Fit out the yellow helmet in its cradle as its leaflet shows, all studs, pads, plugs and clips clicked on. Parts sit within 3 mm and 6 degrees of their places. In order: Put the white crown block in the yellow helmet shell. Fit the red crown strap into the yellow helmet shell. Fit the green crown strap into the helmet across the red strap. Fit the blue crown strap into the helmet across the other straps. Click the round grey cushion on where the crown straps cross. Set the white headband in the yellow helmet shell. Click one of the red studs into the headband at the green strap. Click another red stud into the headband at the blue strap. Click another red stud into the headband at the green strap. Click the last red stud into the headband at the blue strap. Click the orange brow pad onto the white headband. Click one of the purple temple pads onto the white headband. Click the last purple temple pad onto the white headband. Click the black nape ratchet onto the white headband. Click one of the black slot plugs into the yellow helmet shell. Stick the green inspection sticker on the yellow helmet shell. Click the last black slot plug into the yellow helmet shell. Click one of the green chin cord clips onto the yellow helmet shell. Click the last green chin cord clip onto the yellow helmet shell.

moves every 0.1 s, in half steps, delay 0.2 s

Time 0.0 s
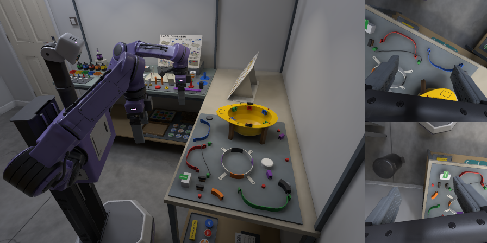C534 R461602390500600500498500600094e412584333 L492621480500600500498500600094e421575523

hold
R500494500 L500494500
R500482500e500482500 L500482500e500482500
R500462500e500464500 L500462500e500464500
R500444500e500446502 L500444500e500448498
R498434500e497438504 L498434500e498442498
R498436500e497438504 L498434500e498440498
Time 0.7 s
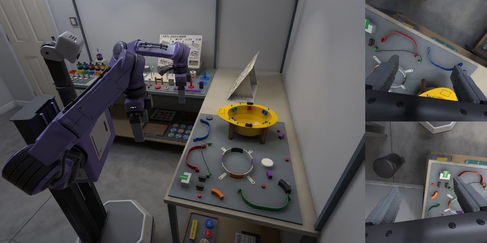C534 R461599390500600500498500600094e412579333 L493618480500600500498500600094e421571523

R500438500e498438502 L500438500e498442498
R500446500e500444498 L500446500e500444500
R500462500e503456494 L500462500e501452504
Re505474493
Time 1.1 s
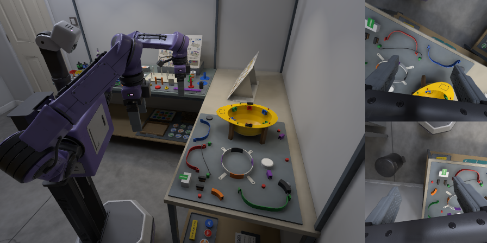C534 R461589390500600500498500600094e411570334 L492607480500600500498500600094e421561522

R500492500
hold
hold
hold
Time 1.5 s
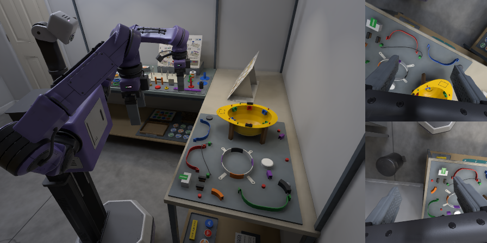C534 R461585390500600500498500600094e412566333 L492604480500600500498500600094e421557523

hold
B500500504
B500500517
R500500502 L500500502 B500500536
B500500553
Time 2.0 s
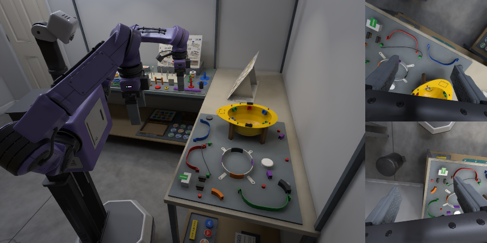C534 R461585391500600500497500600094e414566333 L492604481500600500497500600094e420557524

R500500508 B500500562
L499500506 B500500564
B500500561
B500500551
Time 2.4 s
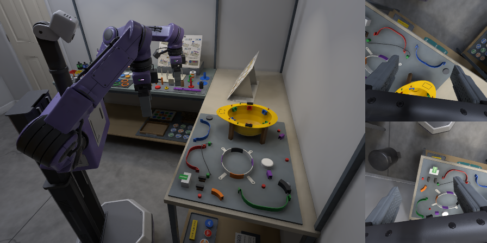C534 R468585407500600500482500598094e431566343 L484604500500600500482500598094e404557532

B500500536
B500500517
L502500496 B505500509
R500500496 B516500516
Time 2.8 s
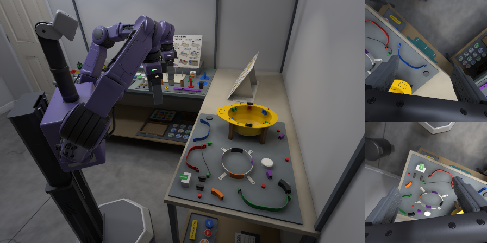C534 R471585421500600500468500595094e442566351 L475604516500600500469500595094e394557536

B530501532
B543502547
B553503558
R507502511 L505504512 B559503565
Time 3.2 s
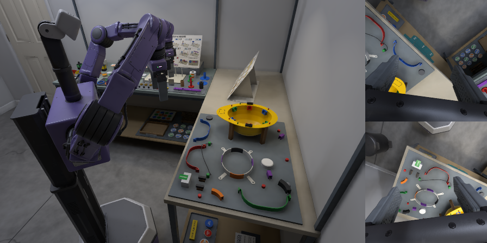C534 R479585429501600501462500593094e460566361 L477603524501600501462500593094e396557541

B562504568
B562504569
B560504565
B553503557
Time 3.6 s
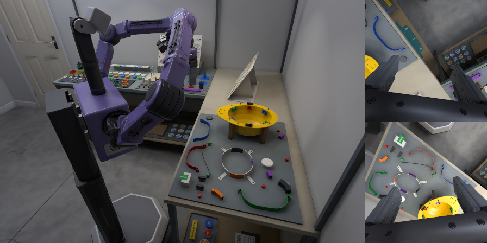C534 R504585463500600500445500583094e497566392 L483604555500600500445500584094e399557555

B544502548
B532501535
L495496491 B519501521
R494496489
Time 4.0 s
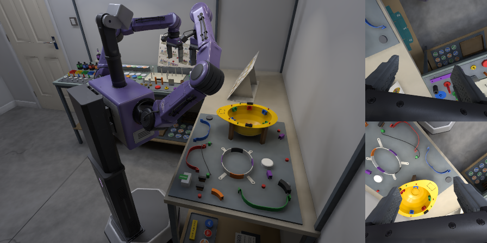C534 R519586494500600500432500573094e521566419 L482604582500600500432500574094e400557566

R496496488 L498496488
L499496493
hold
hold
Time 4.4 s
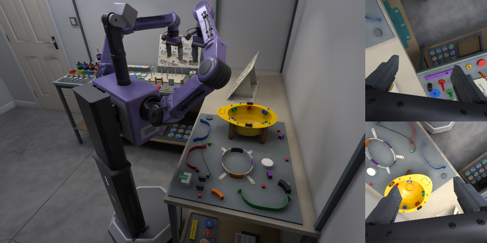C534 R519585497500600500431500572094e523566421 L481604584500600500431500572094e400557567

hold
hold
hold
hold
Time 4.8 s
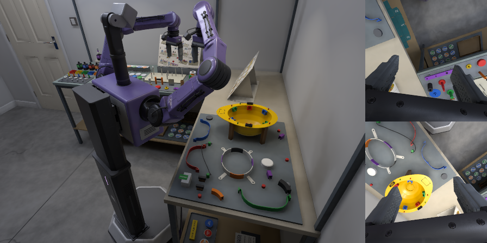C534 R520585497500600500430500572094e523566421 L482604584500600500431500572094e400557567

hold
hold
R517520486500490500478
R535544470500478500500
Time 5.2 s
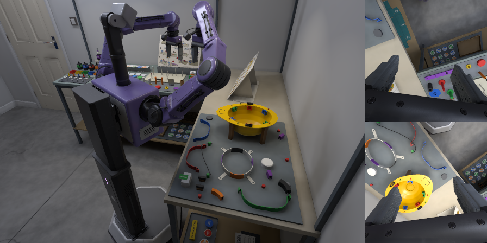C534 R519585497500600500430500572094e523566421 L482604584500600500431500572094e400557567

R557570452500466500500
R573588441500458500500
R581600435500452500500e545604441
R584604433500450500500e538612439
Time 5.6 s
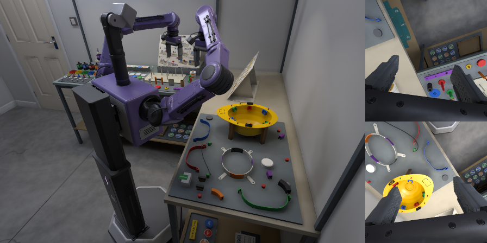C534 R525592492500600500422500563094e528575415 L481604584500600500431500572094e400557567

R583604431499450498500e524608437
R583604431499450498500e510600436
R582604429499450498500
R583604431500448500500
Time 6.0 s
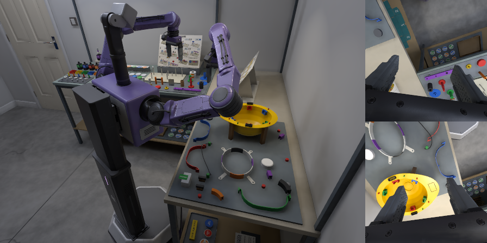C534 R538608482500600501408500540072e533592405 L482604584500600500431500572094e400557567

R583606431499448498500
R583604431499448498500
R585604430499448498500
R585604430499450498500
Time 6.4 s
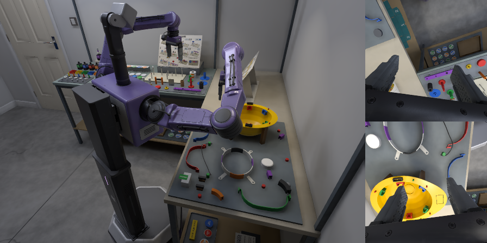C534 R552625471500600501401500512072e531606396 L482604584500600500431500572094e400557567

R585604430499450498500
R585606430499448498500
R585606430500448500500
R585606430500448500500
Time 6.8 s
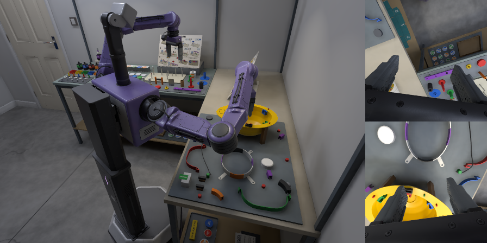C534 R565642460500600500401500485072e527615389 L482604584500600500431500572094e400557567

R586604431499448498500
R586604431500448497500
R584604433500448497500
R583600434500450497500
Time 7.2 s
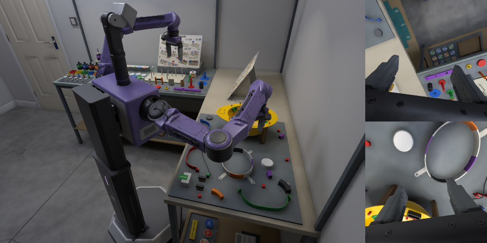C534 R579658449499600500409499457072e524618387 L482604584500600500431500572094e400557567

R572586443500458497500
R558566454500466497500
R536542471
R520520487
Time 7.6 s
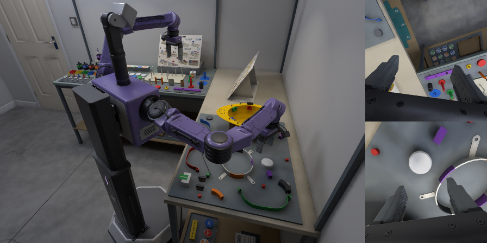C534 R591674439499600500423499436072e525619387 L482604584500600500431500572094e400557567

hold
hold
hold
R500500500500498500500
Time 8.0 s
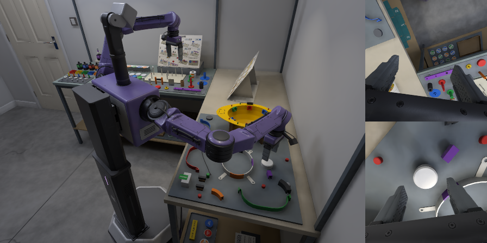C534 R594678436500600500428500431072e526618388 L482604584500600500431500572094e400557567

hold
hold
hold
R500498503495500494500
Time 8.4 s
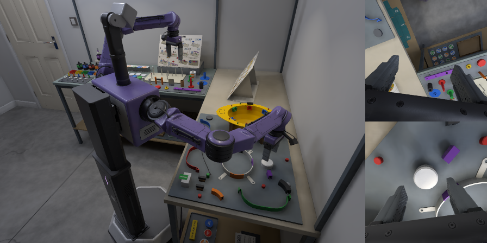C534 R595678436500600500428500430072e526618388 L482604584500600500431500572094e400557567

R500496503490500490500
R501496504483500482500
R502494503478502479500
R501496502479500481500
R501496502483500485500
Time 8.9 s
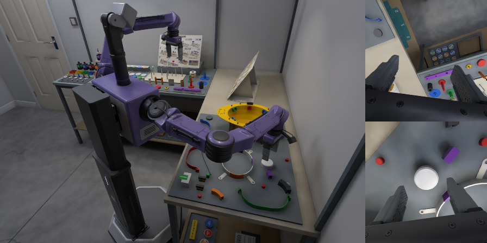C534 R595677436506600494428500430072e525619388 L482604584500600500431500572094e400557567

R498498501490500490500
hold
R500500500
hold
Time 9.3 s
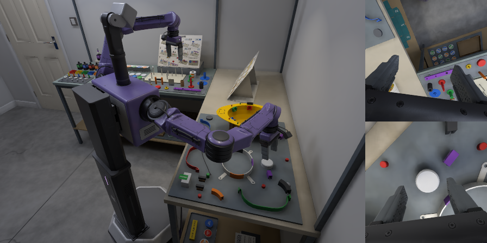C534 R595677437514598486428500430072e525619388 L482604584500600500431500572094e400557567

hold
R500522500
R500544500
R499566498
R502572499
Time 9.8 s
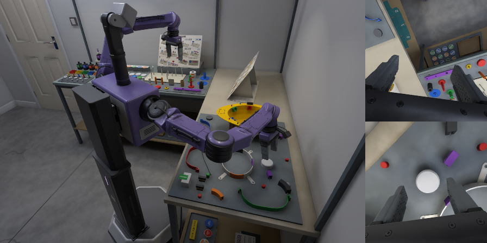C534 R595678437515598485428500430072e526619388 L482604584500600500431500572094e400557567

R499564498
R500550500
R500530500
hold
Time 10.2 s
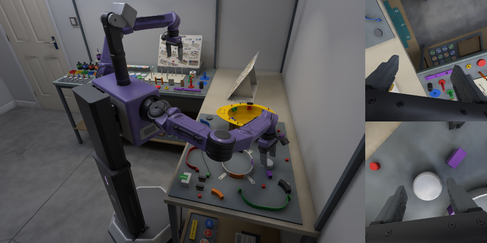C534 R595689437514598485428500430072e527618389 L482604584500600500431500572094e400557567

hold
hold
hold
R500500500500500500478
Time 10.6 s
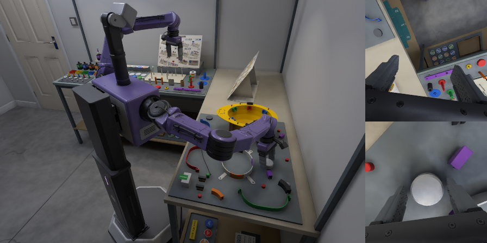C534 R595692437515598485428500430072e527618389 L482604584500600500431500572094e400557567

hold
hold
hold
R500484500
R500456500
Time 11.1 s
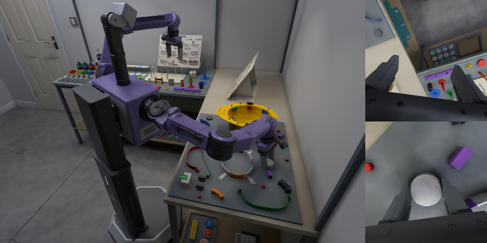C534 R595692437515598485428500430055e527618390 L482604584500600500431500572094e400557567

R498422507500502500500
R497394518500504500500
R496380539500508500500
R491382563500514500500
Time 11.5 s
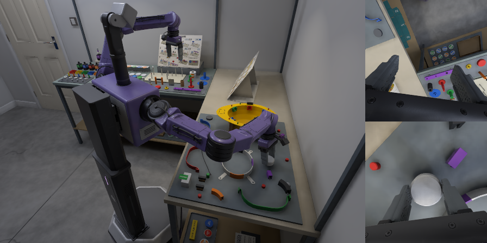C534 R595682438515598485428500431055e526618388 L482604584500600500431500572094e400557567

R491388584498518501500
R487396600498522501500
R488406610500524500500
R485418619501526502500e546440586
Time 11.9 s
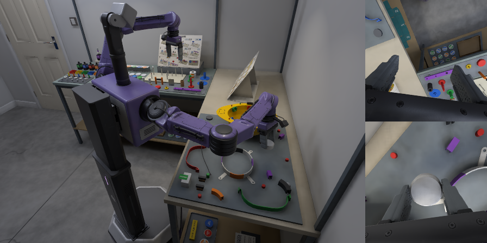C534 R594664449513598484422500438055e531613395 L482604584500600500431500572094e400557567

R485434625501528502500e542444594
R484450633500528500500
R483466639500530500500
R481480643500530500500
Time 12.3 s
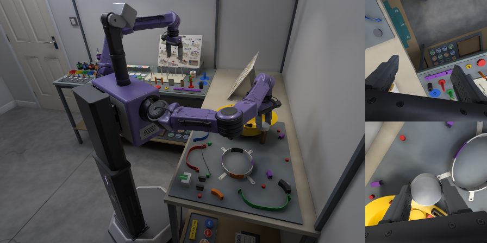C534 R591653468510598482413500450055e538603409 L482604584500600500431500572094e400557567

R482488645502532499500
R482494645502532499500
R484518631500528497500e507490625
R487556602500522497500
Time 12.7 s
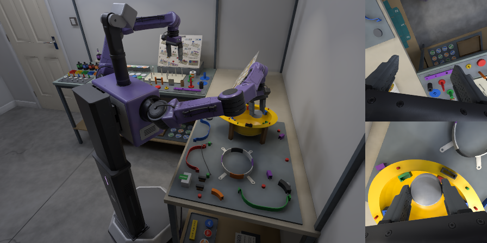C534 R589650491507598480406499466055e542595430 L482604584500600500431500572094e400557567

R491582569502514499500
R496588537502508499500
R500568513
R500542503
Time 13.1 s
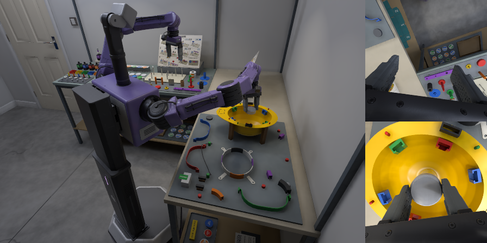C534 R587660505505598479403500475055e542598443 L482604584500600500431500572094e400557567

hold
hold
hold
hold
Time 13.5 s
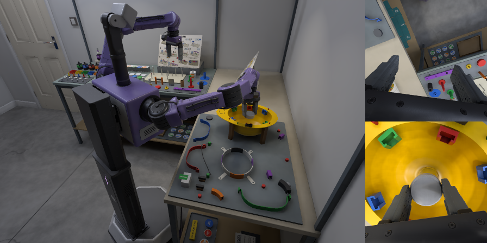C534 R587665505506598480403501476055e543600444 L482604584500600500431500572094e400557567

R502528499
R499556498
R499590498e509544505
R498608501
R498600501
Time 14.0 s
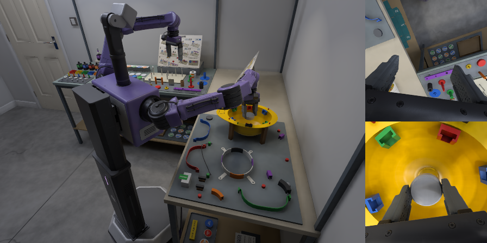C534 R587670505505598480403500476055e543602444 L482604584500600500431500572094e400557567

R498580501
R500554500500500500500
R499538498
R499528498
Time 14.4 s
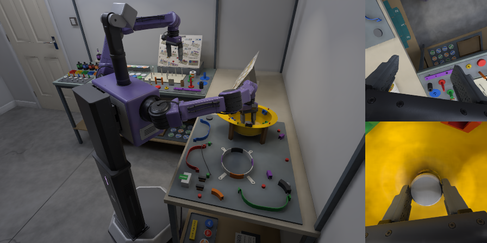C534 R587685505505598479403500476055e544609446 L482604584500600500431500572094e400557567

R500524500
R500516500
hold
hold
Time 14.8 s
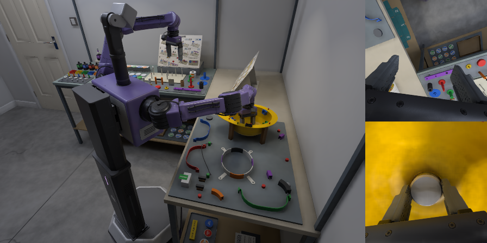C534 R586690505505598479403500476055e544610447 L482604584500600500431500572094e400557567

hold
R500502500500500500511
hold
hold
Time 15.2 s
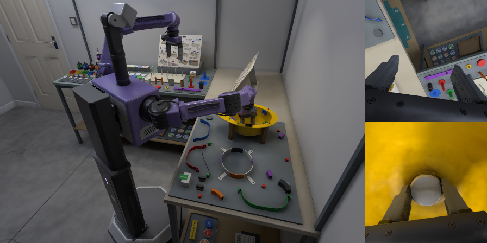C534 R586690505505598479403500476063e544610447 L482604584500600500431500572094e400557567

hold
R498484501 L495508497500496500460
R498458501 L488526489500488500460
R500424500 L479548481500476500460
R500394500e496458483 L470566472500466500469
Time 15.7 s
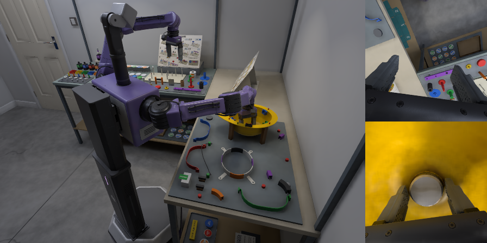C534 R586689505505598479403500476066e544610447 L481604584500600500430500571077e399557567

R499372498e495452484 L464580467500458500500
R499362498e493450488 L460586466500454500500
R491362495501500502500e489446480 L460590466500454500500
R474368487504500502500e490446465 L461590464499454498500
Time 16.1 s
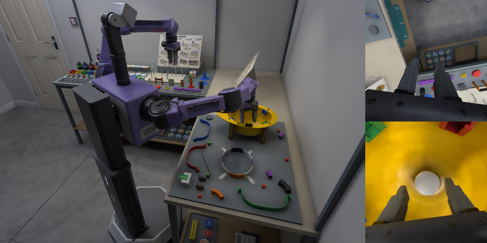C534 R586673505505598480403500476066e543602444 L477615580500600500418500557030e394556566

R448388473507500502500 L460592463499454498500
R419418457510500503500 L460590463499454498500e483492491
R397444441511500504500 L464580467500458500500e487494490
R385462436512500506500 L470564472500466500500
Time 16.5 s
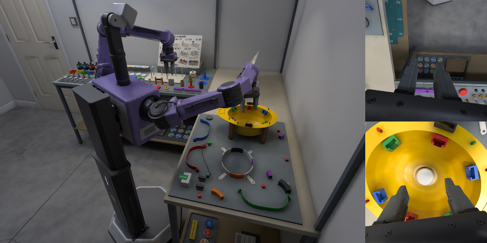C534 R582653503505598482403500476066e542594435 L471630574500600500406500535030e389554564

R378470434514500504500 L481544482500478500500
R376472435515500506500 L488524489500488500500
R375474436515500506500
R376472435513500507500
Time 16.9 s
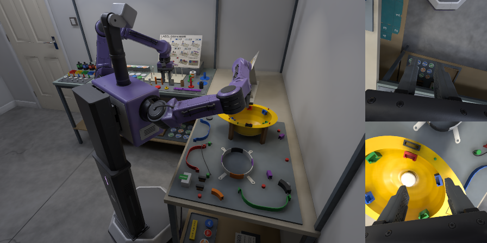C534 R564646493504599490403501476066e538594416 L467640570500600500401500517030e389554563

R389476441512500506500
R407480451509500505500
R434488466507500505500
R462494482
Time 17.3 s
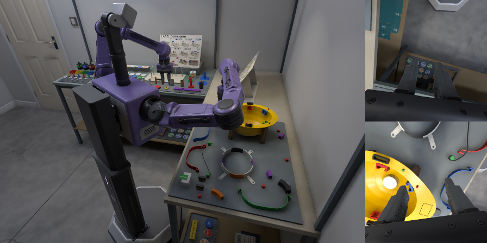C534 R546642483502600498403501476066e533600401 L466640569500600500401500516030e389553563

hold
hold
hold
L500500500
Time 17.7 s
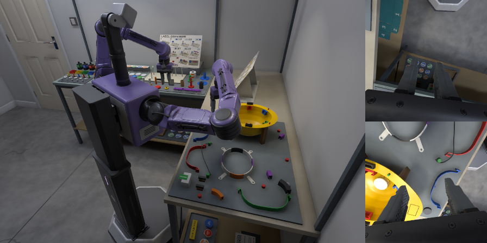C534 R540640480500600500403500476066e532602398 L466640570500600500401500516030e389553563

hold
B500500498
B500500492
B500500482
B500500471
R500500497 L502500499 B500500462
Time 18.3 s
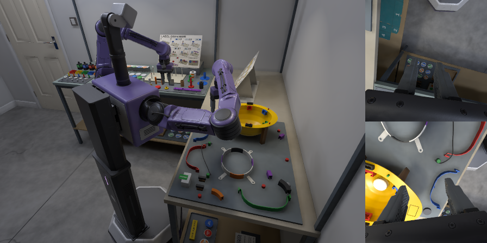C534 R540640478500600500403500477066e530602395 L468640569500600500402500517030e391553564

R499500496 L503500497 B500500453
B500500446
B500500439
B500500433
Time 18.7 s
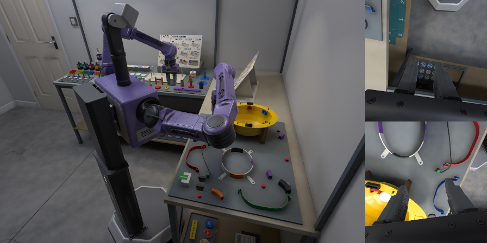C534 R540640463500600500401500489066e519602381 L479641562500600500404500529030e404553566

B501500427
R500500497 B501500423
B501500420
B501500418
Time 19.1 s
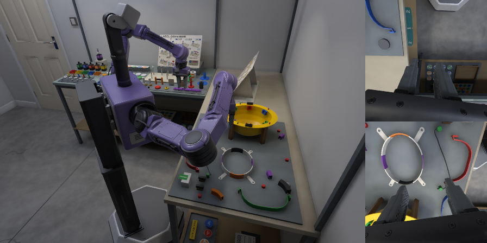C534 R535640438500600500400500509066e498602361 L497640547500600500412500548030e424553567

B501500417
B501500417
B501500418
L500500500 B501500421
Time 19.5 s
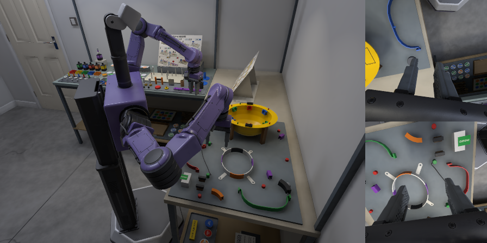C534 R524641410500600500406500533066e469603345 L513641526500600500426500568030e447553562

B501500425
B501501430
B501501436
B501501443
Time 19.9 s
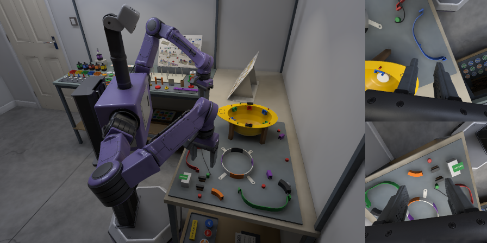C534 R508641387500600500416500554066e440603336 L523641502500600500444500583030e467553553

R500500502 B501501451
R502500502 L500500502 B501501459
B500501468
B500501477
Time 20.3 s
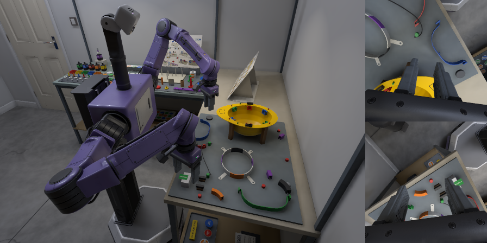C534 R493641373500600500426500567066e419603334 L527641484500600500458500591030e479553544

B501501487
R503498504 L499500504
L501500504
hold
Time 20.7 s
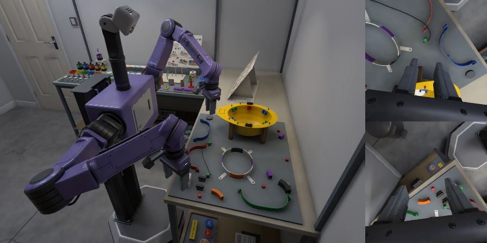C534 R487640369500600500430500571066e413602334 L528640478500600500464500593030e483553541

hold
hold
hold
hold
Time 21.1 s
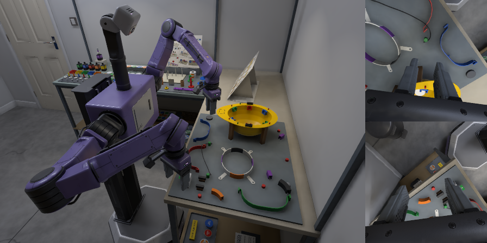C534 R488640369500600500430500571066e414602334 L528640478500600500464500593030e483553541

L500530500 B500500500
L500562500
L500602498e543518474
L500628498e554526464
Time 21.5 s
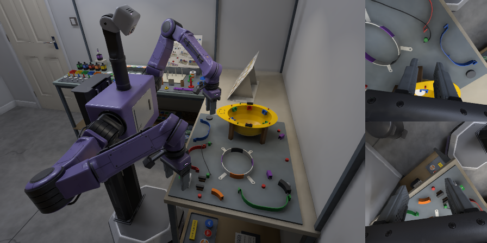C534 R488640369500600500430500571066e414602334 L528642478500600500464500593030e484554540

L500642498e562532455
L498644498e563536449
L498624498
L498598498
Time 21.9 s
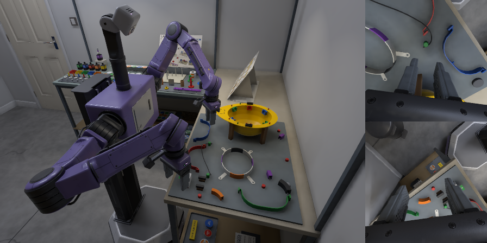C534 R488640369500600500430500571066e414602334 L528662478500600500463500593030e493558534

L498562498
hold
L500512500
hold
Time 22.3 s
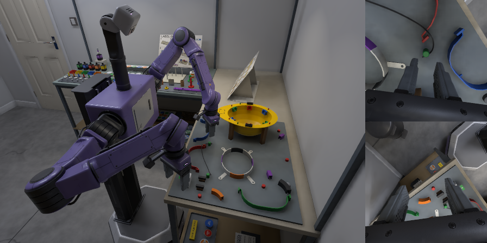C534 R488640369500600500430500571066e414602334 L528677477500600500464500593030e499562528

hold
hold
L500514500500510500500
L500532500500520500500
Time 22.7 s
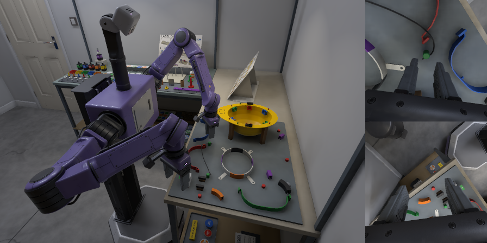C534 R488640369500600500430500571066e414602334 L528678477500600500464500593030e499562528

L500556500500522500500
L500574500500520500500e539538474
L500572500
L498560500
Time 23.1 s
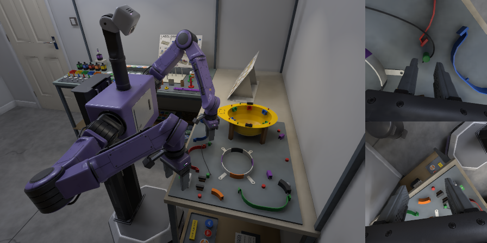C534 R488640369500600500430500571066e414602334 L528685477500600500473500596030e503566525

L498536500
L498518500
hold
hold
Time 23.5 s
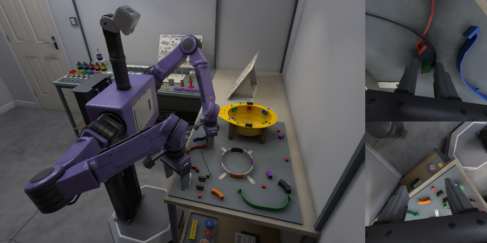C534 R488640369500600500430500571066e414602334 L528693477500600500476500597030e506570522

hold
L500500500500500500470
hold
hold
hold
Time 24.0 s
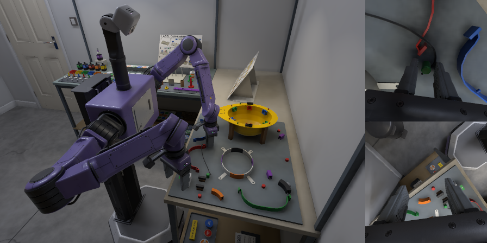C534 R488640369500600500430500571066e414602334 L528693477500600500476500597015e506570522

L500496500
L500480500
L500460500
L500440500
L502430502e473472540
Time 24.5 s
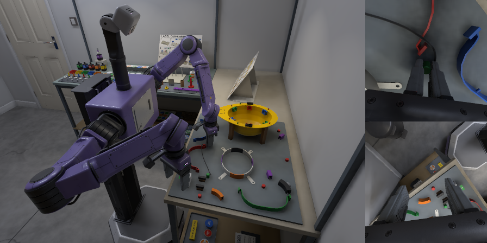C534 R488640369500600500430500571066e414602334 L528692477500600500476500597014e505569523

L508426501e472474544
L514426502e476480542
L521434503
L520446501
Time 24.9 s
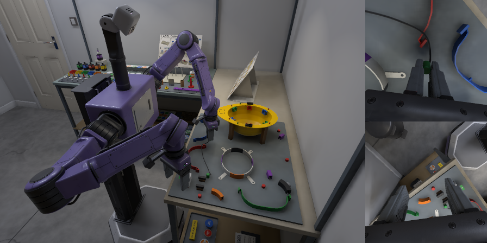C534 R488640369500600500430500571066e414602334 L528681478500600500476500597014e501564529

L514466502
L508482501
hold
L502498500
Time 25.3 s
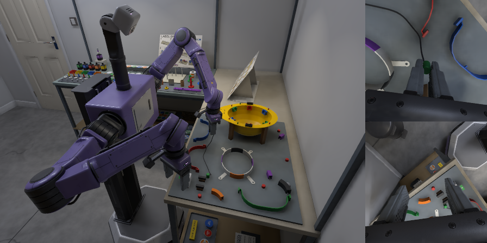C534 R488640369500600500430500571066e414602334 L531673478500600500476500597014e499563533

hold
hold
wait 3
L508518513
L515536524
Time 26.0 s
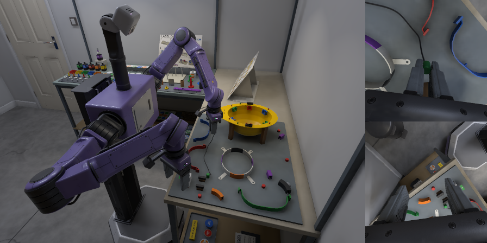C534 R488640369500600500430500571066e414602334 L532672478500600500476500597014e499563533

L517554534
L515562536e527528506
L509564537
L505562534
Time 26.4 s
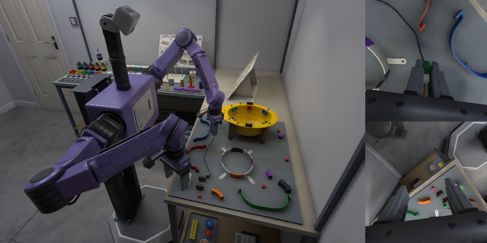C534 R488640369500600500430500571066e414602334 L534679482500600500476500597014e502566533

L504556530
L502550526
L503542520
L502534514
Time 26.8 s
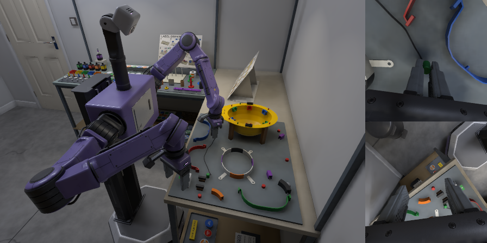C534 R488640369500600500430500571066e414602334 L535688487500600500476500597014e505570533

L501522508
hold
hold
hold
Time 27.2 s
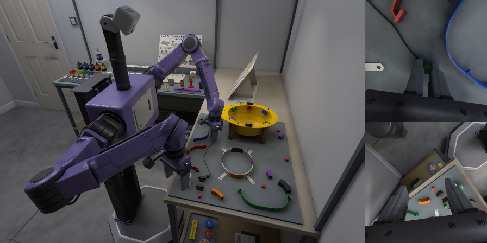C534 R488640369500600500430500571066e414602334 L535693489500600500476500597014e507571532

hold
L500500500500500500516
hold
hold
hold
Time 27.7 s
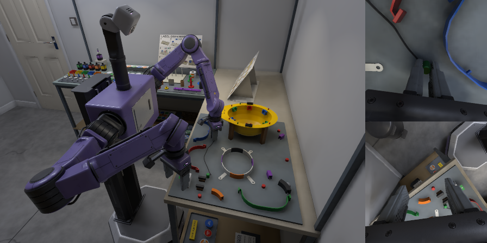C534 R488640369500600500430500571066e414602334 L535693489500600500476500597030e507571532

R502506514500498500464 L500484500
R503516538500494500500 L500458500e481484525
R505530568500488500500 L500424502e465468541
R508542598500482500500 L499394504500502500500e449458554
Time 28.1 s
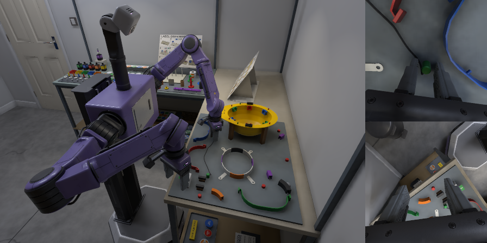C534 R488641370500600500429500571033e414601334 L535692489500600500476500597030e506570533

R510550616500480500500 L497372508500508500500e438454561
R512554628500478500500 L496364517500516500500e431460570
R512556630502476500500 L494366527500526502500e430470578
R510558632502476498500 L493372537500534502500e433482582
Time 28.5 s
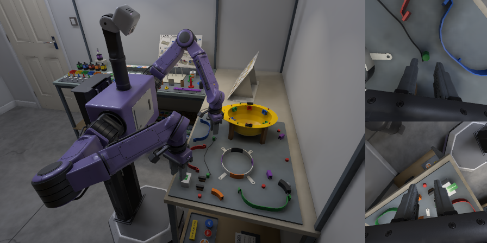C534 R490647385499600499423500564030e424594336 L535675489501600500478500597030e497564542

R510558632502476498500 L490394546500542502500e441496581
R511558634502476498500 L489422550500546502500e452508577
R511558634502476500500 L489448554502550502500e464520572
R511558634502476500500 L492462556502550500500
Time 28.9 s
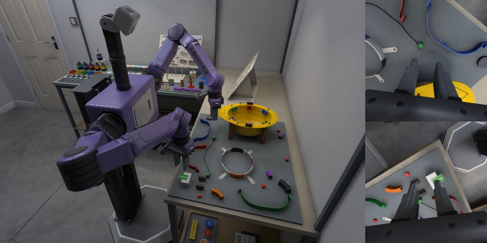C534 R492656405500600499416500554030e441588343 L534656495500600499496501600030e487562555

R513558634502476500500e623496586 L492468556502552500500e472536573
R513558634502478500500e618506593 L490468556500552500500e477548578
R510558632502478500500e611514600 L489468554500550502500e481562581
R510556632504478497500e602522605 L490468556500550500500e485574581
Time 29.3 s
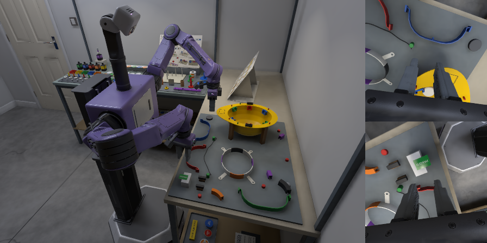C534 R494666426499600499409500543030e461585356 L532649504500600500524500597030e482567567

R511552620504478497500e585524599 L491470554502550500500e488586576
R508542600502482498500e566524584 L489470554502550500500e492596572
R506530570502488500500 L491472548502546500500e496594559
L494476541502538500500e496578543
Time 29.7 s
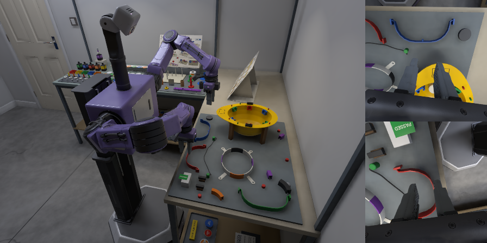C534 R495674446500600499405500531030e476589372 L531644512500600499549501587030e480580580

L496484529502526502500e500554526
R501502504 Le500526512
L499496506
L498498502500502500500
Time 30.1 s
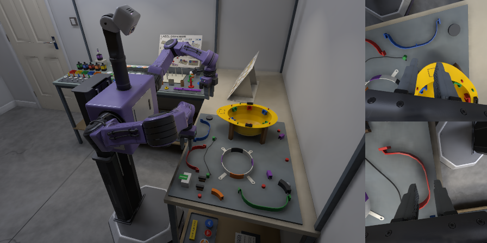C534 R496677452500600500404500528030e479590376 L530641519500600500566500575030e479591586

hold
hold
hold
R500526500500498500490
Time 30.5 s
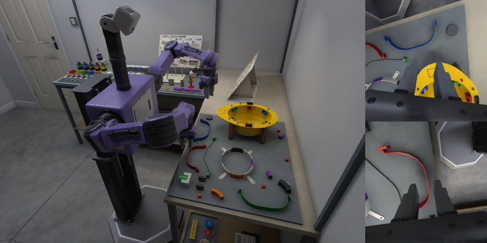C534 R496677452500600500404500528030e479590376 L530640519500600500567500574030e479591586

R500552500
R498578500
R498586500e522546515
R498576500e518542512
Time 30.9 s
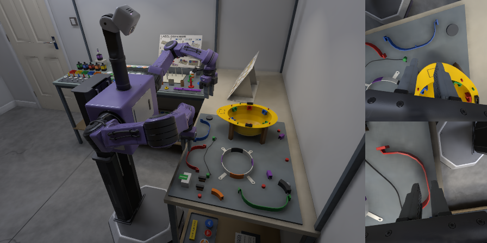C534 R496682452500600500404500527020e481593378 L529640519500600500567500574030e479591586

R498558500500500498500e513534508
R500536500e509524505
Re504512501
hold
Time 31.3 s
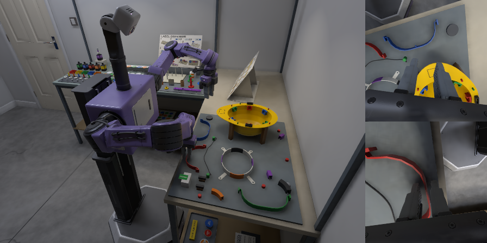C534 R496693453500600500404500527020e483599379 L530640519500600500567500574030e479591586

hold
hold
R498500500500500500480
hold
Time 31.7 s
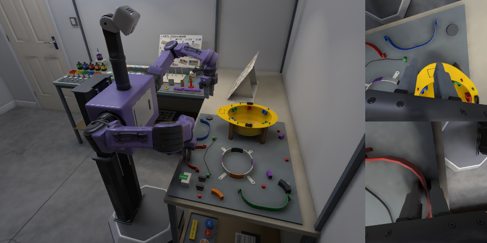C534 R496695453500600500404500527020e483600380 L529640519500600500567500574030e479591586

hold
hold
R500494500
R500470500
R502442500
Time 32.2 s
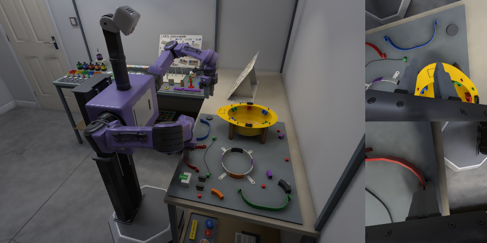C534 R496695453500600500404500527001e483600380 L530640519500600500567500574030e479591586

R512408498503494495500e475452477
R524388497505488491500e467450466 L501498496500500502515
R544392494510480482500e466462456 L509492477495504509500e520482483
R559410492511472474500e467478452 L517486449490508518500e544472466
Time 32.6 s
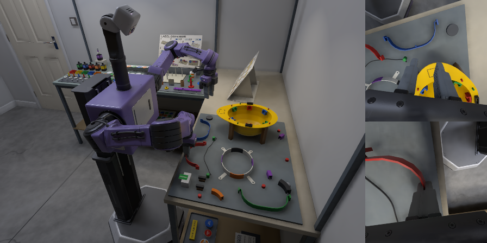C534 R497685453502600501403501526001e480593377 L530640519500600500567500574031e479591586

R571426488512468470500e471494452 L527478419484514527500e565460442
R577436489511466466500 L534474398479518535500e578450420
R579438489511466466500 L538468384473520538500
R577438489509466464500 L539466377469520539500
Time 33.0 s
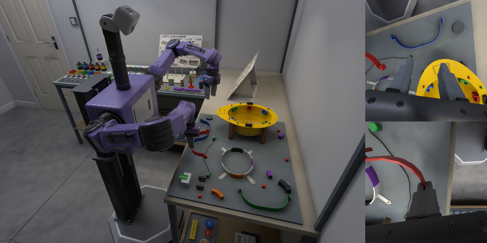C534 R506671451514599508402513512001e475591369 L532638512490599495570511571045e488585578

R577438489509466462500 L539464375467520539500
R577438489507466461500e476516461 L539462375467518539500
R577438489505466461500e479520463 L541462377465518539500
R577436489503468461500e484522470 L541462377465516537500
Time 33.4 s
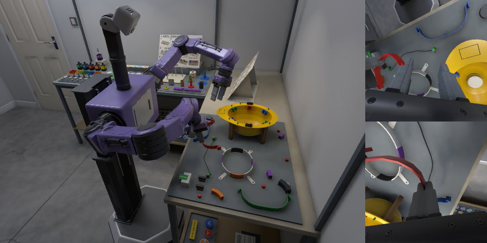C534 R518661450531594517405532494001e471592363 L538633493467593482571537560045e500579561

R577436489502468459500 L537466376463516536500
R575436489502470459500 L529472379464514533500
R573436490500470458500 L508494402471512526500
R571438488498472458500 L488514429
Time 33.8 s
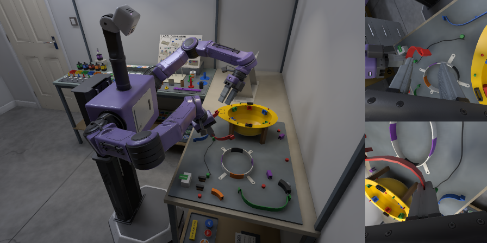C534 R530651448546585526417551479001e469596358 L545627473447579470566561544045e512582543

R561446491499478464500 L482520460
R548456495498482472500 L485514482496500503500
R530472498499490482500
hold
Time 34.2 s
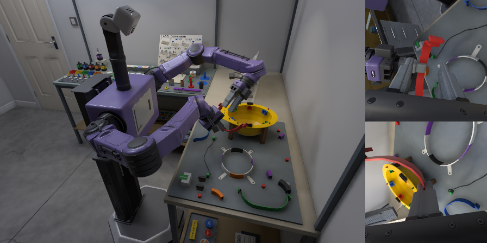C534 R541642446558574533433567468001e467597356 L544628462439571466562570535045e515585537

hold
hold
hold
hold
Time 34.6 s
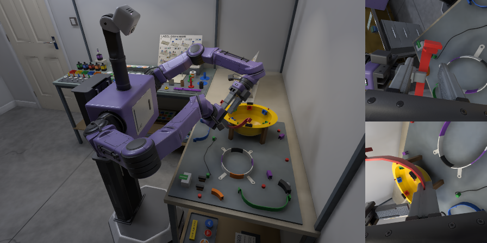C534 R544639446562571535439571465001e467598355 L543629462438571465561571535045e515585537

L487512494500500500491
L476526485
L467536478
L467538478502500500500
L469534482
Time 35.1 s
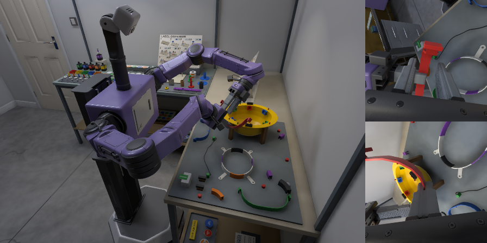C534 R544639446562571535439571465001e467598355 L541631461438571465561571535036e515585538

L474528486
L482518490
L491510495
hold
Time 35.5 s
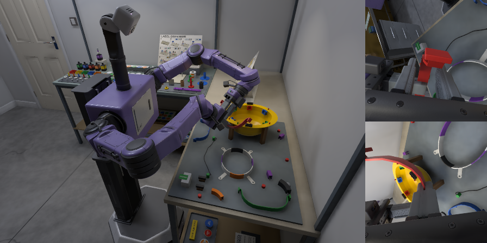C534 R544639446562571535439571465001e467598355 L537636458438571466561571535036e515585538

hold
hold
L500500500500500500464
hold
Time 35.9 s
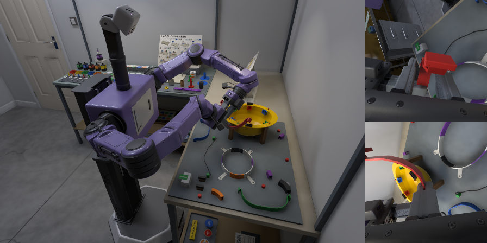C534 R544639446562571535439571465001e467598355 L536637457438571466561571536036e515586538

hold
hold
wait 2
R500500500500500500519
hold
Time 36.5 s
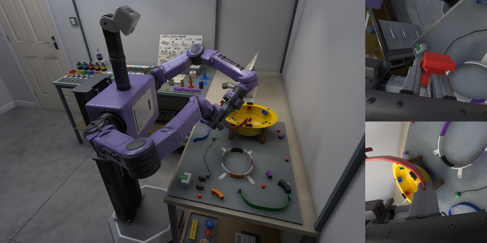C534 R544639446562571535439571465001e467598355 L536637457438571466561570536021e515586538

hold
hold
R489488495e493502493
R472468486e477494481
R449450467498500502500e457486468 L507502509499502496500
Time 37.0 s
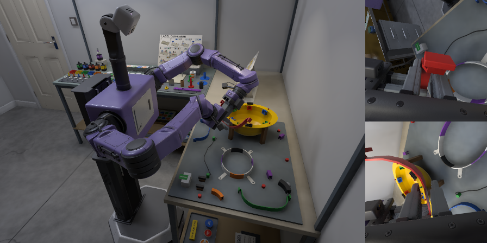C534 R544639446562571535439571465020e467598355 L536637457438571466561571536021e515586538

R428438445497500505500 L522506527498508488500
R414448421492500513500 L543512548497514478500
R411472399487500522500 L562518568498520468500
R411496385484500531500e408502446 L574522581499526462500
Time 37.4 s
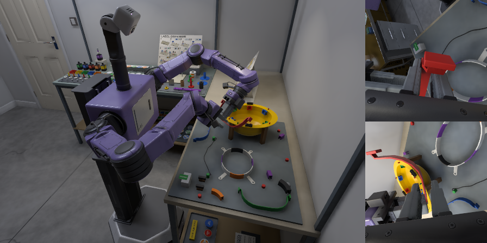C534 R534631439560572534437569464020e458595349 L539638460441573467566568533021e515586539

R414514375481498535500e408512450 L581524588500528460500
R413522371479498537500e413518458 L583524591500530460500
R413526369479498539500e414520464 L583524591502532459500
R413528369479500539500e417522469 L584524593502532459500
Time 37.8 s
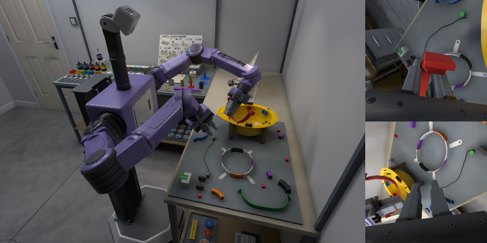C534 R521631420547584526427554459020e443596340 L551642474453584474582553521021e514586543

R413528369479500539500e420522475 L584524593505534461500
R413526369477500540500e424524478 L586524593507534461500
R413526367477498540500 L585524591509534462500
R415524367477500540500 L585524591509534462500
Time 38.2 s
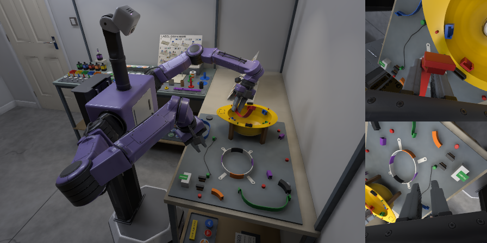C534 R507635399529594516418534454020e429600336 L564646488468593482594533506021e514588547

R415524367479500539500 L586522593511534464500e501522522
R423522380481500535500 L584522593511536464500e503524522
R434518400484500531500 L586526593513536466500e501526520
R454512430487500522500 L576546582514532470500e502530518
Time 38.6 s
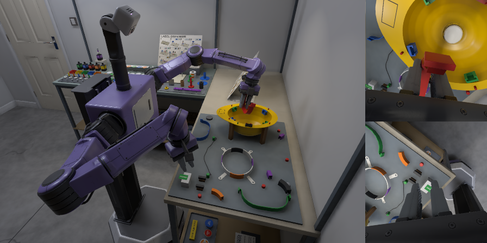C534 R494639379510599506414512451020e419604334 L578649503484598492598515489021e514592550

R472508457 L562576566511526476500e506538515
L543606545508518483500e508548515
R497502492 L524628525
R500500498 L510624511
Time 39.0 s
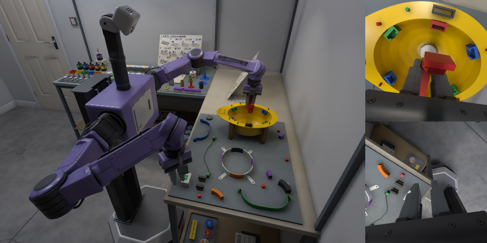C534 R488640370501600501413501451020e415607333 L588659514497600499597502474021e515597552

L502606502
L500576500
hold
hold
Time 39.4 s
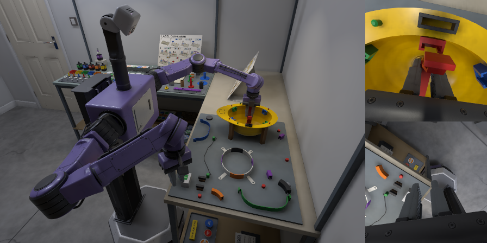C534 R488640370500600500413500451020e415606334 L590677516500600500596500472021e516604552

hold
L498502500
hold
hold
L498502500
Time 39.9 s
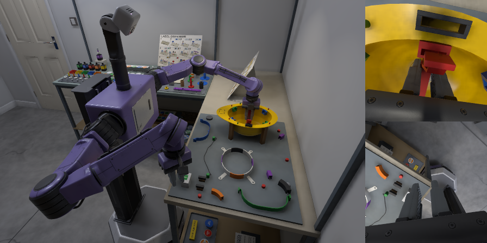C534 R488640369500600500413500451020e415606334 L590679516500600500596500472021e517605552

hold
L498508500
L498512500
L498516500
L498516498
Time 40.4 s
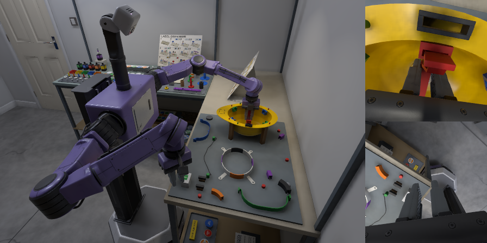C534 R488640369500600500413500451020e415606334 L589680516500600500596500472021e516605552

hold
L500508500
L500502500502500500500
hold
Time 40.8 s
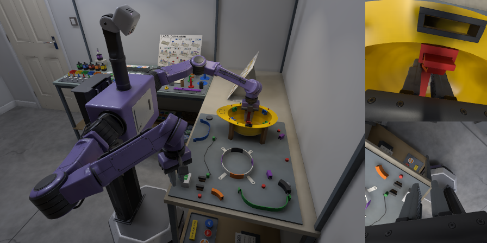C534 R488640369500600500413500451020e415606334 L589682515500600500596500473021e517606552

hold
hold
L500512500
L500522500
L500524500
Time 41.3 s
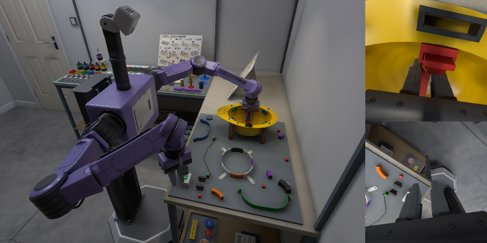C534 R488640370500600500413500451020e415606334 L589682515500600501596500473021e517606552

L500514500500500498511
hold
hold
hold
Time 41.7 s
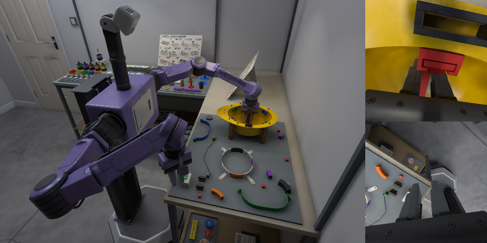C534 R488640369500600500413500451020e415606334 L589685515500600500596500473032e517607552

R504502501500500500510 L500494500
R523512505500498500500 L500470500
R548526509 L500438500e493480509
R577542517 L500400500e491466509
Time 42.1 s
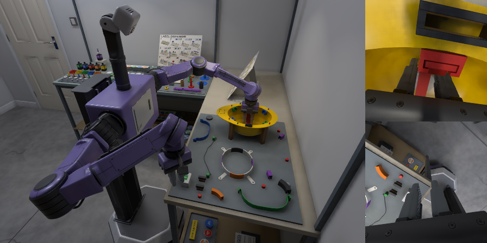C534 R489641370501600500413500451030e416606334 L589685515501600500596500473032e517606552

R600554522500496500500 L500376500e487454508
R614562524 L494360501500502502500e483448508
R621566525500496498500 L482360501500508502500
R623566527500496498500e611500529 L452384503500522502500
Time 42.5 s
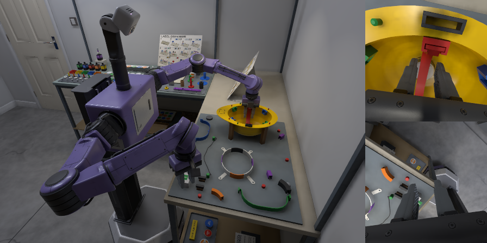C534 R500647372500600500414500450030e429603335 L589670516501600500596499473032e515600554

R623566527e614512537 L422414505500536502500
R623566529500496498500 L400444508500546502500
R623566529500496498500 L390464507500552502500
R623566527 L386474508500554502500
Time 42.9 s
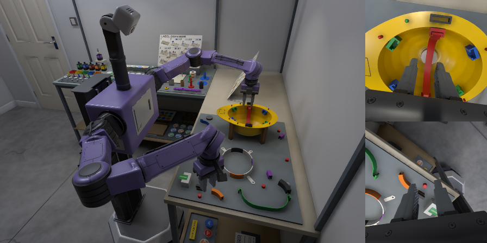C534 R520657376499600500415499448030e447603340 L582652516501600500592500461032e509594561

R623566527499496496500 L386478506500554502500
R623566525499496496500e599542571 L386478506500554502500
R617564526499496496500 L384478506500554502500
R600554522 L384478506500554502500
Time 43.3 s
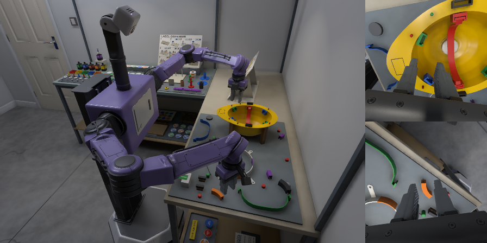C534 R539668380499600500416499446030e464607350 L564647517501600500577500437032e499594573

R577544519500498498500 L384478506500554502500
R550526511 L386478506500554502500
L388480506500552502500
L404482503500546502500
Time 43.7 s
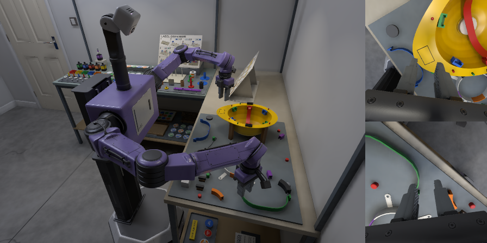C534 R554676384499600500417499445030e475613361 L546644518501600500556500417032e490598582

L424486503500536502500
L452492501500524502500
hold
hold
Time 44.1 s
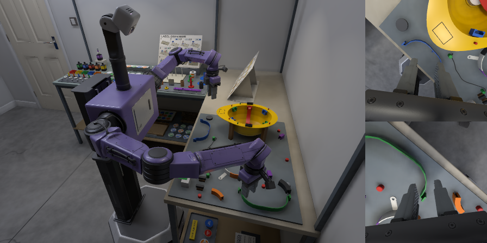C534 R556677384500600500417500445030e476613362 L532641519501600500535500406032e484602587

L496500501
hold
hold
R500526502500500500490
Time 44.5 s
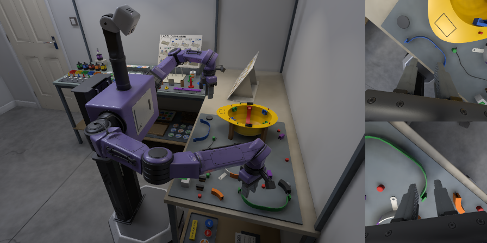C534 R556677384500600500417500445030e476613362 L530640519501600500531500405032e484603587

R501552504
R501578504
R501586504
R500576502e503540508
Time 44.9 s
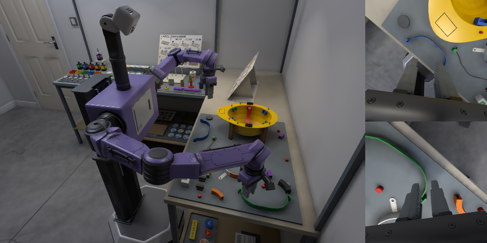C534 R556682384500600500417500445020e476615363 L529640519500600500531500405032e484603587

R500558502
R500536502
R500518500
hold
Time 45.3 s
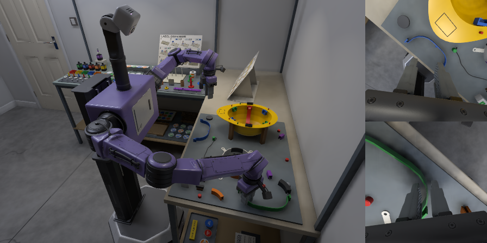C534 R557693385500600500417500445020e477621364 L530640519500600500531500405032e484603587

hold
hold
R500500500500500500480
hold
hold
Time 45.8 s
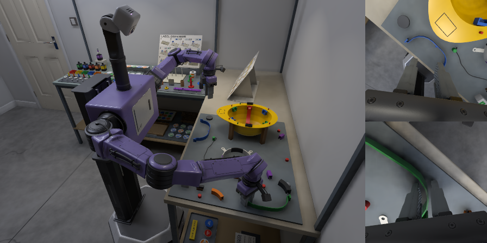C534 R557695385500600500417500445020e477621364 L530640519500600500531500405032e484603587

hold
R500494500 L501500496498500500513
R500472500 L506494469492500499500
R498444500 L511490438485502496500e526480480
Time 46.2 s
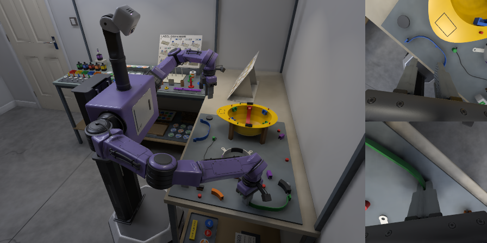C534 R557695385500600500417500445003e477621364 L530640519500600500531500405037e484603587

R493412505504498499500 L518482399477502493500e540468468
R481392511510494503500 L520478372471502492500
R467388525521486505500 L524476355466504491500
R451396537531480506500e468470460 L527474347462504491500
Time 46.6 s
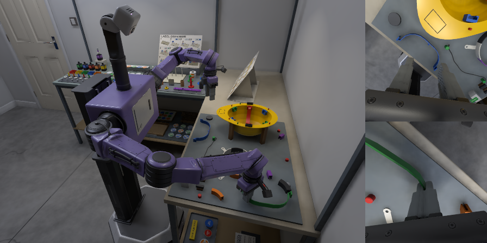C534 R556686385500600501417501444003e476616362 L532639509502600492531492405045e489598583

R440406545537476507500 L527474345462504489500
R434414550541476506500 L529472345460504489500
R432418550543474506500 L526470343460502487500
R433420552545474506500 L527470345460502487500e551484434
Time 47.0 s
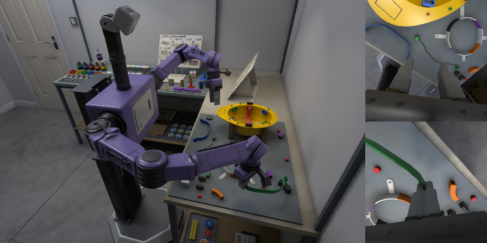C534 R549670391497599516423508437003e470611355 L536635485507596474528473408045e498592574

R433420552545474504500 L527470345462502487500e551490430
R435420552545476502500 L529468345462504489500
R434420550544476500500 L527468345462504489500
R434418550544478500500 L527470345460504487500
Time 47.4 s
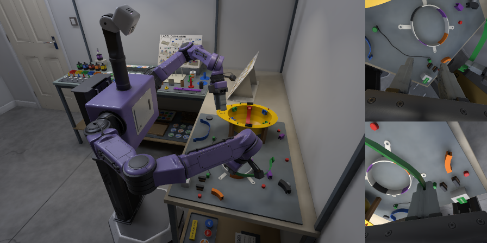C534 R538657399491592538432522430003e463610349 L540630461512589455525453415045e506589563

R432418550546478498500 L527476349462502487500
R436420547544480498500e464510475 L526486355466502489500e541510418
R445430542538482497500 L524504380475500491500
R458446532530486498500 L518520411
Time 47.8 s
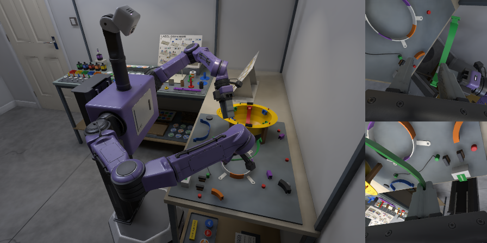C534 R528644407486581557441539430003e457610345 L545626437516577438520436425045e513588549

R474466520520492499500 L511522446492500497500
hold
hold
hold
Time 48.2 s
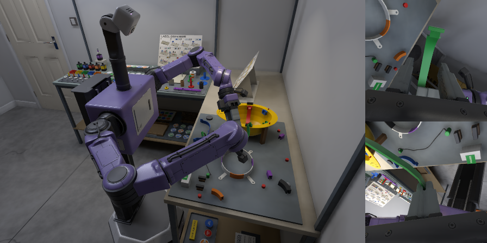C534 R522636411483571568446551433003e454611343 L547628423518571432518430431045e516590541

hold
R498500500
hold
hold
L504512487500500500491
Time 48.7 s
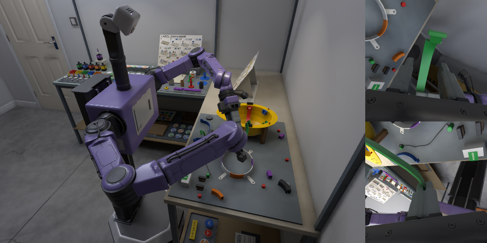C534 R521636412483571569446552433003e454611343 L548629422518571432517429431045e516590541

L508526473
L511538462
L510540458
L511536464
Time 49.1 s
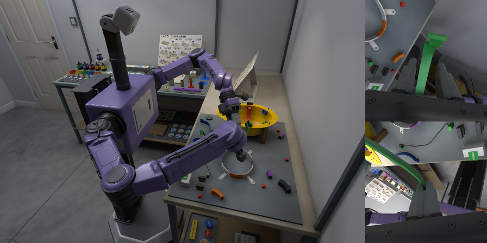C534 R521636412483571569446551433003e454611343 L548632419518571432517429431036e517591538

L508528471
hold
hold
hold
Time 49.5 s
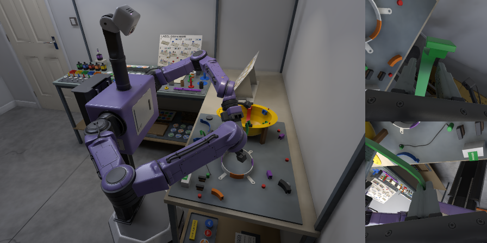C534 R521636412483571569446551433003e454611343 L550637414518571432517430431036e519593533

hold
L500500500500500500464
hold
hold
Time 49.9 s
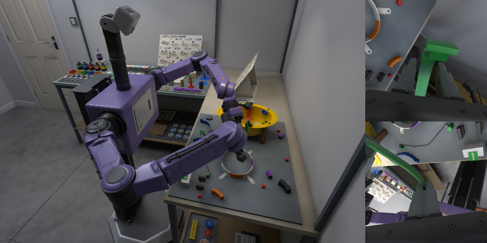C534 R521636412483571569446552433003e454611343 L550637414518571432517429431022e519593532

hold
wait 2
R500500500500500500517
hold
hold
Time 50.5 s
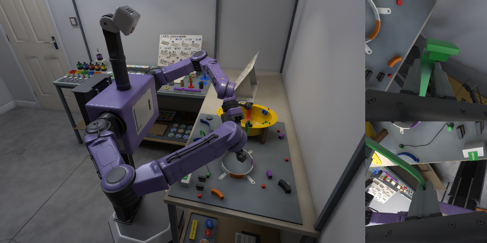C534 R521636412483571569446552433017e454611343 L550637414518571432517430431021e519593532

hold
R503490492
R507472475
R507452449496500499500 L501502508501496504500
R501440423492500497500 L507504523503490510500
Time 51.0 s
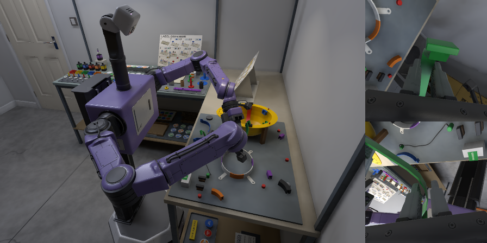C534 R521634411483571569446552433020e454611343 L550637414518571432517430431021e519593532

R484450411481500495500 L512508545505480520500e497502525
R460478413471500492500 L519510562508474527500
R441506421460500489500 L520512574508468531500
R427526429454498488500 L523512580511466533500
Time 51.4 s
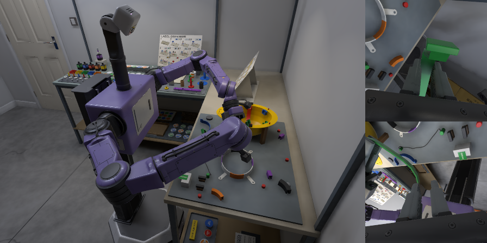C534 R520627398485576563447547430020e450606341 L552638419517574435529433432021e518593536

R424534432452498489500e425500472 L524512582511464533500
R422538432452498489500e424508474 L524512582511462533500
R422538434452500489500 L524514582513460533500
R422536434452500489500 L526514583512460531500
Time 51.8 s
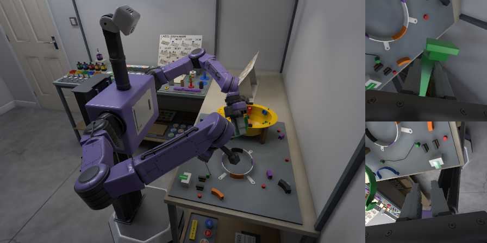C534 R508631387490590542450532419020e438605337 L556640432515580442553444437021e516591542

R422536434452500489500 L526514583512460531500
R422534436452500491500 L526512583512460529500
R429530443456500490500 L524512584512460529500e488494528
R441524452465500493500 L524512584512458527500e487494526
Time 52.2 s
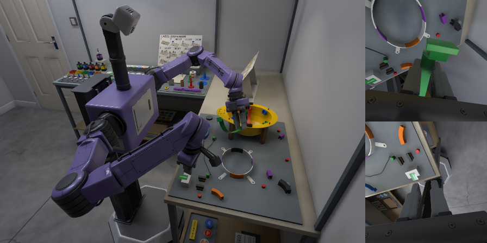C534 R496637376497598517451514414020e425607334 L560642445513586450574458448021e514589547

R459518465475500495500 L524514584514458526500e489494522
L526512583514456524500e489492520
L526512583514456524500
L526512583513456522500
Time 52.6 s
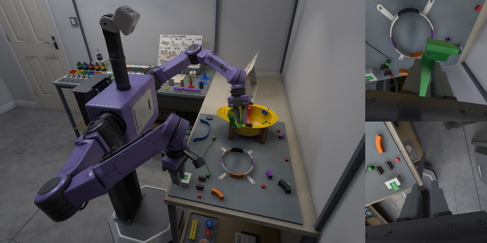C534 R489640370500600501451501413020e416609333 L563644458511591459590473465021e512588551

L526512583515456522500
L524512584515456520500
L524512584515454520500
L524512584515454518500
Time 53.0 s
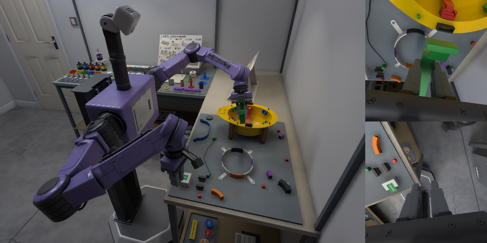C534 R488640370500600500451500413020e416609333 L568646471508595468598487486021e510587553

L524512584514454516500e493496509
L526512583516454516500e493496507
L526512583516454514500e495496505
L526510583518454514500e496494501
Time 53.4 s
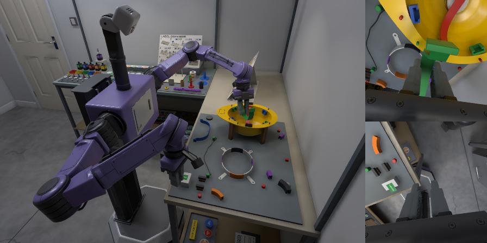C534 R488640370500600501451500413020e416609333 L571648485506597478599497511021e509586555

L524510582518454512500
L524510582518452512500
L524512584518452510500
L524512584517452508500
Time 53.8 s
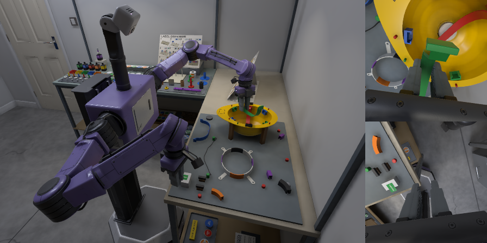C534 R488640370500600501451500413020e416609333 L575650498503599488593501536021e508585555

L523530578517456506500
L519562566515464504500
L513598547511474505500e518534499
R500500500 L508622527e522546499
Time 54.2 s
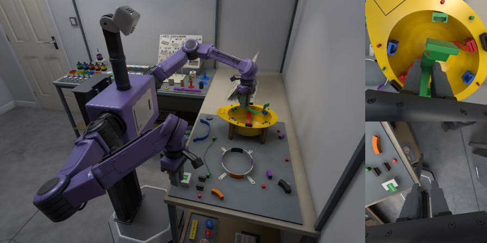C534 R488640370500600501451500413020e416609333 L579654510501600497582501558021e508584555

L504622514e522548499
L501606504e520540495
L500574500e514528496
L498542500500500498500e508516499
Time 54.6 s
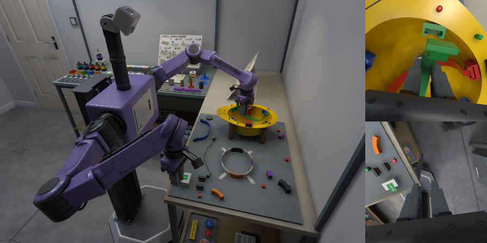C534 R488640370500600500451500413020e416609333 L580673514499600500578500563021e512591554

hold
hold
hold
L500500500
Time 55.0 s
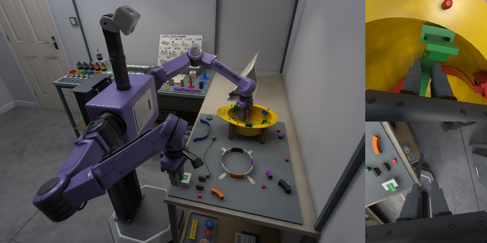C534 R488640370500600501451500413020e416609333 L580678514500600500578500563021e513593554

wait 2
L498502500500498500500
L496504501
L498510500
L498514500
L500516500
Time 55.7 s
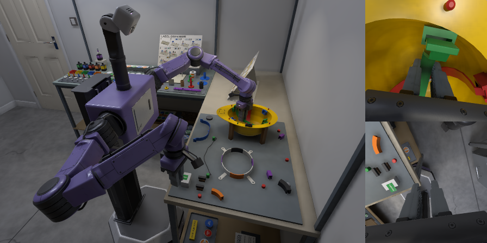C534 R488640370500600501451500413020e416609333 L580679514500600500577500564021e513593554

L500514500
hold
hold
hold
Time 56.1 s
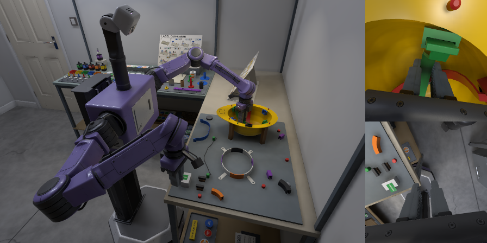C534 R488640370500600501451500413020e416609333 L580681514500600500577500564021e513594554

hold
L500512500
L500522500
L500522500
L500514500500500500511
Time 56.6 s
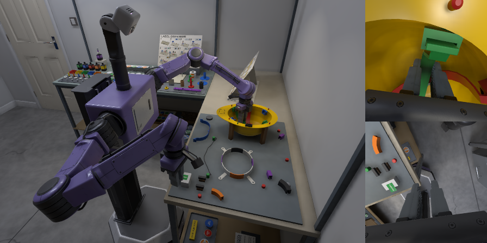C534 R488640370500600501451500413020e416609333 L580683514500600500577500564021e514595553

hold
hold
hold
R501502504500498500510 L498498500
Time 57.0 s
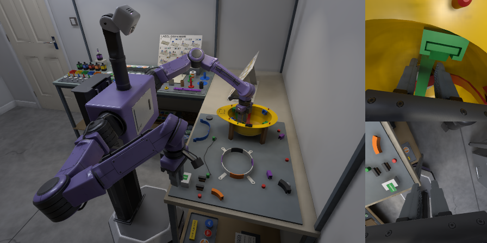C534 R488640370500600501451500413020e416609333 L580684514500600500577500564032e514595553

R506508527500494500500 L498474500
R514516555500490500500 L500444500
R520526588500484500500 L500408500e482468513
R528534611500480498500 L500382500
R530538627500476498500e599488514 L495368505498502500500
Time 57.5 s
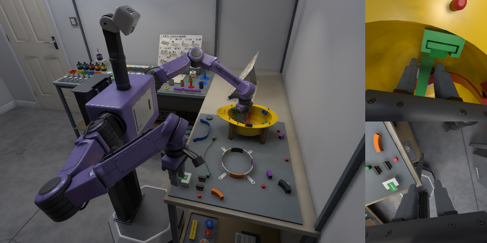C534 R490642374500600500454500411030e421608333 L580680514500600500577500564032e512592554

R531540635500476498500e614492524 L485366510500506500500
R531542637500474500500e622496531 L460388530500516500500
R532542639502476500500e627500545 L430414548500526502500
R534542639502474500500 L404444568500534502500
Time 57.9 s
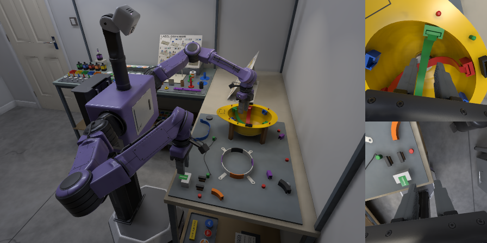C534 R494648394500600500466500406030e438606336 L578659514501600500578500562032e507585558

R532540641502474500500 L390464578500538502500
R532542639502474498500 L384478581500540502500e405546616
R532542639502476498500 L382484581500542502500e403576615
R533542637502476498500 L382486579500544502500e408618608
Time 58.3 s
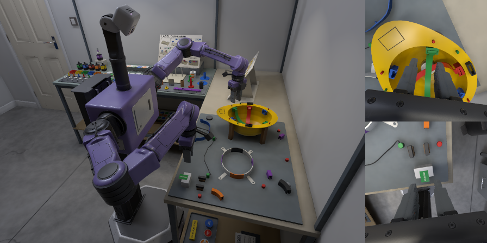C534 R500654415500600500479500402030e458606346 L564650525501600500588500548032e493586575

R534542639502476500500e603524603 L382484577500544502500e416652591
R534542639502474500500e594528612 L382484577500544502500e423678569
R534542639502474498500e585532615 L384484579502544502500e424672545
R533542637502474498500e574532621 L386486581502542500500e413644528
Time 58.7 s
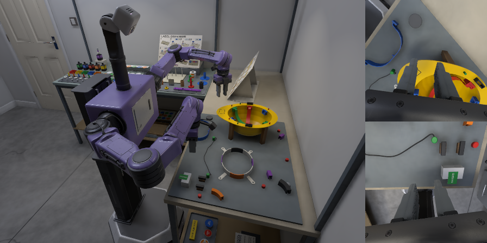C534 R505661437499600500493500400030e475609361 L545647537500600499596500526032e479608591

R533542637502476498500e564536624 L387486585502542500500e400600520
R533542637502476498500e553536630 L385484587502540500500e379556519
R533542637502476498500e543538631 L383482587504540499500e367518515
R531542635502476498500e531538633 L383482587504540501500e354494510
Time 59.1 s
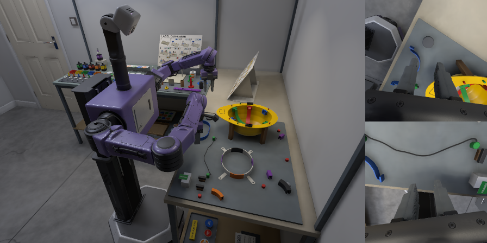C534 R510668458499600500507500400030e486614381 L528644549500600498600500503032e464628595

R532540629502476498500e521536632 L386482583504540501500e349484501
R528534611500478498500e510532616 L403484568505534503500e370480494
R522526588500484498500 L422486551502528502500e397482488
R514516555502490498500 L450490531503518504500
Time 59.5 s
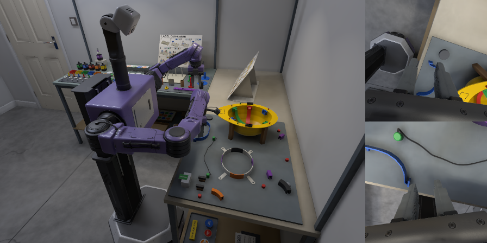C534 R515674480499600500520500402030e490619402 L510642563501600499598499481032e441628596

R508508527
hold
hold
R502500500500500500500 L498500500500500500500
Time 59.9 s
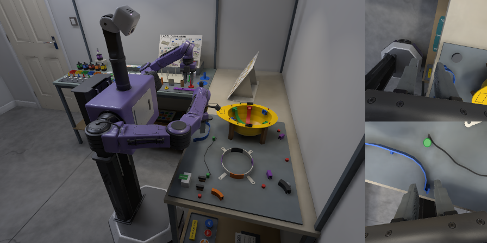C534 R517677489500600500525500403030e490621409 L502640568500600500596500471032e433626594

hold
hold
R500526500500500500490 L500500500
R500552500
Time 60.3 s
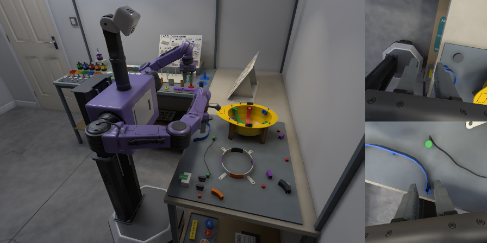C534 R517677489500600500525500403030e490622409 L502640568500600500596500471032e433626594

R500578502
R500586502e493550507
R498576502e493546507
R498558500e492540503
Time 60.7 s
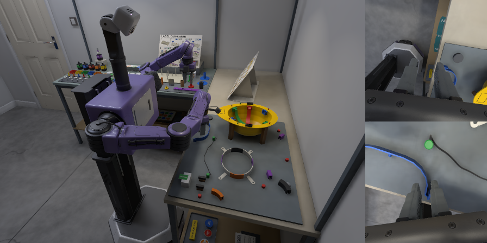C534 R517685489500600500525500403020e489626410 L502640568500600500596500471032e433626594

R498536498e496522503
hold
R500506500
hold
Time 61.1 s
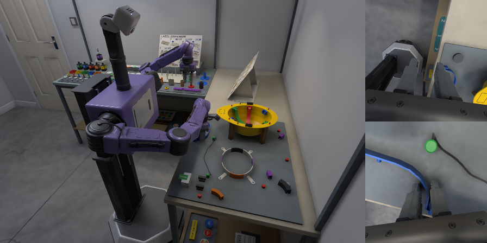C534 R517694489500600500525500403020e489631410 L502640568500600500596500471032e433626594

R500500500
hold
R500500500500500500480
hold
hold
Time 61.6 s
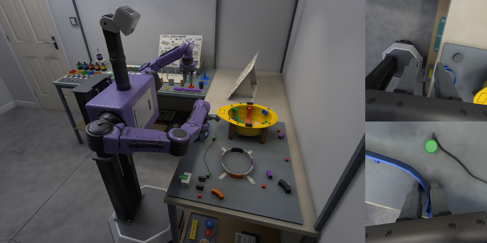C534 R517695489500600500525500403020e489631410 L502640568500600500596500471032e433626594

hold
R500496500
R500472500
R500442498
R500406498e509448493
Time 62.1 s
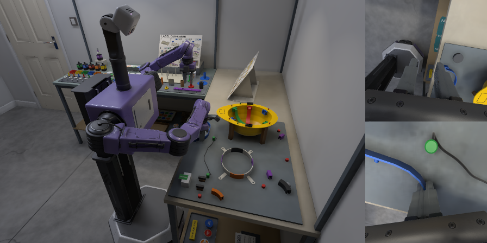C534 R517694489500600500525500403003e489631410 L502640568500600500596500471032e433626594

R501382496502502500500e509438489 L501498496500502500513
R501368492504504501500e508432485 L514496472494508499500
R502362488506510503500e505428477 L528492442487516496500e544496508
R503368479511516505500e501434465 L547488407481524495500e576494512
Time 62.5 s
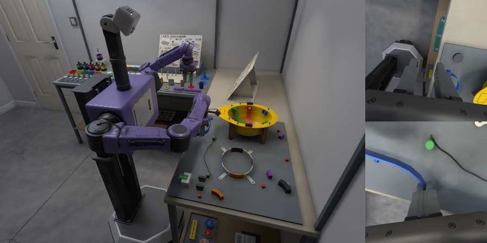C534 R517680489500600501525501403003e490622408 L502640568500600500596500471045e434626595

R506380471515520506500e497440452 L560482383477532491500
R508408458519528507500e498464440 L568480365474536487500
R511434452522534511500 L569478359474538486500
R513454448524538513500 L571476357473538484500
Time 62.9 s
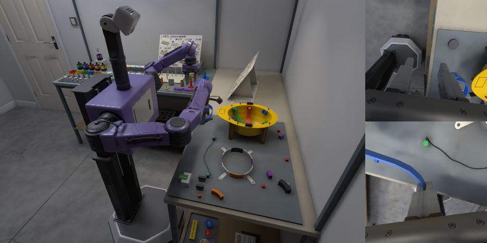C534 R518660486499600507516507402003e490612402 L509639554502599490591494459045e448626596

R512466444526538514500 L571476357473538484500
R512466444527538516500 L571476357473538482500
R512468444527538518500 L571476359473538480500
R513466446527538520500 L571476359473536478500
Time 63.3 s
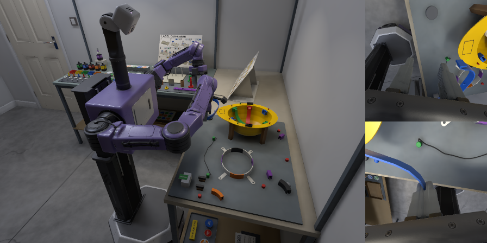C534 R520652477495598521495521402003e488612388 L520635532506597475580480443045e465620595

R513466446525538521500e474518427 L571476359472536476500
R512466444525538523500 L573476358472534474500
R512466444524536525500 L571476357472534474500
R512464444524536527500 L571474357474534471500
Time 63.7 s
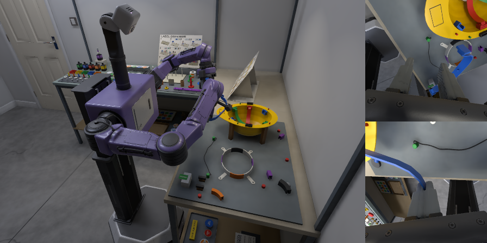C534 R522646469491593537472533410003e484614377 L531631509510591460564464432045e479611591

R512464444524534527500 L571474359473534469500
R512464444524534527500 L571474359475532469500e579464441
R512464444524534529500 L571476359475530467500e579472432
R512464444523532531500 L569482359475528469500
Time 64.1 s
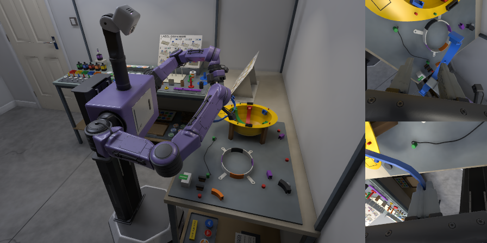C534 R524641460487585551450539422003e480616368 L543628487513583446544446428045e491602583

R513466446523530531500 L566490364478526471500
R512470454518524526500 L553508386483518478500
R509476464513518520500e483508478 L536522414490512485500
R505484479508512513500 L519522449
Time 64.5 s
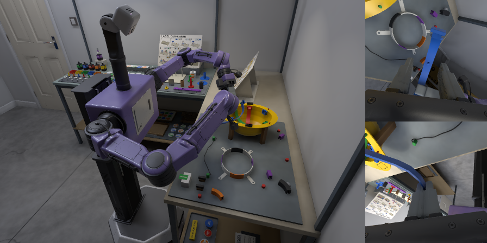C534 R526635451484575564432538438003e475617361 L554625465516574435523433430045e503599571

hold
hold
L500502498
R500500498
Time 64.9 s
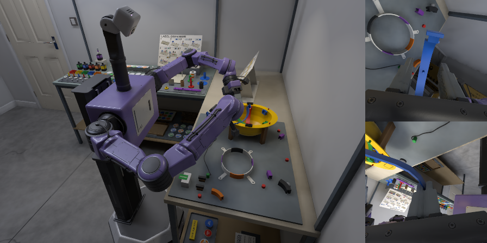C534 R527633447483571568425535444003e474618359 L557628457517571432518430431045e507599567

hold
hold
hold
L502514486498500500491
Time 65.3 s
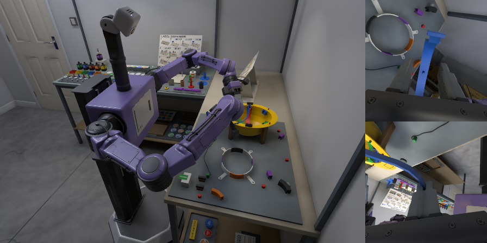C534 R527633447483571568425535444003e474618359 L557628456518571432518430431045e507599567

L506526471
L509538460498502500500
L510540458
L509536464
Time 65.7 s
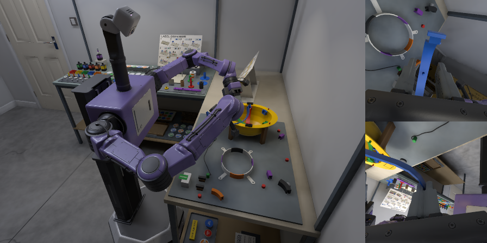C534 R527633447483571568425535444003e474618359 L557631454517570431518429432036e508600564

L506528471
L501518482
hold
hold
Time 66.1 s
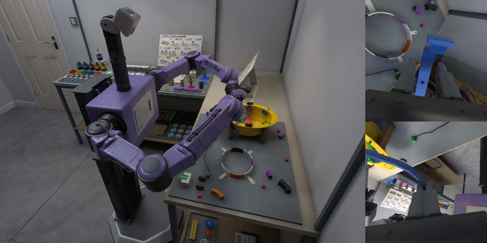C534 R527633447483571568425535444003e474618359 L559636448517570431517429432036e511601561

hold
L500500500
L500500500500500500464
hold
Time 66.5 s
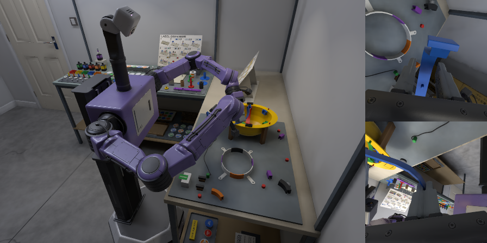C534 R527633447483571568425535444003e474618359 L559637448517570431517429432036e511601560

hold
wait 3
R500500500500500500517
hold
hold
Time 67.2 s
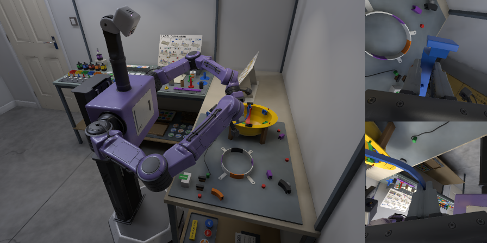C534 R527633447483571568425535444008e474618359 L559637448517570431517429432021e511601560

hold
R503488490
R506470473
R506452445498500500500 L508502513505500503500
R502442417494500499500 L523508535513500504500
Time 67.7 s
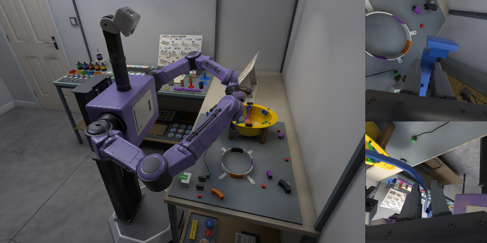C534 R527632447483571568425535444020e473617359 L559637448517570431517429432021e511601560

R487450395485500496500e462462463 L541518565523498509500
R465476382477500493500e444470447 L557526593534496511500
R443504379469498492500e431478439 L568530612540496513500
R430524376462498491500e418484435 L574530621544496512500
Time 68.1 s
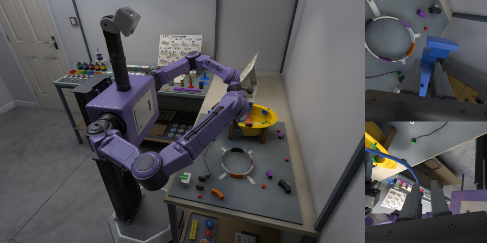C534 R527624434484574565425534443020e468611354 L563639454515576436519435427021e511600560

R422534376458498490500e412488438 L576532627546496514500
R420538376458500490500e405490441 L579532628546494514500
R420538376458500490500e404496447 L579530628546494514500
R420540376458500492500 L579530628548494511500
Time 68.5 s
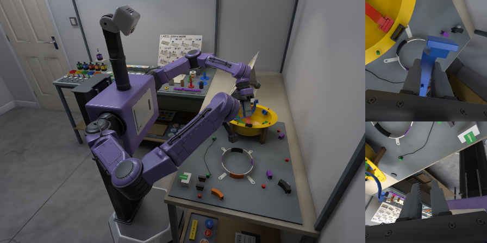C534 R517627414488586550427526437020e455609343 L575644473510589456525455414021e512598558

R420538376456498492500 L579530628548494511500e523502446
R420538376456498492500 L577532629548494509500
R420536376456498490500 L571546617544496510500
R420536378458500490500 L558572597535496507500
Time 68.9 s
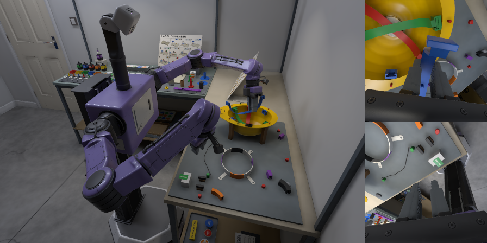C534 R504633395493595529428516433020e438609336 L587649493504598480530479407021e516598550

R428532389462500491500 L540600567525498505500
R439526408469500494500 L524622539514498502500
R457518435477500497500 L510622517
L505606507
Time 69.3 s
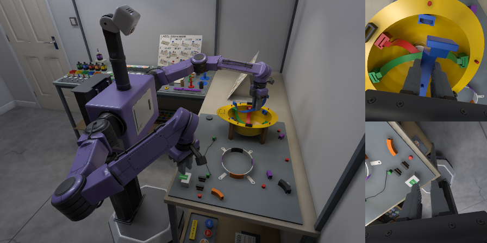C534 R492639376499600508428505430020e421611333 L596660507500600498533498405021e519603542

L502576502
R497502494496500501500 L500542500
hold
hold
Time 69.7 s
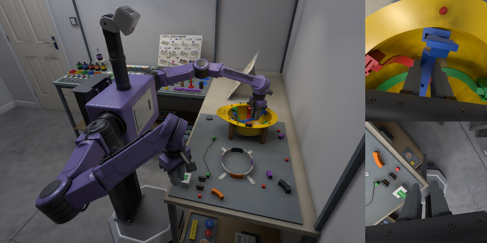C534 R488640370500600501428501430020e417611333 L597676509500600500533500406021e521609542

hold
hold
L498502500502500500500e499506504
L496504501
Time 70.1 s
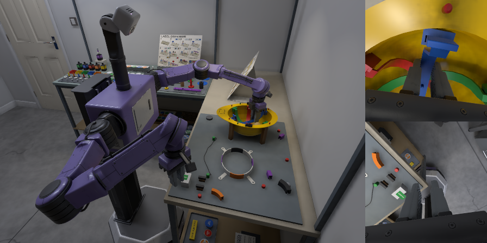C534 R488640370500600500428500430020e417611333 L597677509500600500533500406021e521609542

L496508501
L498512500
L498514500
L500516500
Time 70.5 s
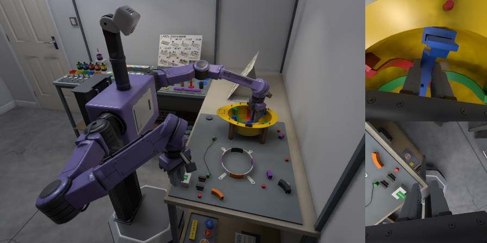C534 R488640370500600500428500430020e417611333 L596679509500600500533500406021e520610542

hold
L500506500
hold
hold
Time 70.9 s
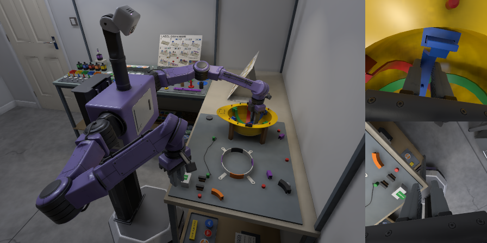C534 R488640370500600500428500430020e417611333 L596681509500600500533500406021e521611542

L500512500
L500522500
L500522500
L500514500500500500511
hold
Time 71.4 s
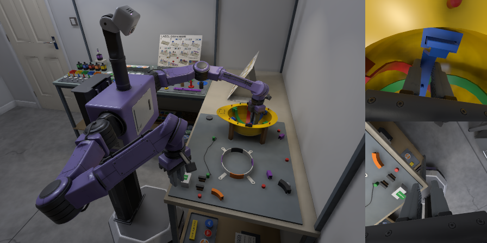C534 R488640370500600500428500430020e417611333 L596683509500600500533500406021e521612542

hold
hold
L500494500
L500470500
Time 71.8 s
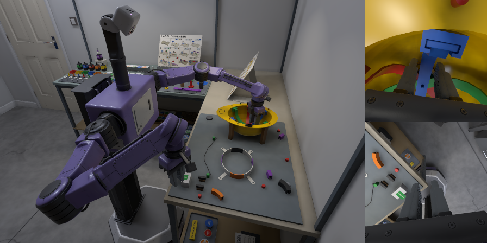C534 R488640370500600500428500430020e417611333 L596684509500600500533500406032e521612542

L500436500
L500400500
L496374503
L485364510500494500500e481442525
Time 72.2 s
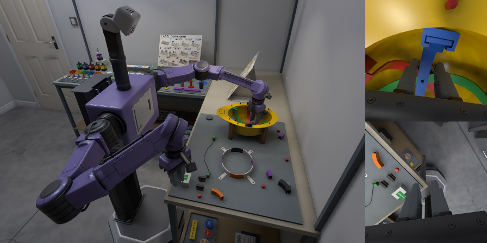C534 R488640370500600500428500430020e417611333 L596676509500600500533500406032e520608542

L468368519500486500528e474442544
L439404537500472500500
L413444555500460500500
L390480566500452502500
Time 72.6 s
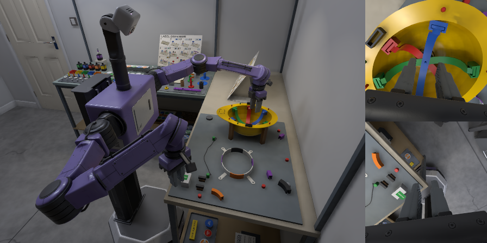C534 R488640369500600500428500430020e417611333 L592656511501600500539500408060e517599549

L380498569498448502500
L378506570498446502500e414508619
L376508568498446502500e412522609
L376508570500446502500e407536602
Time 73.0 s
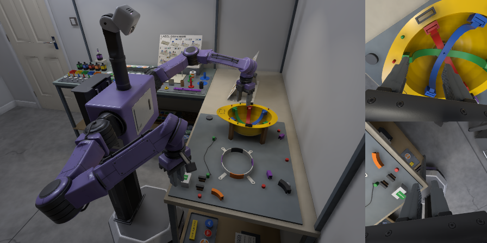C534 R488640370500600500428500430020e417611333 L575653522501600500562499421060e505595568

L376508570500446502500e402550594
L378508570500446502500
L380514567500446502500
L388536562501450504500
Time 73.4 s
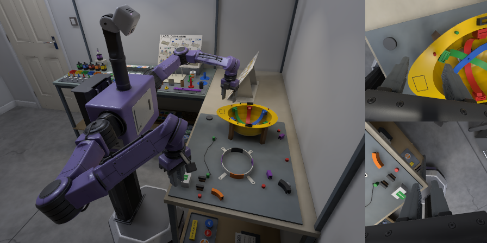C534 R488640370500600500428500430020e417611333 L556654533502600500582499443060e489603584

L401566554501456504500
L423600543500466502500
L446620530500476502500
L464616519500484502500
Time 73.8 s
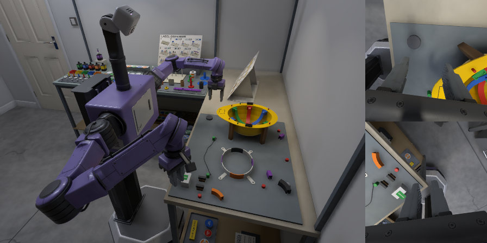C534 R488640370500600500428500430020e417611333 L540662542501600500594499465060e474619593

L475596512500490502500
L485562506500494500500
hold
hold
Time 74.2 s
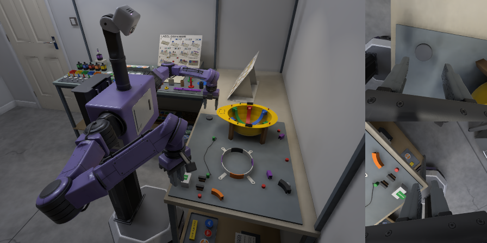C534 R488640370500600500428500430020e417611333 L535678545500600500596500472060e468627594

hold
hold
hold
L500522500
L498544500
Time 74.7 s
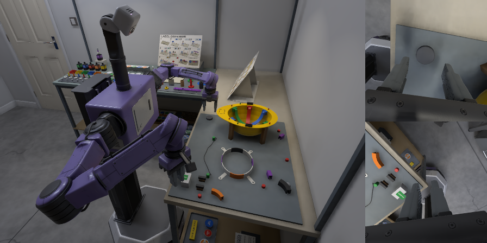C534 R488640370500600500428500430020e417611333 L535680545500600500596500473060e467627594

L498566500
L496572501
L496564501
L498550500
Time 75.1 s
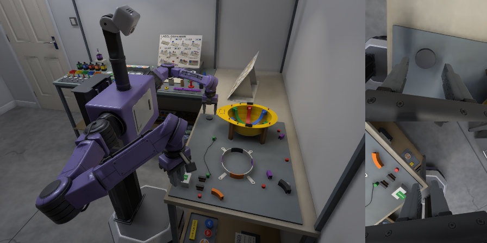C534 R488640370500600500428500430020e417611333 L534688545500600500596500473060e467627594

L498530500
L500516500
hold
hold
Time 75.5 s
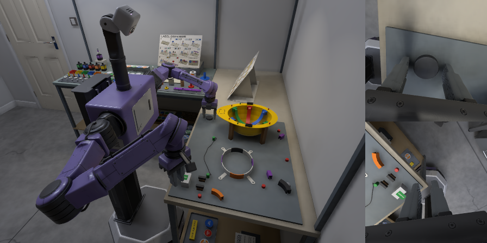C534 R488640370500600500428500430020e417611333 L534694545500600500596500473060e467627594

hold
hold
L500500500500500500460
L500500500500500500460
L500500500500500500460
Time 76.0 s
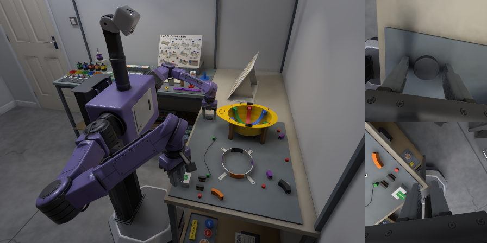C534 R488640370500600500428500430020e417611333 L534695545500600500596500472059e467627594

L500500500500500500490
L500484500500500500490
L500458500500500500490
L502422498500500500490
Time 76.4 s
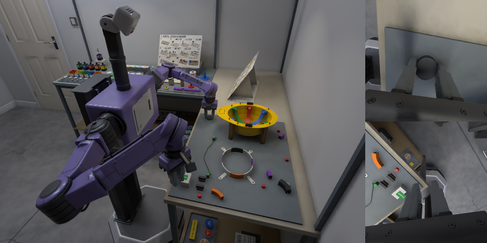C534 R488640370500600500428500430020e417611333 L534695545500600500596500472036e467627594

L503392495
L507372493
L513362490
L524362483500504502500
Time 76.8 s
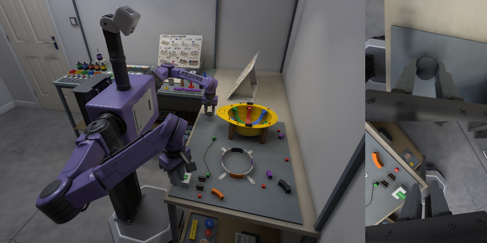C534 R488640370500600500428500430020e417611333 L535683545501600500596499473035e467627594

L537366473
L557390458500508500500
L578424439500510500500
L598456424500512500500
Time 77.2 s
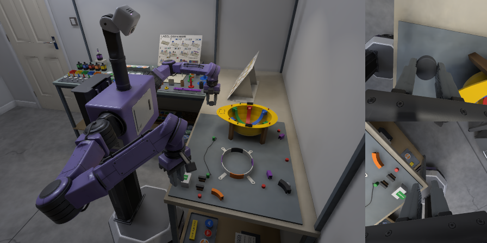C534 R488640370500600500428500430020e417611333 L539661542500600500596500471035e475617593

L609478416500512500500
L615488413500512498500
L617494411497512496500
L617494411497514496500
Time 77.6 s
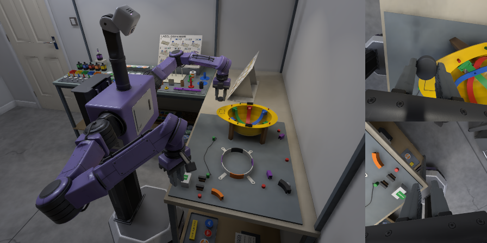C534 R488640370500600500428500430020e417611333 L553654531499600501594502465035e492600582

L617496411497514496500e593472386
L615504413500514498500e586490381
L611518416500512498500e582508377
L593546428500510498500
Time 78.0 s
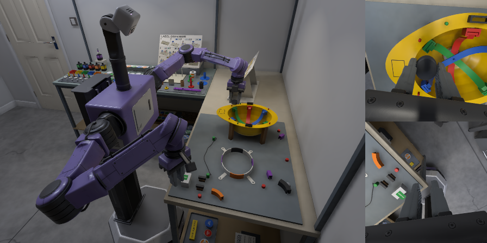C534 R488640370500600500428500430020e417611333 L572652517499600500591501459035e507593564

L564582451
L535602475
L515600492500502498500
L506576501
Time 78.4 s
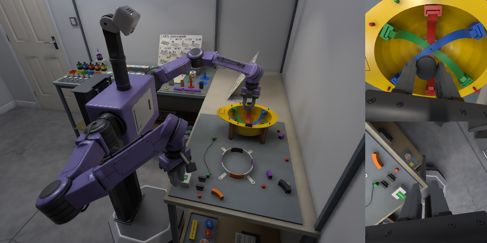C534 R488641369500600500428500430020e417611333 L586660506499600501589501454035e516597550

hold
L500520502
hold
hold
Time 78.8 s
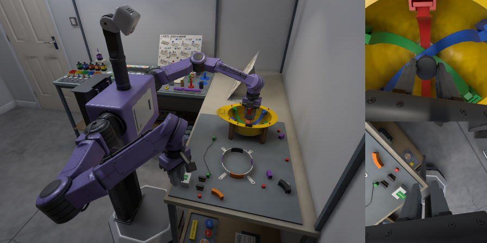C534 R488640370500600500428500430020e417611333 L587671505500600500589500454035e517601549

hold
L498522500
L498542500e501524506
L496552501e505528503
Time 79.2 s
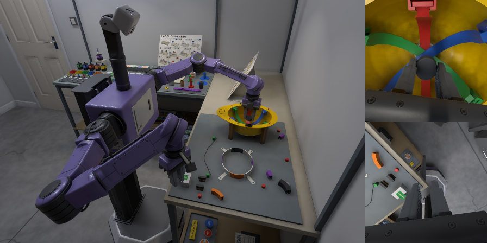C534 R488640370500600500428500430020e417611333 L587672505500600500589500454035e517601549

L498546500e502520502
L498536500e502514500
L500526500500496498500
L500518500500492498500
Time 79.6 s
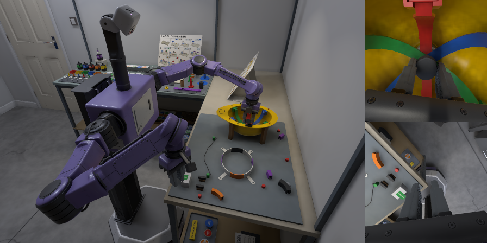C534 R488640370500600500428500430020e417611333 L586680505500600500589500454036e518605549

L500512500500486500490
L500510500500480500490
L500508500500474500490
L500508500500474500490
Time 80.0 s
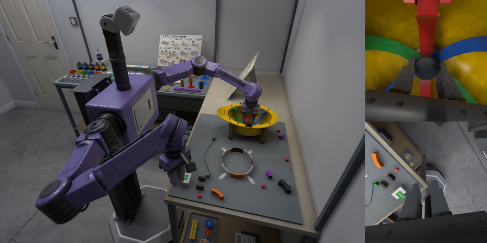C534 R488640370500600500428500430020e417611333 L586682505500600500591500459040e518605549

L500506500500478500500
L500506500500484500500
R500500500
hold
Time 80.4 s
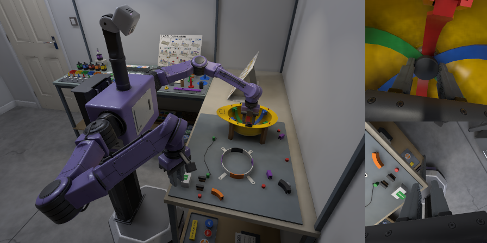C534 R488640370500600500428500430020e417611333 L586683505500600500596500471041e518605548

hold
hold
L500520500
L500534500
L498536502
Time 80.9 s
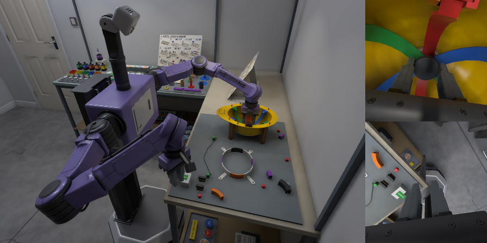C534 R488640370500600500428500430020e417611333 L586683505500600500596500473042e518605548

L498538502
hold
hold
hold
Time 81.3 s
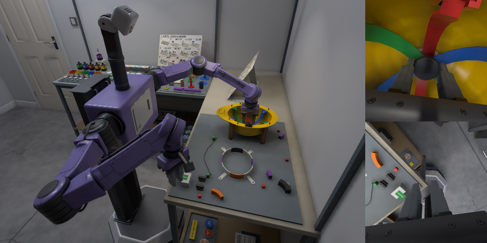C534 R487640369500600500428500430020e417611333 L586683505502600500596498473042e518605548

L498524502
L498512502
L500504502
L500496500
hold
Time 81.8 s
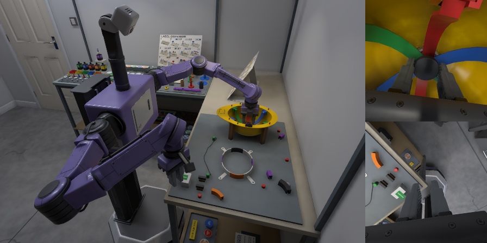C534 R488640369500600500428500430020e417611333 L586683505501600501596499473042e518605548

L500494500
hold
hold
hold
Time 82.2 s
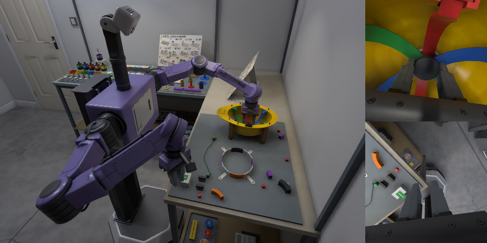C534 R488640370500600500428500430020e417611333 L586683505500600500596500473042e518604548

L500500500
hold
L500504500
L500506500500500500511
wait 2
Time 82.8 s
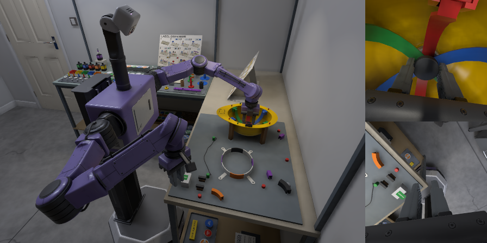C534 R488640370500600500428500430020e417611333 L586683505500600500596500473042e518604548

hold
L500496500
L500472500e493492509
L500438500e491480511
L500400500
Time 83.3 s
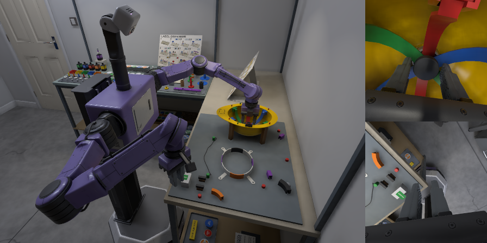C534 R488640370500600500428500430020e417611333 L586683505500600500596500473053e518604548

L496374499
L488366486
L473374467500500500477
L453410436e487454492
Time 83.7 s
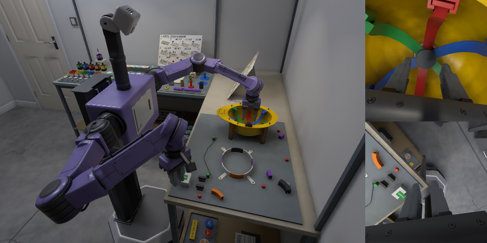C534 R488640370500600500428500430020e417611333 L586668505500600500596500473053e516597549

L431450411500498500500e490464489
L416484391500496502500e495472480
L411500383e500474470
L409510382500496502500e503476461
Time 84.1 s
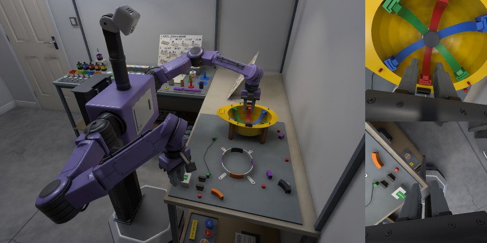C534 R488640370500600500428500430020e417611333 L579654495501600500596499473030e514590548

L409518382e506482455
L411530383500496500500
L413542385
L416556389498496500500
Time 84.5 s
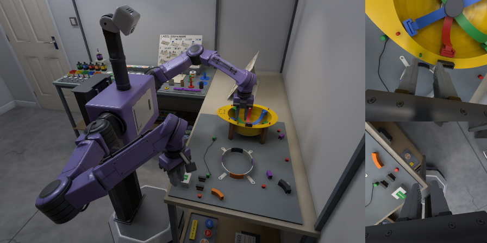C534 R488640370500600500428500430020e417611333 L565655476500600501597500475030e515587541

L416566393
L419572394e514514425
L421572400498498500500e513520421
L433564412e510522428
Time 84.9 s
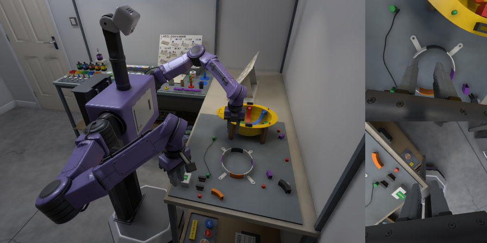C534 R488640369500600500428500430020e417611333 L551664458501600501597499477030e516586530

L448550433498498500500e506518441
L468530458
hold
L493506493
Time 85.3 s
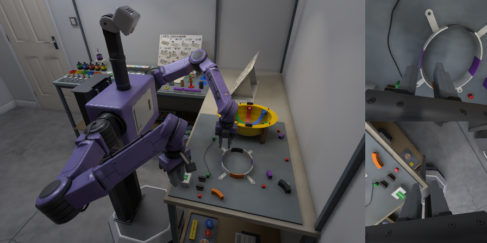C534 R488640369500600500428500430020e417611333 L541674445501600500598500478030e518589519

hold
hold
hold
L500524500500500500487
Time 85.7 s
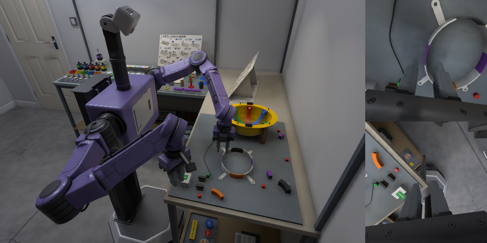C534 R488640370500600500428500430020e417611333 L540675443500600500598500479030e518590519

L500552500
L498576500
L498586500500498500500e514544482
L498576500e512542486
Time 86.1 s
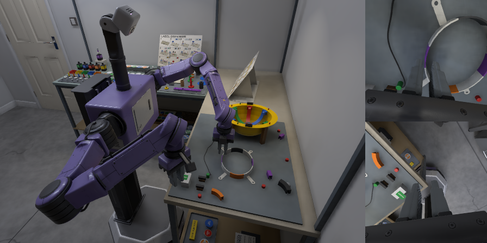C534 R488640370500600500428500430020e417611333 L540681443500600500598500479017e519592517

L500560500
L500536500500500500500
hold
hold
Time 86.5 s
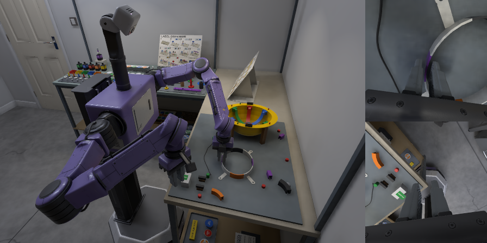C534 R488640370500600500428500430020e417611333 L539692443500600500598500479017e520598515

hold
hold
L500500500500500500483
hold
hold
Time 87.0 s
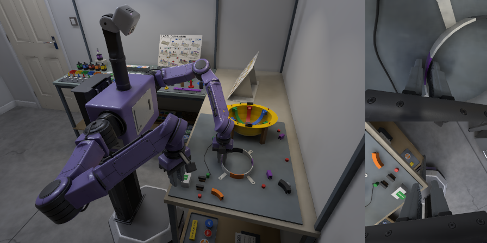C534 R488640370500600500428500430020e417611333 L539693443500600500598500479014e520599515

hold
L500494500
L500470500
L500440502
L503404504500502500500e487452524
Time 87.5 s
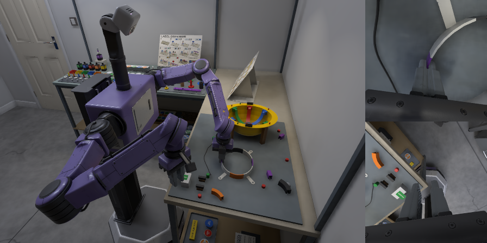C534 R488640370500600500428500430020e417611333 L539692443500600500598500479003e520598515

L503378510500506500500e484444532
L511362519500510500500e482442541
L516360528500516500500e480444545
L528368544500524500500e481454553
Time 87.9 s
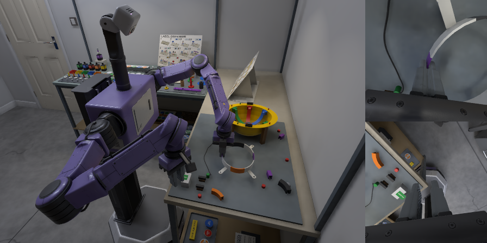C534 R488640369500600500428500430020e417611333 L540677444500600500597500478003e518590520

L538382557500534500500e484468559
L546412572502542500500e489488566
L552444582502548500500
L557470587502550500500
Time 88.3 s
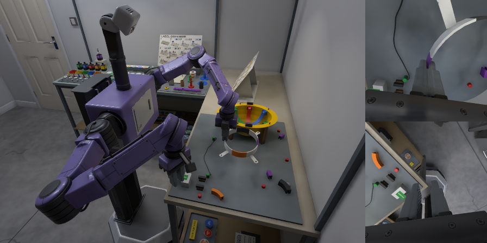C534 R488640369500600500428500430020e417611333 L544657451500600500593499464003e515584529

L559486589500550500500
L559494589500550500500
L557496589500552500500
L557496589500552500500e500534555
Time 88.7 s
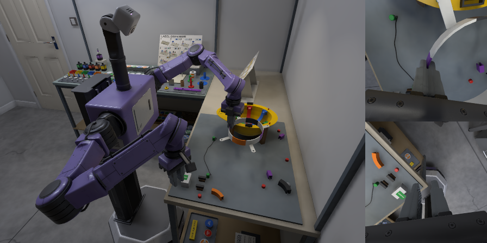C534 R488640370500600500428500430020e417611333 L553652464500600500580500440003e515587540

L557498589502552500500e497536553
L559498589502552500500
L559498589500552500500
L559496589500552500500
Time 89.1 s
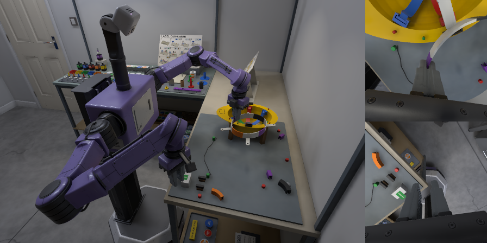C534 R488640370500600500428500430020e417611333 L562651478500600500560500420003e515592548

L557496589500552500500
L557496589500552498500
L557496589500550498500
L557496589500550498500e497526523
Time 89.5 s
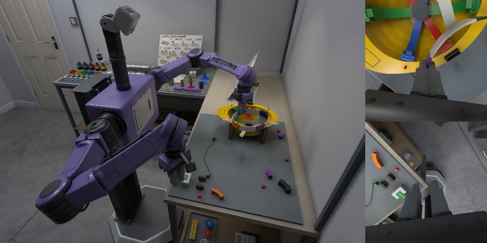C534 R488640370500600500428500430020e417611333 L572651492500600500535500406003e514596554

L557496589500552500500e500528516
L557498589500552500500
L557500589500552500500
L557506589502552498500
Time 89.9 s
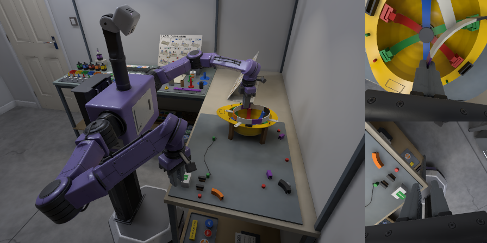C534 R488640370500600500428500430020e417611333 L581650506500600500507500400003e514600557

L554516583502548498500
L541532563500536498500
L524546539500522500500
L511540519
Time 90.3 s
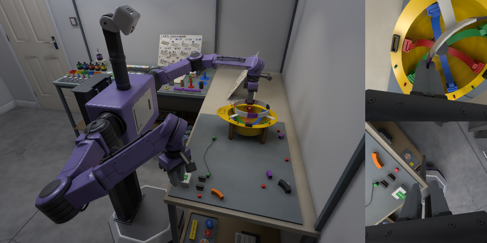C534 R488640370500600500428500430020e417611333 L590651520500600500480500402003e514603556

hold
hold
hold
hold
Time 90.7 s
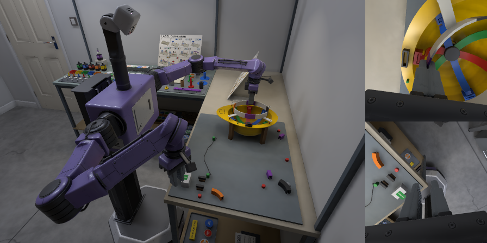C534 R488640370500600500428500430020e417611333 L592657524500600500473500404003e515605556

L500502498500502500500
L500504498500504500500
L500510498
L500516500
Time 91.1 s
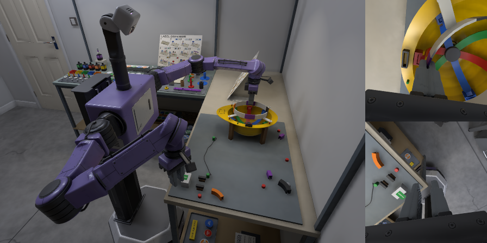C534 R488640370500600500428500430020e417611333 L592657524500600500472500404003e515606556

L500522500
L500522500
L500522500
hold
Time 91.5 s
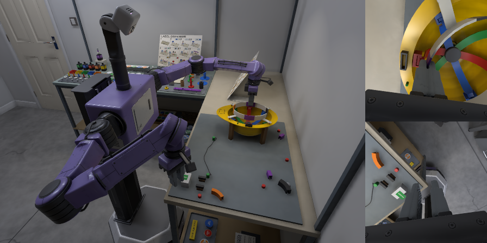C534 R488640369500600500428500430020e417611333 L592659523500600500472500404003e515606556

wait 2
L500506502e499508504
L500492502
L500488502
hold
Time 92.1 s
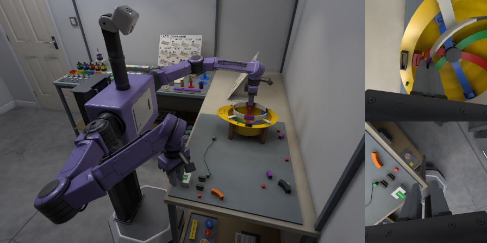C534 R488640369500600500428500430020e417611333 L592659523500600500472500404003e515607557

hold
hold
hold
hold
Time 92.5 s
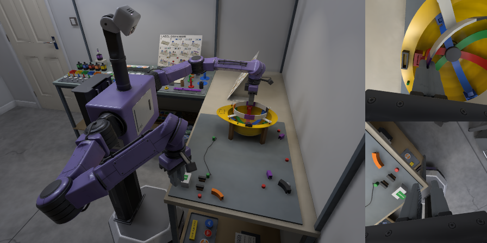C534 R488640370500600500428500430020e417611333 L592657524500600500472500404003e515606556

L498502498498498500500
L496504499498494500500
L494510499
L496516501
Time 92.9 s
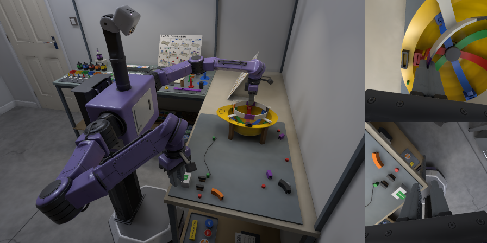C534 R488640370500600500428500430020e417611333 L592658523500600500472500404003e515606557

L498522500
L500524500
L500518500
hold
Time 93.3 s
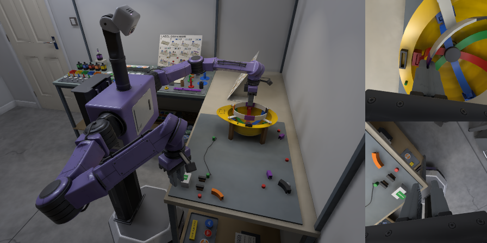C534 R488640370500600500428500430020e417611333 L591660523500600499474499403003e514607557

hold
hold
hold
hold
hold
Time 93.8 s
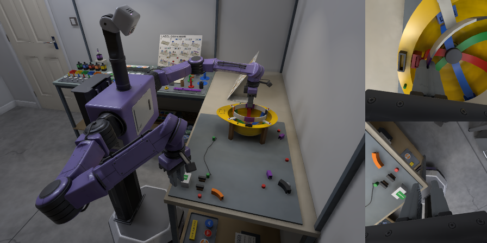C534 R488640370500600500428500430020e417611333 L591662523500600499474499403003e514608558

L500504500
hold
hold
L500504500500500500511
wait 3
L500494500
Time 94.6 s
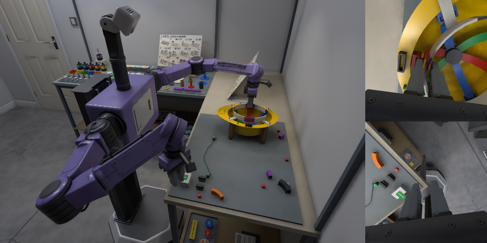C534 R488640370500600500428500430020e417611333 L591662523500600499474500403014e514608558

L500474500
L498448498
L484422486
L464408471500500500518
L438422450e483468521
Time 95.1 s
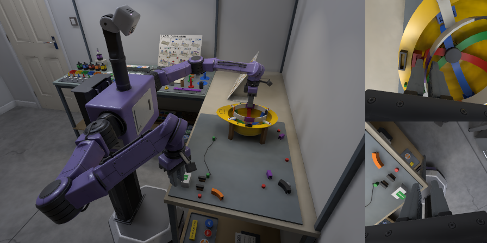C534 R488640370500600500428500430020e417611333 L591658523500600499474499403014e514605557

L418446431e480476527
L404466419e480482527
L397478415e481482523
L395482412e484482516
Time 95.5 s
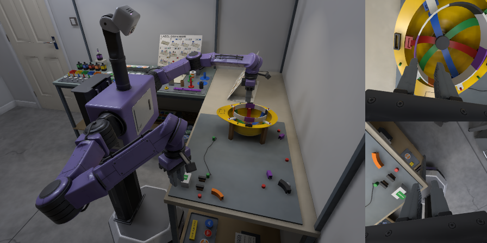C534 R488640370500600500428500430020e417611333 L582646515501600499474500403032e511600561

L395484412
L395484412500502502500
L399484415
L413488429
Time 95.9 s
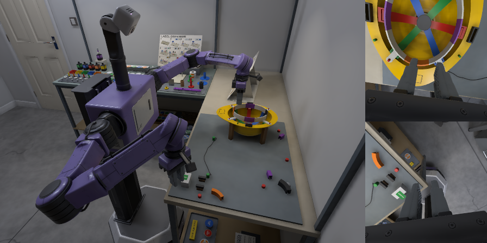C534 R488640370500600500428500430020e417611333 L566643501501600500474500403032e509597563

L432492445
L457494466
L477498481
hold
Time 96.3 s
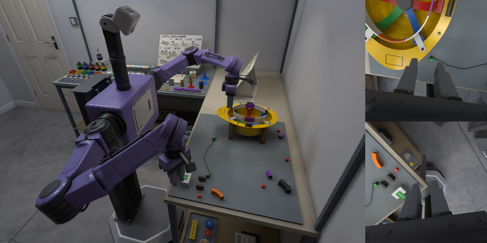C534 R488640369500600500428500430020e417611333 L553641491501600500473500404032e508594562

L498500498500500500500
hold
hold
hold
L500500500
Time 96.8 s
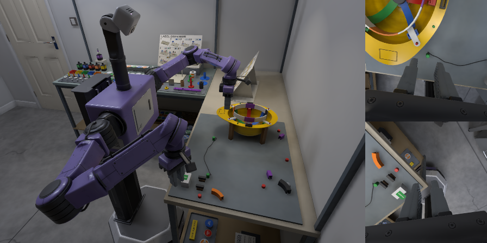C534 R488640370500600500428500430020e417611333 L551641489500600500473500404032e508593561

hold
L500498498
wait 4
B500500497
B500500487
B500500472
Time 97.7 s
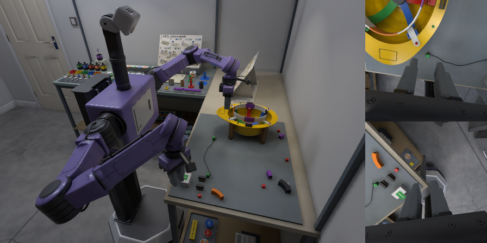C534 R488640370500600500428500430020e417611333 L551640489500600500473500404032e509593561

R498500498 B500500456
L499498496 B500500444
R497500497 L499498496 B500500436
R498500499 L499500496 B500500430
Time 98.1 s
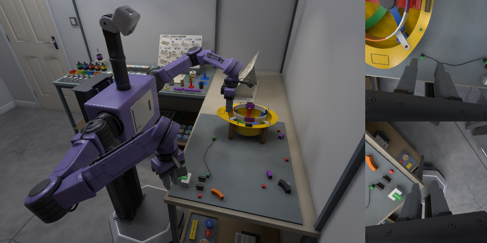C534 R479640364500600500422500437020e401611334 L552641476500600500465500407032e519593550

L499500498 B500500426
R498500501 B500500426
R497500499 B500500429
B500500435
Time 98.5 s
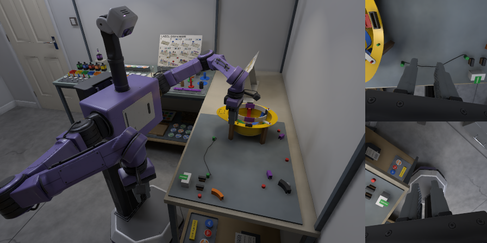C534 R455640353500600500411500455020e372611341 L550641448500600500446500416032e533593526

B500500444
B500500456
R504498502 L502500503 B500500469
B500500484
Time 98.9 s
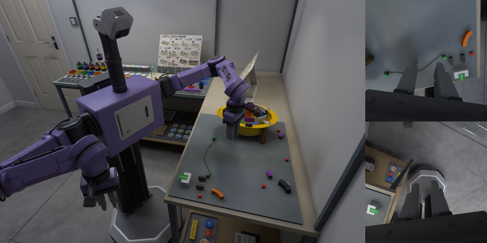C534 R432640348500600500404500472020e351611350 L544640423500600500431500427032e541593505

L502500506
R504500502
hold
L500500500
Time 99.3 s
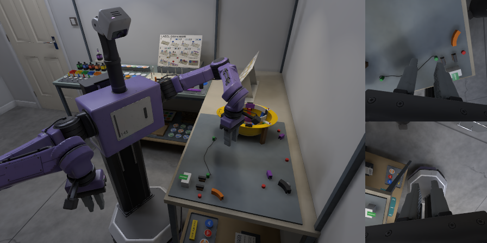C534 R427640347500600500403500476020e348611352 L542640418500600500428500430032e542593502

hold
hold
hold
hold
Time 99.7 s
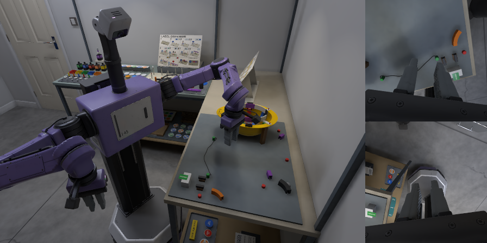C534 R428640347500600500403500476020e348611352 L542640419500600500428500430032e542593502

E509502
E533506
E567513
E600519
E624524
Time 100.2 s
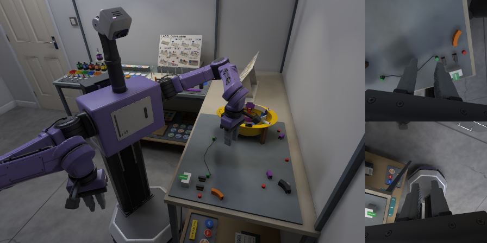C534 R428640347500600500403500476020e348611352 L542640419500600500428500430032e542593502

E635526
E630525
E610521
E576515
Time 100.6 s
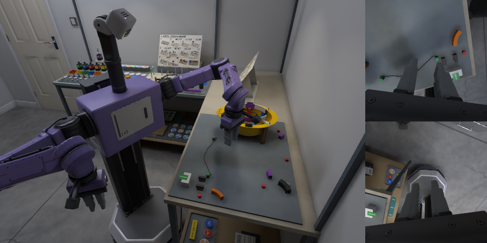C534 R428640347500600500403500476020e348611352 L542641419500600500428500430032e542593502

hold
hold
hold
hold
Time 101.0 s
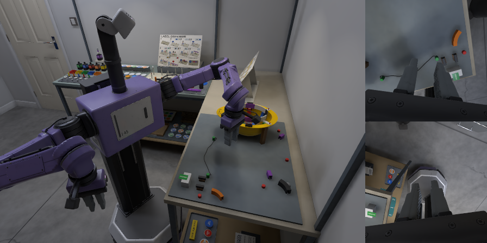C534 R428640347500600500403500476020e348611352 L542640419500600500428500430032e542593502

hold
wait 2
L518518492
L537540485
L562566474
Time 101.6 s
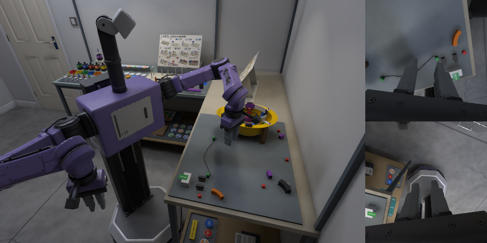C534 R428640347500600500403500476020e348611352 L542641419500600500428500430032e542593502

L578582468
L589592465
L594598464
L596600464e507556448
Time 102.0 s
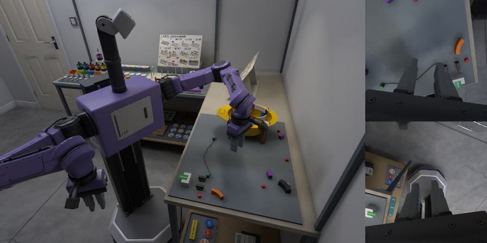C534 R428640347500600500403500476020e348611352 L552650415500600500428500430032e544598497

L596600462e503556441
L594598462e499562438
L592596463e493554428
L578582470e491552438
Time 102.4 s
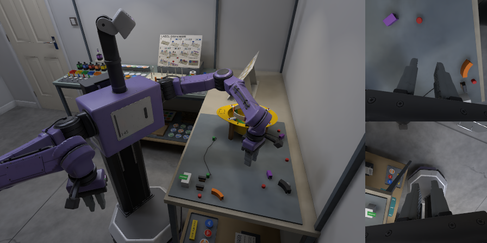C534 R428640347500600500403500476020e348611352 L567666409499600500428500430032e544607488

L562564476e488540448
L539538485
hold
L507508498
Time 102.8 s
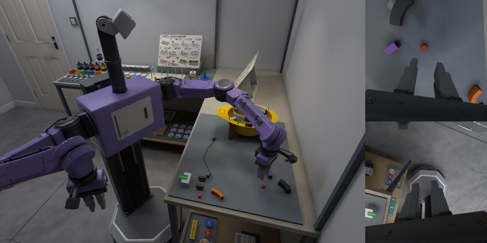C534 R428640347500600500403500476020e348611352 L579678404499600500428500430032e543614479

hold
hold
L500522500
L501546502
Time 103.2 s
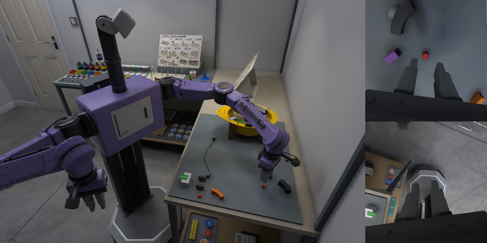C534 R428640347500600500403500476020e348611352 L580680403500600500428500430032e543615478

L501566502
L501572502
L500564502
L498550501
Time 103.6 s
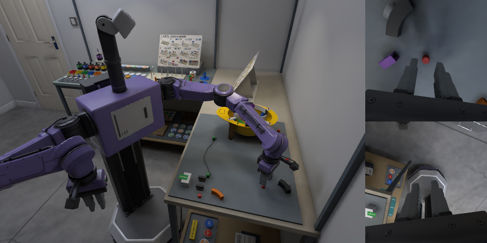C534 R428640347500600500403500476020e348611352 L580688404500600500428500430032e542618477

L500530502
L500516500
L500506500
hold
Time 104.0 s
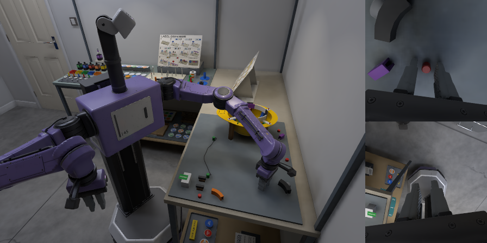C534 R428640347500600500403500476020e348611352 L580695404500600500428500430032e542620476

hold
hold
L500500500500500500468
hold
hold
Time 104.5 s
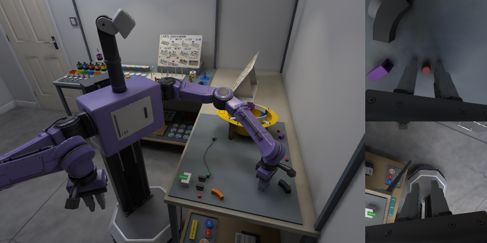C534 R428640347500600500403500476020e348611352 L580695404500600500428500430030e542621476

hold
L500482500
L500452500
L503418511e508466525
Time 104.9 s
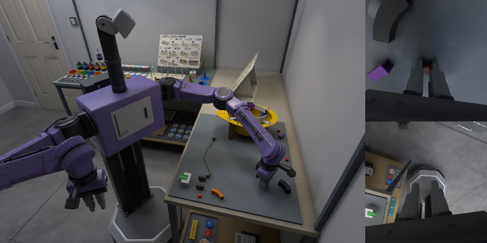C534 R428640347500600500403500476020e348611352 L580695404500600500428500430015e542620476

L509392529e512454542
L520388559e516454566
L531398588e518460585
L540416613500498500500
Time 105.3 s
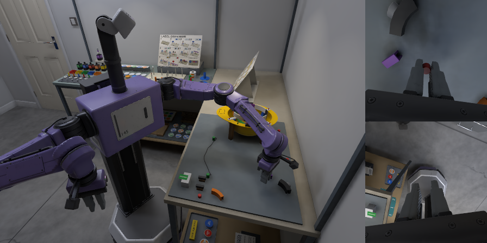C534 R428641347500600500403500476020e348611352 L581680407501600500428500430015e544614482

L544426627
L545432633502496500500
L545432633
L545434633
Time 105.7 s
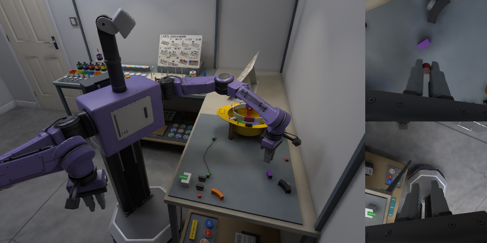C534 R428640347500600500403500476020e348611352 L588667425501600499429500430015e546609499

L545434633501498502500
L547436633e483496584
L546438635500496500500e485502577
L548444638
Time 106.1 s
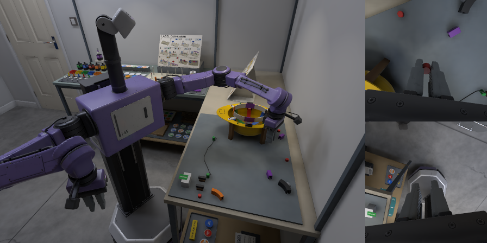C534 R428640347500600500403500476020e348611352 L595657446500600500430500429015e544606513

L547454640502496500500
L546478635
L543516624
L533546597502498500500
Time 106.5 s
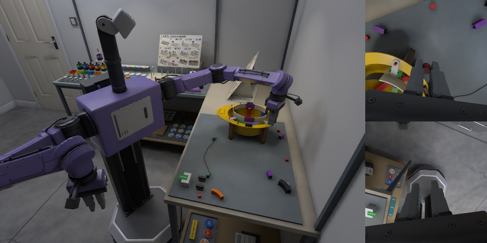C534 R428640347500600500403500476020e348611352 L603649468500600499431500427015e541607524

L522566561
L509560529
L504540509
hold
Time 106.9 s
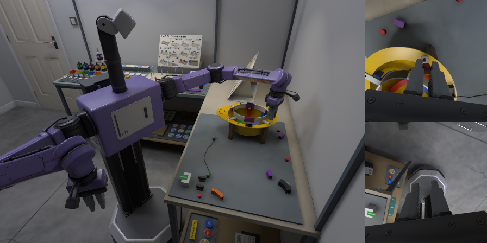C534 R428640347500600500403500476020e348611352 L607657480500600500432500427015e540610529

L500506500
hold
hold
hold
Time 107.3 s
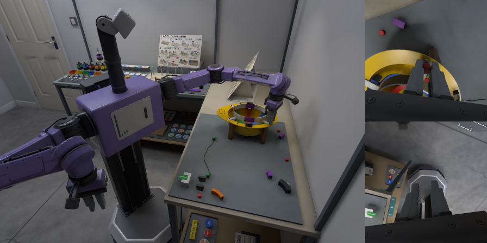C534 R428640347500600500403500476020e348611352 L607660480500600500432500427015e539611530

L498500500
L496502501498500500500
L498506501498498500500
L498510501498494500500
L500512500500488500500
L500510500500482500500
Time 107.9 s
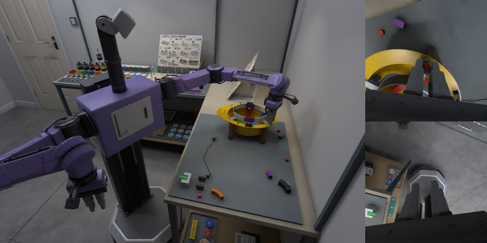C534 R428640347500600500403500476020e348611352 L607660480500600500432500426015e539611531

L500510500500478500500
L500508500500476500500
L500508500500476500500
L500510500500480500500
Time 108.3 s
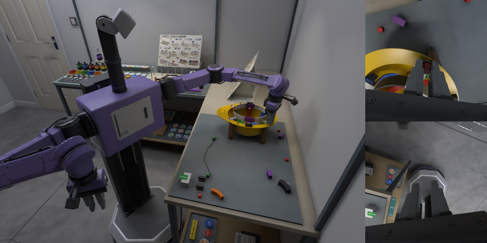C534 R428640347500600500403500476020e348611352 L607662481500600499440500420015e539611531

hold
L500502500500494500500
hold
hold
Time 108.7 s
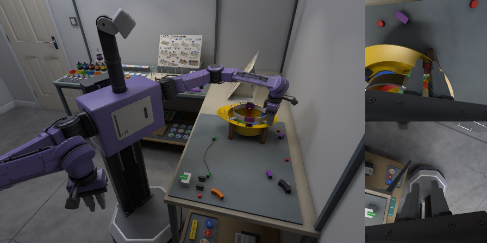C534 R428640347500600500403500476020e348611352 L607663481500600500448500415015e539611531

hold
L500510500
L500520500
L500528500
L500536500
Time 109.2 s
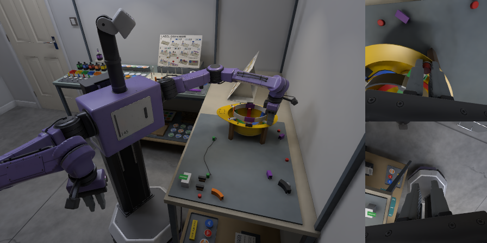C534 R428640347500600500403500476020e348611352 L607663481501600500448500414015e539611531

hold
hold
hold
hold
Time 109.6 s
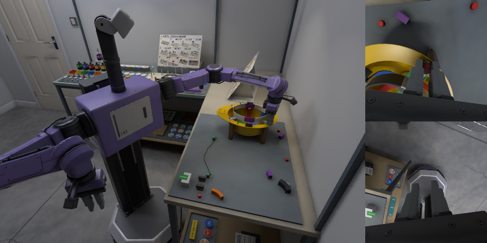C534 R427640347500600500403500476020e348611352 L607663481502600499449500414015e539611531

hold
L500522500
L500512500
L500502500
L500496500
L500494500
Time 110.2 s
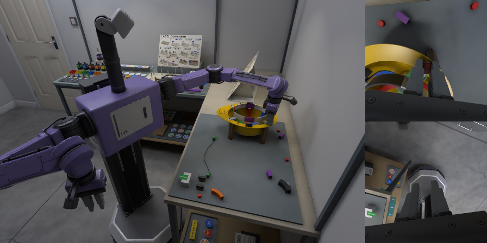C534 R427640347500600500403500476020e348611352 L607663481501600500449500414015e539611531

hold
hold
hold
hold
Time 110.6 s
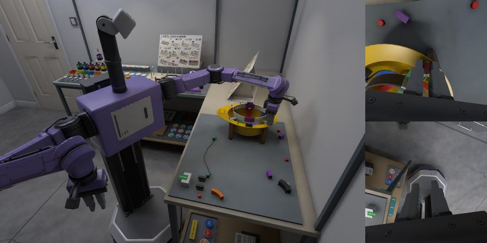C534 R428640347500600500403500476020e348611352 L607663481500600500448500414015e539611531

hold
L500502500
L500504500500500500511
hold
hold
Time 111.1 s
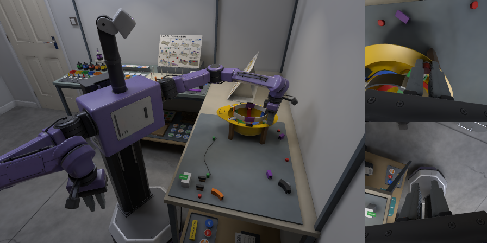C534 R428640347500600500403500476020e348611352 L607663481500600500448500414015e539611531

hold
L500498500
L500474500
L501446496500498500500
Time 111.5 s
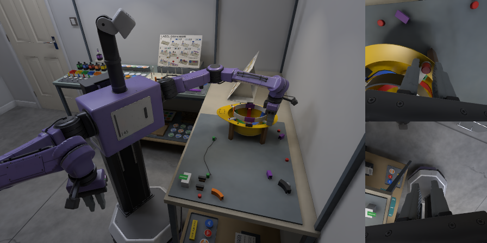C534 R428640347500600500403500476020e348611352 L607663481500600500448500414026e539611531

L507420481499496498500
L514412462500492494506e513478464
L526442430497486489500
L537486404495482486500
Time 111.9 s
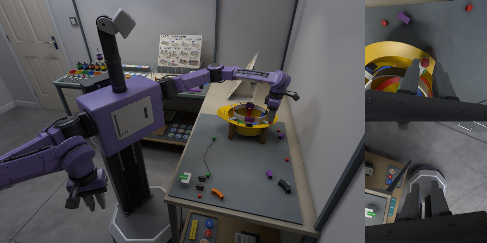C534 R428640347500600500403500476020e348611352 L608653478502600499450500413032e540608528

L541536395496480484500
L542570397494480484500
L538592406494482484500
L537602412493482486500
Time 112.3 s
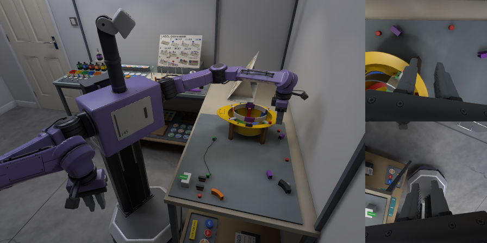C534 R428640347500600500403500476020e348611352 L613654463509600498459501409032e543607517

L534604416493484486500
L533602420493484486500
L528588431495488488500e506538435
L522570446496490491500
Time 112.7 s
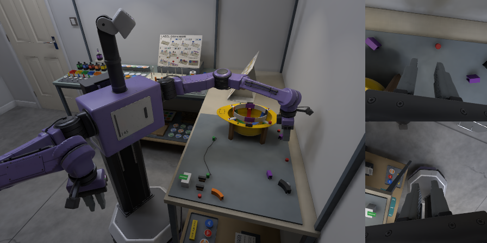C534 R428640347500600500403500476020e348611352 L619670450516599496468501405032e546611506

L513544466
L506524483
hold
L500502498499500498500
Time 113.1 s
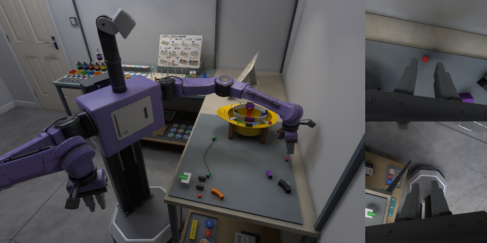C534 R428640347500600500403500476020e348611352 L622679443520598495472501404032e546615498

hold
hold
hold
L500522502
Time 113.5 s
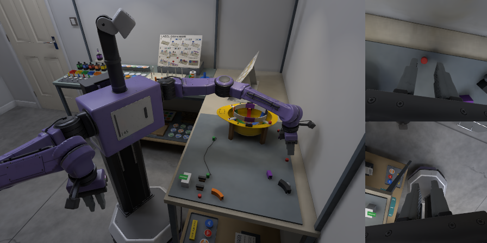C534 R428640347500600500403500476020e348611352 L622679442521598494472500404032e546615498

L499546504
L499566504
L499574504
L500564502
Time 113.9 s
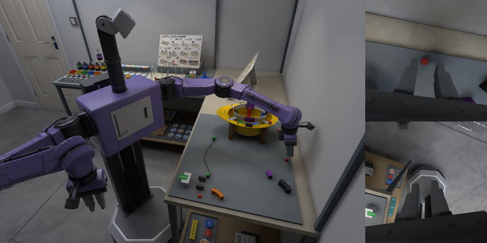C534 R428640347500600500403500476020e348611352 L622685443521598494472500404032e546617498

L500550502
L500530502
hold
hold
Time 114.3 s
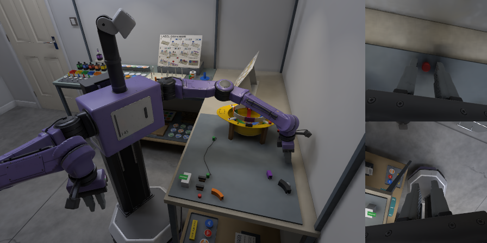C534 R428640347500600500403500476020e348611352 L622693443521598494473500404032e546621496

hold
hold
L500500500500500500468
hold
hold
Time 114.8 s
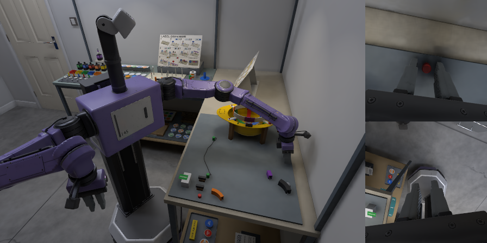C534 R428640347500600500403500476020e348611352 L622694443521598494472500404032e546621496

hold
L500496500
L500470500
L498440501
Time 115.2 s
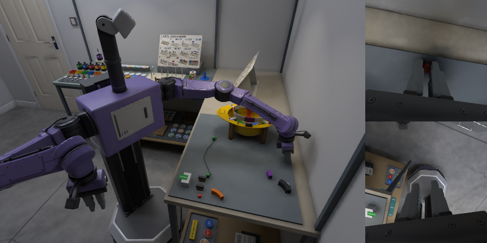C534 R428640347500600500403500476020e348611352 L622694443521598494473500404014e546621496

L490404506500496502500e502464532
L480380515500492502500
L461372531500486502500
L445374546500480502500
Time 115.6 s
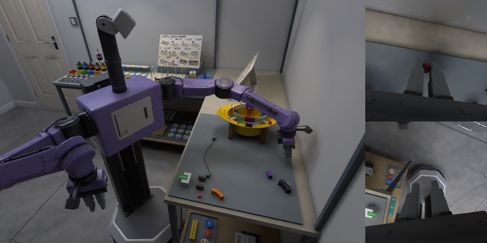C534 R428640347500600500403500476020e348611352 L620682444521598494474500403014e546616501

L432382557501474502500
L422388563501472504500
L415398567501468504500
L407410574501466504500
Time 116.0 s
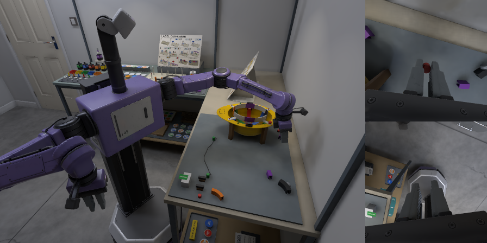C534 R428640347500600500403500476020e348611352 L611663451521598497486500401014e544608516

L399430580501462502500
L392448586501460502500
L386466591501458502500
L383480594501458502500
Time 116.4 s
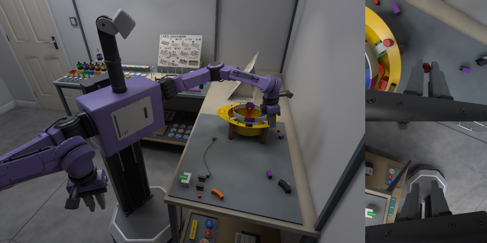C534 R428640347500600500403500476020e348611352 L596650463521598500505499400014e538607532

L383488594501456502500
L381492596501456502500
L381494594502456500500e434558574
L384500592502456500500e427552568
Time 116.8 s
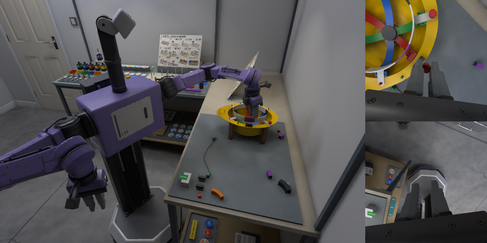C534 R428640347500600500403500476020e348611352 L578647478520598505528499404014e529616547

L396524585504460499500
L412550573504466501500
L440570549502478500500
L466570527
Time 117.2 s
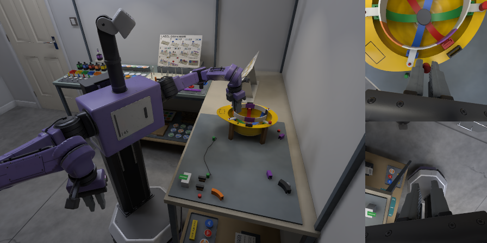C534 R428640347500600500403500476020e348611352 L561649492519598510548499412014e517624558

L485552511
hold
L498512500500498500500
hold
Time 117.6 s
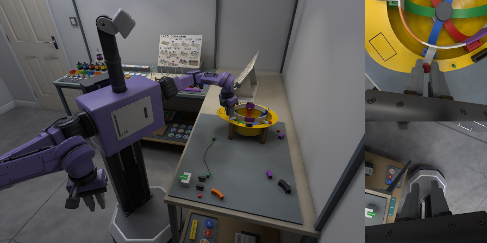C534 R428640347500600500403500476020e348611352 L557658495518598511553500415014e511629561

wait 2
L500502500
L498504500
L498508500500498500500
L498510500500494500500
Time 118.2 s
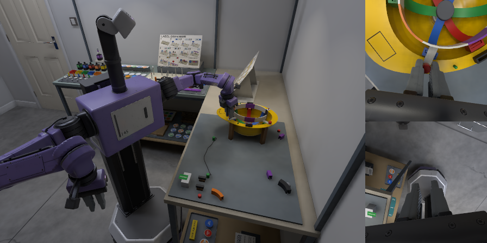C534 R428640347500600500403500476020e348611352 L557659495518598511553500415015e511629561

L498512500500488500500
L498510500500484500500
L500508500500478500500
L500508500500476500500
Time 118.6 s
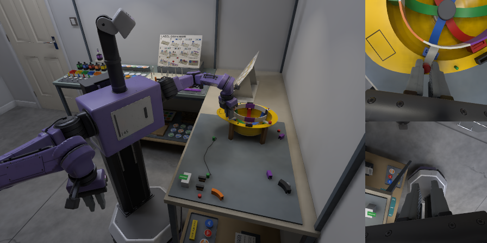C534 R428640347500600500403500476020e348611352 L556661495518598512556500417015e511629561

L500510502500476502500
L500508500500480500500
L500504500500486500500
hold
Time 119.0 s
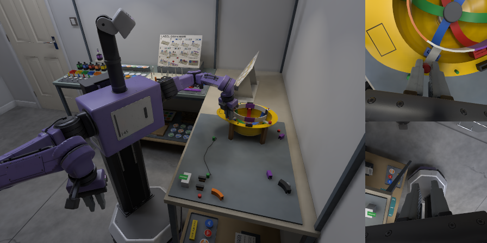C534 R428640347500600500403500476020e348611352 L556662495516598514566500425015e512628561

hold
hold
hold
L500518500
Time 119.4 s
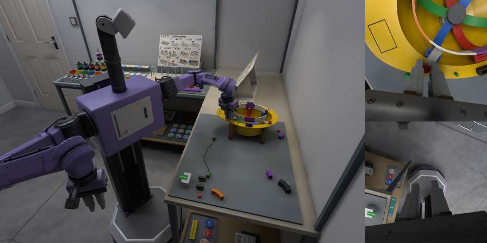C534 R428640347500600500403500476020e348611352 L556662495515598515570500428015e512627560

L500534500
L500536500
L500536500
hold
hold
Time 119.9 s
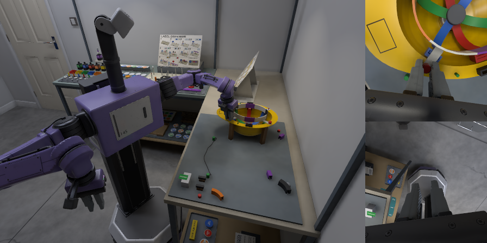C534 R427640347500600500403500476020e348611352 L556663495518597515570499428015e512628560

hold
L500512502
L500498502
L500496500
hold
L500494500
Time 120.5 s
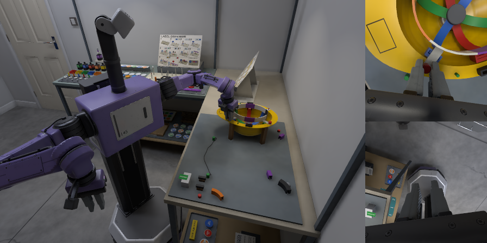C534 R428641347500600500403500476020e348611352 L556663495516598515570500428015e512627560

hold
hold
hold
L500502500
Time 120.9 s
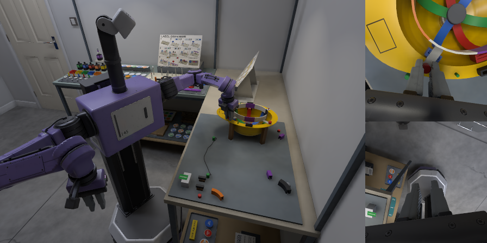C534 R428640347500600500403500476020e348611352 L556663495515598515570500428015e512627560

L500504500500500500511
hold
L500504500
hold
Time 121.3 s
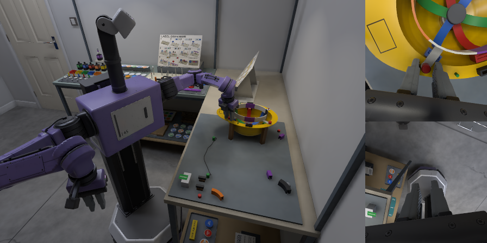C534 R428640347500600500403500476020e348611352 L556663495515598515570500428026e512627560

L500498502
L500472502
L499444498
L489420477498498500500
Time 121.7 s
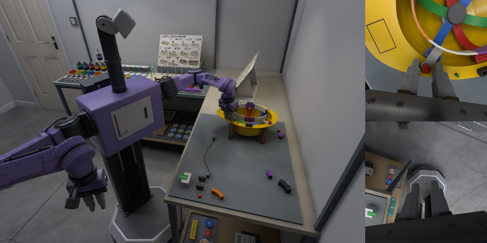C534 R428640347500600500403500476020e348611352 L556662495515598515570500428026e512627561

L479418453498494501506
L464448421495490503500
L452488397495484503500
L443520381493482504500
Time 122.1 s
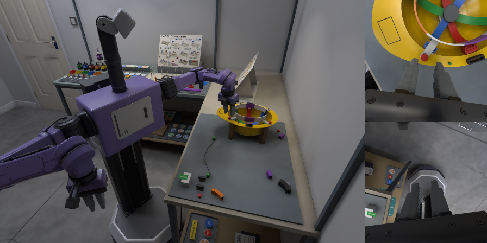C534 R428640347500600500403500476020e348611352 L554651489515598514571499430032e518621557

L441536376493482504500
L439542373491482504500
L438544371491482504500
L438544371491480504500
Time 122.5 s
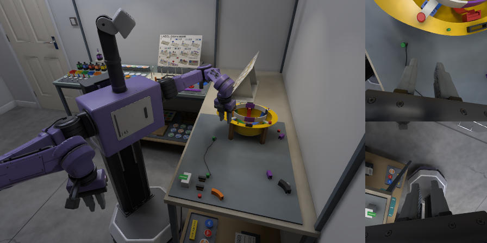C534 R428640347500600500403500476020e348611352 L545654470511599512578498437032e530615546

L438544371491480504500
L440544371491482504500
L440544371491482504500e545482371
L440544371491482504500e536488367
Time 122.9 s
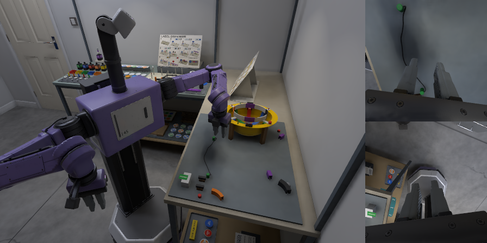C534 R428640347500600500403500476020e348611352 L535661450508599509584498446032e540609528

L438542371491482504500e527496367
L438542371491482504500e518502364
L438542369493480504500e508504362
L440544369492480506500e499512366
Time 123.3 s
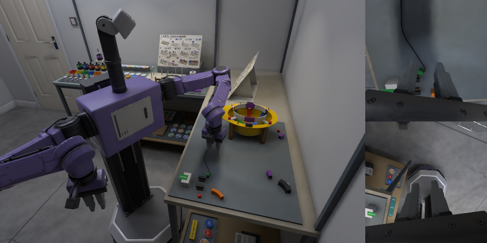C534 R428640347500600500403500476020e348611352 L526668430506600506589498455032e545607507

L440544369492480506500e488512367
L440544371491482504500e480522373
L442542376491482504500
L451534393493484504500
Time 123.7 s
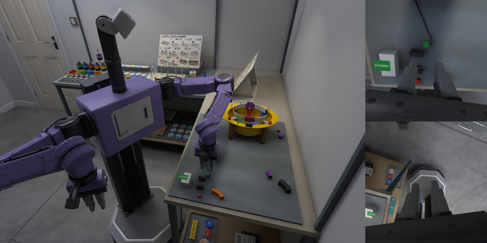C534 R428640347500600500403500476020e348611352 L516675409502600504594499465032e544609485

L461528416493488502500
L476518447
hold
hold
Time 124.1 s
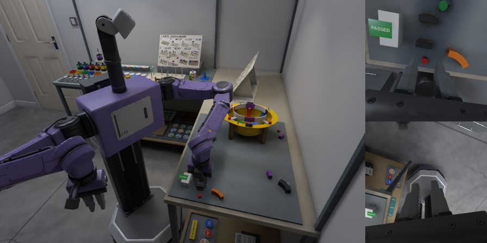C534 R428640347500600500403500476020e348611352 L509680395500600501596500472032e540611471

hold
hold
hold
L500522500
L502544500e502530500
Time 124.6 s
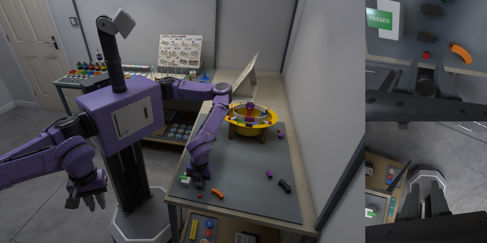C534 R428640347500600500403500476020e348611352 L509680393500600500596500472032e539612470

L502566500
L500572500
L500564500
L500550500
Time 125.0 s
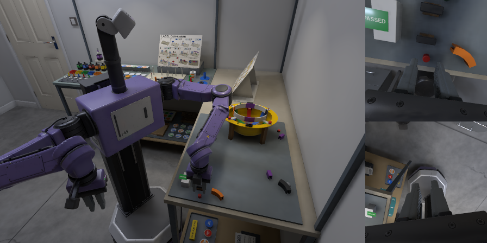C534 R428640347500600500403500476020e348611352 L509687393500600500596500472032e539616469

L500532500
hold
hold
hold
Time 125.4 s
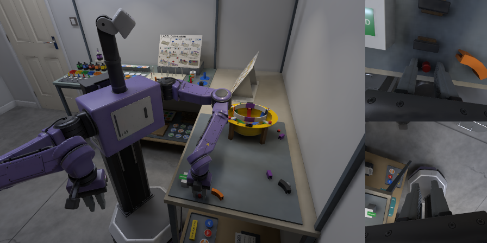C534 R428640347500600500403500476020e348611352 L509695393500600500596500472032e539619468

hold
L500500502500500502469
hold
hold
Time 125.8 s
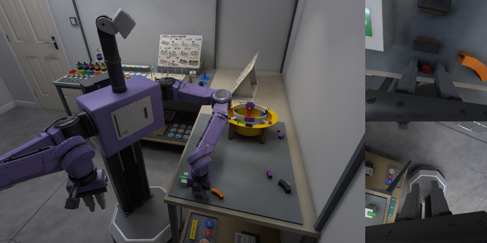C534 R428640347500600500403500476020e348611352 L509695393500600500596500472032e539619469

hold
L500494500
L500470500e503490505
L501440502e506474508
L508410517e511458523
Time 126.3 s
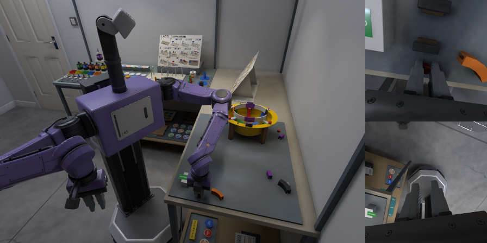C534 R428640347500600500403500476020e348611352 L509695393500600500596500472015e539619469

L517394539e517444546
L529404571500502500500e525450574
L541426601502504500500e530462609
L550444620502506500500e526474624
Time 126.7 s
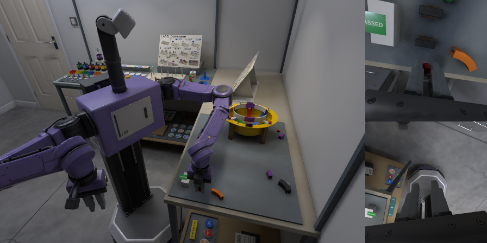C534 R428640347500600500403500476020e348611352 L510681396500600499596500472015e542612475

L554454629502506500500e521484639
L556458632502506500500e510488647
L556460632502506500500e500498648
L553460633502506500500
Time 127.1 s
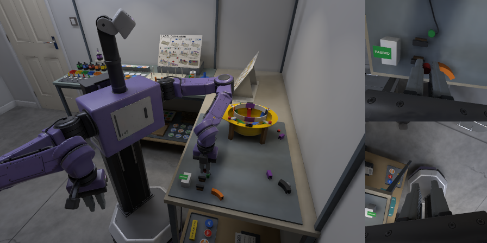C534 R428640347500600500403500476020e348611352 L518672414500600499595500470015e546609497

L553460633
L555460633502506499500
L555460633502506499500
L556460632502506499500
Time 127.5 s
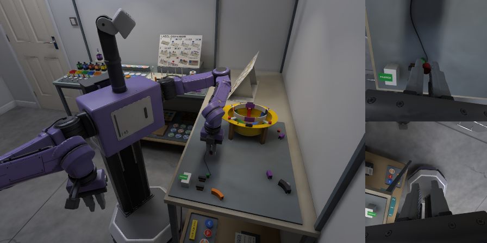C534 R428640347500600500403500476020e348611352 L527665435500600499594500467015e543609521

L554460631502506500500
L554460631502506500500
L553460633502506500500
L555462633502506500500
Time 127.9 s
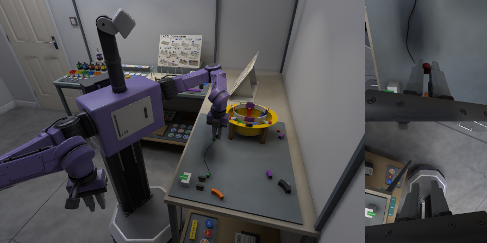C534 R428640347500600500403500476020e348611352 L535659456500600499593499464015e533613542

L555462633502506500500
L557466634502506500500
L557470636502506500500
L558478636
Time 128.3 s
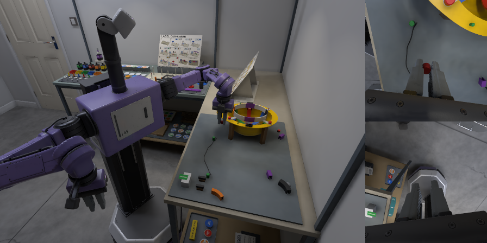C534 R428640347500600500403500476020e348611352 L544652476500600499592500461015e520621556

L558482638502506500500
L558488638502506500500e435510535
L558492638502506499500e438496532
L558494640502506499500e441482530
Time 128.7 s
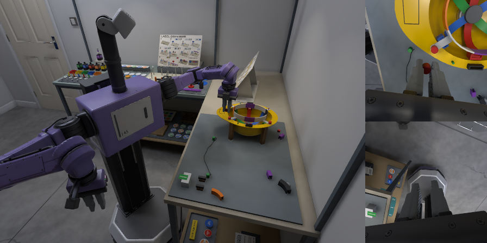C534 R428640347500600500403500476020e348611352 L553648498500600499591500458015e508625563

L556498638502506499500e451488523
L551522624e461508515
L542550603502504500500
L529570571
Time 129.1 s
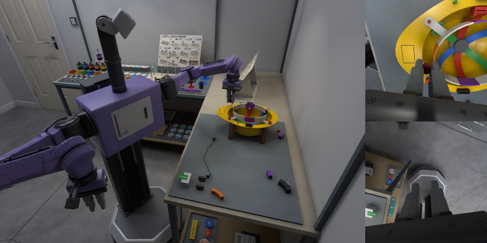C534 R428640347500600500403500476020e348611352 L562648519500600499589500455015e500624567

L517572539
L507552514
hold
hold
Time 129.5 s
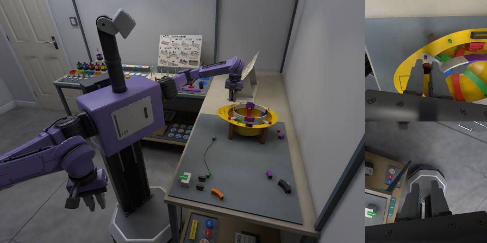C534 R428640347500600500403500476020e348611352 L567657530499600500589501454015e497631567

hold
hold
hold
hold
L498502501
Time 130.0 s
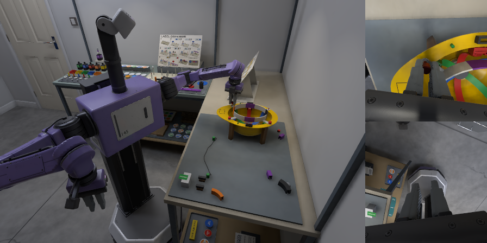C534 R428640347500600500403500476020e348611352 L567660530500600500589500454015e497631567

L495504503500500498500
L495508503500498498500
L498510501500494500500
L498510500500490500500
L500510500500484500500
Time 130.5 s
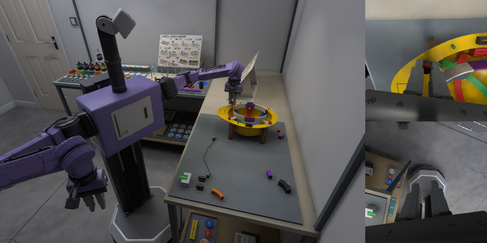C534 R428640347500600500403500476020e348611352 L566660530500600500589500454015e496632567

L500510500500478500500
L500508500500476500500
L500510502500476500500
L500510502500480500500
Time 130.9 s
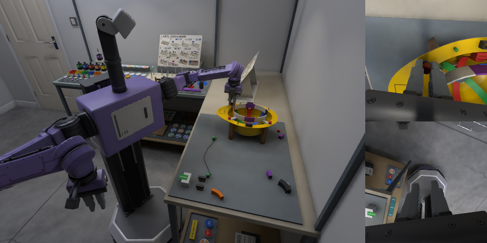C534 R428640347500600500403500476020e348611352 L566662530500600500593500462015e495632568

L500506502500486500500
hold
hold
hold
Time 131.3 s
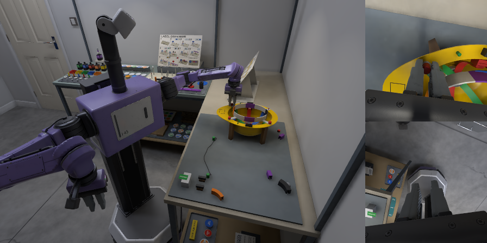C534 R428640347500600500403500476020e348611352 L566663530500600500596500472015e495632568

hold
L500510500
L500520500e497518497
L500528500
L500536500
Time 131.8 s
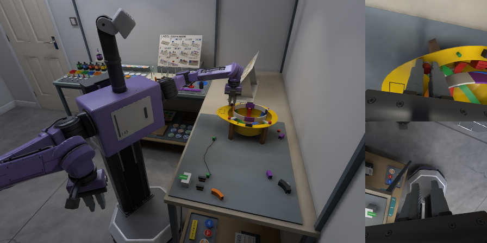C534 R428640347500600500403500476020e348611352 L566663530501600500596499473015e495632568

hold
hold
L500534502
hold
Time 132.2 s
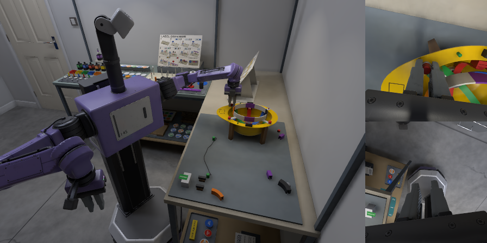C534 R427641347500600500403500476020e348611352 L566664530502600500596498473015e495633567

hold
L500522502
L500512502
L500502502
L500496500
L500494500
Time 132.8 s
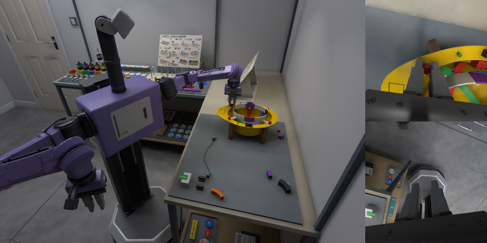C534 R428641347500600500403500476020e348611352 L566663530501600500596499473015e495633568

hold
hold
hold
hold
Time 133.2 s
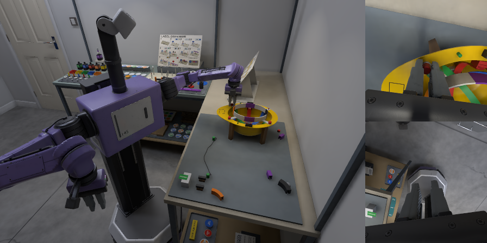C534 R428640347500600500403500476020e348611352 L566663530500600500596500473015e495632568

hold
L500502502
L500504502500500500511
hold
hold
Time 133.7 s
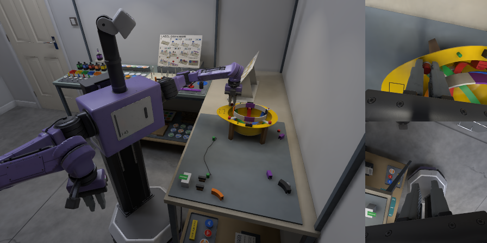C534 R428640347500600500403500476020e348611352 L566663530500600500596500473015e495632568

hold
L498500500
hold
L498496500
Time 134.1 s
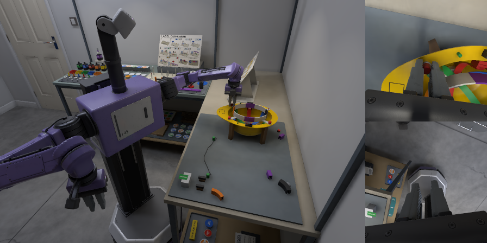C534 R428640347500600500403500476020e348611352 L566663530500600500596500473026e495632568

L500472500
L499444496
L495416480
L484402457
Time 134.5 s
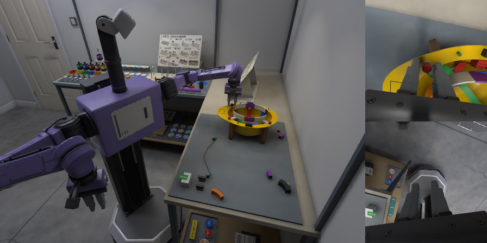C534 R428640347500600500403500476020e348611352 L566660530500600500596500473026e495630568

L472420423
L461446393
L455470375
L453482367
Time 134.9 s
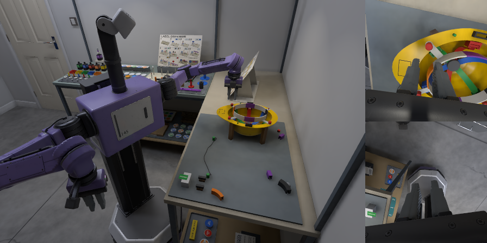C534 R428640347500600500403500476020e348611352 L563647521500600500596500473026e499621568

L451488366
L450490364
L448490363
L448488361
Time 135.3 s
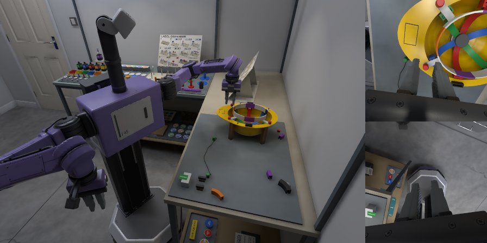C534 R428640347500600500403500476020e348611352 L555644500500600501596500473026e509616564

L450488364
L450488364
L450490364
L453488368
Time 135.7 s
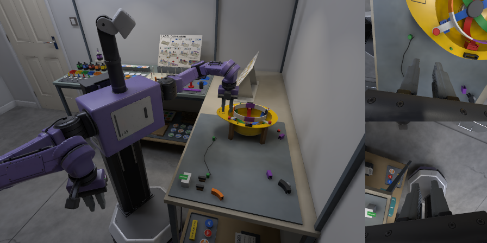C534 R428640347500600500403500476020e348611352 L547642478500600501596500473026e523614553

L458490386
L469492412
L479494445
hold
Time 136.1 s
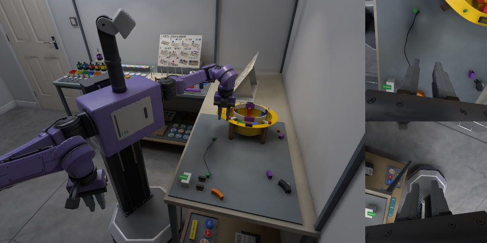C534 R428640347500600500403500476020e348611352 L540641459500600501596500473026e535613538

L496498491
hold
hold
hold
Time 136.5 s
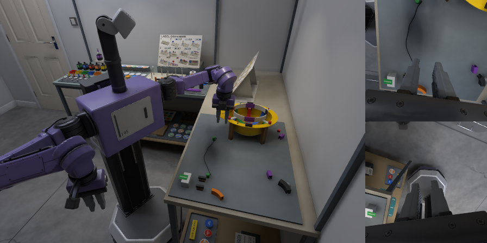C534 R428640347500600500403500476020e348611352 L539640456500600500596500473026e537613535

B500500498
B500500492
B500500482
B500500472
L498500498 B500500463
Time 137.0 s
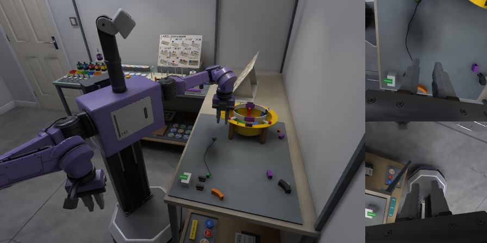C534 R425640347500600500402500478020e345611353 L539640453500600500596500471026e539613532

R496500499 B500500455
L498500498 B500500447
B500500440
R498500500 B500500434
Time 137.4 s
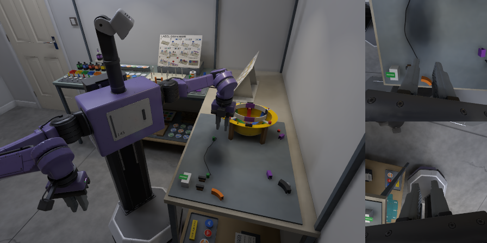C534 R409640347500600500400500491020e331611364 L536641437500600500591500459026e546613516

B500500429
B500500424
B500500420
B500500418
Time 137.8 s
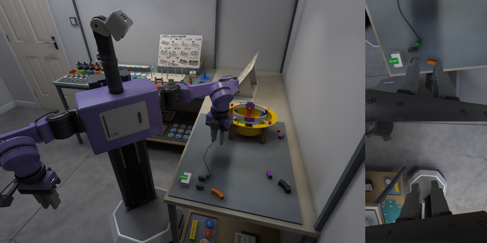C534 R384640351500600500401500512020e311611384 L526641413500600500581500441026e552613488

L498500498 B500500417
B500500417
B500500418
B500500420
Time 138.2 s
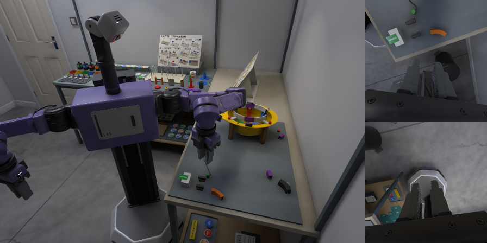C534 R356640363500600500407500536020e293611412 L509641388500600500564500423026e553613454

B500500423
B500500427
B500500432
L503500501 B500500439
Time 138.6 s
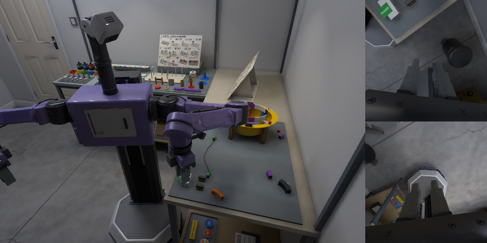C534 R333640380500600500417500556020e283611442 L488641369500600500545500410026e546613423

B500500446
B500500454
B500500462
L501500501 B500500470
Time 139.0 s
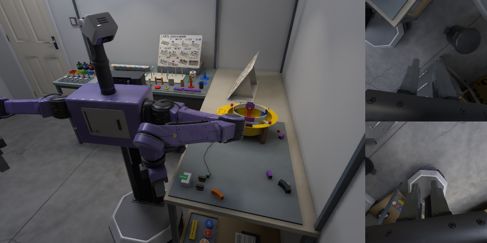C534 R320640395500600500428500569020e281611465 L471641359500600500529500404026e536613403

R501500499 B500500479
B500500489
R503500497 L504498501 B497500497
B488500501
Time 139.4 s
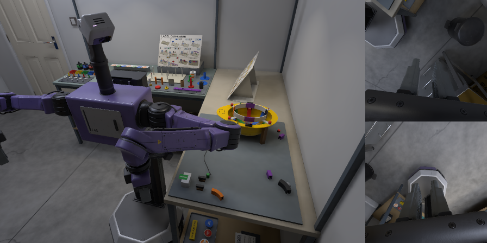C534 R315640401500600500432500574020e281611474 L463641356500600500523500403026e532613395

B475500501
B461500500
B451500500
B443500500
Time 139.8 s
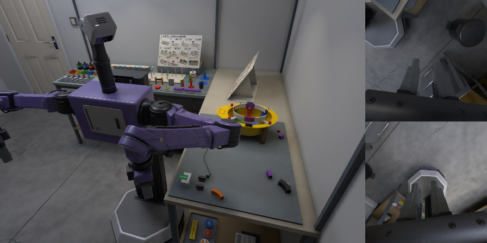C534 R318641409500600501432500574020e283611482 L466641364500600501523501403026e535613405

L500500503 B438500500
B436500500
B437500500
B442500500
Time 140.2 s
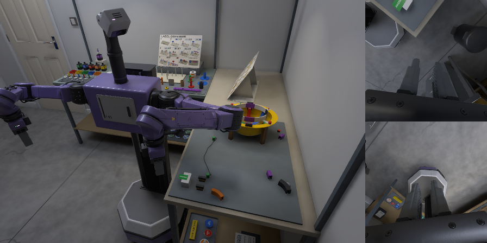C534 R325640434500600500432500574020e291611507 L474641389500600500523500403026e542613429

B449500500
B459500500
B470500500
B484500500
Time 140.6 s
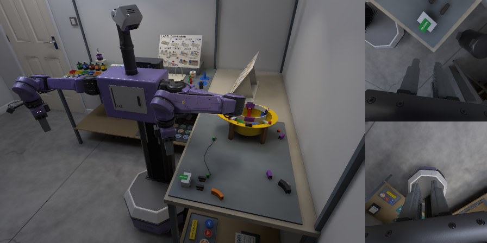C534 R332640457500600500432500574020e297611528 L480640411500600500523500403026e549613450

B495500503
B501500513
B501500528
L503500500 B500500544
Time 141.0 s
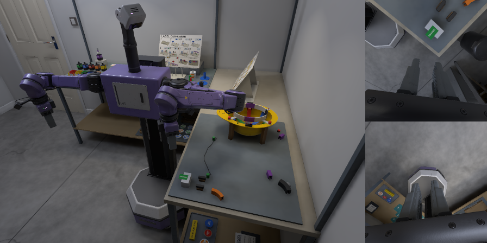C534 R334640458500600500431500573020e298611530 L483640415500600500524500403026e551613456

R506496503 B500500556
B500500565
R503500497 L503500500 B500500571
B500500574
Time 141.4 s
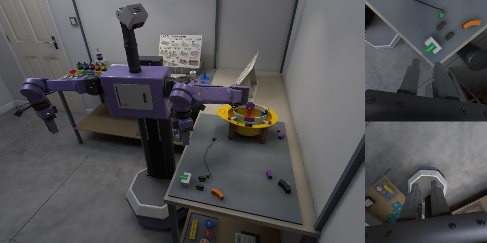C534 R346640444500600500421500561020e300611509 L500640424500600500539500408026e561613474

B500500574
B500500570
B500500564
B500500554
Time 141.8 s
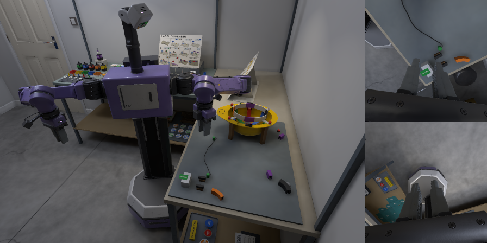C534 R367640426500600500410500543020e307611480 L521641440500600500558500418026e569613503

R497500499 B500500542
L497500499 B500500528
R496500501 B500500513
R496500501 L497500497
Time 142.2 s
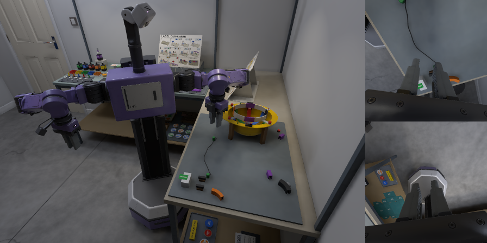C534 R381640418500600500405500530020e315611463 L532641452500600500568500427026e571613521

hold
hold
L500500500
hold
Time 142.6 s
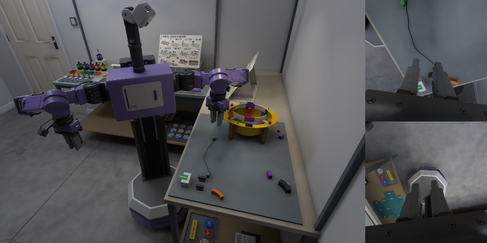C534 R381640418500600500405500530020e315611463 L532641452500600500568500427026e571613521

hold
hold
L525502513498498501506
L554502527495496504500
L590504546491492505500
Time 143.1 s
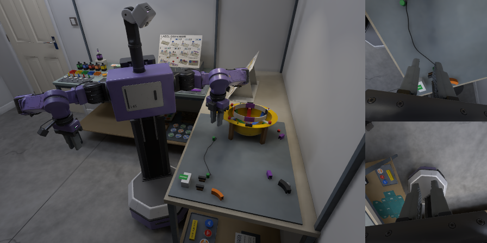C534 R381640418500600500405500530020e315611463 L532641453500600500568500427026e572613522

L612506557488492508500
L625506566488490508500
L630506567488490508500
L632506568488490508500
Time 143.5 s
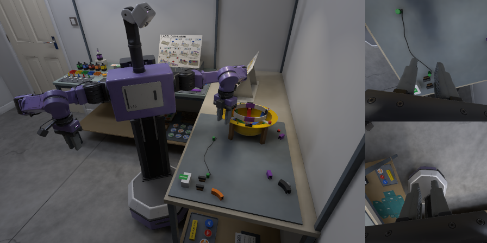C534 R381640418500600500405500530020e315611463 L546641459497600495571499429032e570614541

L633506565488490508500
L634508567488490508500
L634508567486488509500
L632508568488488508500
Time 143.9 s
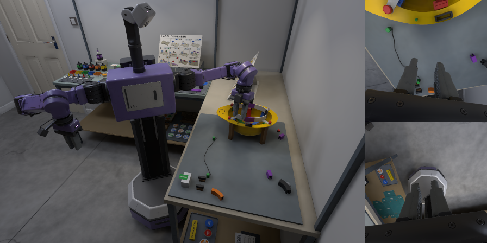C534 R381640418500600500405500530020e315611463 L567642470492599488575498434032e564616557

L632508568488488508500
L632506568488490510500
L632506568488490510500
L632506568488490510500
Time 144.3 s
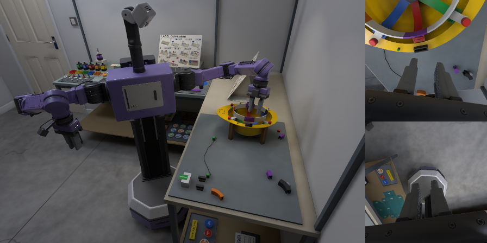C534 R381640418500600500405500530020e315611463 L588643480488597480579497439032e561619563

L632506568488490510500
L631506566488490508500
L631508566490490507500
L628520563490490509500
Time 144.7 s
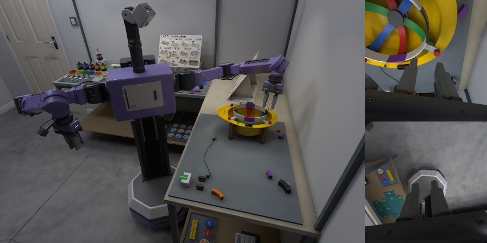C534 R381640418500600500405500530020e315611463 L609644491483595473582499443032e562619561

L618536558490490509500
L588574542
L554608525
L524632511
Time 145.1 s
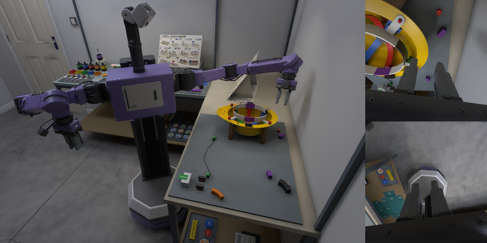C534 R381640418500600500405500530020e315611463 L629648501479592467585500447032e566618552

L509638503499498498500
L504624501
L502600499
L501562497
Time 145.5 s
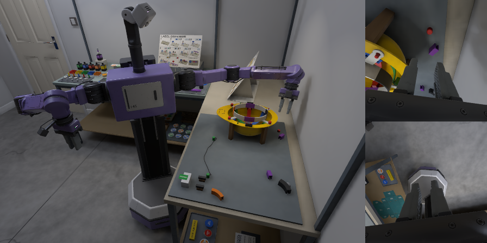C534 R381640418500600500405500530020e315611463 L633668504479591465586500448032e566621552

L499532498
hold
hold
hold
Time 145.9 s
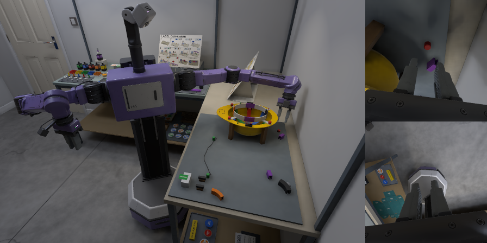C534 R381640418500600500405500530020e315611463 L634678504479591465586500449032e566622552

hold
L496522495
L493544492
L493564492
L496570493
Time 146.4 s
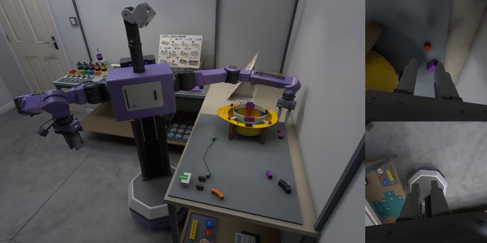C534 R381640418500600500405500530020e315611463 L633680503479591465586500449032e566622552

L499564496
L500550500
L501530502
hold
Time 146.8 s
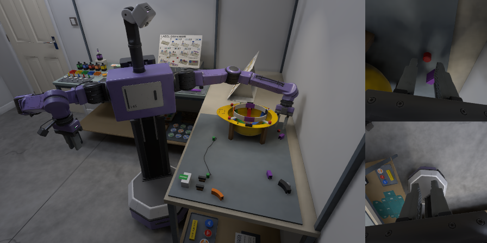C534 R381640418500600500405500530020e315611463 L633691502479591465586500449032e567623549

L500504500
hold
hold
L500500500500500500468
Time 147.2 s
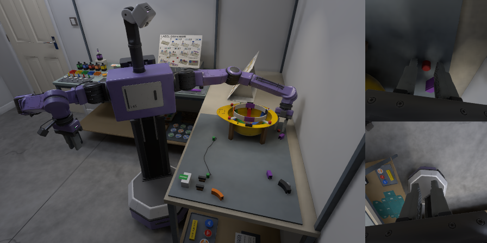C534 R381640418500600500405500530020e315611463 L633693502479591465586500449032e567623549

hold
hold
hold
L500484500
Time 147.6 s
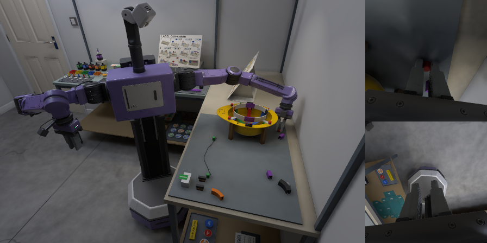C534 R381640418500600500405500530020e315611463 L633693502479591465586500449015e567623549

L500454500
L498418501
L498384501
L498362501
L500350500
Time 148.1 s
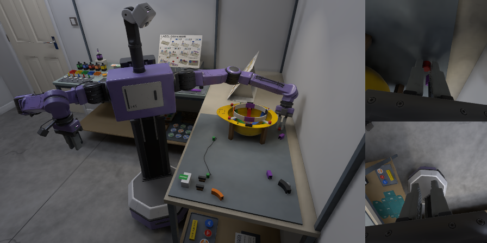C534 R381640418500600500405500530020e315611463 L633686502480591465586500449015e566622552

L499348503
L495348506
L475364520501504502500
L445394544501506502500
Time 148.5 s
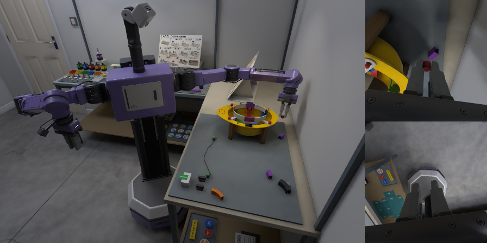C534 R381640418500600500405500530020e315611463 L633663502480591465586499449015e566619552

L424446565500508500500
L414504575500508500500
L427548562501508502500
L453570538
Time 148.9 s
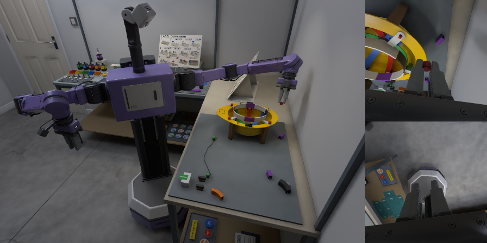C534 R381641418500600500405500530020e315611463 L625647509479592466585499447015e561620563

L476566516
L490544503
hold
hold
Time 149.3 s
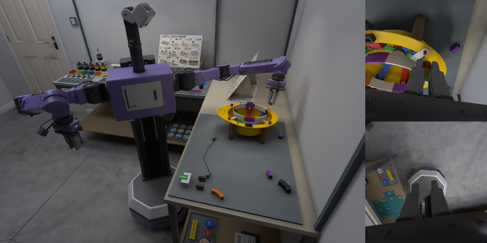C534 R381640418500600500405500530020e315611463 L617657515478592467583500444015e556625569

hold
hold
hold
L498502501
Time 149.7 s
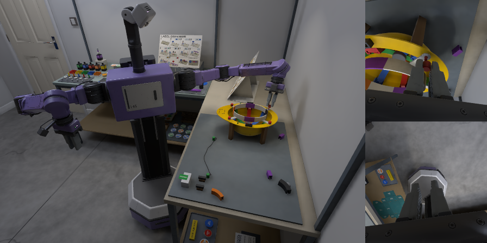C534 R381640418500600500405500530020e315611463 L617658515477592467583500444015e556625570

L497504503
L497508503500502500500
L499510503500506500500
L498510501500512500500
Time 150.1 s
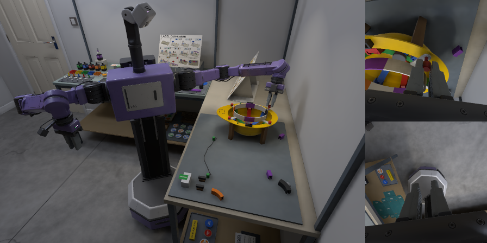C534 R381640418500600500405500530020e315611463 L617659516477591467583500444015e555625570

L500510500500516500500
L500508500500522500500
L500508500500524500500
L500510500499524498500
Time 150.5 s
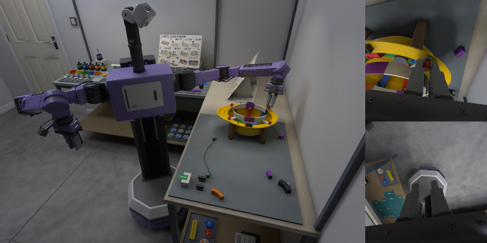C534 R381640418500600500405500530020e315611463 L617660516475591468578500438015e556625569

L500508500500520500500
L500504500500514500500
hold
hold
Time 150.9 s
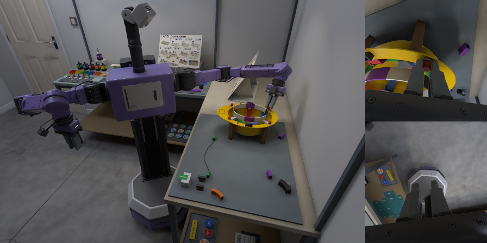C534 R381640418500600500405500530020e315611463 L617661516471591471571500429015e558625567

hold
L500518500
L501534502
L501536502
L501536502
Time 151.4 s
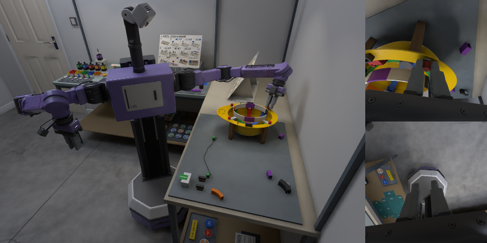C534 R381640418500600500405500530020e315611463 L617661516471591471570499428015e558625567

hold
hold
hold
L503512501
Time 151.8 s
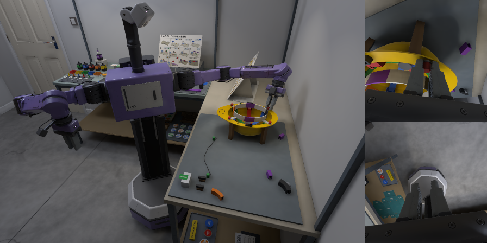C534 R380641418500600500405500530020e315611463 L616663516471591470570499428015e558626566

L503498501
L503494501
hold
hold
hold
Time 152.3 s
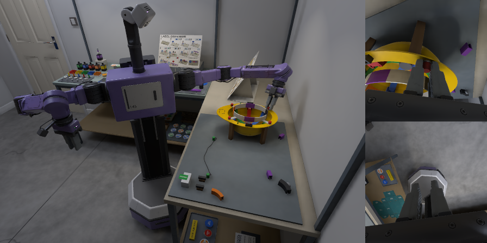C534 R381641418500600500405500530020e315611463 L616663516470591472569500428014e558625567

hold
hold
L501502502
L501504502500500500511
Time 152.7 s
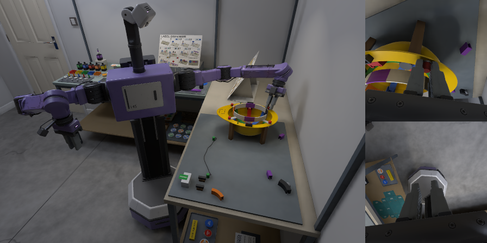C534 R381640418500600500405500530020e315611463 L617662516471591472570500428014e558625567

hold
L501498502
L500470500
L497440497499500498500
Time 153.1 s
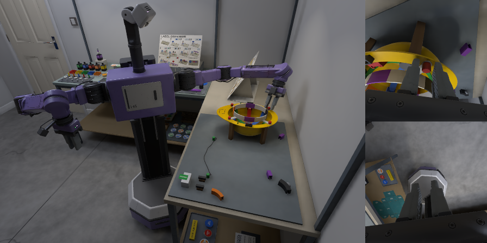C534 R381640418500600500405500530020e315611463 L617662516471591472570500428025e558625567

L485412479499506496500e505474496
L468404458498514492507
L448426426498524486500
L430458402497532482500
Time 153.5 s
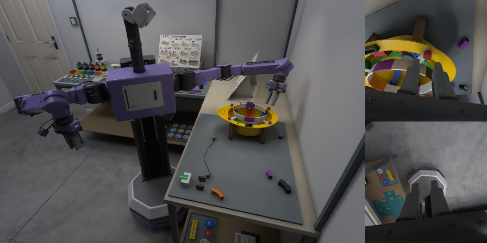C534 R381640418500600500405500530020e315611463 L615651514472592472568498427032e558622566

L419484387496538480500
L413498381495540478500
L410502379495542478500
L410504377495542478500
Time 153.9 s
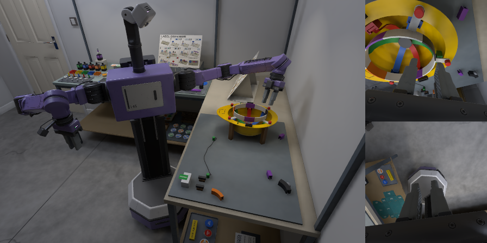C534 R381640418500600500405500530020e315611463 L603646497477594475552491415032e559622565

L410502377496542480500
L410504377496542480500
L410508377497544482500
L410514379498544482500
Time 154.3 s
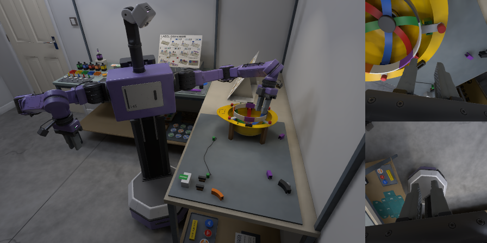C534 R381640418500600500405500530020e315611463 L589647478482596478530484406032e562623560

L413522381498542482500
L413532381498542482500
L413540382498542482500
L416548384501542483500
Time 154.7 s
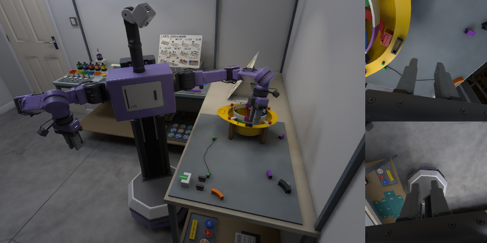C534 R381640418500600500405500530020e315611463 L575649459488598482506482402032e568620548

L416552384501542483500
L416554384501540483500
L416554384501540483500
L416552384502540485500
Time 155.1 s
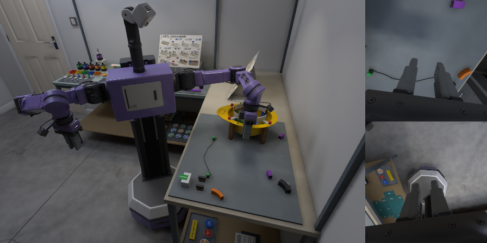C534 R381640418500600500405500530020e315611463 L562657440493599485481484403032e571614532

L416552386503542484500
L416552386503542484500
L418554383503542484500
L418554383504542486500e449498355
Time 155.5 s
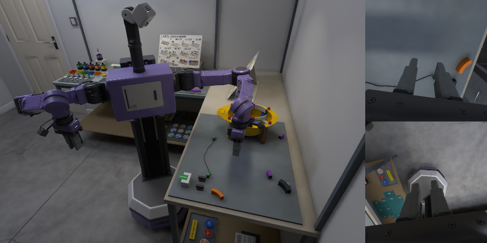C534 R381640418500600500405500530020e315611463 L549665422499599488459489410032e570610510

L418554383506542486500e437508356
L419552387506540486500e430518369
L428544403505534488500
L443536424503526491500
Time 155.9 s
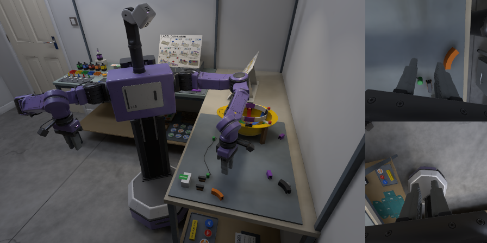C534 R381640418500600500405500530020e315611463 L536673404504600492439496421032e561610487

L464522452500516494500
hold
hold
L501502497500502500500
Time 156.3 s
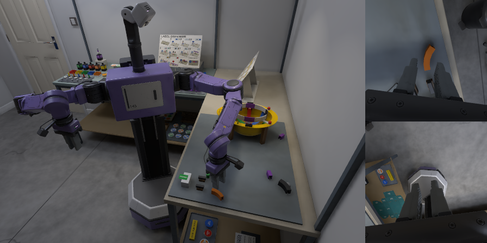C534 R381641418500600500405500530020e315611463 L528678394507599493430500429032e553612476

hold
hold
hold
L500522500
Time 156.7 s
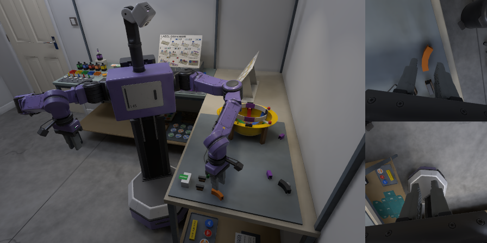C534 R381640418500600500405500530020e315611463 L528678394507599493429500429032e553612476

L500544500
L501566502
L501572502
L501564502e497532497
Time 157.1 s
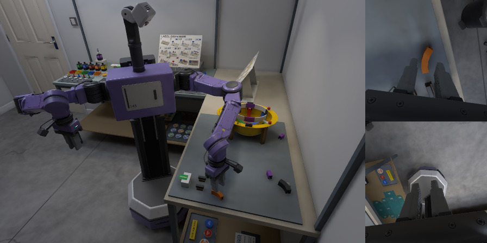C534 R381640418500600500405500530020e315611463 L528684394507599493429500430032e552614476

L501550502
L500532500
hold
hold
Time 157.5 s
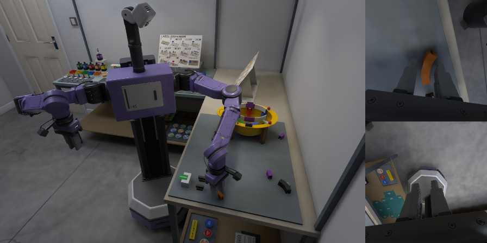C534 R381640418500600500405500530020e315611463 L528692394507599493429500429032e552618475

hold
hold
L500500500500500500468
hold
hold
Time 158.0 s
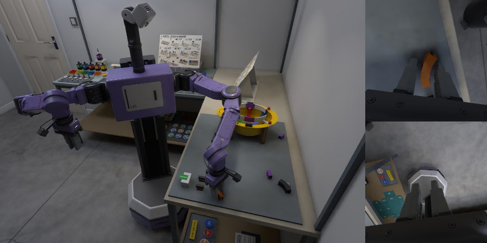C534 R381640418500600500405500530020e315611463 L528693394507599493429500430028e552619475

hold
L498494501
L500470500
L501440504500498500500
L505410517500492500500
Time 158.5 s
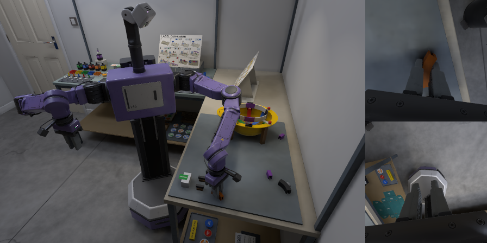C534 R381640418500600500405500530020e315611463 L528692394507599493429500430016e552618475

L511394536501482502500e531454539
L519404561501470504500
L525426582501460504500
L530448596501454504500
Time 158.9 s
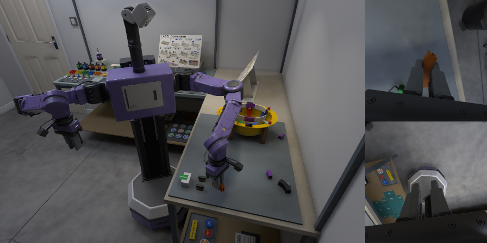C534 R381640418500600500405500530020e315611463 L530677398507599493435499424016e556611480

L531458601501450504500
L532462603503448503500
L531462606504446505500
L533464605503446503500e536500596
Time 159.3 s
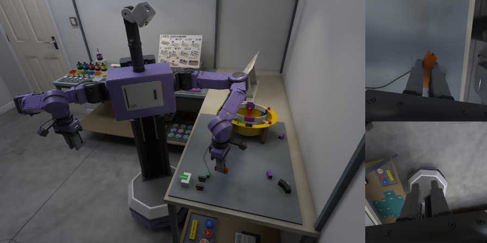C534 R381640418500600500405500530020e315611463 L534669413507600494456498410016e564606493

L533464605503448503500
L533464605503448503500
L532462603503448503500
L530462604503446503500
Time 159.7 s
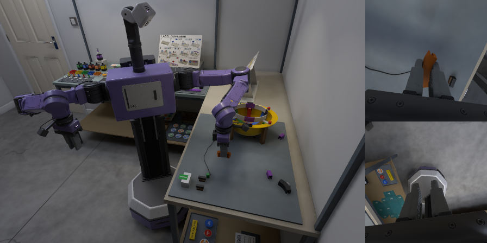C534 R381640418500600500405500530020e315611463 L540664430506600497484498401016e569607509

L530464604505446503500
L533464605504448501500
L532464603504448501500
L532464603504448501500
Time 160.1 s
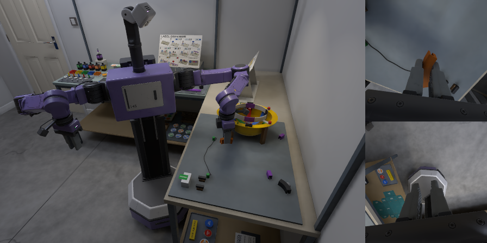C534 R381640418500600500405500530020e315611463 L544657446505600499513499401016e571610524

L532464603504448501500
L532464603504448499500
L532466603504448499500
L533470605504446499500
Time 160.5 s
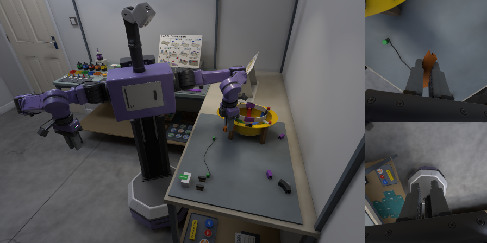C534 R381640418500600500405500530020e315611463 L550652462505600502540500408016e570618539

L535474604504446499500
L535480604504446499500e462514593
L534486603504448499500e454490600
L533490605506448498500e446476603
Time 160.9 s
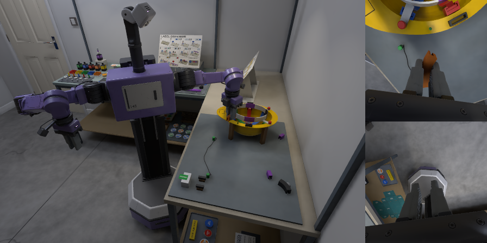C534 R381640418500600500405500530020e315611463 L555647478504600504564500423016e566624553

L533492605505448496500e436472606
L533492605505446496500e429468602
L533494605505446496500e420462600
L531506601505448496500e417476591
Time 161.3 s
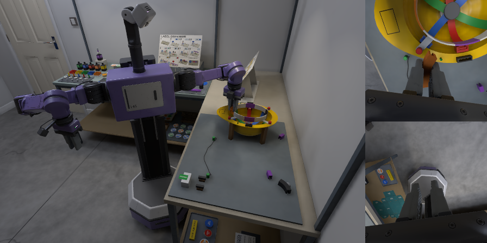C534 R381640418500600500405500530020e315611463 L560646495504600507583501444016e556621569

L530522596505452496500
L521540569503466497500
L513550542501480497500
L506542519
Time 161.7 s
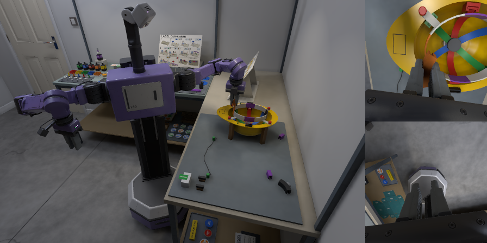C534 R381640418500600500405500530020e315611463 L564648510503599510595500468015e544619582

L502526506500496500500
hold
L500502500
hold
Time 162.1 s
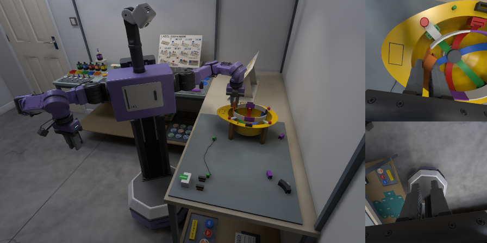C534 R381640418500600500405500530020e315611463 L565654512503599510596500472015e541623584

hold
L500500500
hold
L499502503500504500500
L497504503499506498500
L497512503
L499518503
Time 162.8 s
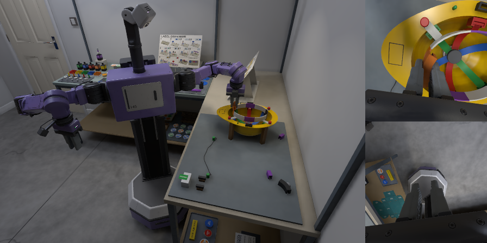C534 R381640418500600500405500530020e315611463 L565654512503599510596500471015e541624584

L500524500e493506504
L500526500
L500532500503500501500
L500538500
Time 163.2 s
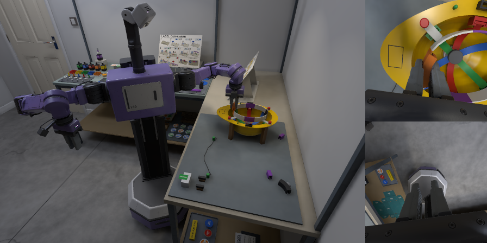C534 R380640418500600500405500530020e315611463 L565655512505600509595498470016e539626585

hold
hold
hold
hold
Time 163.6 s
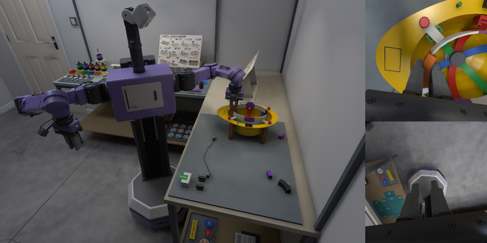C534 R381640418500600500405500530020e315612463 L565660512503599510595500470016e539627584

hold
hold
L502518499
L500532500
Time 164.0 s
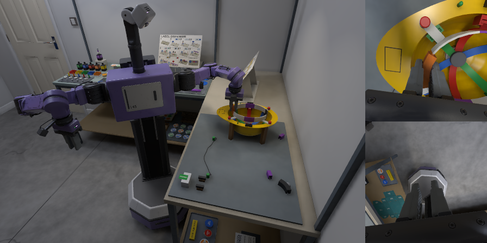C534 R381640418500600500405500530020e315611463 L565660512504599510595500470016e539627585

L500534500
hold
hold
hold
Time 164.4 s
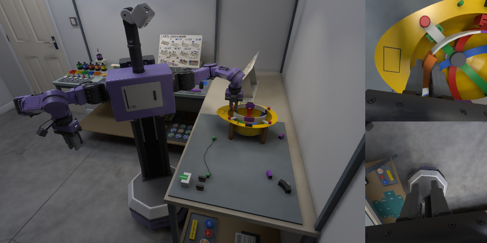C534 R380641418500600500405500530020e315611463 L565661512505599510595498470016e539628584

L506504498500500500500
hold
hold
hold
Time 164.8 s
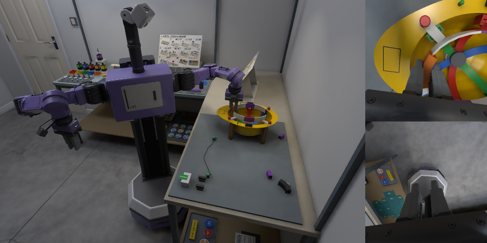C534 R380641418500600500405500530020e315612463 L565661512504599510596499471016e539628584

hold
R502500499
L503500501
L501498502501502502500
L499496504
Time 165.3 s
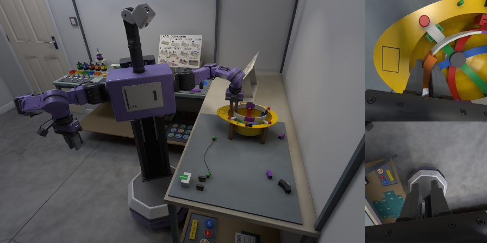C534 R381640418500600500405500530020e315612463 L565661512504599510596499471016e539628584

L499496503501504502500
hold
hold
hold
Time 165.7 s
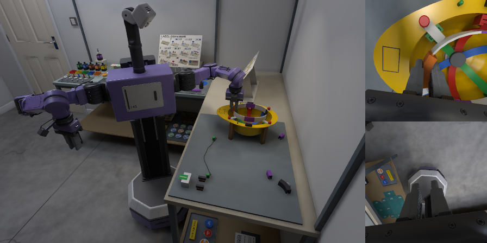C534 R381640418500600500405500530020e315612463 L565661513504599510595499470016e539627585

L500502500
L500504500500500500511
hold
hold
L500502500
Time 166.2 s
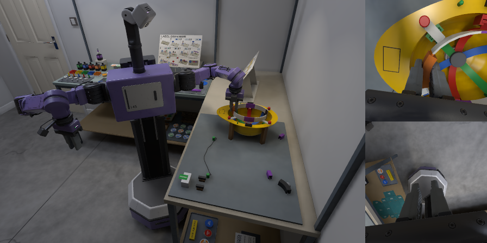C534 R381640418500600500405500530020e315611463 L565661513504599510595499470027e539627585

L500496500
L500472500
L501446496500500500505
L508426470500498500500
L515422441498496501500
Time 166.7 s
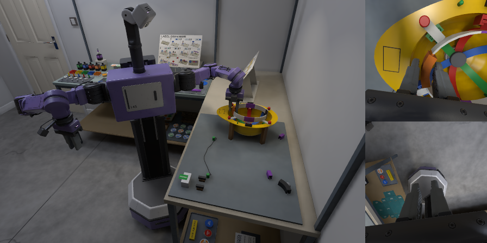C534 R381640418500600500405500530020e315611463 L565659512504599510595499470027e539625585

L525444406498494501500
L532474381496492501500e598470405
L536498367496490501500e598492390
L538508360494490500500e589498380
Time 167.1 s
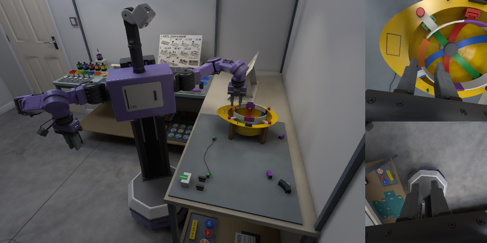C534 R381640418500600500405500530020e315611463 L568648503503600509596499472032e551615575

L538516360494488500500
L538522360494488500500
L537532363494488500500
L538542365496490499500
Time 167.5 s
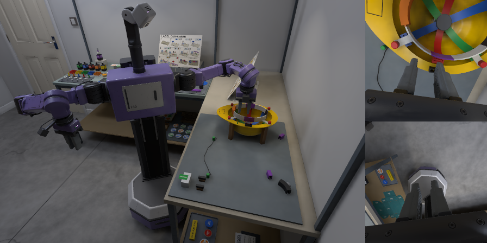C534 R381640418500600500405500530020e315611463 L574649482502600507597500477032e564615556

L537552369496490499500
L536560372496490499500
L536566374494490500500
L536568374493490498500
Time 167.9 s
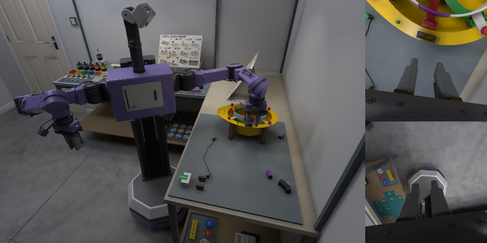C534 R381640418500600500405500530020e315611463 L579656461501600506599500483032e570615538

L537568376493490498500
L537568376495490497500
L535568378496490499500e485522379
L535566382496492499500e477524379
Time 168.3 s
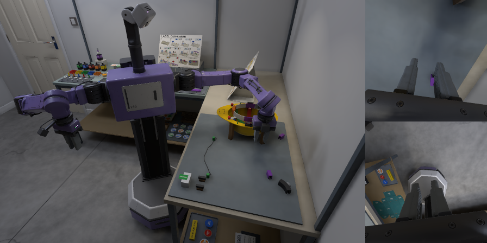C534 R381640418500600500405500530020e315611463 L585666441500600503599500489032e571616519

L529558399495492497500e474524397
L524546421495494497500e475518420
L516528451e482512449
Le490506476
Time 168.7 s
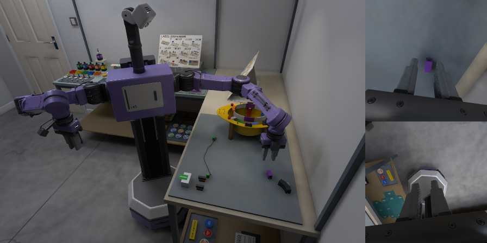C534 R381640418500600500405500530020e315612463 L590676423499600502600501493032e568620502

hold
hold
hold
hold
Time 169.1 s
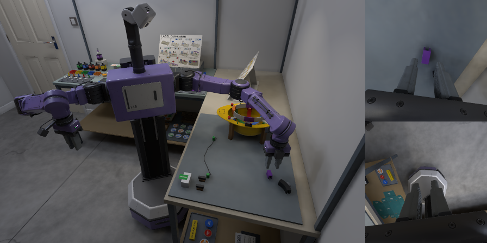C534 R381640418500600500405500530020e315611463 L591679418500600500600500495032e567621498

L500524500
L500546500
L500566500500498500500
L500572500
L500564500
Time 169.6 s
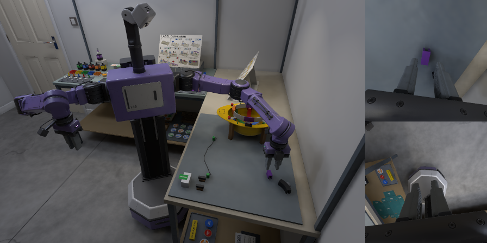C534 R381640418500600500405500530020e315611463 L591683418500600500600500495032e566622498

L500550500
L501530502
hold
hold
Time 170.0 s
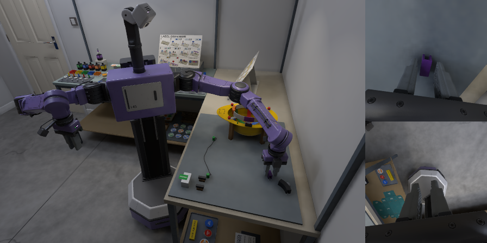C534 R381640418500600500405500530020e315611463 L591693418500600500600500495032e566625497

L500502500
hold
hold
L500500500500500500468
hold
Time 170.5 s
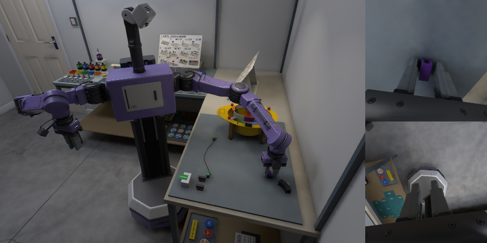C534 R381640418500600500405500530020e315611463 L591694418500600500600500495032e566625497

hold
hold
L498484501
L498458501e504496505
L498424507500496500500
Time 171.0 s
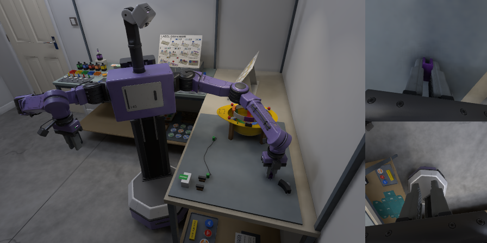C534 R381640418500600500405500530020e315611463 L591694418500600500600500495016e566625497

L498396520500490500500
L495390539500478500500
L492402561500466500500
L489420579501456502500
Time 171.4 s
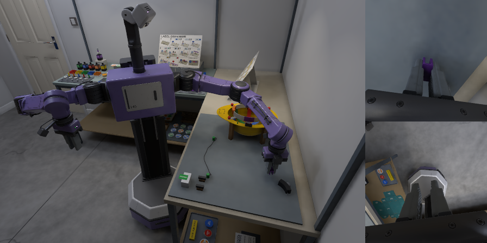C534 R381641418500600500405500530020e315611463 L591682420501600500600499498016e568621502

L488434590501452502500
L487440594501450502500
L487442594503448501500
L487444594503448501500
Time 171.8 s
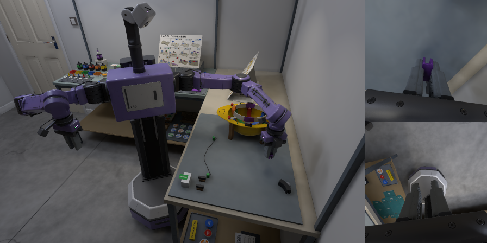C534 R381641418500600500405500530020e315611463 L590669432501600499598499521016e571616516

L485444595503448501500
L485444595501448502500
L485444595501448502500
L487446594501448502500
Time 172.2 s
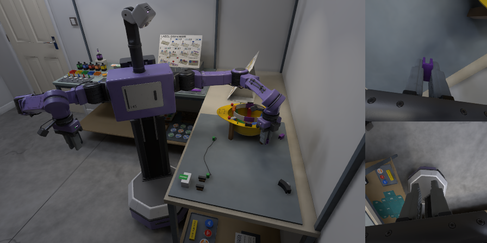C534 R381641418500600500405500530020e315611463 L588660446501600500588499547016e571615530

L487450594503448501500
L487456592503448501500
Re501500502 L487464592503450501500e478500578
L487472594501450502500
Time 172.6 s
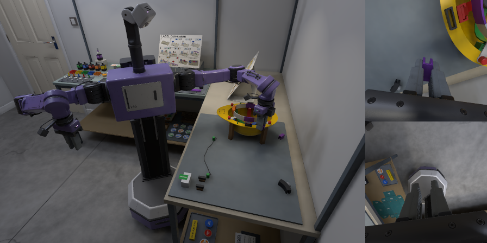C534 R381640418500600500405500530020e315611463 L586651461501600499571500570016e569616543

L487480594501448502500
L487492592501448502500
L486510590503450501500
L490530576503458501500
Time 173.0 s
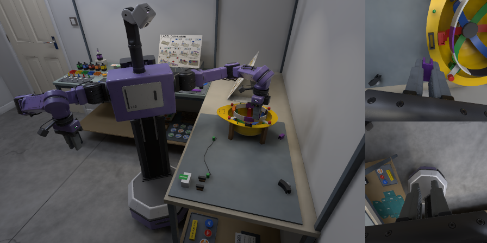C534 R381641418500600500405500530020e315611463 L584647475500600499549500587016e565616556

L493546550503472501500
L496548526
L497532509500494500500
L499516503
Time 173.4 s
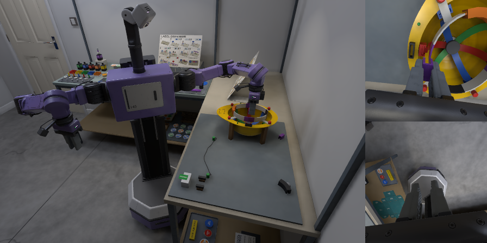C534 R381640418500600500405500530020e315611463 L582651487500600500530500595016e559617565

hold
hold
hold
hold
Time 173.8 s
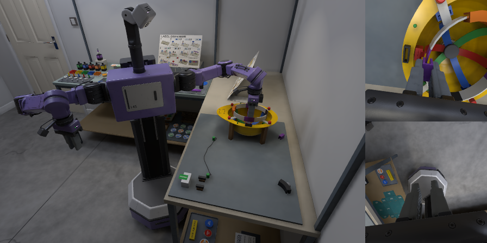C534 R381640418500600500405500530020e315611463 L582654487500600500528500596016e559617566

L498502501
L494504502501502502500
L494510502
L496516501
L498522501
L500526500
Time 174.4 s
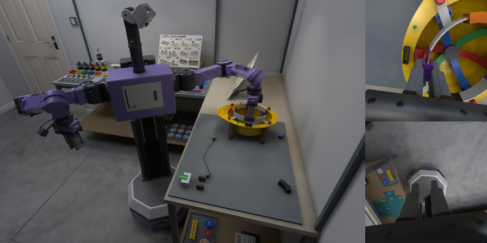C534 R381640418500600500405500530020e315611463 L581655488500600500529500596016e559617566

L500526500
L500524500
L500518500
hold
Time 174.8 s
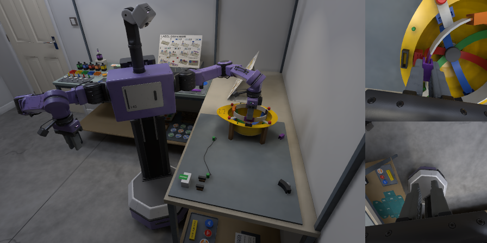C534 R381640418500600500405500530020e315611463 L581659488499600501529500596016e558618567

hold
hold
hold
L500510500
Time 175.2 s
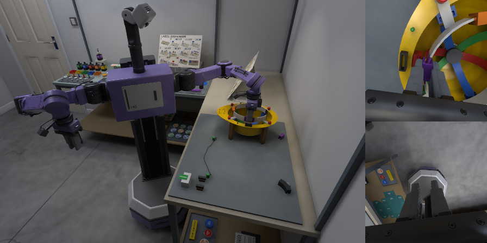C534 R381640418500600500405500530020e315611463 L581661488499600501529500596016e558619567

L500522500
L500530500
L500534500
L500536500
hold
L500536500501500502500
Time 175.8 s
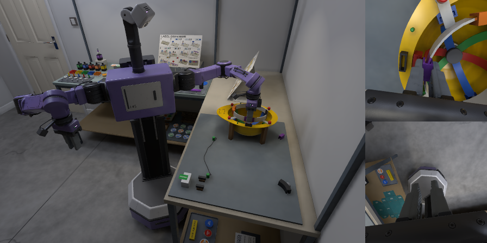C534 R380641418500600500405500530020e315611463 L581661487500600500529500596016e558619567

hold
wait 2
L500524500
L500514500
L500504500e500506500
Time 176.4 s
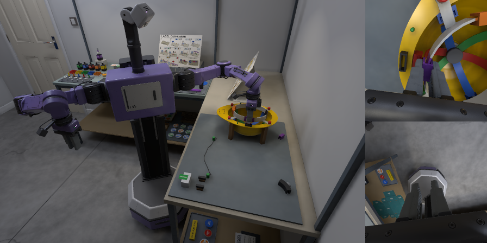C534 R380641418500600500405500530020e315611463 L581661487501600499529500596016e558619567

L500498500
L500496500
hold
hold
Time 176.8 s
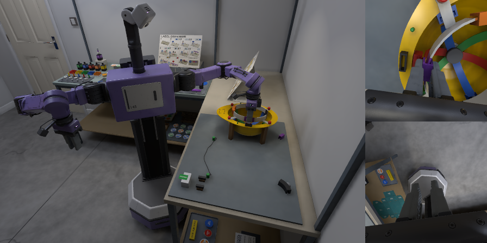C534 R381641418500600500405500530020e315611463 L581661487501600499529500596016e558620567

hold
hold
L498500501
L498504501500500500511
hold
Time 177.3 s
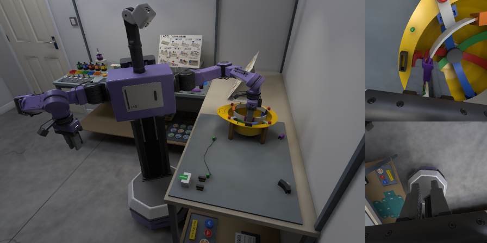C534 R381640418500600500405500530020e315611463 L581661487500600500529500596016e558620567

hold
hold
L500496500
L500474500
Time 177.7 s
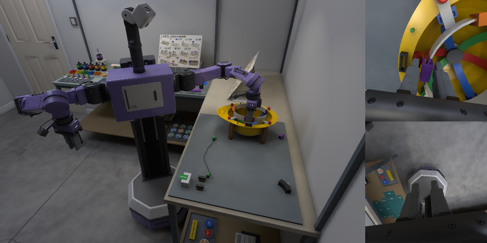C534 R381640418500600500405500530020e315611463 L581661487500600500529500596027e558620567

L504446501500498500503
L521424500499490504500
L542418500498478507500
L565438499495468510500
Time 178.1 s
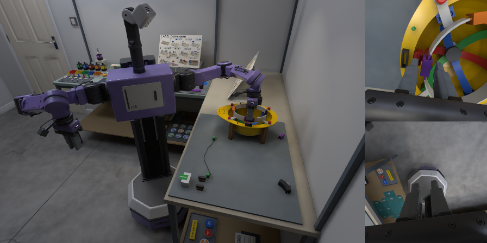C534 R381640418500600500405500530020e315611463 L582655488499600500528501596030e559618566

L579464498493460513500
L588486500494456514500
L592496501495454516500
L592498501495452516500
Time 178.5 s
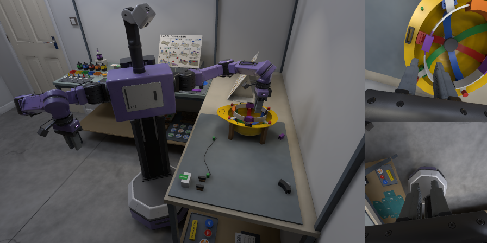C534 R381640418500600500405500530020e315611463 L593647487493600496508505600030e561615562

L592500501497452516500
L594500500497452516500
L594500500499452517500
L594498498499452517500
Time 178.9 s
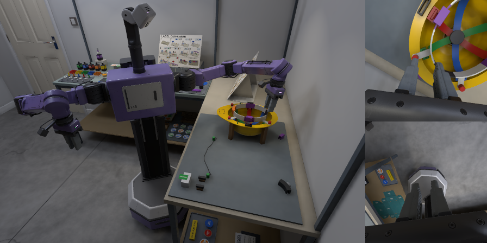C534 R381640418500600500405500530020e315611463 L608647487485598491482506598030e565614555

L594500498499454517500
L592514499499454517500
L585534499501458516500
L563572499502468514500
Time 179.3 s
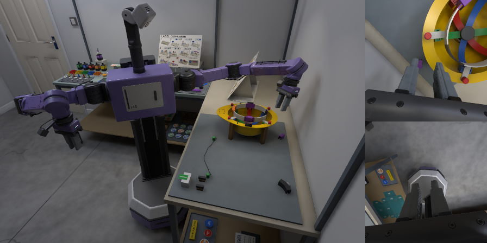C534 R381640418500600500405500530020e315611463 L623647487478596485457504590030e569614543

L538604501
L518628503
L508632504
L504616505
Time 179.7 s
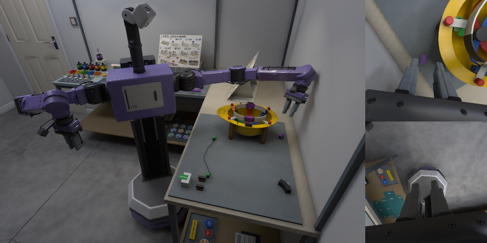C534 R381640418500600500405500530020e315611463 L630660487473595483445500584030e571616535

L503592503
L503558501
hold
hold
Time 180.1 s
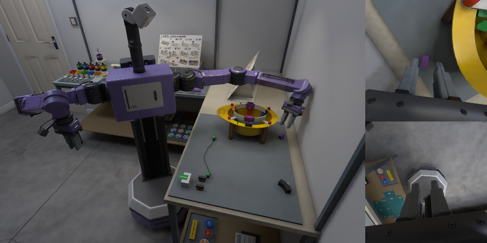C534 R381640418500600500405500530020e315611463 L631676487474595483445500583030e571617535

hold
hold
hold
L500522500500498500500
L501546502
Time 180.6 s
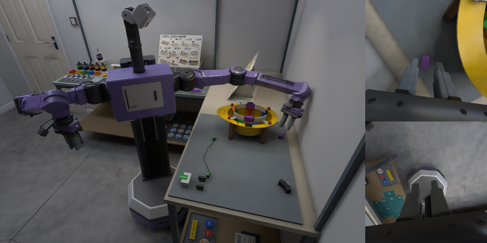C534 R381640418500600500405500530020e315611463 L631678487474595483445500583030e571618535

L501566502
L501572502500498500500
L501564502
L501550502
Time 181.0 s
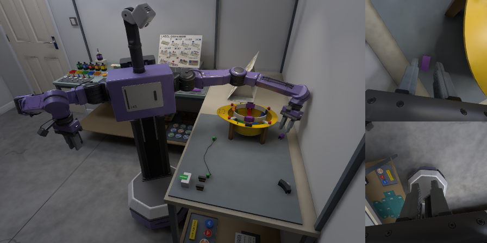C534 R381640418500600500405500530020e315611463 L631685487474595483444500583030e571619533

L501530502
hold
hold
hold
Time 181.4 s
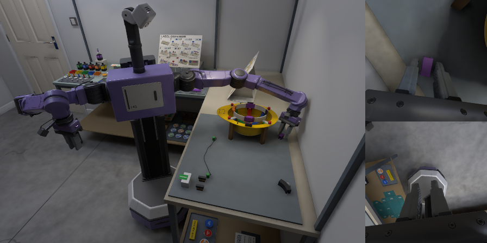C534 R381640418500600500405500530020e315611463 L631692488474595483444500583030e571621531

hold
L500500500500500500470
hold
hold
hold
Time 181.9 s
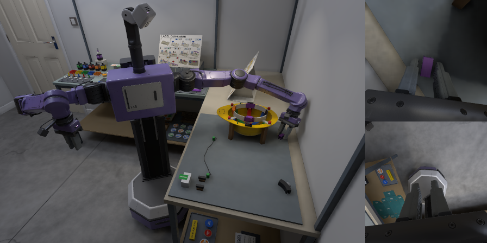C534 R381640418500600500405500530020e315611463 L631693488474595483444500583016e571621531

L500494500
L499472498
L499442498
L500406500
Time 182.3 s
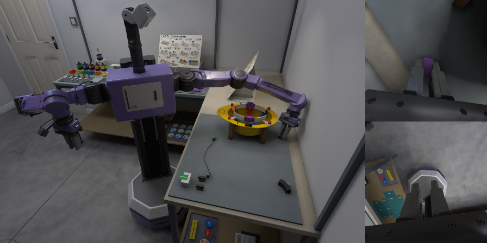C534 R381640418500600500405500530020e315611463 L631692488474595483444500583016e571620531

L498380501
L499364503
L498358501
L501356502
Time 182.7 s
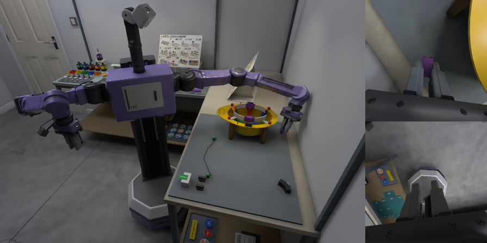C534 R381640418500600500405500530020e315611463 L631678487475595482444500583016e571617535

L497358503500502500500
L485372513501510497500
L469394528501520497500
L452430546501532497500
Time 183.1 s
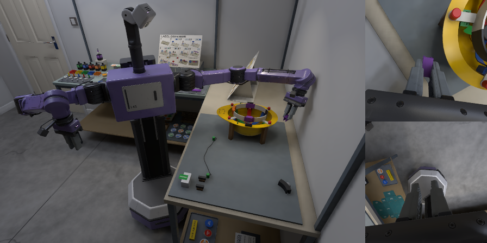C534 R381641418500600500405500530020e315611463 L631655488475595482444500583016e571615535

L439464559501540497500e479494580
L430488566501546497500
L427498569502548499500
L425500569502550499500e461482592
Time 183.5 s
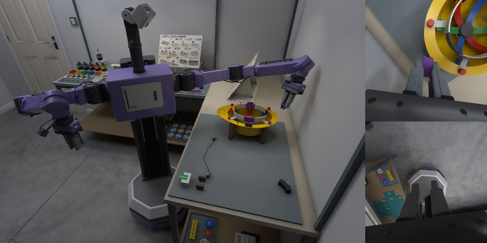C534 R381640418500600500405500530020e315611463 L624644494474596487458501591016e569614546

L423502570503550501500e460474586
L423502568503550501500e456466581
L423500570501550504500e450458576
L425500569502550506500e447456571
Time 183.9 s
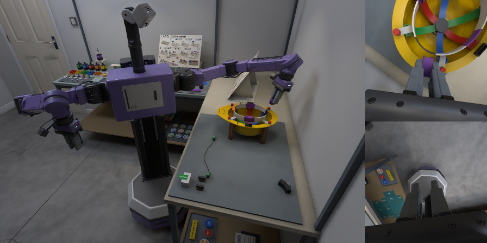C534 R381640418500600500405500530020e315611463 L613644505474596495483501599016e562611560

L425502569502550506500e445456565
L426514565500550506500e446470561
L431530561500546506500e446482556
L449546545500534506500
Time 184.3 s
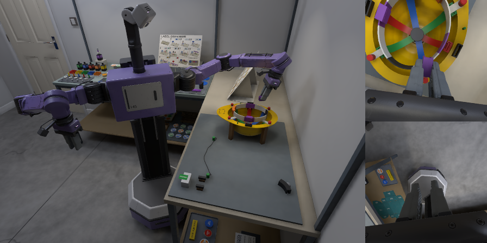C534 R381640418500600500405500530020e315611463 L601644516472596503510500599016e554605571

L469554528
L485544513
L495526504501504502500
L498510501
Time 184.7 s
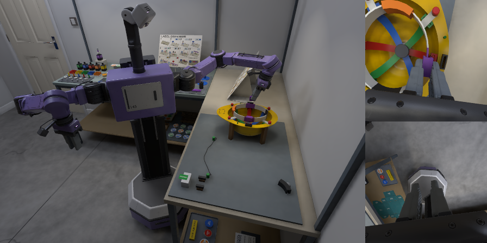C534 R381640418500600500405500530020e315611463 L593651523471595508528500596016e549607577

hold
hold
hold
L499502498
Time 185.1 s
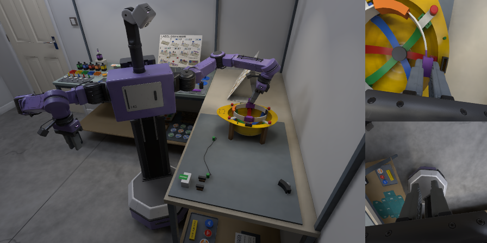C534 R381640418500600500405500530020e315611463 L593653523470595509529500596016e549607577

L499504498
L497512497
L497518499
L500522500
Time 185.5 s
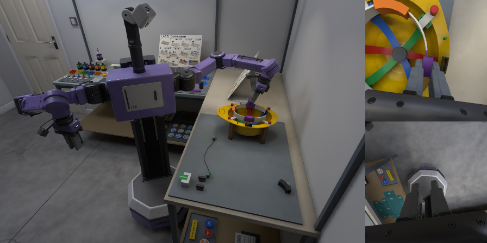C534 R381640418500600500405500530020e315611463 L593654523470595509529500596016e549608577

L500526500
L500526500
L500524500
L500516500
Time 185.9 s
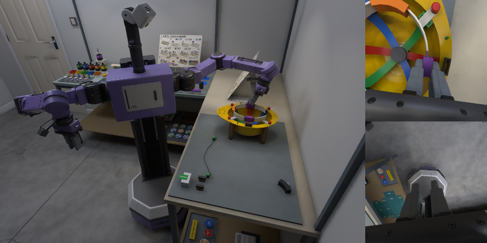C534 R381640418500600500405500530020e315611463 L593658523470595509529500596016e549610577

hold
L500504500
hold
hold
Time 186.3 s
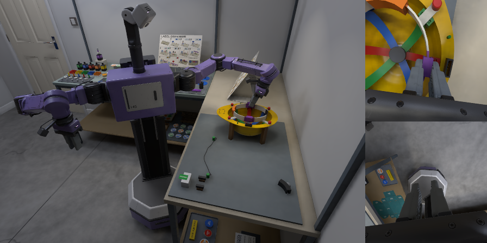C534 R381640418500600500405500530020e315611463 L593660523470595509529500596016e549611577

L500520500
L500534500
L500536500
hold
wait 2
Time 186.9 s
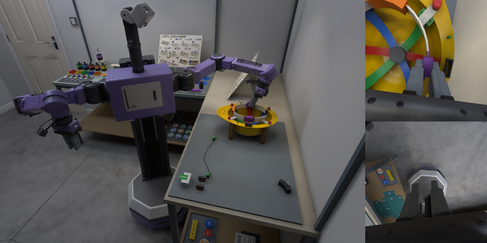C534 R380641418500600500405500530020e315611463 L593660523470595509529500596016e550611577

hold
L500524500
L500512500
L500504500e495508506
L500496500e497502503
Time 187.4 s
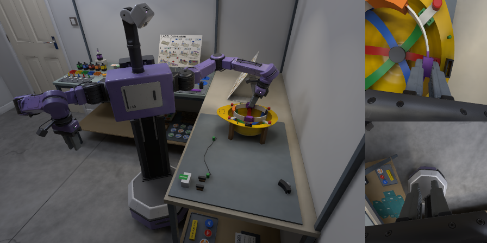C534 R380641418500600500405500530020e315611463 L593660523470595509528500596016e550611577

hold
hold
L499494498
L499496498500500500500
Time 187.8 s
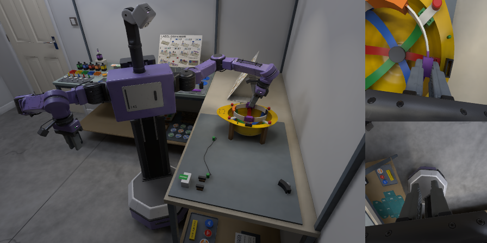C534 R381640418500600500405500530020e315611463 L593660523470595509529500596016e549612577

hold
hold
L500500500
L498502501500500500511
hold
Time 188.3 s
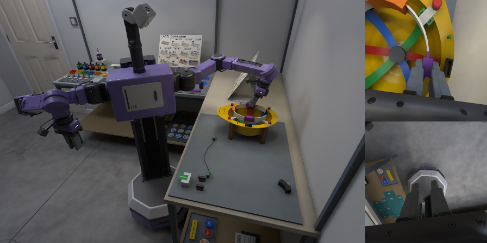C534 R381640418500600500405500530020e315611463 L593660523471595509529500596016e549611577

L498502501
hold
L502496499
L502470499
L501442491497502499520
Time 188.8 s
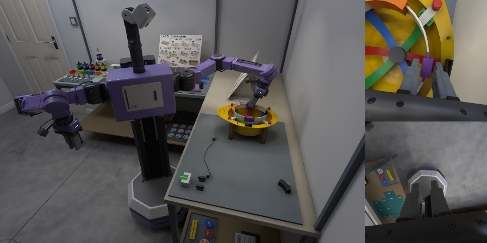C534 R381640418500600500405500530020e315611463 L592660523471595509529500596027e549611577

L503424461492508496500
L506426425486516494500
L509448386481524491500e547508450
L511474360477528488500
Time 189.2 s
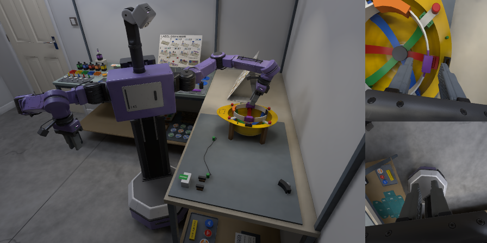C534 R381640418500600500405500530020e315611463 L593651520472596508531501595047e551606575

L513494347474530485500
L514502343474532483500
L513502341474532483500
L513502341475532481500
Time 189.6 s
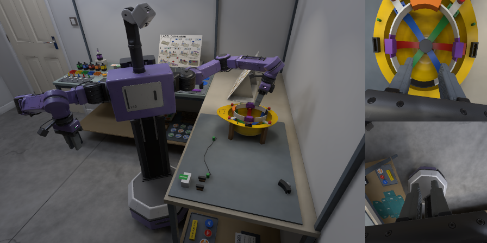C534 R381640418500600500405500530020e315611463 L595647499479598500545510589047e560611564

L513508341477532480500
L515516340476532478500
L516528342476532478500
L515538347478532477500
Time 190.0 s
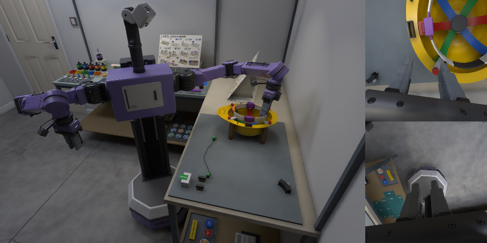C534 R381640418500600500405500530020e315611463 L597648474487599490561516578047e567615550

L515552351478530477500
L513560354480530477500
L514566355480530477500
L514568357482528476500
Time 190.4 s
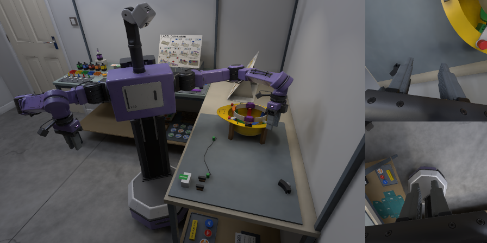C534 R381640418500600500405500530020e315611463 L599654450495598481575516564047e571615535

L515570359483528474500
L515570359483528474500
L515570359483528474500e488522395
L514568364483526474500e482530395
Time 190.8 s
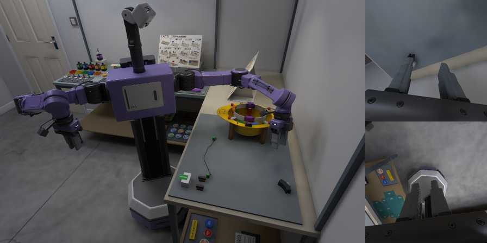C534 R381640418500600500405500530020e315611463 L601664427504596472586511550047e571616520

L512560383487524477500e481528403
L509548407490518480500
L508530443
hold
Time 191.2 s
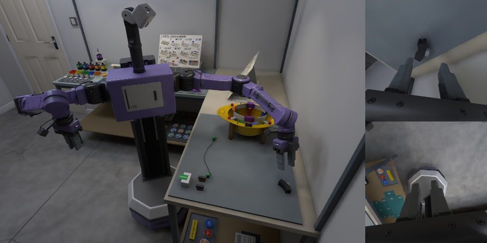C534 R381640418500600500405500530020e315611463 L603674406511593464593504537047e568620504

L503506491
hold
hold
hold
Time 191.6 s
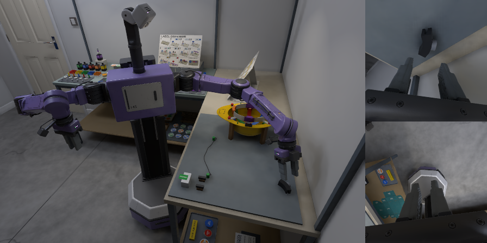C534 R381640418500600500405500530020e315611463 L604677401513591462594500534047e567621501

L500522500500502500500
L501546502
L501566502
L501572502
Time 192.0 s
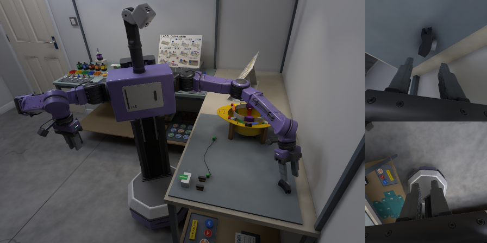C534 R381640418500600500405500530020e315611463 L604679401513591462594500533047e567622500

L500564500
L500550500
L501530502
hold
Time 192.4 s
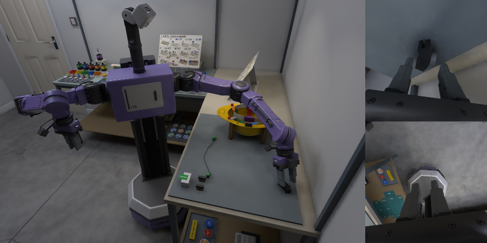C534 R381640418500600500405500530020e315611463 L604689401513591462594500533047e567625499

hold
L500502500
hold
hold
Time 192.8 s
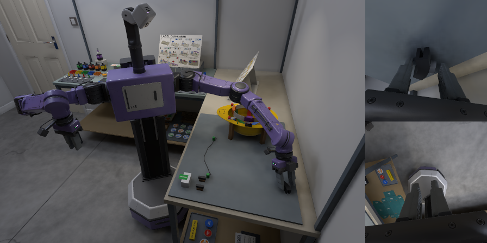C534 R381640418500600500405500530020e315611463 L604692401513591461594500533047e566625499

L500500500499502498460
L498500501499502498460
L498500501500500500461
L500500500500500500500
L500494500
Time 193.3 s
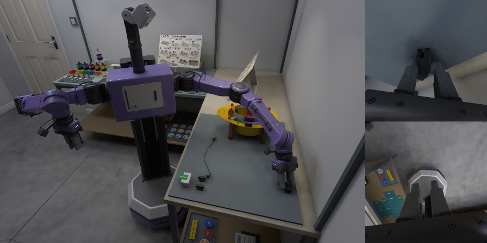C534 R381640418500600500405500530020e315611463 L604692401513591461595500532031e566625499

L500470500
L501438504e507486510
L502404520500504500500e513478536
L503386543500508500500
L505394578503514501500
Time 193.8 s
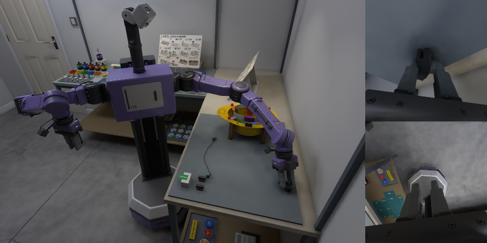C534 R381640418500600500405500530020e315611463 L604687401513591461595500532031e567623501

L509410608503520501500
L509424629503524501500
L509434637503526501500
L508436640503526501500
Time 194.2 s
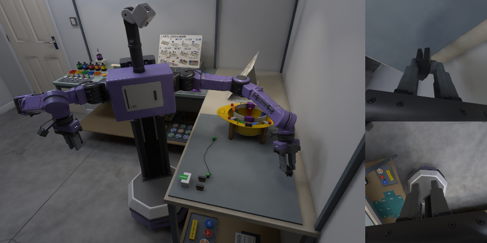C534 R381641418500600500405500530020e315611463 L605671413511591461597500525031e571618517

L508438640503526501500
L508438642503526501500
L508440642503526501500
L508440642503528501500
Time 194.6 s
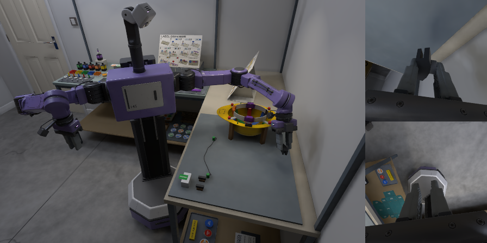C534 R381641418500600500405500530020e315611463 L606660435505592460599499511031e571616536

L509442644501528502500
L507448644501528502500
L508456648501528502500e458498588
L509466650501528502500
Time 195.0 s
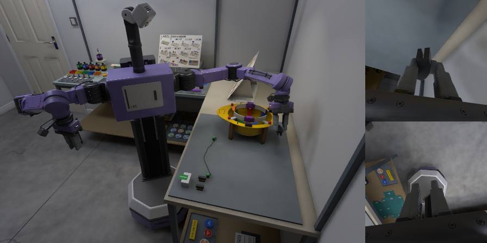C534 R381640418500600500405500530020e315611463 L608651458499592460600499497031e566615553

L509476652499528503500
L508492648498528501500
L508512640498526501500
L505536605498520501500
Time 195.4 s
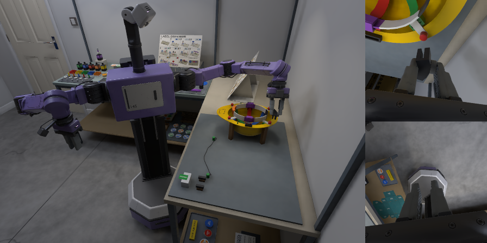C534 R381640418500600500405500530020e315611463 L609645481493592461598500482031e559616566

L504550566
L501544529501506502500
hold
L501510504500502500500
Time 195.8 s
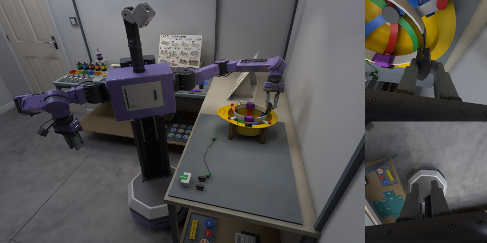C534 R381640418500600500405500530020e315611463 L610650497489591460596500472031e554618572

hold
L501500502
hold
hold
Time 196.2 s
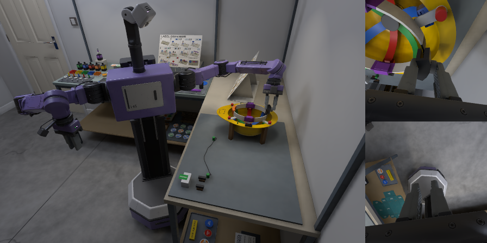C534 R381641418500600500405500530020e315611463 L610653498488591461596500471031e554619572

L497502499
L494504500
L494510500
L496516501
L500522500
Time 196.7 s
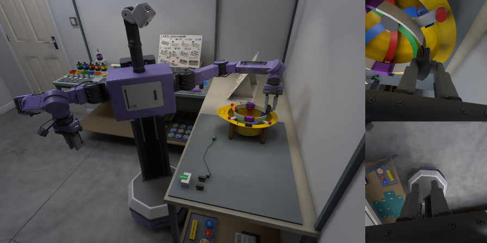C534 R381640418500600500405500530020e315611463 L610653498488591461596500471031e553619573

L500526500
L500532500
L500538500
L500540500
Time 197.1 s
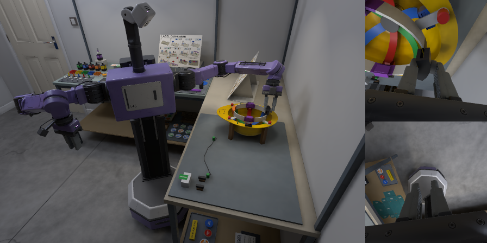C534 R380641418500600500405500530020e315611463 L610654498489591459596499471031e553620573

hold
hold
hold
hold
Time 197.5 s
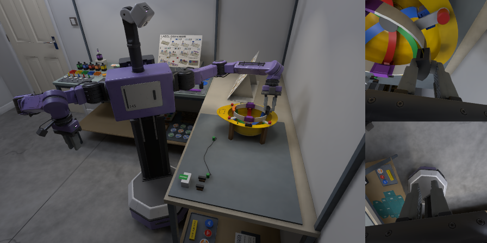C534 R380641418500600500405500530020e315611463 L610657498489591460596498471031e553621574

hold
hold
hold
L502518499
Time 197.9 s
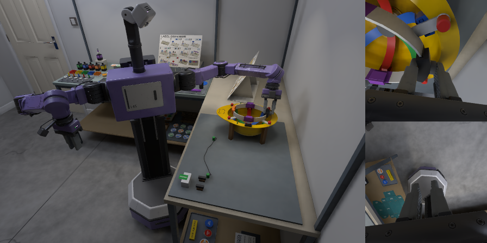C534 R380641418500600500405500530020e315611463 L609659498488591461596500471031e553620573

L500532500
L500534500
hold
L503532501
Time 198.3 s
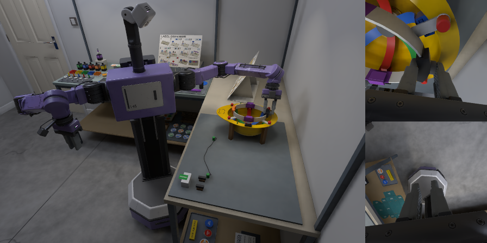C534 R380641418500600500405500530020e315611463 L610660498489591461596499471031e553621573

hold
hold
hold
L503514501
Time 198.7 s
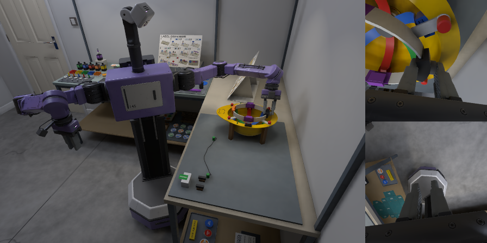C534 R380641418500600500405500530020e315611463 L610660498490591459596498471031e553621573

L503498501
L503494501
L503494501503500503500
hold
hold
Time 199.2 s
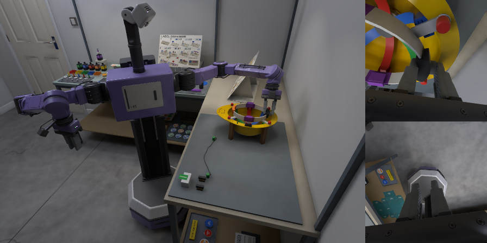C534 R381640418500600500405500530020e315611463 L610660498489591460596499471031e553621574

hold
hold
L498498501
hold
L496502501
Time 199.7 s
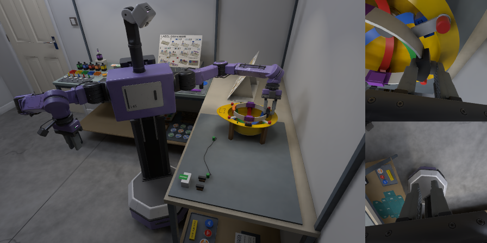C534 R381640418500600500405500530020e315611463 L610660498489591461596499471031e553620573

L498502501501500502511
L498502501
hold
hold
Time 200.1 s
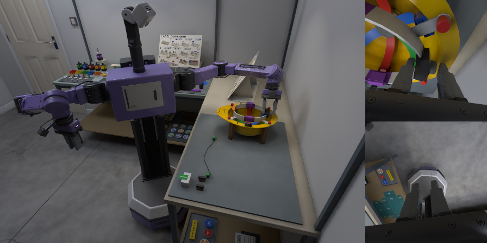C534 R381640418500600500405500530020e315611463 L610660498489591461596499471042e553620573

L500488500
L500460500
L488434489501504497488
L465420469502514493500
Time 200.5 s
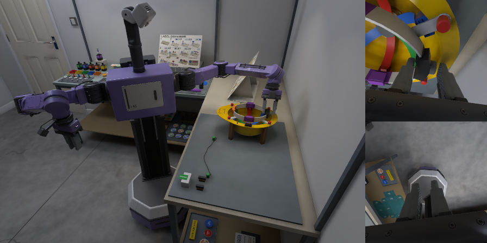C534 R381640418500600500405500530020e315611463 L610658498488591461596500471042e553620573

L439430444505524488500
L417454423505534484500
L403480409507540481500
L396496402507544481500
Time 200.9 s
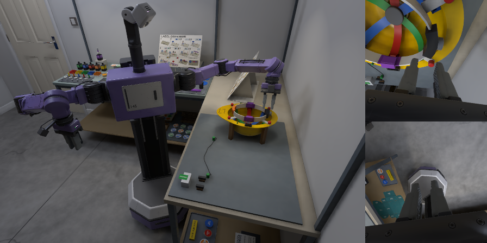C534 R381640418500600500405500530020e315611463 L602647491489593464592496461030e554616572

L394502401507546483500
L394506401507546483500
L392510402507546483500
L392514402507546483500
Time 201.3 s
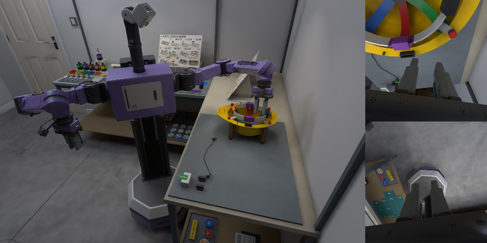C534 R381640418500600500405500530020e315611463 L586647475491595470579489440030e559616566

L392520402508546485500
L394528401508546485500
L396536402507544487500
L397542404507544487500
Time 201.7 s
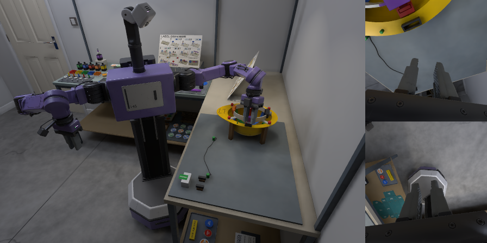C534 R381640418500600500405500530020e315611463 L569649460493597477560486421030e566615554

L398546406507544489500
L398548406509546489500
L398548406509546489500
L397548404509546489500
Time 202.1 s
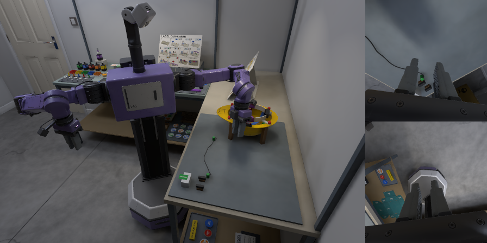C534 R381640418500600500405500530020e315611463 L553657444494598483538486409030e571615535

L397548404508544491500e493512356
L397546404508544491500e478518356
L399546406508544493500e468518357
L399546406508546493500e453522355
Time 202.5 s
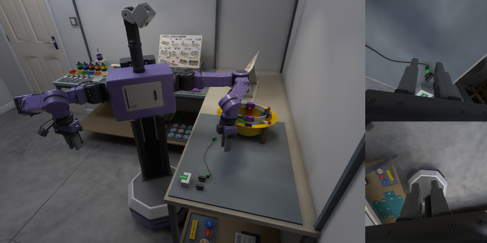C534 R381641418500600500405500530020e315611463 L537664429497599490514490401030e571616512

L399548406508546493500
L399548406508546493500
L406544412509542495500
L421536426507534496500
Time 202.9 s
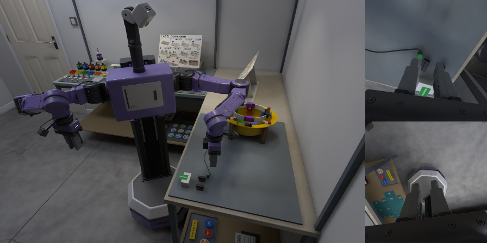C534 R381640418500600500405500530020e315611463 L521672414499600496488496401030e562620490

L444526448506524498500e445520431
L470514470502514499500e467516462
Le488512487
hold
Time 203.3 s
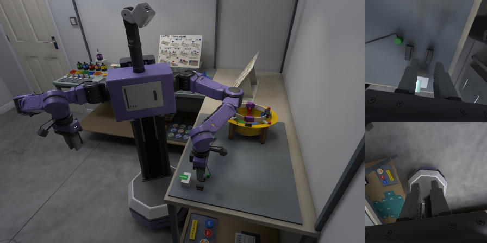C534 R381641418500600500405500530020e315611463 L510677404500600500473500404030e553622476

hold
L500500500
hold
L500510500500500500497
L502532499500500500497
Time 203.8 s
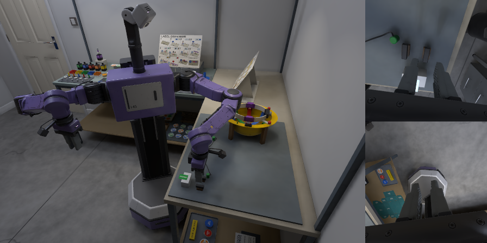C534 R381640418500600500405500530020e315611463 L509677404500600500472500404030e553623476

L502554499500498500500
L500570500
L500570500
L500560500
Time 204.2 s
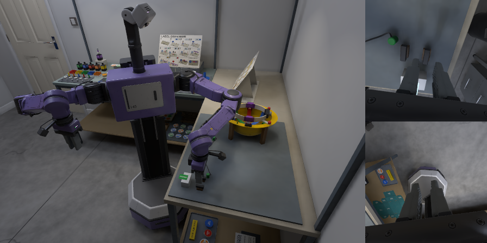C534 R381640418500600500405500530020e315611463 L510682404500600500472500404027e552625476

L500542500
hold
hold
hold
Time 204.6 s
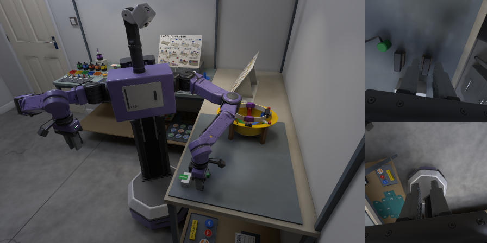C534 R381640418500600500405500530020e315611463 L510691404500600500472500404027e552628476

hold
L501500502500500500473
hold
hold
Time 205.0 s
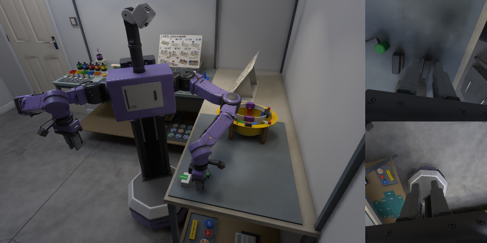C534 R381641418500600500405500530020e315611463 L510692404500600500472500404025e552628476

L500500500
L500498500e497508499
L500474500
L503444503
L522416523
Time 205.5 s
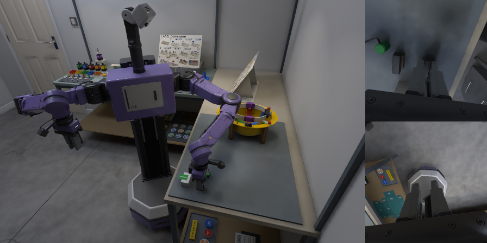C534 R381640418500600500405500530020e315611463 L510692404500600500472500404011e552629476

L543404545e543458545
L569414573e562464577
L585430591
L595444603
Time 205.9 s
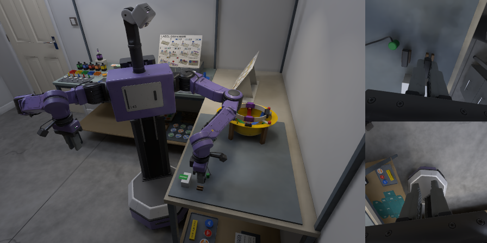C534 R381641418500600500405500530020e315611463 L513679407500600499472499404011e557623482

L598452608
L598454608
L599456610
L601454609502502499500
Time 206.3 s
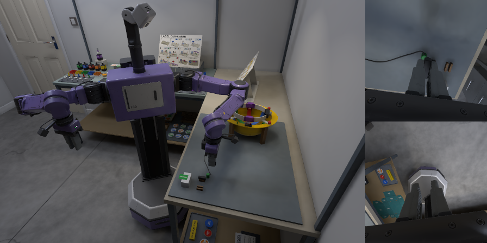C534 R381641418500600500405500530020e315611463 L528670423500600499472499404011e568618501

L601454609
L601454609
L598454608
L598456608
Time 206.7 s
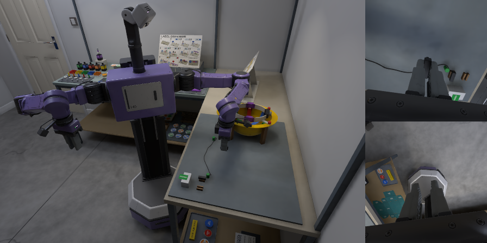C534 R381641418500600500405500530020e315611463 L544663440500600499472499404011e572615522

L598454608
L601454609e476500612
Re499496503 L601456609502502499500e472498605
L598470608
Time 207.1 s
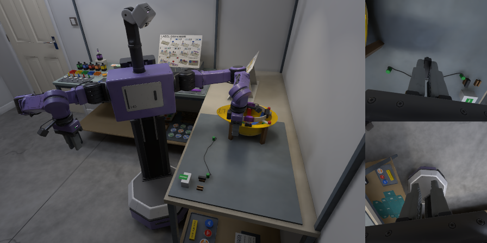C534 R381641418500600500405500530020e315611463 L559655457500600499472499404011e570616541

L595488603
L572516578
L546538548
L522540523
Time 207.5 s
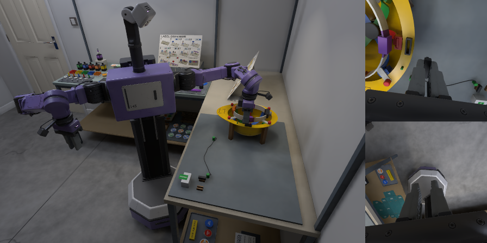C534 R381640418500600500405500530020e315611463 L574651473500600499471499404011e565616556

hold
hold
hold
hold
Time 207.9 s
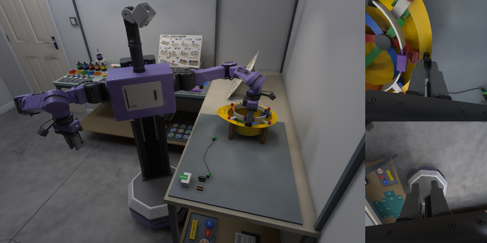C534 R381640418500600500405500530020e315611463 L579656477500600500471500404011e563617558

hold
L497502503
L495504504
L493510504
L496516501
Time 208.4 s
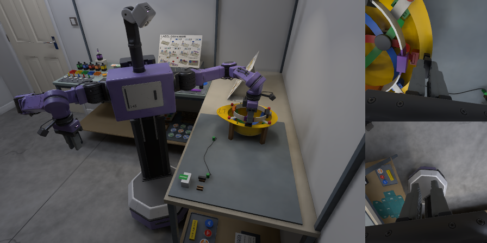C534 R381640418500600500405500530020e315611463 L578657477500600500471500404011e563617559

L498522501
L500522500
L500516500500502500500
hold
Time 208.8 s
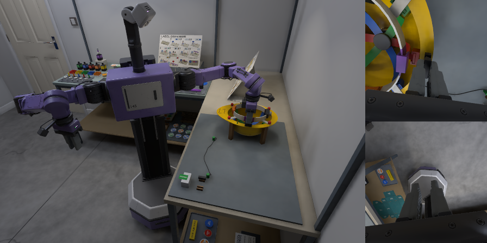C534 R381640418500600500405500530020e315611463 L578659478500600500471500404011e563618559

hold
L500502500
hold
hold
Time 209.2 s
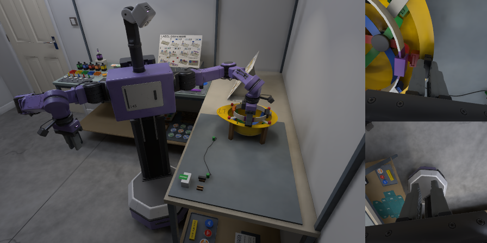C534 R381641418500600500405500530020e315611463 L578660478500600500470500405011e563618560

L500520500
L500534500
L500536500
hold
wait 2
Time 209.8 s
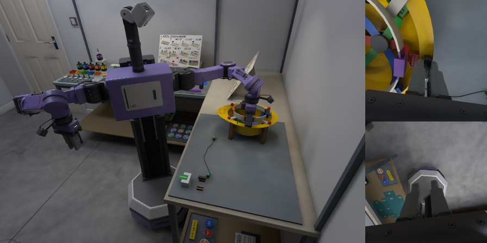C534 R380641418500600500405500530020e315610463 L578661478501600499470500405011e563618559

hold
L501522502
L501512502
L501504502
L500496500
hold
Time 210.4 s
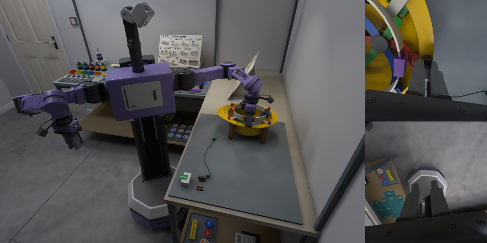C534 R380641418500600500405500530020e315611463 L578661478501600499470500405011e563618560

L500494500
hold
hold
hold
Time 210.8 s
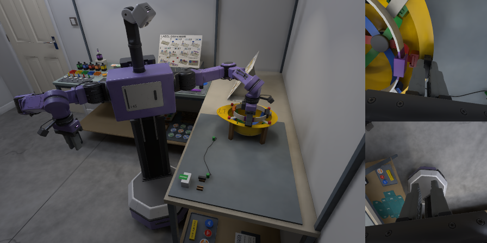C534 R381640418500600500405500530020e315611463 L578661478500600499470500405011e563618560

hold
L498502501
L498504501503500501511
hold
hold
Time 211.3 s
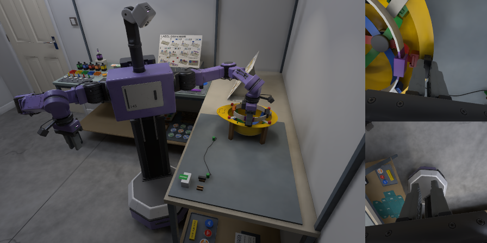C534 R381640418500600500405500530020e315611463 L578660478500600499470499405011e563618560

L501502502
L501496502
L500472500
L494444495500500500522
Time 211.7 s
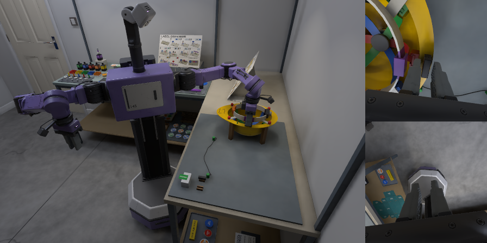C534 R381640418500600500405500530020e315611463 L578661478500600500470500405022e563618559

L468432477
L436442455
L405472435500498500500
L388502424
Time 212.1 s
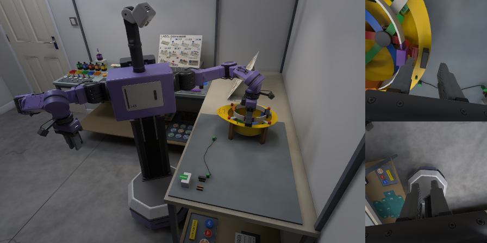C534 R381640418500600500405500530020e315611463 L574652475500600500470500405044e565616556

L380522418
L378530416
L376534417
L376534417
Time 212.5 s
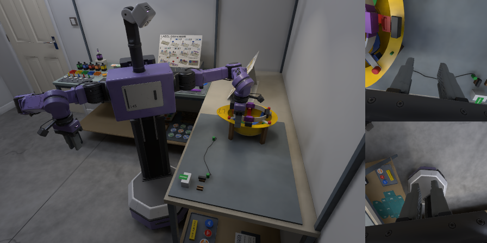C534 R381640418500600500405500530020e315611463 L556653463500600501471501404044e569615543

L374534418e513506374
L376534417e505512367
L375534415498498501500e493514362
L375534415e481514359
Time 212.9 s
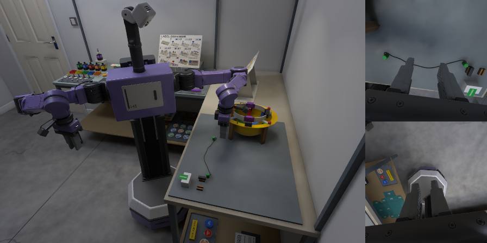C534 R381641418500600500405500530020e315611463 L536659449500600501471501404044e572615524

L375534415e469516359
L375534415
L375534415
L375534415
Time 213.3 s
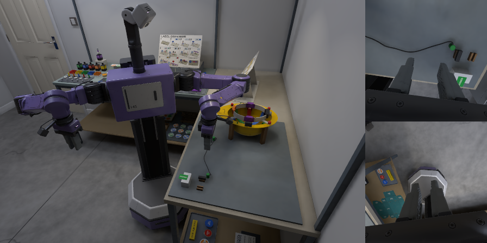C534 R381640418500600500405500530020e315611463 L517664436500600501472501404044e568617502

L375534415e425518374
L378534418498498501500e418520383
L396530430
L418522444
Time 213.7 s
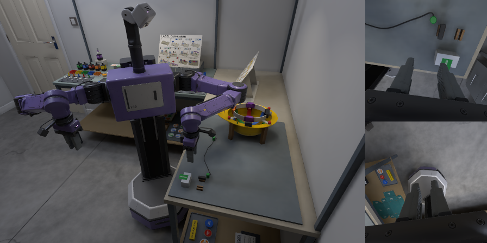C534 R381640418500600500405500530020e315611463 L497669423500600501472501404044e557620481

L449514464
hold
hold
hold
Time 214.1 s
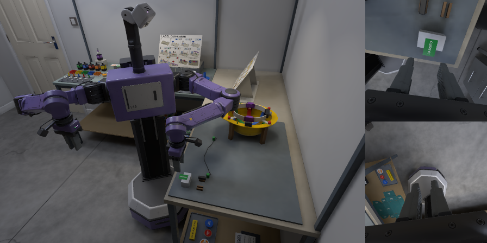C534 R381641418500600500405500530020e315611463 L487672416500600500473500404044e549621472

hold
hold
L500522500
L500544500e499530503
L500566500
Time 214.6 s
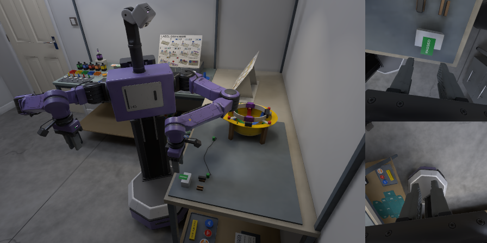C534 R381641418500600500405500530020e315611463 L486673415500600500473500404044e549621472

L498572501
L498564501
L498550501
L500530500
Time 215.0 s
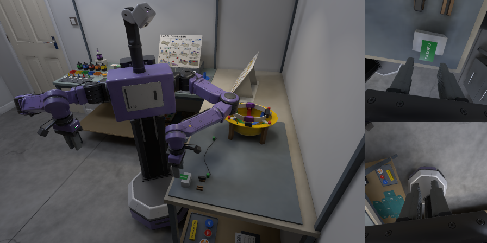C534 R381641418500600500405500530020e315611463 L486683415500600500473500404044e548627472

hold
hold
hold
hold
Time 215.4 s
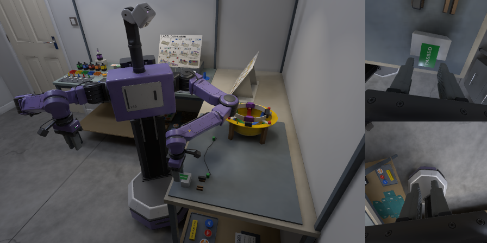C534 R381641418500600500405500530020e315611463 L486687415500600500473500404044e548629472

L500500500499500498497
L500500500499500498496
L500500500500500500497
hold
L501500502500500500497
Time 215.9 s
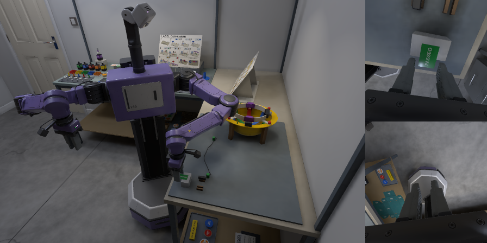C534 R381641418500600500405500530020e315611463 L486687415500600500473500404038e548628472

hold
L500500500500500500497
hold
L500500500500500500497
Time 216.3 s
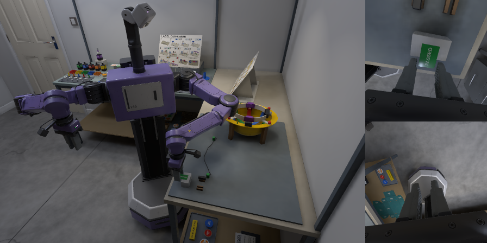C534 R381640418500600500405500530020e315611463 L486687415500600500473500404032e548628472

hold
L500500500500500500497
hold
L500496500
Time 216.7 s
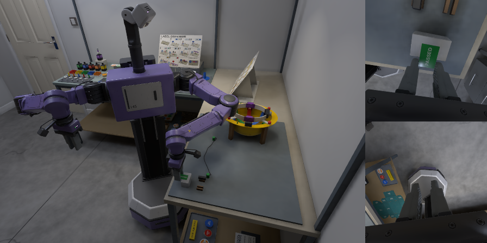C534 R381641418500600500405500530020e315611463 L486687415500600500473500404028e548628472

L503474503500498500500e505492503
L509448508500494500500e510480505
L522426525500484500500
L538418543500470500500
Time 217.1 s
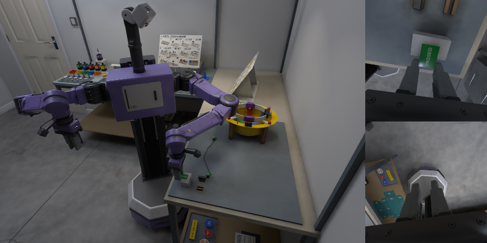C534 R381641418500600500405500530020e315611463 L487684416500600500474500403028e548627473

L551420557500460500500
L560428565502454499500
L561432569502452499500e553454569
L563436568502452499500e550462574
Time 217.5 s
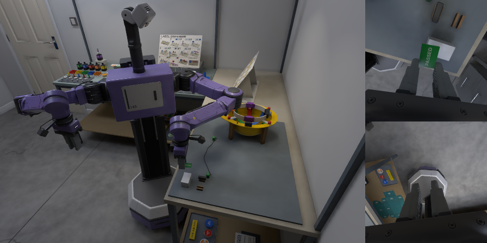C534 R381641418500600500405500530020e315611463 L493672423500600499492499400028e556619480

L563436568502452499500
L564436570502450499500
L564434570502450499500
L562434571503450501500
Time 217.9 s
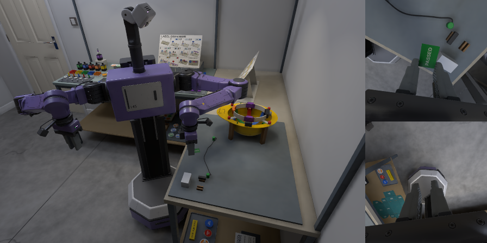C534 R381641418500600500405500530020e315611463 L503661434500600499518499402028e564613492

L563434568503452501500
L561436569503452501500
L563438568502452499500
L561440567502452499500
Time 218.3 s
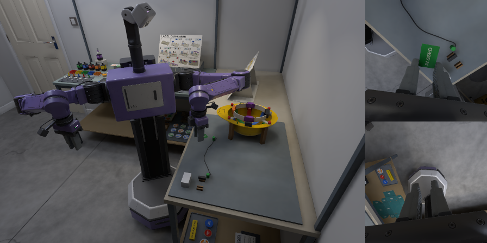C534 R381641418500600500405500530020e315611463 L513651444500600500543500410028e569608506

L551448557502460499500
L539460544502468499500
L525474528
hold
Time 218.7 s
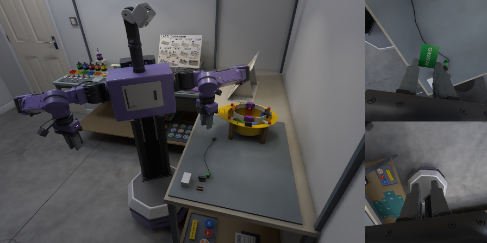C534 R381640418500600500405500530020e315611463 L522642454500600500563500422028e571607519

L504494505500496500500
hold
L500500500
hold
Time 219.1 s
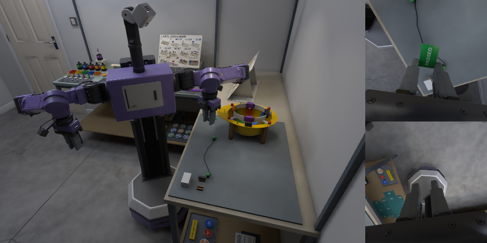C534 R381641418500600500405500530020e315611463 L523640456500600500566500425028e571608521

B500500501
B500500507
B500500520
L502500501 B500500536
B500500549
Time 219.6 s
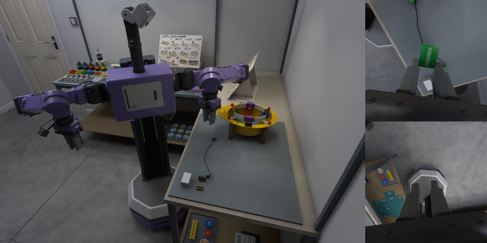C534 R383641417500600500404500528020e316611461 L525640458500600500568500427028e571608524

R504500501 B500500559
R504500499 L503500503 B500500567
R502500500 B500500573
B500500575
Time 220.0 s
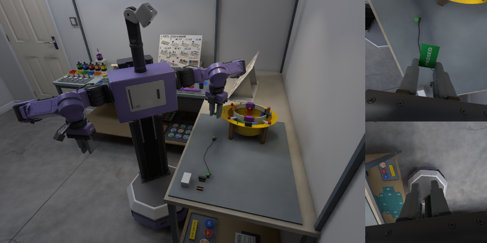C534 R403641410500600500401500512020e329611442 L536640474500600500579500439028e570608547

B500500574
B500500570
B500500563
B500500553
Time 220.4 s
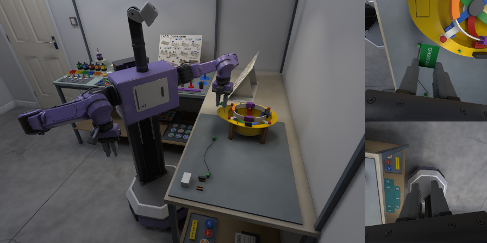C534 R430641406500600500401500490020e351611421 L545640497500600500591500458028e562608576

B500500541
R498500500 L498500498 B500500527
B500500513
R496500499 L499500496
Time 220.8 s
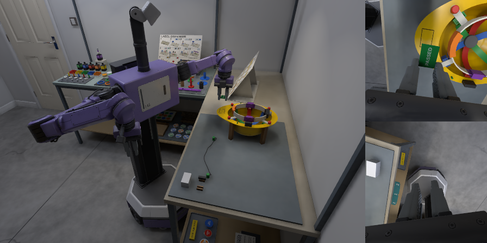C534 R445640406500600500403500477020e365611411 L548640512500600500595500470028e555608592

hold
hold
hold
hold
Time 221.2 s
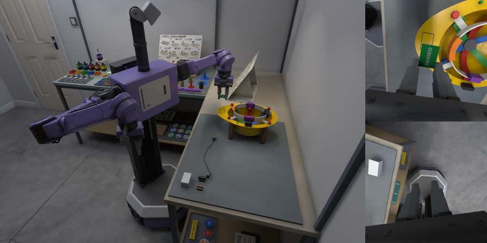C534 R445641406500600500403500476020e366611410 L548640512500600500595500470028e555608593

L501526502
L501554502
L500590502
L500608502
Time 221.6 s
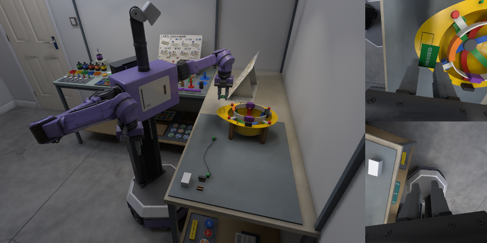C534 R445641406500600500403500476020e366611411 L548644512500600500595500470028e555609593

L500602502
L500584500
L500552500
hold
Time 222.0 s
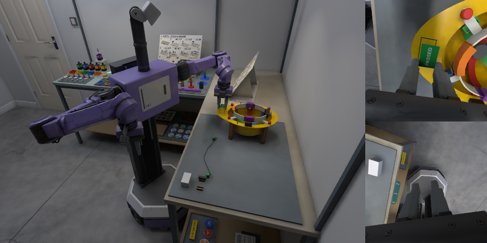C534 R446640406500600500403500476020e365611411 L549659512500600500595500470028e554612595

hold
hold
hold
L496506499
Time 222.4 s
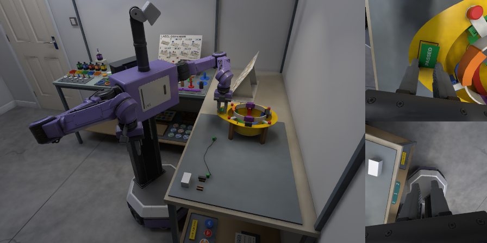C534 R445641406500600500403500476020e365611411 L549663512500600500595500470028e554613596

L494510499
L494510499
hold
hold
hold
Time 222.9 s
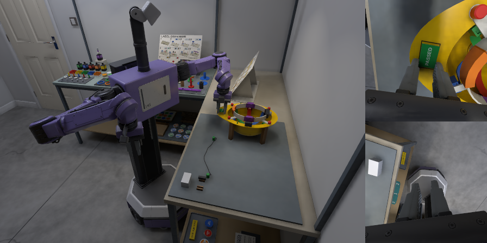C534 R446641406500600500403500476020e366611411 L548664512500600500595500470028e554613596

L500500500500500500510
hold
hold
hold
L501500502500500500497
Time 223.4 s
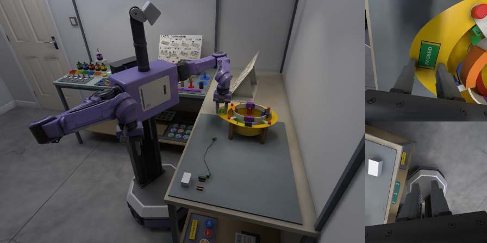C534 R445641406500600500403500476020e366611411 L548664512500600500595500470038e554613596

L504496509
L506490518500500500497
L508490527
L507492529500500500497
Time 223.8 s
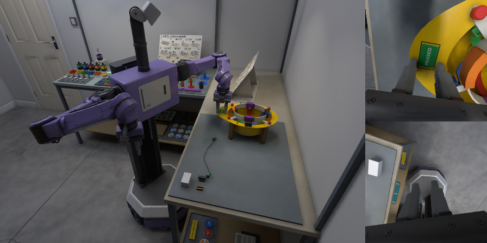C534 R446641406500600500403500476020e366611411 L548664513500600500595500470032e553613597

L506498524
L503500513500500500497
L501508504
L502514500500500500497
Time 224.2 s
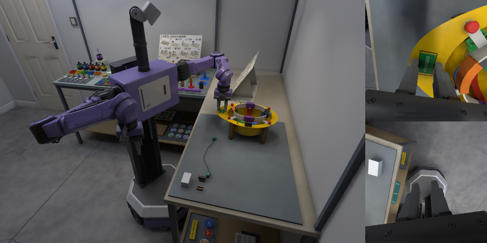C534 R445640406500600500403500476020e366611411 L549663517500600500595500470025e551614601

L500514500
L500508502500500500497
L500506502
L500506502500500500497
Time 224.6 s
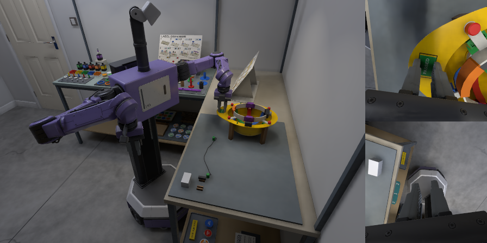C534 R445640406500600500403500476020e366611411 L549664517500600500595500470020e550615601

hold
L502506500500500500497
hold
L502506500502500500497
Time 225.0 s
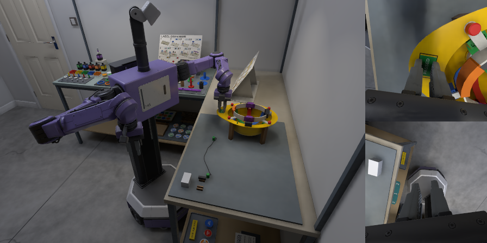C534 R445641406500600500403500476020e365611411 L549664517501600499595499470015e550615601

L502492500502500500495
L502468500
L498436493
L491406479498498501500
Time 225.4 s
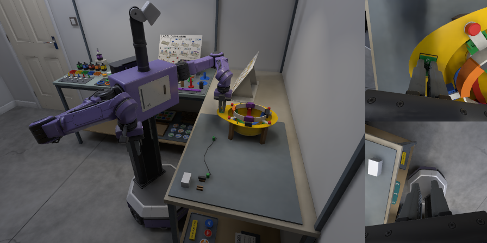C534 R446641406500600500403500476020e365611411 L550663517500600500595500470010e551615601

L481406452496500501540
L471434419496500501500e543462416
L461468389495500503500e550462389
L454494371493500502500e549472376
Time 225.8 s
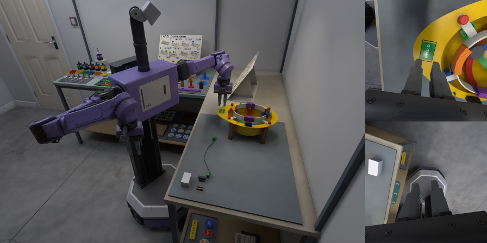C534 R445640406500600500403500476020e366611411 L547650511500600498596499470049e555610594

L451508366491498502500
L449518366491500502500
L449526366491500502500
L451536366491500504500
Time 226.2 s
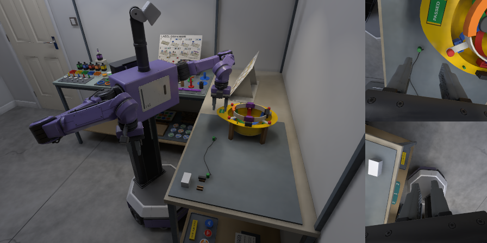C534 R446641406500600500403500476020e366611411 L540649491499600496596500471050e562605574

L453542367489498503500e506512376
L452546369e499520378
L452548371489498501500e489526376
L452550371489500501500e482528380
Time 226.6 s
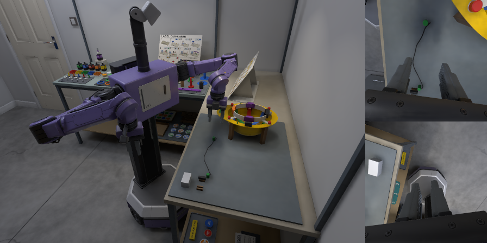C534 R446641406500600500403500476020e366611411 L533655470497600492596500471050e563605553

L454552371489500501500e473530382
L454552371491500502500e466532387
L454552371491500502500e459534391
L454552371491500502500e452536395
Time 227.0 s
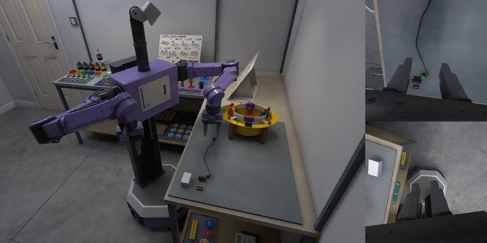C534 R445641406500600500403500476020e366611411 L525663449496599488596500472050e560609534

L454552371489500501500e443540395
L455550374489498501500e436538402
L458546385489498501500e434536409
L466538403
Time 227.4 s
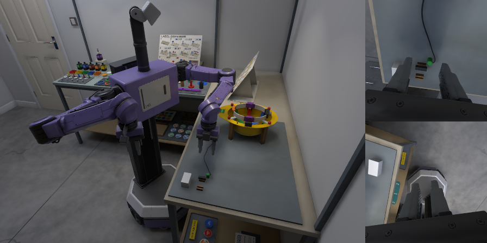C534 R446640406500600500403500476020e366611411 L518671429495599484596500472050e551615516

L476528430494500501500
L487516460
hold
hold
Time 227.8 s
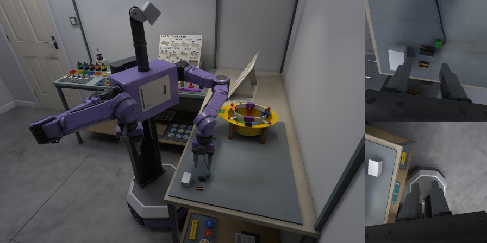C534 R445641406500600500403500476020e366611411 L513676416494598481596500472050e542618506

hold
hold
hold
hold
L500524500
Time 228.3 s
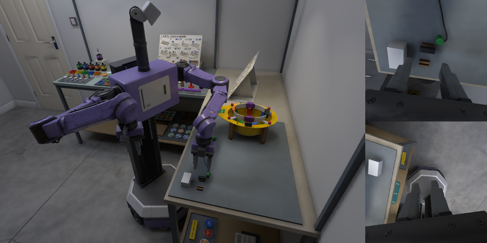C534 R445641406500600500403500476020e366611411 L513676415495598480596500472050e542619506

L500546500
L500566498e494540499
L500572498
L500564500
L500550500
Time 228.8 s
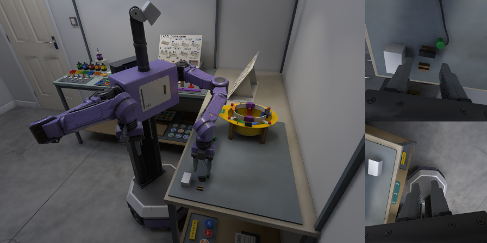C534 R445641406500600500403500476020e365611411 L513683415495598480596500472050e541623506

L500530500
hold
hold
hold
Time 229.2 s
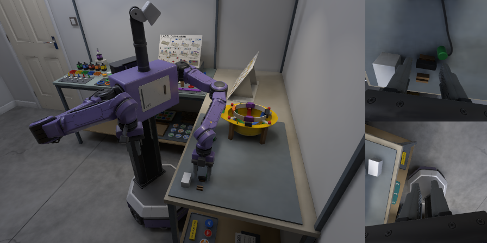C534 R445641406500600500403500476020e366611411 L513691415495598480596500472050e541626506

hold
L500500500500498500460
L500500500500498500460
L500500500500500500465
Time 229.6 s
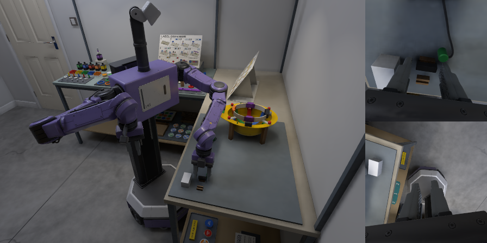C534 R445641406500600500403500476020e366611411 L513691415495598480596500472035e541626506

hold
L502496500
L501470502
L504440507
L517414525e531458526
L533402549e548458547
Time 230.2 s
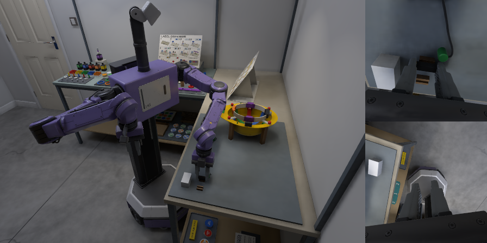C534 R446641406500600500403500476020e366611411 L513689415495598480596500472035e541624506

L553410577
L569424597
L576436609e571466606
L579442614e564474615
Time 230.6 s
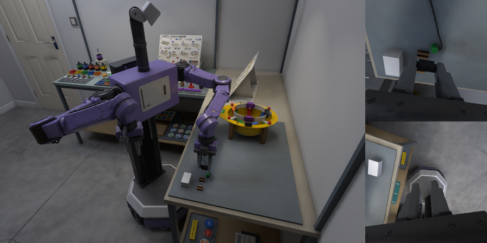C534 R445641406500600500403500476020e366611411 L518675423495598479596499472035e550617516

L579444614e555478619
L581444615e546476623
L581444615e537480625
L580444617e527482622
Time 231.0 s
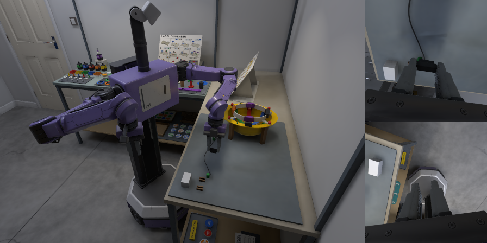C534 R445641406500600500403500476020e365611411 L531665440495598479596499472035e560613534

L580444617502502500500
L580448617
L580450617
L582456619e494498624
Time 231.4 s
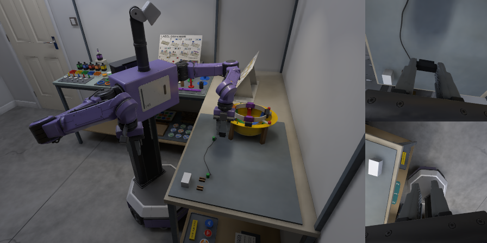C534 R446640406500600500403500477020e365611411 L543656459495598479596499472035e564610554

L583466622e487508620
L585476624
L585484624
L587488624
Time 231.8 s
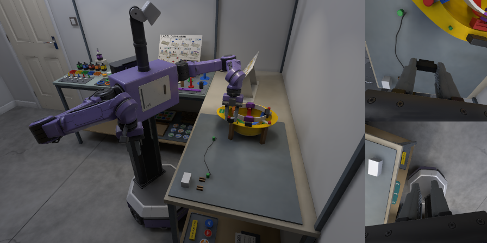C534 R445641406500600500403500476020e365611411 L556649477494598479596499472035e562610573

L587492624
L587494624
L587496624502502500500
L587496624
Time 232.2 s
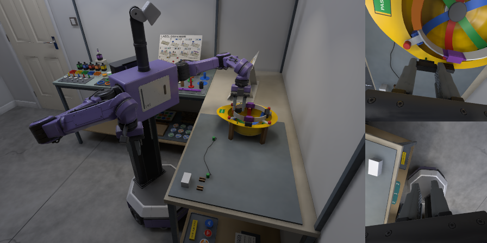C534 R445641406500600500403500476020e365611411 L570647496494598480596500472035e557612590

L585496624
L585498622
L582512619
L574528607
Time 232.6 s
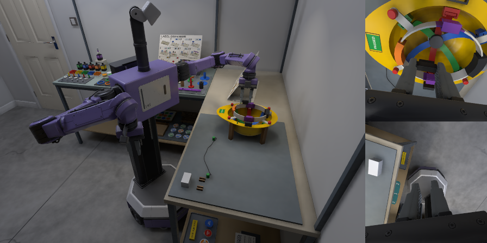C534 R446641406500600500403500476020e365611411 L583647516494598480596500471035e550614601

L555548579
L532556547
L513546522
L504526507
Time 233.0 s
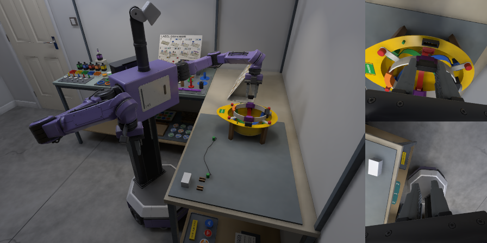C534 R446640406500600500403500476020e365611411 L594651532494598480596500471035e546616606

hold
hold
hold
L498502500
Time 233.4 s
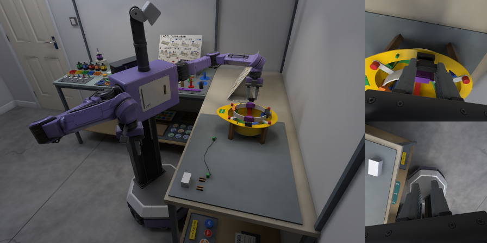C534 R445641406500600500403500476020e366611411 L595656533494598480596500471035e545616607

L496504499
L496510499
L498516501
L498520501
L500522500
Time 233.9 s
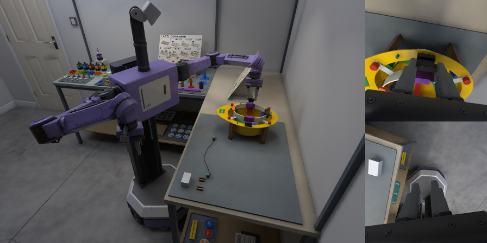C534 R445641406500600500403500476020e366611411 L595657533494598480596500471035e545616608

L500516500
hold
hold
hold
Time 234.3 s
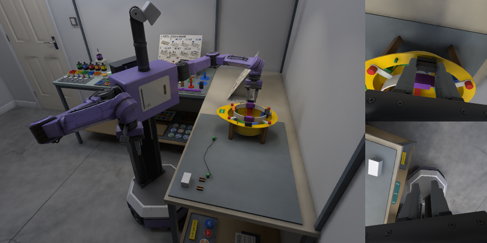C534 R446641406500600500403500476020e366611411 L595660533494598480596500471035e545616608

L500518500
L500534500
L500536502
L500536502
L500534500501502502500
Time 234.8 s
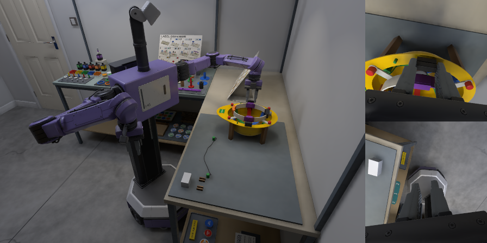C534 R445640406500600500403500476020e366611411 L595660533495598480596499471035e545616608

hold
hold
hold
L500522500
L500512500
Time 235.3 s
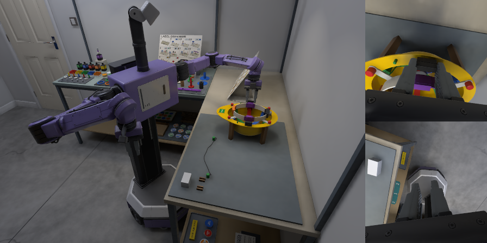C534 R445641406500600500403500476020e365611411 L595660533495598479596498471035e544616608

L500504500
L500496500
hold
L500494500
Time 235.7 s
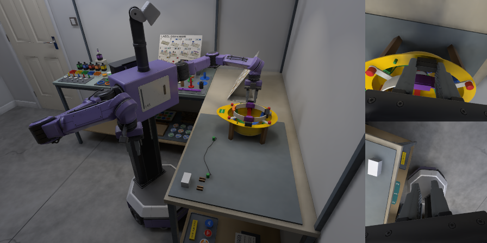C534 R445641406500600500403500476020e365611411 L595660533495598480596499471035e544617608

hold
hold
hold
hold
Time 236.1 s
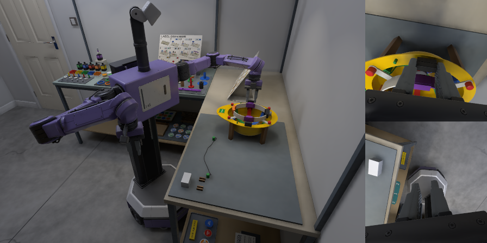C534 R446640406500600500403500476020e366611411 L595660533494598480595500470035e545616608

L500502500
L500504500500500502511
hold
hold
hold
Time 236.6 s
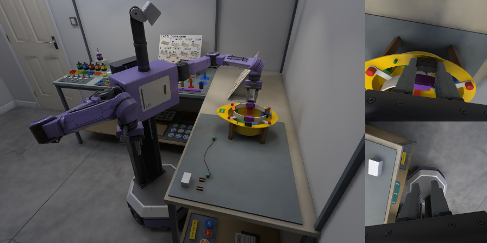C534 R446640406500600500403500476020e366611411 L595660533494598480595500470046e545616608

L500498500
L498472500
L495444495500502500486
L480424472500506498500
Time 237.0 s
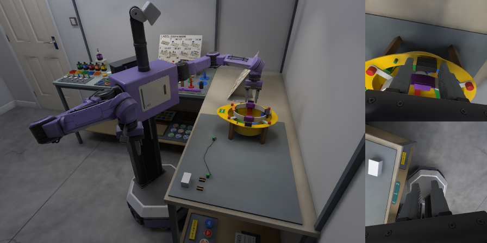C534 R446640406500600500403500476020e366611411 L595659533493598480595500470046e545616608

L463424443501512496500
L443446414503520495500
L431474394504524493500
L424494384506526493500
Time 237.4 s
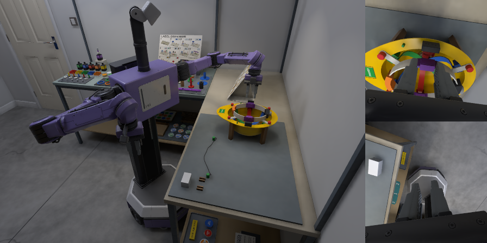C534 R445640406500600500403500476020e366611411 L590648526494598481594499465032e548615604

L420502381503528495500e546490431
L419504379503528495500e547492419
L417506378503528495500
L417506378503528495500
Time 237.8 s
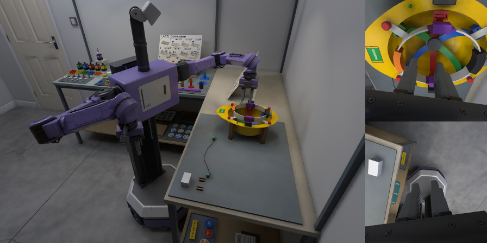C534 R445641406500600500403500476020e366611411 L578647508495599485588497452032e555612594

L417506378503528495500
L419508379503526495500
L419514379505526495500e527492375
L420524381505526495500e519498373
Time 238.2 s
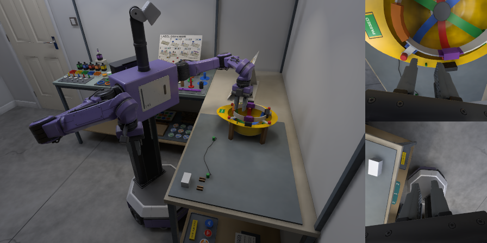C534 R446641406500600500403500476020e366611411 L565648488496599488579496439032e561610577

L420534381505528495500e511508371
L422544384503528497500
L425552387503526497500
L425556389503526497500
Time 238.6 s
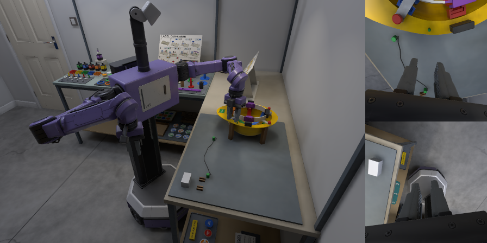C534 R446640406500600500403500476020e366611411 L553653469497600492569496428032e564610556

L426560389503526497500e475524374
L426560389503526497500e467530376
L427562387503526497500e457536376
L427560387503524497500e443534373
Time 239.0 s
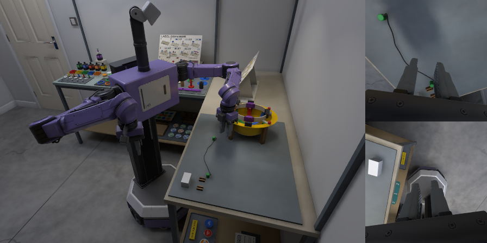C534 R445641406500600500403500476020e366611411 L541662452498600495558497418032e561613536

L426560389503524497500e435534381
L426560389503524497500e422534382
L429558394503524497500e414534390
L440550409503522497500
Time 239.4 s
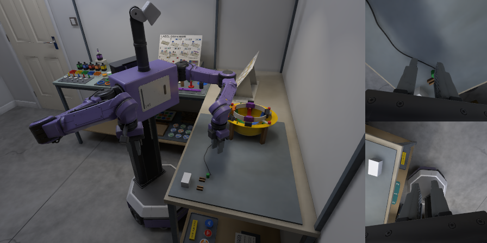C534 R446641406500600500403500476020e366611411 L529671434499600498546499411032e551618516

L454540429502516499500
L472526456500510498500
hold
hold
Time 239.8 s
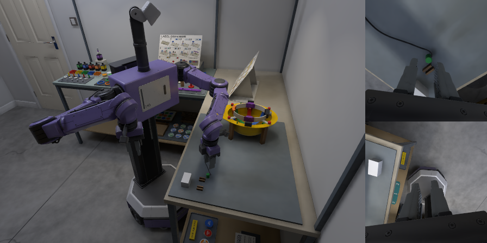C534 R445641406500600500403500476020e366611411 L520678421500600500537500407032e539622503

hold
L502500499
hold
hold
L500522500
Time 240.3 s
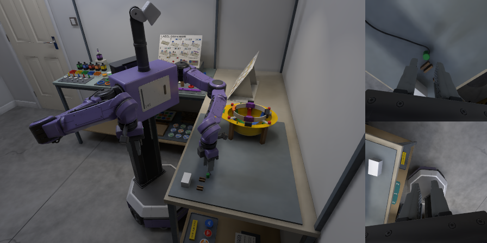C534 R445641406500600500403500476020e366611411 L520679420500600500536500407032e538622502

L500544500
L500566500e492536498
L500572500e492540500
L500564500e492538500
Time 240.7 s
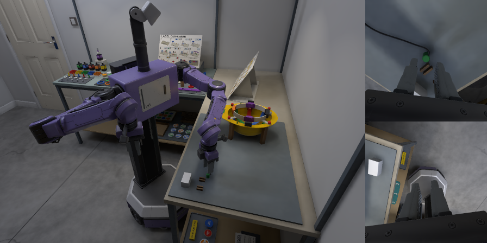C534 R445641406500600500403500476020e366611411 L520684420500600500536500407032e537624502

L500550500
L500532500
hold
hold
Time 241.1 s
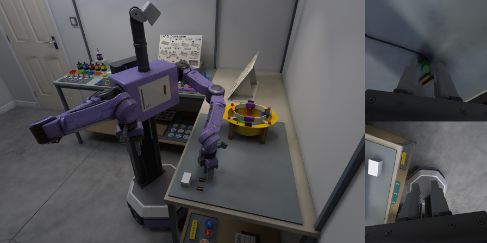C534 R445641406500600500403500476020e366611411 L520693420500600500536500407032e536629502

hold
hold
L500500502500502500468
hold
hold
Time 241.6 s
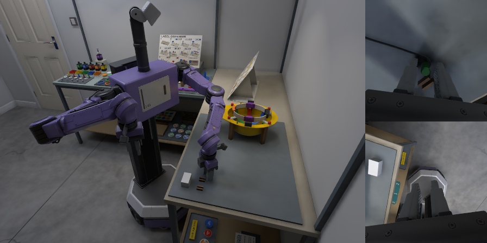C534 R445641406500600500403500476020e366611411 L520694420500600500536500407032e536630502

hold
L501496502500498500500
L504480509500494500500
L505462520500486500500
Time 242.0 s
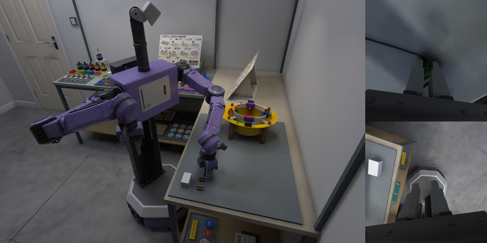C534 R445641406500600500403500476020e366611411 L520694420500600500536500407015e536630502

L508452533500474500500
L508452541500462500500
L509454546501454502500e542470537
L511454548501450502500e540470537
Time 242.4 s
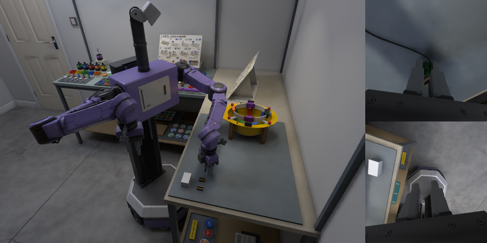C534 R445641406500600500403500476020e366611411 L521688424501600499546499411015e541626506

L511454548501448502500e539468541
L513454548502448500500e535464535
L515456547502448500500e534462539
L520458546502448500500e530462538
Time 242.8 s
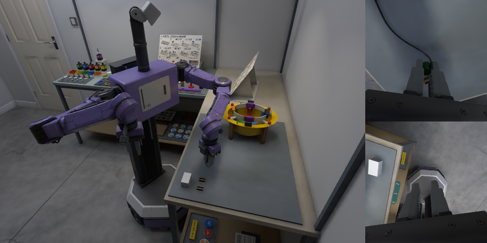C534 R446641406500600500403500476020e366611411 L523681432500600499569500427015e547620512

L524462543500446500500e529466540
L529464542500446500500
L531466541500446500500
L533466541502448500500
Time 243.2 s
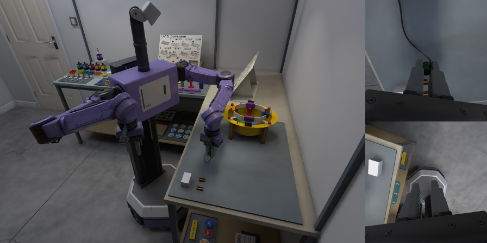C534 R445641406500600500403500477020e365611411 L526674439500600499587499450015e552615519

L533468541502448500500
L534468539502448500500e519470542
L536468540500446500500e518472544
L536466540500446500500e518476546
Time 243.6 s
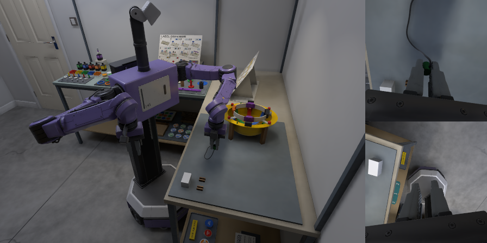C534 R445641406500600500403500476020e365611411 L531669445500600500597500477015e556609525

L535466542500446500500
L535466542500448500500
L533468541502448500500
L534468539502448500500
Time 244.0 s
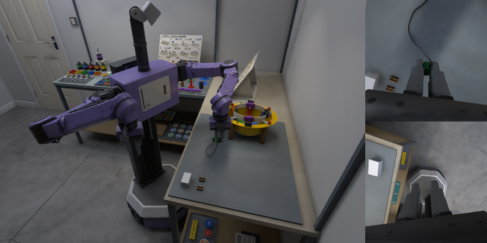C534 R446640406500600500403500476020e366611411 L537664451500600499600500507015e559605533

L536468540502448500500
L536468540500446500500e507476545
L536468540500446500500
L536466540500446500500
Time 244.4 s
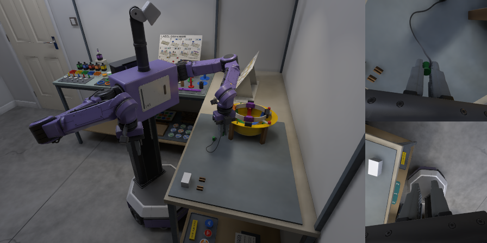C534 R445641406500600500403500476020e365611411 L542659458500600500594500535015e560599540

L534466539500448500500
L533468541500448500500
L534470539500448500500e501482546
L533472541502448500500e500486541
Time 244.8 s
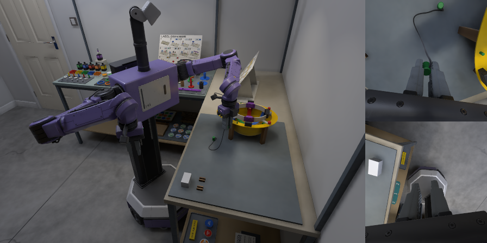C534 R446641406500600500403500476020e365611411 L548653464500600500579500561015e560595547

L536476540502448500500
L536480540502446500500
L536484540500446500500
L534486539500446500500
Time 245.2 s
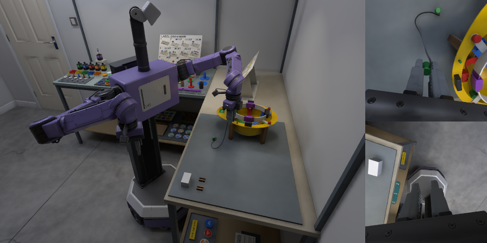C534 R446641406500600500403500476020e366611411 L553649470500600500559500581015e560593554

L533488541500448500500
L533488541500448500500e498498541
L535490542500448500500
L536494540500448500500
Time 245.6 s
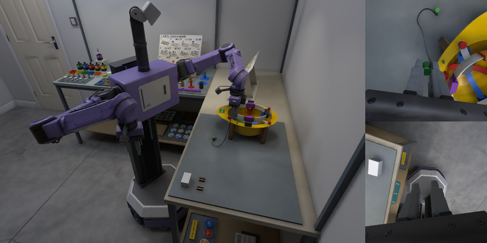C534 R445641406500600500403500476020e366611411 L559647477500600500532500595015e560591561

L532520537500452500500
L527546531500458500500
L519566521500470500500
L509570513e508528508
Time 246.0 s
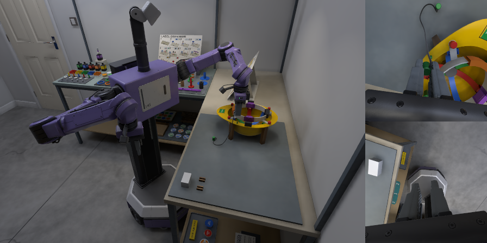C534 R445640406500600500403500476020e366611411 L564649483500600500506500600015e560592567

L503552505e508524502
hold
hold
L500502500
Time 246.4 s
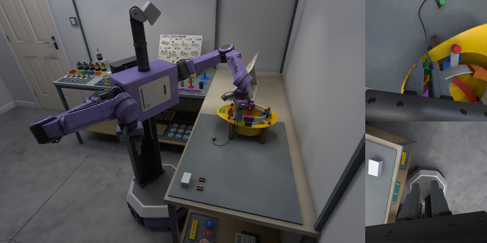C534 R446641406500600500403500476020e365611411 L565658484500600500499500600015e561596568

hold
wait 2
L500502502
L498504501
L498508501502498500500
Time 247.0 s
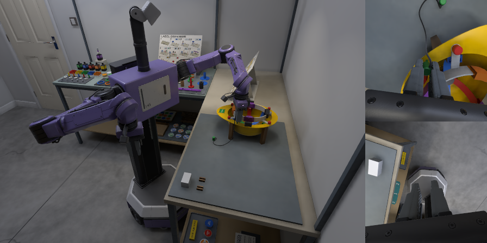C534 R446641406500600500403500476020e365611411 L565659484500600500499500600015e561596568

L498510501502494500500
L500512500500488500500
L500512500500484500500
L500512500500478500500
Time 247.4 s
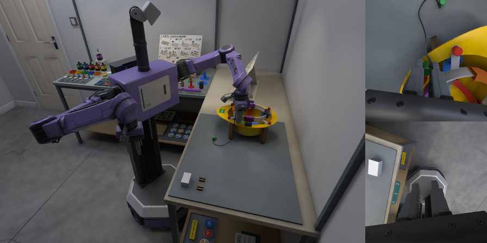C534 R445641406500600500403500476020e365611411 L565660484500600500497500600015e561596568

L500512500500476500500
L500512500500476500500
L500508500500480500500
hold
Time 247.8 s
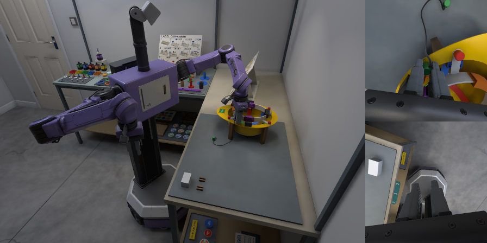C534 R445641406500600500403500476020e365611411 L565662484500600500485500599015e561596567

hold
L500502500
hold
hold
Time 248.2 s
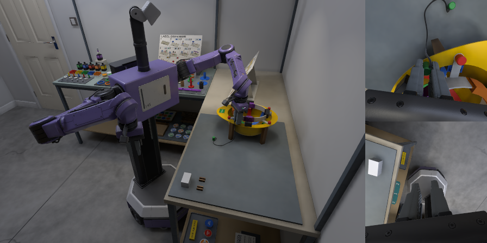C534 R446641406500600500403500476020e365611411 L565663484500600500478500598015e561596567

hold
L500518500
L500534500
L500536500
L500536500
L500534500
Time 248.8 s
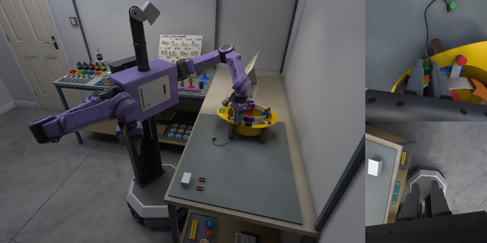C534 R445640406500600500403500476020e365611411 L565663484501600500479501598015e561596567

hold
hold
hold
L500510500e501510502
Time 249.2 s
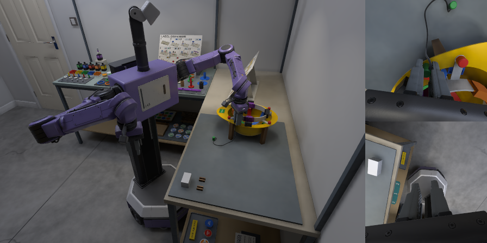C534 R445640406500600500403500476020e365611411 L565664484500600500479500598015e561596567

L500498500
L500494500
hold
hold
hold
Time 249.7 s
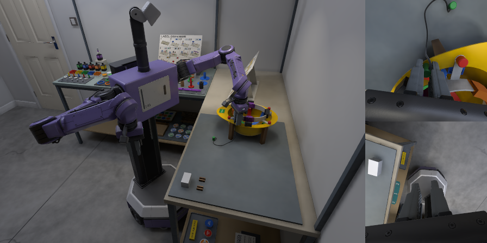C534 R446641406500600500403500476020e366611411 L565664484500600500478500598015e561597567

L500496500
hold
hold
L500502500
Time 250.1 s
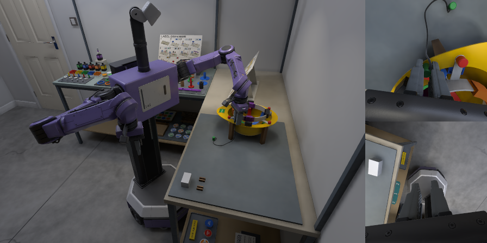C534 R446640406500600500403500476020e366611411 L565664484500600500478500598015e561597567

L500504502500500498511
hold
hold
hold
L500496500
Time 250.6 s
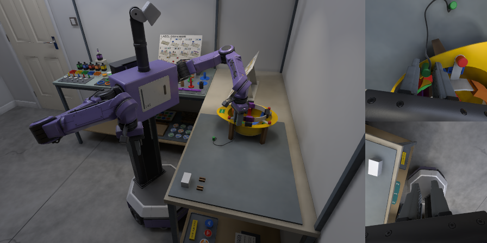C534 R445640406500600500403500476020e366611411 L565664484500600500478500598026e561597567

L500470500
L496440499
L477412502500508500500e490470508
L451402506500516500506e487466511
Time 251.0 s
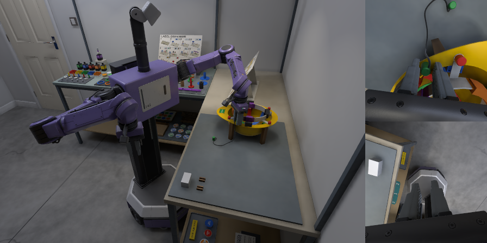C534 R446641406500600500403500476020e366611411 L565661484500600500478500598026e560595568

L415422512500530500500e488472514
L387456517500542500500e491480512
L369492521502548500500e495488505
L369522521502548500500e499496496
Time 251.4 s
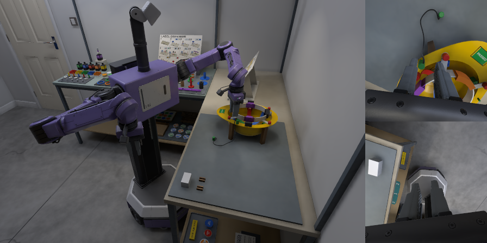C534 R445640406500600500403500476020e366611411 L554648486501600500491500600032e559591570

L397564516501538502500e507514489
L432602510501524502500e515532483
L466632506e519548480
L485640502500506502500e520556478
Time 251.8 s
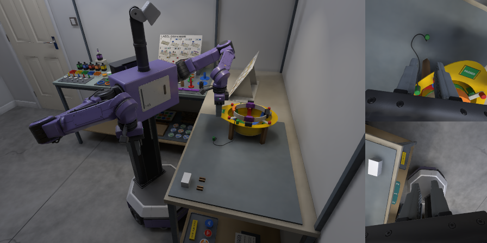C534 R445641406500600500403500476020e366611411 L537655488501600500513500599032e559592569

L493624502
L498598501
L498562501
hold
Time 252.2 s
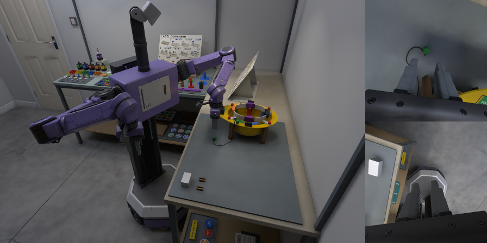C534 R446640406500600500403500476020e366611411 L535675489500600501516499599032e562599565

hold
hold
hold
hold
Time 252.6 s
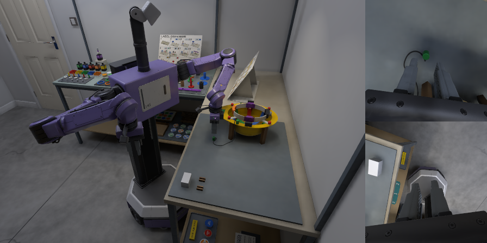C534 R445641406500600500403500476020e366611411 L535679489500600500516500599032e562601565

L500522500
L500546500
L500566500e506528483
L500572498e507534481
L500564498
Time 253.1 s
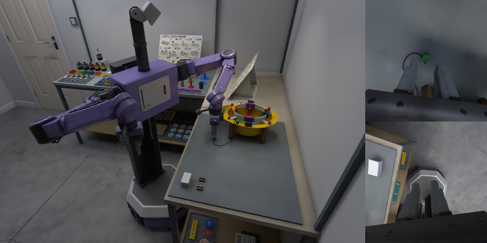C534 R445640406500600500403500476020e366611411 L535684489500600500516500599032e563603563

L500550500
L500530500
hold
hold
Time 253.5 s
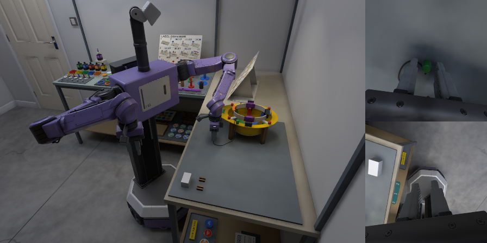C534 R446641406500600500403500476020e366611411 L535693488500600500516500599032e564607561

hold
hold
L500500502500500500468
hold
hold
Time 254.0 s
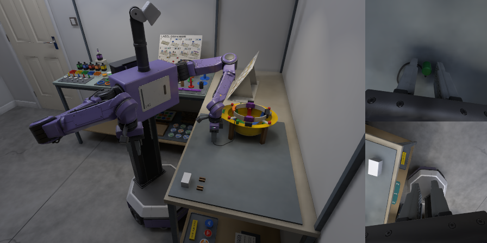C534 R446641406500600500403500476020e366611411 L535694488500600500516500599020e564607561

L500500500
L500484500
L500454500
L500418500e494468523
L500386500e491456529
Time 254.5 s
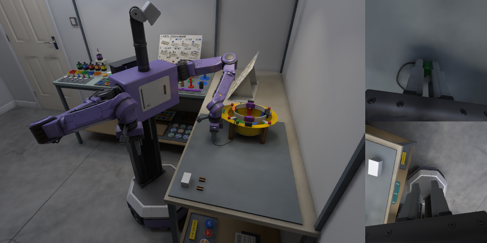C534 R446641406500600500403500476020e366611411 L535693489500600500516500599015e563606561

L500364500e486448530
L500352500e483442527
L500348500e482442524
L500348502502502500500e480444522
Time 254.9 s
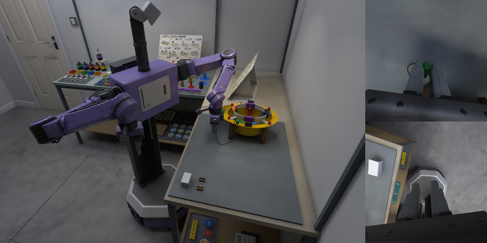C534 R446641406500600500403500476020e366611411 L535675488500600500516500599015e562598566

L504366507500512500500
L513400515500528500500
L521438524502542500500
L526470527502550500500
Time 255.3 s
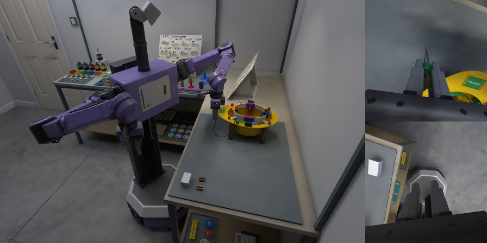C534 R445641406500600500403500476020e366611411 L536652489500600500519500598015e559591570

L528488528502552500500
L528496528500552500500
L528498528500554500500
L528498530500554500500
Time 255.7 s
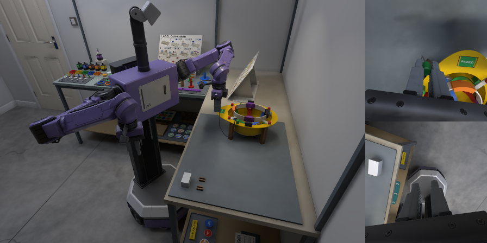C534 R446641406500600500403500476020e366611411 L540647493500600500544500590015e558593576

L528500530500554498500e499528531
L528500530500554498500e499530531
L528500528500552498500e498528526
L528498528500552500500e496528532
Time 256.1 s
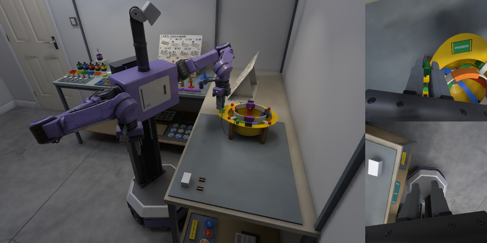C534 R445641406500600500403500476020e366611411 L544647498500600500568500573015e558598581

L528498528500552500500
L528500530500554500500
L528500530500554500500
L528500530500554500500
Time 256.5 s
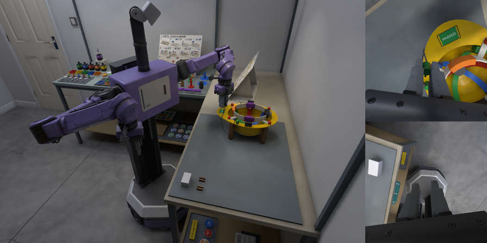C534 R445641406500600500403500476020e366611411 L548646502500600499586500550015e557602586

L528498528500554500500
L528498528502554499500
L528498528502552499500
L528500530500552498500
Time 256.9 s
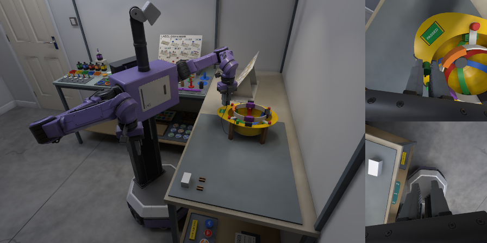C534 R445641406500600500403500476020e366611411 L553646507500600499597500523015e556605590

L528500530500552500500
L528500530500554500500
L528498528500554500500
L528498528500554500500
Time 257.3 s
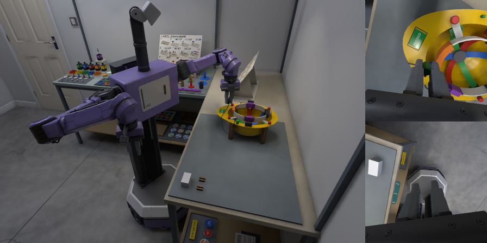C534 R445641406500600500403500476020e366611411 L557646511500600500600500494015e554607594

L528498528500554500500
L528500530500552500500
L528500530500552500500
L528500530500552498500
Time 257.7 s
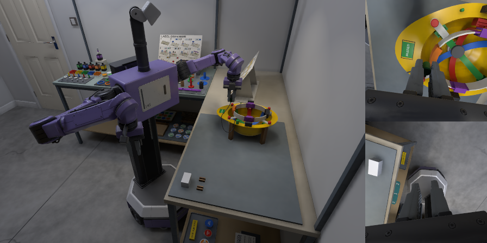C534 R446641406500600500403500476020e366611411 L562646516500600499593500464015e552610598

L528498528500554498500
L528498528500554498500
L528498528502554500500
L526500527502554500500
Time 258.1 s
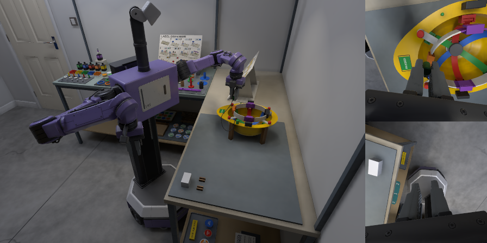C534 R446641406500600500403500476020e366611411 L566646520500600499579500439015e550612601

L528500530500554500500
L528500530500552500500
L528498530500552500500
L528498530500552500500
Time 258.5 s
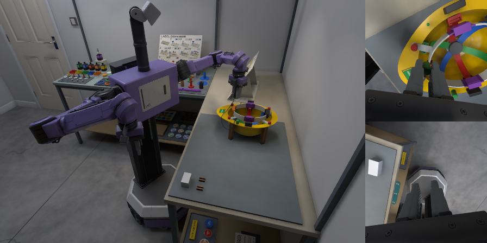C534 R446641406500600500403500476020e366611411 L571646525500600500558500418015e549614603

L528498528500554500500
L528500528500554498500
L528500528500554498500
L528500528500554500500
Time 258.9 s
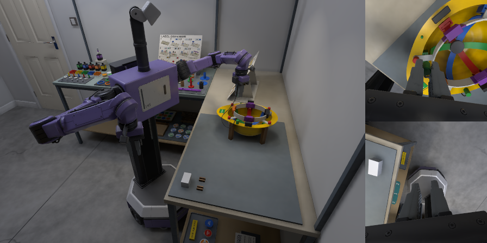C534 R446641406500600500403500476020e366611411 L575646529499600500532500405015e547615605

L526514527500550500500
L525540525500546500500
L518564521500536500500
L511574513500524500500
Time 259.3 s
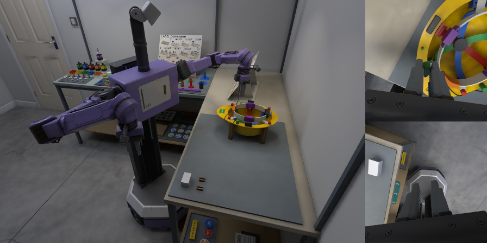C534 R445641406500600500403500476020e366611411 L580647533500600500504500400015e546617607

L505564505
L501540502
hold
hold
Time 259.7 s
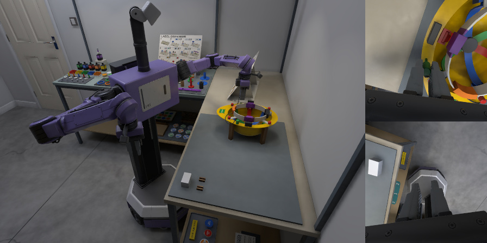C534 R446640406500600500403500476020e366611411 L582657536499600500490500400015e544619609

hold
hold
L496502499
L494504499
L494508499500502500500
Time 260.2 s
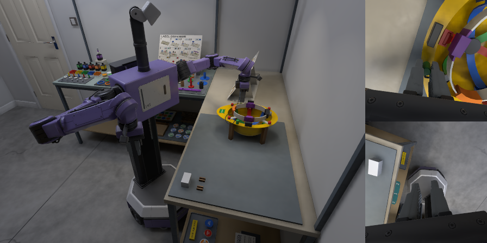C534 R446641406500600500403500476020e366611411 L581659536500600500490500401015e544620609

L496512499500506500500
L498514500500512500500
L500512500500516500500
L500512500500522500500
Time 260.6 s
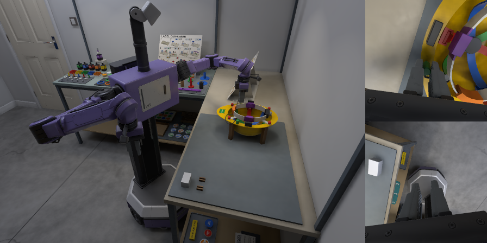C534 R445641406500600500403500476020e366611411 L581660535500600500488500401015e543620609

L500510500500524500500
L500510500500524500500
L500508500500520500500
L500506500
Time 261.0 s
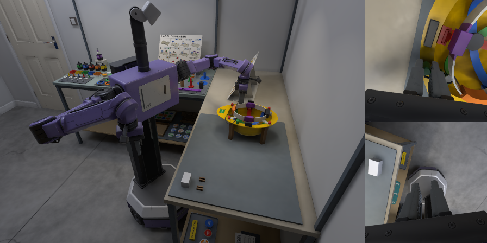C534 R446641406500600500403500476020e366611411 L581662535500600500477500403015e543620609

hold
hold
hold
hold
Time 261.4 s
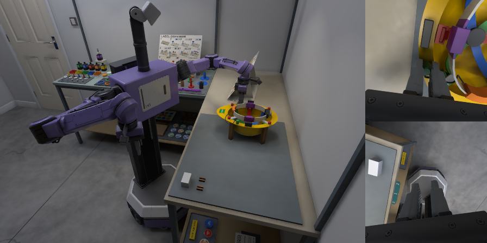C534 R445640406500600500403500476020e366611411 L581663535500600500470500405015e543620609

L500520500
L500534500500500500500
L500536500
hold
hold
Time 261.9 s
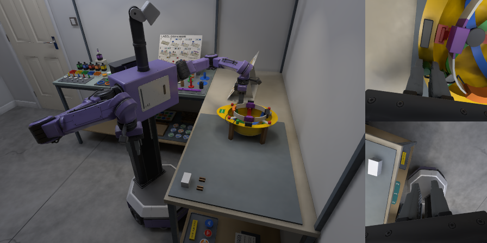C534 R445640406500600500403500476020e366611411 L581663535502600500470500405015e543620609

hold
L500526500
hold
L500522500
L500510500
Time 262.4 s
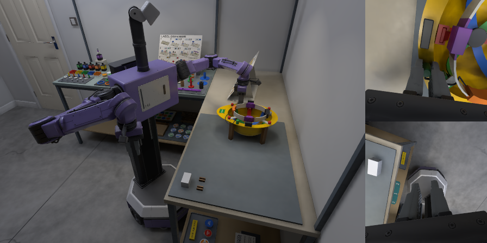C534 R445641406500600500403500476020e366611411 L581664535501600500470500405015e543621610

L500496500
L500494500
hold
hold
L498494500500500500500
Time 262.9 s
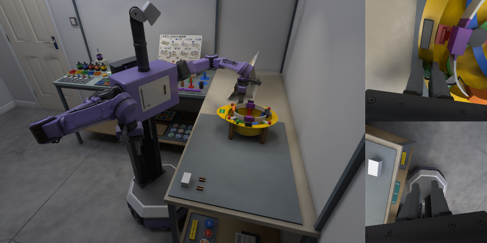C534 R446641406500600500403500476020e366611411 L581664535500600500470500405015e543621609

hold
hold
L500502500
L500504500500500500511
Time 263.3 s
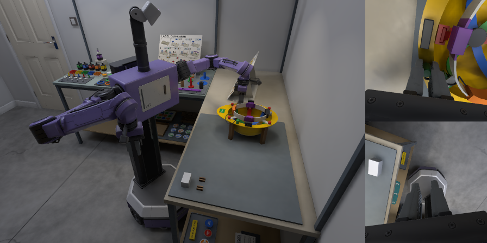C534 R446640406500600500403500476020e366611411 L581663535500600500470500405015e543620609

hold
hold
hold
L500498500
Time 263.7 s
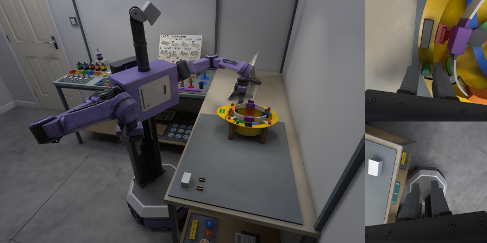C534 R445640406500600500403500476020e366611411 L581664535500600500470500405026e543620609

L500478500
L498452500
L488422499
R500500500500500500540 L474402498500500500540
R500500500500500500540 L451400498500500500540
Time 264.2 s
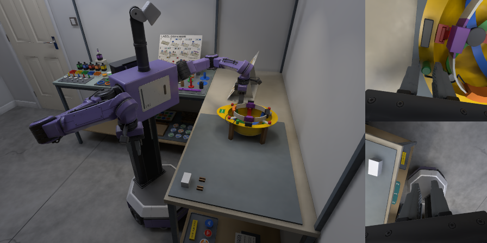C534 R446640406500600500403500476020e366611411 L581660535500600500470500405026e544620609

R500500500500500500540 L429406497500500500540
R500500500500500500533 L412416497500500500540
L402422496500500502540
L400426496500500502540
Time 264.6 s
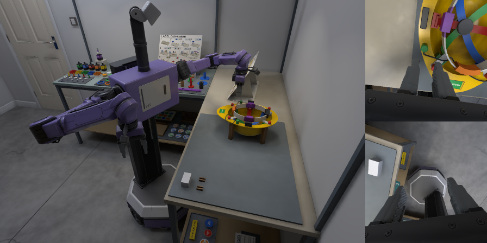C534 R446641406500600500403500476089e366611410 L573644535501600500470500405026e544618609

L402430496501500502540
L417442496502500500528
L435456496
L459474498
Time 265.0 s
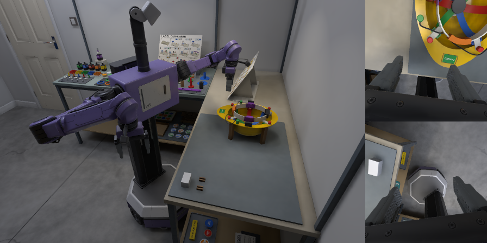C534 R446641406500600500403500476094e366611410 L557632534500600500470500405094e545616608

hold
L492496500
hold
hold
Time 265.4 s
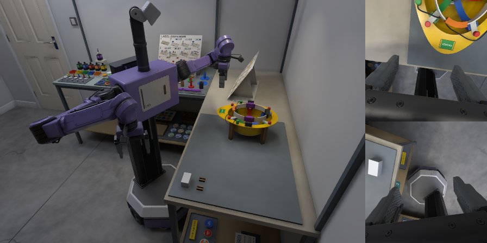C534 R446641406500600500403500476094e366611410 L551628534501600500470500405094e546614607

hold
hold
hold
hold
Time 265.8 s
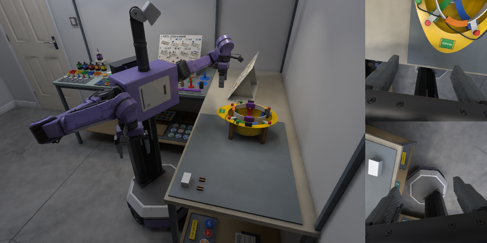C534 R446641406500600500403500476094e366611410 L551628534500600500470500405094e546614607

hold
hold
hold
hold
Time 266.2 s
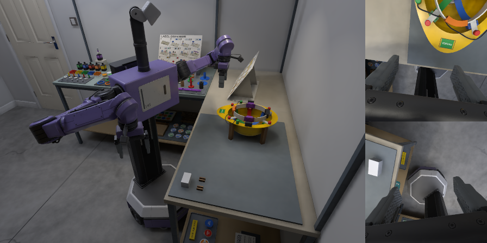C534 R446641406500600500403500476094e366611410 L551628534500600500470500405094e546614607

done
